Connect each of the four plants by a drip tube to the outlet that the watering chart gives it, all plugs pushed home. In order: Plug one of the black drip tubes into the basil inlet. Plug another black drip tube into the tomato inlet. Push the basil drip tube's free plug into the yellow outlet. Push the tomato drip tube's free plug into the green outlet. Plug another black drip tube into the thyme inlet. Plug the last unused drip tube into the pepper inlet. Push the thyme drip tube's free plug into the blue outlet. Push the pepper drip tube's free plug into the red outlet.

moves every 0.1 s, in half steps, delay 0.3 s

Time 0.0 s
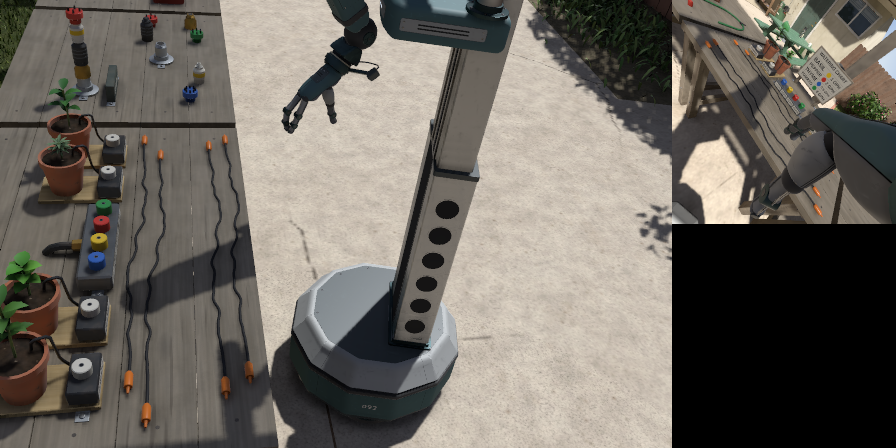C538 R505697592500600500414500450096t515488623i521606624m504606625e491566588

hold
B500500502
B500500509
B500500518
B500500527
B500500535
B500500543
B500500551
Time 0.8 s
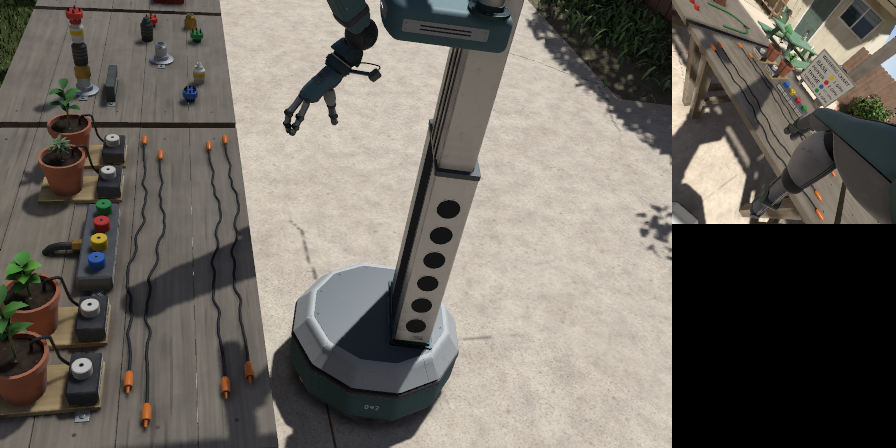C538 R506697589500600499415500447096t515488623i521606624m504606625e492566586

R502500499 B500500558
B500500564
B500500569
B500500573
B500500577
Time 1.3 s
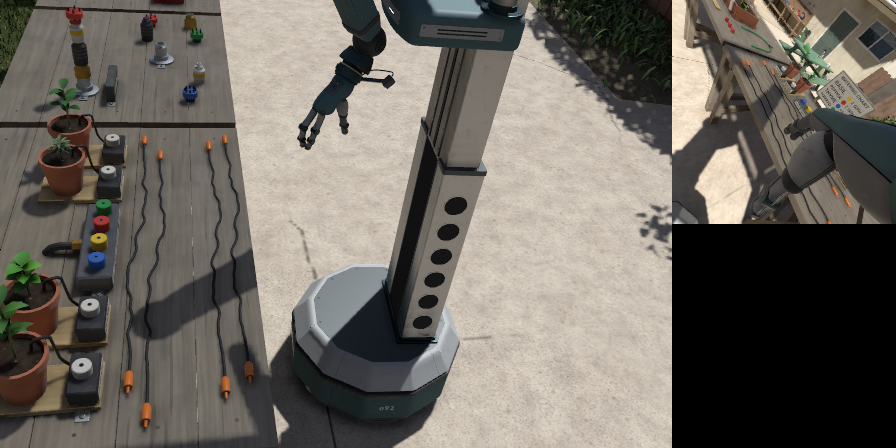C538 R515697577501600500427500432096t515488623i521606624m504606625e501566572

B500500580
B500500582
B500500582
B500500583
B500500582
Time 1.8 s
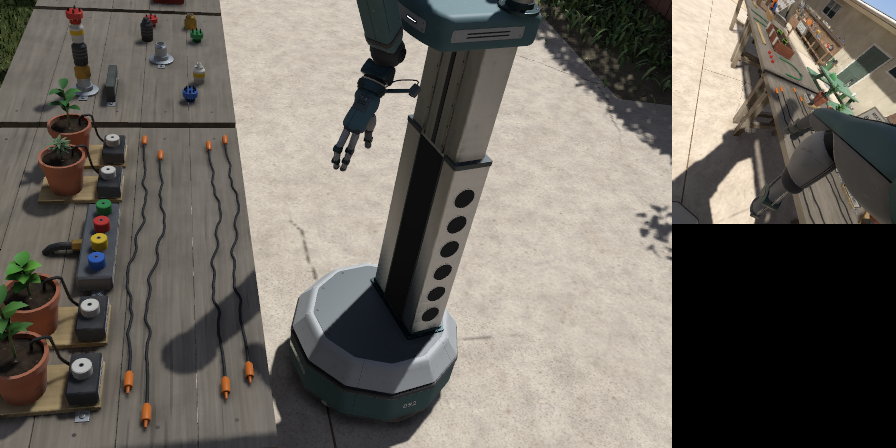C538 R532697562501600500449500414096t515488623i521606624m504606625e520566554

B500500580
B500500576
B500500572
B500500568
B500500563
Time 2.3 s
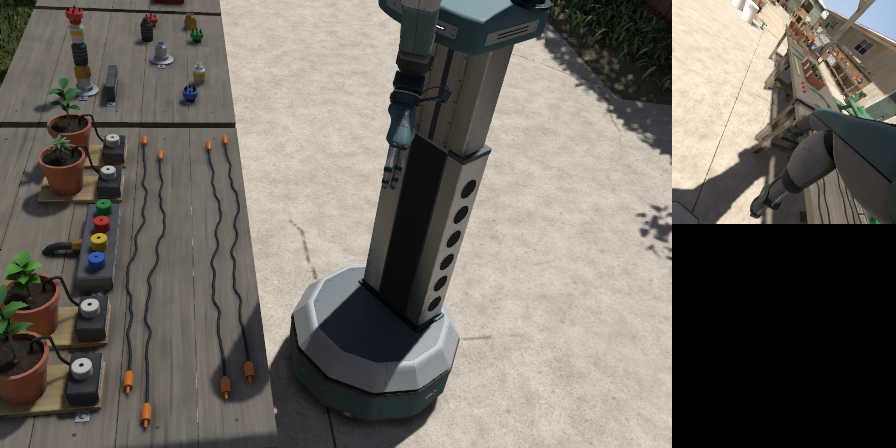C538 R555697551501600500477500403096t515488623i521606624m504606625e545566540

B500500556
B500500549
B500500541
B500500533
B500500525
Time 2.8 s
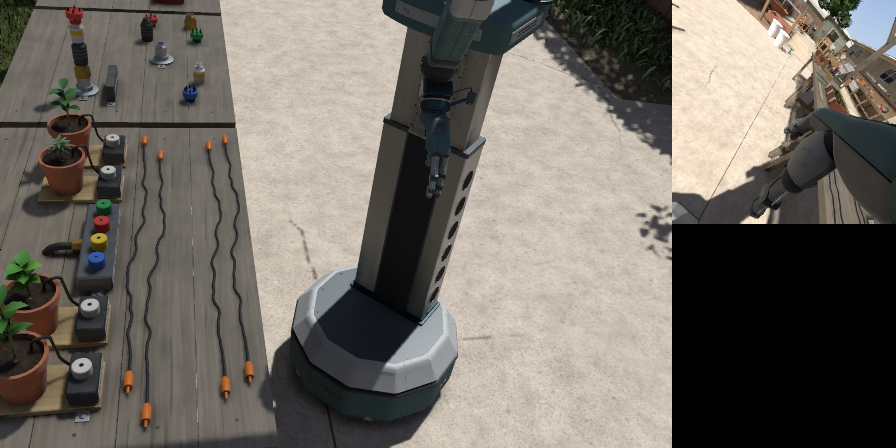C538 R574697548501600500501500400096t515488623i521606624m504606625e568566535

B500500516
R497500499 B500500507
B506500501
B518500500
B532500500
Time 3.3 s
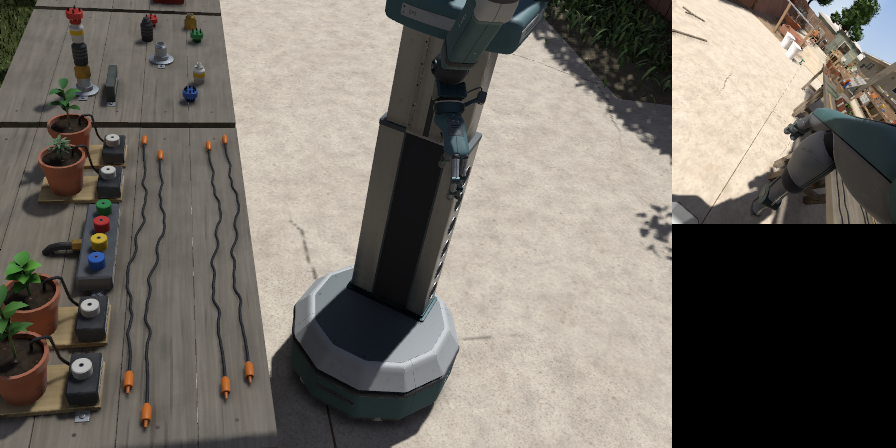C538 R582697548501600500511500401096t515488623i521606624m504606625e579566535

B545500499
B554500499
R499500498 B559500499
B560500499
B556500499
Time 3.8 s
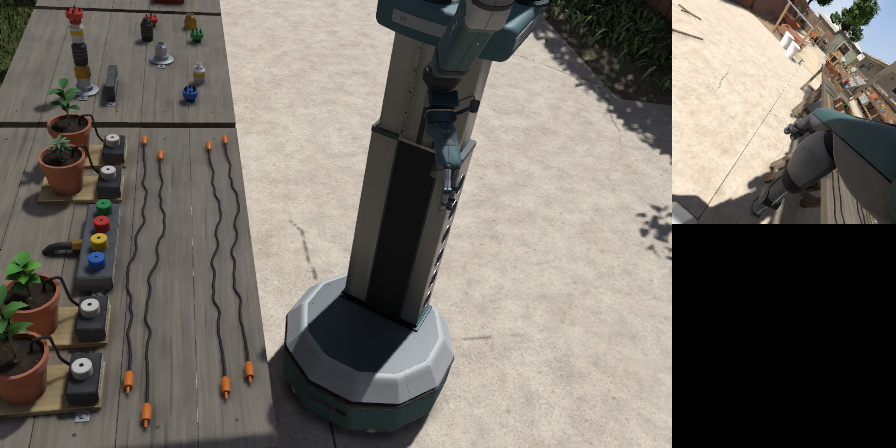C538 R574697535500600500511500401096t515488623i521606624m504606625e573566524

B549500500
B539500500
B526500500
B511500500
hold
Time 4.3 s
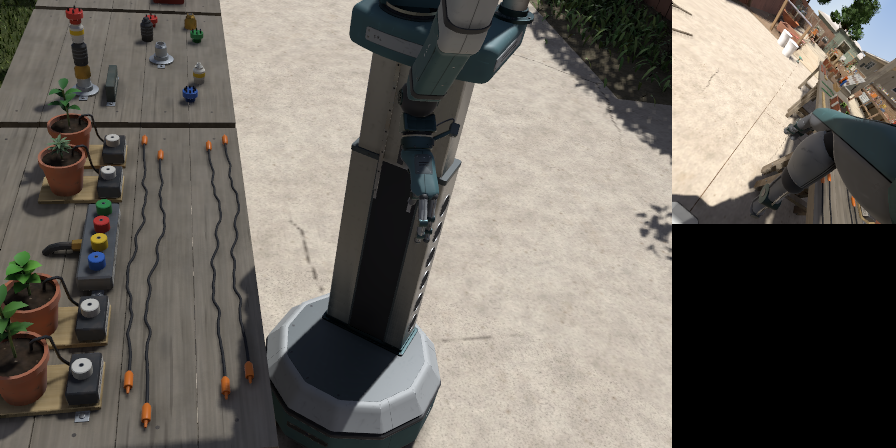C538 R560697508501600500511500401096t515488623i521606624m504606625e559566497

hold
Rm500499500 B500500500
Ri498500500m500488501
Ri496500500m500457488
Ri495500500m501442464
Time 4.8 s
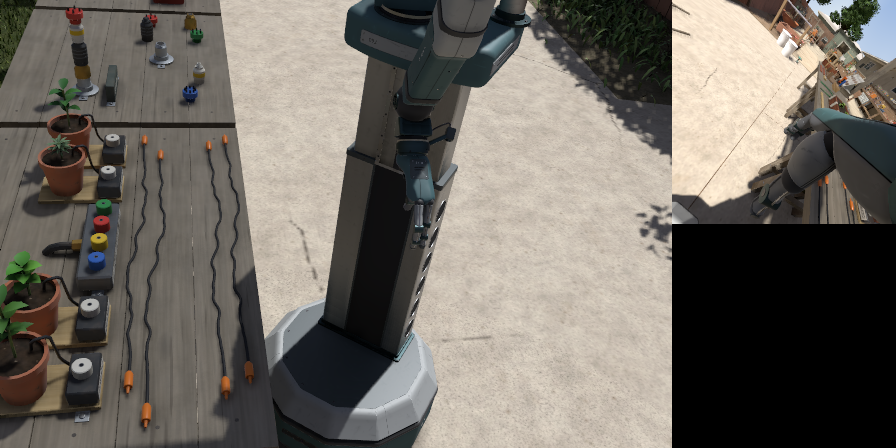C538 R558696505500600500511500401096t515488623i521606624m504606625e556566491

Rm502456455
Ri498500500m502480465
Rm501495485
Rm500498493
Rm500500495
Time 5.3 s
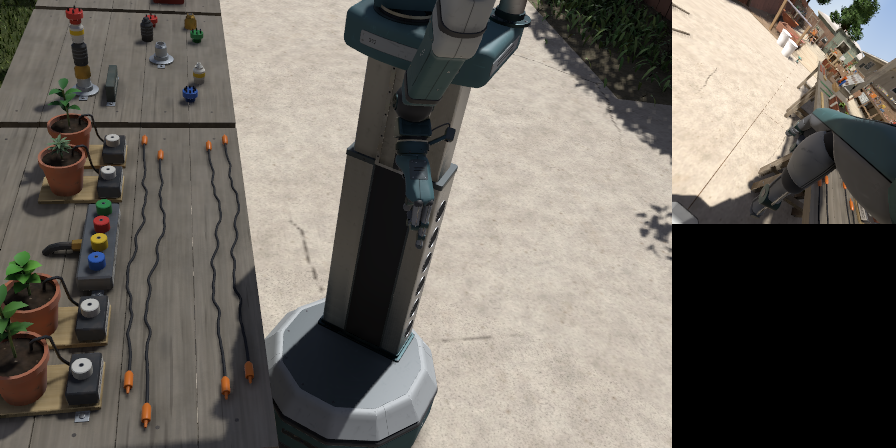C538 R558696505500600500511500401072t515488623i516604624m505546587e555566491

R499498489500502500500t500510501i499490501
R496496463499506498500t500512501i499489501
R490492432498510496500t500513501i500487500
R486488403500514496500t500510497i500487491
R483484384500516496500t500511490i500486485
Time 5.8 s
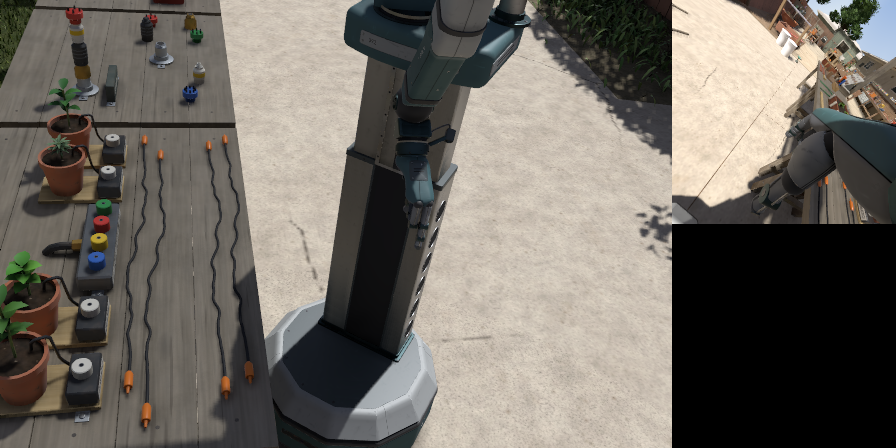C538 R558696503501600500510500400063t515493624i515599625m506544574e555565491

R479482373497516495500t501513483i501489484
R474482373497516495500i501491490
R468482374497518495500t501511491i502490497
R462482375496518493500t501511496i501494499
R452480378496520493500t501510499i501495500
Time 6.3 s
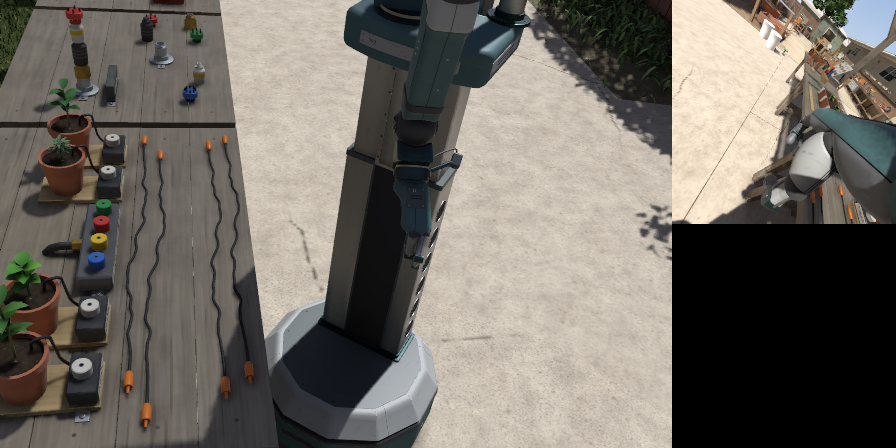C538 R554693474505600498496499400033t517513612i516578609m506544574e549554495

R441480384496522493500t499501499i500498499
R433480389495524491500t500507498i502489496m500500498
R422480394493524492500t500499500i500498500m500499500
R412478402493526492500t501501500m500500501
R403480414493528492500t500499501i499504502m500500501
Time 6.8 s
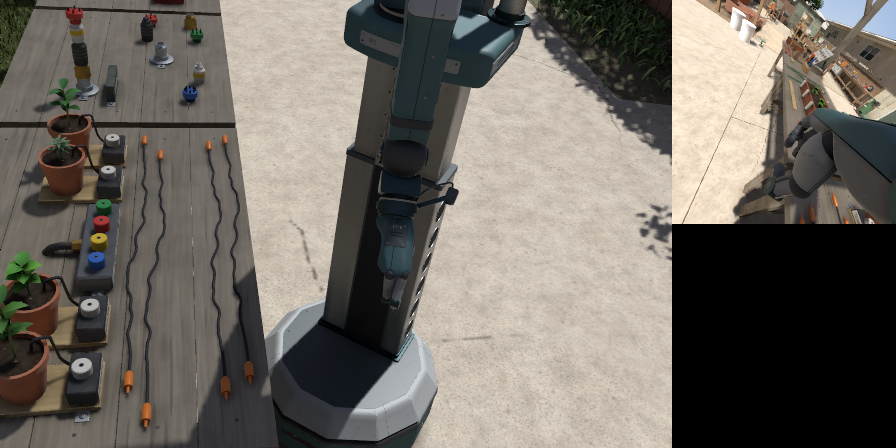C538 R542688441511599495477497403017t517524606i517569607m506544574e542552496

R392478427493530490500
R383478440493532490500
R378478455493532490500
R371480472491534491500
R368482488490534490500
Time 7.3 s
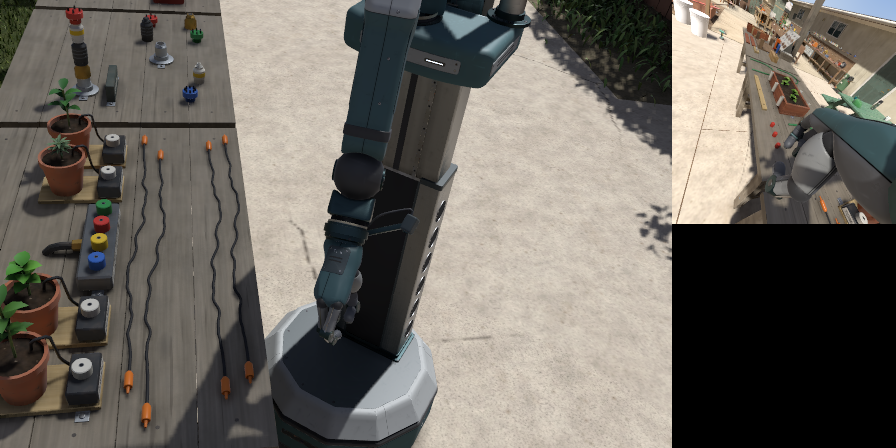C538 R517682416518597486452496412014t517526606i517567607m506544574e530557495

R367480502490536490500
R366482518490536490500
R370484532488536491500
R374486544489536492500
R375486554489536492500
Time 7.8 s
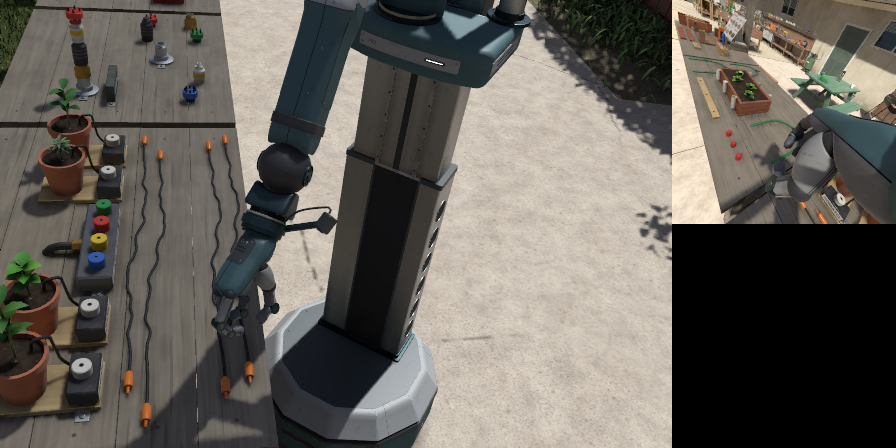C538 R483677411521594472426496432014t517526606i517567607m506544574e515561498

R381488565489536492500
R386492571489534492500
R392494574489534492500
R408496569489530492500
R429498554491524496500
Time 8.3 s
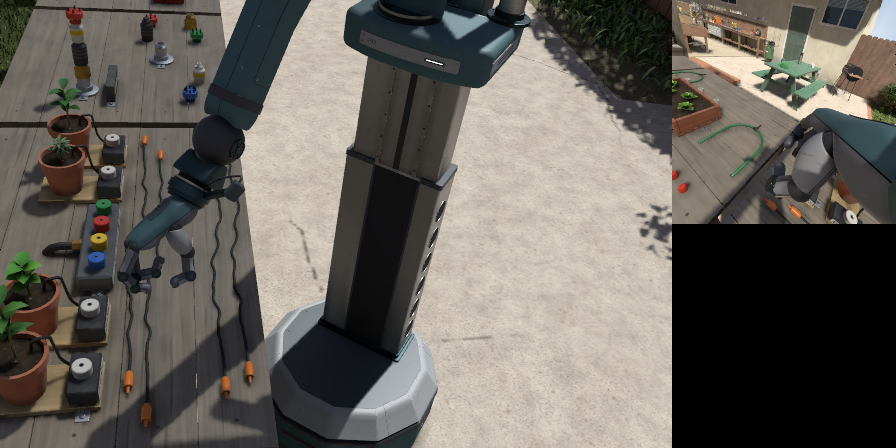C538 R450673423517588456408498461014t517526606i517567607m506544574e501561506

R456500536495514498500
R480500518
R494500506500502500500
hold
hold
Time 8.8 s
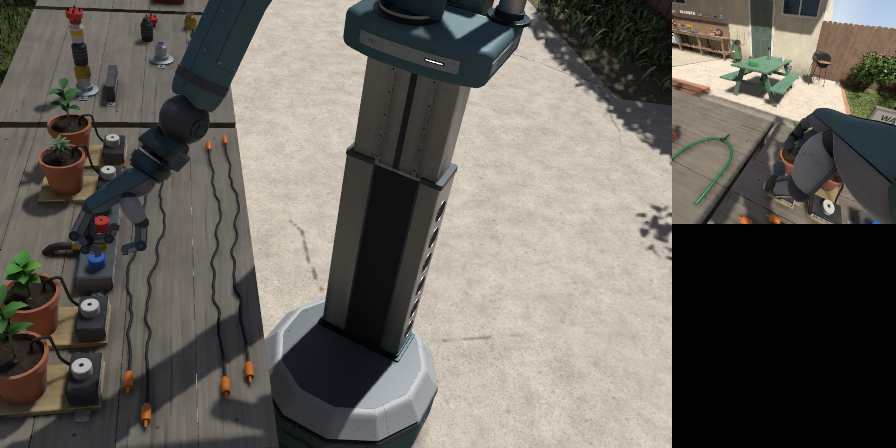C538 R432672436511584446402500481014t517526606i517567607m506544574e492561513

R500502500
R500508500e500508500
R500518500e500518500
R500528500e500530500
R500538500e500538500
R500546500e499544498
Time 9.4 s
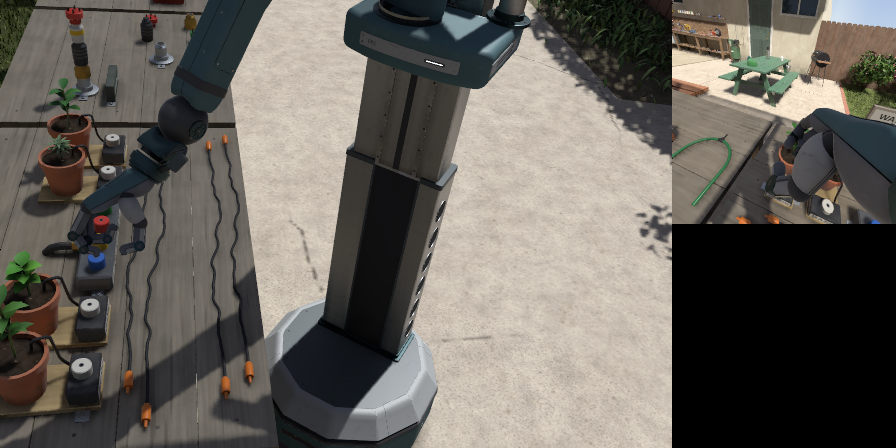C538 R431673437510584446402500481014t517526606i517567607m506544574e491562513

R500548500e499546498
R500546500e499546498
R500542500e500542500
R500540500e500540500
R500538500e500538500
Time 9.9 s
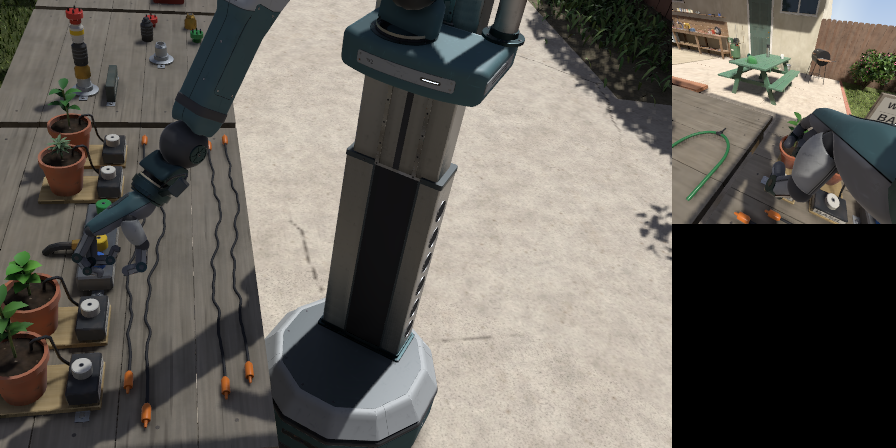C538 R431685437510584446402500481014t517526606i517567607m506544574e491572513

R500536500e500536500
R500534500e500536500
R500536500e501536502
R500540500e500540500
R500540500e500540500
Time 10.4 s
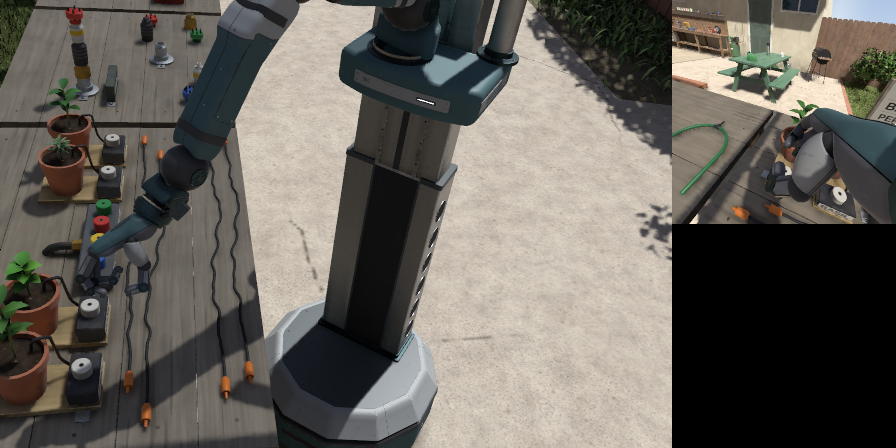C538 R431696437510584446402500481014t517526606i517567607m506544574e491583513

R500540500e500540500
R500538500e500538500
R500536500e500536500
R500534500e500536500
R500536500e501536502
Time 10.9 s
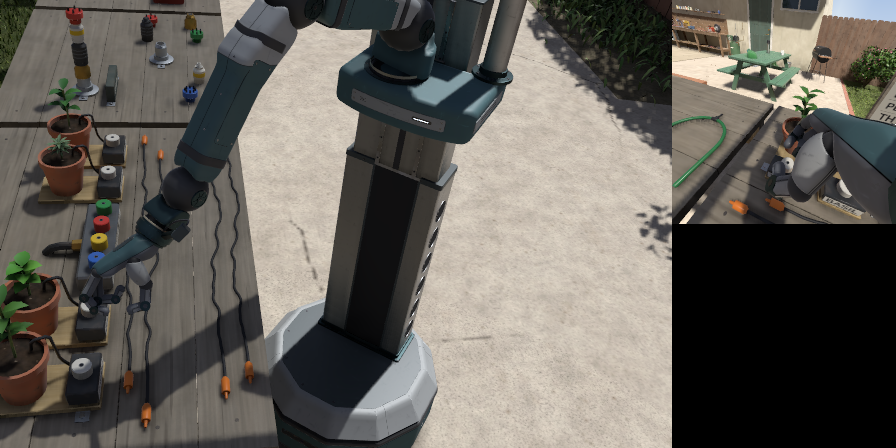C538 R431706437510584446402500481014t517526606i517567607m506544574e491594513

R500540500e500540500
R500538500e500538500
R500536500e500536500
R500536500e500536500
R500536500e500536500
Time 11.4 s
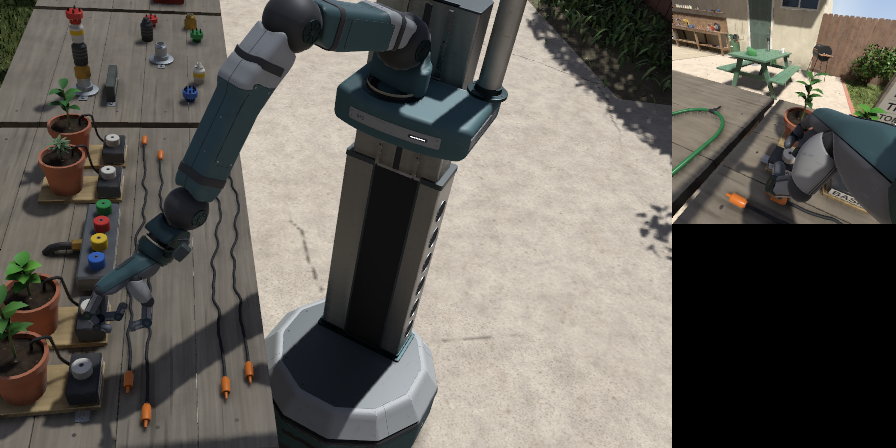C538 R431717437510584446402500481014t517526606i517567607m506544574e491604513

R500532500e501534502
R500526500e502528504
R501516502e502518504
hold
hold
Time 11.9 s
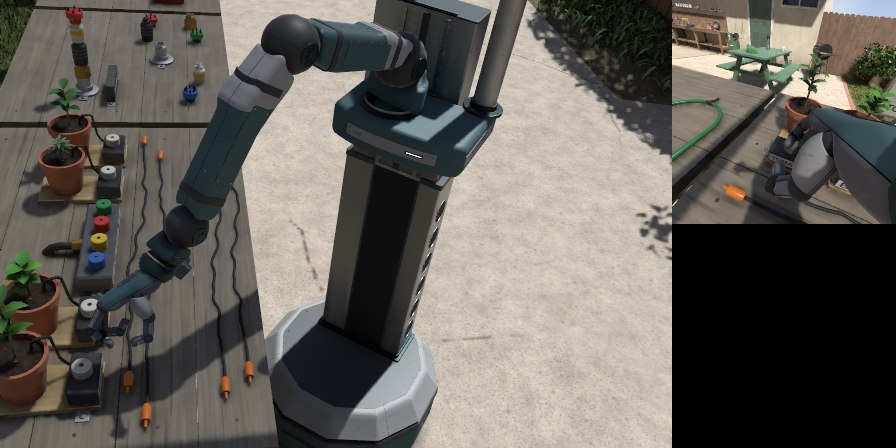C538 R431726437510584446402500481014t517526606i517567607m506544574e491614513

hold
hold
hold
R497510515505500497500
R496522534513500495500
R495538553520498491500
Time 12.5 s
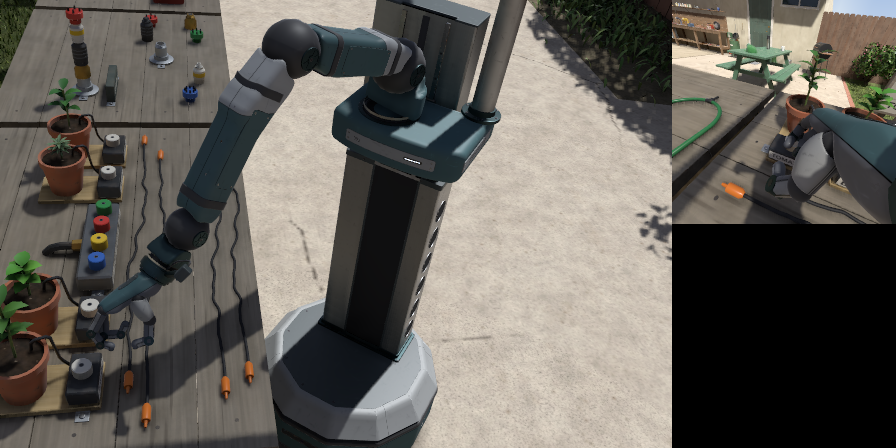C538 R431727437510584446402500481014t517526606i517567607m506544574e491616514

R492550561524498489500
R494560551520498491500
R496566534512498493500
R499564519
R498556505
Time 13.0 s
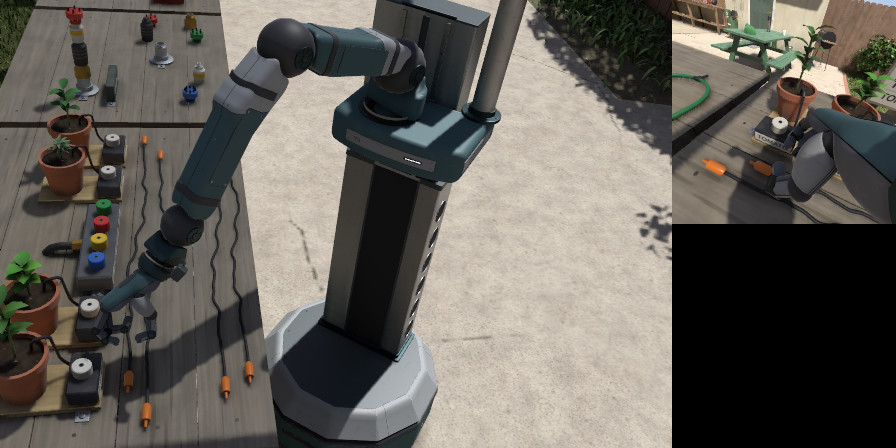C538 R430735447516589458402508481014t517526606i517567607m506544574e488618516

R498544501500500500500
R501532502
R516518505500498500500
R533506507
R541502509500496500500
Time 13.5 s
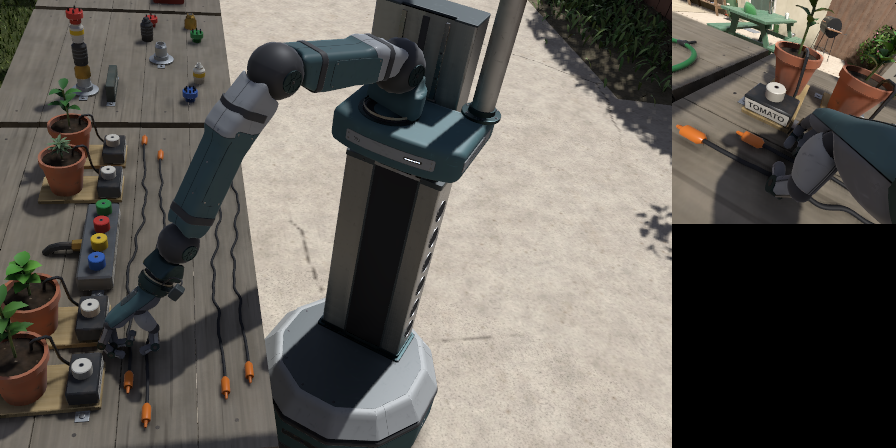C538 R430751452519591463403512481014t517526606i517567607m506544574e485629515

R539500509500496500500
R522486502
R502470495502498499500
R486462483504496500500
R478466473508494498500
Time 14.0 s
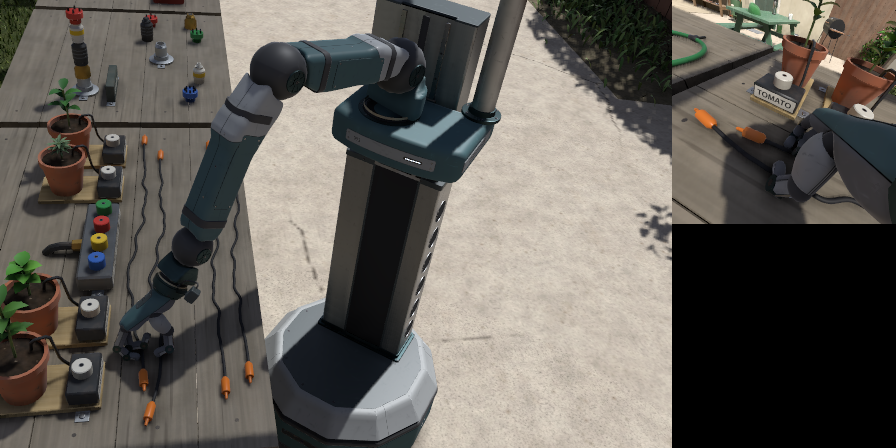C538 R437752454519591464403512478014t517527606i517567607m506544574e487627514

R477476467510492497500
R477486467508492498500
R487494480506494499500
hold
hold
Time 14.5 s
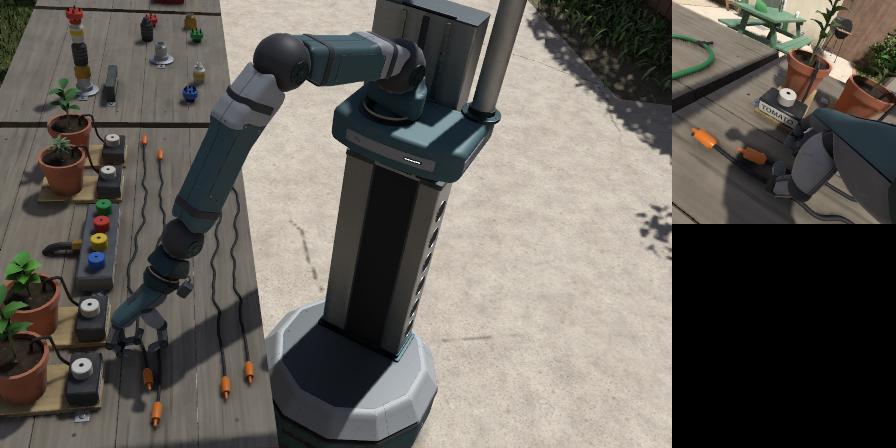C538 R434745449522592469404515475014t517526606i517568607m506544574e488623514

R505504497498496505500
R511510492499490510500
R518518488499482514500
R522520486498480517500
R522522486498482517500
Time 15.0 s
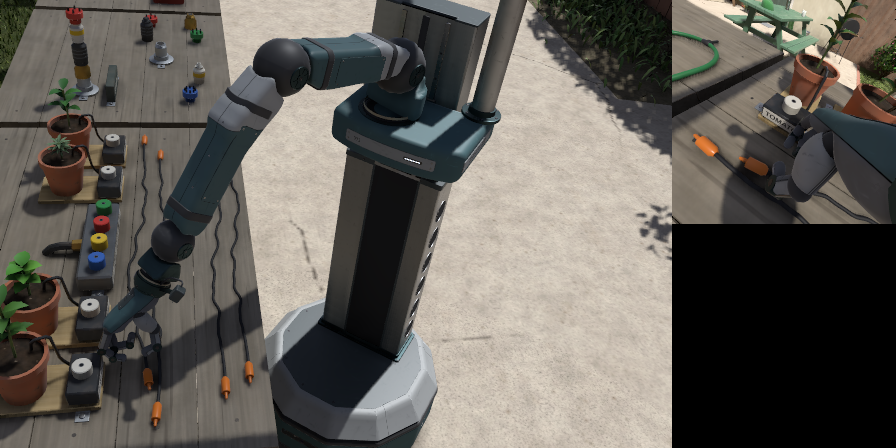C538 R433744446523593472405514471014t517526606i517568607m506544574e488625513

R519524489499484514500
R511524494
R504522498499498503500
R502514499
hold
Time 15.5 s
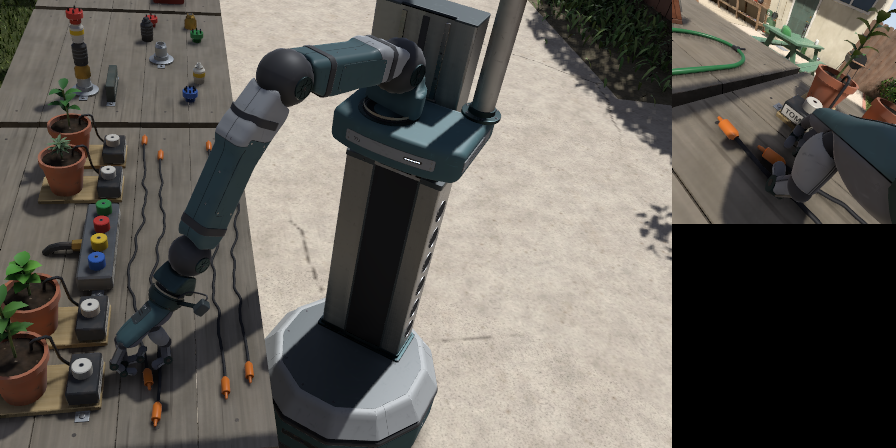C538 R438750443514596474410501456014t517526606i517568607m506544574e490629510

hold
hold
Rt501504501i501495500
hold
Ri500495500
Rt500503500i500495500
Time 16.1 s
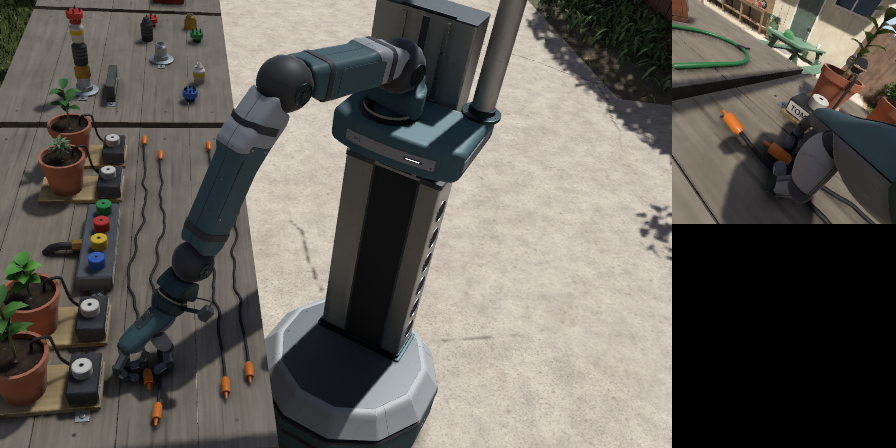C538 R438752443513596474411500455014t517527606i517568607m506544574e490631510

Rt500498500i500495500
Ri501495500
Ri501495500
R498504501i500495500
Ri500499500
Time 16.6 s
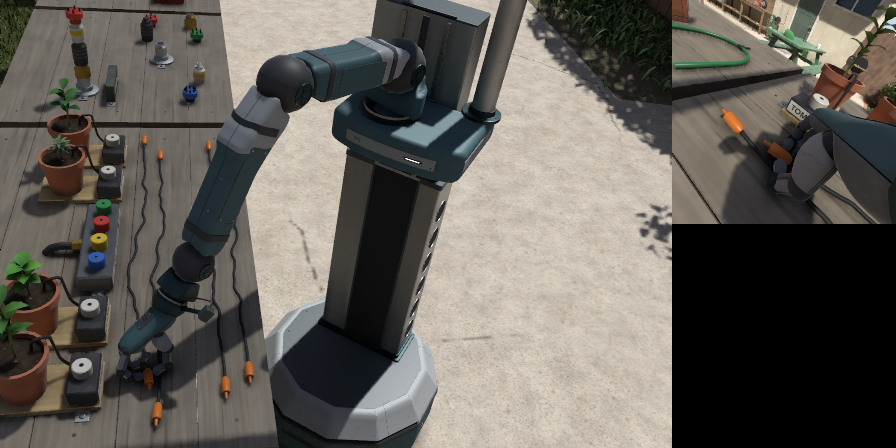C538 R439752443513596474411500455007t517530606i518560608m506544574e490631510

Rt501511497i502490494m500500499
Rt503523490i505481486m500500497
Rt504530483i506476479
Rt504529482i506475478m500500497
Rt504529481i507473477m500500497
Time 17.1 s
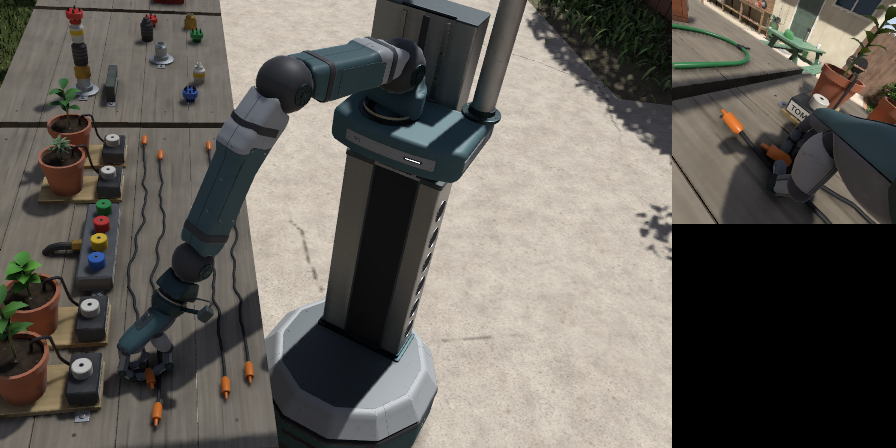C538 R438752442513596474411500455006t517529605i519555607m506544574e490631510

Rm500500497
Rt503528480i507472476m500500497
hold
Rt503528479i507471475m500500497
hold
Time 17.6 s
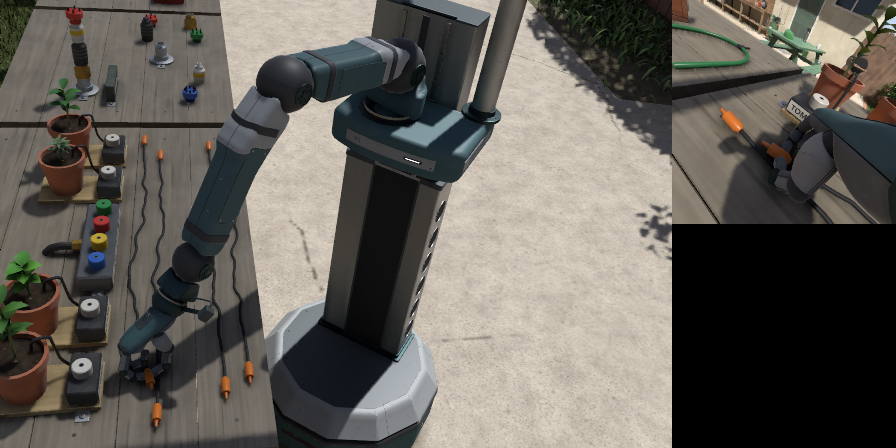C538 R438752443513596474411500455002t519533607i518556609m506544569e490631510

Rt503528479m500500497
hold
hold
R500488500m500501498
R498466501501498502500
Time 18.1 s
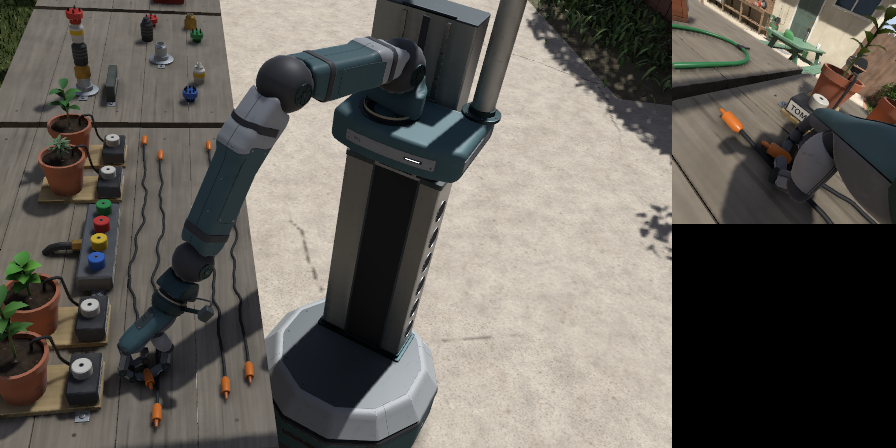C538 R438752443513596474411500455002t518534607i518557609m506544565e490631510

R495444503503490510500
R493434508506480519500
R490436510509472529500
R486442512512468534500
R487448514514466538500
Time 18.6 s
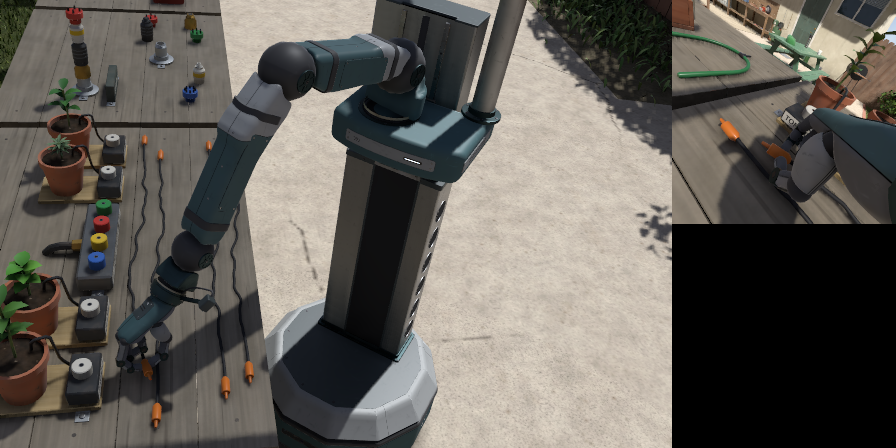C538 R437744443509597476413496451002t518534607i518557609m506545562e490625511

R487450514515466540500
R487450514515468540500
R485452515515470540500
R484456516516472542500
R483460518517472543500
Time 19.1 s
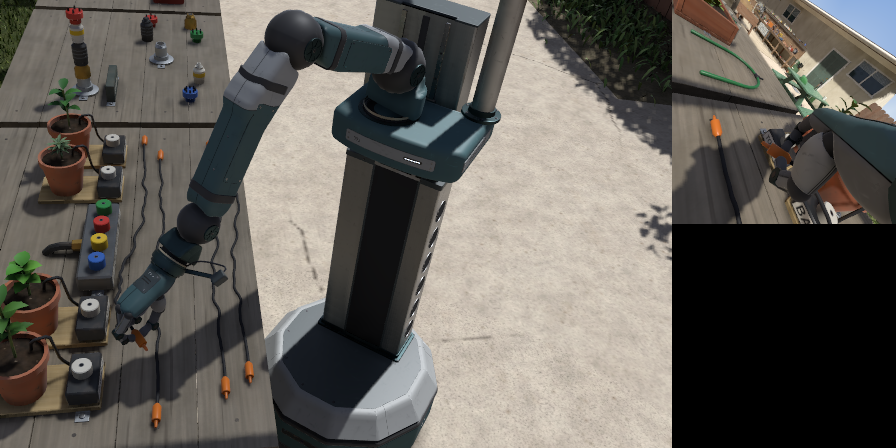C538 R433729447481597486437477426002t518534607i518557610m506545562e492613515

R480468522518474542500
R476480527520478541500
R469490531521480543500
R462498534522482545500
R460504535522484545500
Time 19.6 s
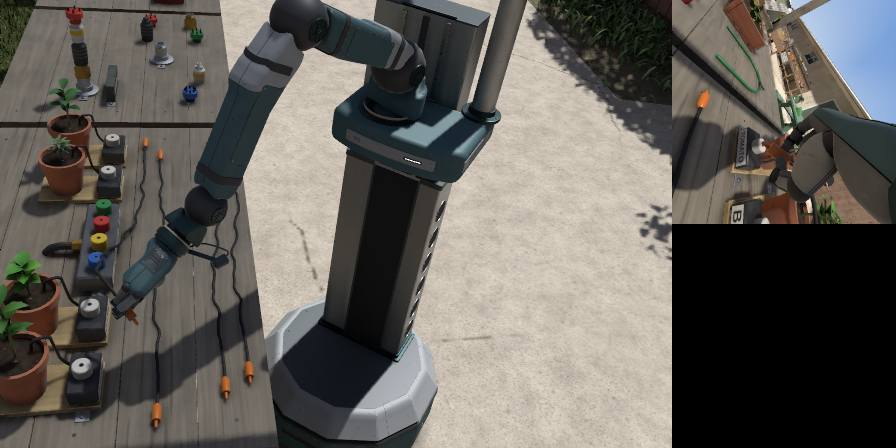C538 R427718452448585491469472409002t518534607i518557610m506545562e493605518

R459506538523486547500
R459506538525488546500
R459506538527490545500
R458510536527492545500
R457518535526494543500
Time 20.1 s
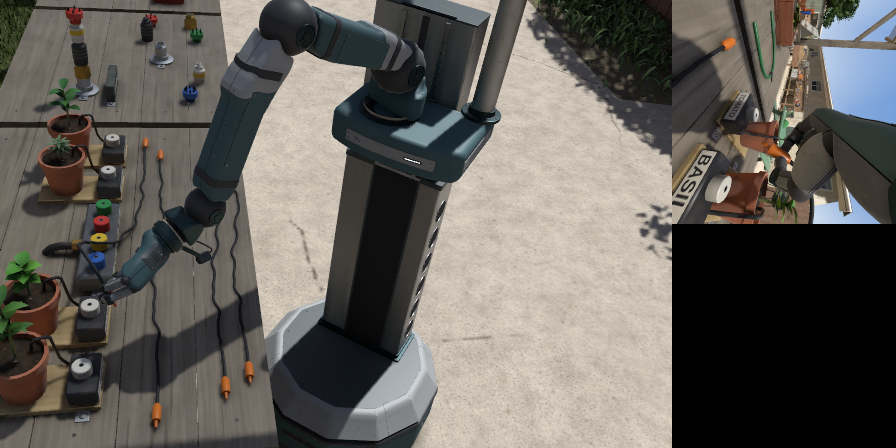C538 R416717462418557496494484401002t518534607i518557610m506545562e489609520

R464530526520496532500
R475544513510500518500
R484538504503500505500
R494518501
R500502500500500500500
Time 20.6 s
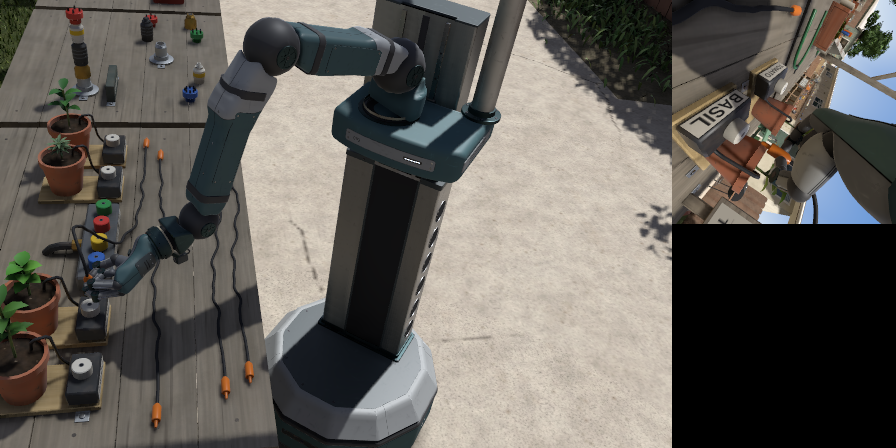C538 R405721470404526499502504400002t518534607i518557610m506545562e483620521

hold
hold
R500500500
hold
hold
hold
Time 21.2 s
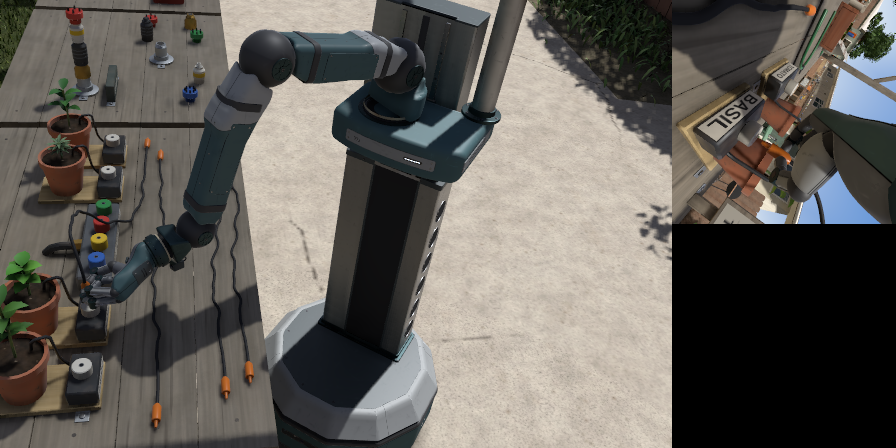C538 R404725470403525500501505400002t518534607i518557610m506545562e481625521

hold
R502504499501500502500
R504510498502498504500
R502512499
R500512500
R500510500
R500510500
R500508500
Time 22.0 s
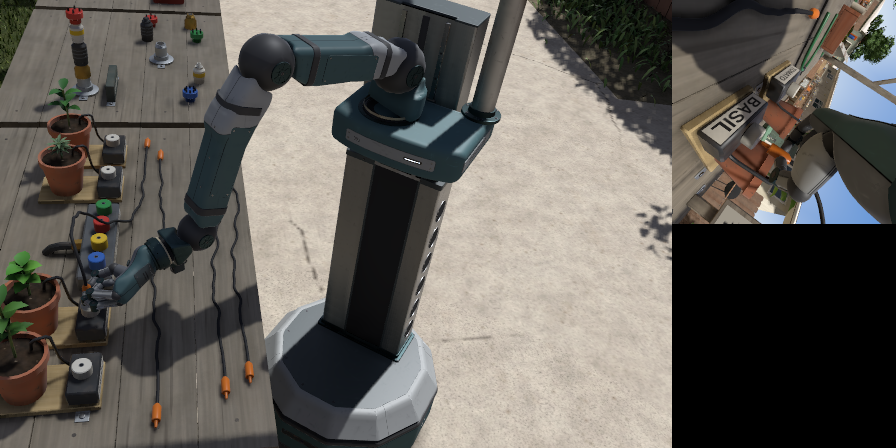C538 R404726470403524499502506400002t518534607i518557610m506545562e481627520

R501510502
R501508502502500499500
hold
hold
R500510500
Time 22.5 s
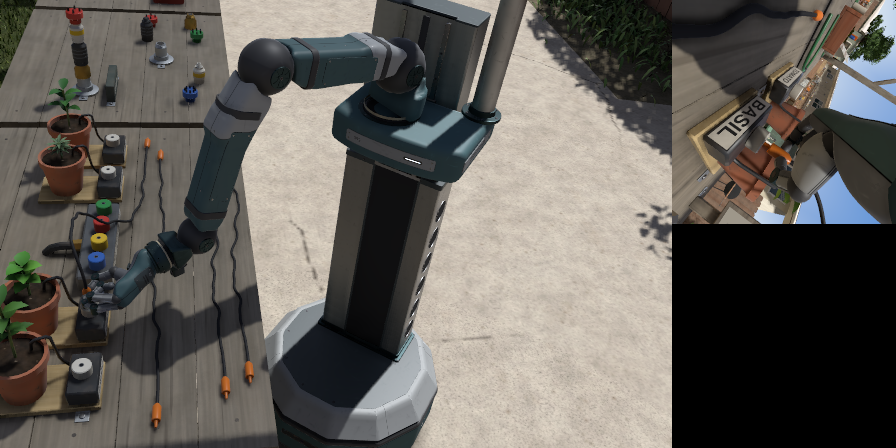C538 R404728470403523499502506400002t518534607i518557610m506545562e480629520

R500512500i508470473
hold
hold
hold
hold
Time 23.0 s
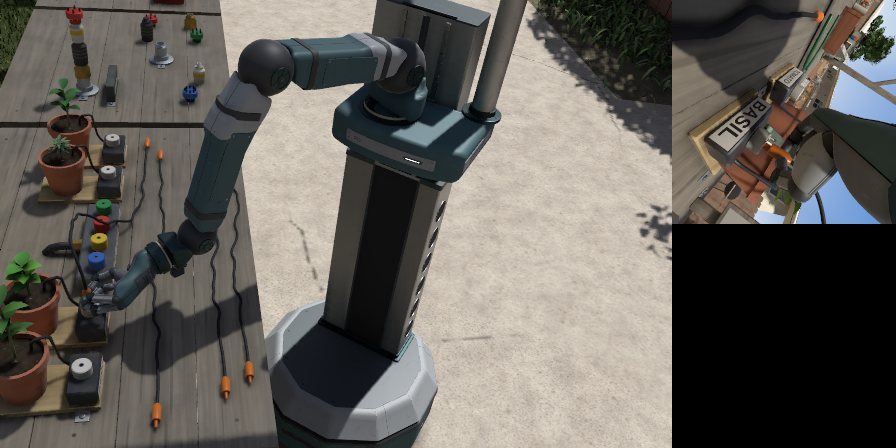C538 R404728470403524499502506400002t517534607i518557610m506545562e480629520

hold
hold
R500508504494502501500
R501514506489502501500
R500518504490502503500
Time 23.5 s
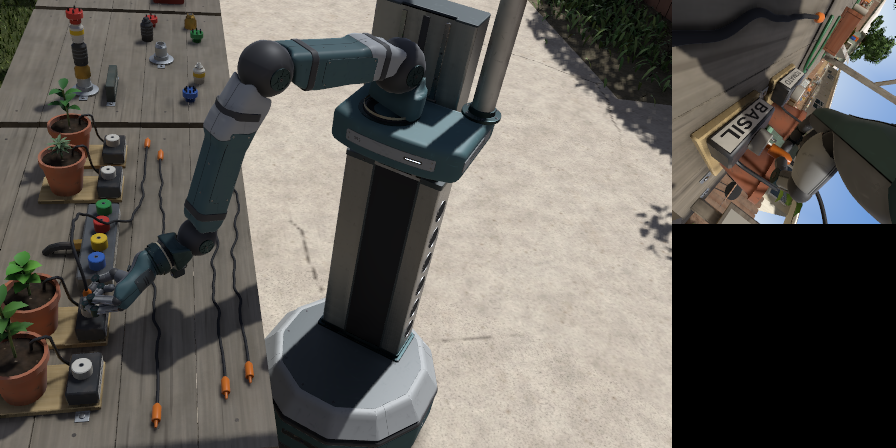C538 R404729470403524499502506400002t517534607i518557610m506545562e480630520

R500524504494502501500
R500528504496502500500
R500532504497502499500
R500534504
R500536504501500497500
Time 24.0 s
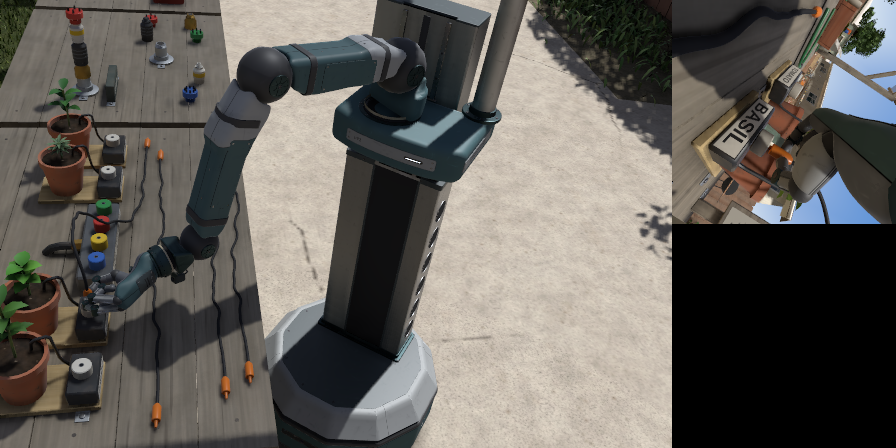C538 R404730470402522499501498400002t515535607i518558610m506545562e480633520

hold
hold
R501510502
R500496500t506521486i506474481
R500494500t502508496i502490495
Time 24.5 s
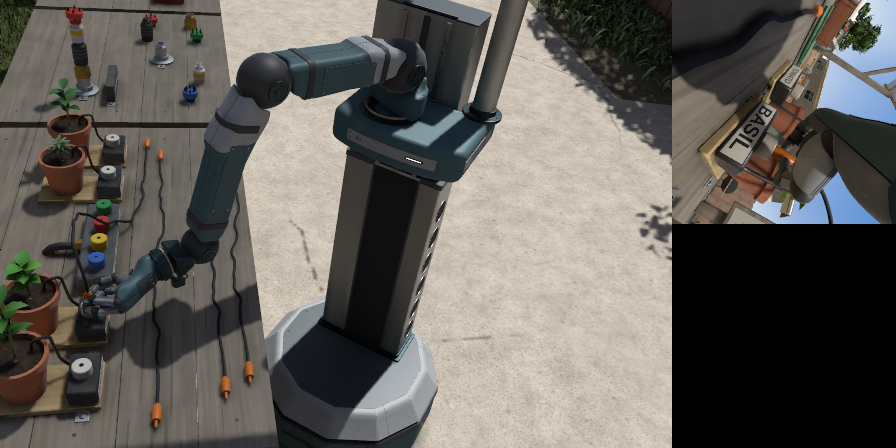C538 R404732470402521499500495400001t513535606i518559610m506545562e479636520

Rt499499500i500501500
Rt498497500i499503500
Rt498495500i499505500
Rt500489500i499510498m500499505
Rt502492500i499510497m500499506
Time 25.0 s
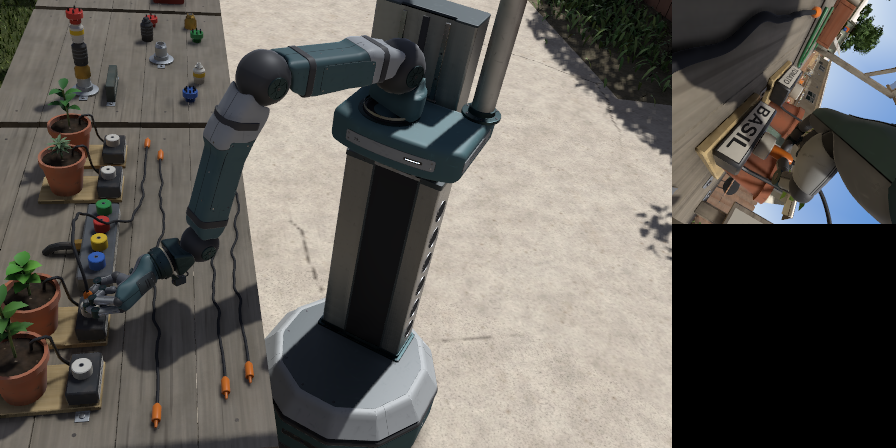C538 R404731470403523499500497400003t514534607i518560610m506545562e480634520

R502500499t504497500i500504498m500500506
Rm500500506
Ri500498500m500500506
Ri500498500
hold
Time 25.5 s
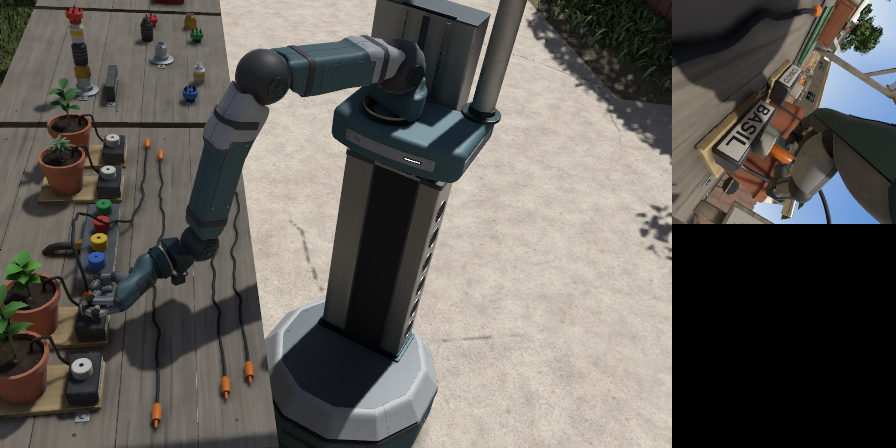C538 R404731470403522499500497400017t516525607i517570608m506544569e480634520

hold
R523494501500498500500
R547488499500494500500
R561470487500492500500
R566456475499490498500
R554436466491492484500
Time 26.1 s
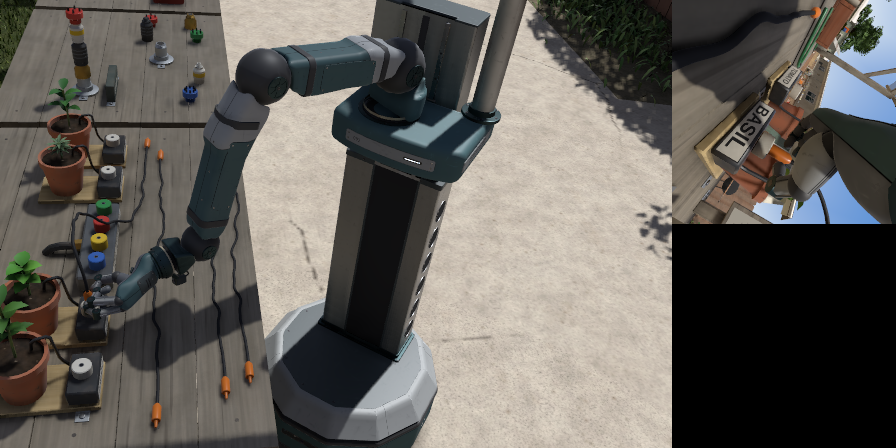C538 R406730470403522498501497400015t517526607i517567608m506544574e480633519

R537424464484498470500
R522422470478504460500
R514430476478508455500
R511436478477510453500
R513442474477512453500
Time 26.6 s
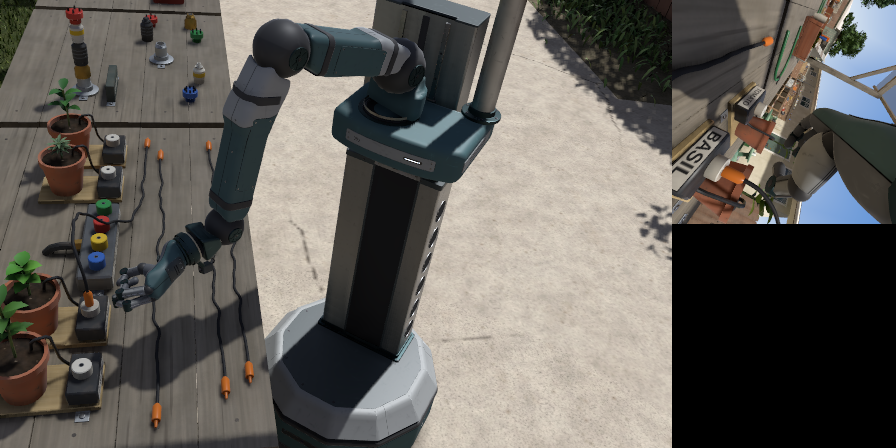C538 R421717463406533491506490401015t517526607i517567608m506544574e488615517

R519456467478512455500
R521470459480512454500
R528486451481512453500
R530498447481514453500
R528516451481516453500
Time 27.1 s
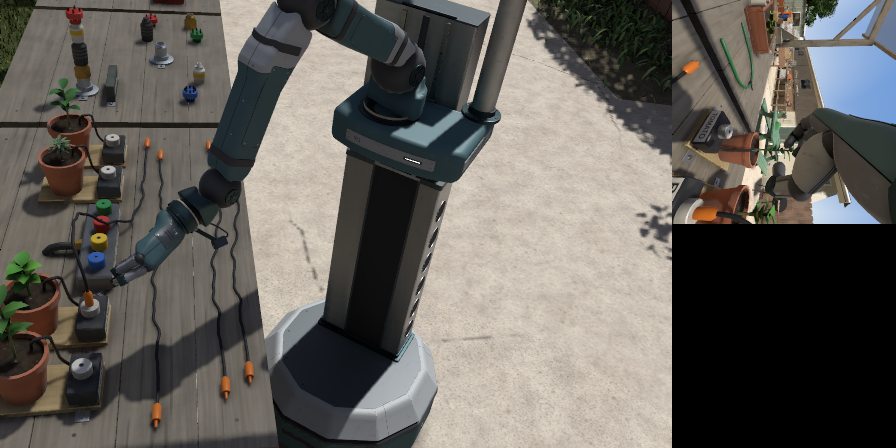C538 R426702456426566488488470405015t517526607i517567608m506544574e497597522

R523530458482520455500
R519542464482522455500
R517548468483524457500
R514554472486526458500
R512556475487528459500
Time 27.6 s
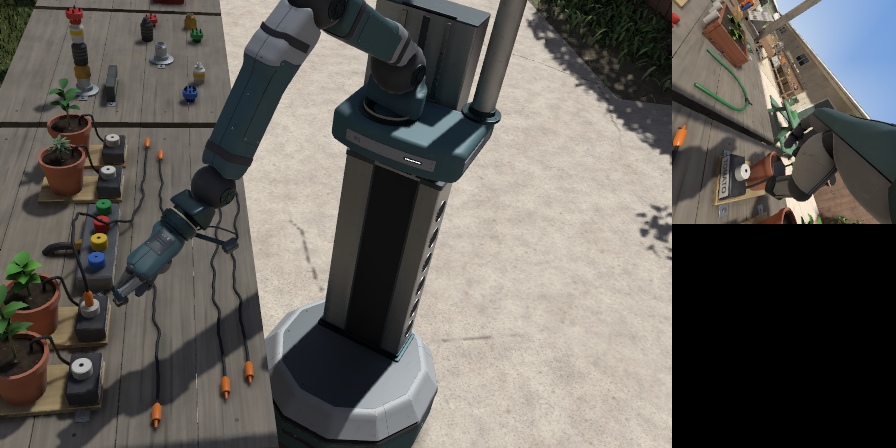C538 R434705444459590483460466415015t517526607i517567608m506544574e500597520

R512558475487528459500
R513558477489530458500
R513560477490532460500
R513560477491532462500
R511566478492532464500
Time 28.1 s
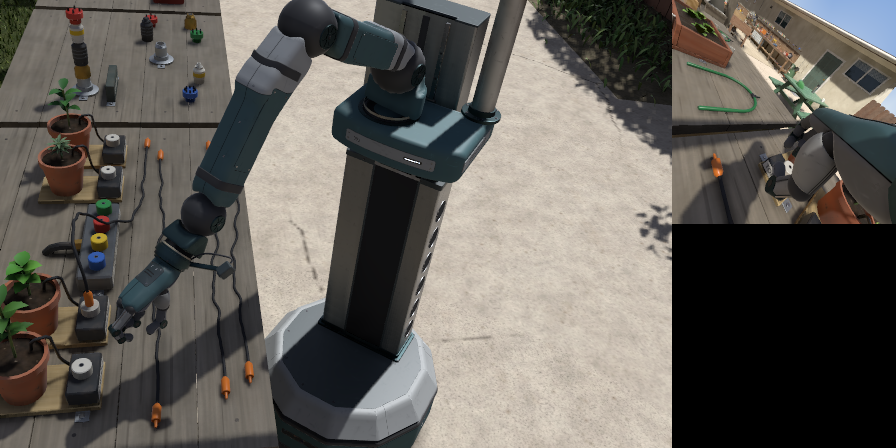C538 R439719436492597477429478433015t517526607i517567608m506544574e497608513

R508570482493530470500
R506566490494518481500
R503554496498508492500
R500530500
hold
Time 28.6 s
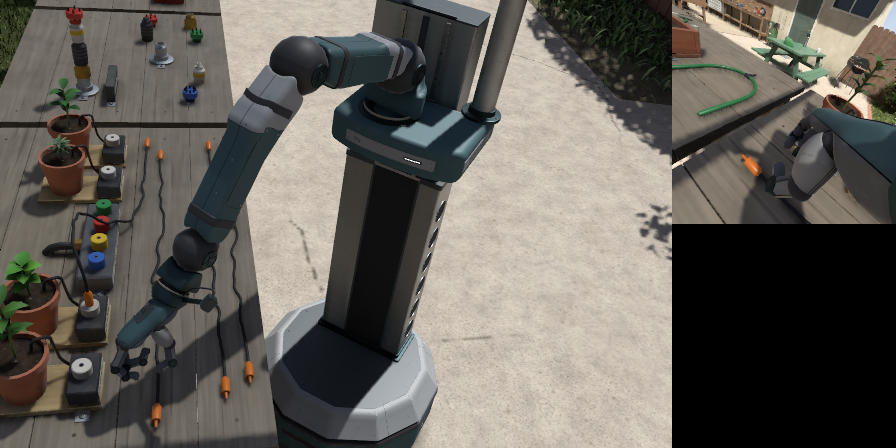C538 R443737430517593468409502458015t517526607i517567608m506544574e495623508

R500500500
hold
R502502499
R506510490502498499500
R511520478503494501500
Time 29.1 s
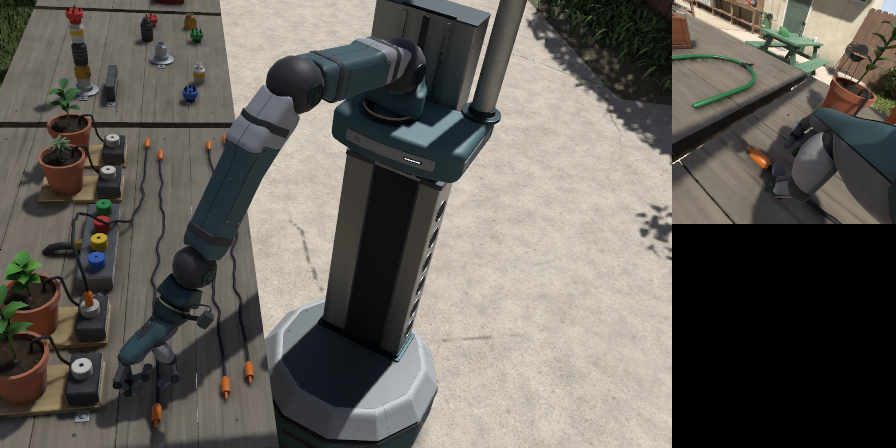C538 R443744429519592466408505461015t517526607i517567608m506544574e494629506

R513526474503492501500
R514528479501494502500
R508526486
R504522495500498500500
R500512500
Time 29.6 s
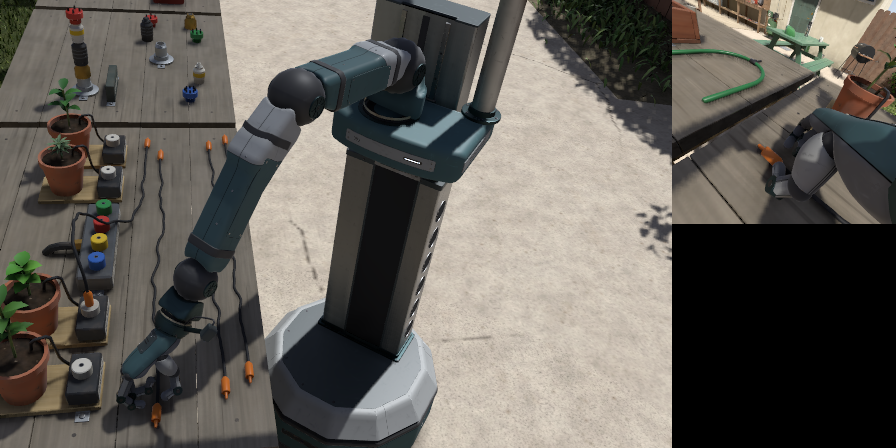C538 R446749425521593469410506457015t517526607i517567608m506544574e495634505

hold
hold
Rt501504500i501495500
hold
Ri500495500
R500500500t500503500i500495500
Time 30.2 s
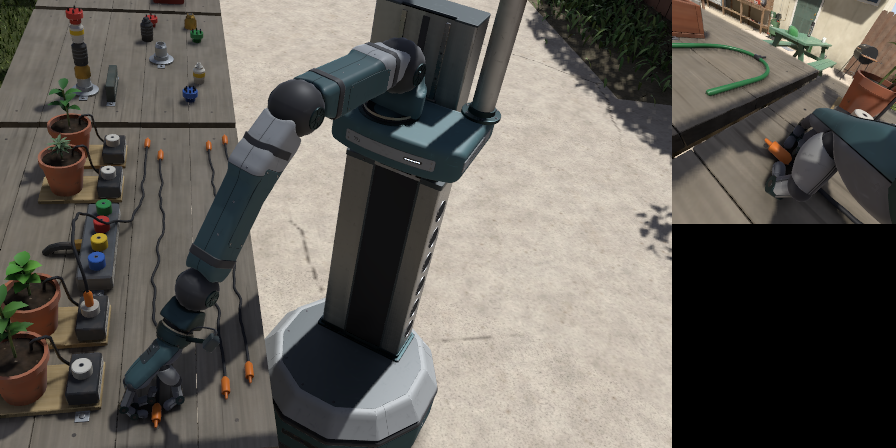C538 R447753424520593469410505456015t517526607i517567608m506544574e496639504

Ri501495500
Rt500502500i501495500
Rt500503498i501496498
Rt502515492i503486491m500500498
Rt503525484i505478483m500500497
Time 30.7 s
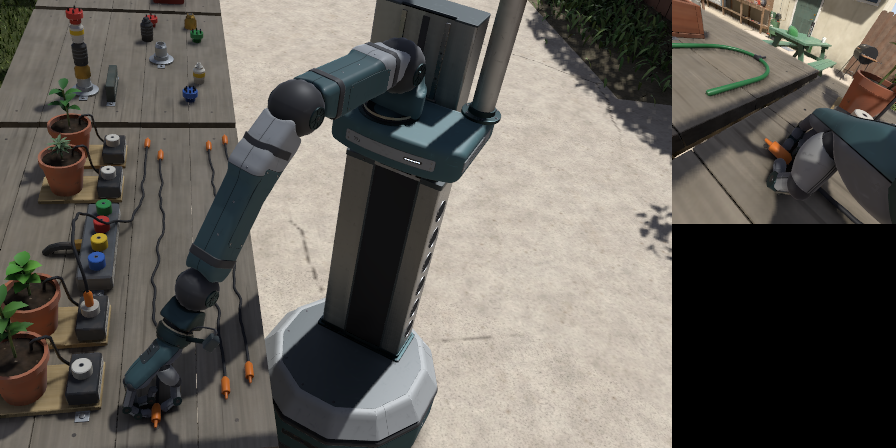C538 R447753424520593469410505456006t518531607i518560608m506544574e496639504

Rt504526483i506477482m500500497
Rt504526484i506475481m500500497
Rt504526484m500500497
Ri506474480m500500497
Rm500500497
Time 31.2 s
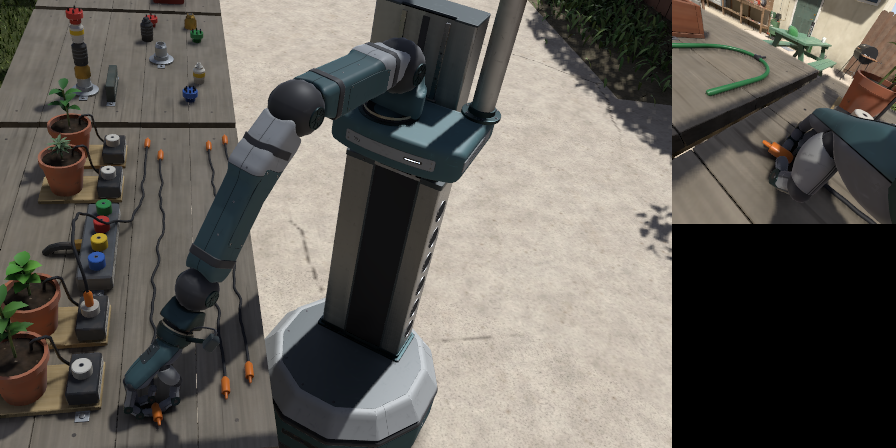C538 R447753424520593469410505456002t517534605i518558607m506544571e496639504

hold
R500496500t504526482m500500497
R499474498
R497450499500496504500m500500497
R492434502503484514500
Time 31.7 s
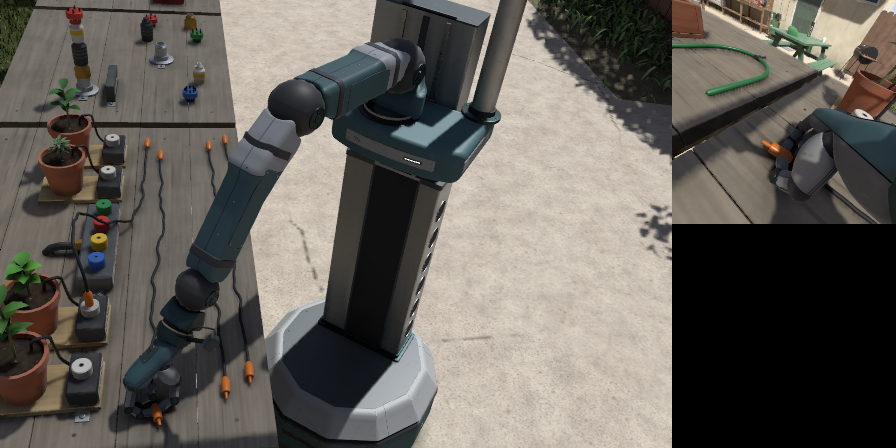C538 R447753424520593469410505456001t517535605i519558608m507544567e496639504

R487430505507472526500
R482434505509466534500t505525482i507474478m500501499
R481438506510464540500
R481442506511464542500
R481444506511464542500
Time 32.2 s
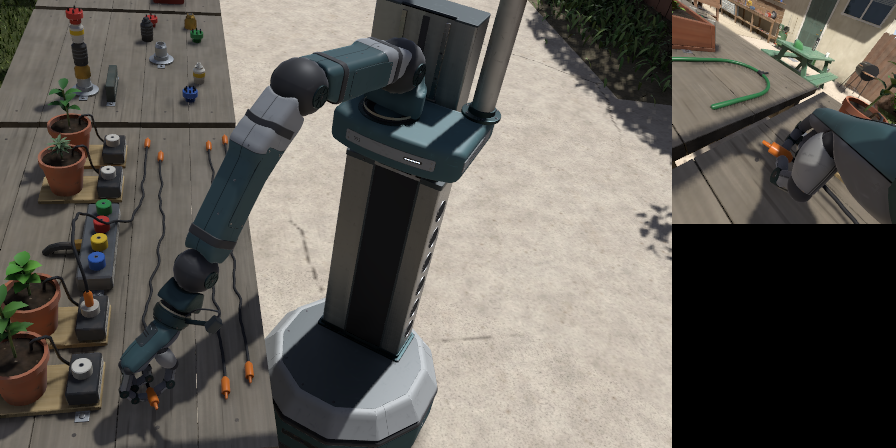C538 R444740424514595473415497447001t517535605i519558608m507544563e496627505

R481444506513466541500
R481444506514468542500
R481446508515468544500
R480446509515470544500
R478448510515472544500
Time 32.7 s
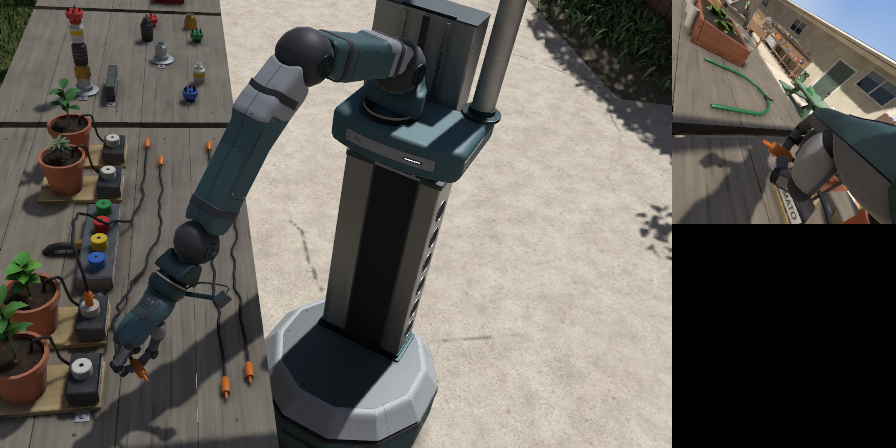C538 R438724426484597483443476421002t517535605i518558608m507545563e497616509

R475452513516474546500
R476462522517476548500
R476474527517478548500
R469502523520480549500
R463528516520480549500
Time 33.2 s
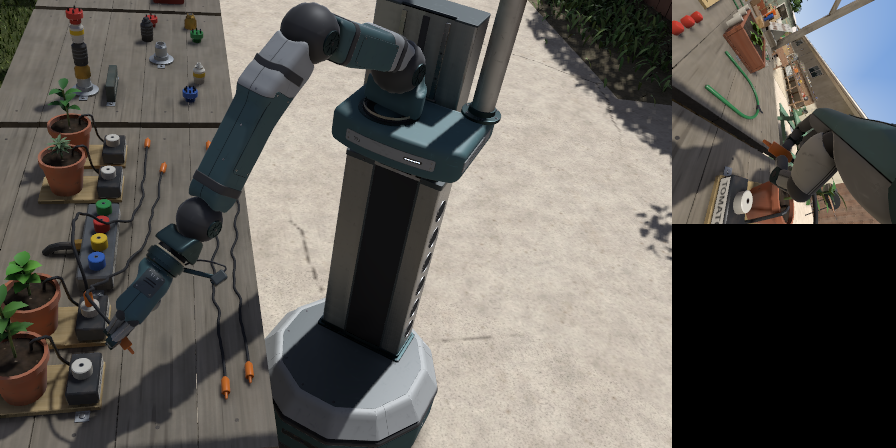C538 R431709429449585486479472406002t518535605i518558608m507545563e499607512

R457544510520482549500
R453546505521484550500
R453550505521486548500t504525484
R456554503519490544500
R468558499514494529500
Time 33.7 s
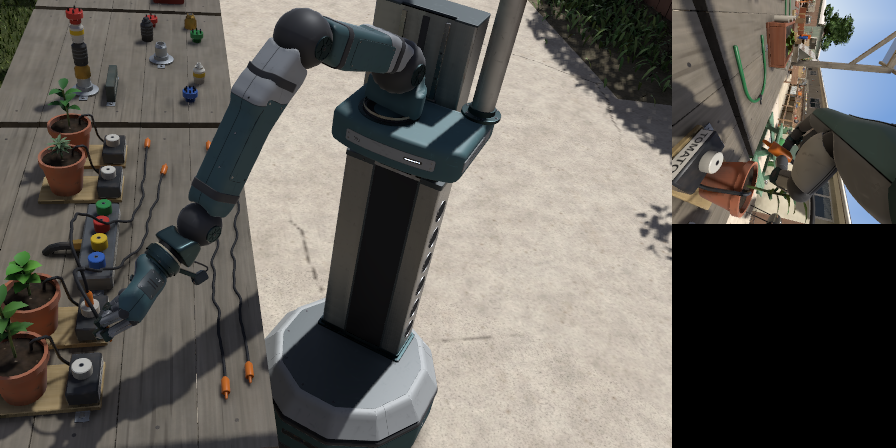C538 R421710434419557486507486401002t518535605i518558608m507545563e495612512

R478554498505498513500
R488532500
hold
hold
R502500499
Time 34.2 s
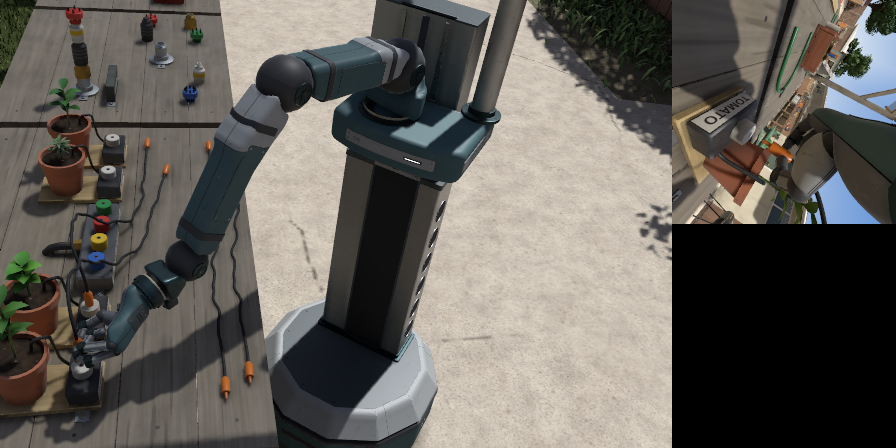C538 R410723434406531485517504402002t518535605i518558608m507545563e489632510

R502500499502500499500
R502504499504498503500
R502506499505498504500
R500508500
R500510500
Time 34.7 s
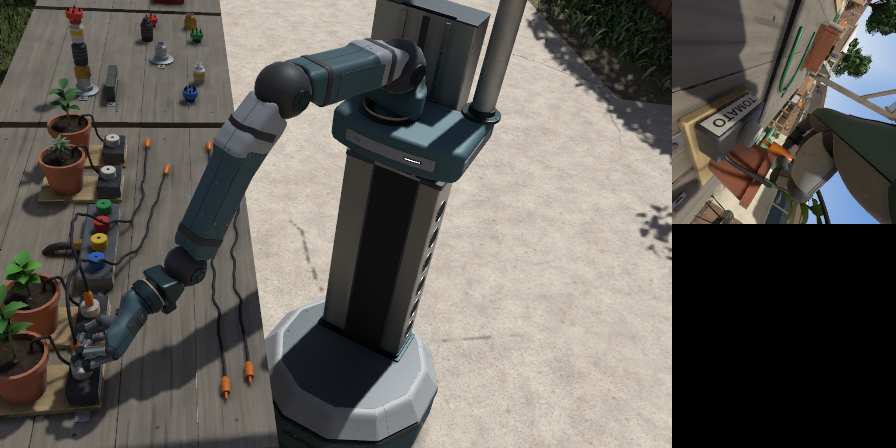C538 R410725434406531485517504402002t518535605i518558608m507545563e489634510

R500512500
R500510500
R500508500
R500508500
hold
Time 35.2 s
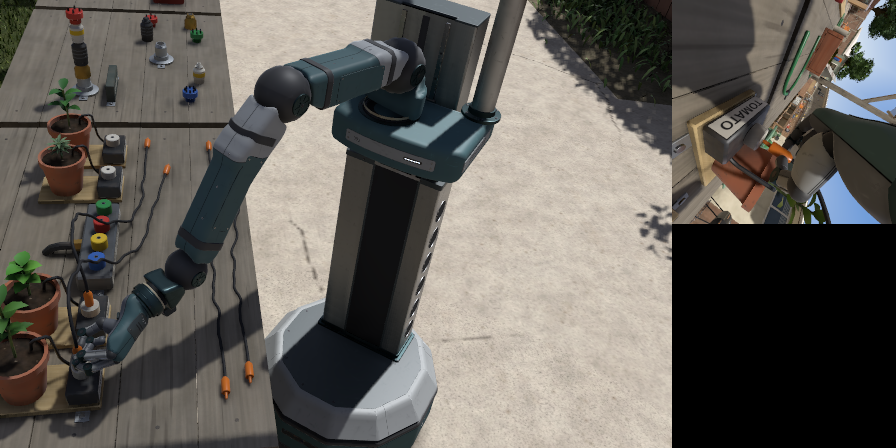C538 R410727434406529485518506402002t518535605i518558608m507545563e489636509

hold
hold
R501510502498500501500
R500514504496500500500
R500520504t506525484i507474477
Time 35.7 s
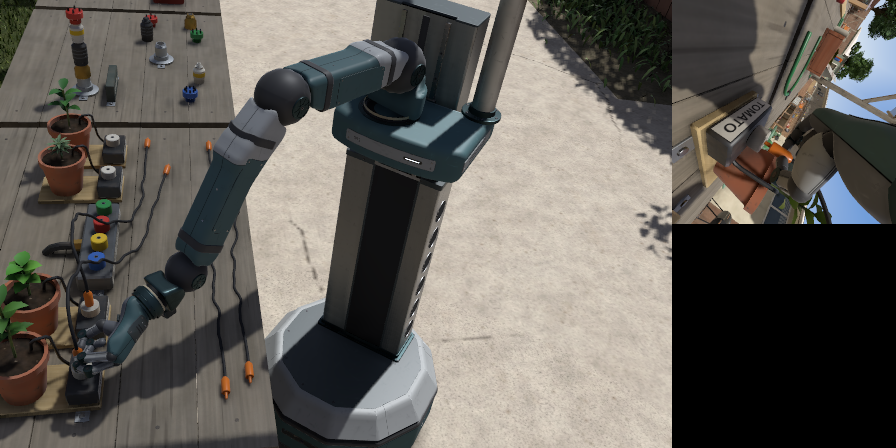C538 R410728434406529485518506402002t517535605i518558608m507545563e489637509

R500524504497500499500
R499526503
R500532504
R500534504502500499500t505526482i506474479
R500536504
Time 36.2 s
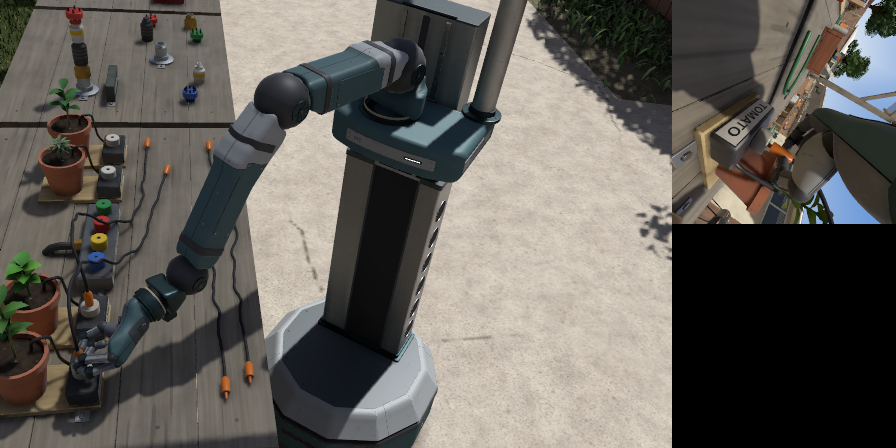C538 R410729434405528484517503402002t517535605i518558608m507545563e489639509

hold
R499528503
hold
hold
R499510503
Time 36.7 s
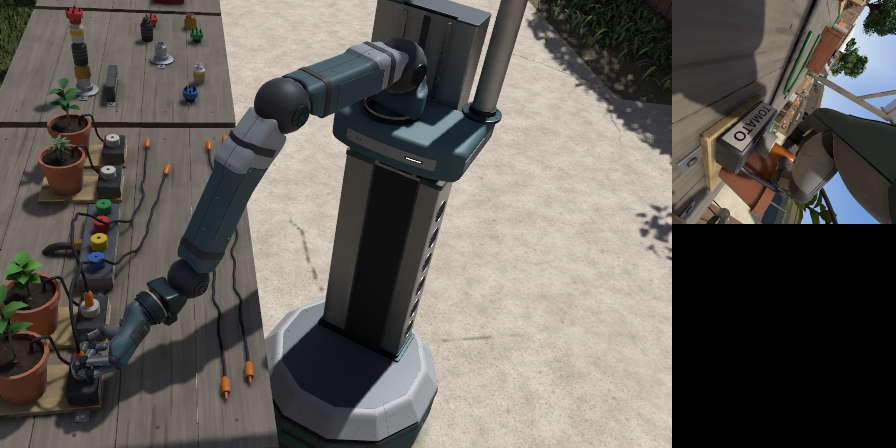C538 R410731434405528484517502401002t515535605i518559608m507545563e489642509

R500496500t505520488i505479485
R500494500t501507496i501492496
Rt499499500i500501500
Rt499497500i500503500
Rt499495500i500504500
R500498500t499491500i499508499m500499505
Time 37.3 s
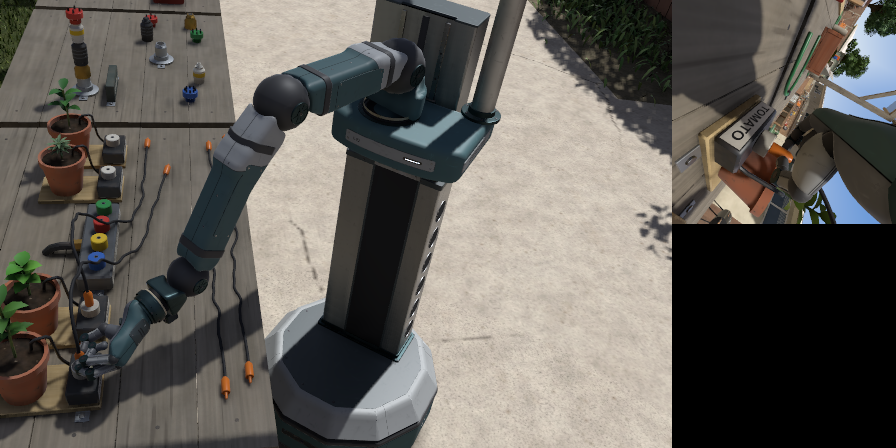C538 R411731434406529484517503402002t516535605i518559608m507545563e489640509

Rt500491501m500499506
Rt501496501i499504500m500500506
Rt502501501m500500506
Rt501502500m500500506
Ri500499500
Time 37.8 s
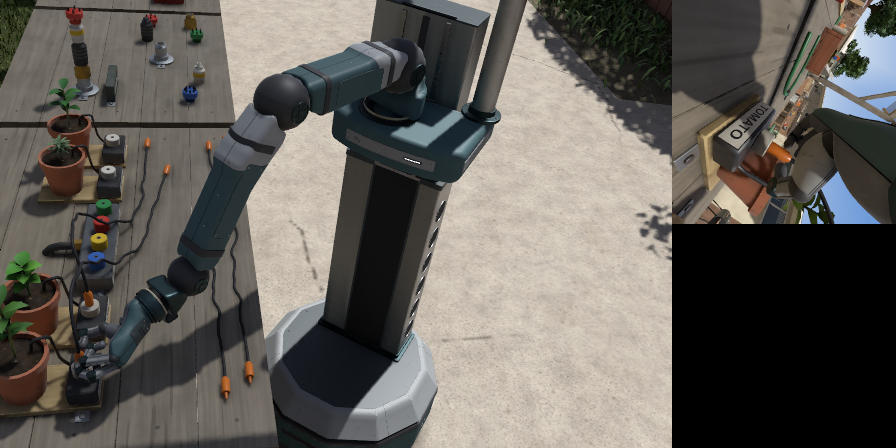C538 R411730434405528484517503402016t515525606i517568608m507544567e489639509

hold
hold
R523492505500498500500
R547484506500496500500
R563464495500492500500
R569446485499490498500
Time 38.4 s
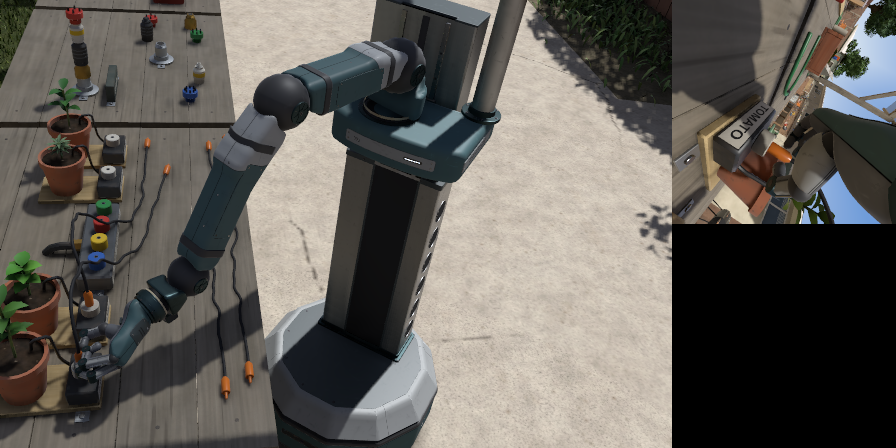C538 R411730434405528484517503402015t517526606i517567608m507544574e489639509

R553416496498496492500
R528394519497502486500
R504400557498510480500
R486424592497518477500
R478452614497522477500
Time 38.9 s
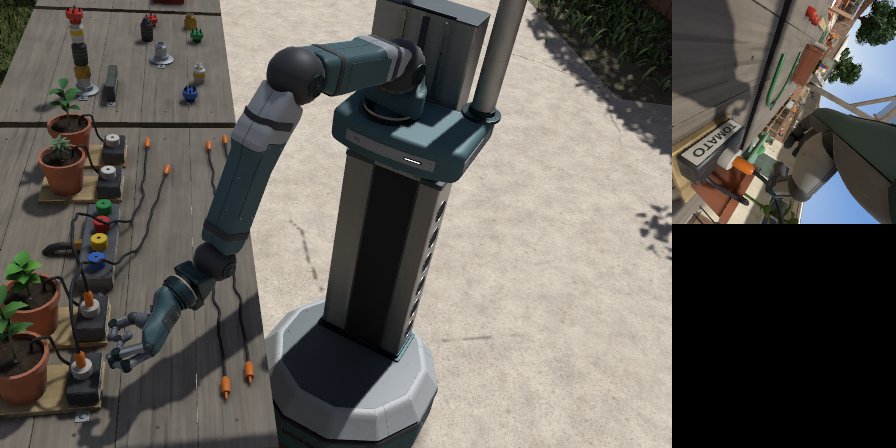C538 R426718433407531479523502403015t517526606i517567608m507544574e495622508

R475474625497526477500
R474488628495526478500
R472494629496528480500
R471498632494530481500
R472500633494532481500
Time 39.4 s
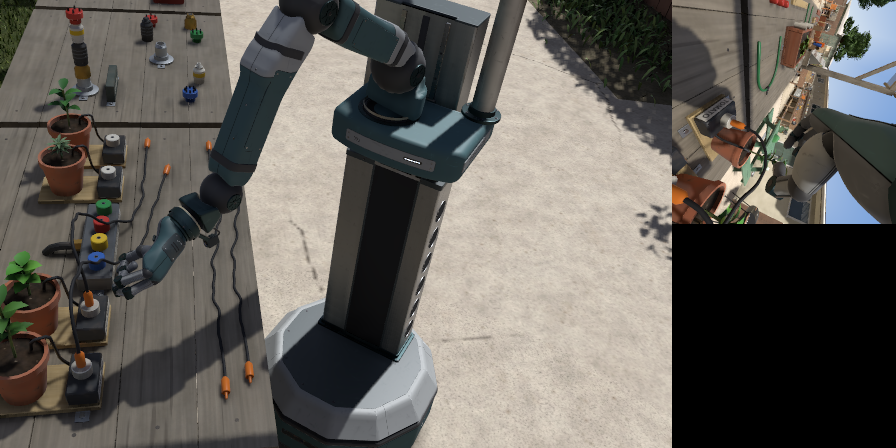C538 R424701457413548491507495400015t517526606i517567608m507544574e497597522

R471502632494532481500
R471504632492534481500
R472506633492534481500
R474506632492536481500
R474508632490536482500
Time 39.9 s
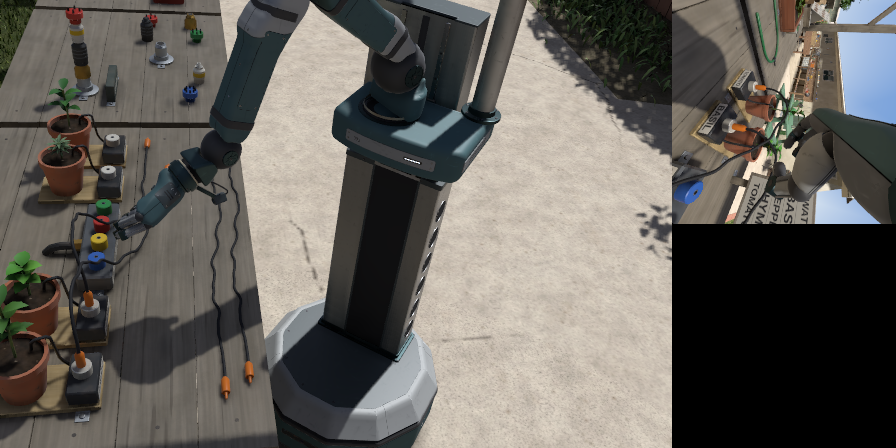C538 R419701491423563510479491403015t517526606i517567608m507544574e494588537

R474510632490538485500
R474514632490538485500
R473516631490538485500
R474522632490538485500
R476526631488540486500
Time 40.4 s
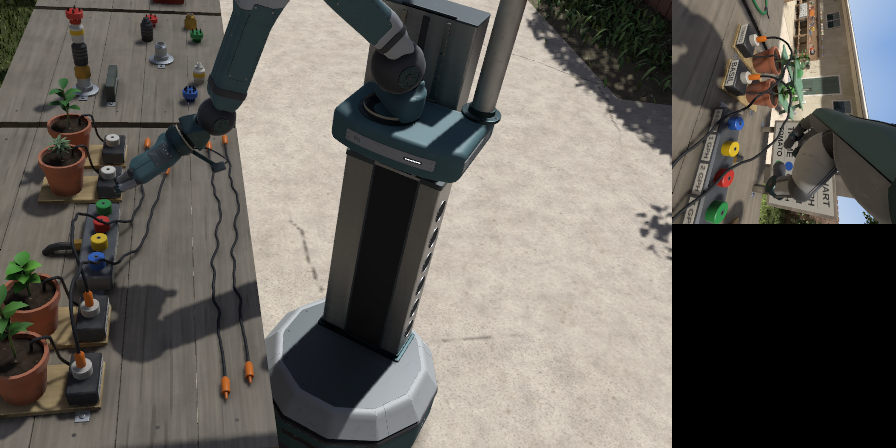C538 R413704526441576526448488416015t517526606i517567608m507544574e491584551

R475528630488540486500
R476532631489538488500
R477534629487538489500
R478538628485538490500
R478540628486538492500
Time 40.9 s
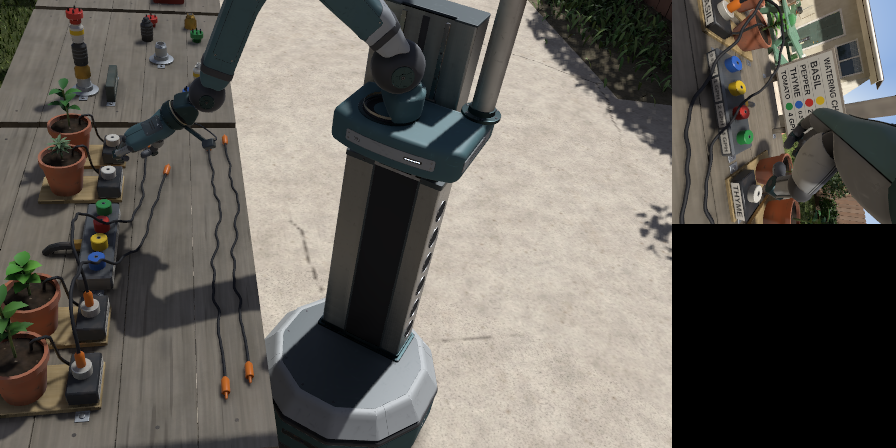C538 R407710560463586534420489441015t517526606i517567608m507544574e485586566

R478542628486538492500
R478542628486538492500
R480542627486536492500
R480542627486536492500
R480544627485536494500
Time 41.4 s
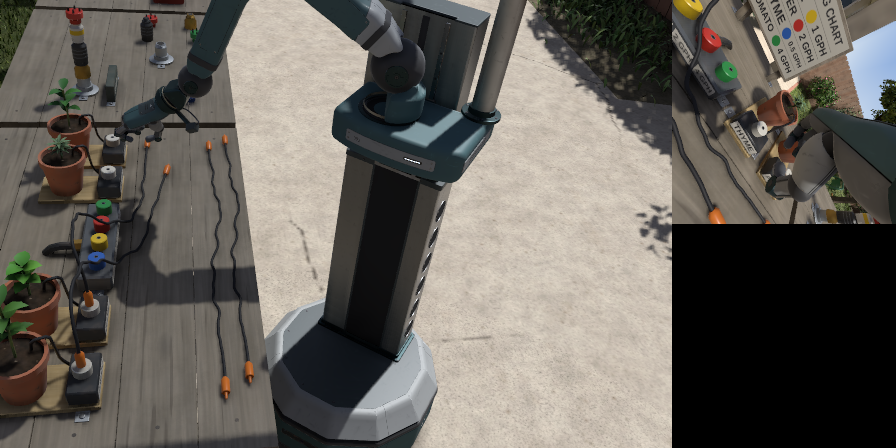C538 R402721593484593532404492474015t517526606i517567608m507544574e478595582

R483548619486534496500
R484552604489528497500
R490554569494518497500
R497550531
R501532511
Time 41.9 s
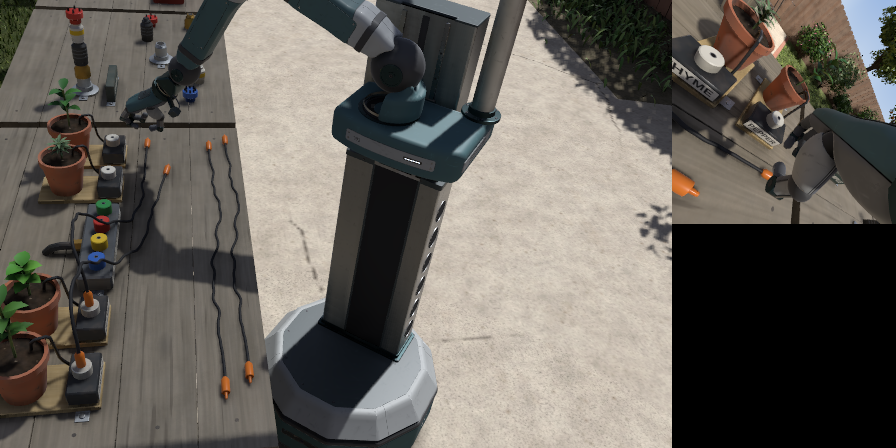C538 R397733625500598521400498508015t517526606i517567608m507544574e473609598

R501510502501500502500
R500500500
hold
hold
R500500500
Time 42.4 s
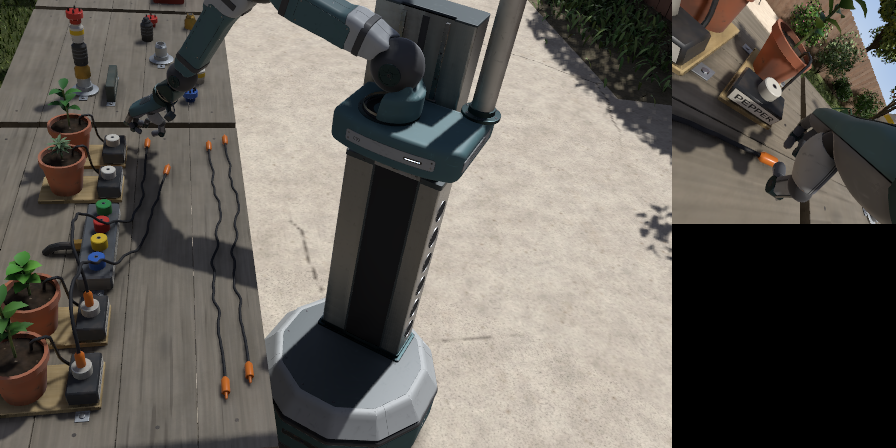C538 R396743635503598518401500517015t517526606i517567608m507544574e471619604

R500508500
R497522499
R497530499498502501500
R500532500
R500528500
R502524499
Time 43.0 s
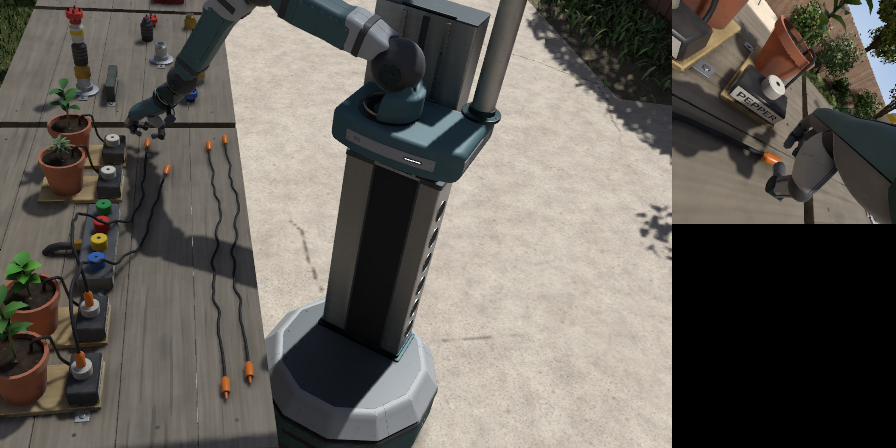C538 R396746635503598518401500517015t517526606i517567608m507544574e471621604

R499514498
R500506500
hold
hold
hold
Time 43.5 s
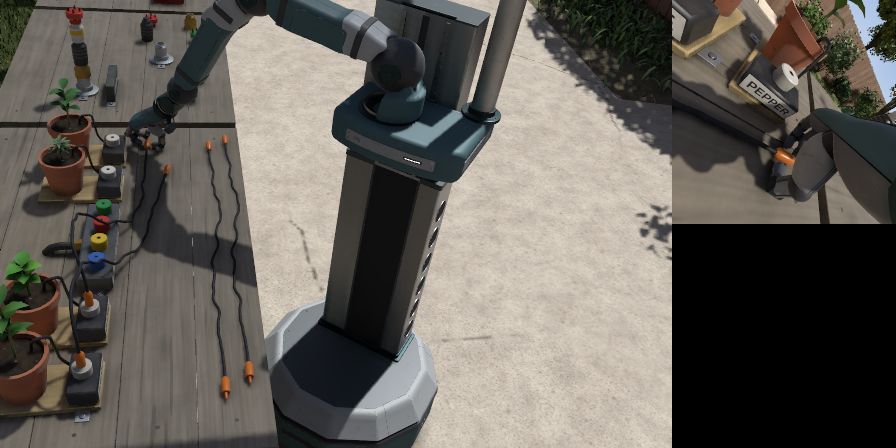C538 R395752635503599517402500518015t517526606i517567608m507544574e469627605

Rt501504500i501495500
hold
Rt501504500i501495500
Ri500495500
Rt500502500i500495500
Rt500502500i501494500
Rt500504498i501495497
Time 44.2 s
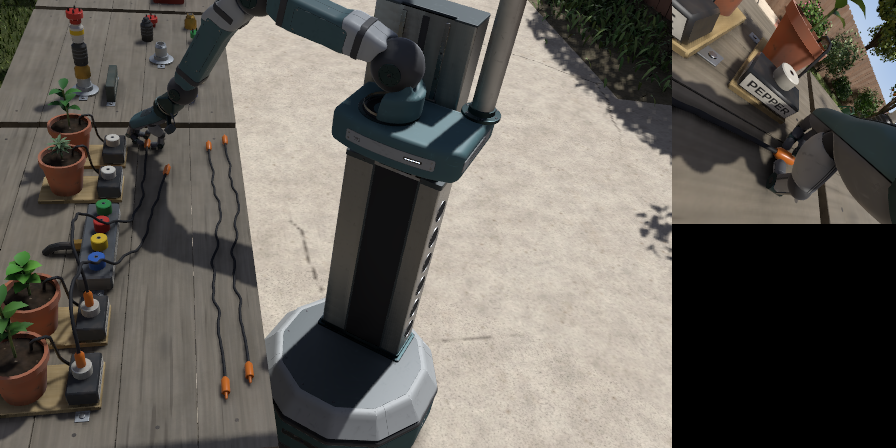C538 R396752635503598517402500518009t518530606i518563608m507544574e469627605

Rt501515492i503485490m500500497
Rt503525484i505478481
Rt503526483i505476480m500500497
Rt504526484i505474479m500500497
Rm500500497
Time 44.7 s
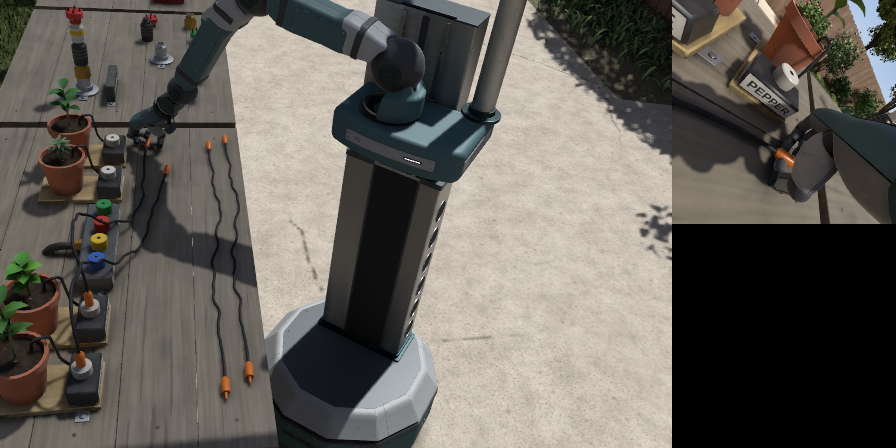C538 R396752635503598517402500518004t518532606i519558608m507544573e469627605

Rm500500497
Rm500500497
hold
R499488498m500500497
R501466497
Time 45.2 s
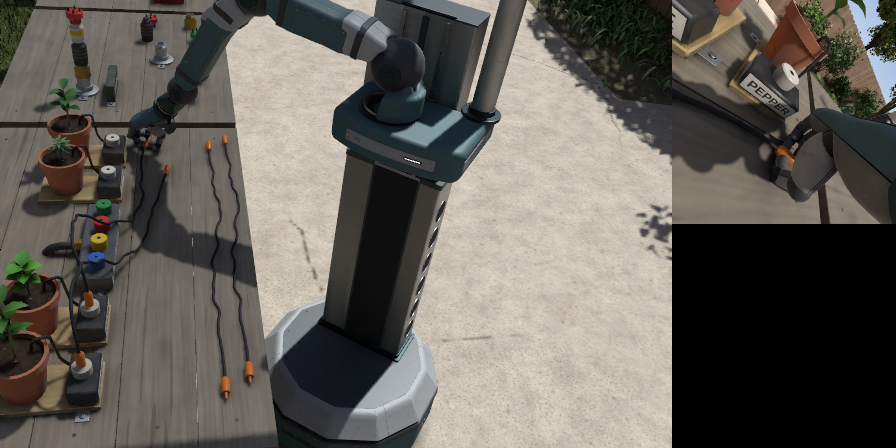C538 R396752635503598517402500518001t518535604i519559608m507544568e469627605

R502442483496506505500i506473478m500500497
R502428458489512513500
R504422432482518521500
R505424413476522527500
R505428404473522530500
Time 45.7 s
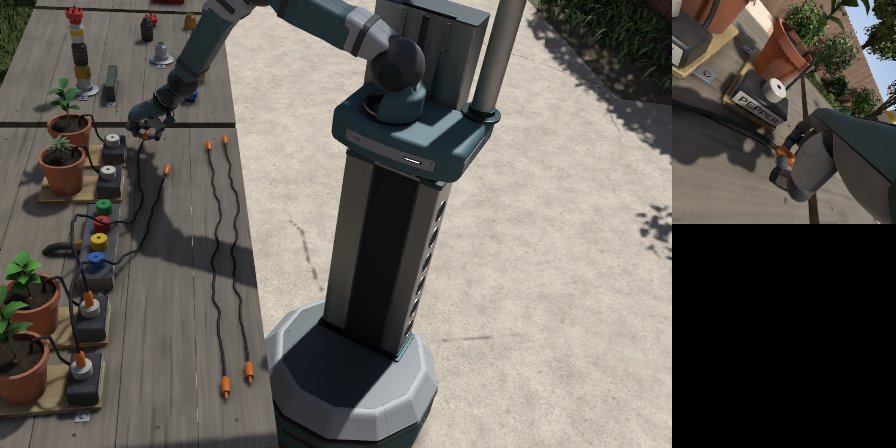C538 R396743632500599515402497520001t518535605i519559608m507544564e470621603

R506432399469520531500
R509438395466520530500
R511444391463516529500
R514458388463514529500
R517474381461510528500
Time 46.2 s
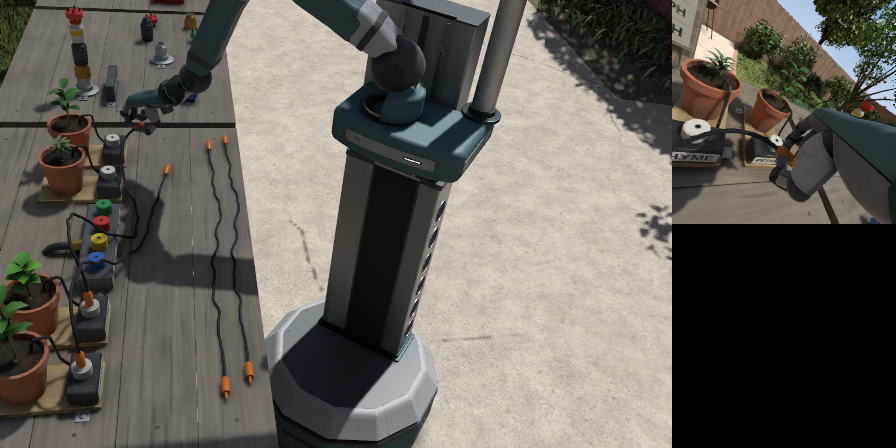C538 R396723607475597493411480542001t518535605i519559608m507544563e475602592

R521486379457508526500
R524494377456504524500
R522502377453502523500
R515508376452500521500
R504510377450496518500
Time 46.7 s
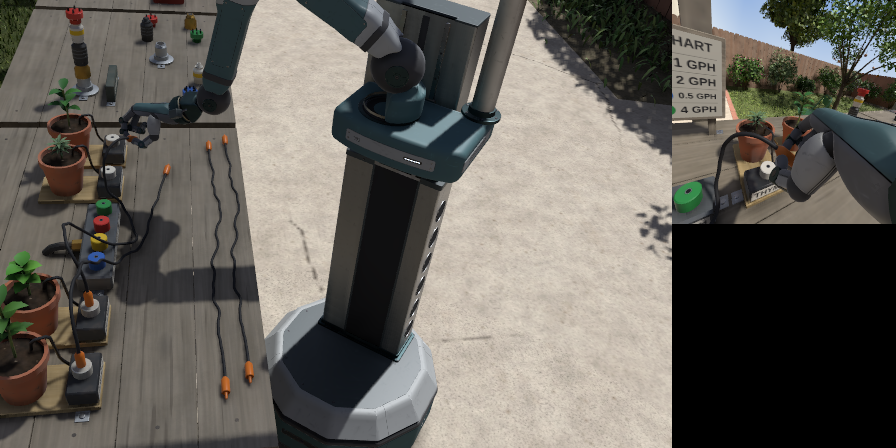C538 R400714576450579464423478559001t518535605i519559608m507544563e477596579

R496512379450496516500
R488516381449494514500
R483518384449492512500
R478522389450492509500
R475528395454492507500
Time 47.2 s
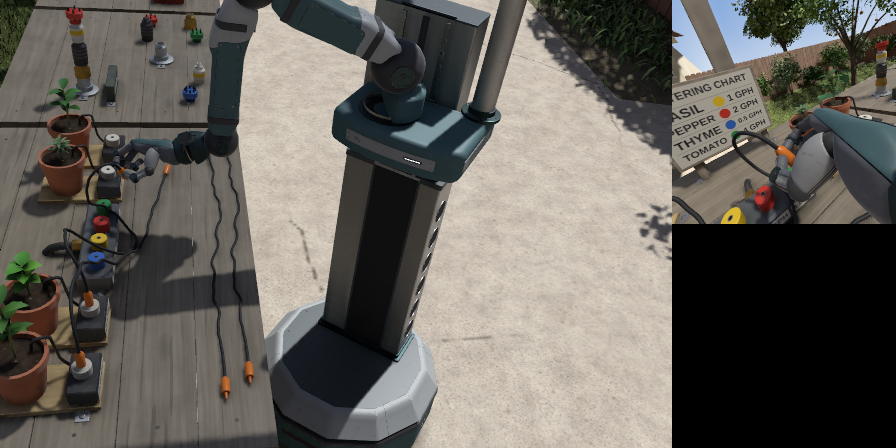C538 R402715543440546435424493565001t518535605i519559608m507544563e470607563

R478536421464494506500t503524485i506473477m500501500
R482544458481496503500
R490538485
R496518497
R498502501500500500500
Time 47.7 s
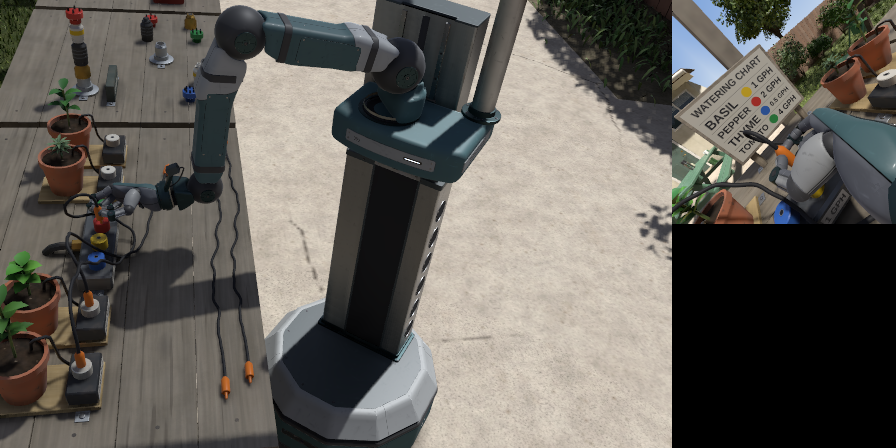C538 R396722517443513419420512559001t518535605i519559608m507544563e467626548

hold
hold
hold
R502508499498500501500
R502514499496500502500
R500514500
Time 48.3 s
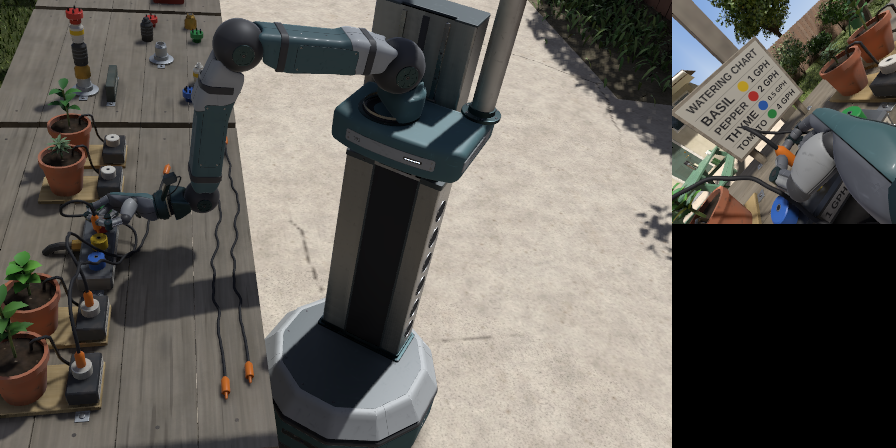C538 R395725516443512419420513558002t518535605i519559608m507545563e466632547

R500510500
R500510500
R500510500
R500510500
R500510500
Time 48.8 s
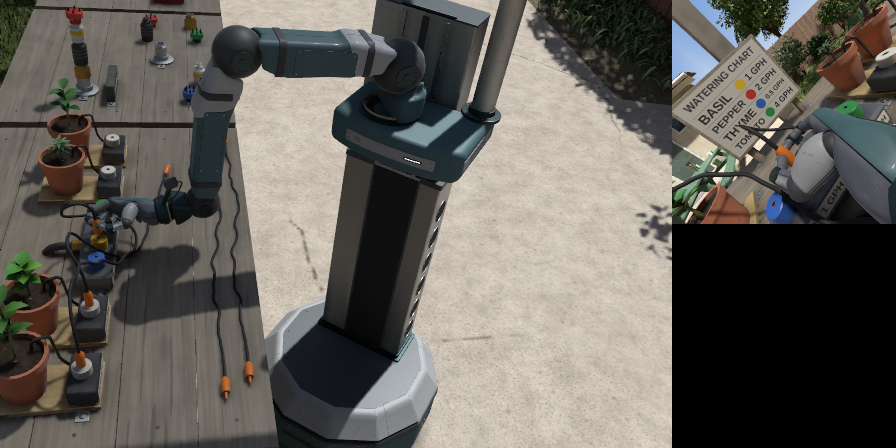C538 R395728516443510419420513558002t518535605i519559608m507545563e465635547

Rt503524486i507473476
R503506501
R503506501499500498500
hold
hold
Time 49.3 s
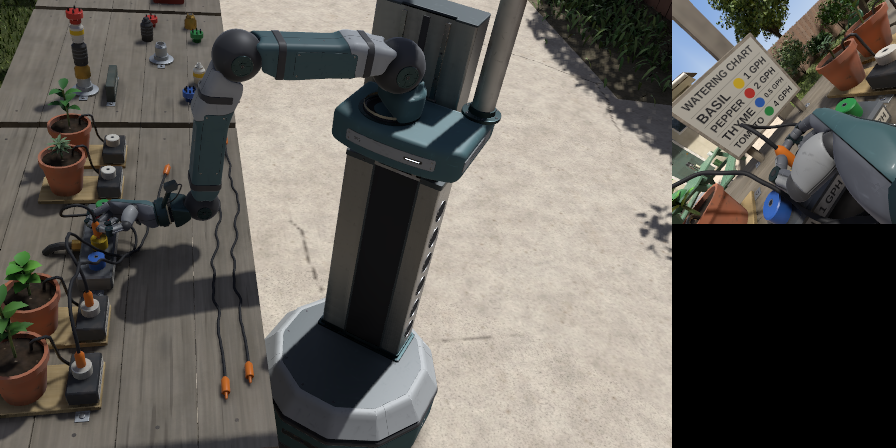C538 R395729516443510419420512558002t519535605i518559608m507545563e465637547

hold
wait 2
R504510500500500504500
R506514499501500511500
R506520499503500510500
R504522500501500506500
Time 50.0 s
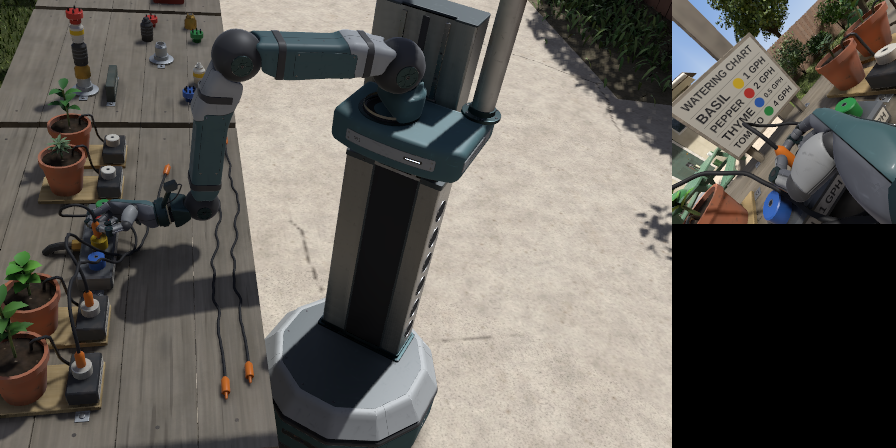C538 R395729516443510419420513558002t519535605i518559608m507545563e465637547

R504526500499500503500
R504530500501500502500t502525483i507473479
R506532499
R504528500499500498500
R504528500
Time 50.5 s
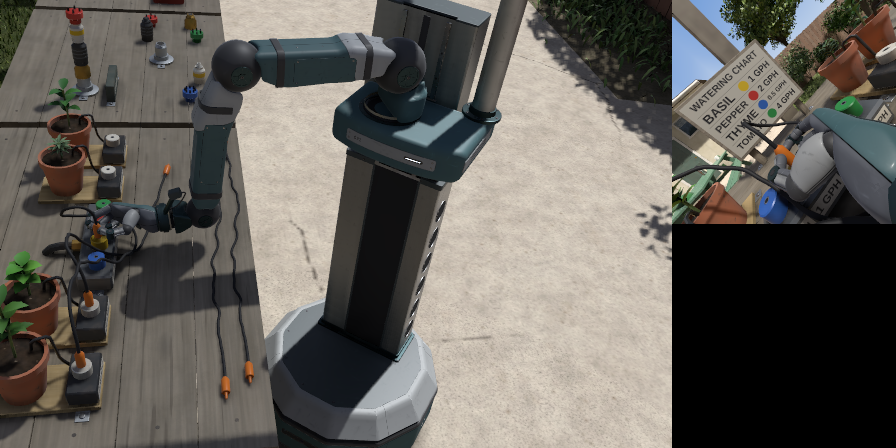C538 R395731516442505419419505558002t520535605i518559608m507545563e465643546

hold
hold
R502510499
R500496500t500520488i505478485
R500494500t500507497i501491496
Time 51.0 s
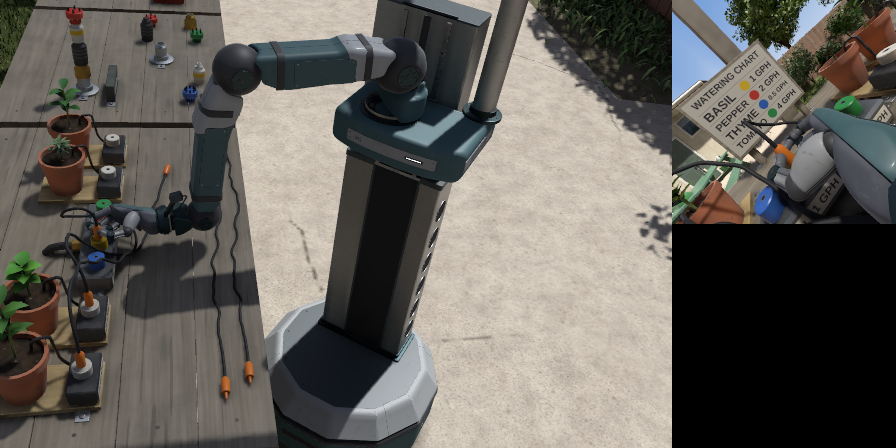C538 R395732516442506419419503558001t521536605i518559608m506545563e465645546

R500494500t501499500i500501500
Rt502497500i500503500
Rt502495500i500504499
Rt499490501i499508499m500499505
Rt497491501i499507499m500498507
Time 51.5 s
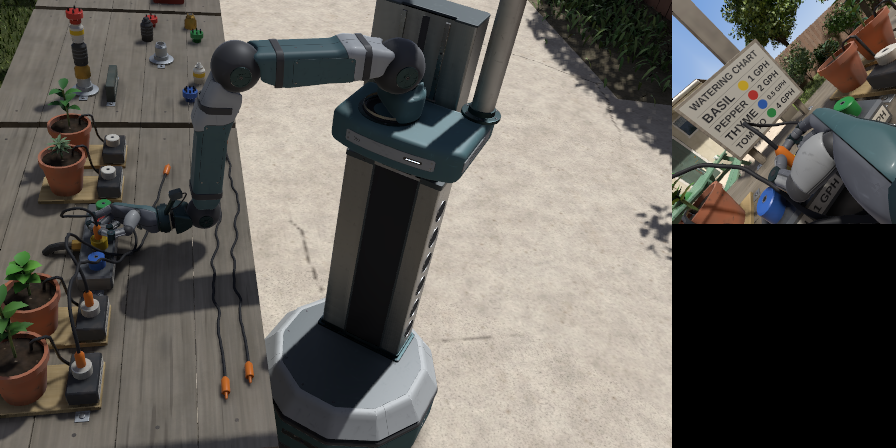C538 R396731516442506419419505558004t519534605i518561609m507545563e465643546

Rt497496501i499503500m500498508
Rt498501501m500500506
Ri500499500
R501500502m500501502
hold
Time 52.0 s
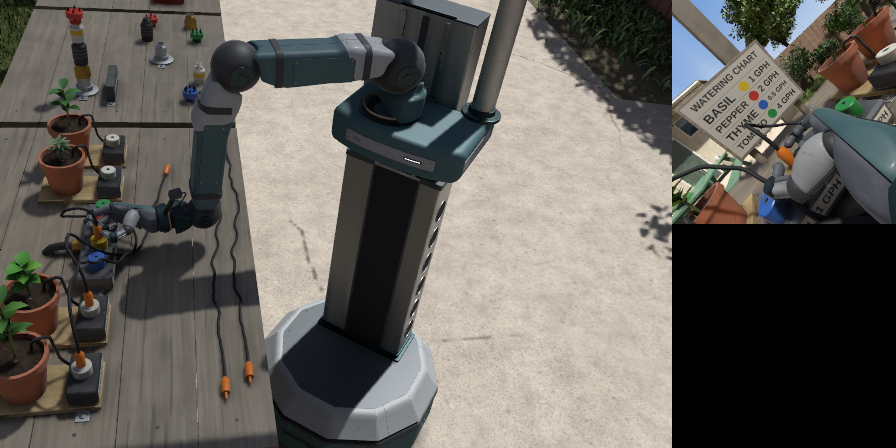C538 R395731516442506419419505558016t518525606i517568608m507543571e465643546

Rm500500501
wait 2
R515500519500502500500
R526496540500506500500
R525480559500510500500
R519460569503512501500
R516434567517510498500
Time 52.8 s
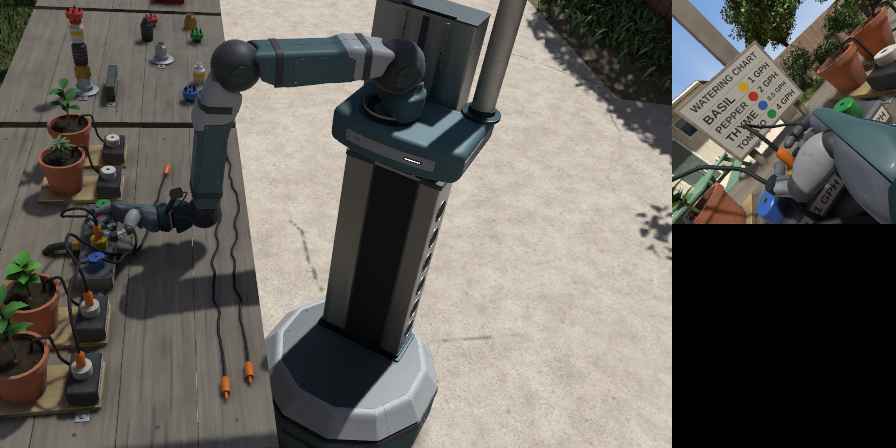C538 R397731517442506419419505559014t517527607i517568608m507543574e465642547

R517414557533508493500
R519408544543504490500
R520414537546500489500
R517426539550498487500
R512438548551498486500
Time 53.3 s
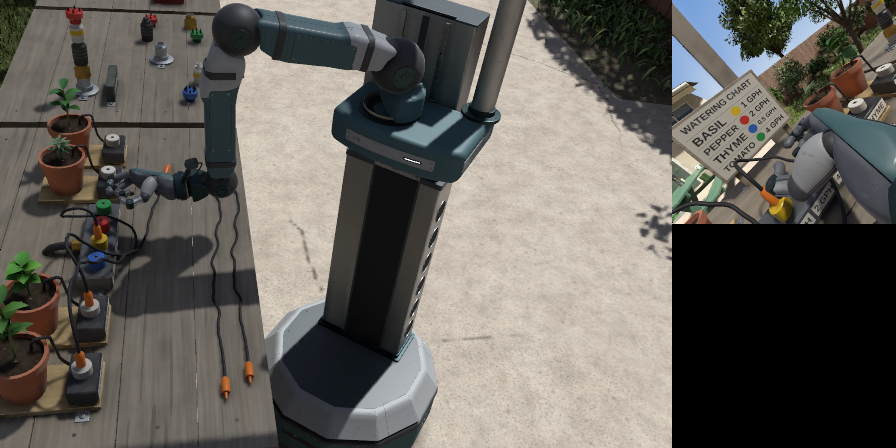C538 R402718534435517426425499566014t517527607i517568608m507543574e465624556

R505458559550498484500
R498480572548498483500
R496504580547498481500
R499520582548496479500
R503534580547494477500
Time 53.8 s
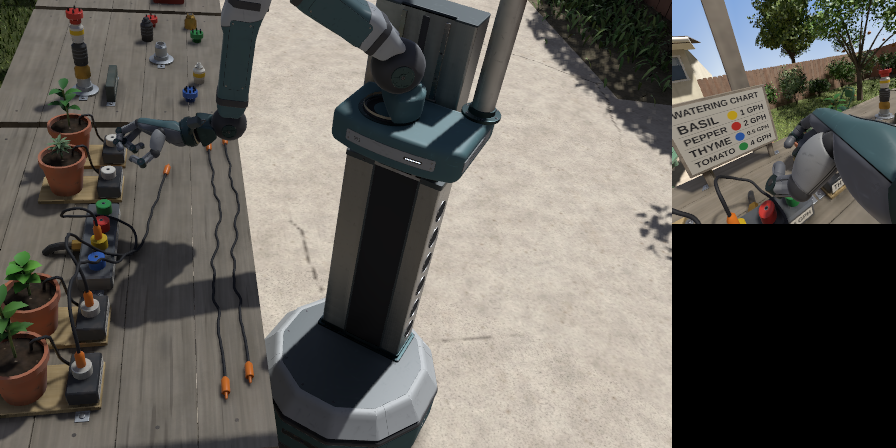C538 R406701548440556442423479560014t517527607i517568608m507543574e478594565

R508544578544490476500
R510552577543488474500
R511554578542486473500
R511558578542482473500
R513558577539480472500
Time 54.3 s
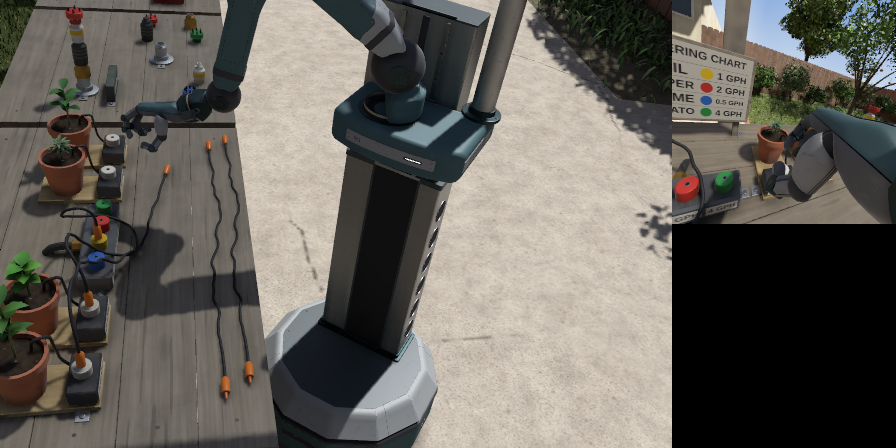C538 R407709570457585470415472544014t517527607i517568608m507543574e482589574

R511560578537478471500
R513562577534478470500
R511566574529476470500
R510568565524478473500
R508562544516486482500
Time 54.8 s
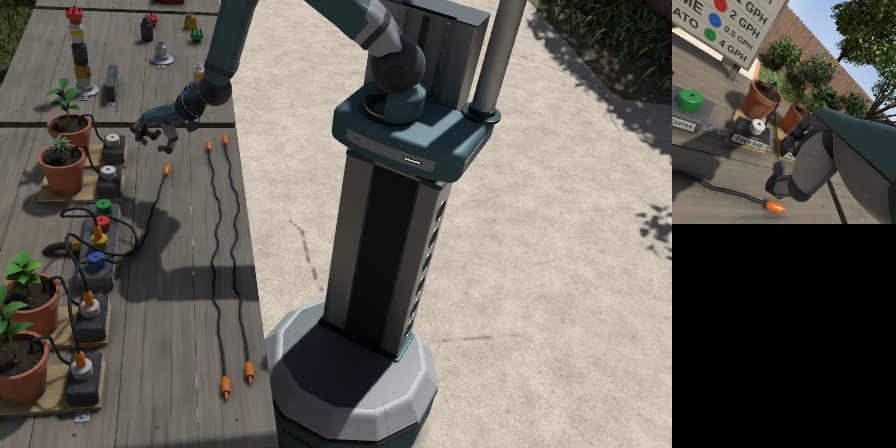C538 R411725591483599500403483520014t517527607i517568608m507543574e478595584

R504552520508494493500
R501530506
R501510502
R500500500500500500500
hold
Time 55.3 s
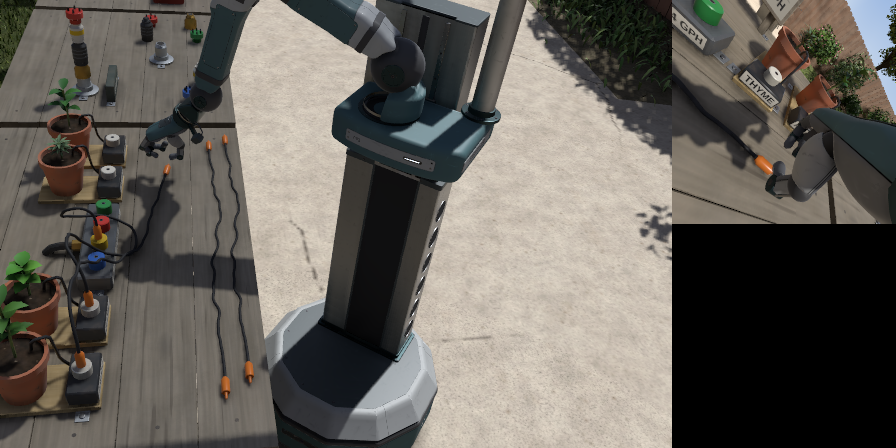C538 R413742605501598517400500503014t517527607i517568608m507543574e472607591

hold
hold
hold
R503512501503496501500
R503526501507492501500
R503532501507492501500
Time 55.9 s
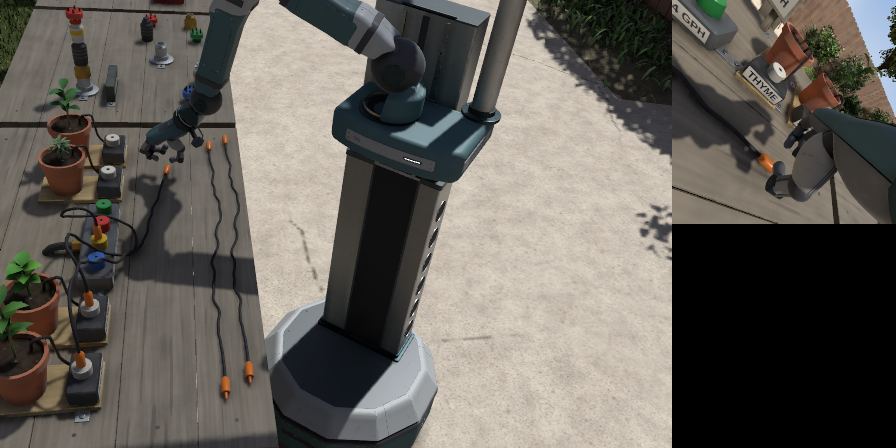C538 R414743605501598518400500502014t517527607i517568608m507543574e472608591

R502530499504494500500
R502528499
R500520500
R500512500
hold
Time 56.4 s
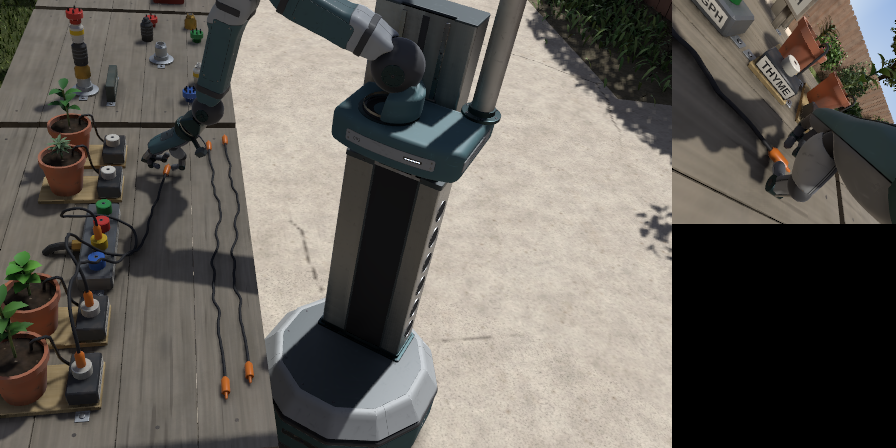C538 R414750606500598522400500497014t517527607i517568608m507543574e469613592

hold
Rt501505500i501495500
hold
Rt500504500i500495500
Ri500495500
Rt500501500i501495500
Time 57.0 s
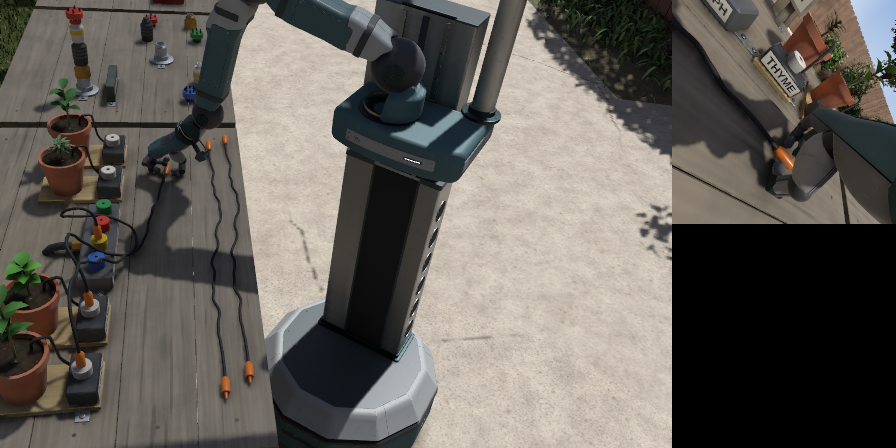C538 R414752606500598522400500497013t517527607i517567608m507543574e468616592

Rt500502500i501495500
Rt501503498i501495498
Rt502515491i503486491m500500498
Rt503524484i505478483m500500497
Rt503526483i506476481m500500497
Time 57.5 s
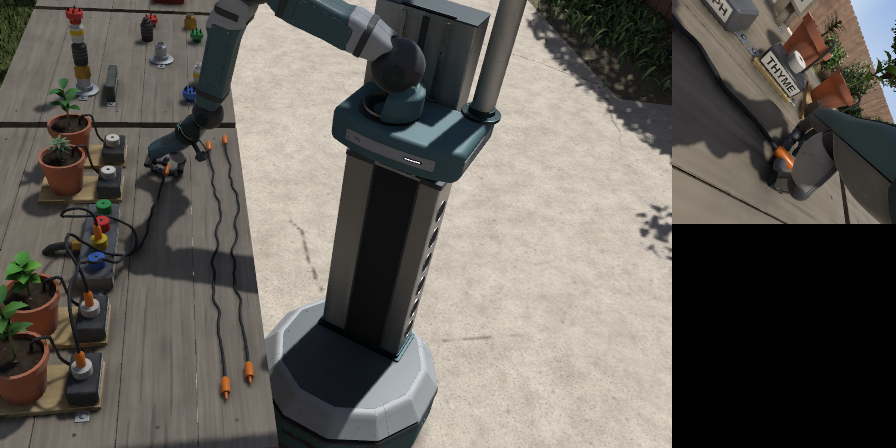C538 R414752606500598522400500497005t518531607i518559608m507543574e469616592

Rt503527482i506474480m500500497
Rm500500497
Rm500500497
Ri506473479m500500497
hold
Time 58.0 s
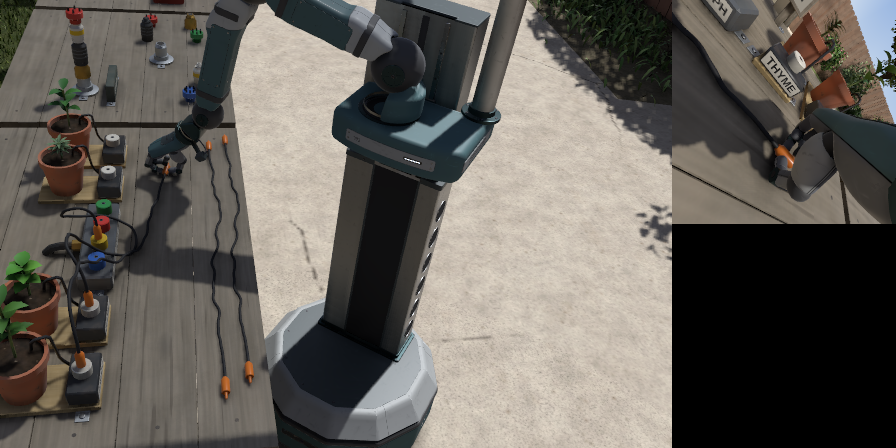C538 R414752606500598522400500497002t518535605i518558608m507544570e468616592

R500496500i506473478m500500497
R500476500
R500452496499502503500m500500497
R493432483492510511500
R489420467483518518500
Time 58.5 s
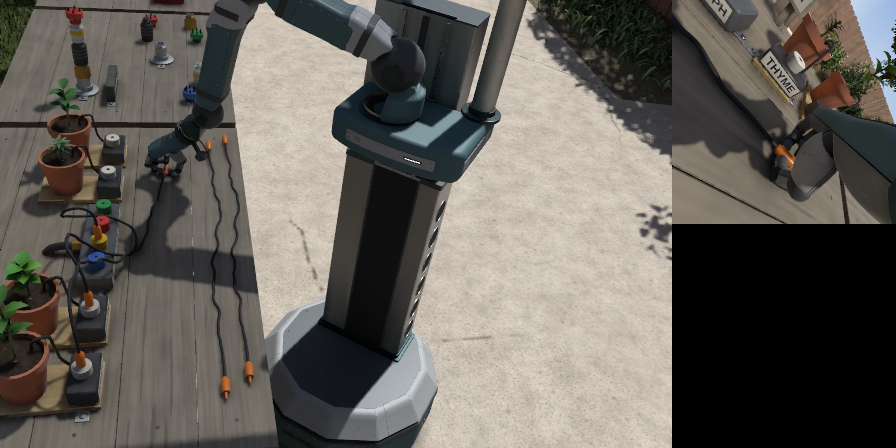C538 R414752606500598522400500497001t518535606i519559608m507544566e469616592

R484418454477524524500m500501499
R481420449471526527500
R481420444468526529500
R481422444464524531500
R483424443463522529500
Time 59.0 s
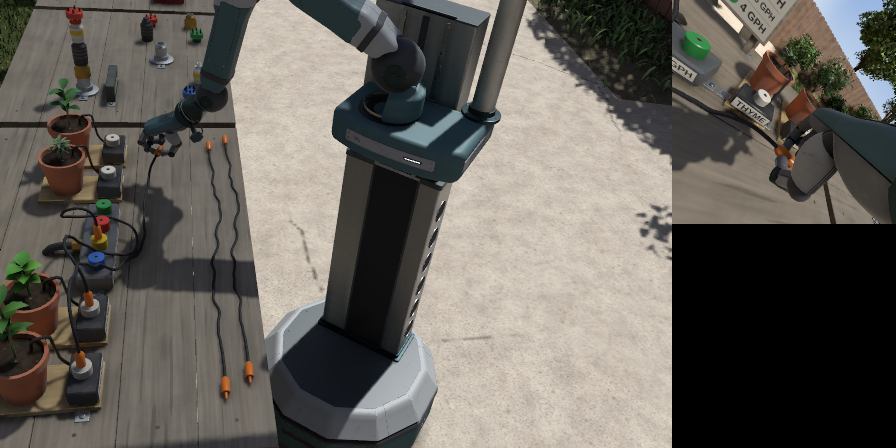C538 R411732597487599509402486512001t518535606i519559608m507544563e474602588

R483426443461520528500
R484428441460518526500
R485432440458516527500
R490438435457512526500
R494450430454510525500
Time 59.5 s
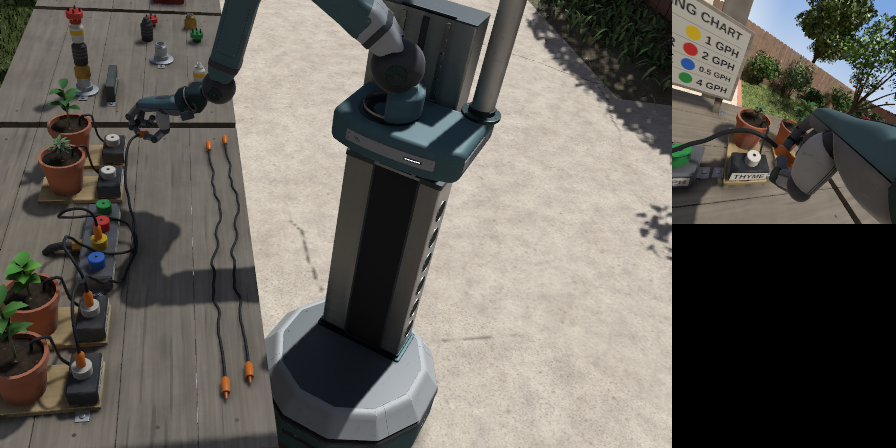C538 R405711582460590482414470540002t518535606i519559608m507545563e481591580

R500472425454506525500
R502498424453504523500
R490526432452502521500
R478550443451504520500
R467570456450504518500
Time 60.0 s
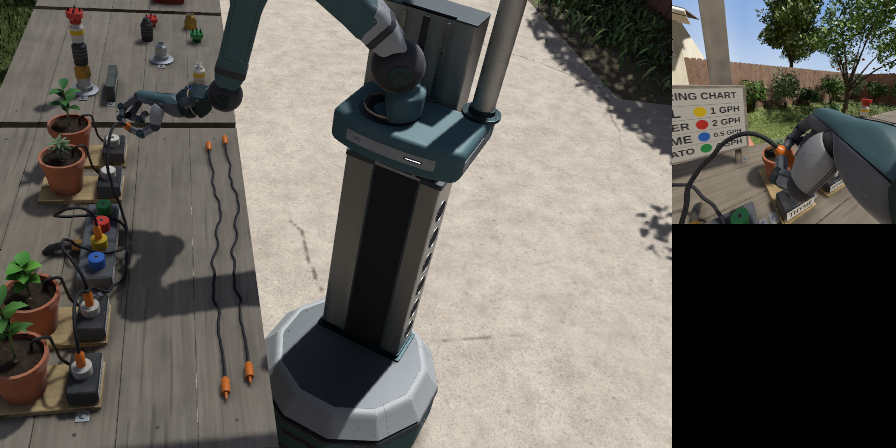C538 R403697563439565454425472560001t518535606i519559608m507545563e483588573

R461578466450504518500
R460584472455502518500t504525483i507473477
R463584477462500514500
R472572486477500508500
R482554496490500503500
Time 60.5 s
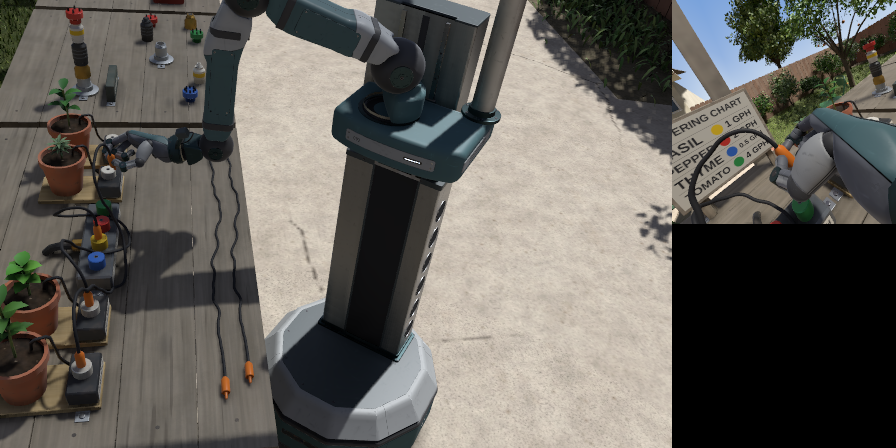C538 R395712549429527435431490571001t518535606i519559608m507545563e468612565

R491530500
R496510502
hold
hold
hold
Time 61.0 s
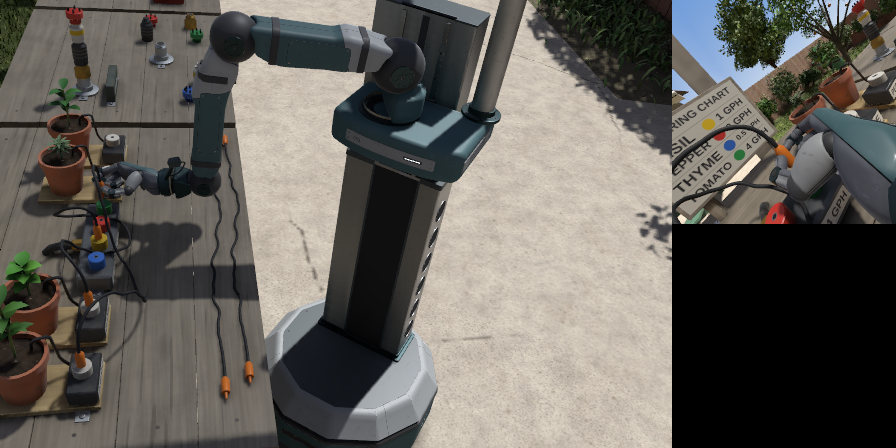C538 R389726546428513432431497572002t518535606i518559608m507545563e462635563

hold
hold
hold
hold
hold
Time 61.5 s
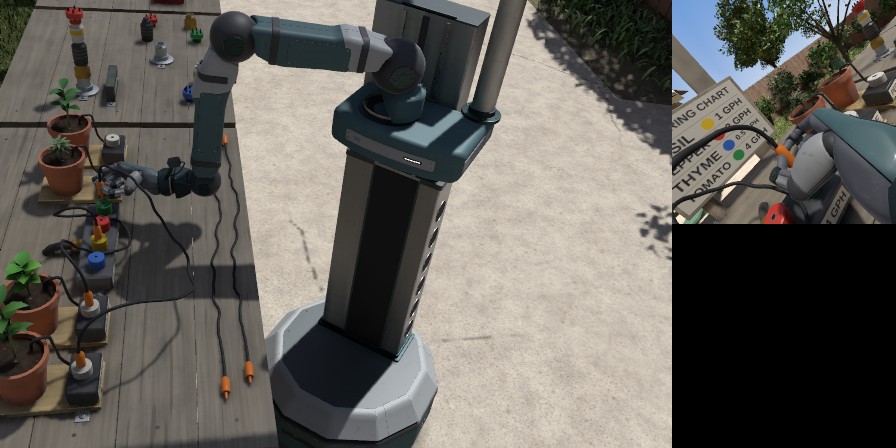C538 R389726546428514432431497572002t518535606i518559608m507545563e462635563

hold
hold
hold
hold
R500506500496500502500
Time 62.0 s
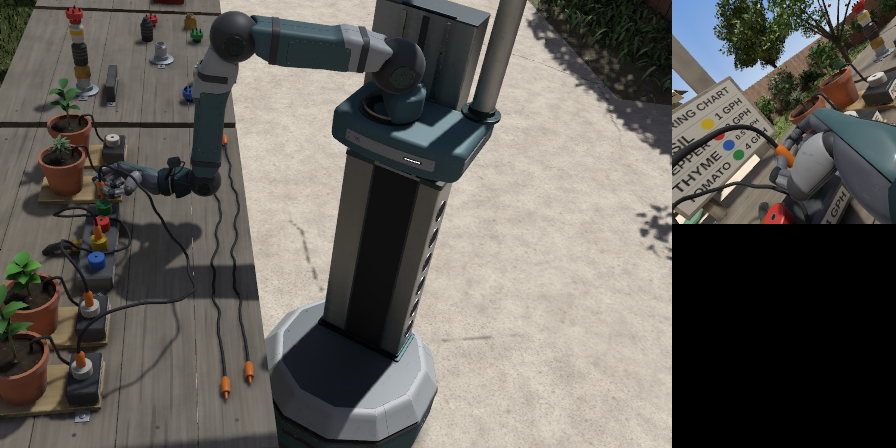C538 R389726546428514432431497572002t518535606i518559608m507545563e462635563

R502512499494500506500
R502514499
R500512500498500501500
R500510500
R500510500t503525484i507473476
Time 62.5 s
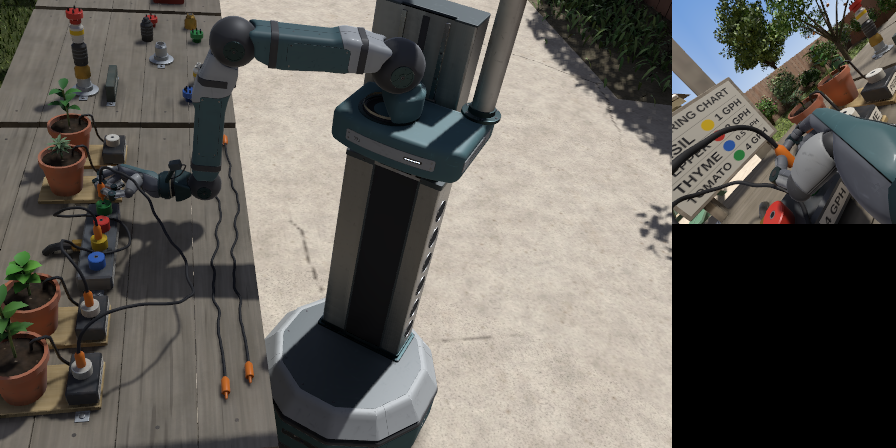C538 R389727546428510432431497572002t518535606i518559608m507545563e462638563

R500510500
R500508500
hold
R500506500
hold
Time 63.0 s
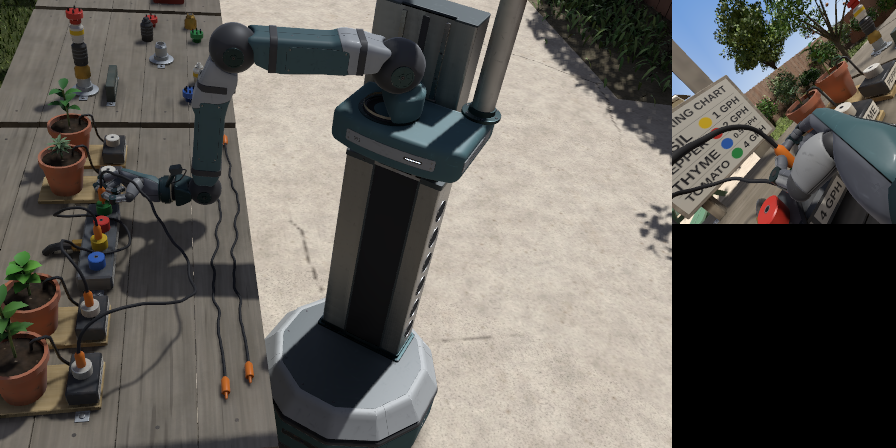C538 R389729546428510431431497572002t518535606i518559608m507545563e461641563

hold
hold
hold
hold
hold
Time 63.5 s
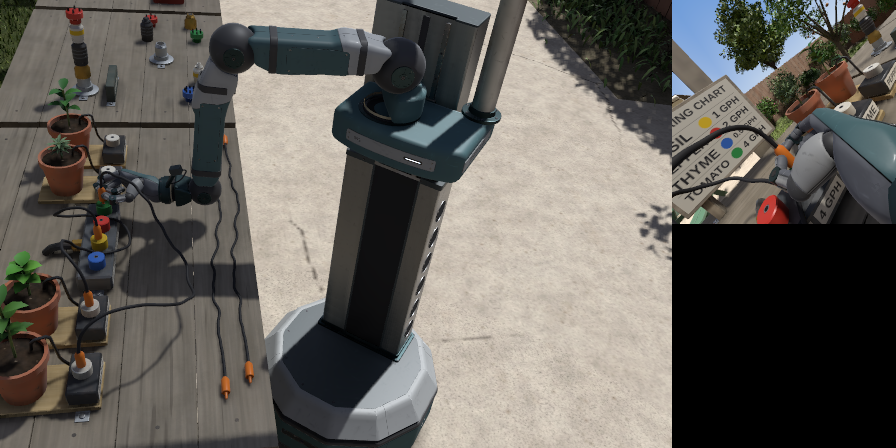C538 R389730546428510431431497572002t518535606i518559608m507545563e461641563

hold
R502508499500500500500
R502514499503500501500
R502520499503500501500
R502522499
R504526498502500499500
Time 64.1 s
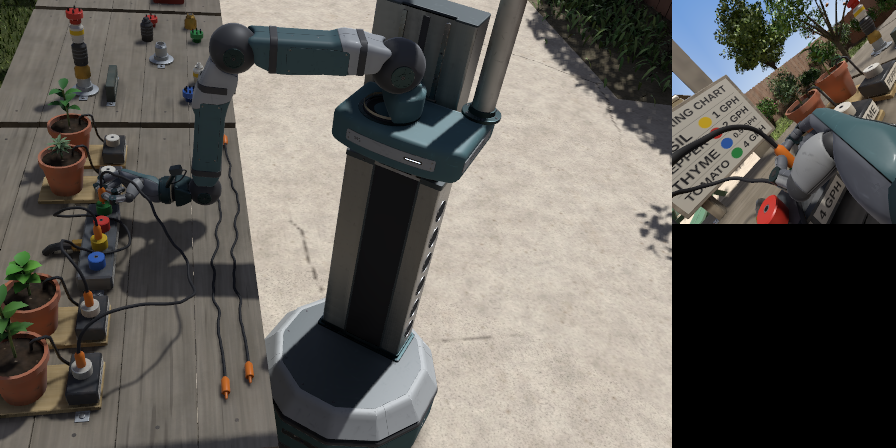C538 R389730546428510431431497572002t518535606i518559608m507545563e461642563

R504530498t502526481i506473479
R504532498
R502526499
R504526498
hold
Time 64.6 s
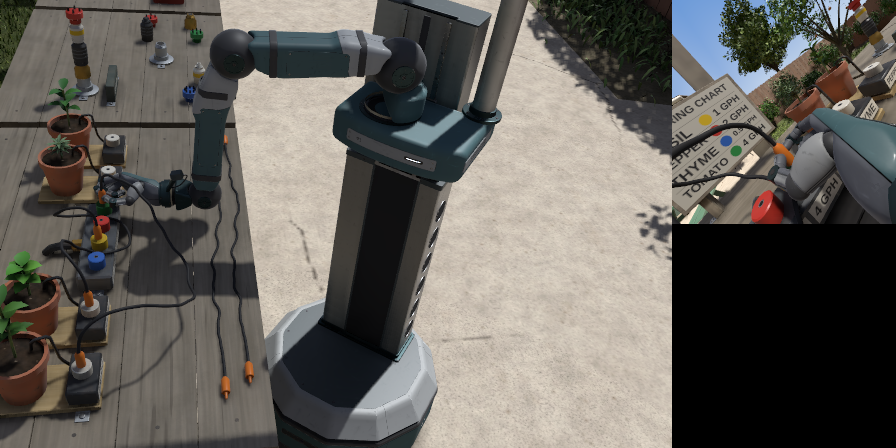C538 R390733546428510432431495572001t520536605i519559608m507545563e461645562

hold
hold
hold
hold
R502508499
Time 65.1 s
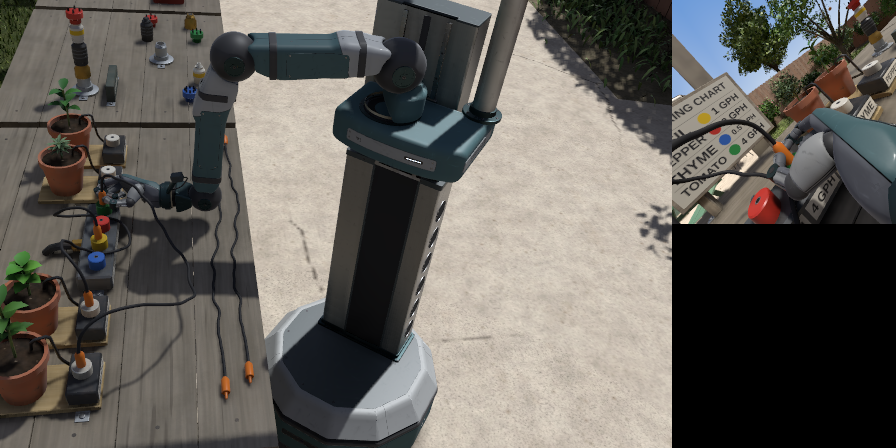C538 R390733546428510432431494572001t522536605i519559608m507545563e461646562

R501494502t499520488i504478485
R501494502t500507496i501491496
Rt501499500i500501500
R500496500t502497500i500503500
Rt502495499i501504499
Rt499491501i500507499m500499505
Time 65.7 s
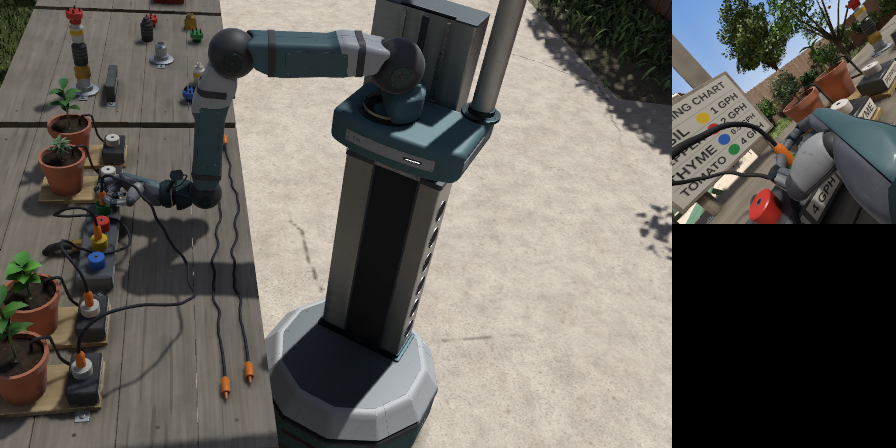C538 R390733546428511432431495572002t520536605i518559609m507545563e461644563

Rt497492501i499507499m500498507
Rt496496501i499504499m500498508
Ri499500500m499500506
Rt498501500m499501504
Rm500501503
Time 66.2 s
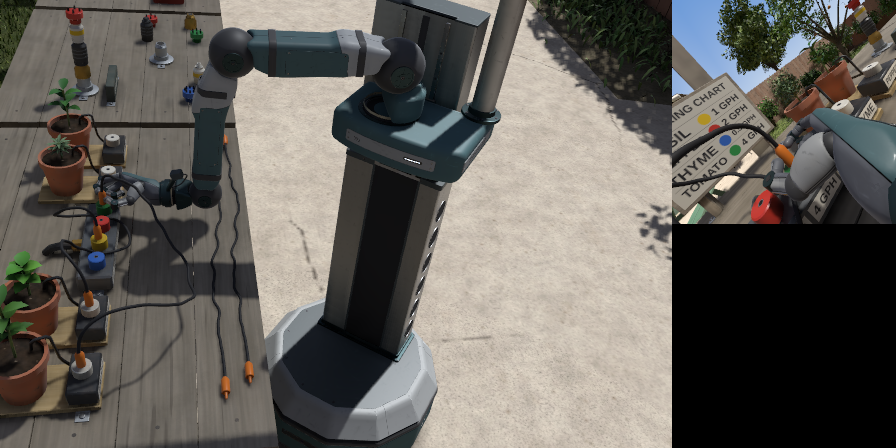C538 R390732546428511432431495572014t520527606i518567608m507543567e461644563

hold
R501500502
hold
hold
R518498516500502500500
R535492535500506500500
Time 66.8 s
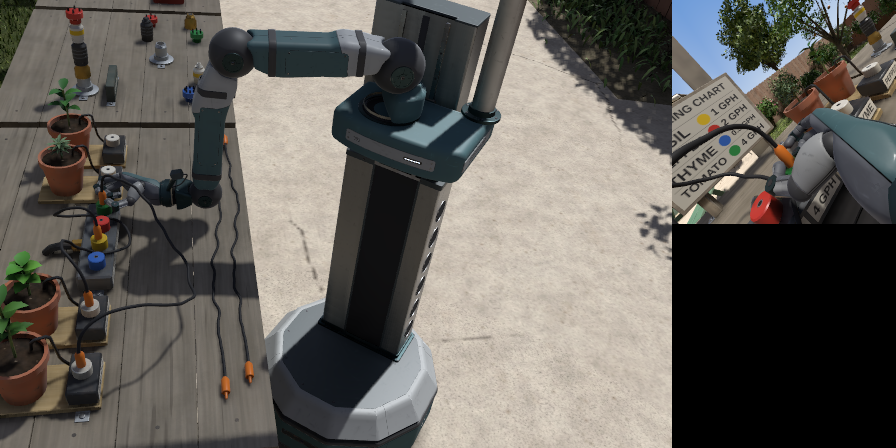C538 R390732546428511432431495572014t517526606i517568608m506543574e461644563

R538472557501510502500
R531450570504512500500
R521424564519512492500
R519404551535508485500
R519400540546502480500
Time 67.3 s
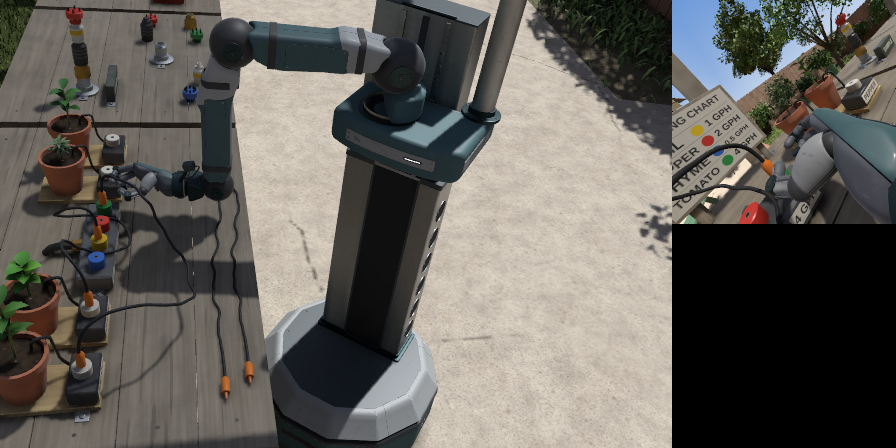C538 R396728555424511436435495576014t517526606i517568608m507543574e461640566

R520410537549500478500
R524428544550498475500
R529446553549498473500
R534468566549498473500
R537490576546498472500
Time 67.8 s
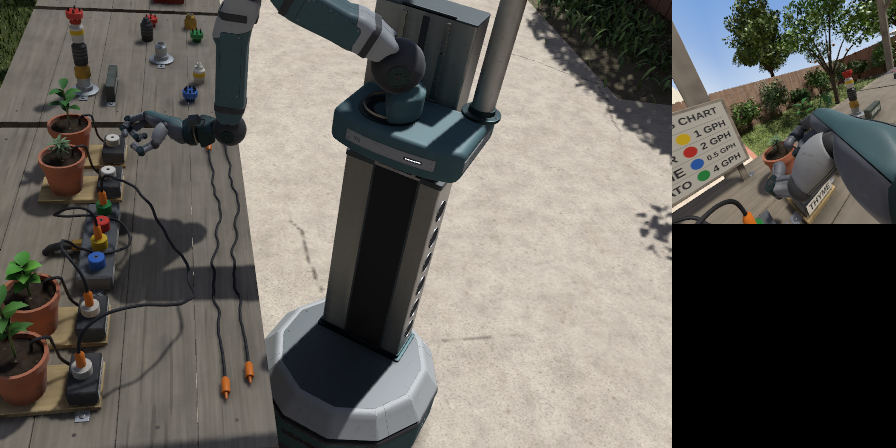C538 R402706569426544450436477574014t517526606i517568608m507543574e470607575

R537510580545498469500
R537526580544496467500
R537538580544492467500
R538548577543490465500
R538554577539486463500
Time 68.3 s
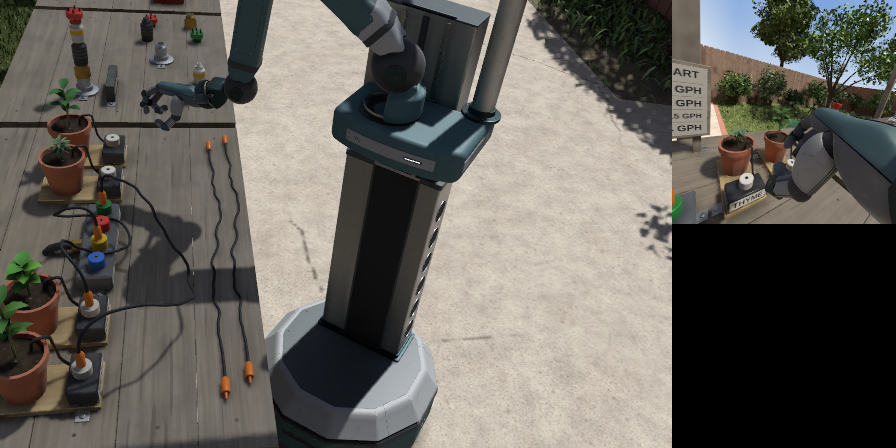C538 R412703589444579476427466559014t517526606i517568608m507543574e484588583

R537554580538484461500
R539554584535482460500
R540556585534480461500
R542556586531478460500
R542558586527476458500
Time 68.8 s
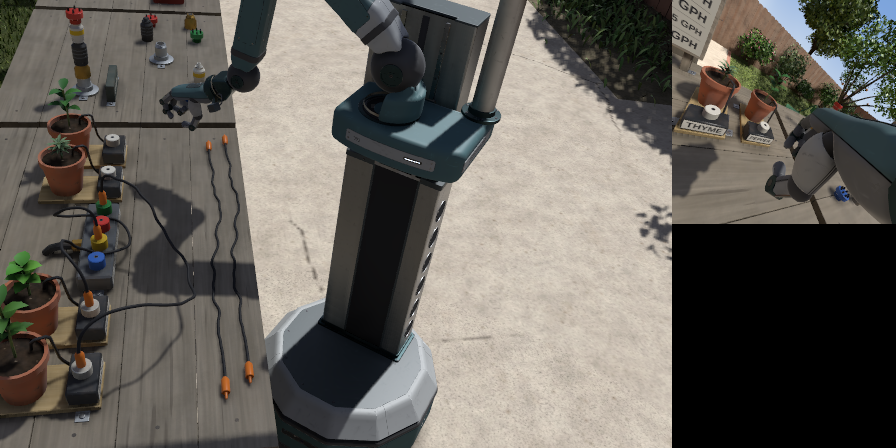C538 R423717611475597505411475537014t517526606i517568608m507543574e486589592

R540560583524474460500
R537564576519476464500
R526564552511484478500
R513556525504492491500
R505532509503498496500
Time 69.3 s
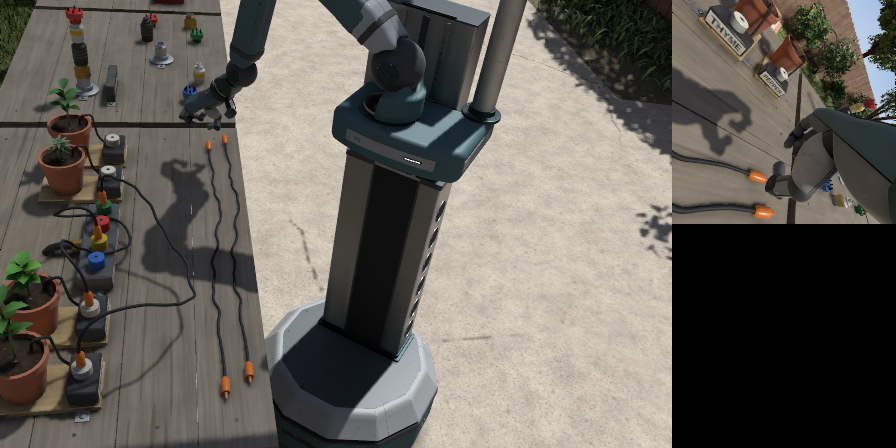C538 R435733634507596528401503513014t517526606i517568608m507543574e485596605

R501510502
R502500499500500500500
hold
hold
hold
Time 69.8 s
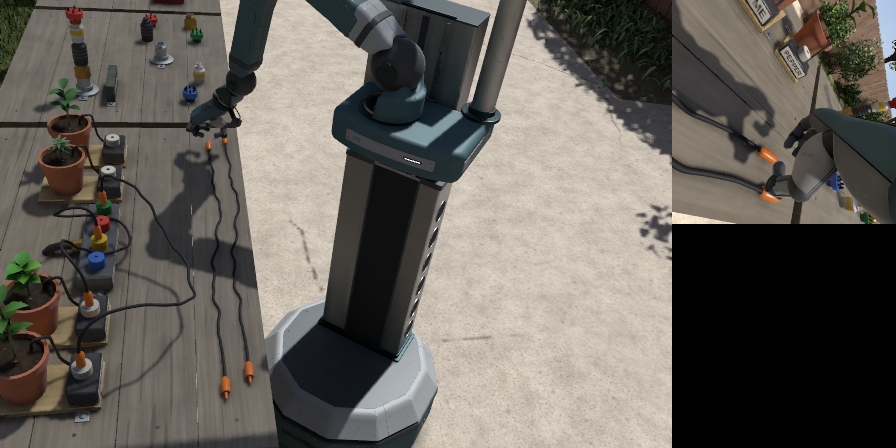C538 R437743639513594531401511508014t517526606i517568608m507543574e482605611

R500512500497506504500
R497524499497510506500
R497530499498510508500
R497532499497508506500
R498530501497506504500
R500522500
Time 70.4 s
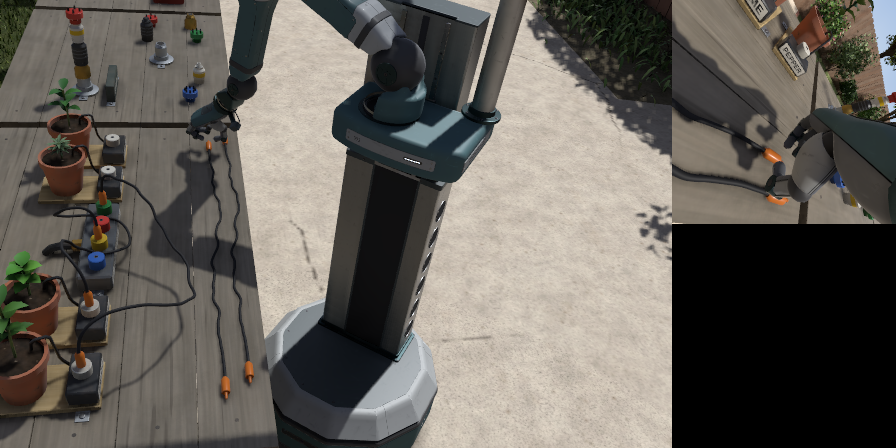C538 R437746639511595529401508512014t517526606i517568608m507543574e481607611

R502512499
hold
hold
Rt501504500i501495500
hold
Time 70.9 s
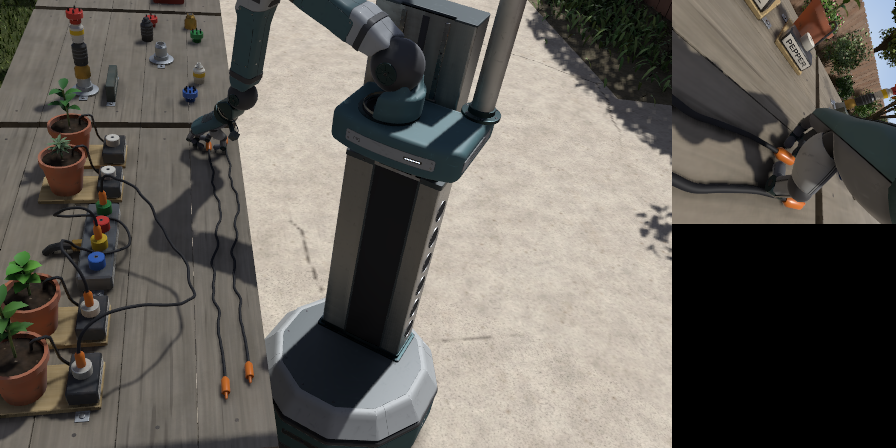C538 R437752639510596527401506515014t517526606i517568608m507543574e478613613

Rt500504500i500495500
Ri500495500
Rt500502500i501495500
Rt500502500i501495500
Rt500503498i501495497
Rt502515492i503486490m500500497
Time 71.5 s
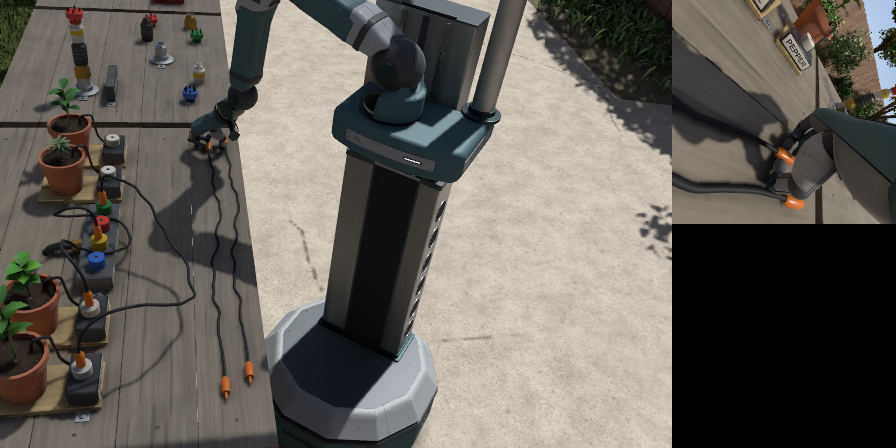C538 R437752639510596528401506515007t518530606i518562608m507543574e478613613

Rt503524485i505478482
Rt504525484i506476481m500500497
Rt503526484i506474480m500500497
Rm500500497
Rm500500497
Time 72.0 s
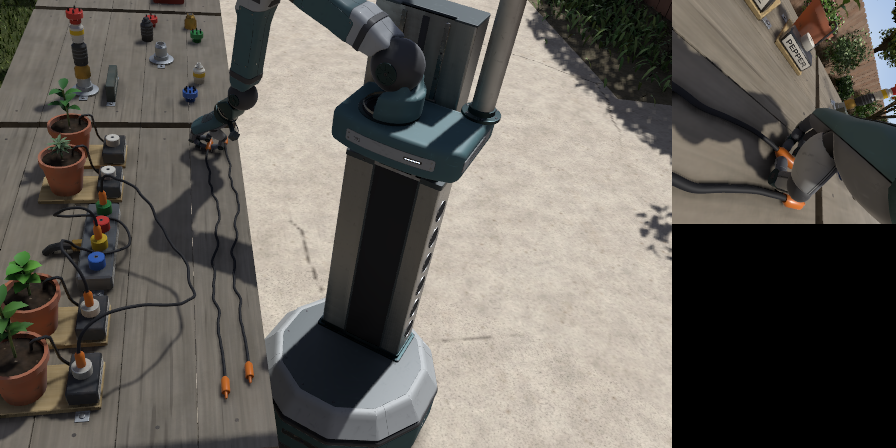C538 R437752639510596528401506515003t518533605i518559607m507544572e478613613

Rm500500497
hold
R500496500i506474479m500500497
R497476499
R495452496497504504500
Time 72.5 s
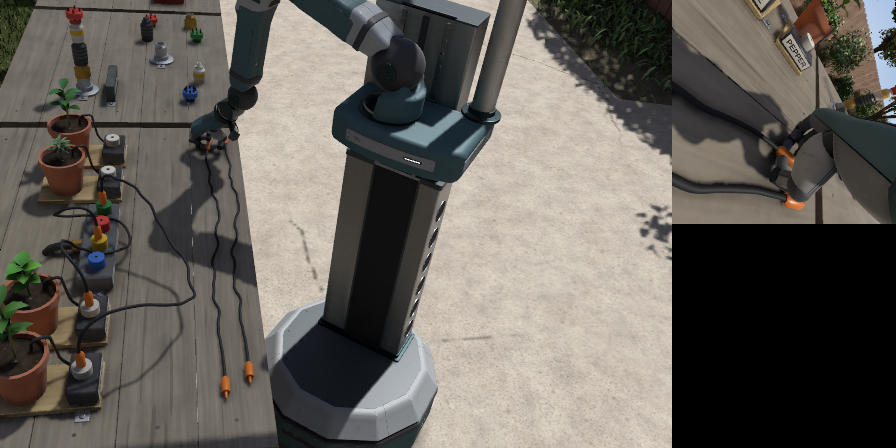C538 R437752639510596528401506515001t518535605i519559608m507544567e478613613

R485434481492512514500m500501498
R469424464486522524500
R458424452480528531500
R453428448475530534500
R452432446472530536500
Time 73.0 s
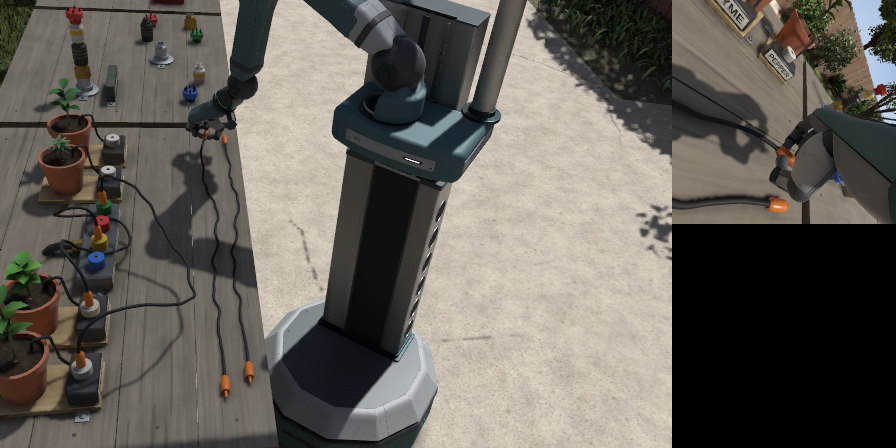C538 R434741636505597523402499521001t518535605i518559608m507544564e481606610

R452434444470528537500
R453436443467526536500
R454438445465524535500
R453440443465522535500
R452442444462520534500
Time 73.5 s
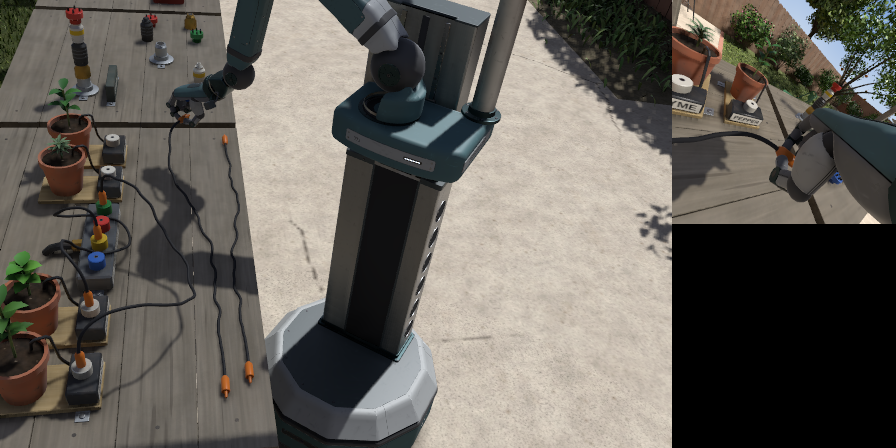C538 R421722621476597501416479549001t518535605i518559608m507545563e484594600

R451446443459518534500
R453452439459516534500
R458464432458512532500
R460480426455510531500
R461506428453508530500i507473478
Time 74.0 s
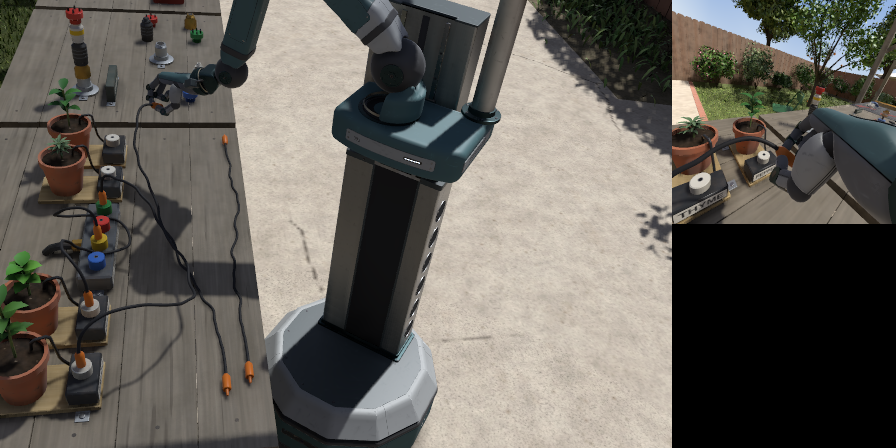C538 R407705605445580477435477572001t518535605i518559608m507545563e485589591

R458530436452508529500
R454552450454508528500
R452564462453508526500
R450574470454506525500
R451578477459506520500
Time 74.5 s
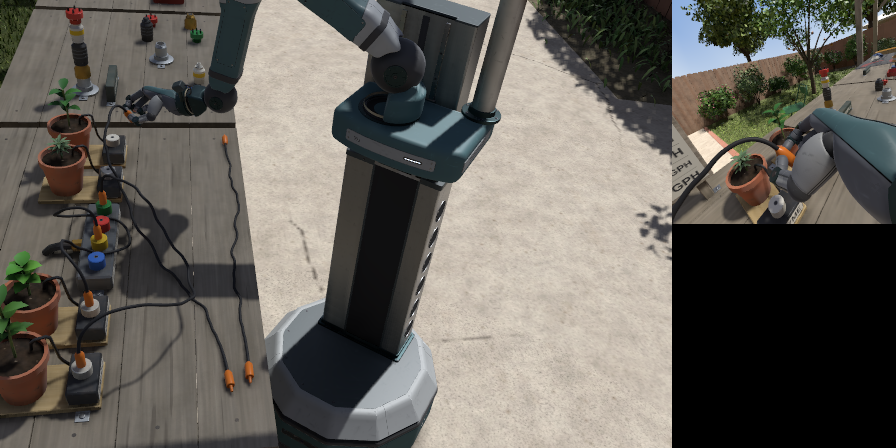C538 R395705587424547455446494584001t518535605i518559608m507545563e477597584

R465572485473502513500
R478558494
R491534500498500501500
hold
hold
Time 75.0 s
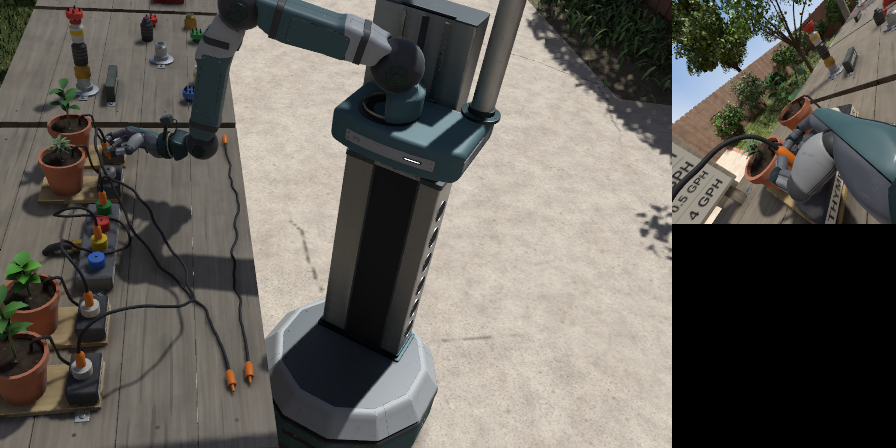C538 R383723579417517448449514585001t518535605i518559608m507545563e463625580

hold
hold
hold
hold
R502506499495500503500
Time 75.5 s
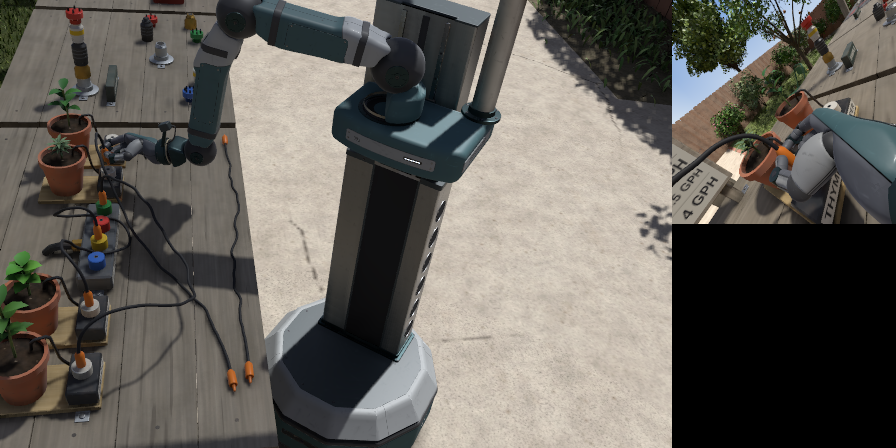C538 R382725579416516448449514585001t518535605i518559608m507545563e462630580

R501514497491502505500
R501514497
R502512499
R500510500t504524485i507473477
R500510500
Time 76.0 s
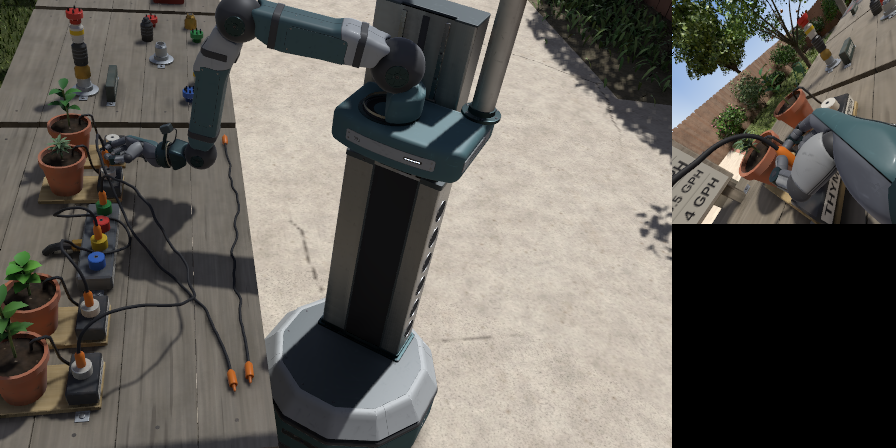C538 R382727579416513447450516585001t518535605i518559608m507545563e462632580

R500510500
R502512499
R502512499499500498500
hold
hold
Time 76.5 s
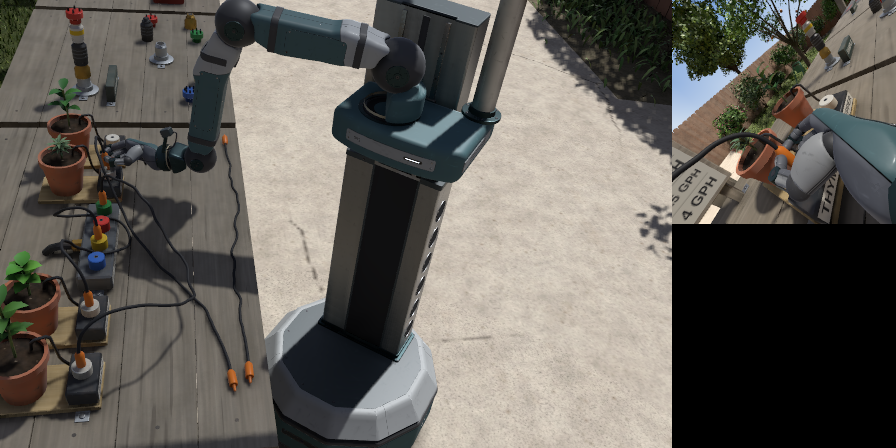C538 R382729579416512447449516585002t519535605i518558608m507545563e462635580

R504504500
R504498500
R502494499
R502490499
R498492501
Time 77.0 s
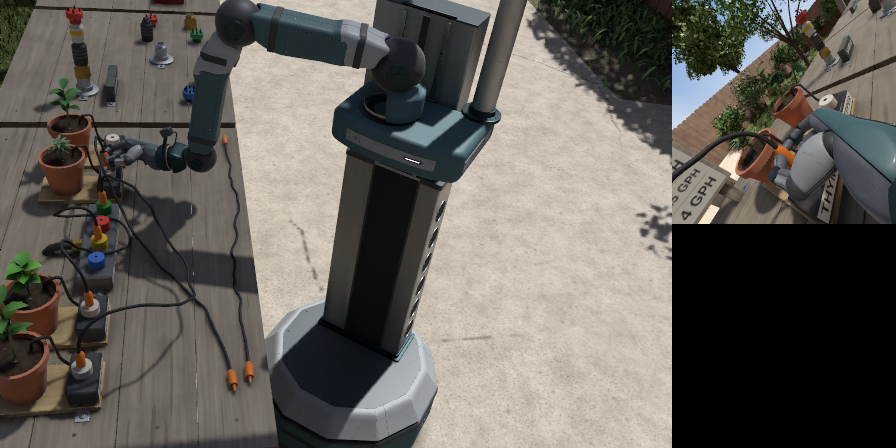C538 R382729579416513448450516585002t520535605i518558608m507545563e462635580

R496496502
R496500502
hold
hold
hold
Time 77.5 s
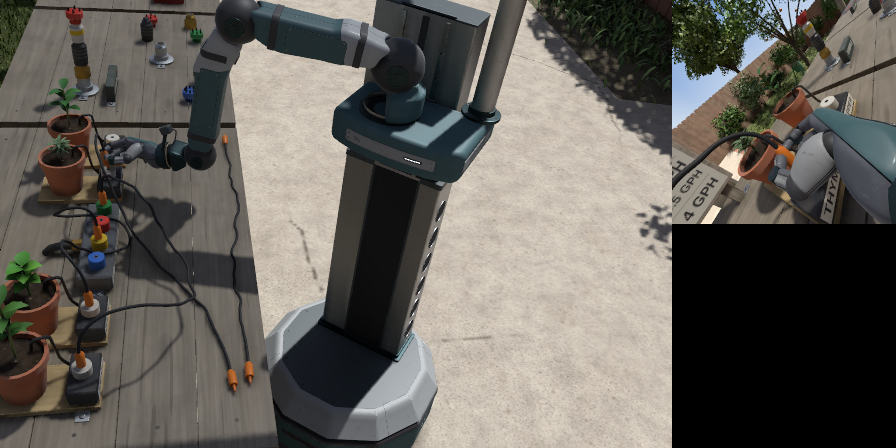C538 R382727579416513448450517585002t520535605i518558608m507545563e462633580

R500500500504500503500
R500500500507498505500
R501498502510498506500
R501500502510500506500
R501504502
R502508499501500502500
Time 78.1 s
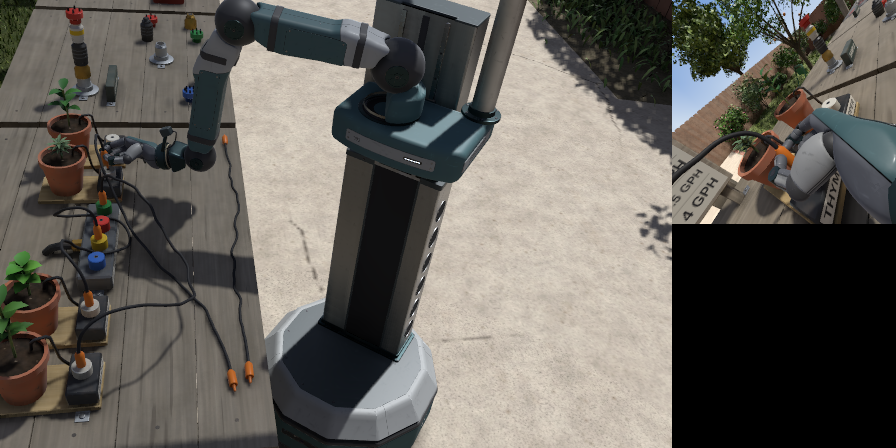C538 R382727579416513448449512585002t520535605i518558608m507545563e462634580

R500510500
R500510500
R500510500t501524485i507473476
R502510499
hold
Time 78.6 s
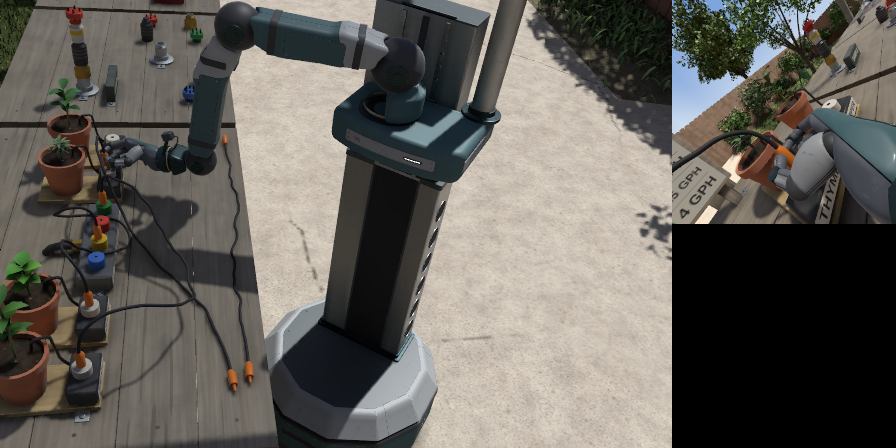C538 R382729580416512448448508585002t520535605i518558608m507545563e462637580

hold
R502512499502500504500
R505516497504500507500
R505520497506500506500
R505524497505500504500
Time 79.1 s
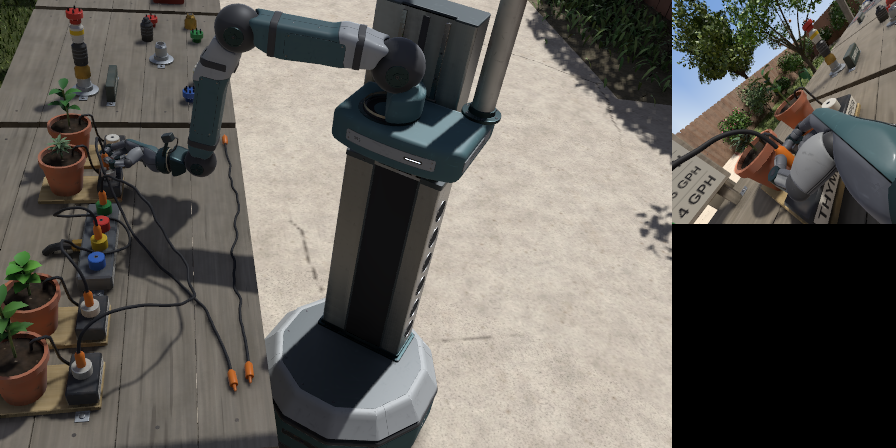C538 R382729580416512448448508585002t520535605i518558608m507545563e461638580

R505528497502500504500
R504532495t501525482i506474479
R504534495
R503530496500500500500
hold
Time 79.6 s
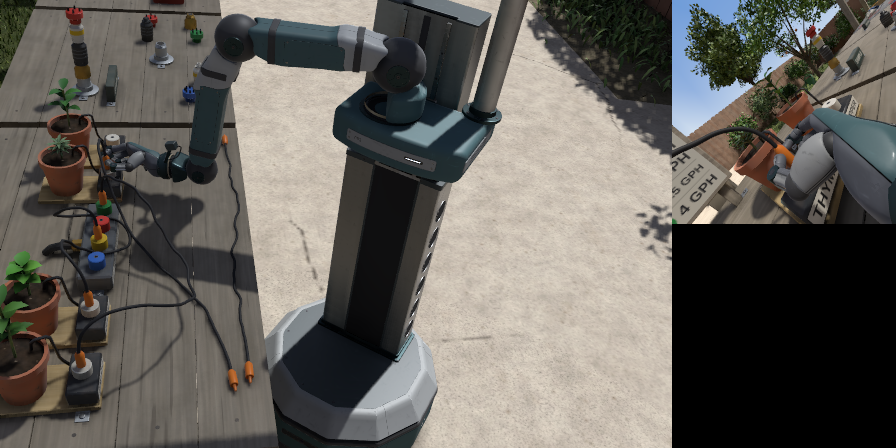C538 R382731579415508448448501585002t521535605i519558607m507545563e461644580

hold
R502526499
hold
R502522499
R500508500
R500494500t499519489i504479486
R501494502t500507497i501491496
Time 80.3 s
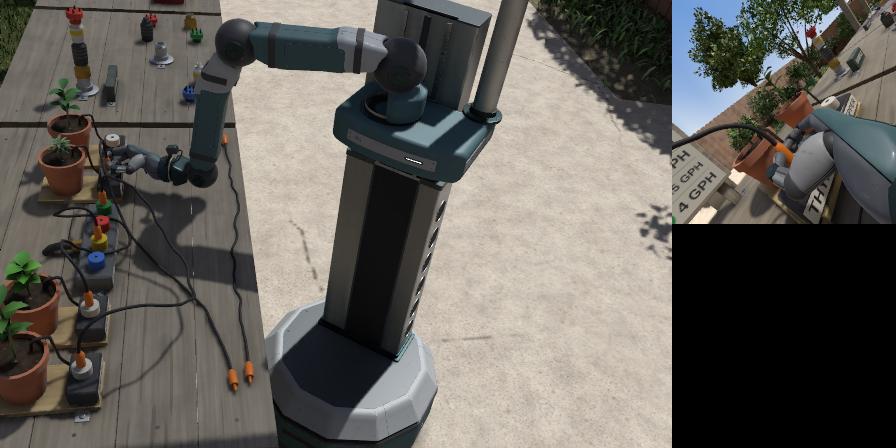C538 R382733579415508448447499585001t523536604i519559607m507545563e461646580

Rt501499500i501500500
R498496501t502496501i500502500
Rt502495501i501504499
Rt499491502i499508499m500499505
Rt496491502i499507499m500500506
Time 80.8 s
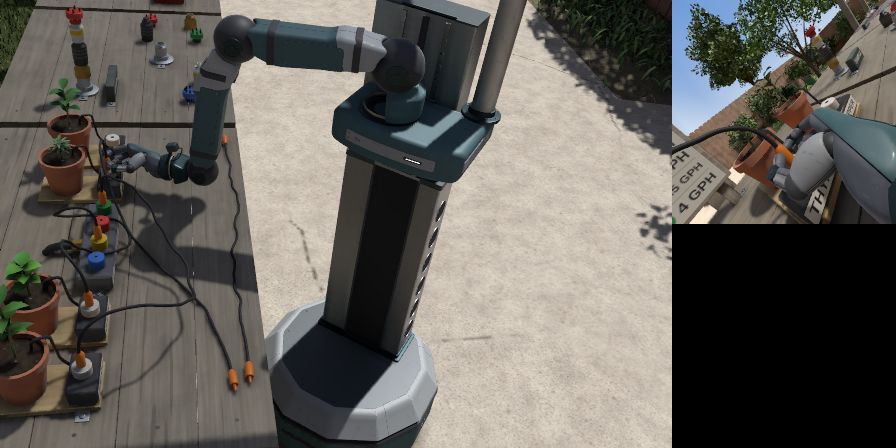C538 R383732579415509448448501585003t522534605i518561609m507545563e461644580

Rt495496500i499504500m500500506
Ri499500500m500500506
Rt498502499m500499505
R503500501
hold
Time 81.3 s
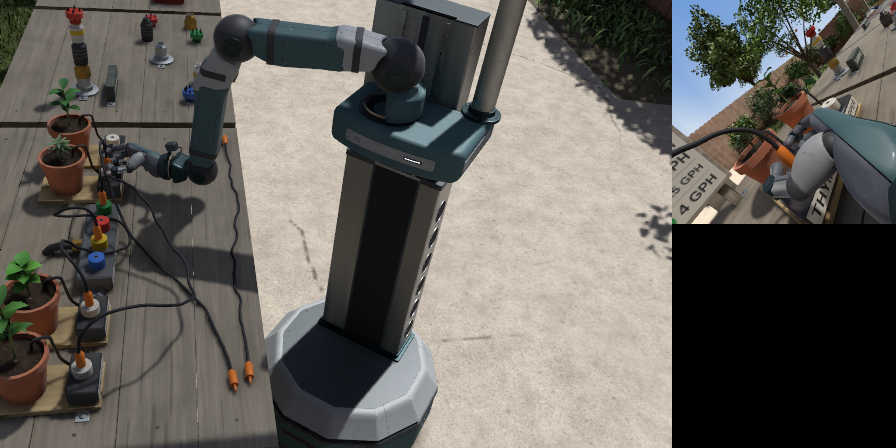C538 R382731579415508448448501585017t519525607i518568608m507544569e461644580

hold
hold
R520498512500502500500
R539494526500506500500
R547478545500510500500
R545458558504512498500
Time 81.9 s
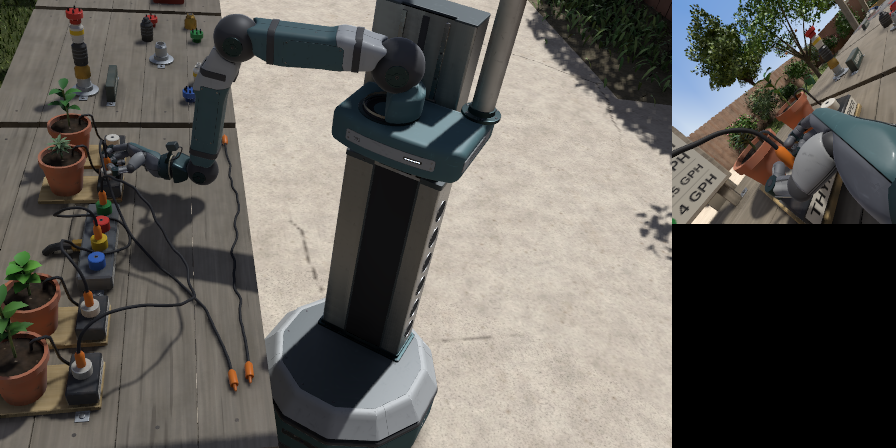C538 R383731580415508448448501585014t517526606i517567608m507543574e461644580

R534432554515510490500
R525412546531506481500
R521408534538502475500
R521416525541498471500
R522428524543496470500
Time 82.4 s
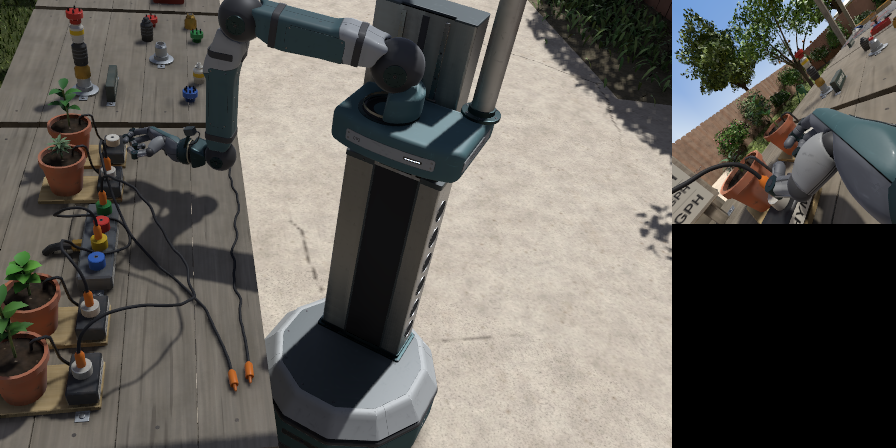C538 R393723591412514455455498589014t517526606i517567608m507543574e463631587

R530440529543494470500
R539458538542496468500
R545476546541496466500
R549494553540494465500
R550510555540494465500
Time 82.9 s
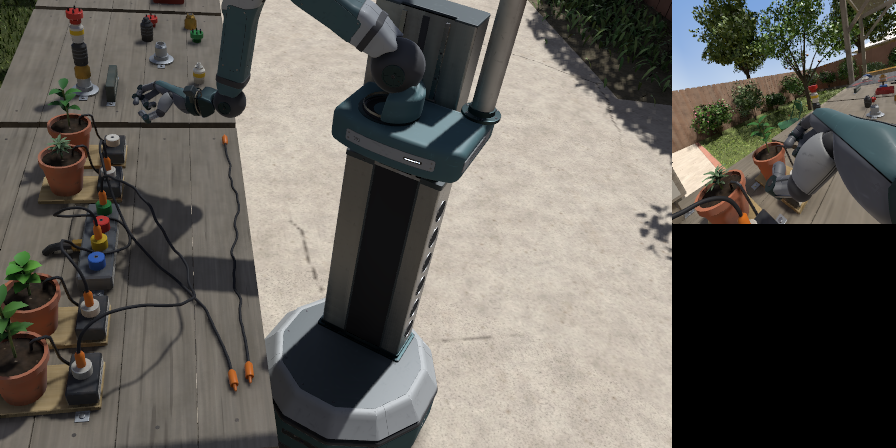C538 R400703600421551467450477584014t517526606i517567608m507543574e476600590

R550524555537490464500
R549534553536488462500
R547542552534486461500
R547548552532484462500
R547550552531482460500
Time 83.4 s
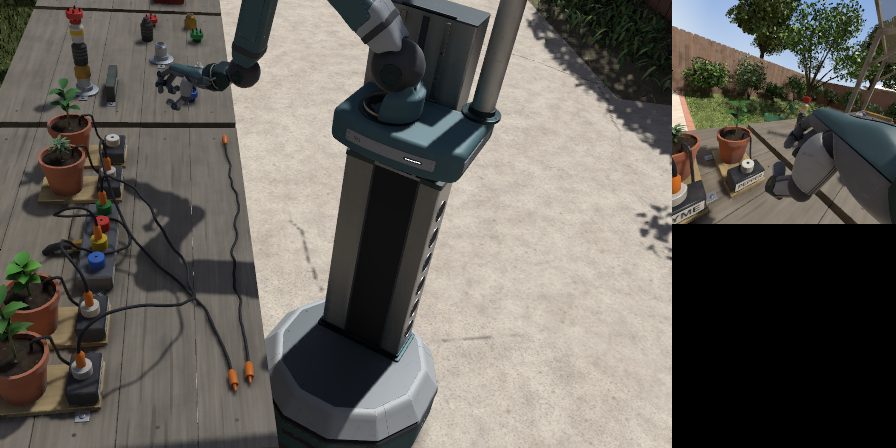C538 R414704615444582488436466569014t517526606i517567608m507543574e487588595

R548550554529480461500
R548550556526478461500
R550552555525476459500
R550552555524474460500
R550554555522472461500
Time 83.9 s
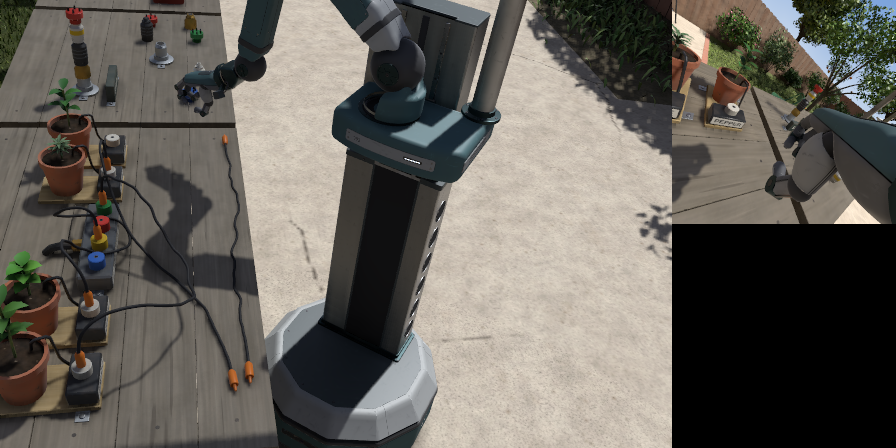C538 R428717629476597509416475548014t517526606i517567608m507543574e489589602

R548558554518472463500
R545564549514476467500
R529562532508484477500
R515552515
R505530504501498497500
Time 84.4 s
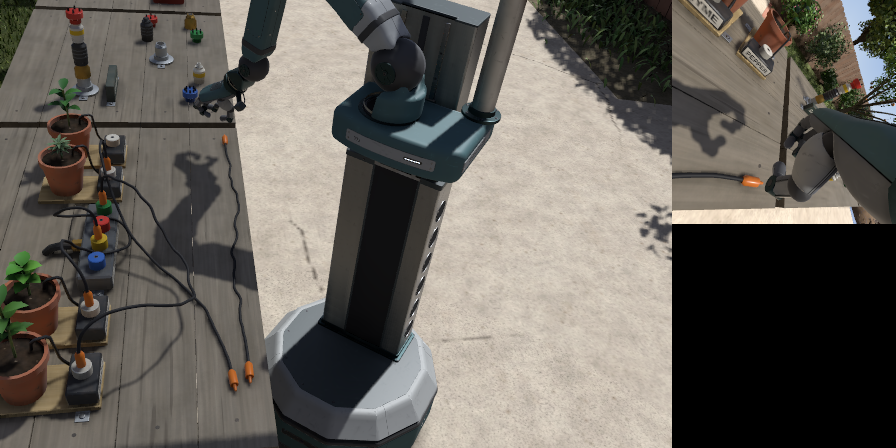C538 R442732644508596528403501523014t517526606i517567608m507543574e489596612

R501510502
hold
hold
R502510499500504504500
R502524499498508508500
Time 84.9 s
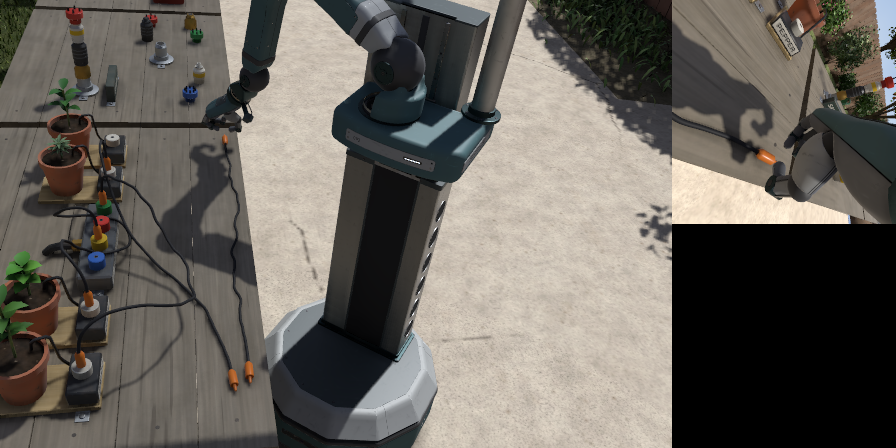C538 R446743649515593532402511515014t517526606i517567608m507543574e486604617

R502532499497510506500
R502532499497510506500
R500528500
R500522500
R500512500
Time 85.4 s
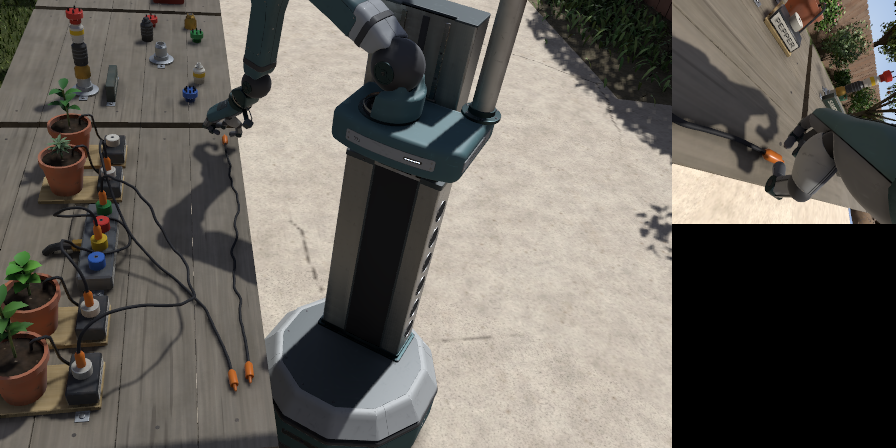C538 R447747649513594530402507520014t517526606i517567608m507543574e485609618

hold
hold
Rt501504500i501495500
hold
Rt500504500i500495500
Ri500495500
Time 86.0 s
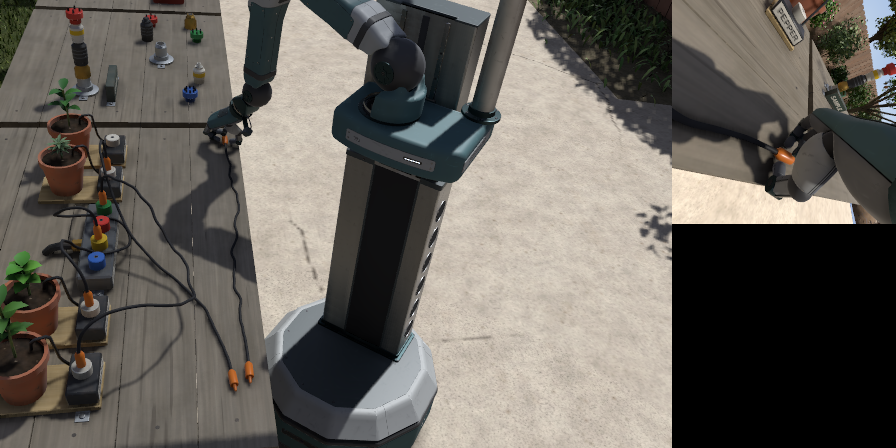C538 R447752649512595529403505522014t517526606i517567608m507543574e483613620

Rt500502500i501495500
Rt500499500i500499500
Rt501509495i502491494m500500499
Rt502520489i504482487m500500497
Rt504527483i506476481
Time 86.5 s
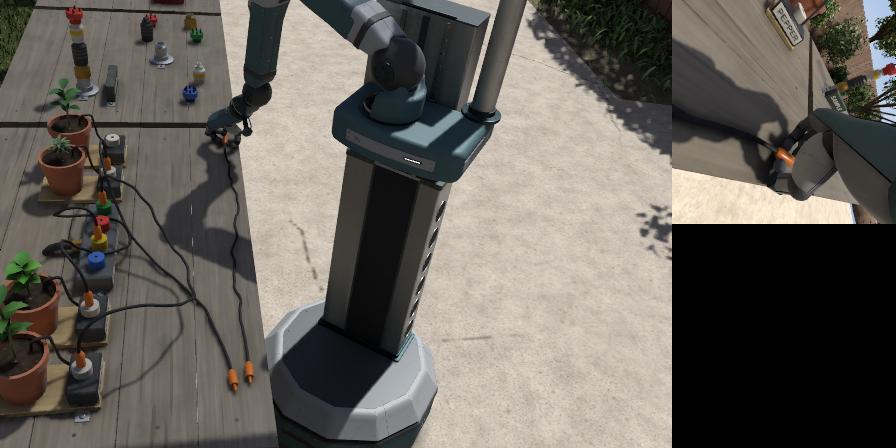C538 R447752649512595529403505522006t517530606i518560608m507543574e483613620

Rt503524485i505477482m500500497
Rt503526484i506475481m500500497
Rt503525485m500500497
Ri506474480m500500497
Rm500500497
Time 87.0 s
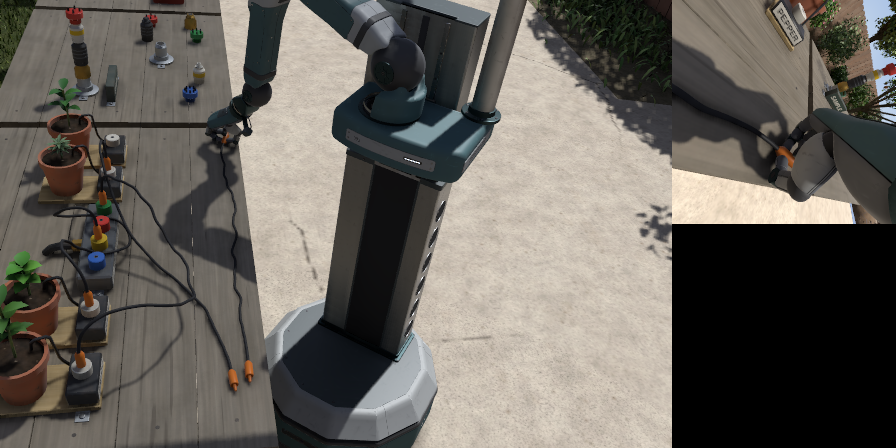C538 R447752649512595529403505522002t518534604i519559607m507543571e483613620

hold
Rt503524483m500500497
R500496500
R500478500
R497454499499504503500m500501499
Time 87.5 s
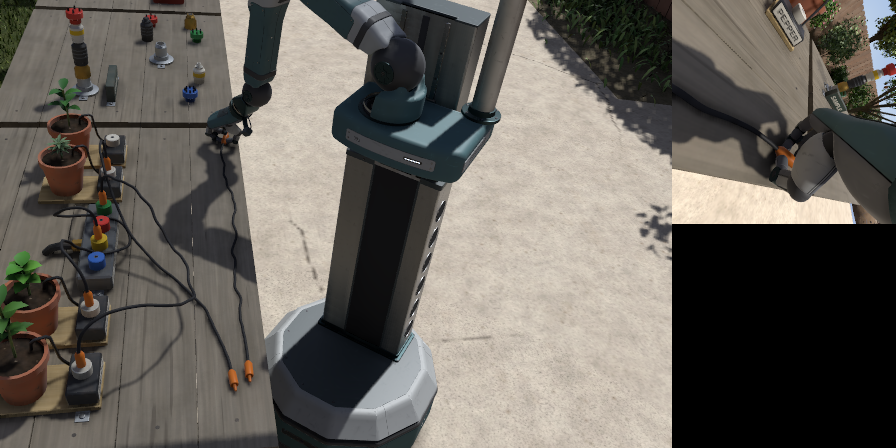C538 R447752649512595529403505522001t518535605i518559608m507543566e483613620

R482438492494512515500
R465432485490522524500
R452436478485528531500
R447442474481530536500
R445444475479528537500
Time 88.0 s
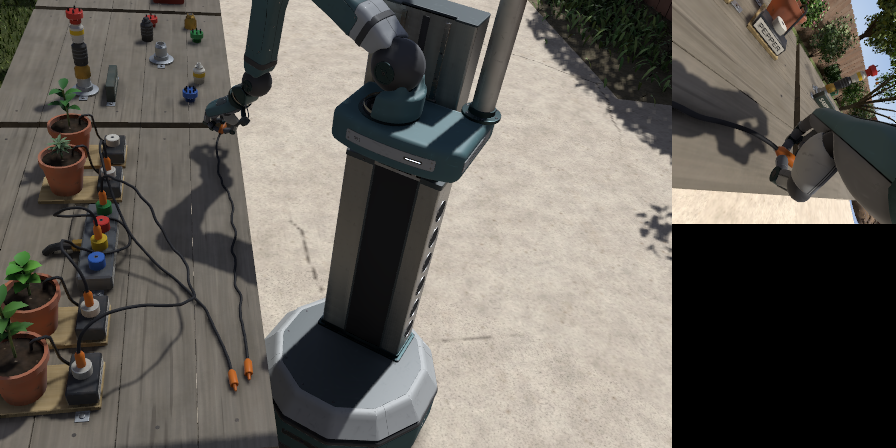C538 R444742647507596526404499528001t518535605i518559608m507544563e485606617

R445444475477528537500
R447446474475526538500
R446448472475524538500
R444450473474522539500
R444452473471522539500t504524484i507474478m500501499
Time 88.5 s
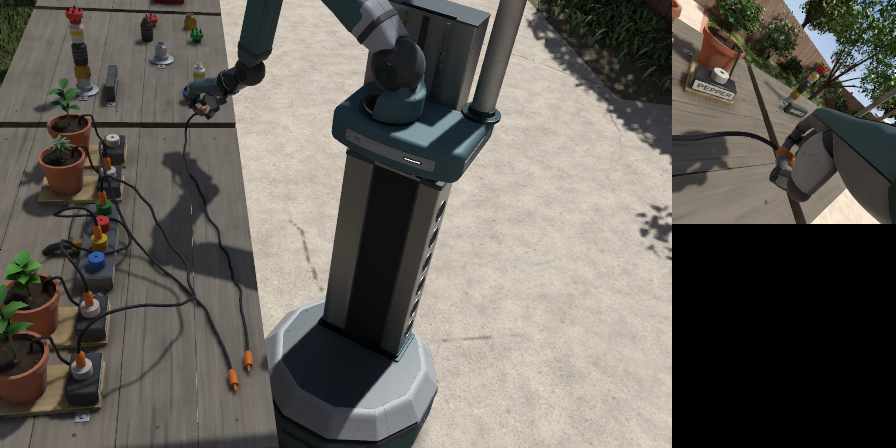C538 R428726640479597509419478555001t518536605i518559608m507544563e487597610

R444454473470520537500
R444454473468518538500
R444458472468516538500
R441464471466514539500
R439476467464512538500
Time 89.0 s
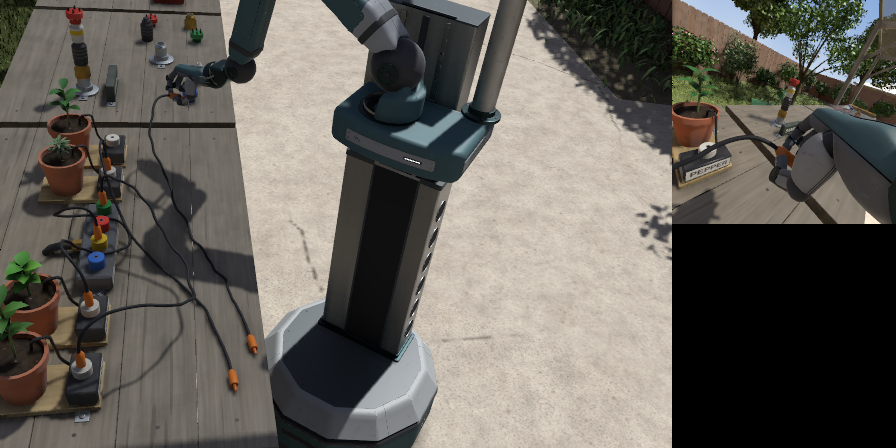C538 R412712632447585492442471576002t519535605i518559608m507545562e486594604

R439490463463510536500
R440508464463508536500
R442526468463506536500
R443542474460506535500
R444554480459506534500
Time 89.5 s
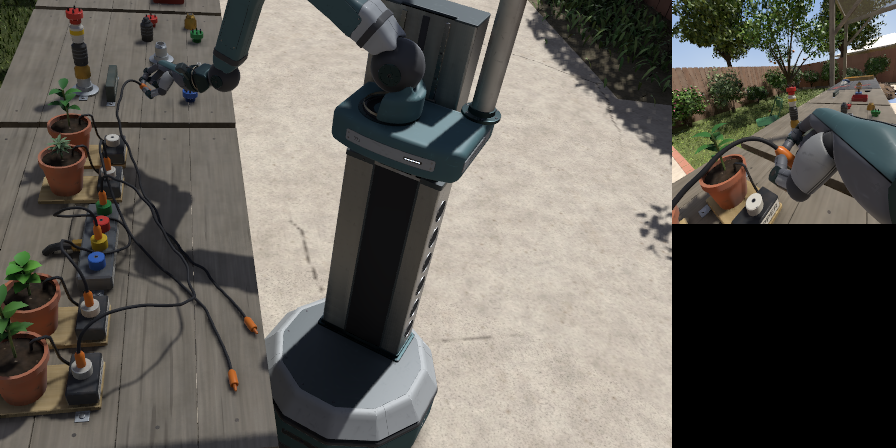C538 R395704623421556476460482590002t519535605i518559608m507545562e480599600

R446562484463504532500
R452566487467502527500
R466562491480500518500
R482552496492500507500
R494530501
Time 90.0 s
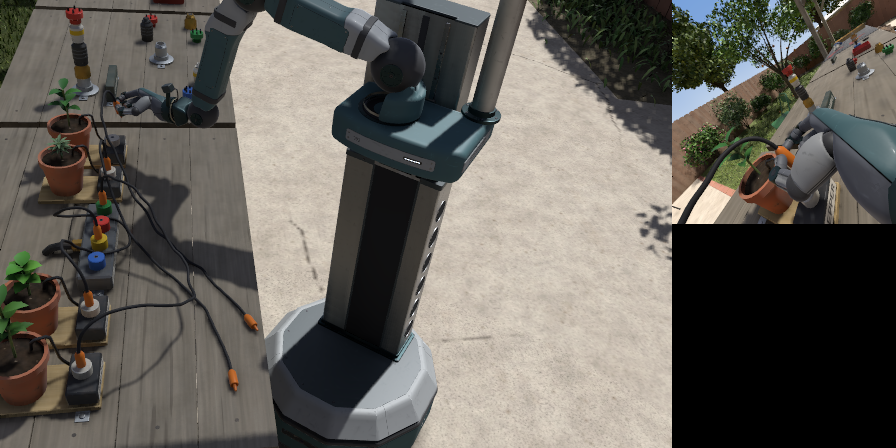C538 R379716616408519467467505594002t519535605i518559608m507545562e468622598

hold
hold
R501500502
hold
hold
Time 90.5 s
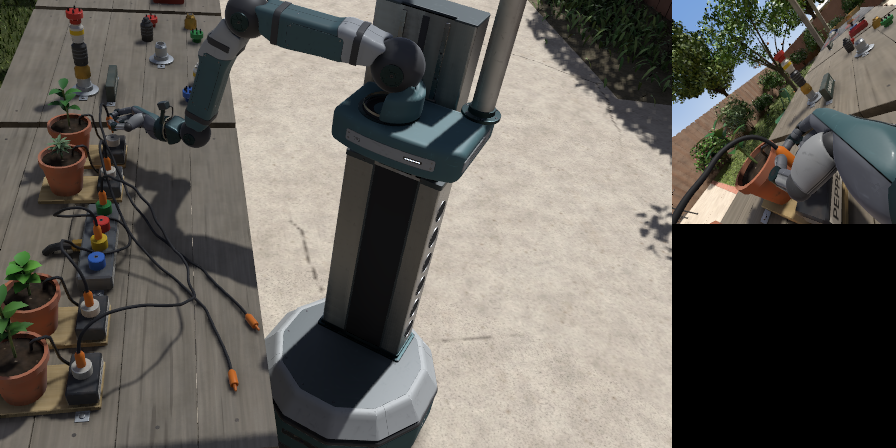C538 R375725615407512465466509594002t519535605i518559608m507545562e465637597

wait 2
R502508499500500504500t502524484i507474477
R501514497499500507500
R501516497
R500512500
R501510502
R500508500
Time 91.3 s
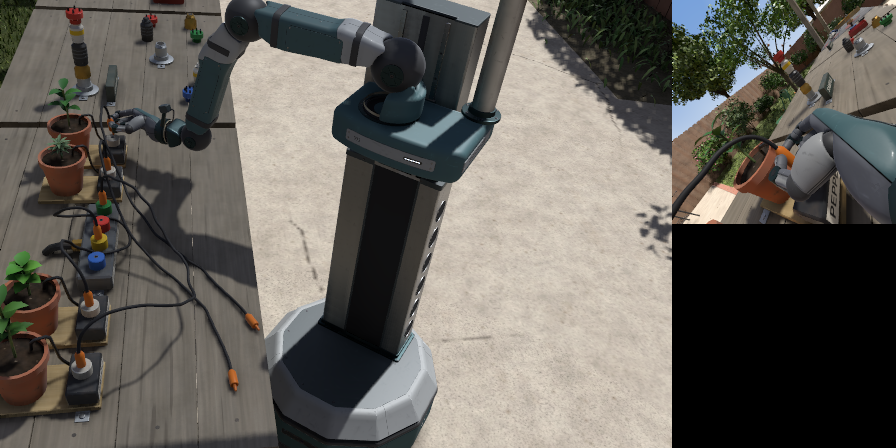C538 R376726615407510466466508594002t519535605i518559608m507545562e465640597

R500510500
R502512499
hold
hold
R502504499
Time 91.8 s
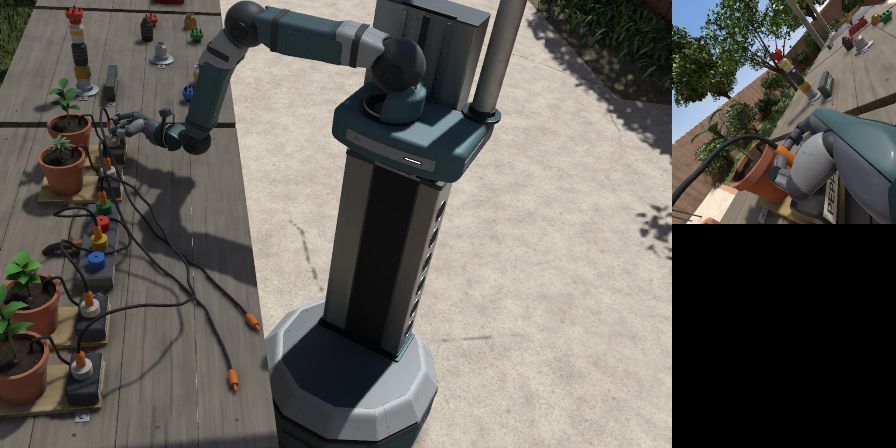C538 R375728615407509466466508594002t519535605i518559608m507545562e464642597

R502498499
R502494499
R500490500
hold
R496496502
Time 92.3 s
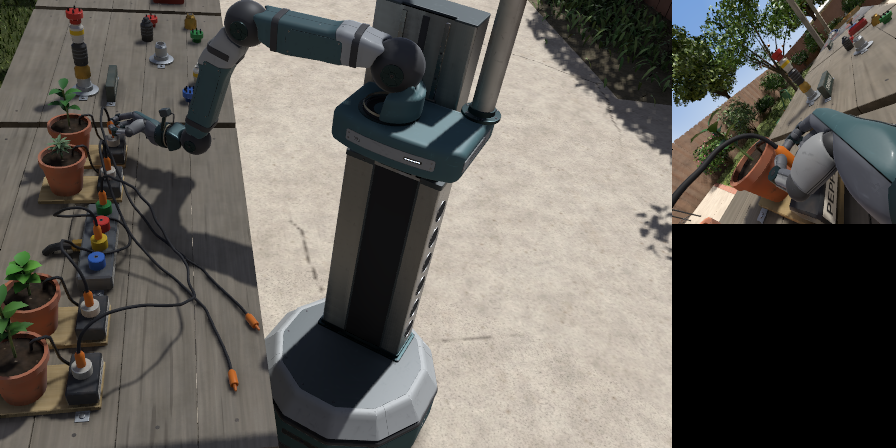C538 R375728615407509466466508594002t519535605i518559608m507545562e464642597

hold
Rt501523485
hold
hold
hold
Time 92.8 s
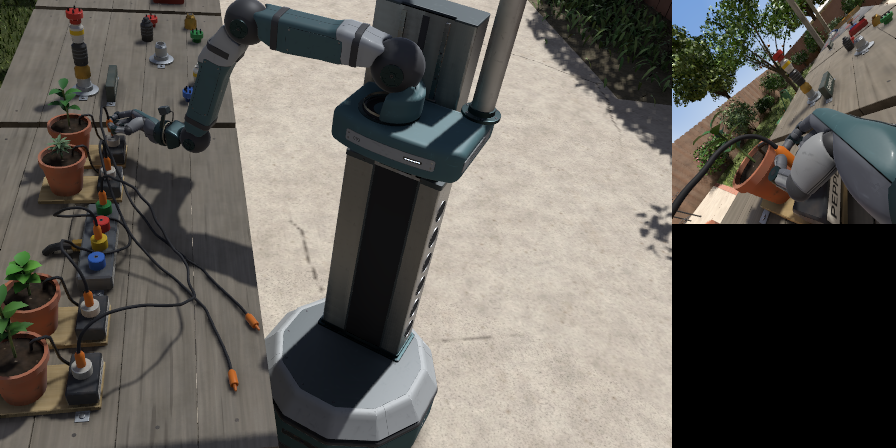C538 R375727616407509466466508594002t519535605i518559608m507545562e465641597

R500504500500500504500
R501508502501500506500
R501510502
R501510502
R500508500
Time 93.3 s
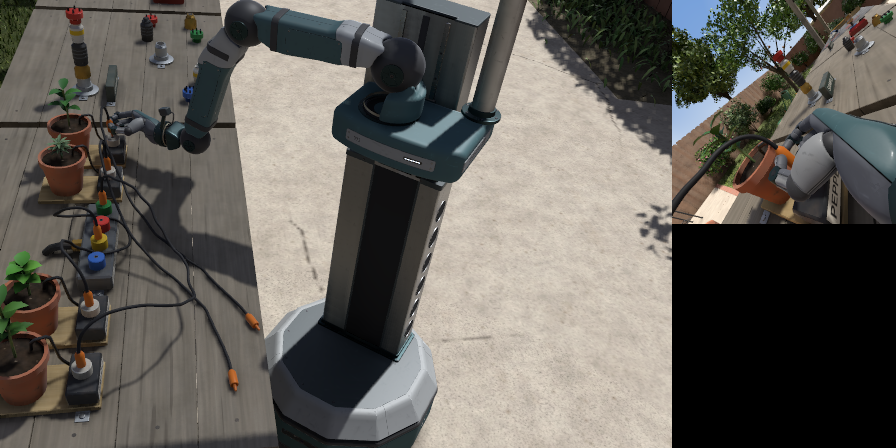C538 R375728616406507466466507594002t519535605i518559608m507545562e464642597

R500508500
hold
hold
R504512498504500503500
R504516495507500505500i507473476
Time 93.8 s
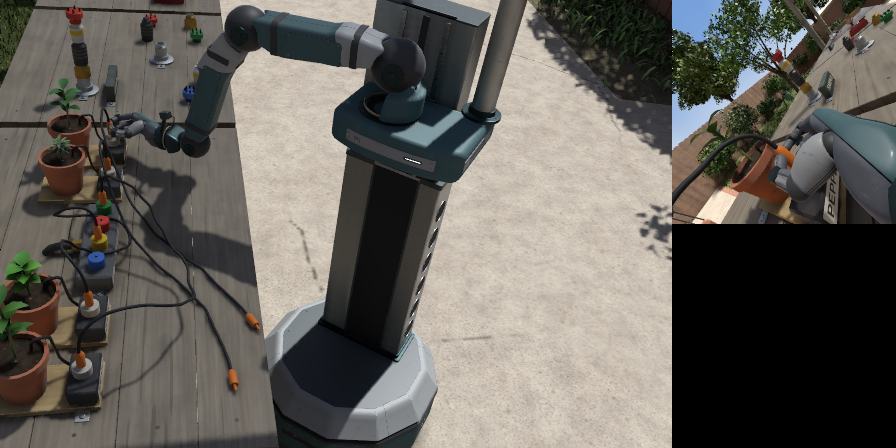C538 R375729616406506466466506594002t519535605i518559608m507545562e464645597

R504520495507500505500
R504522495505500504500
R505528497502500504500
R505530497501500502500t502525482i506474479
R504534495
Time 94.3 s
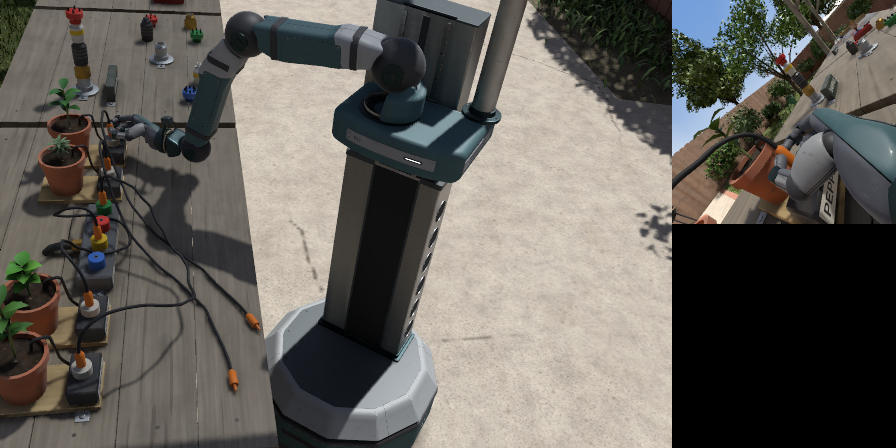C538 R375730615406504466466500594002t520535605i518559608m507545562e464648597

R501528497
R503528496
hold
R503526496498500496500
hold
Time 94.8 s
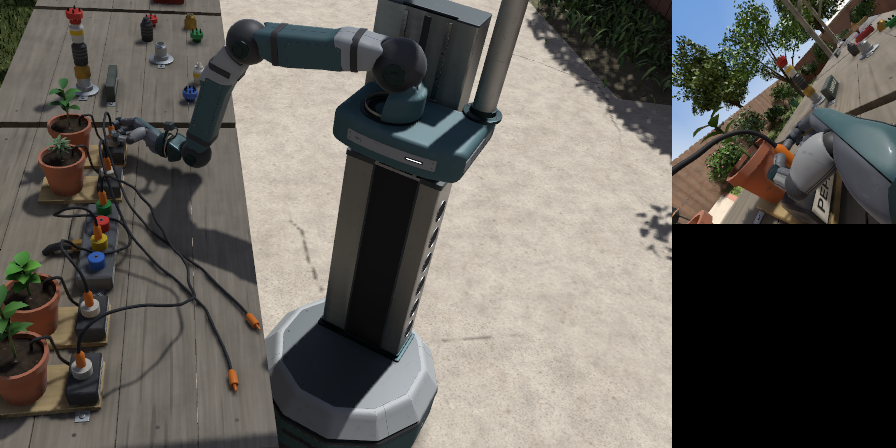C538 R376732615406502466466498594002t522536605i519559608m507545562e465653597

R501524497
R502510499
R501496502t499519488i504479486
R501494502t500507496i501492496
Rt501499500i500501500
Rt502497501i500503500
Rt501495501i500504499
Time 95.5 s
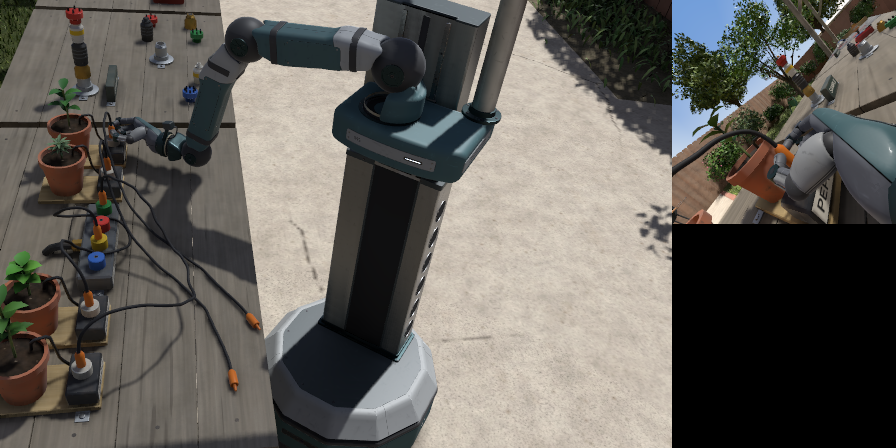C538 R376732615406504466466498594002t521536605i519559608m507545562e465651597

Rt499490502i499507499m500499505
Rt497491502m500498507
Rt496496500i499503500m500499508
Rm499500506
Rm499500505
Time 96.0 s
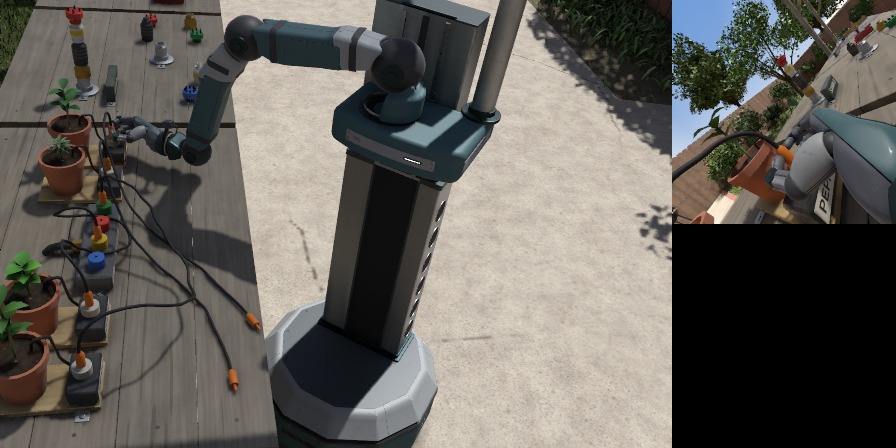C538 R376731615406503466466499594010t521530606i518565608m507545563e465650597

R503500501
Rt500501500m500500502
hold
hold
R523498508500502500500
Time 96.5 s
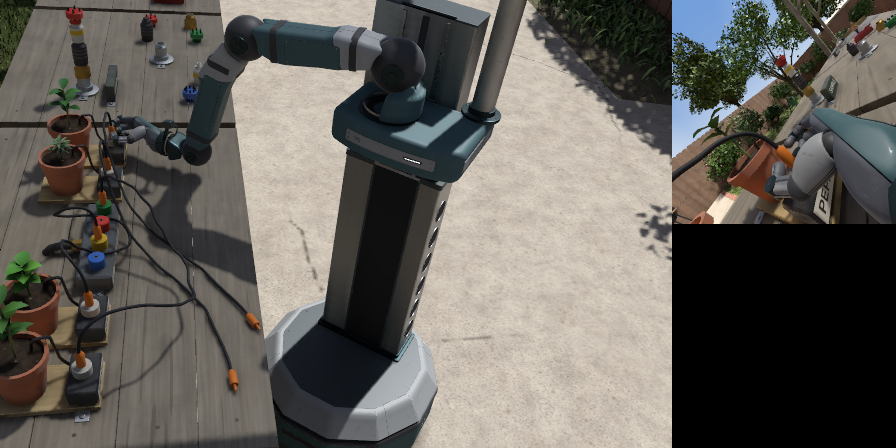C538 R376731615406503466466499594015t517526606i517568608m506543573e465650597

R546494518500506500500
R559474536500508500500
R557450542504510498500
R546420509508504486500
R535396467515496474500
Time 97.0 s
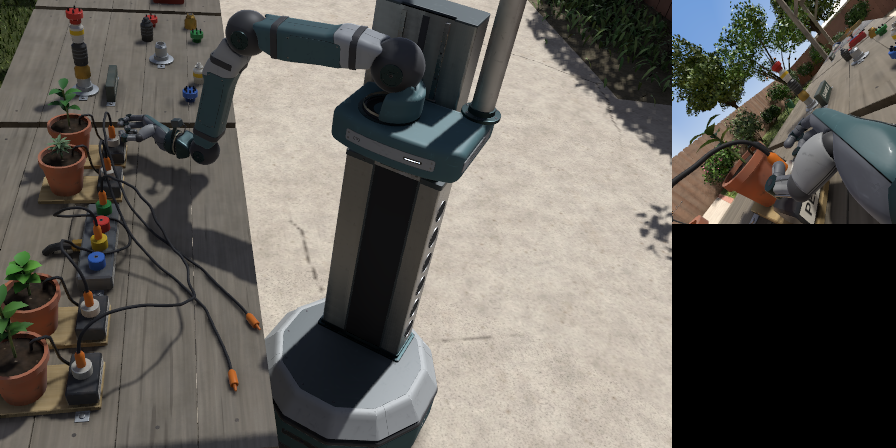C538 R382730618405504469469499595014t518526606i517568608m506543574e465648599

R528388435519488467500
R524390419520484466500
R523396408522478465500
R523404401524474464500
R527424390526470463500
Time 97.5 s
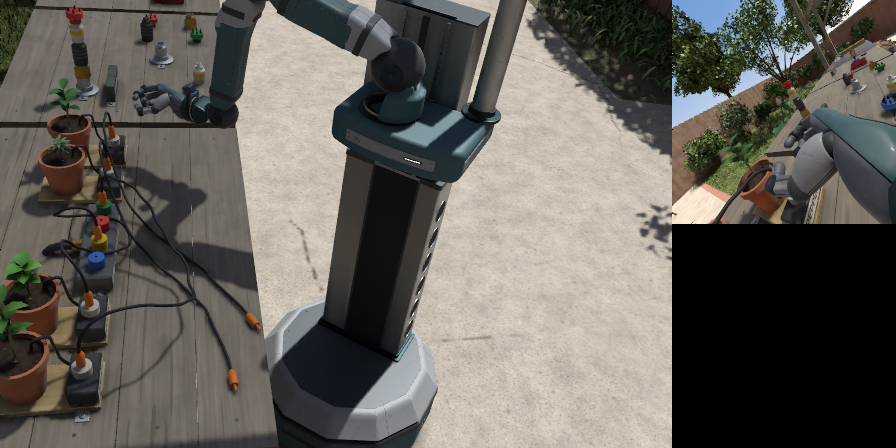C538 R394707614409526469466494594014t518526606i517568608m506543574e470617599

R530446379526466463500
R530470372525462466500
R532486366524460469500
R532496366525458470500
R531500369526456472500
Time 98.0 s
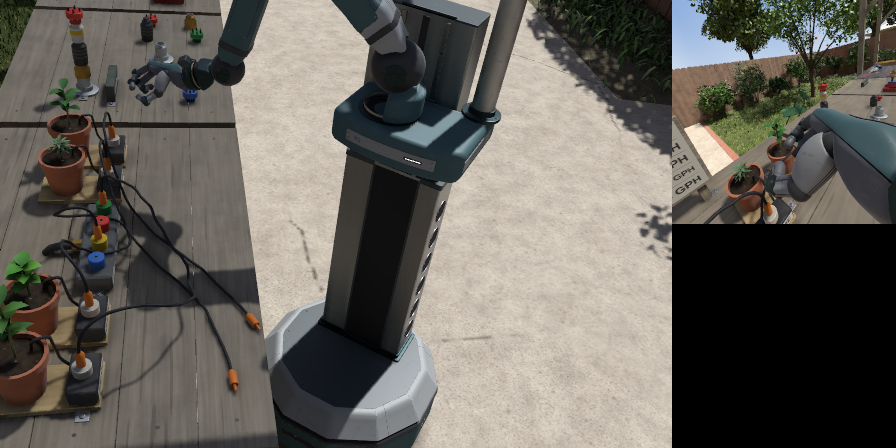C538 R402688587432560458441489580014t518526606i517568608m506543574e489583583

R530506372524456473500
R529510373523456476500
R529512377524454478500
R528512384523456480500
R524510405516464484500
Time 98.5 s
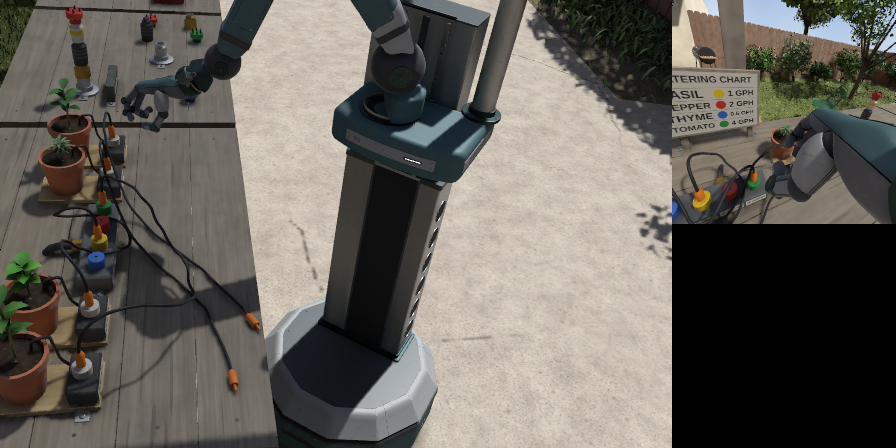C538 R412690554467584456413492549014t518526606i517568608m506543574e499574570

R516508432512476489500
R509504461506486494500
hold
hold
hold
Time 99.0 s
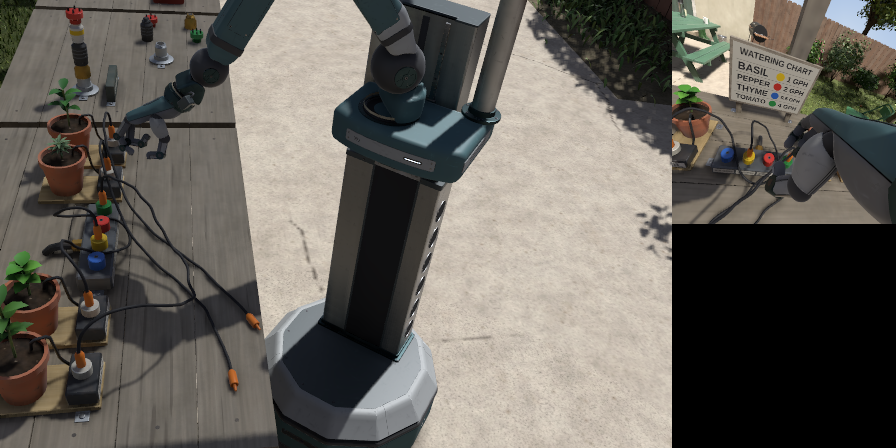C538 R419693532492593464402500520014t518526606i517568608m506543574e502573561

hold
hold
R499500498
hold
R499500498
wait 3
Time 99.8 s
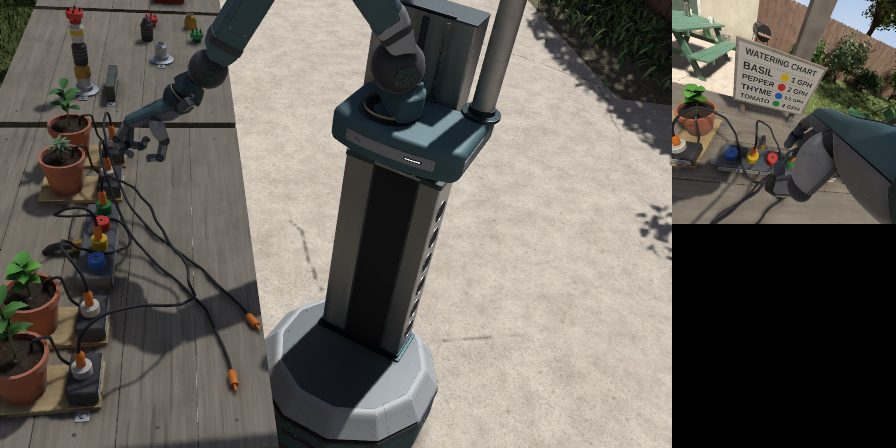C538 R419693530493593464402500519014t518526606i517568608m506543574e502574560

B500500507
B500500518
B500500532
R502500499 B500500544
R501500497 B500500555
B500500563
B500500569
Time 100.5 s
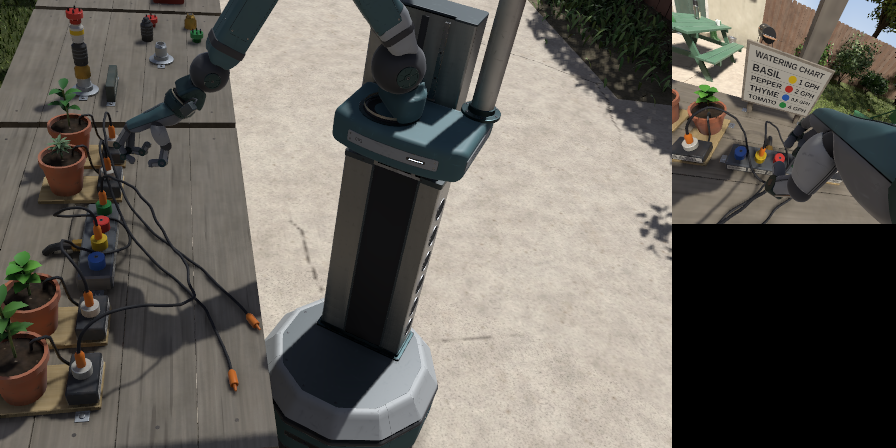C538 R422693524495593464401500514014t518526606i517568608m506543574e503574558

R502500499 B500500574
B500500576
B500500576
B500500573
B500500569
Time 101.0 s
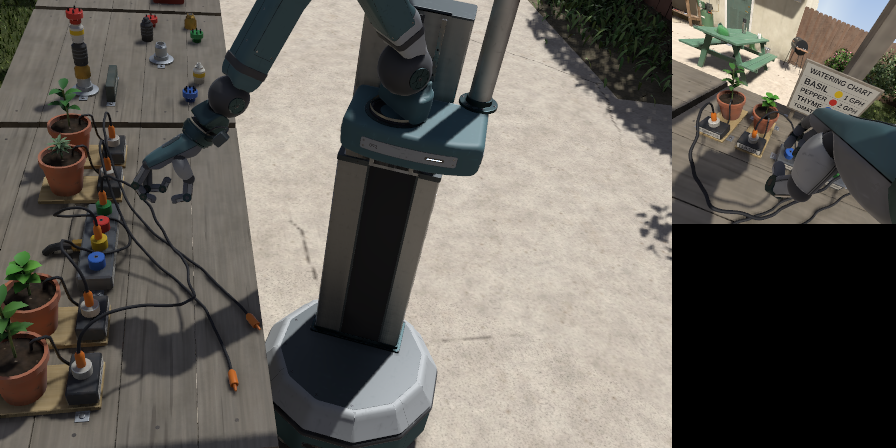C538 R441693494504593464401500490014t518526606i517568608m506543574e511574546

B500500562
R500500500 B500500553
B500500542
R498500501 B500500530
B500500518
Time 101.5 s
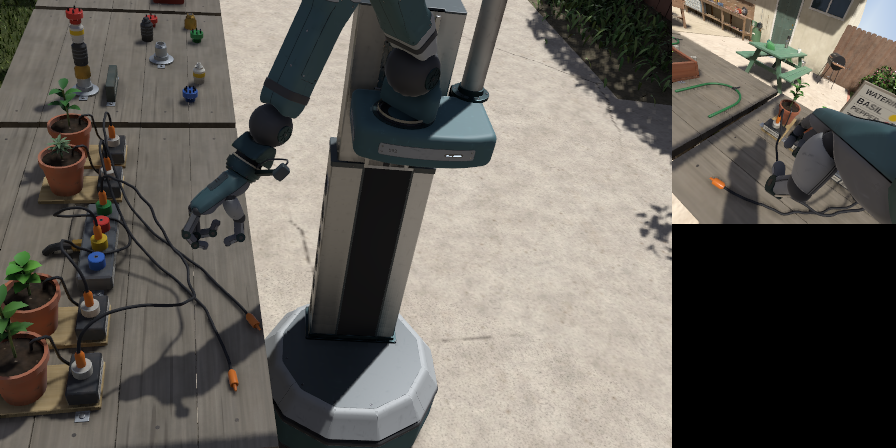C538 R469693467513593466407500464014t518526606i517568608m506543574e523574537

hold
R498500501
hold
hold
hold
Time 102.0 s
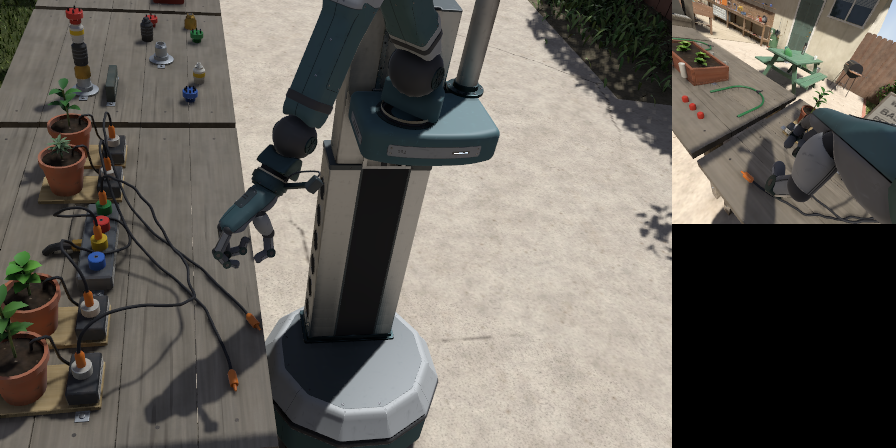C538 R481693460516593468411500455014t518526606i517568608m506543574e528574534

R497524495
R492554489
R485586481
R481608478503498501500
R480620477
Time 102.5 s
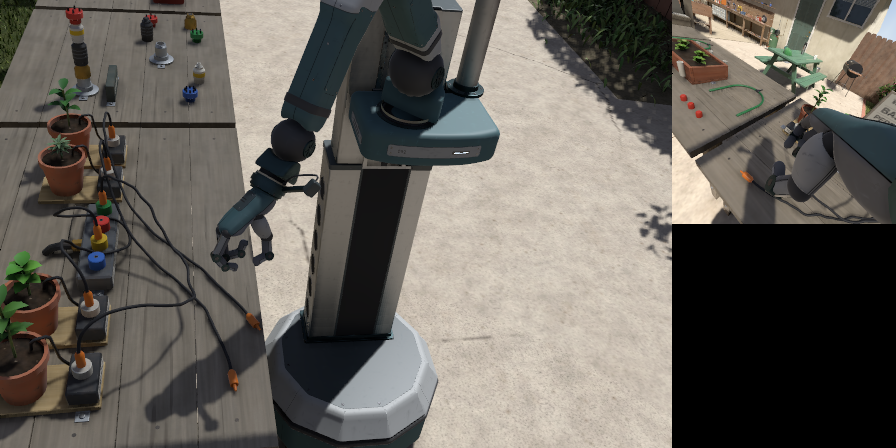C538 R480696459516593468411500455014t518526606i517568608m506543574e526575533

R480622477501498502500
R484618479
R487610484
R491588491
R494562497
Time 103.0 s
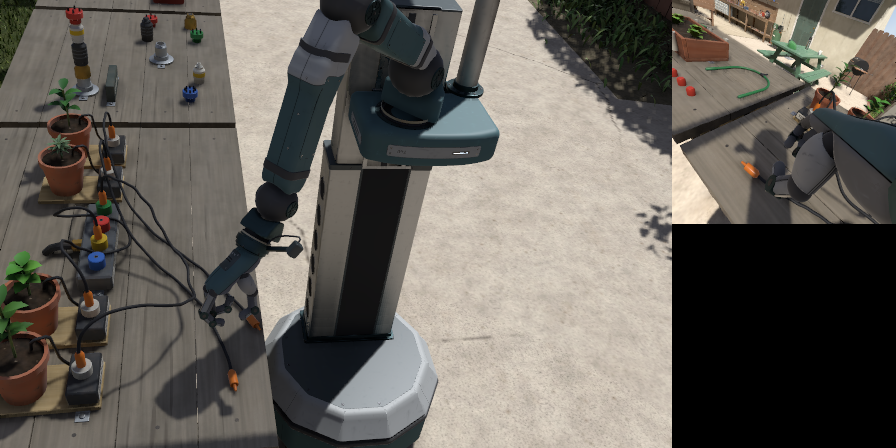C538 R475726453516594470412500453014t518526606i517568608m506543574e514595516

R497532499
R498510501
hold
hold
R500500500
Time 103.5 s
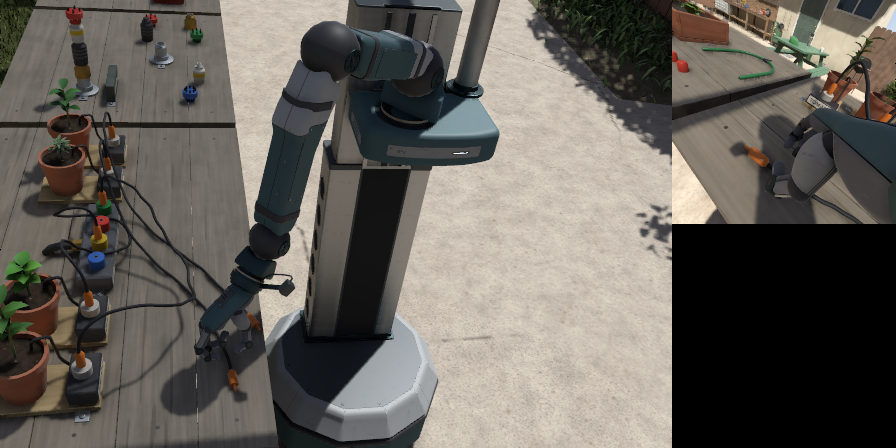C538 R474744451516594469412500453014t518526606i517568608m506543574e508613508

hold
R503506494500498500500
R510516481503494501500
R513526474503492501500
R515530474501494502500
R512528480500496500500
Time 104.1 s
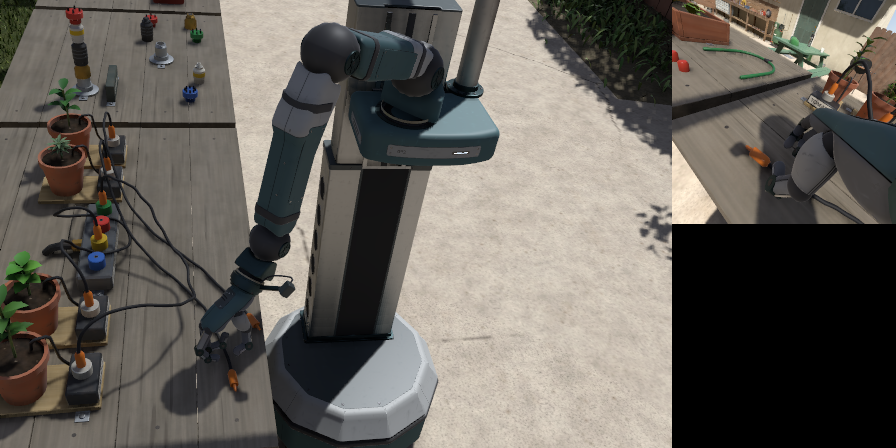C538 R474745450516594470412500452014t518526606i517568608m506543574e508614508

R506526490
R502518499
R500508500
hold
R500500500
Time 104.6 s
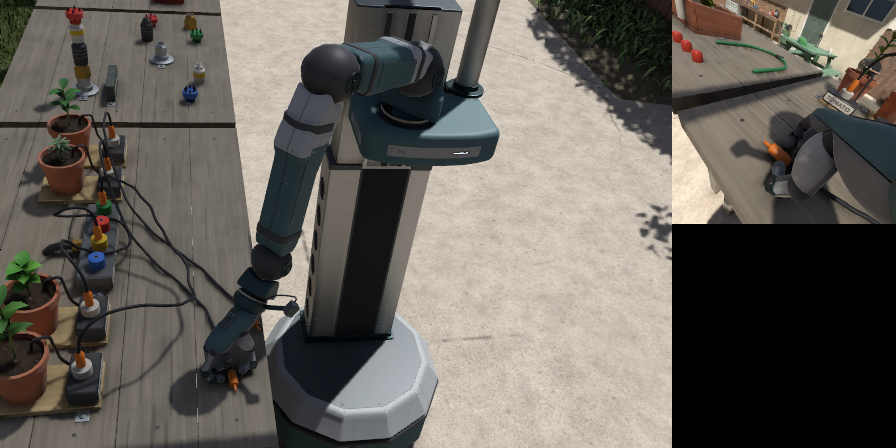C538 R477752445517594472414500449014t518526606i517568608m506543574e509621504

Rt500505500i501495500
hold
Ri500495500
Ri500495500
Rt500501500i500495500
Rt500497500i501495500
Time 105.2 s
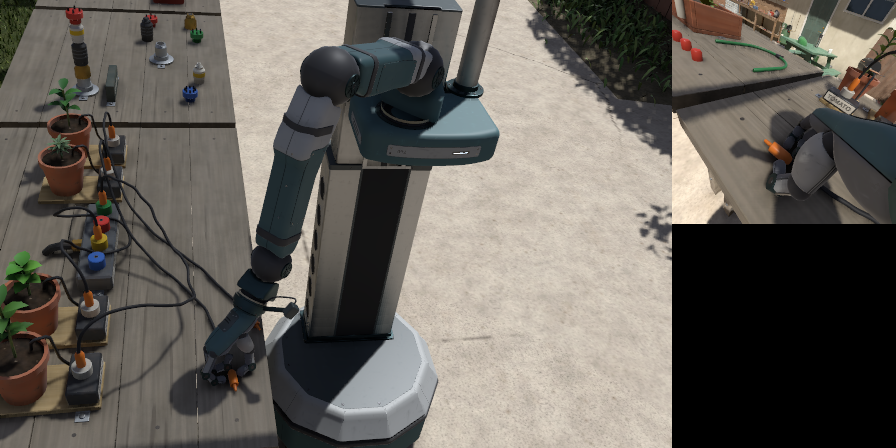C538 R477753445517594471414500449009t518530606i518564608m506543574e509622503

Rt500503498i501496498
Rt502516492i503486491m500500497
Rt504526485i505479484
Rt504526483i505477482m500500497
Rt504527483i506475481m500500497
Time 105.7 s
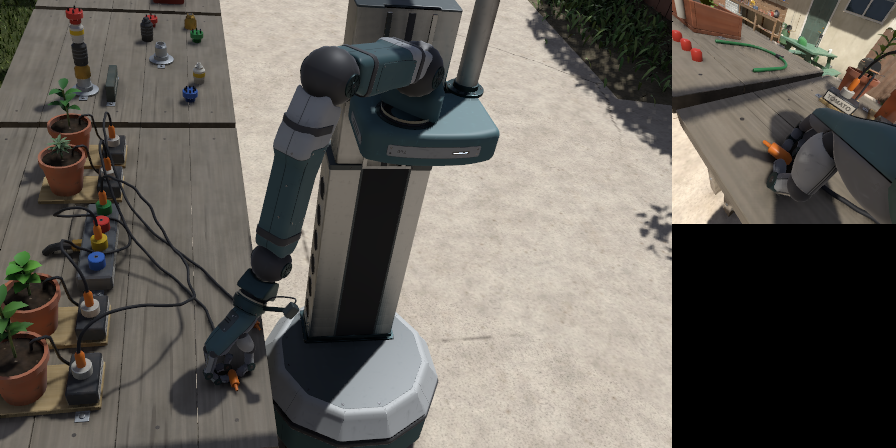C538 R477753445517594471414500449006t517530606i519559608m506543574e509622503

Rm500500497
Rm500500497
Rm500500497
hold
Rm500500497
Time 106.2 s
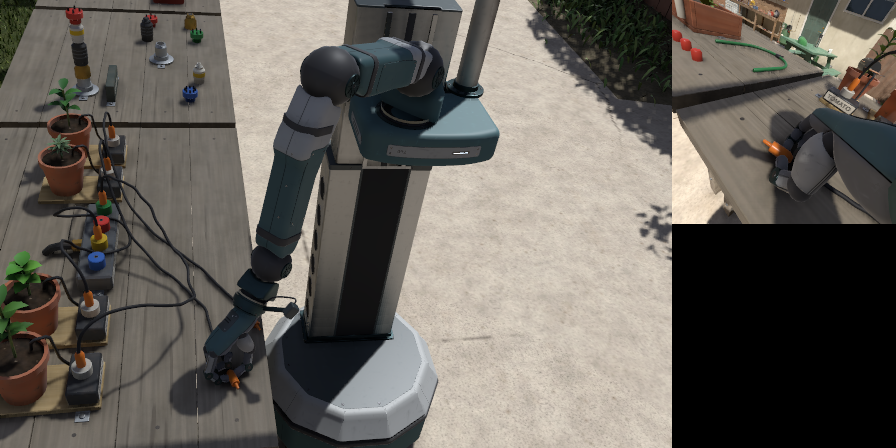C538 R477753445517594471414500449001t518535605i518559607m506544569e508622503

hold
R500486500
R501464502501498502500i506474479m500501498
R500438512501494506500
R496416527503488514500
R495402541505482522500
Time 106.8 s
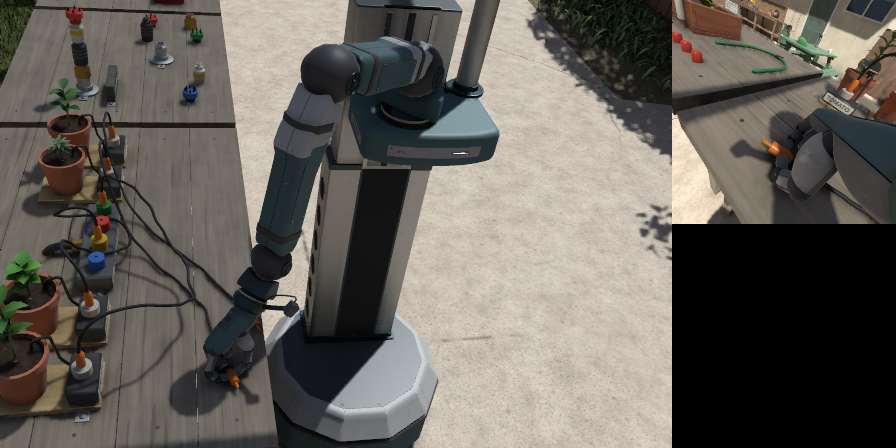C538 R477751445517594471414500449001t518535605i518559608m506544565e509621504

R493394554507476530500
R494392560510474535500
R493392563511474537500
R490396565513476536500
R484400570514478538500
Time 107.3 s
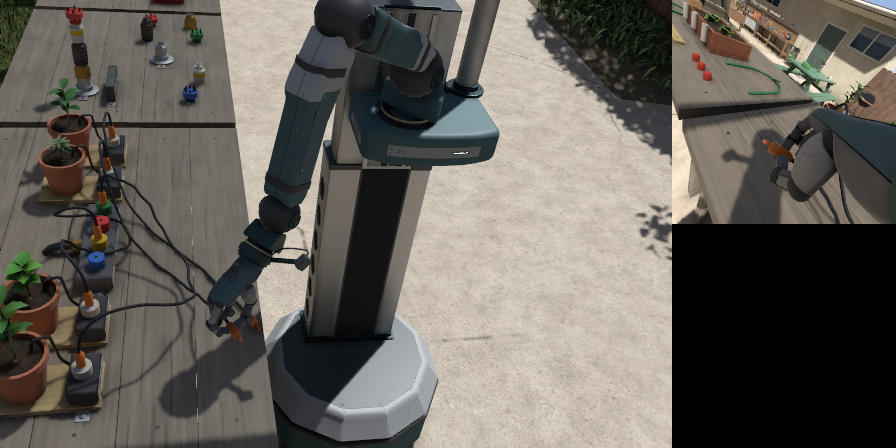C538 R475726456502597477425486436001t517535605i519559608m506545563e512600513

R473410576518480541500
R460426586519484544500
R439454585521488543500
R418482579522494540500
R400500568524496539500
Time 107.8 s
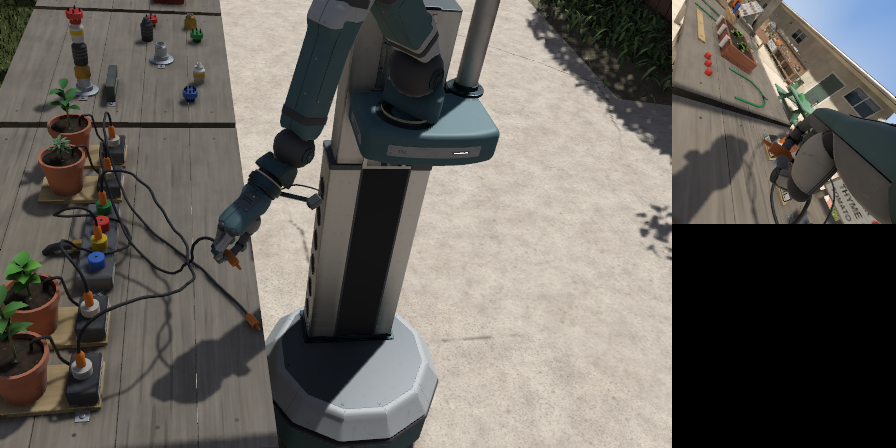C538 R469699475470595487448472419001t517535605i519559608m506545563e520578532

R387506557525496538500
R382506546527496538500
R380506538529496537500
R379514534530494538500
R383528532532494537500
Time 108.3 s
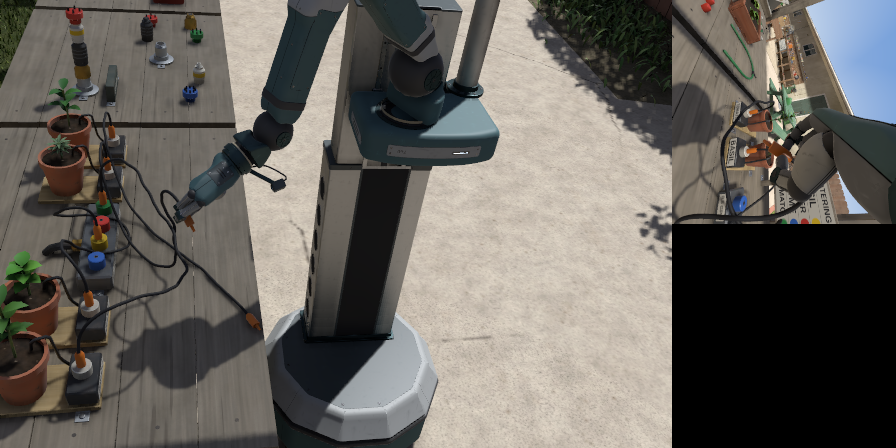C538 R444695493438578503463474411001t517535605i519559608m506545563e514578540

R390548528534494538500
R399570523536492537500
R416588516533492535500
R431596510528494530500
R452588503520496521500
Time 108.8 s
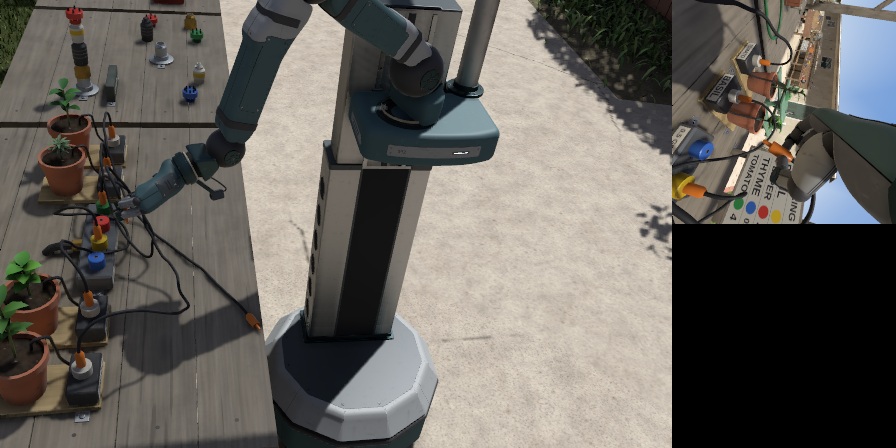C538 R412702502415549518475491404001t517535605i519559608m506545563e497593539

R470572500512498509500
R487546498
R496522497
hold
hold
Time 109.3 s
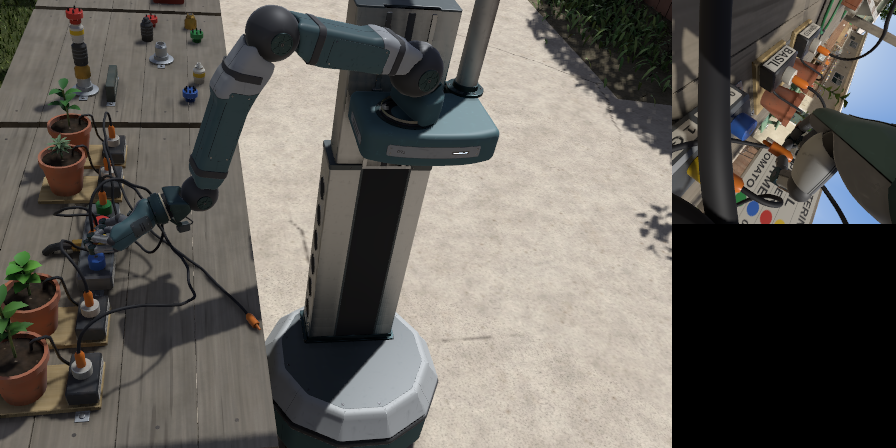C538 R397723504407528522479506402001t517535605i519559608m506545563e482620536

hold
hold
hold
hold
hold
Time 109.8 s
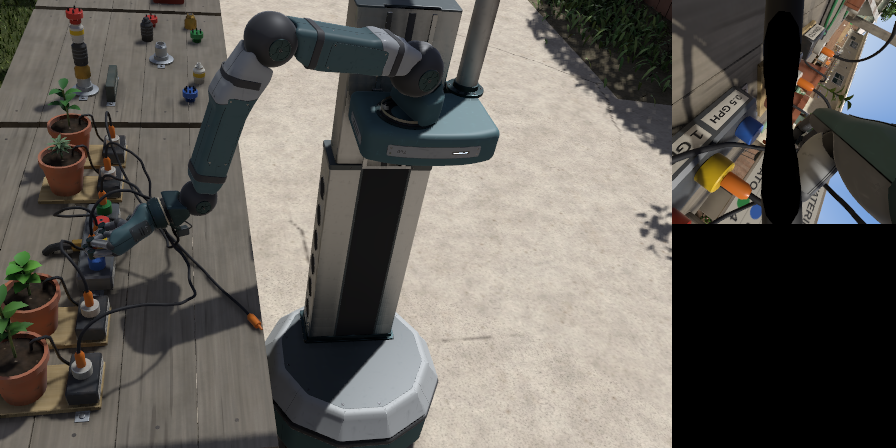C538 R397724504407528522479506402001t517535605i519559608m506545563e481622535

hold
Rt505525483i506474478
hold
hold
hold
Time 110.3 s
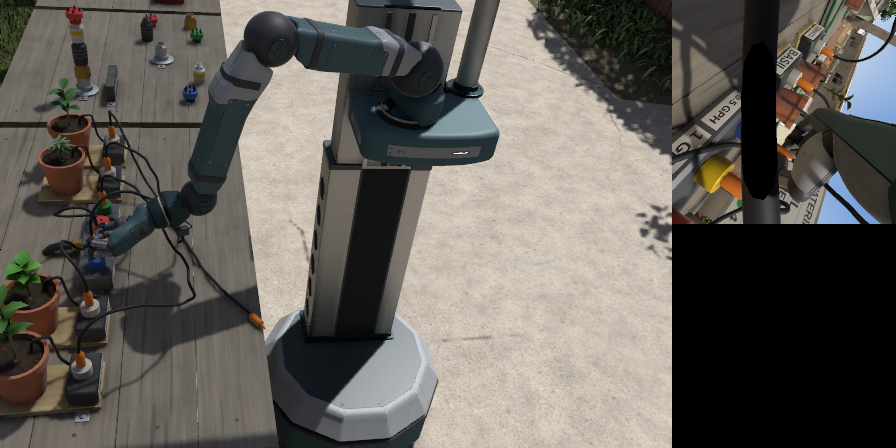C538 R397724504407528522479506402001t517535605i519559608m506545563e481622535

R502504499496500502500
R502508499493500504500
R501510497
R499512498498500501500
R500510500
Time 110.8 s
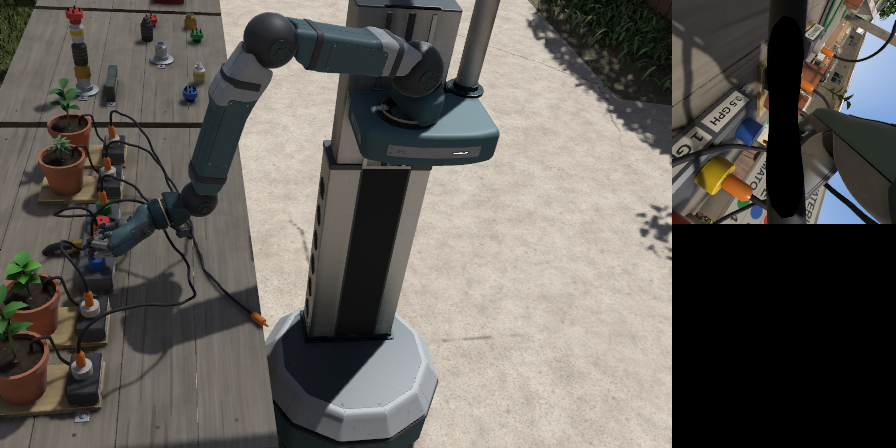C538 R397725504406528522479504402001t518535605i519559608m506545563e481623535

R500510500
R500508500
R503510501
hold
hold
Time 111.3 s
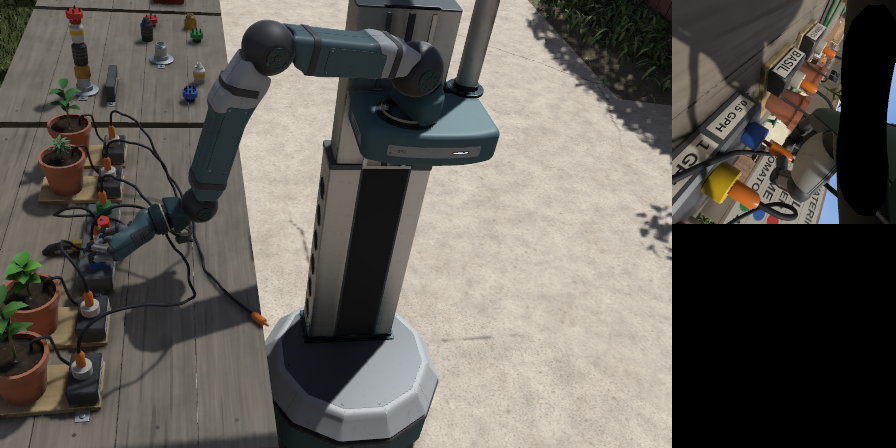C538 R397727504406527521478502402001t518535605i518559608m506545563e480626535

R500512500
R500514500
hold
hold
R501506502
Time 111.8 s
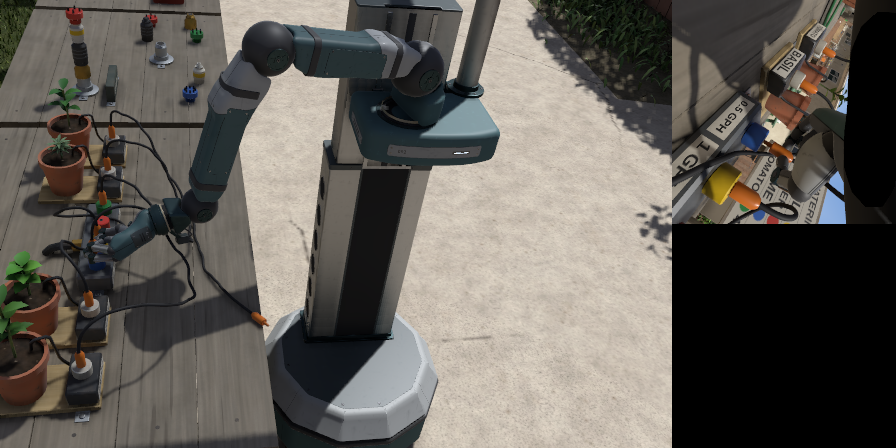C538 R397728504406527521478502402001t517535605i518559608m506545563e480627535

R501496502
R500492500
R500488500
R503492501
R504496503
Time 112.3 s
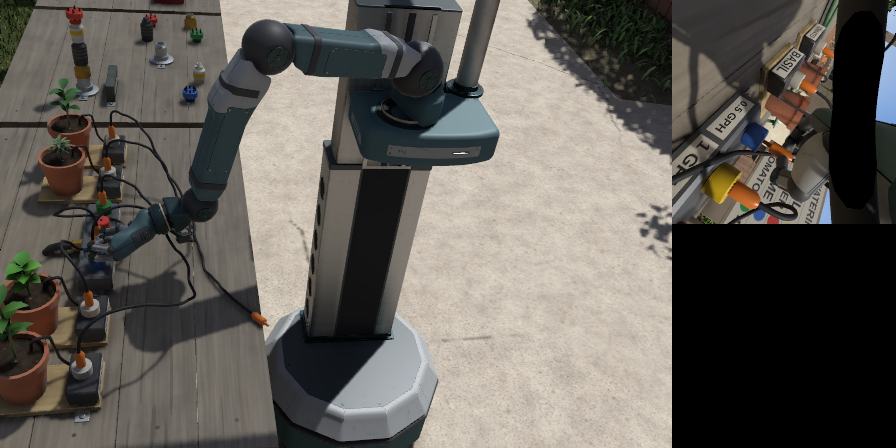C538 R397727504406527521478502402001t518535605i518559608m506545563e480626535

hold
hold
hold
R500504500504500498500
R500506500505498497500t505525484
R502508499
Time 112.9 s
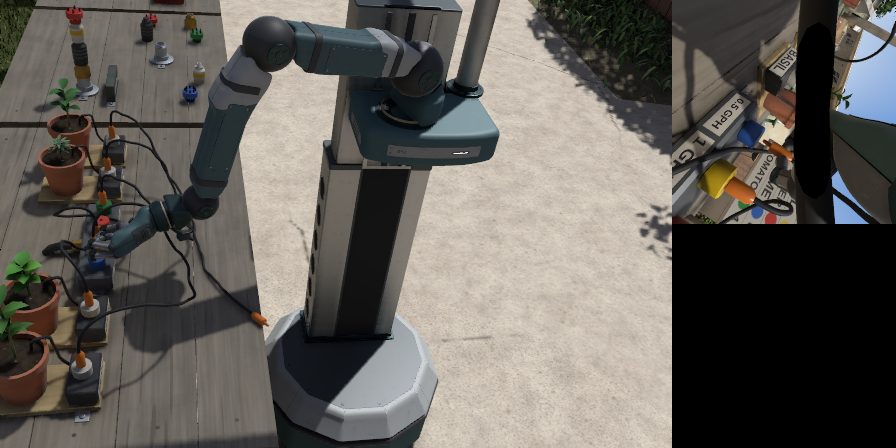C538 R397726504406527521478502402001t518535605i518559608m506545563e481625535

R502508499501500497500
R500510500
R500508500
hold
hold
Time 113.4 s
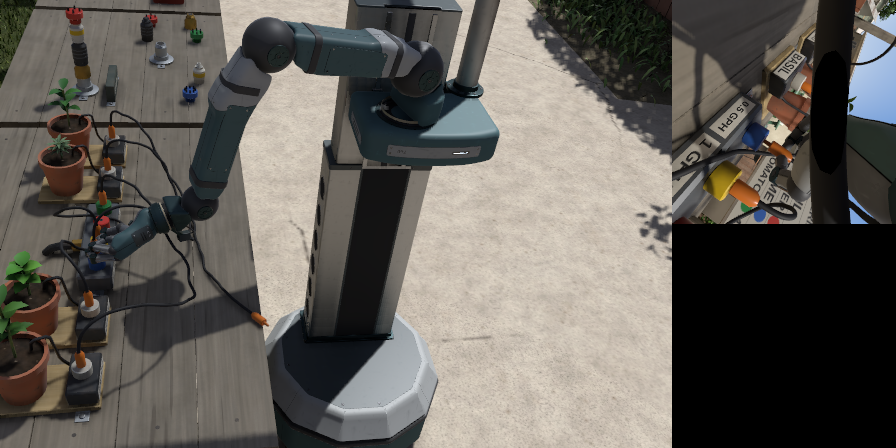C538 R397728504407528522479505402002t518535605i518559608m506545563e481625535

R500508500
R500514500499500498500
R501518502498500496500
R501524502
R499524503501500497500
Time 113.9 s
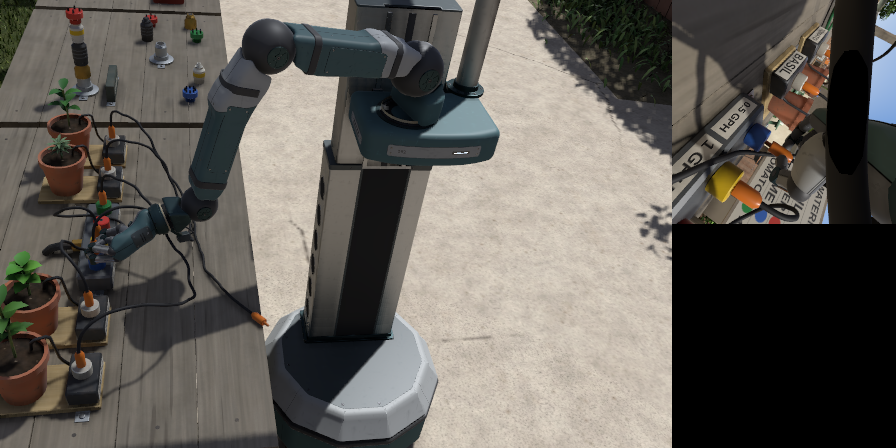C538 R397728504407528522479505402002t518535605i518559608m506545563e481626535

R502528504501500497500
R502532504t505525482i507474480
R502534504
R502532504
hold
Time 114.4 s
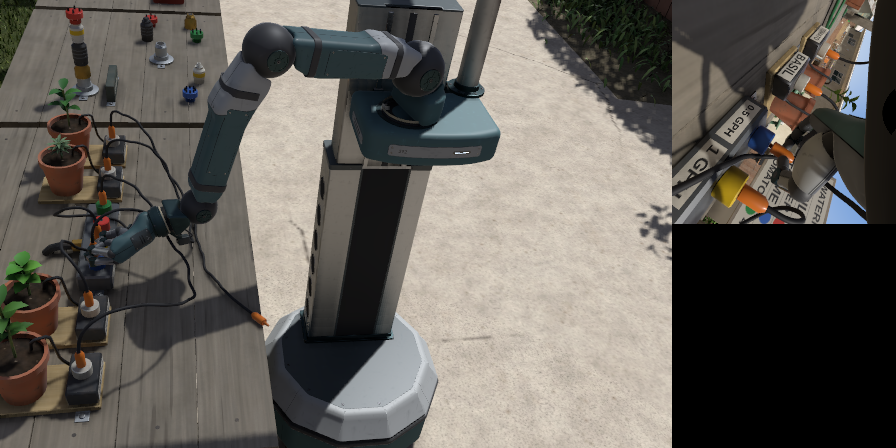C538 R397730504407529522478503402001t516536605i518559608m506545563e480628535

hold
R502534504
R502538504
R500536504
R500542504
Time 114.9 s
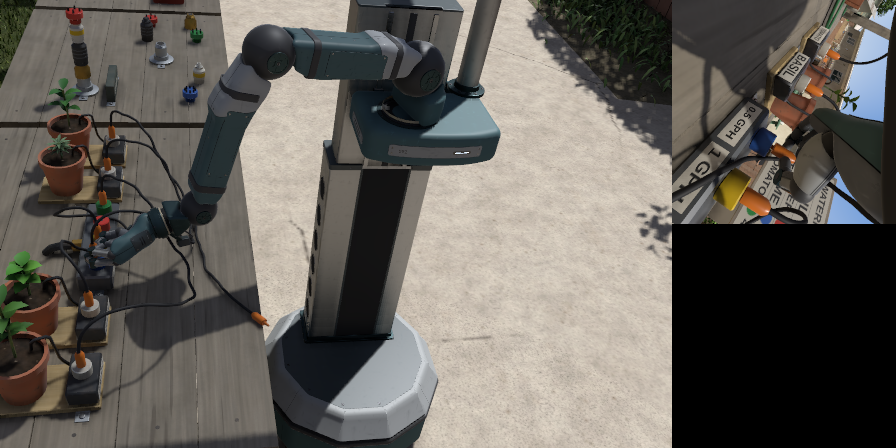C538 R397731504407530522478503402001t514536605i518559608m506545563e480629535

hold
hold
hold
hold
hold
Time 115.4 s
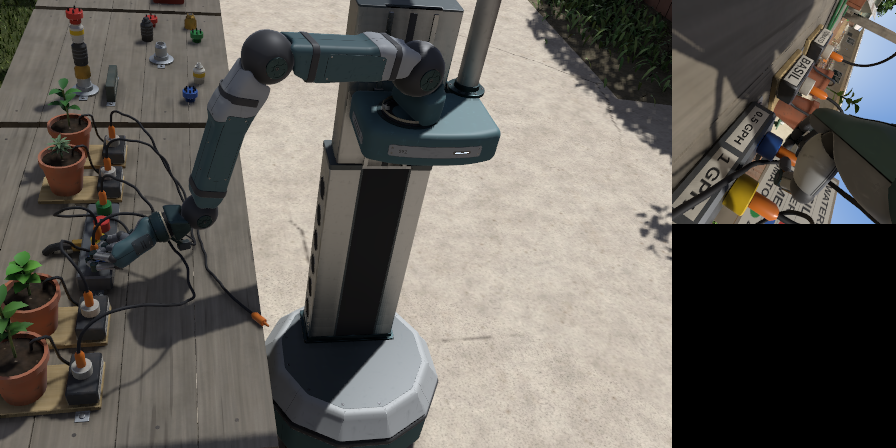C538 R397733504407530522478503402001t513536604i518559608m506545563e480631535

hold
R499510503
R500496500t506519489i505479486
R500494500t502507496i502492496
R500496500t498499499i500501500
Rt498497501i499503500
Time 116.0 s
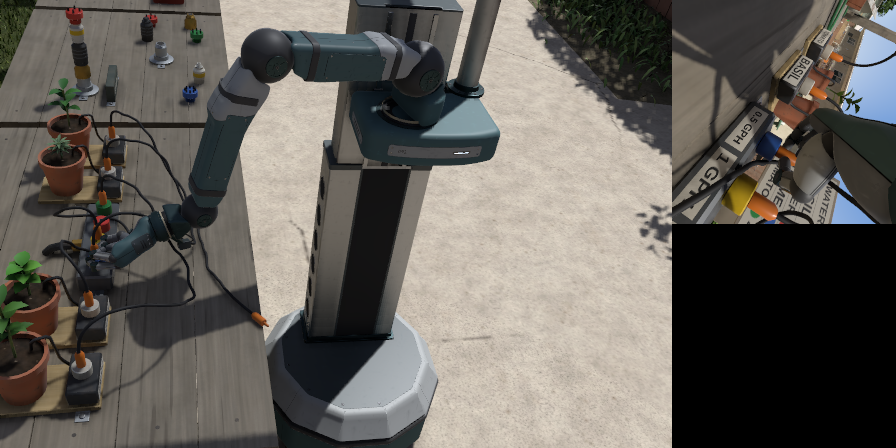C538 R397733504407531522478504402001t514536605i518559608m506545563e480630535

R499498498t498495501i499504499
R498498501t500491501i499508499m500499505
Rt502491501i499506499m500500506
Rt504495500m500500506
R502500499t503500500m500500506
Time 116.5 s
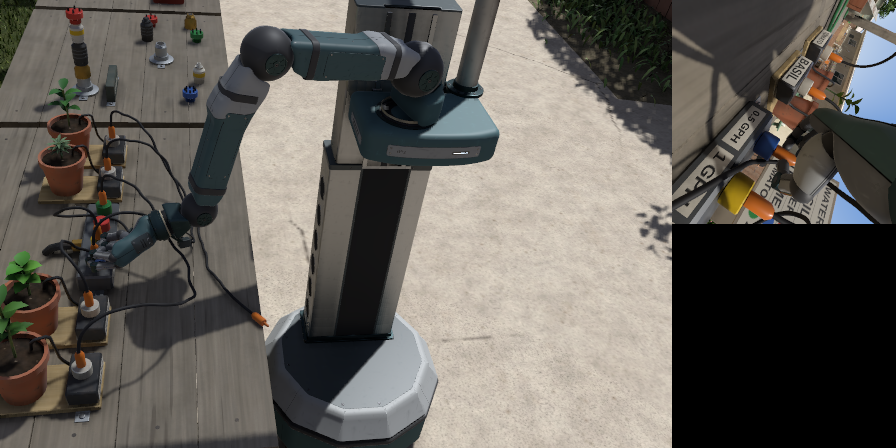C538 R397732504407530522479504402008t513531606i518563608m506545563e480629534

R502494499m500499505
R502488499
Rm500500502
R500496500
hold
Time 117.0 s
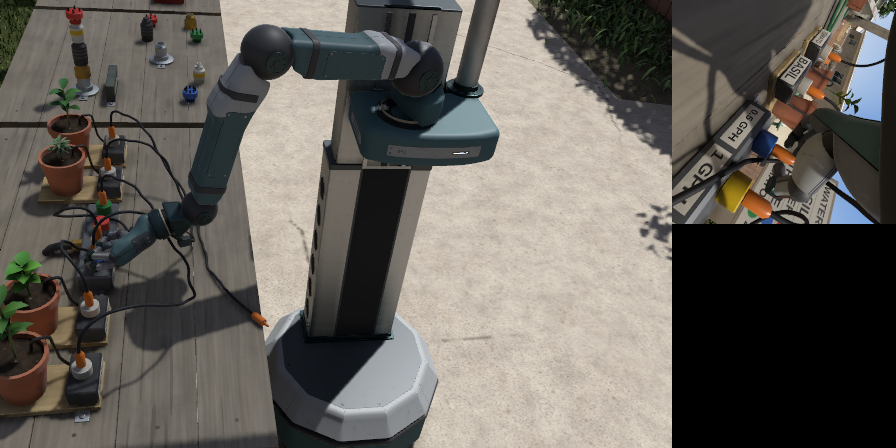C538 R397731504407530522479504402015t517526607i517568607m506543573e480628535

hold
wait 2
R524494494500498500500
R548482488500494500500
R559462470500492500500
R560442456498490496500
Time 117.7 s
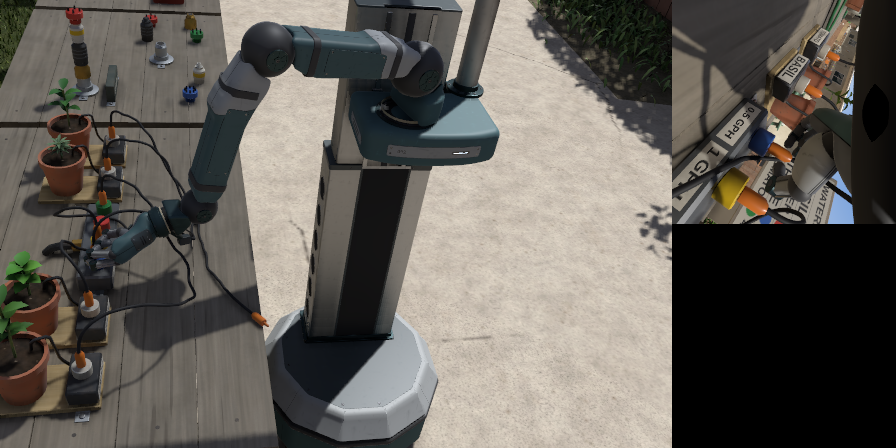C538 R397730504407530522479504402015t517526606i517568607m506544574e480627535

R553418460487496484500
R548400471477504469500
R549400485472510461500
R554416491470514457500
R569444492469516455500
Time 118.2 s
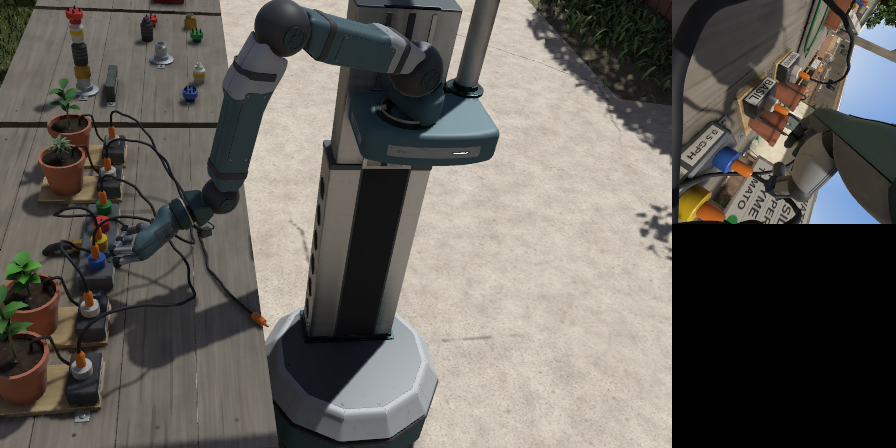C538 R412718496408536514485501401015t517526606i517568607m506544574e488612531

R585472493469516455500
R595500491471518454500
R597522490472518454500
R595540491475520454500
R591552491477522453500
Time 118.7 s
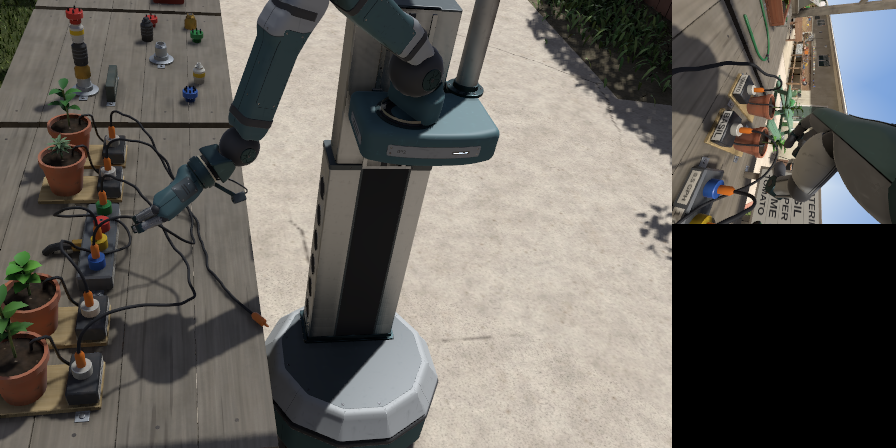C538 R430701492430571509470483406015t517526606i517568607m506544574e504586537

R588562491477524453500
R586570490480526454500
R583574489482528455500
R583576489483528457500
R578580492487528459500
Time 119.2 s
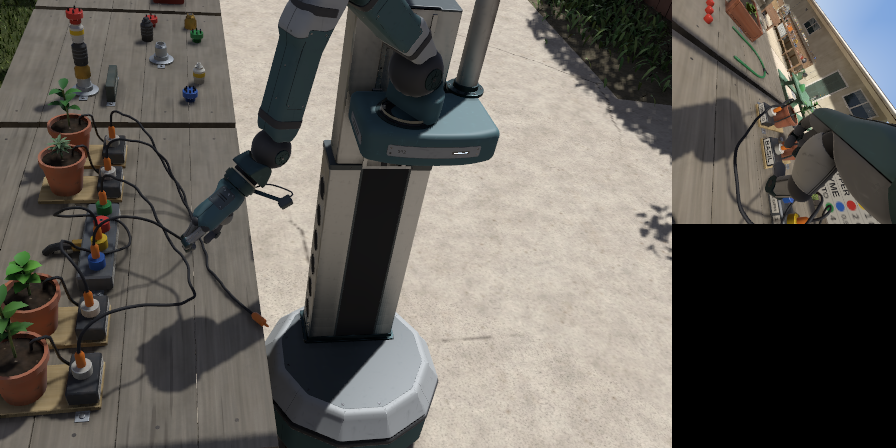C538 R457713490467594500444480419015t517526606i517568607m506544574e509584533

R570584494490526465500
R546576493494518476500
R522560495
R508532498498502496500
R503510501
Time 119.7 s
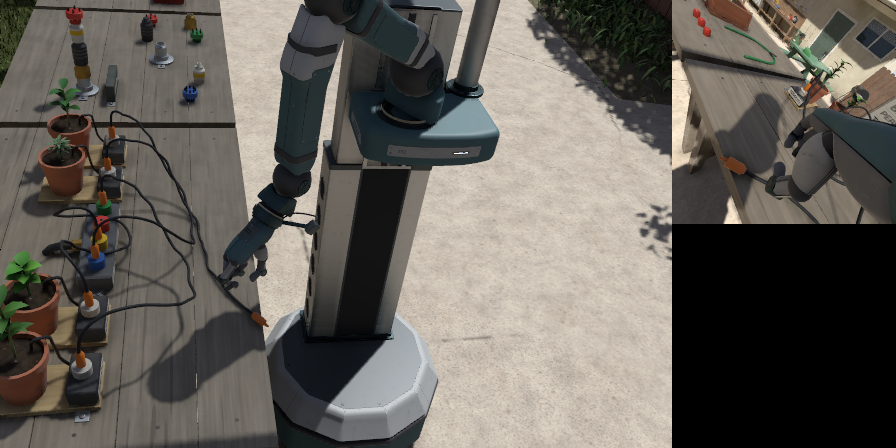C538 R479734488503599491421497439015t517526606i517568607m506544574e506596522

R500500500500500500500
hold
R499502498
R504512491500498500500
R510526485500496500500
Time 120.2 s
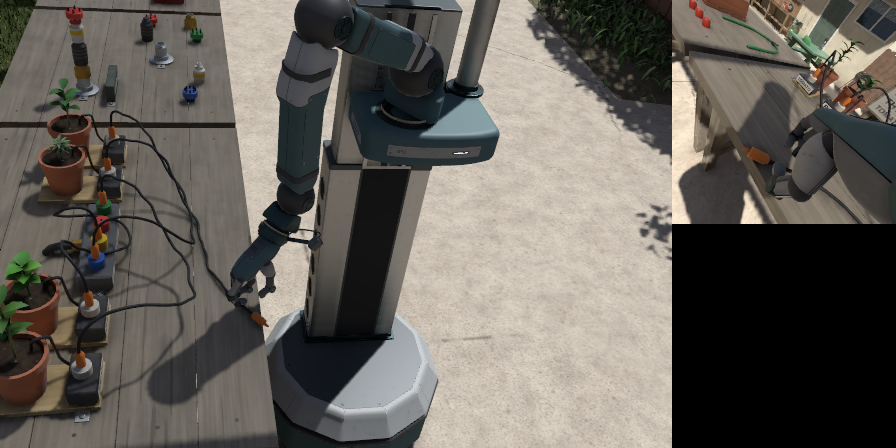C538 R482743487508599489419500442015t517526606i517568607m506544574e504603518

R511534483500496500500
R512536484500496500500
R509530491
R503522496
R499512498
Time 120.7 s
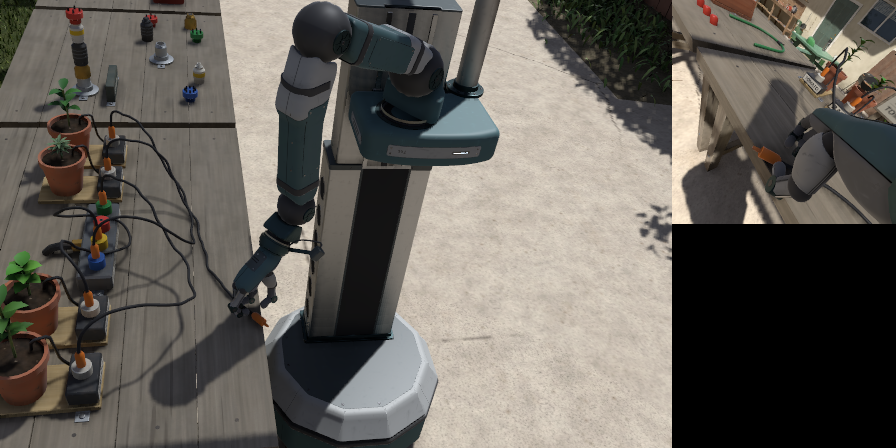C538 R484748484508599489420500440015t517526606i517568607m506544574e503608514

hold
hold
Rt501505500i501496501
hold
Ri501495500
Ri500495500
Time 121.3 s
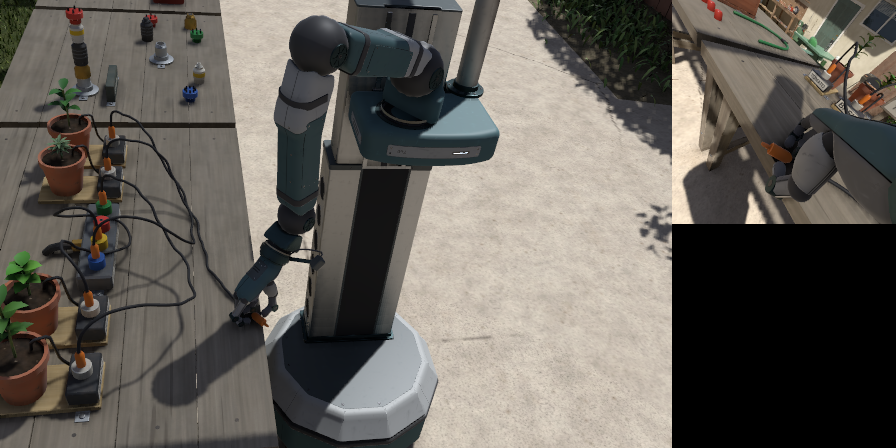C538 R484753484509599489421500439015t517526606i517568607m506544574e503613512

Rt500501500i500495500
Rt500501500i500495500
Rt500502500i501495500
Rt500503498i501495498
Rt501515492i503486491m500500497
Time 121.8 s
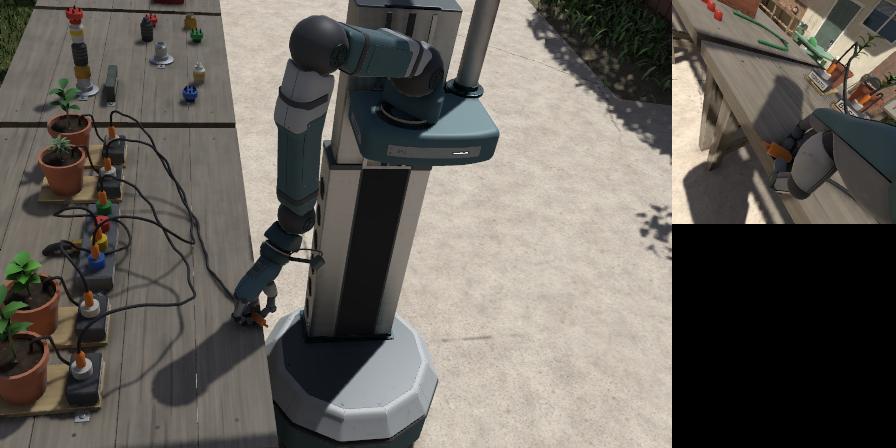C538 R484753484509599489421500439006t518531607i518561608m506544574e503613512

Rt503525484i505478482
Rt504527482i506476480m500500497
Rt504527482i506474480m500500497
Rm500500497
Rt503526483m500500497
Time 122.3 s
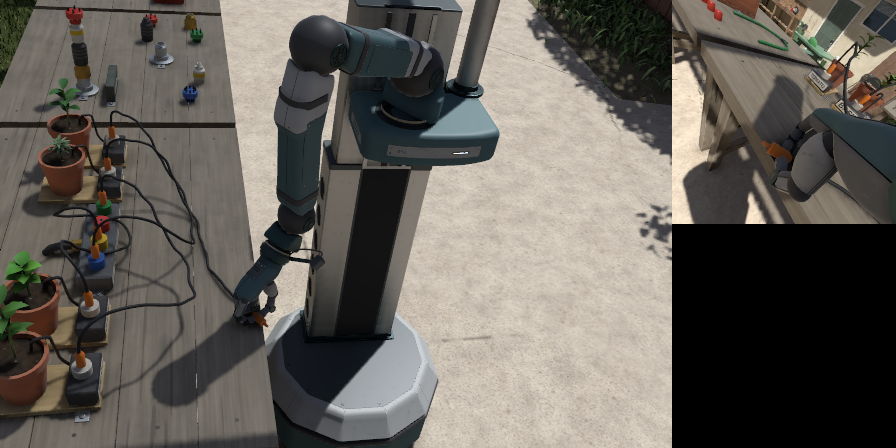C538 R484753484509599489421500439002t518534605i518558607m506544572e503613512

Rm500500497
hold
Rm500500497
hold
R500496500i506473479m500500497
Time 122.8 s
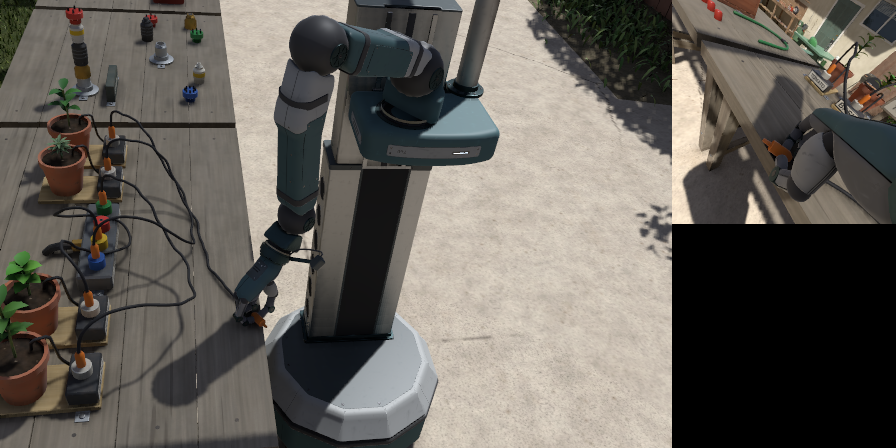C538 R484753484509599489421500439001t518535605i518559608m506544567e503613512

R500480500
R499458503
R493436508499496507500m500501499
R484418516500492513500
R473408526502488520500
R467400532504486525500
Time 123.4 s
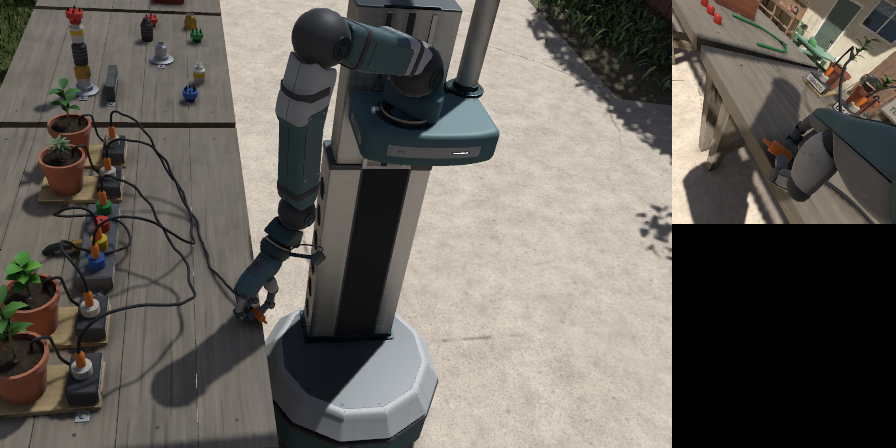C538 R484748484508599489421500439001t518535605i518559608m506544563e504608514

R465398535506486528500
R465400535507486530500
R465406533507486530500
R468414529507488526500
R475432525506492519500
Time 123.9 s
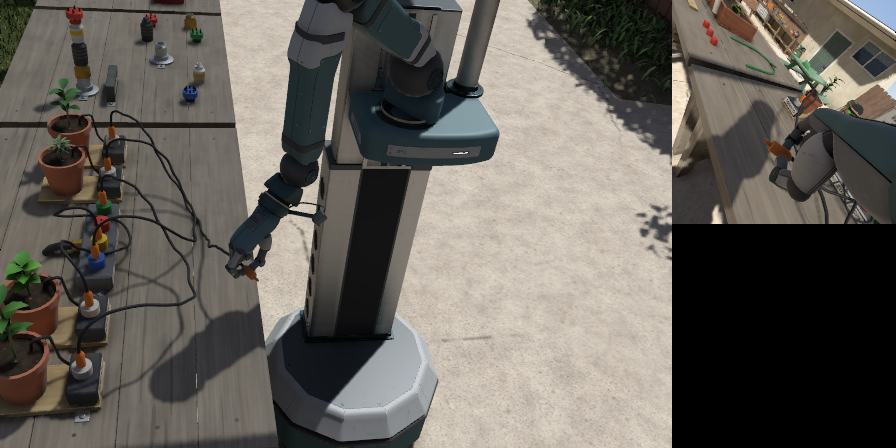C538 R477723491490599491429487431001t518535605i518559608m506545563e510588527

R481452519506496515500
R490476510
R495494503
hold
hold
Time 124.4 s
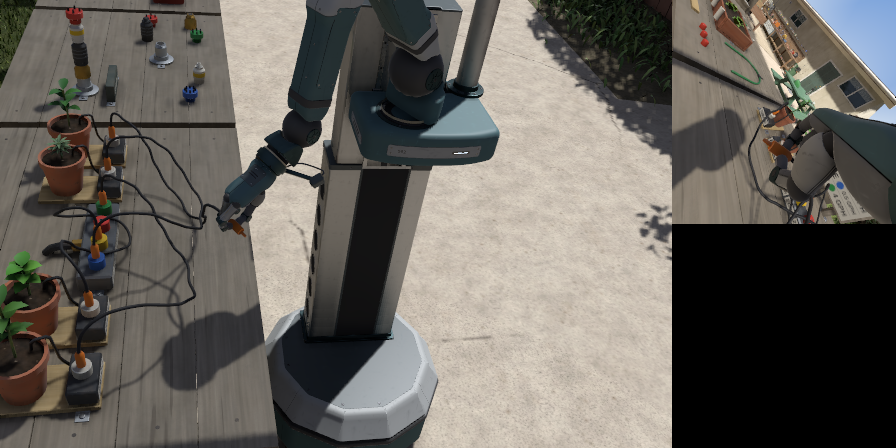C538 R469702498469595495440477424001t518535605i518559608m506545563e519574541

hold
hold
B497500500
B490500500
B478500500
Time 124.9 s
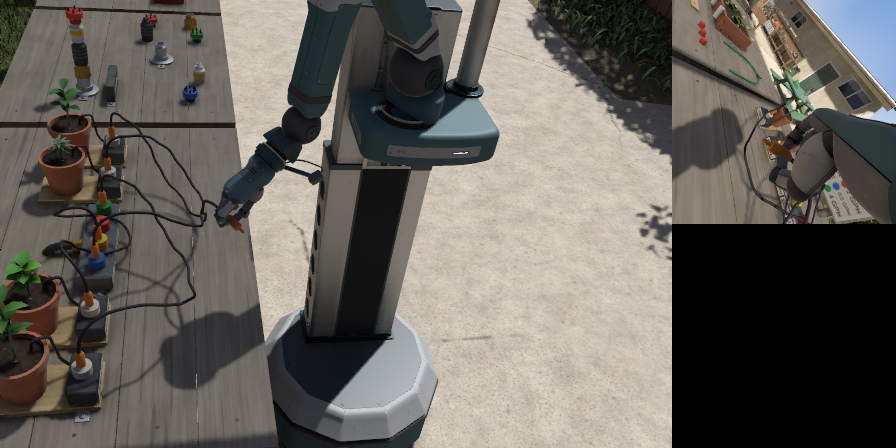C538 R468702498468595496440476424001t518535605i518559608m506545563e520574542

B467500500
B456500500
B448500500
B442500499
B437500499
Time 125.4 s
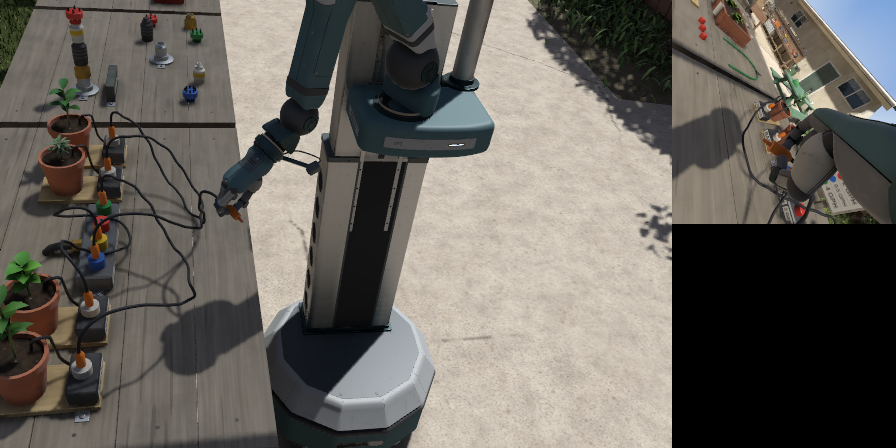C538 R466702509468595496440477424001t518535605i518559608m506545563e518574550

Rt503525483i506473478 B434500499
B434500500
B436500500
R501500497 B439500500
B445500499
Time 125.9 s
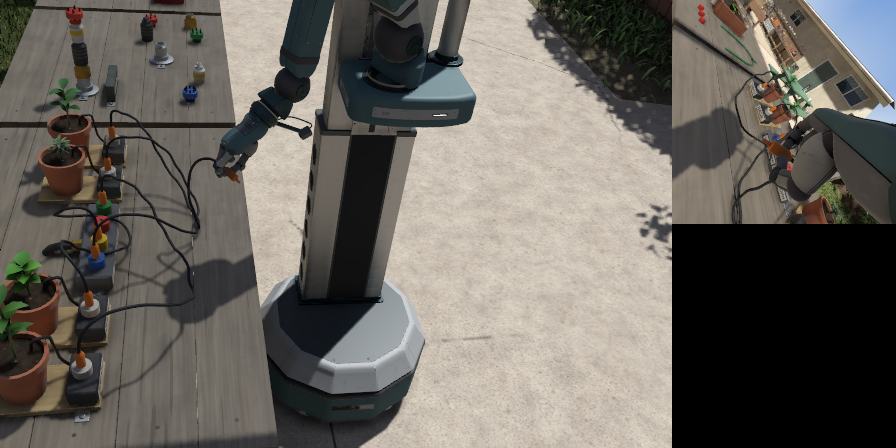C538 R461702542468595496440476424001t518535605i519559608m506545563e513574582

B452500499
B461500499
B472500500
B483500500
hold
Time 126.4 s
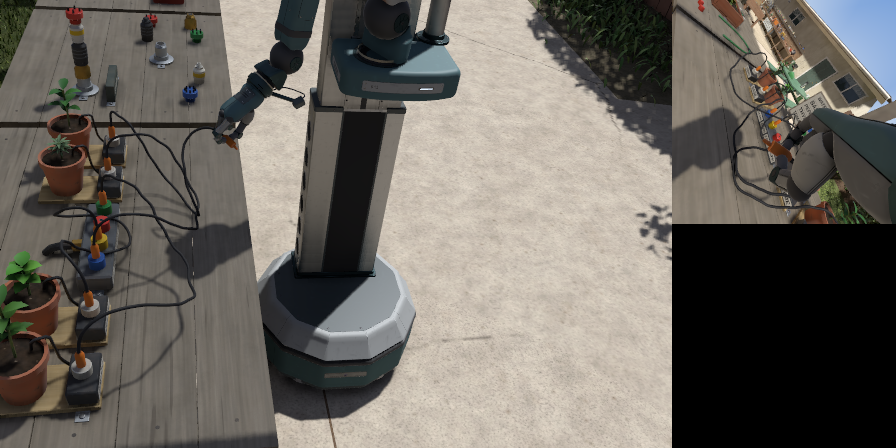C538 R456701572468595495440476424001t518535605i519559608m506545563e508574612

hold
hold
hold
hold
R500500500500500500500
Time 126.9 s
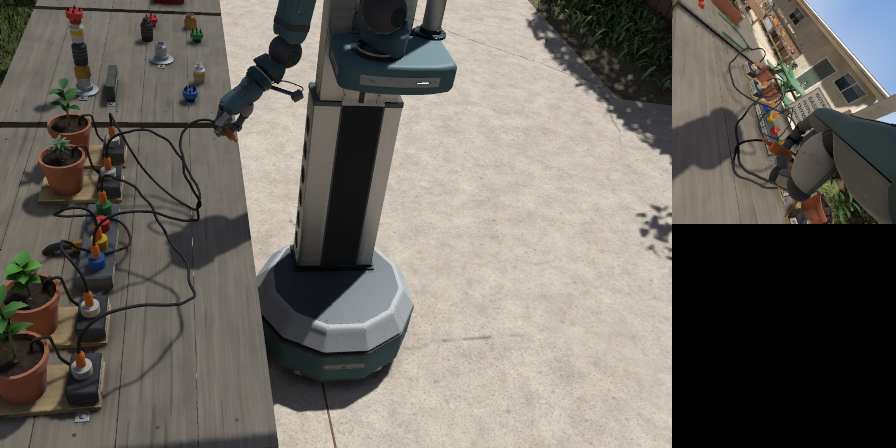C538 R455702577468595496440476424001t518535605i519559608m506545563e507574621

hold
hold
hold
R486498487502494508500
R469498472507488517500
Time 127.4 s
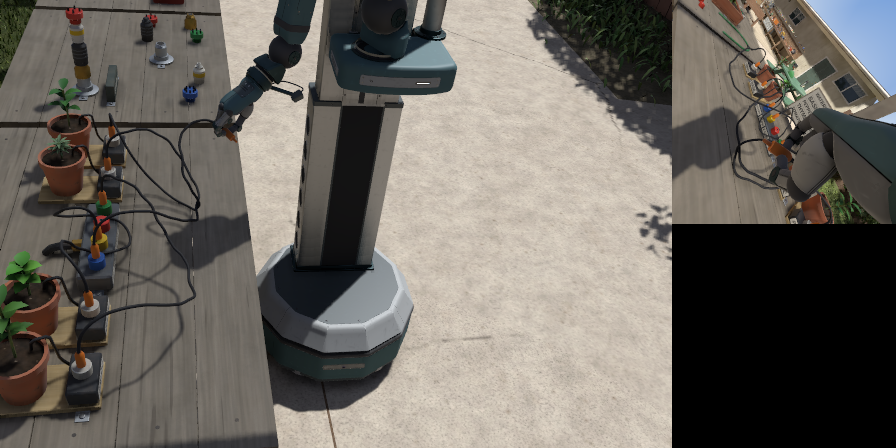C538 R455702577468595496440476424001t518535605i519559608m506545563e507574621

R451498456510480527500
R438498445512476534500
R431496435514474538500
R427496433516474542500
R427498433515476544500
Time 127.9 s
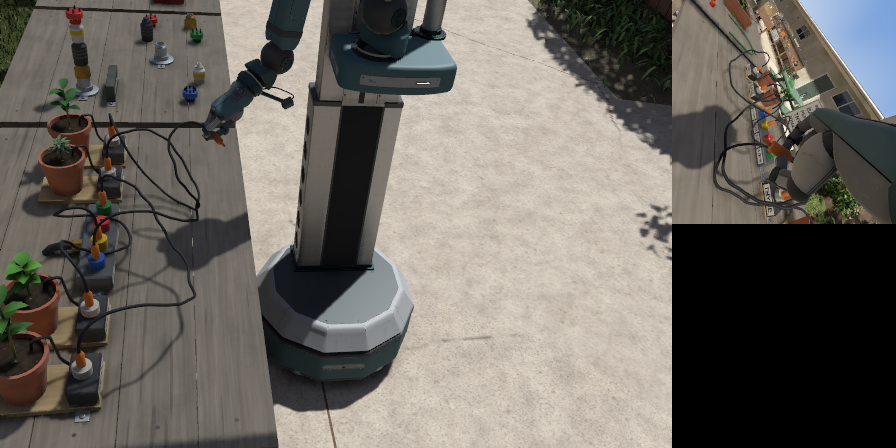C538 R447701570455589496452473416001t518535605i519559608m506545563e504576618

R426498431515478544500
R424500432516480546500
R423504433517482548500
R422512436517484548500t503525484i506473477
R421522438519488547500
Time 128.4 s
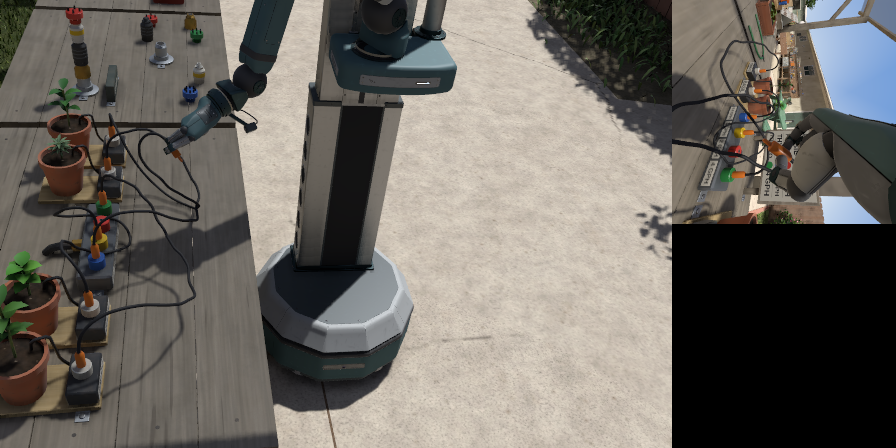C538 R426699552425566495483474405001t518535605i519559608m506545563e496588608

R419542448519490547500
R421562459518494545500
R430580472515498540500
R443588483512500530500
R462578493507500517500
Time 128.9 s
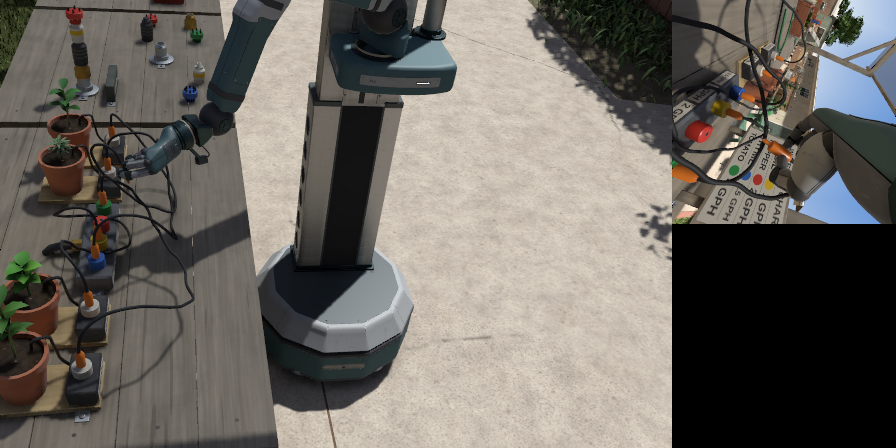C538 R403705536405530494503488401001t518535605i519559608m506545563e485609598

R480558497504502507500
R493532499501500502500
R499512498
hold
hold
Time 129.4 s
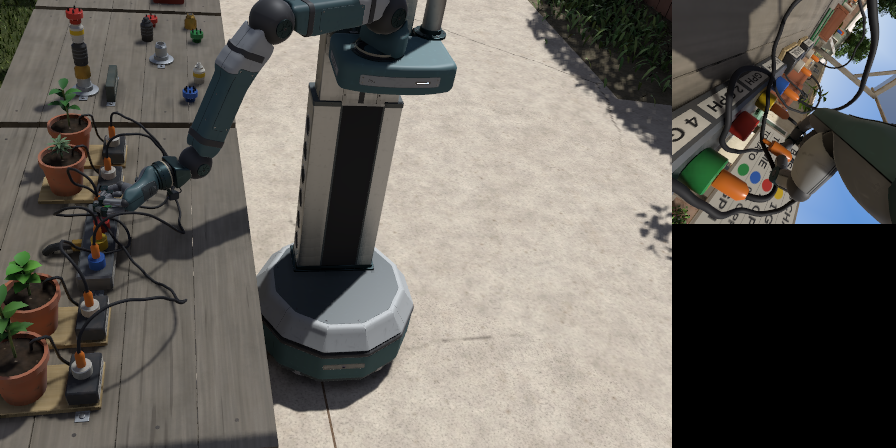C538 R391723533401512495504497400001t518535605i519559608m506545563e478638595

hold
hold
R498500501
hold
hold
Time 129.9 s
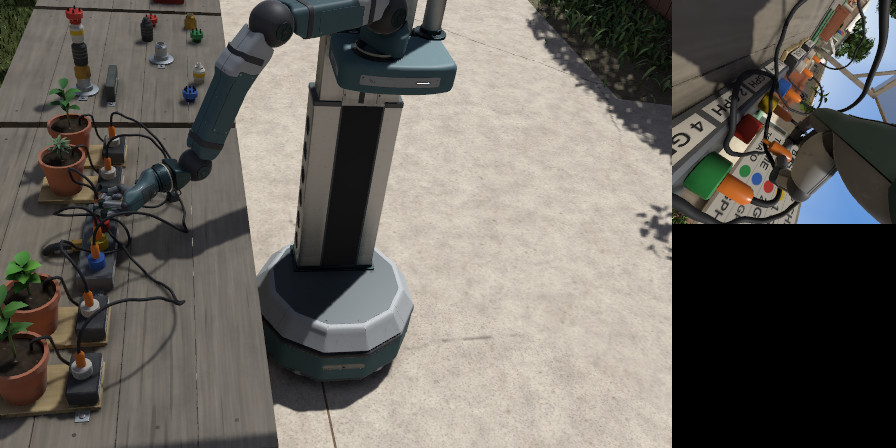C538 R391723533401512495504497400001t518535605i519559608m506545563e478640595

hold
R498480501
R496460500
R493452499500500500500
R493458499
R496474500500500500500
hold
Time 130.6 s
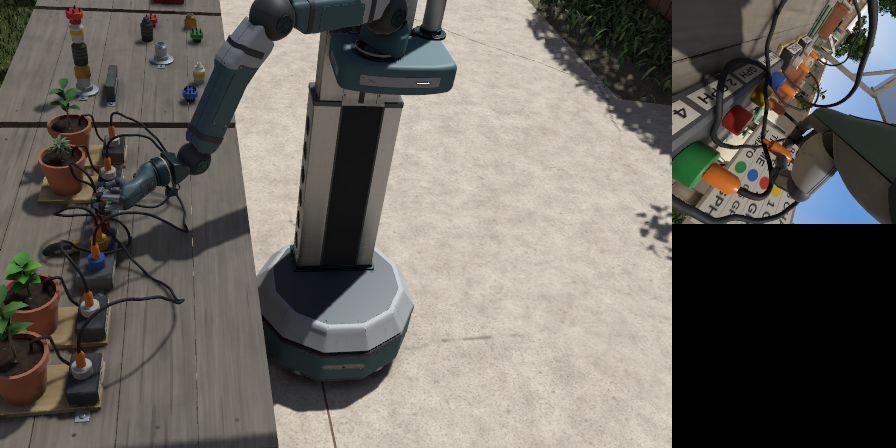C538 R390718533401512495504497400001t518535605i519559608m506545563e478636595

hold
hold
hold
hold
hold
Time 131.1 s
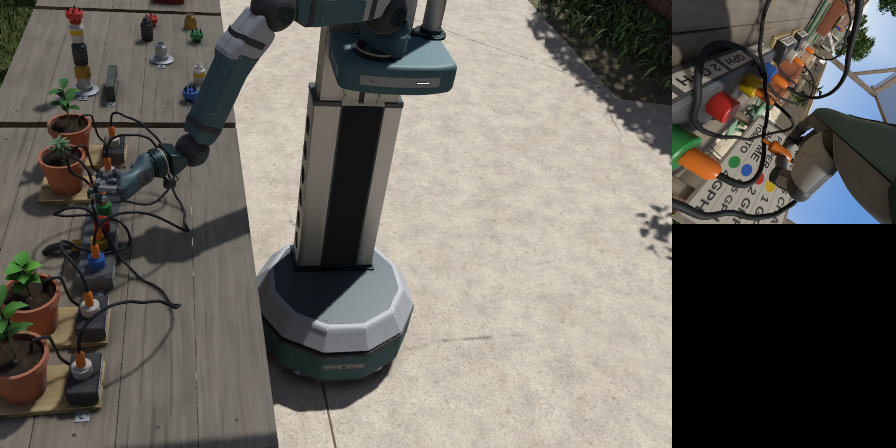C538 R389714533401512496504497400001t518535605i519559608m506545563e478631596

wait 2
R497478499t503524485i507473476
R495454498
R495444498
R497452499500500500500
R498472501
R498490501
hold
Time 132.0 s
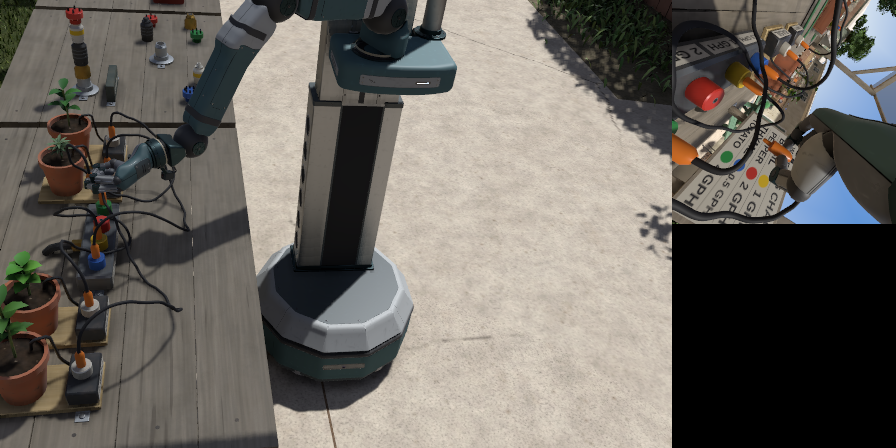C538 R389706533401512496504497400001t518535605i518559608m506545563e479625597

hold
hold
R502518499
R502538499
R504552498499500503500
R505558497
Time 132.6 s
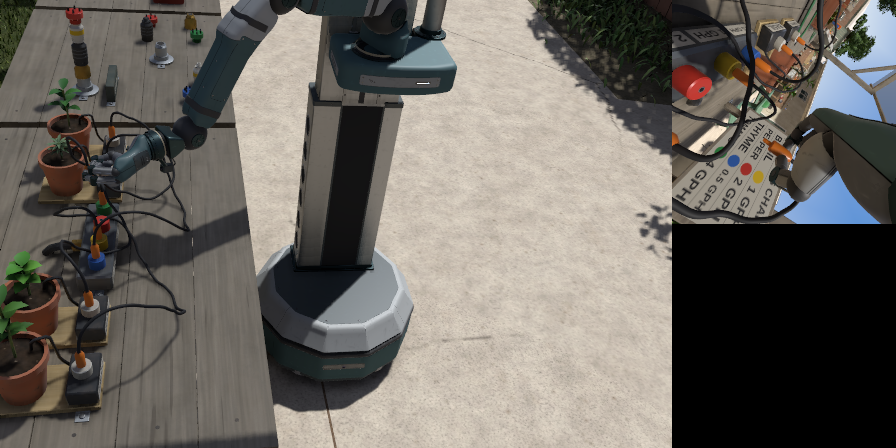C538 R388702533401512496504497400001t519535605i518559608m506545563e480622597

R506558499
R509552500
R510546501500500500500t503527481i506473479
R508538502
R505524502
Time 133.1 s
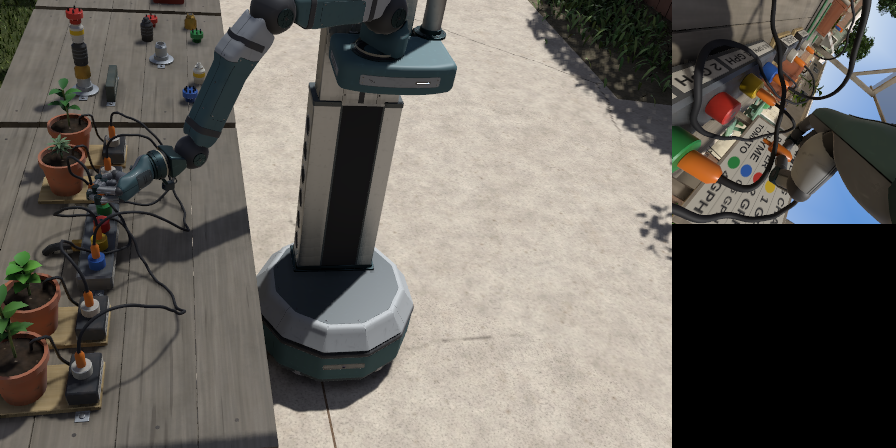C538 R389715532401511495504496400001t518535605i518559608m506545563e478634595

hold
hold
hold
hold
hold
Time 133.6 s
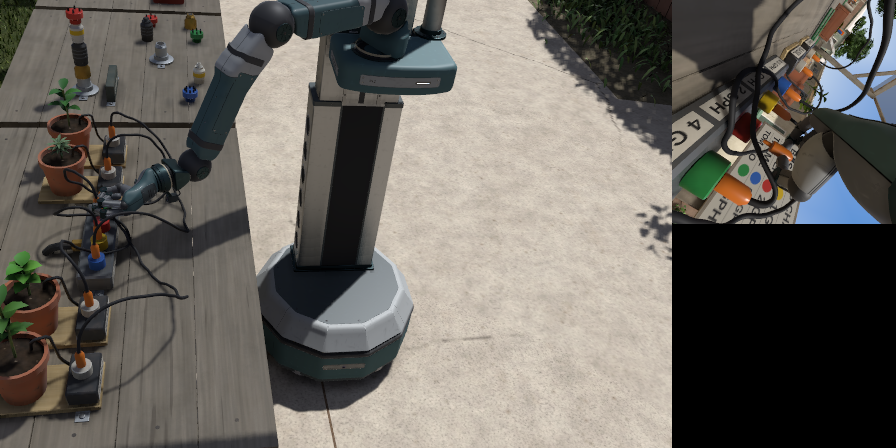C538 R391723533401511495505496400001t517536605i519559608m506545563e478640595

R502508499494500497500
R503514501489500497500
R501516502492500498500
R500516500
R500514500
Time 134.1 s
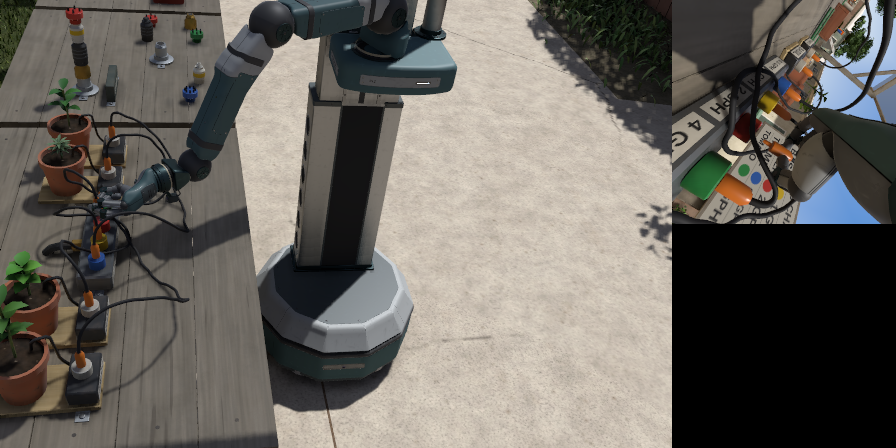C538 R391723533401512495504495400001t517536605i519559608m506545563e478641595

R502514499
R502512499
R502512499i507471478
hold
hold
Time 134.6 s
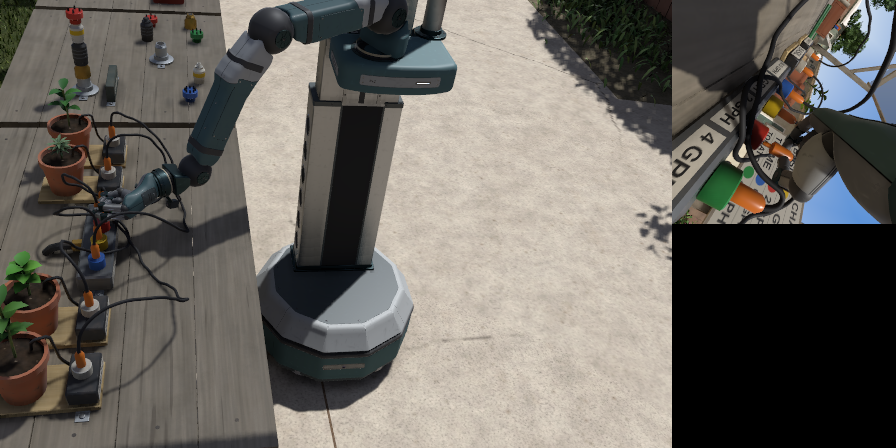C538 R391727533401512495504492400001t515536605i519559608m506545563e477644595

hold
R502500499
R502494499
R500490500
R500490500
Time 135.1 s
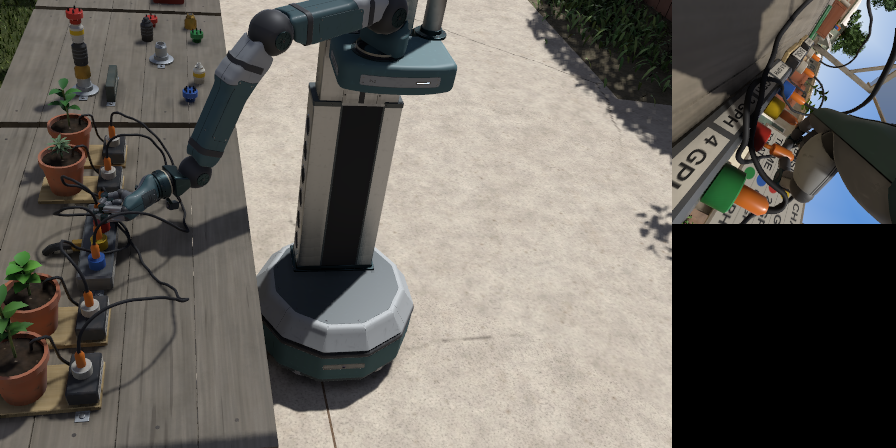C538 R391727533401512495504492400001t514536605i518559608m506545563e477645595

R502494499
hold
hold
R503506496
R503510494
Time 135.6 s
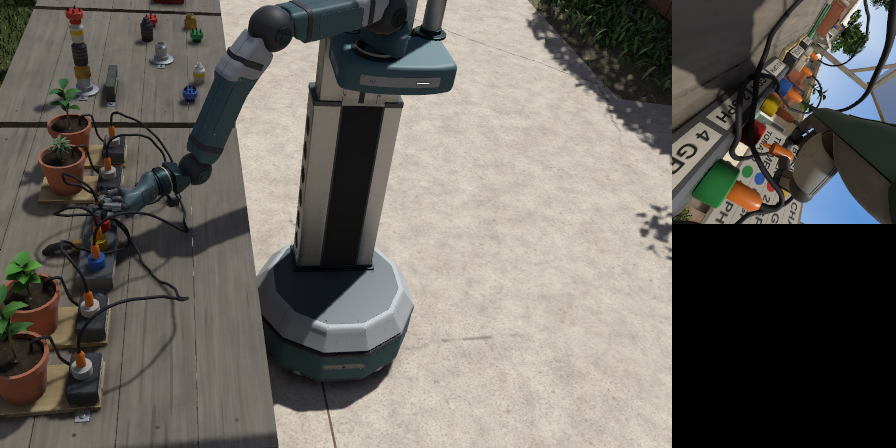C538 R391725533401513495504492400001t514536605i518559608m506545563e478642595

R504512495
R503512496
R502510499
R502510499
hold
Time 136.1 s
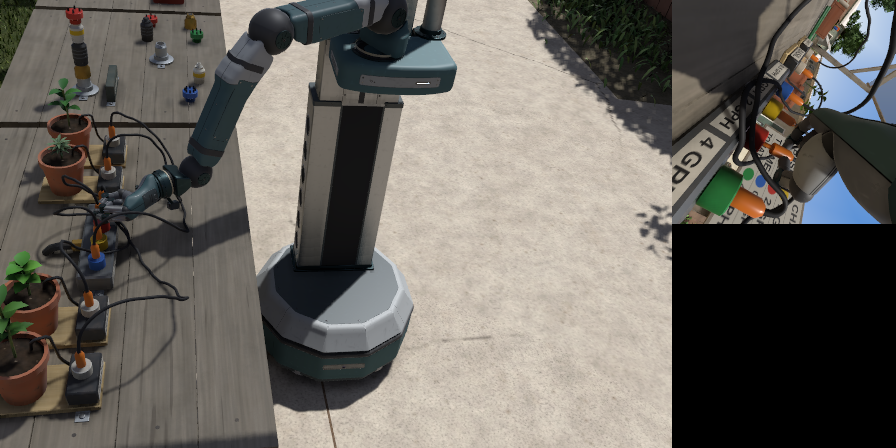C538 R391727532401513495504492400001t514536605i518559608m506545563e478644595

R502510499
hold
hold
R503504501
R503498501
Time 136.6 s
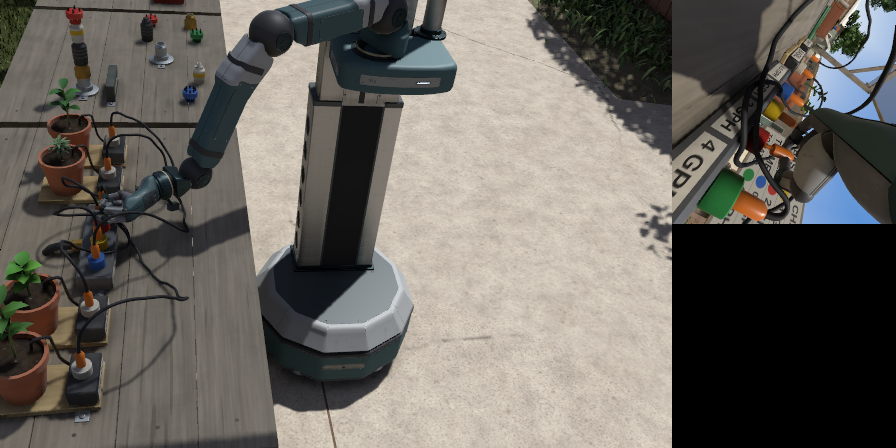C538 R391728532401512494504491400001t513536605i518559609m506545563e478645594

R500492500500500500500
R500490500
R503492501
R504496503
hold
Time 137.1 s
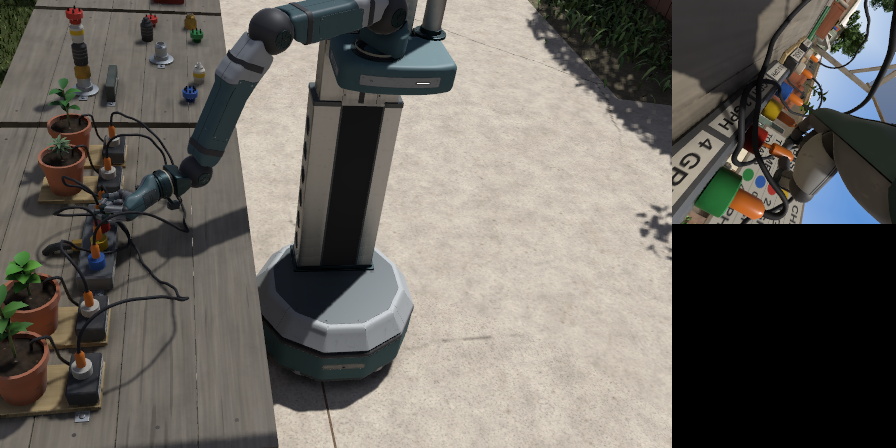C538 R391727532401513494504492400001t515536605i518559609m506545563e478644594

hold
hold
R501500502498500496500
R499498503494500494500
R499498503493502492500
R499500503493500492500
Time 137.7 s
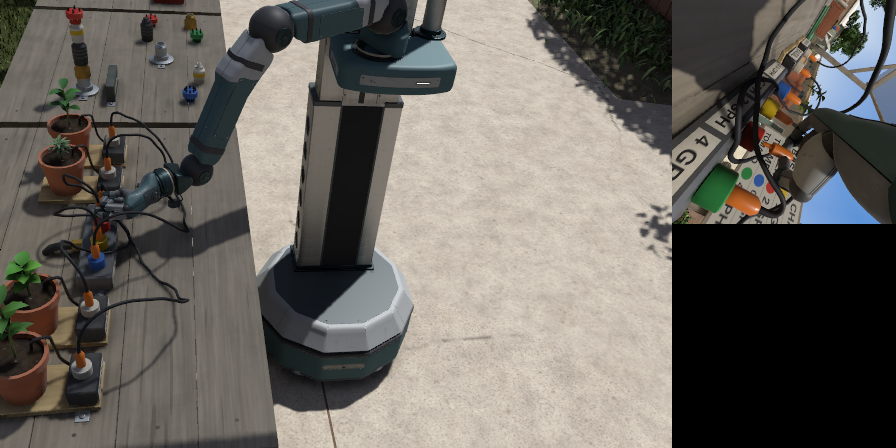C538 R392726532401513494504491400001t515536605i518559608m506545563e478643594

R501502502
R500506500
R502510499500500500500
R502512499
R502512499
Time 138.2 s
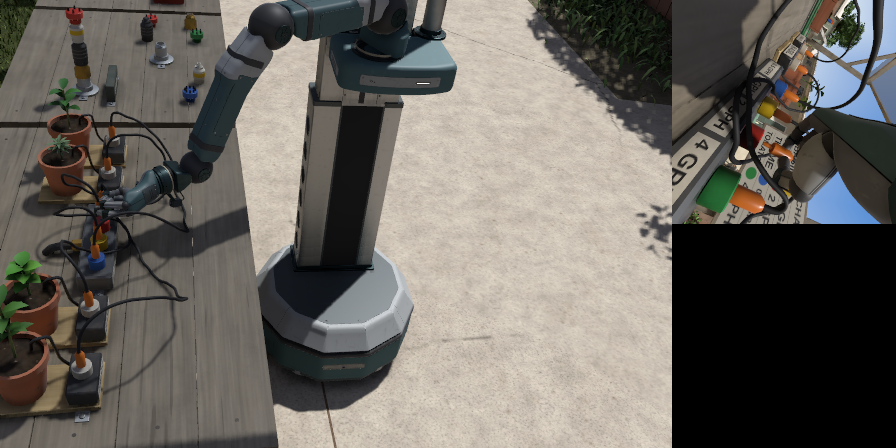C538 R392726533402518495503487401001t515536605i518559608m506545563e477641595

R502510499
R502510499
hold
hold
R502512499
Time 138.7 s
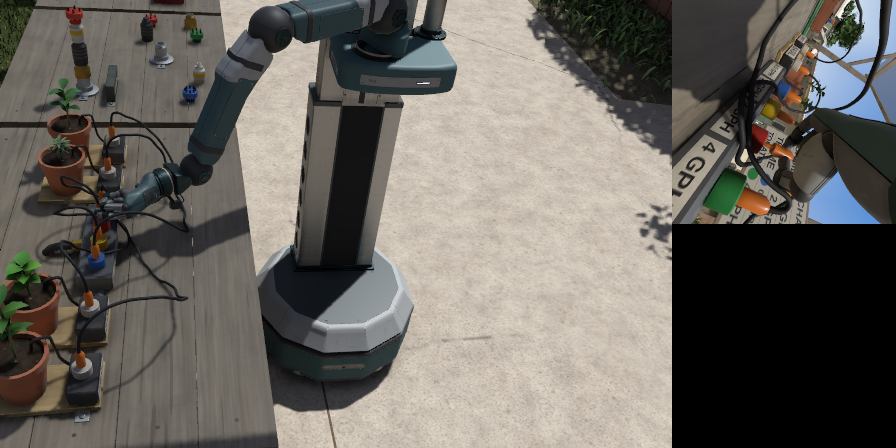C538 R392727533402518495503486401001t514536605i518559609m506545563e477643595

R502516499
hold
hold
R503506501
R503496501
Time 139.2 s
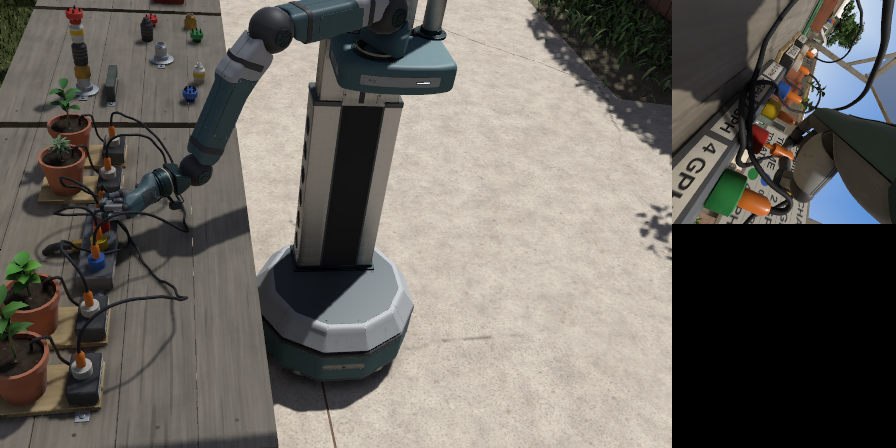C538 R391728533402518495503486401000t513537605i518559609m506545563e477644595

R502492499
R502490499
R498492496
R492496493
hold
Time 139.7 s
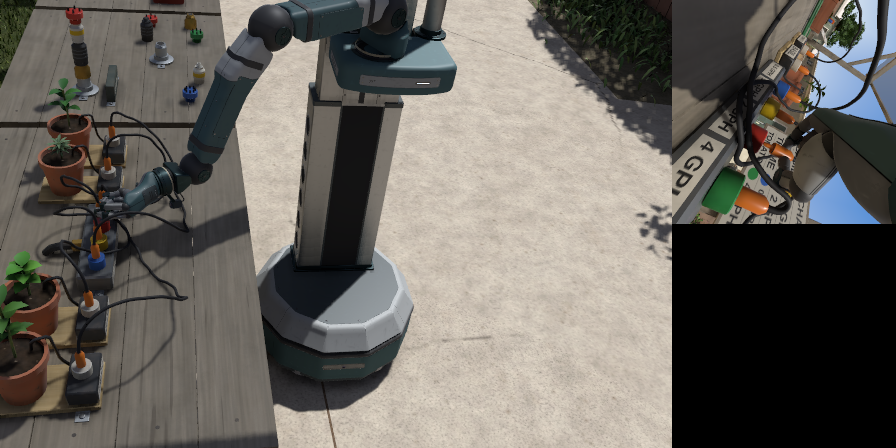C538 R392727533402519495503487401001t514536605i518559609m506545563e477642595

R498500496
hold
hold
hold
R502504499501500502500
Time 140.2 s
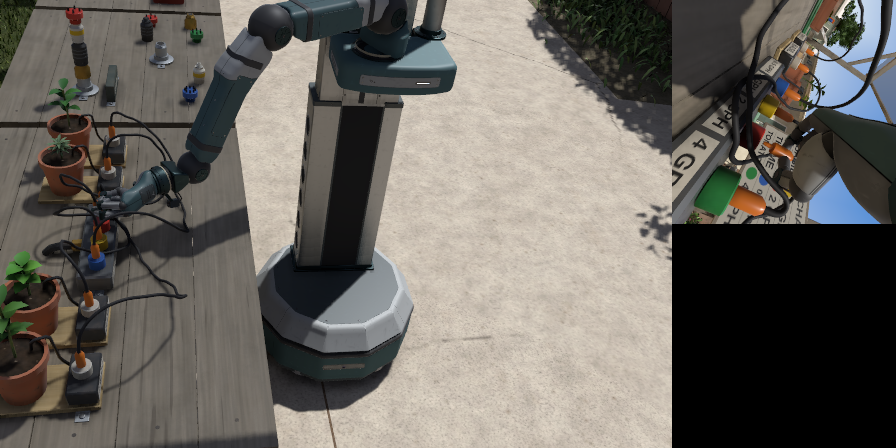C538 R390726533402518495503487401001t515536605i518559609m506545563e477642595

R502508499503500501500
R502510499
R502510499
R502510499
R502510499
hold
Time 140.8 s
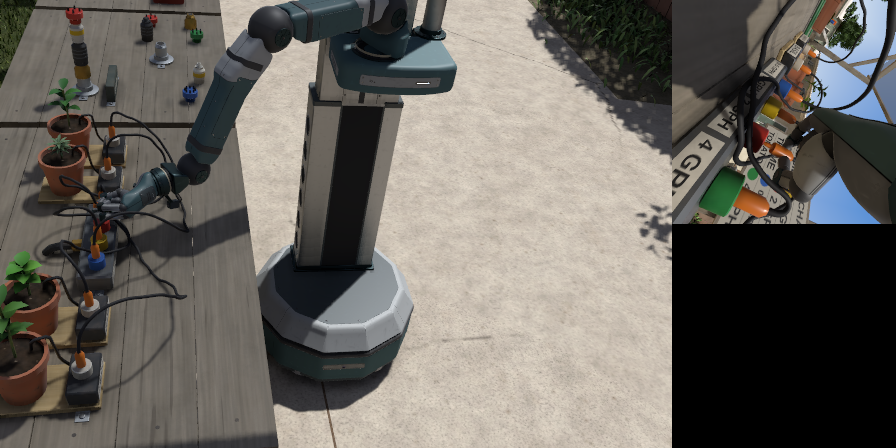C538 R390727533402518495503488401001t515536605i518559609m506545563e477643595

hold
R502512499
R504514498
hold
hold
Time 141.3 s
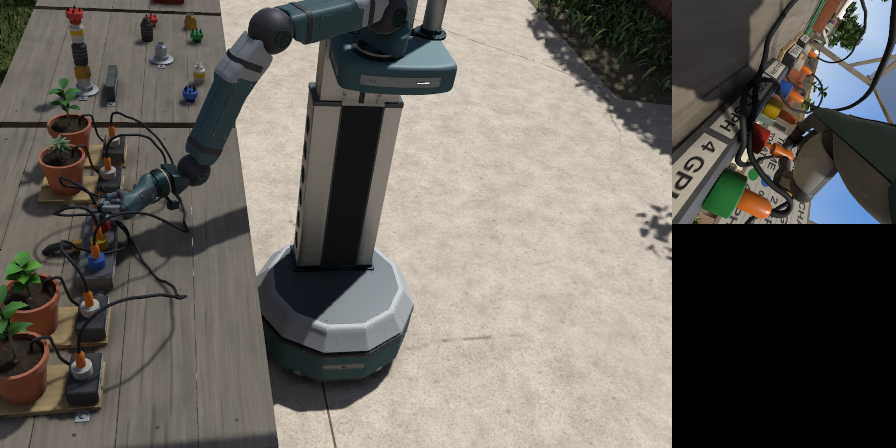C538 R390728533402518495503488401000t514537605i518559609m506545563e477644595

hold
R503504501
R503496501
R502490499
R502488499
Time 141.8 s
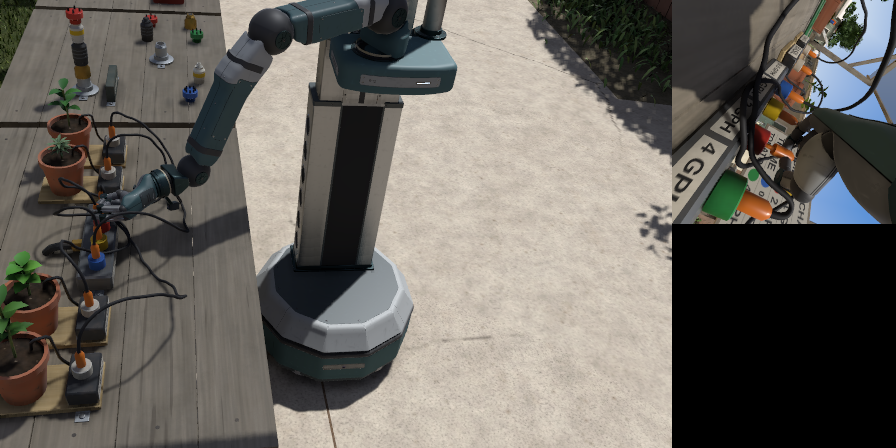C538 R390728532402518495503488401000t513537605i518559609m506545563e477644595

R506492503
R511496508
hold
R504500500
hold
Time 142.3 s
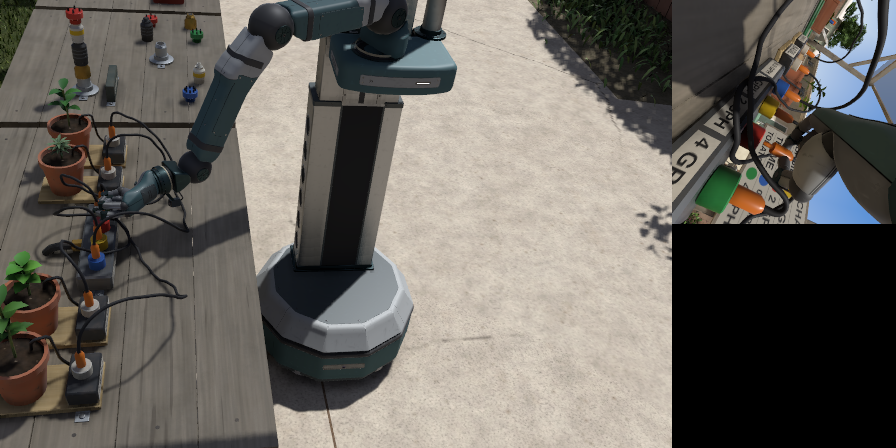C538 R391726533402518495503488401001t515536605i518559609m506545563e477641595

hold
R500504500503500501500
R500506500504500503500
R502508499
R501510497
R501510497
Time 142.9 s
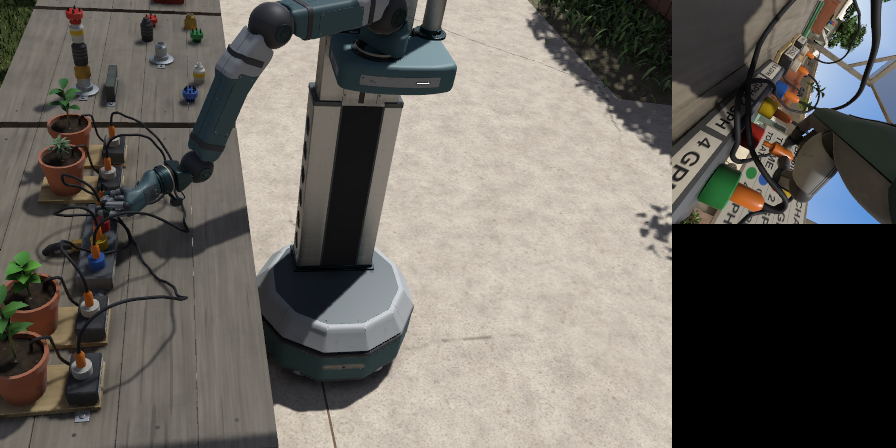C538 R392726534402518495503489401001t515536605i518559609m506545563e478641595

R502510499
R502510499
hold
R503510501
hold
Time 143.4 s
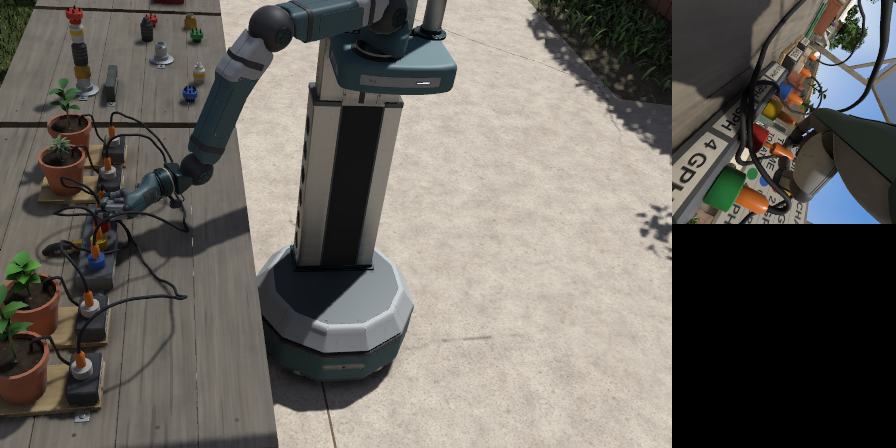C538 R392728533402517495503489401000t514537605i518559609m506545563e478643595

hold
R502504499
R502498499
R500494500
R500490500
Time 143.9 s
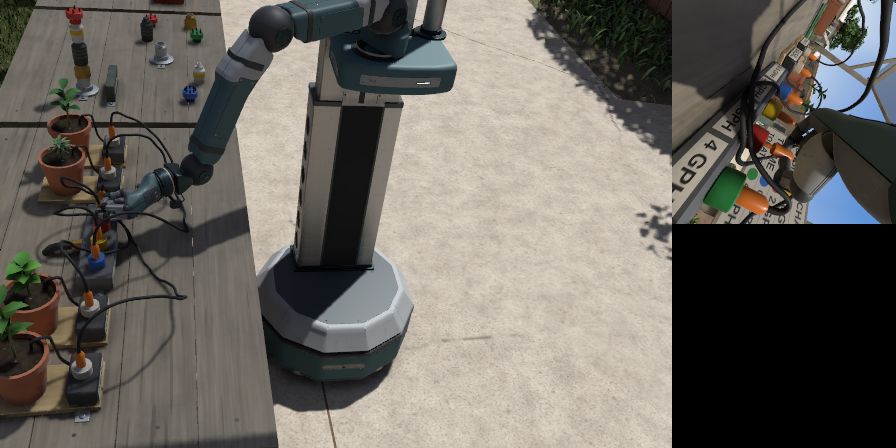C538 R392728533402517495503489401000t514537605i518559609m506545563e478643595

R497492499
R496496497
R496500497
hold
hold
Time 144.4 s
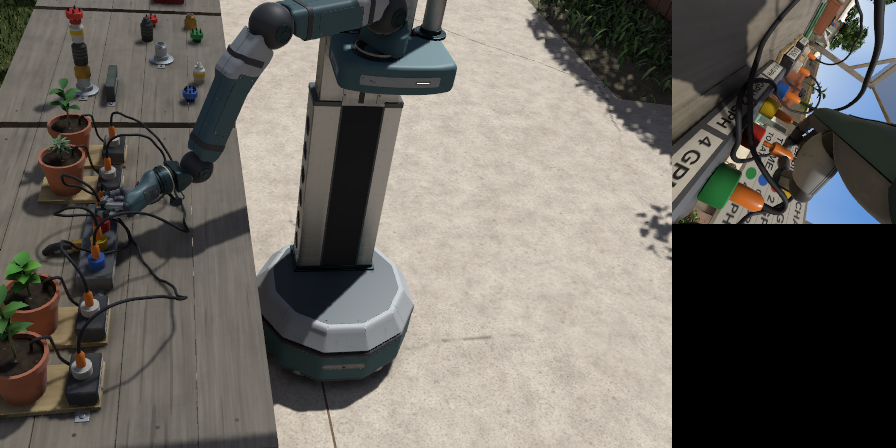C538 R392726533402517495503490401001t515536605i518559609m506545563e478641595

hold
hold
R502502499503500501500
R501506497
R501510497
R502510499
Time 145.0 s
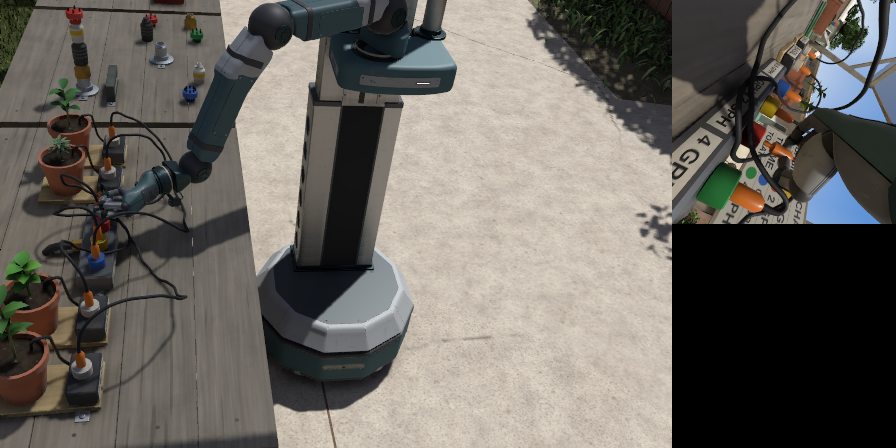C538 R391726533402517495503490401001t515536605i518559609m506545563e477641595

R502510499
R504512498
R504512498502500499500
hold
hold
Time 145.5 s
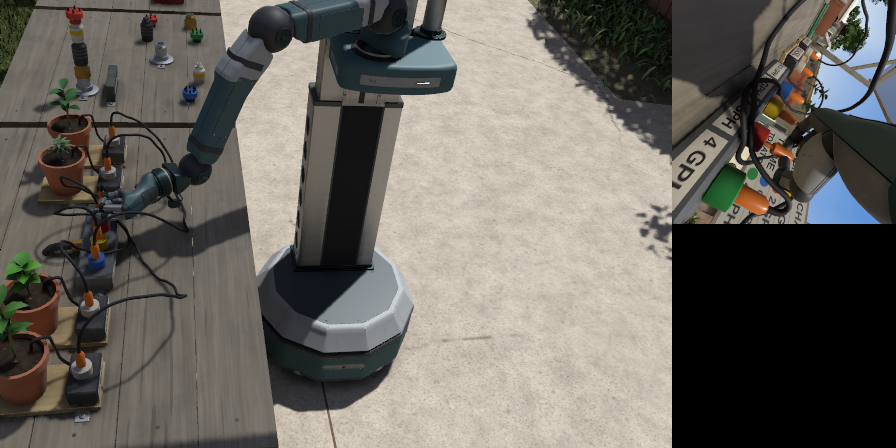C538 R391727533402517495503491401000t514537605i518559609m506545563e477643595

hold
R503504501
R503498501
R502494499
R499490498
R498492496
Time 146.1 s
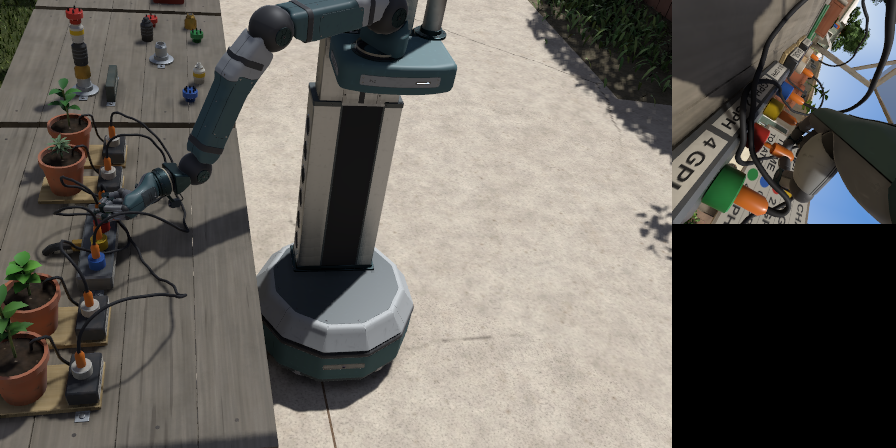C538 R391727533402517495503491400000t514537605i518559609m506545563e477643595

R494496494
hold
hold
hold
hold
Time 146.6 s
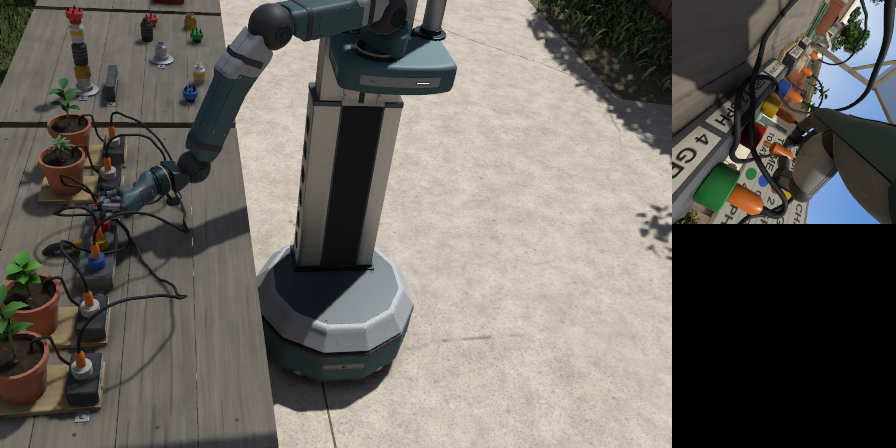C538 R390726532402517495503491400001t515536605i518559609m506545563e477641595

R501500497
R501502497498500501500
R502506499
R502508499499500503500
R502510499
R502510499
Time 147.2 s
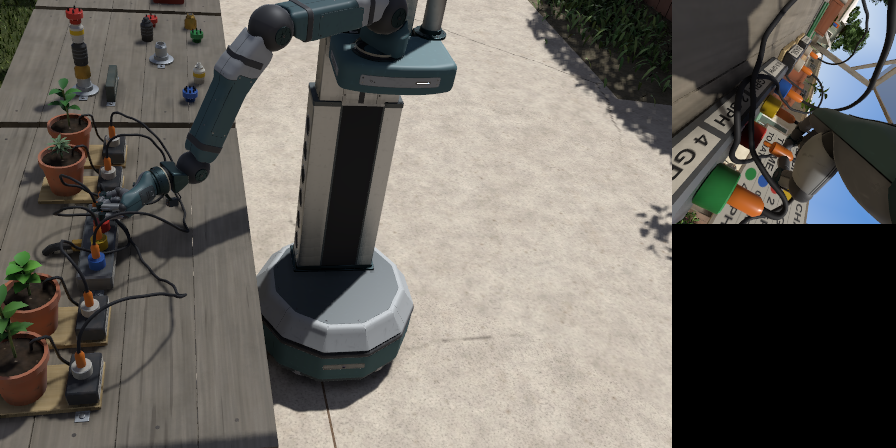C538 R390726532402517495503491400001t515536605i518559609m506545563e477642595

R502510499
hold
hold
R502506499
hold
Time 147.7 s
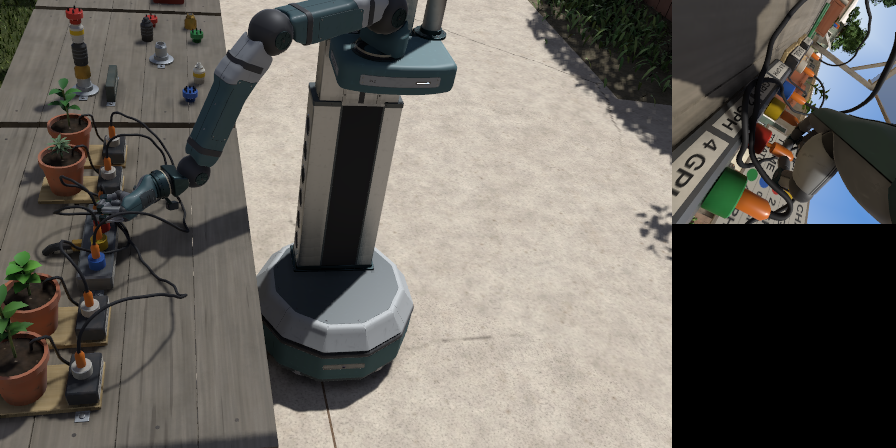C538 R390728532401516495503490401001t515536605i518559609m506545563e477645595

hold
hold
R502510504494500501500
R504516507489500501500
R504520507491500500500
R506526506494500501500
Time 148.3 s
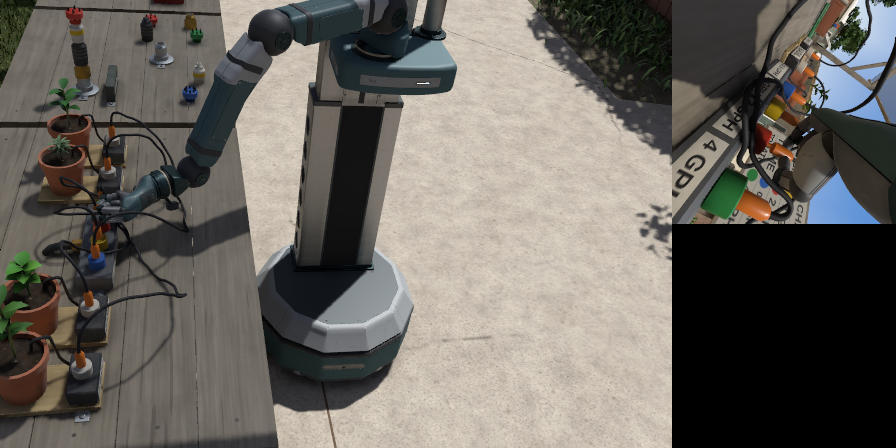C538 R390728532401516495504490401001t515536605i518559609m506545563e477645595

R506530506
R505530504498500501500
R504530503
R504532503499500498500
R504532503
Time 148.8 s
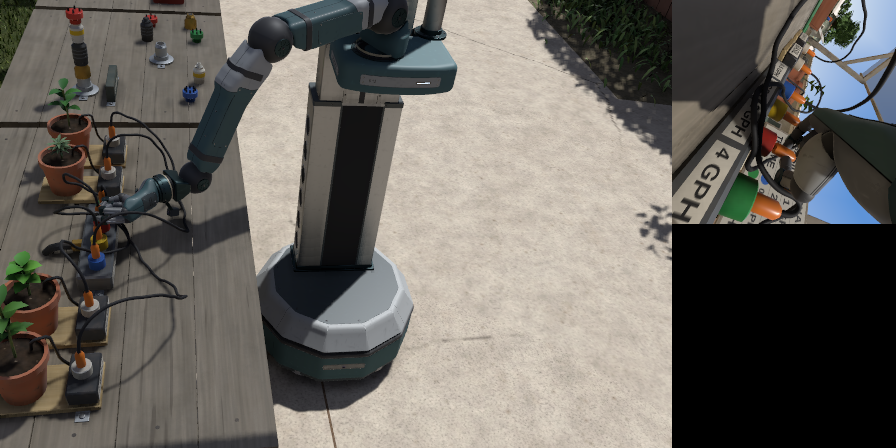C538 R391730533401514495503483402000t513538604i518560609m506545563e477649595

hold
Rt510524484i507470476
hold
hold
R505532502510500497500
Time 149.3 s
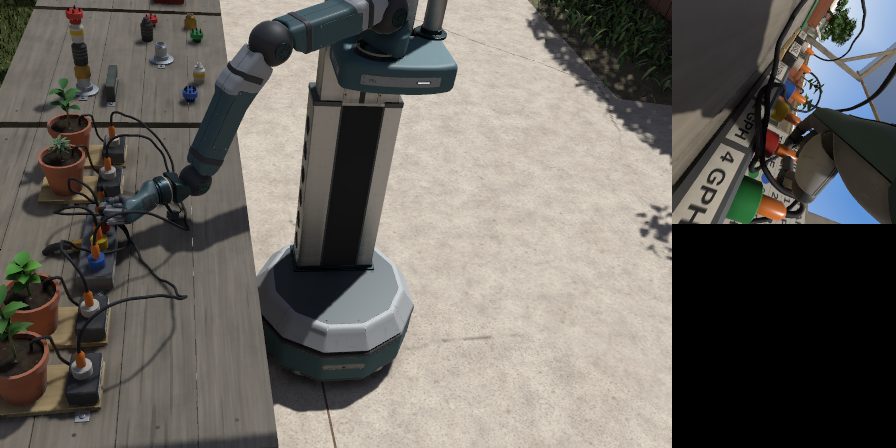C538 R390731533401513494503480402000t511539603i518560609m506545563e477652595

R505538502513500495500
R505542502514500492500
R505542502514500492500
Rt511521488i507469474
R507532501
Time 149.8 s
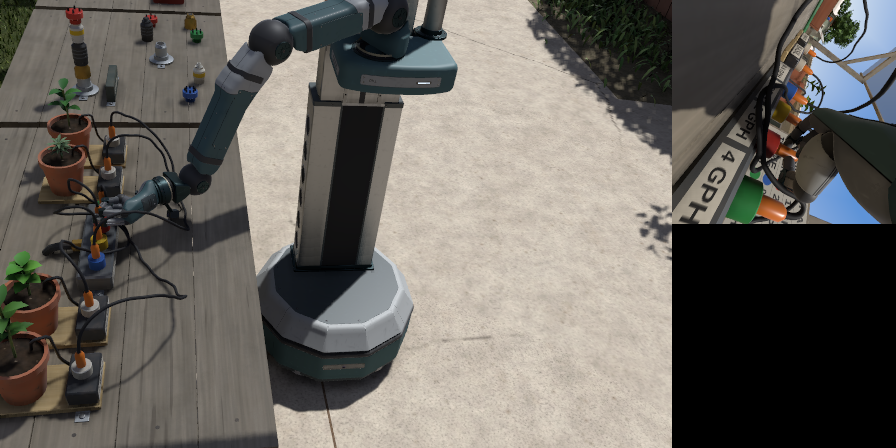C538 R390732533401515495503484401000t509540602i518561610m506545563e477651595

hold
hold
R503514501
R501498502i507470475
R501496502t510514494i506476482m500500502
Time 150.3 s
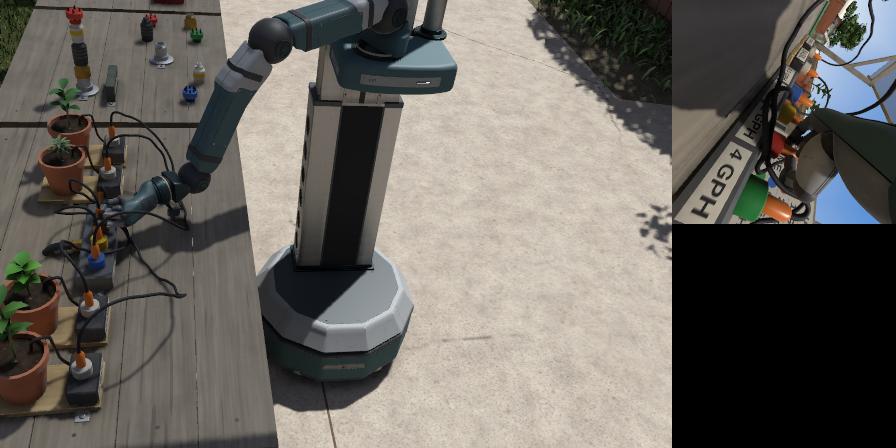C538 R390733534402517495502487401000t509541601i518561610m506545562e477650595

Rt507499503i502493493m500499507
Rt504489505i499506497m500500508
Rt505487505i499508497m500499510
Rt504486504i498508497m500500508
Rt505489501i499504499m500499506
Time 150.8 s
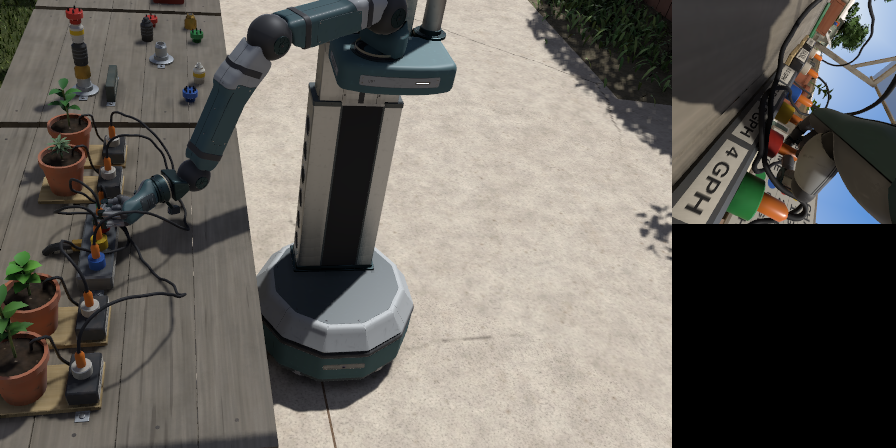C538 R390732534402518496502489401000t512539602i518560610m506544564e477648595

R497502499t505492500i500501500m499501505
R497500499i500499501
R497496499m500501504
R497492499t502498500
R497494499t501499499i500499500
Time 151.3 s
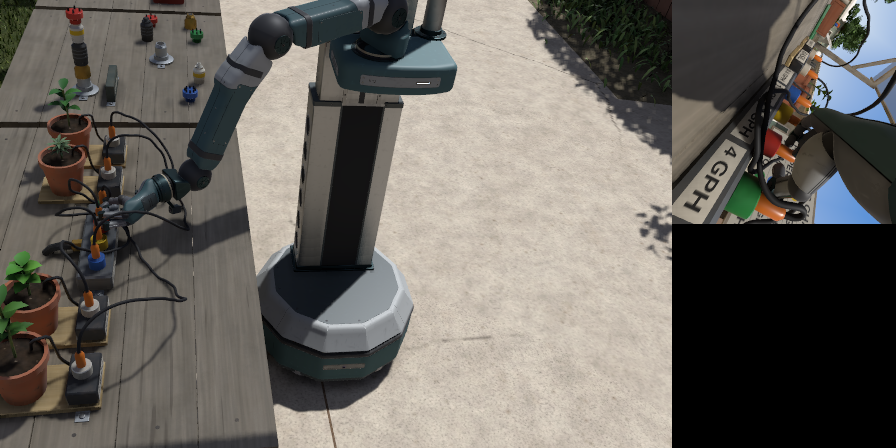C538 R391732534402518496503490401017t517524607i517569607m506543573e477647595

Rt500500499
R499500498
R500500496t499499500
R503500494t498499501m499500500
R517496493500498500500m499500499
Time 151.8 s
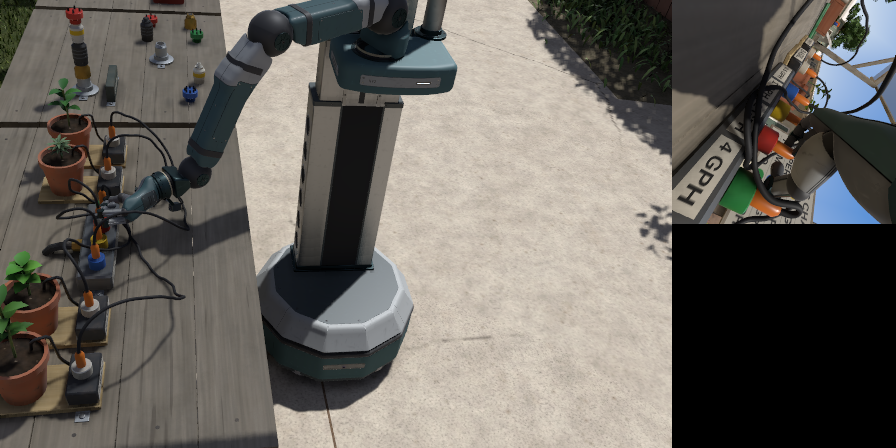C538 R391731534402518496502490401016t520524605i517568608m506544576e477645595

R534490491500496500500t498499501
R550478491500494500500t499498502m500500498
R553464494500494500500
R550446500499496498500
R546432505496496493500t499500500
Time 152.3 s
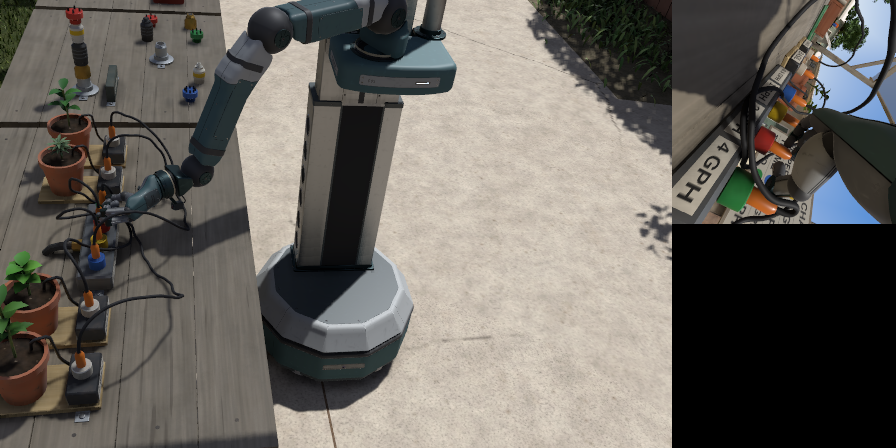C538 R393730534402519495503490401015t517526606i517568608m506544576e478643595

R543416516490500482500t500502499
R538406525484504470500
R535400531480508463500
R532400533478510460500
R531406531480512459500
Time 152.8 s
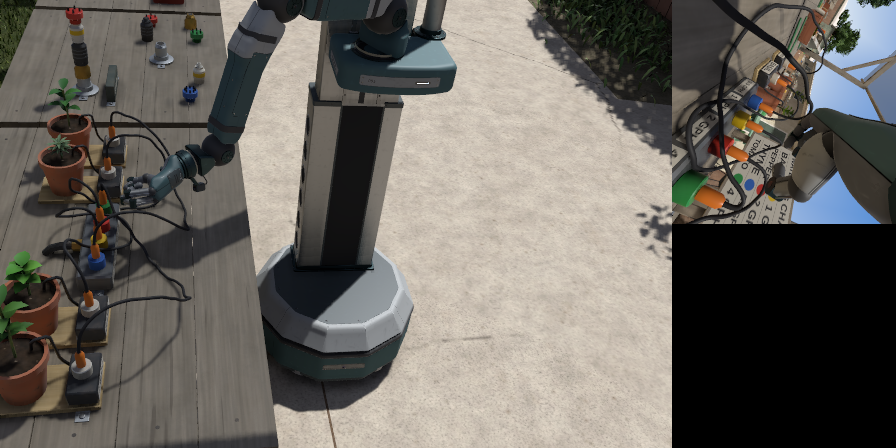C538 R407714535404525491506486401016t517525607i517568608m506544575e483622594

R528414530482512462500
R521432525486510471500
R514452517489508481500
R505476509494504489500
hold
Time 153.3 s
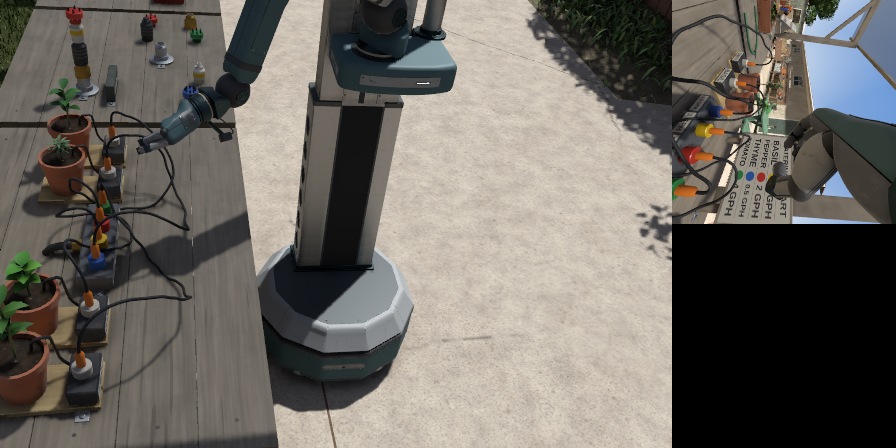C538 R417690542417555490490469405015t517526606i517568608m506544575e494591605

hold
R500500500
hold
hold
hold
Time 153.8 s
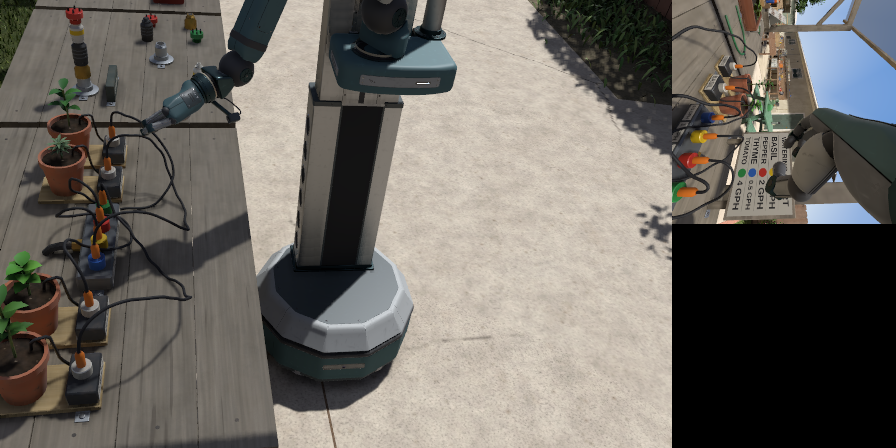C538 R419684545422562490484466407015t517526606i517568608m506544575e498585610

hold
hold
hold
hold
hold
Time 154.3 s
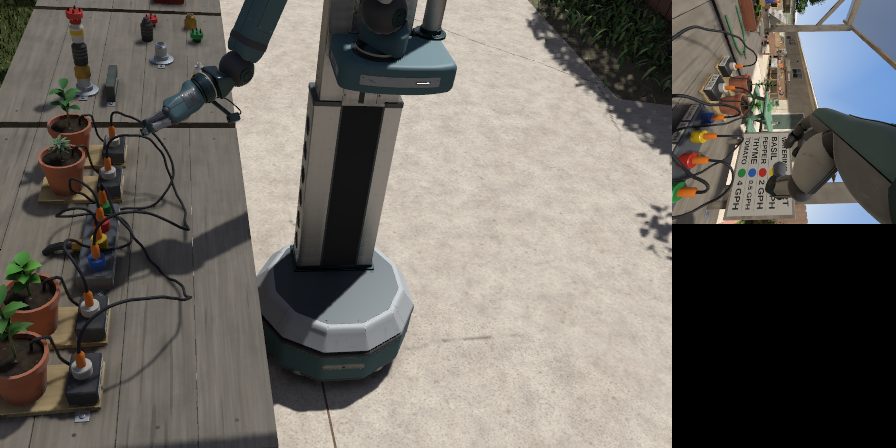C538 R419684545422562490484466407015t517526606i517568608m506544575e498585610

hold
hold
hold
hold
hold
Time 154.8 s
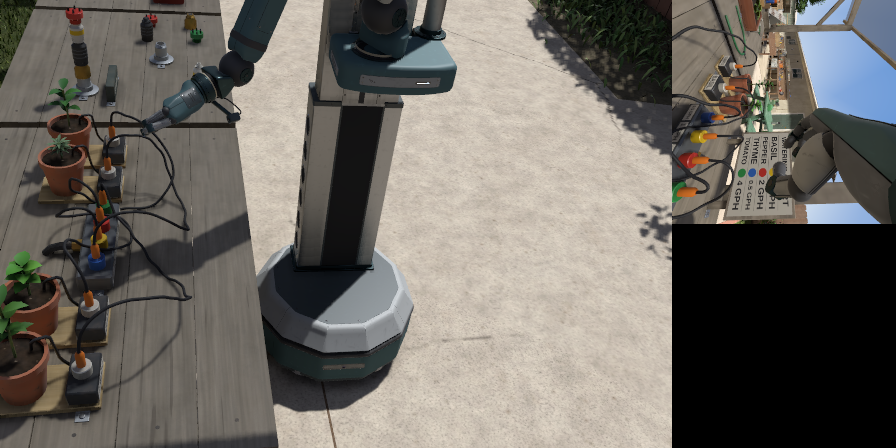C538 R419684545422562490484466407015t517526606i517568608m506544575e498585610

done
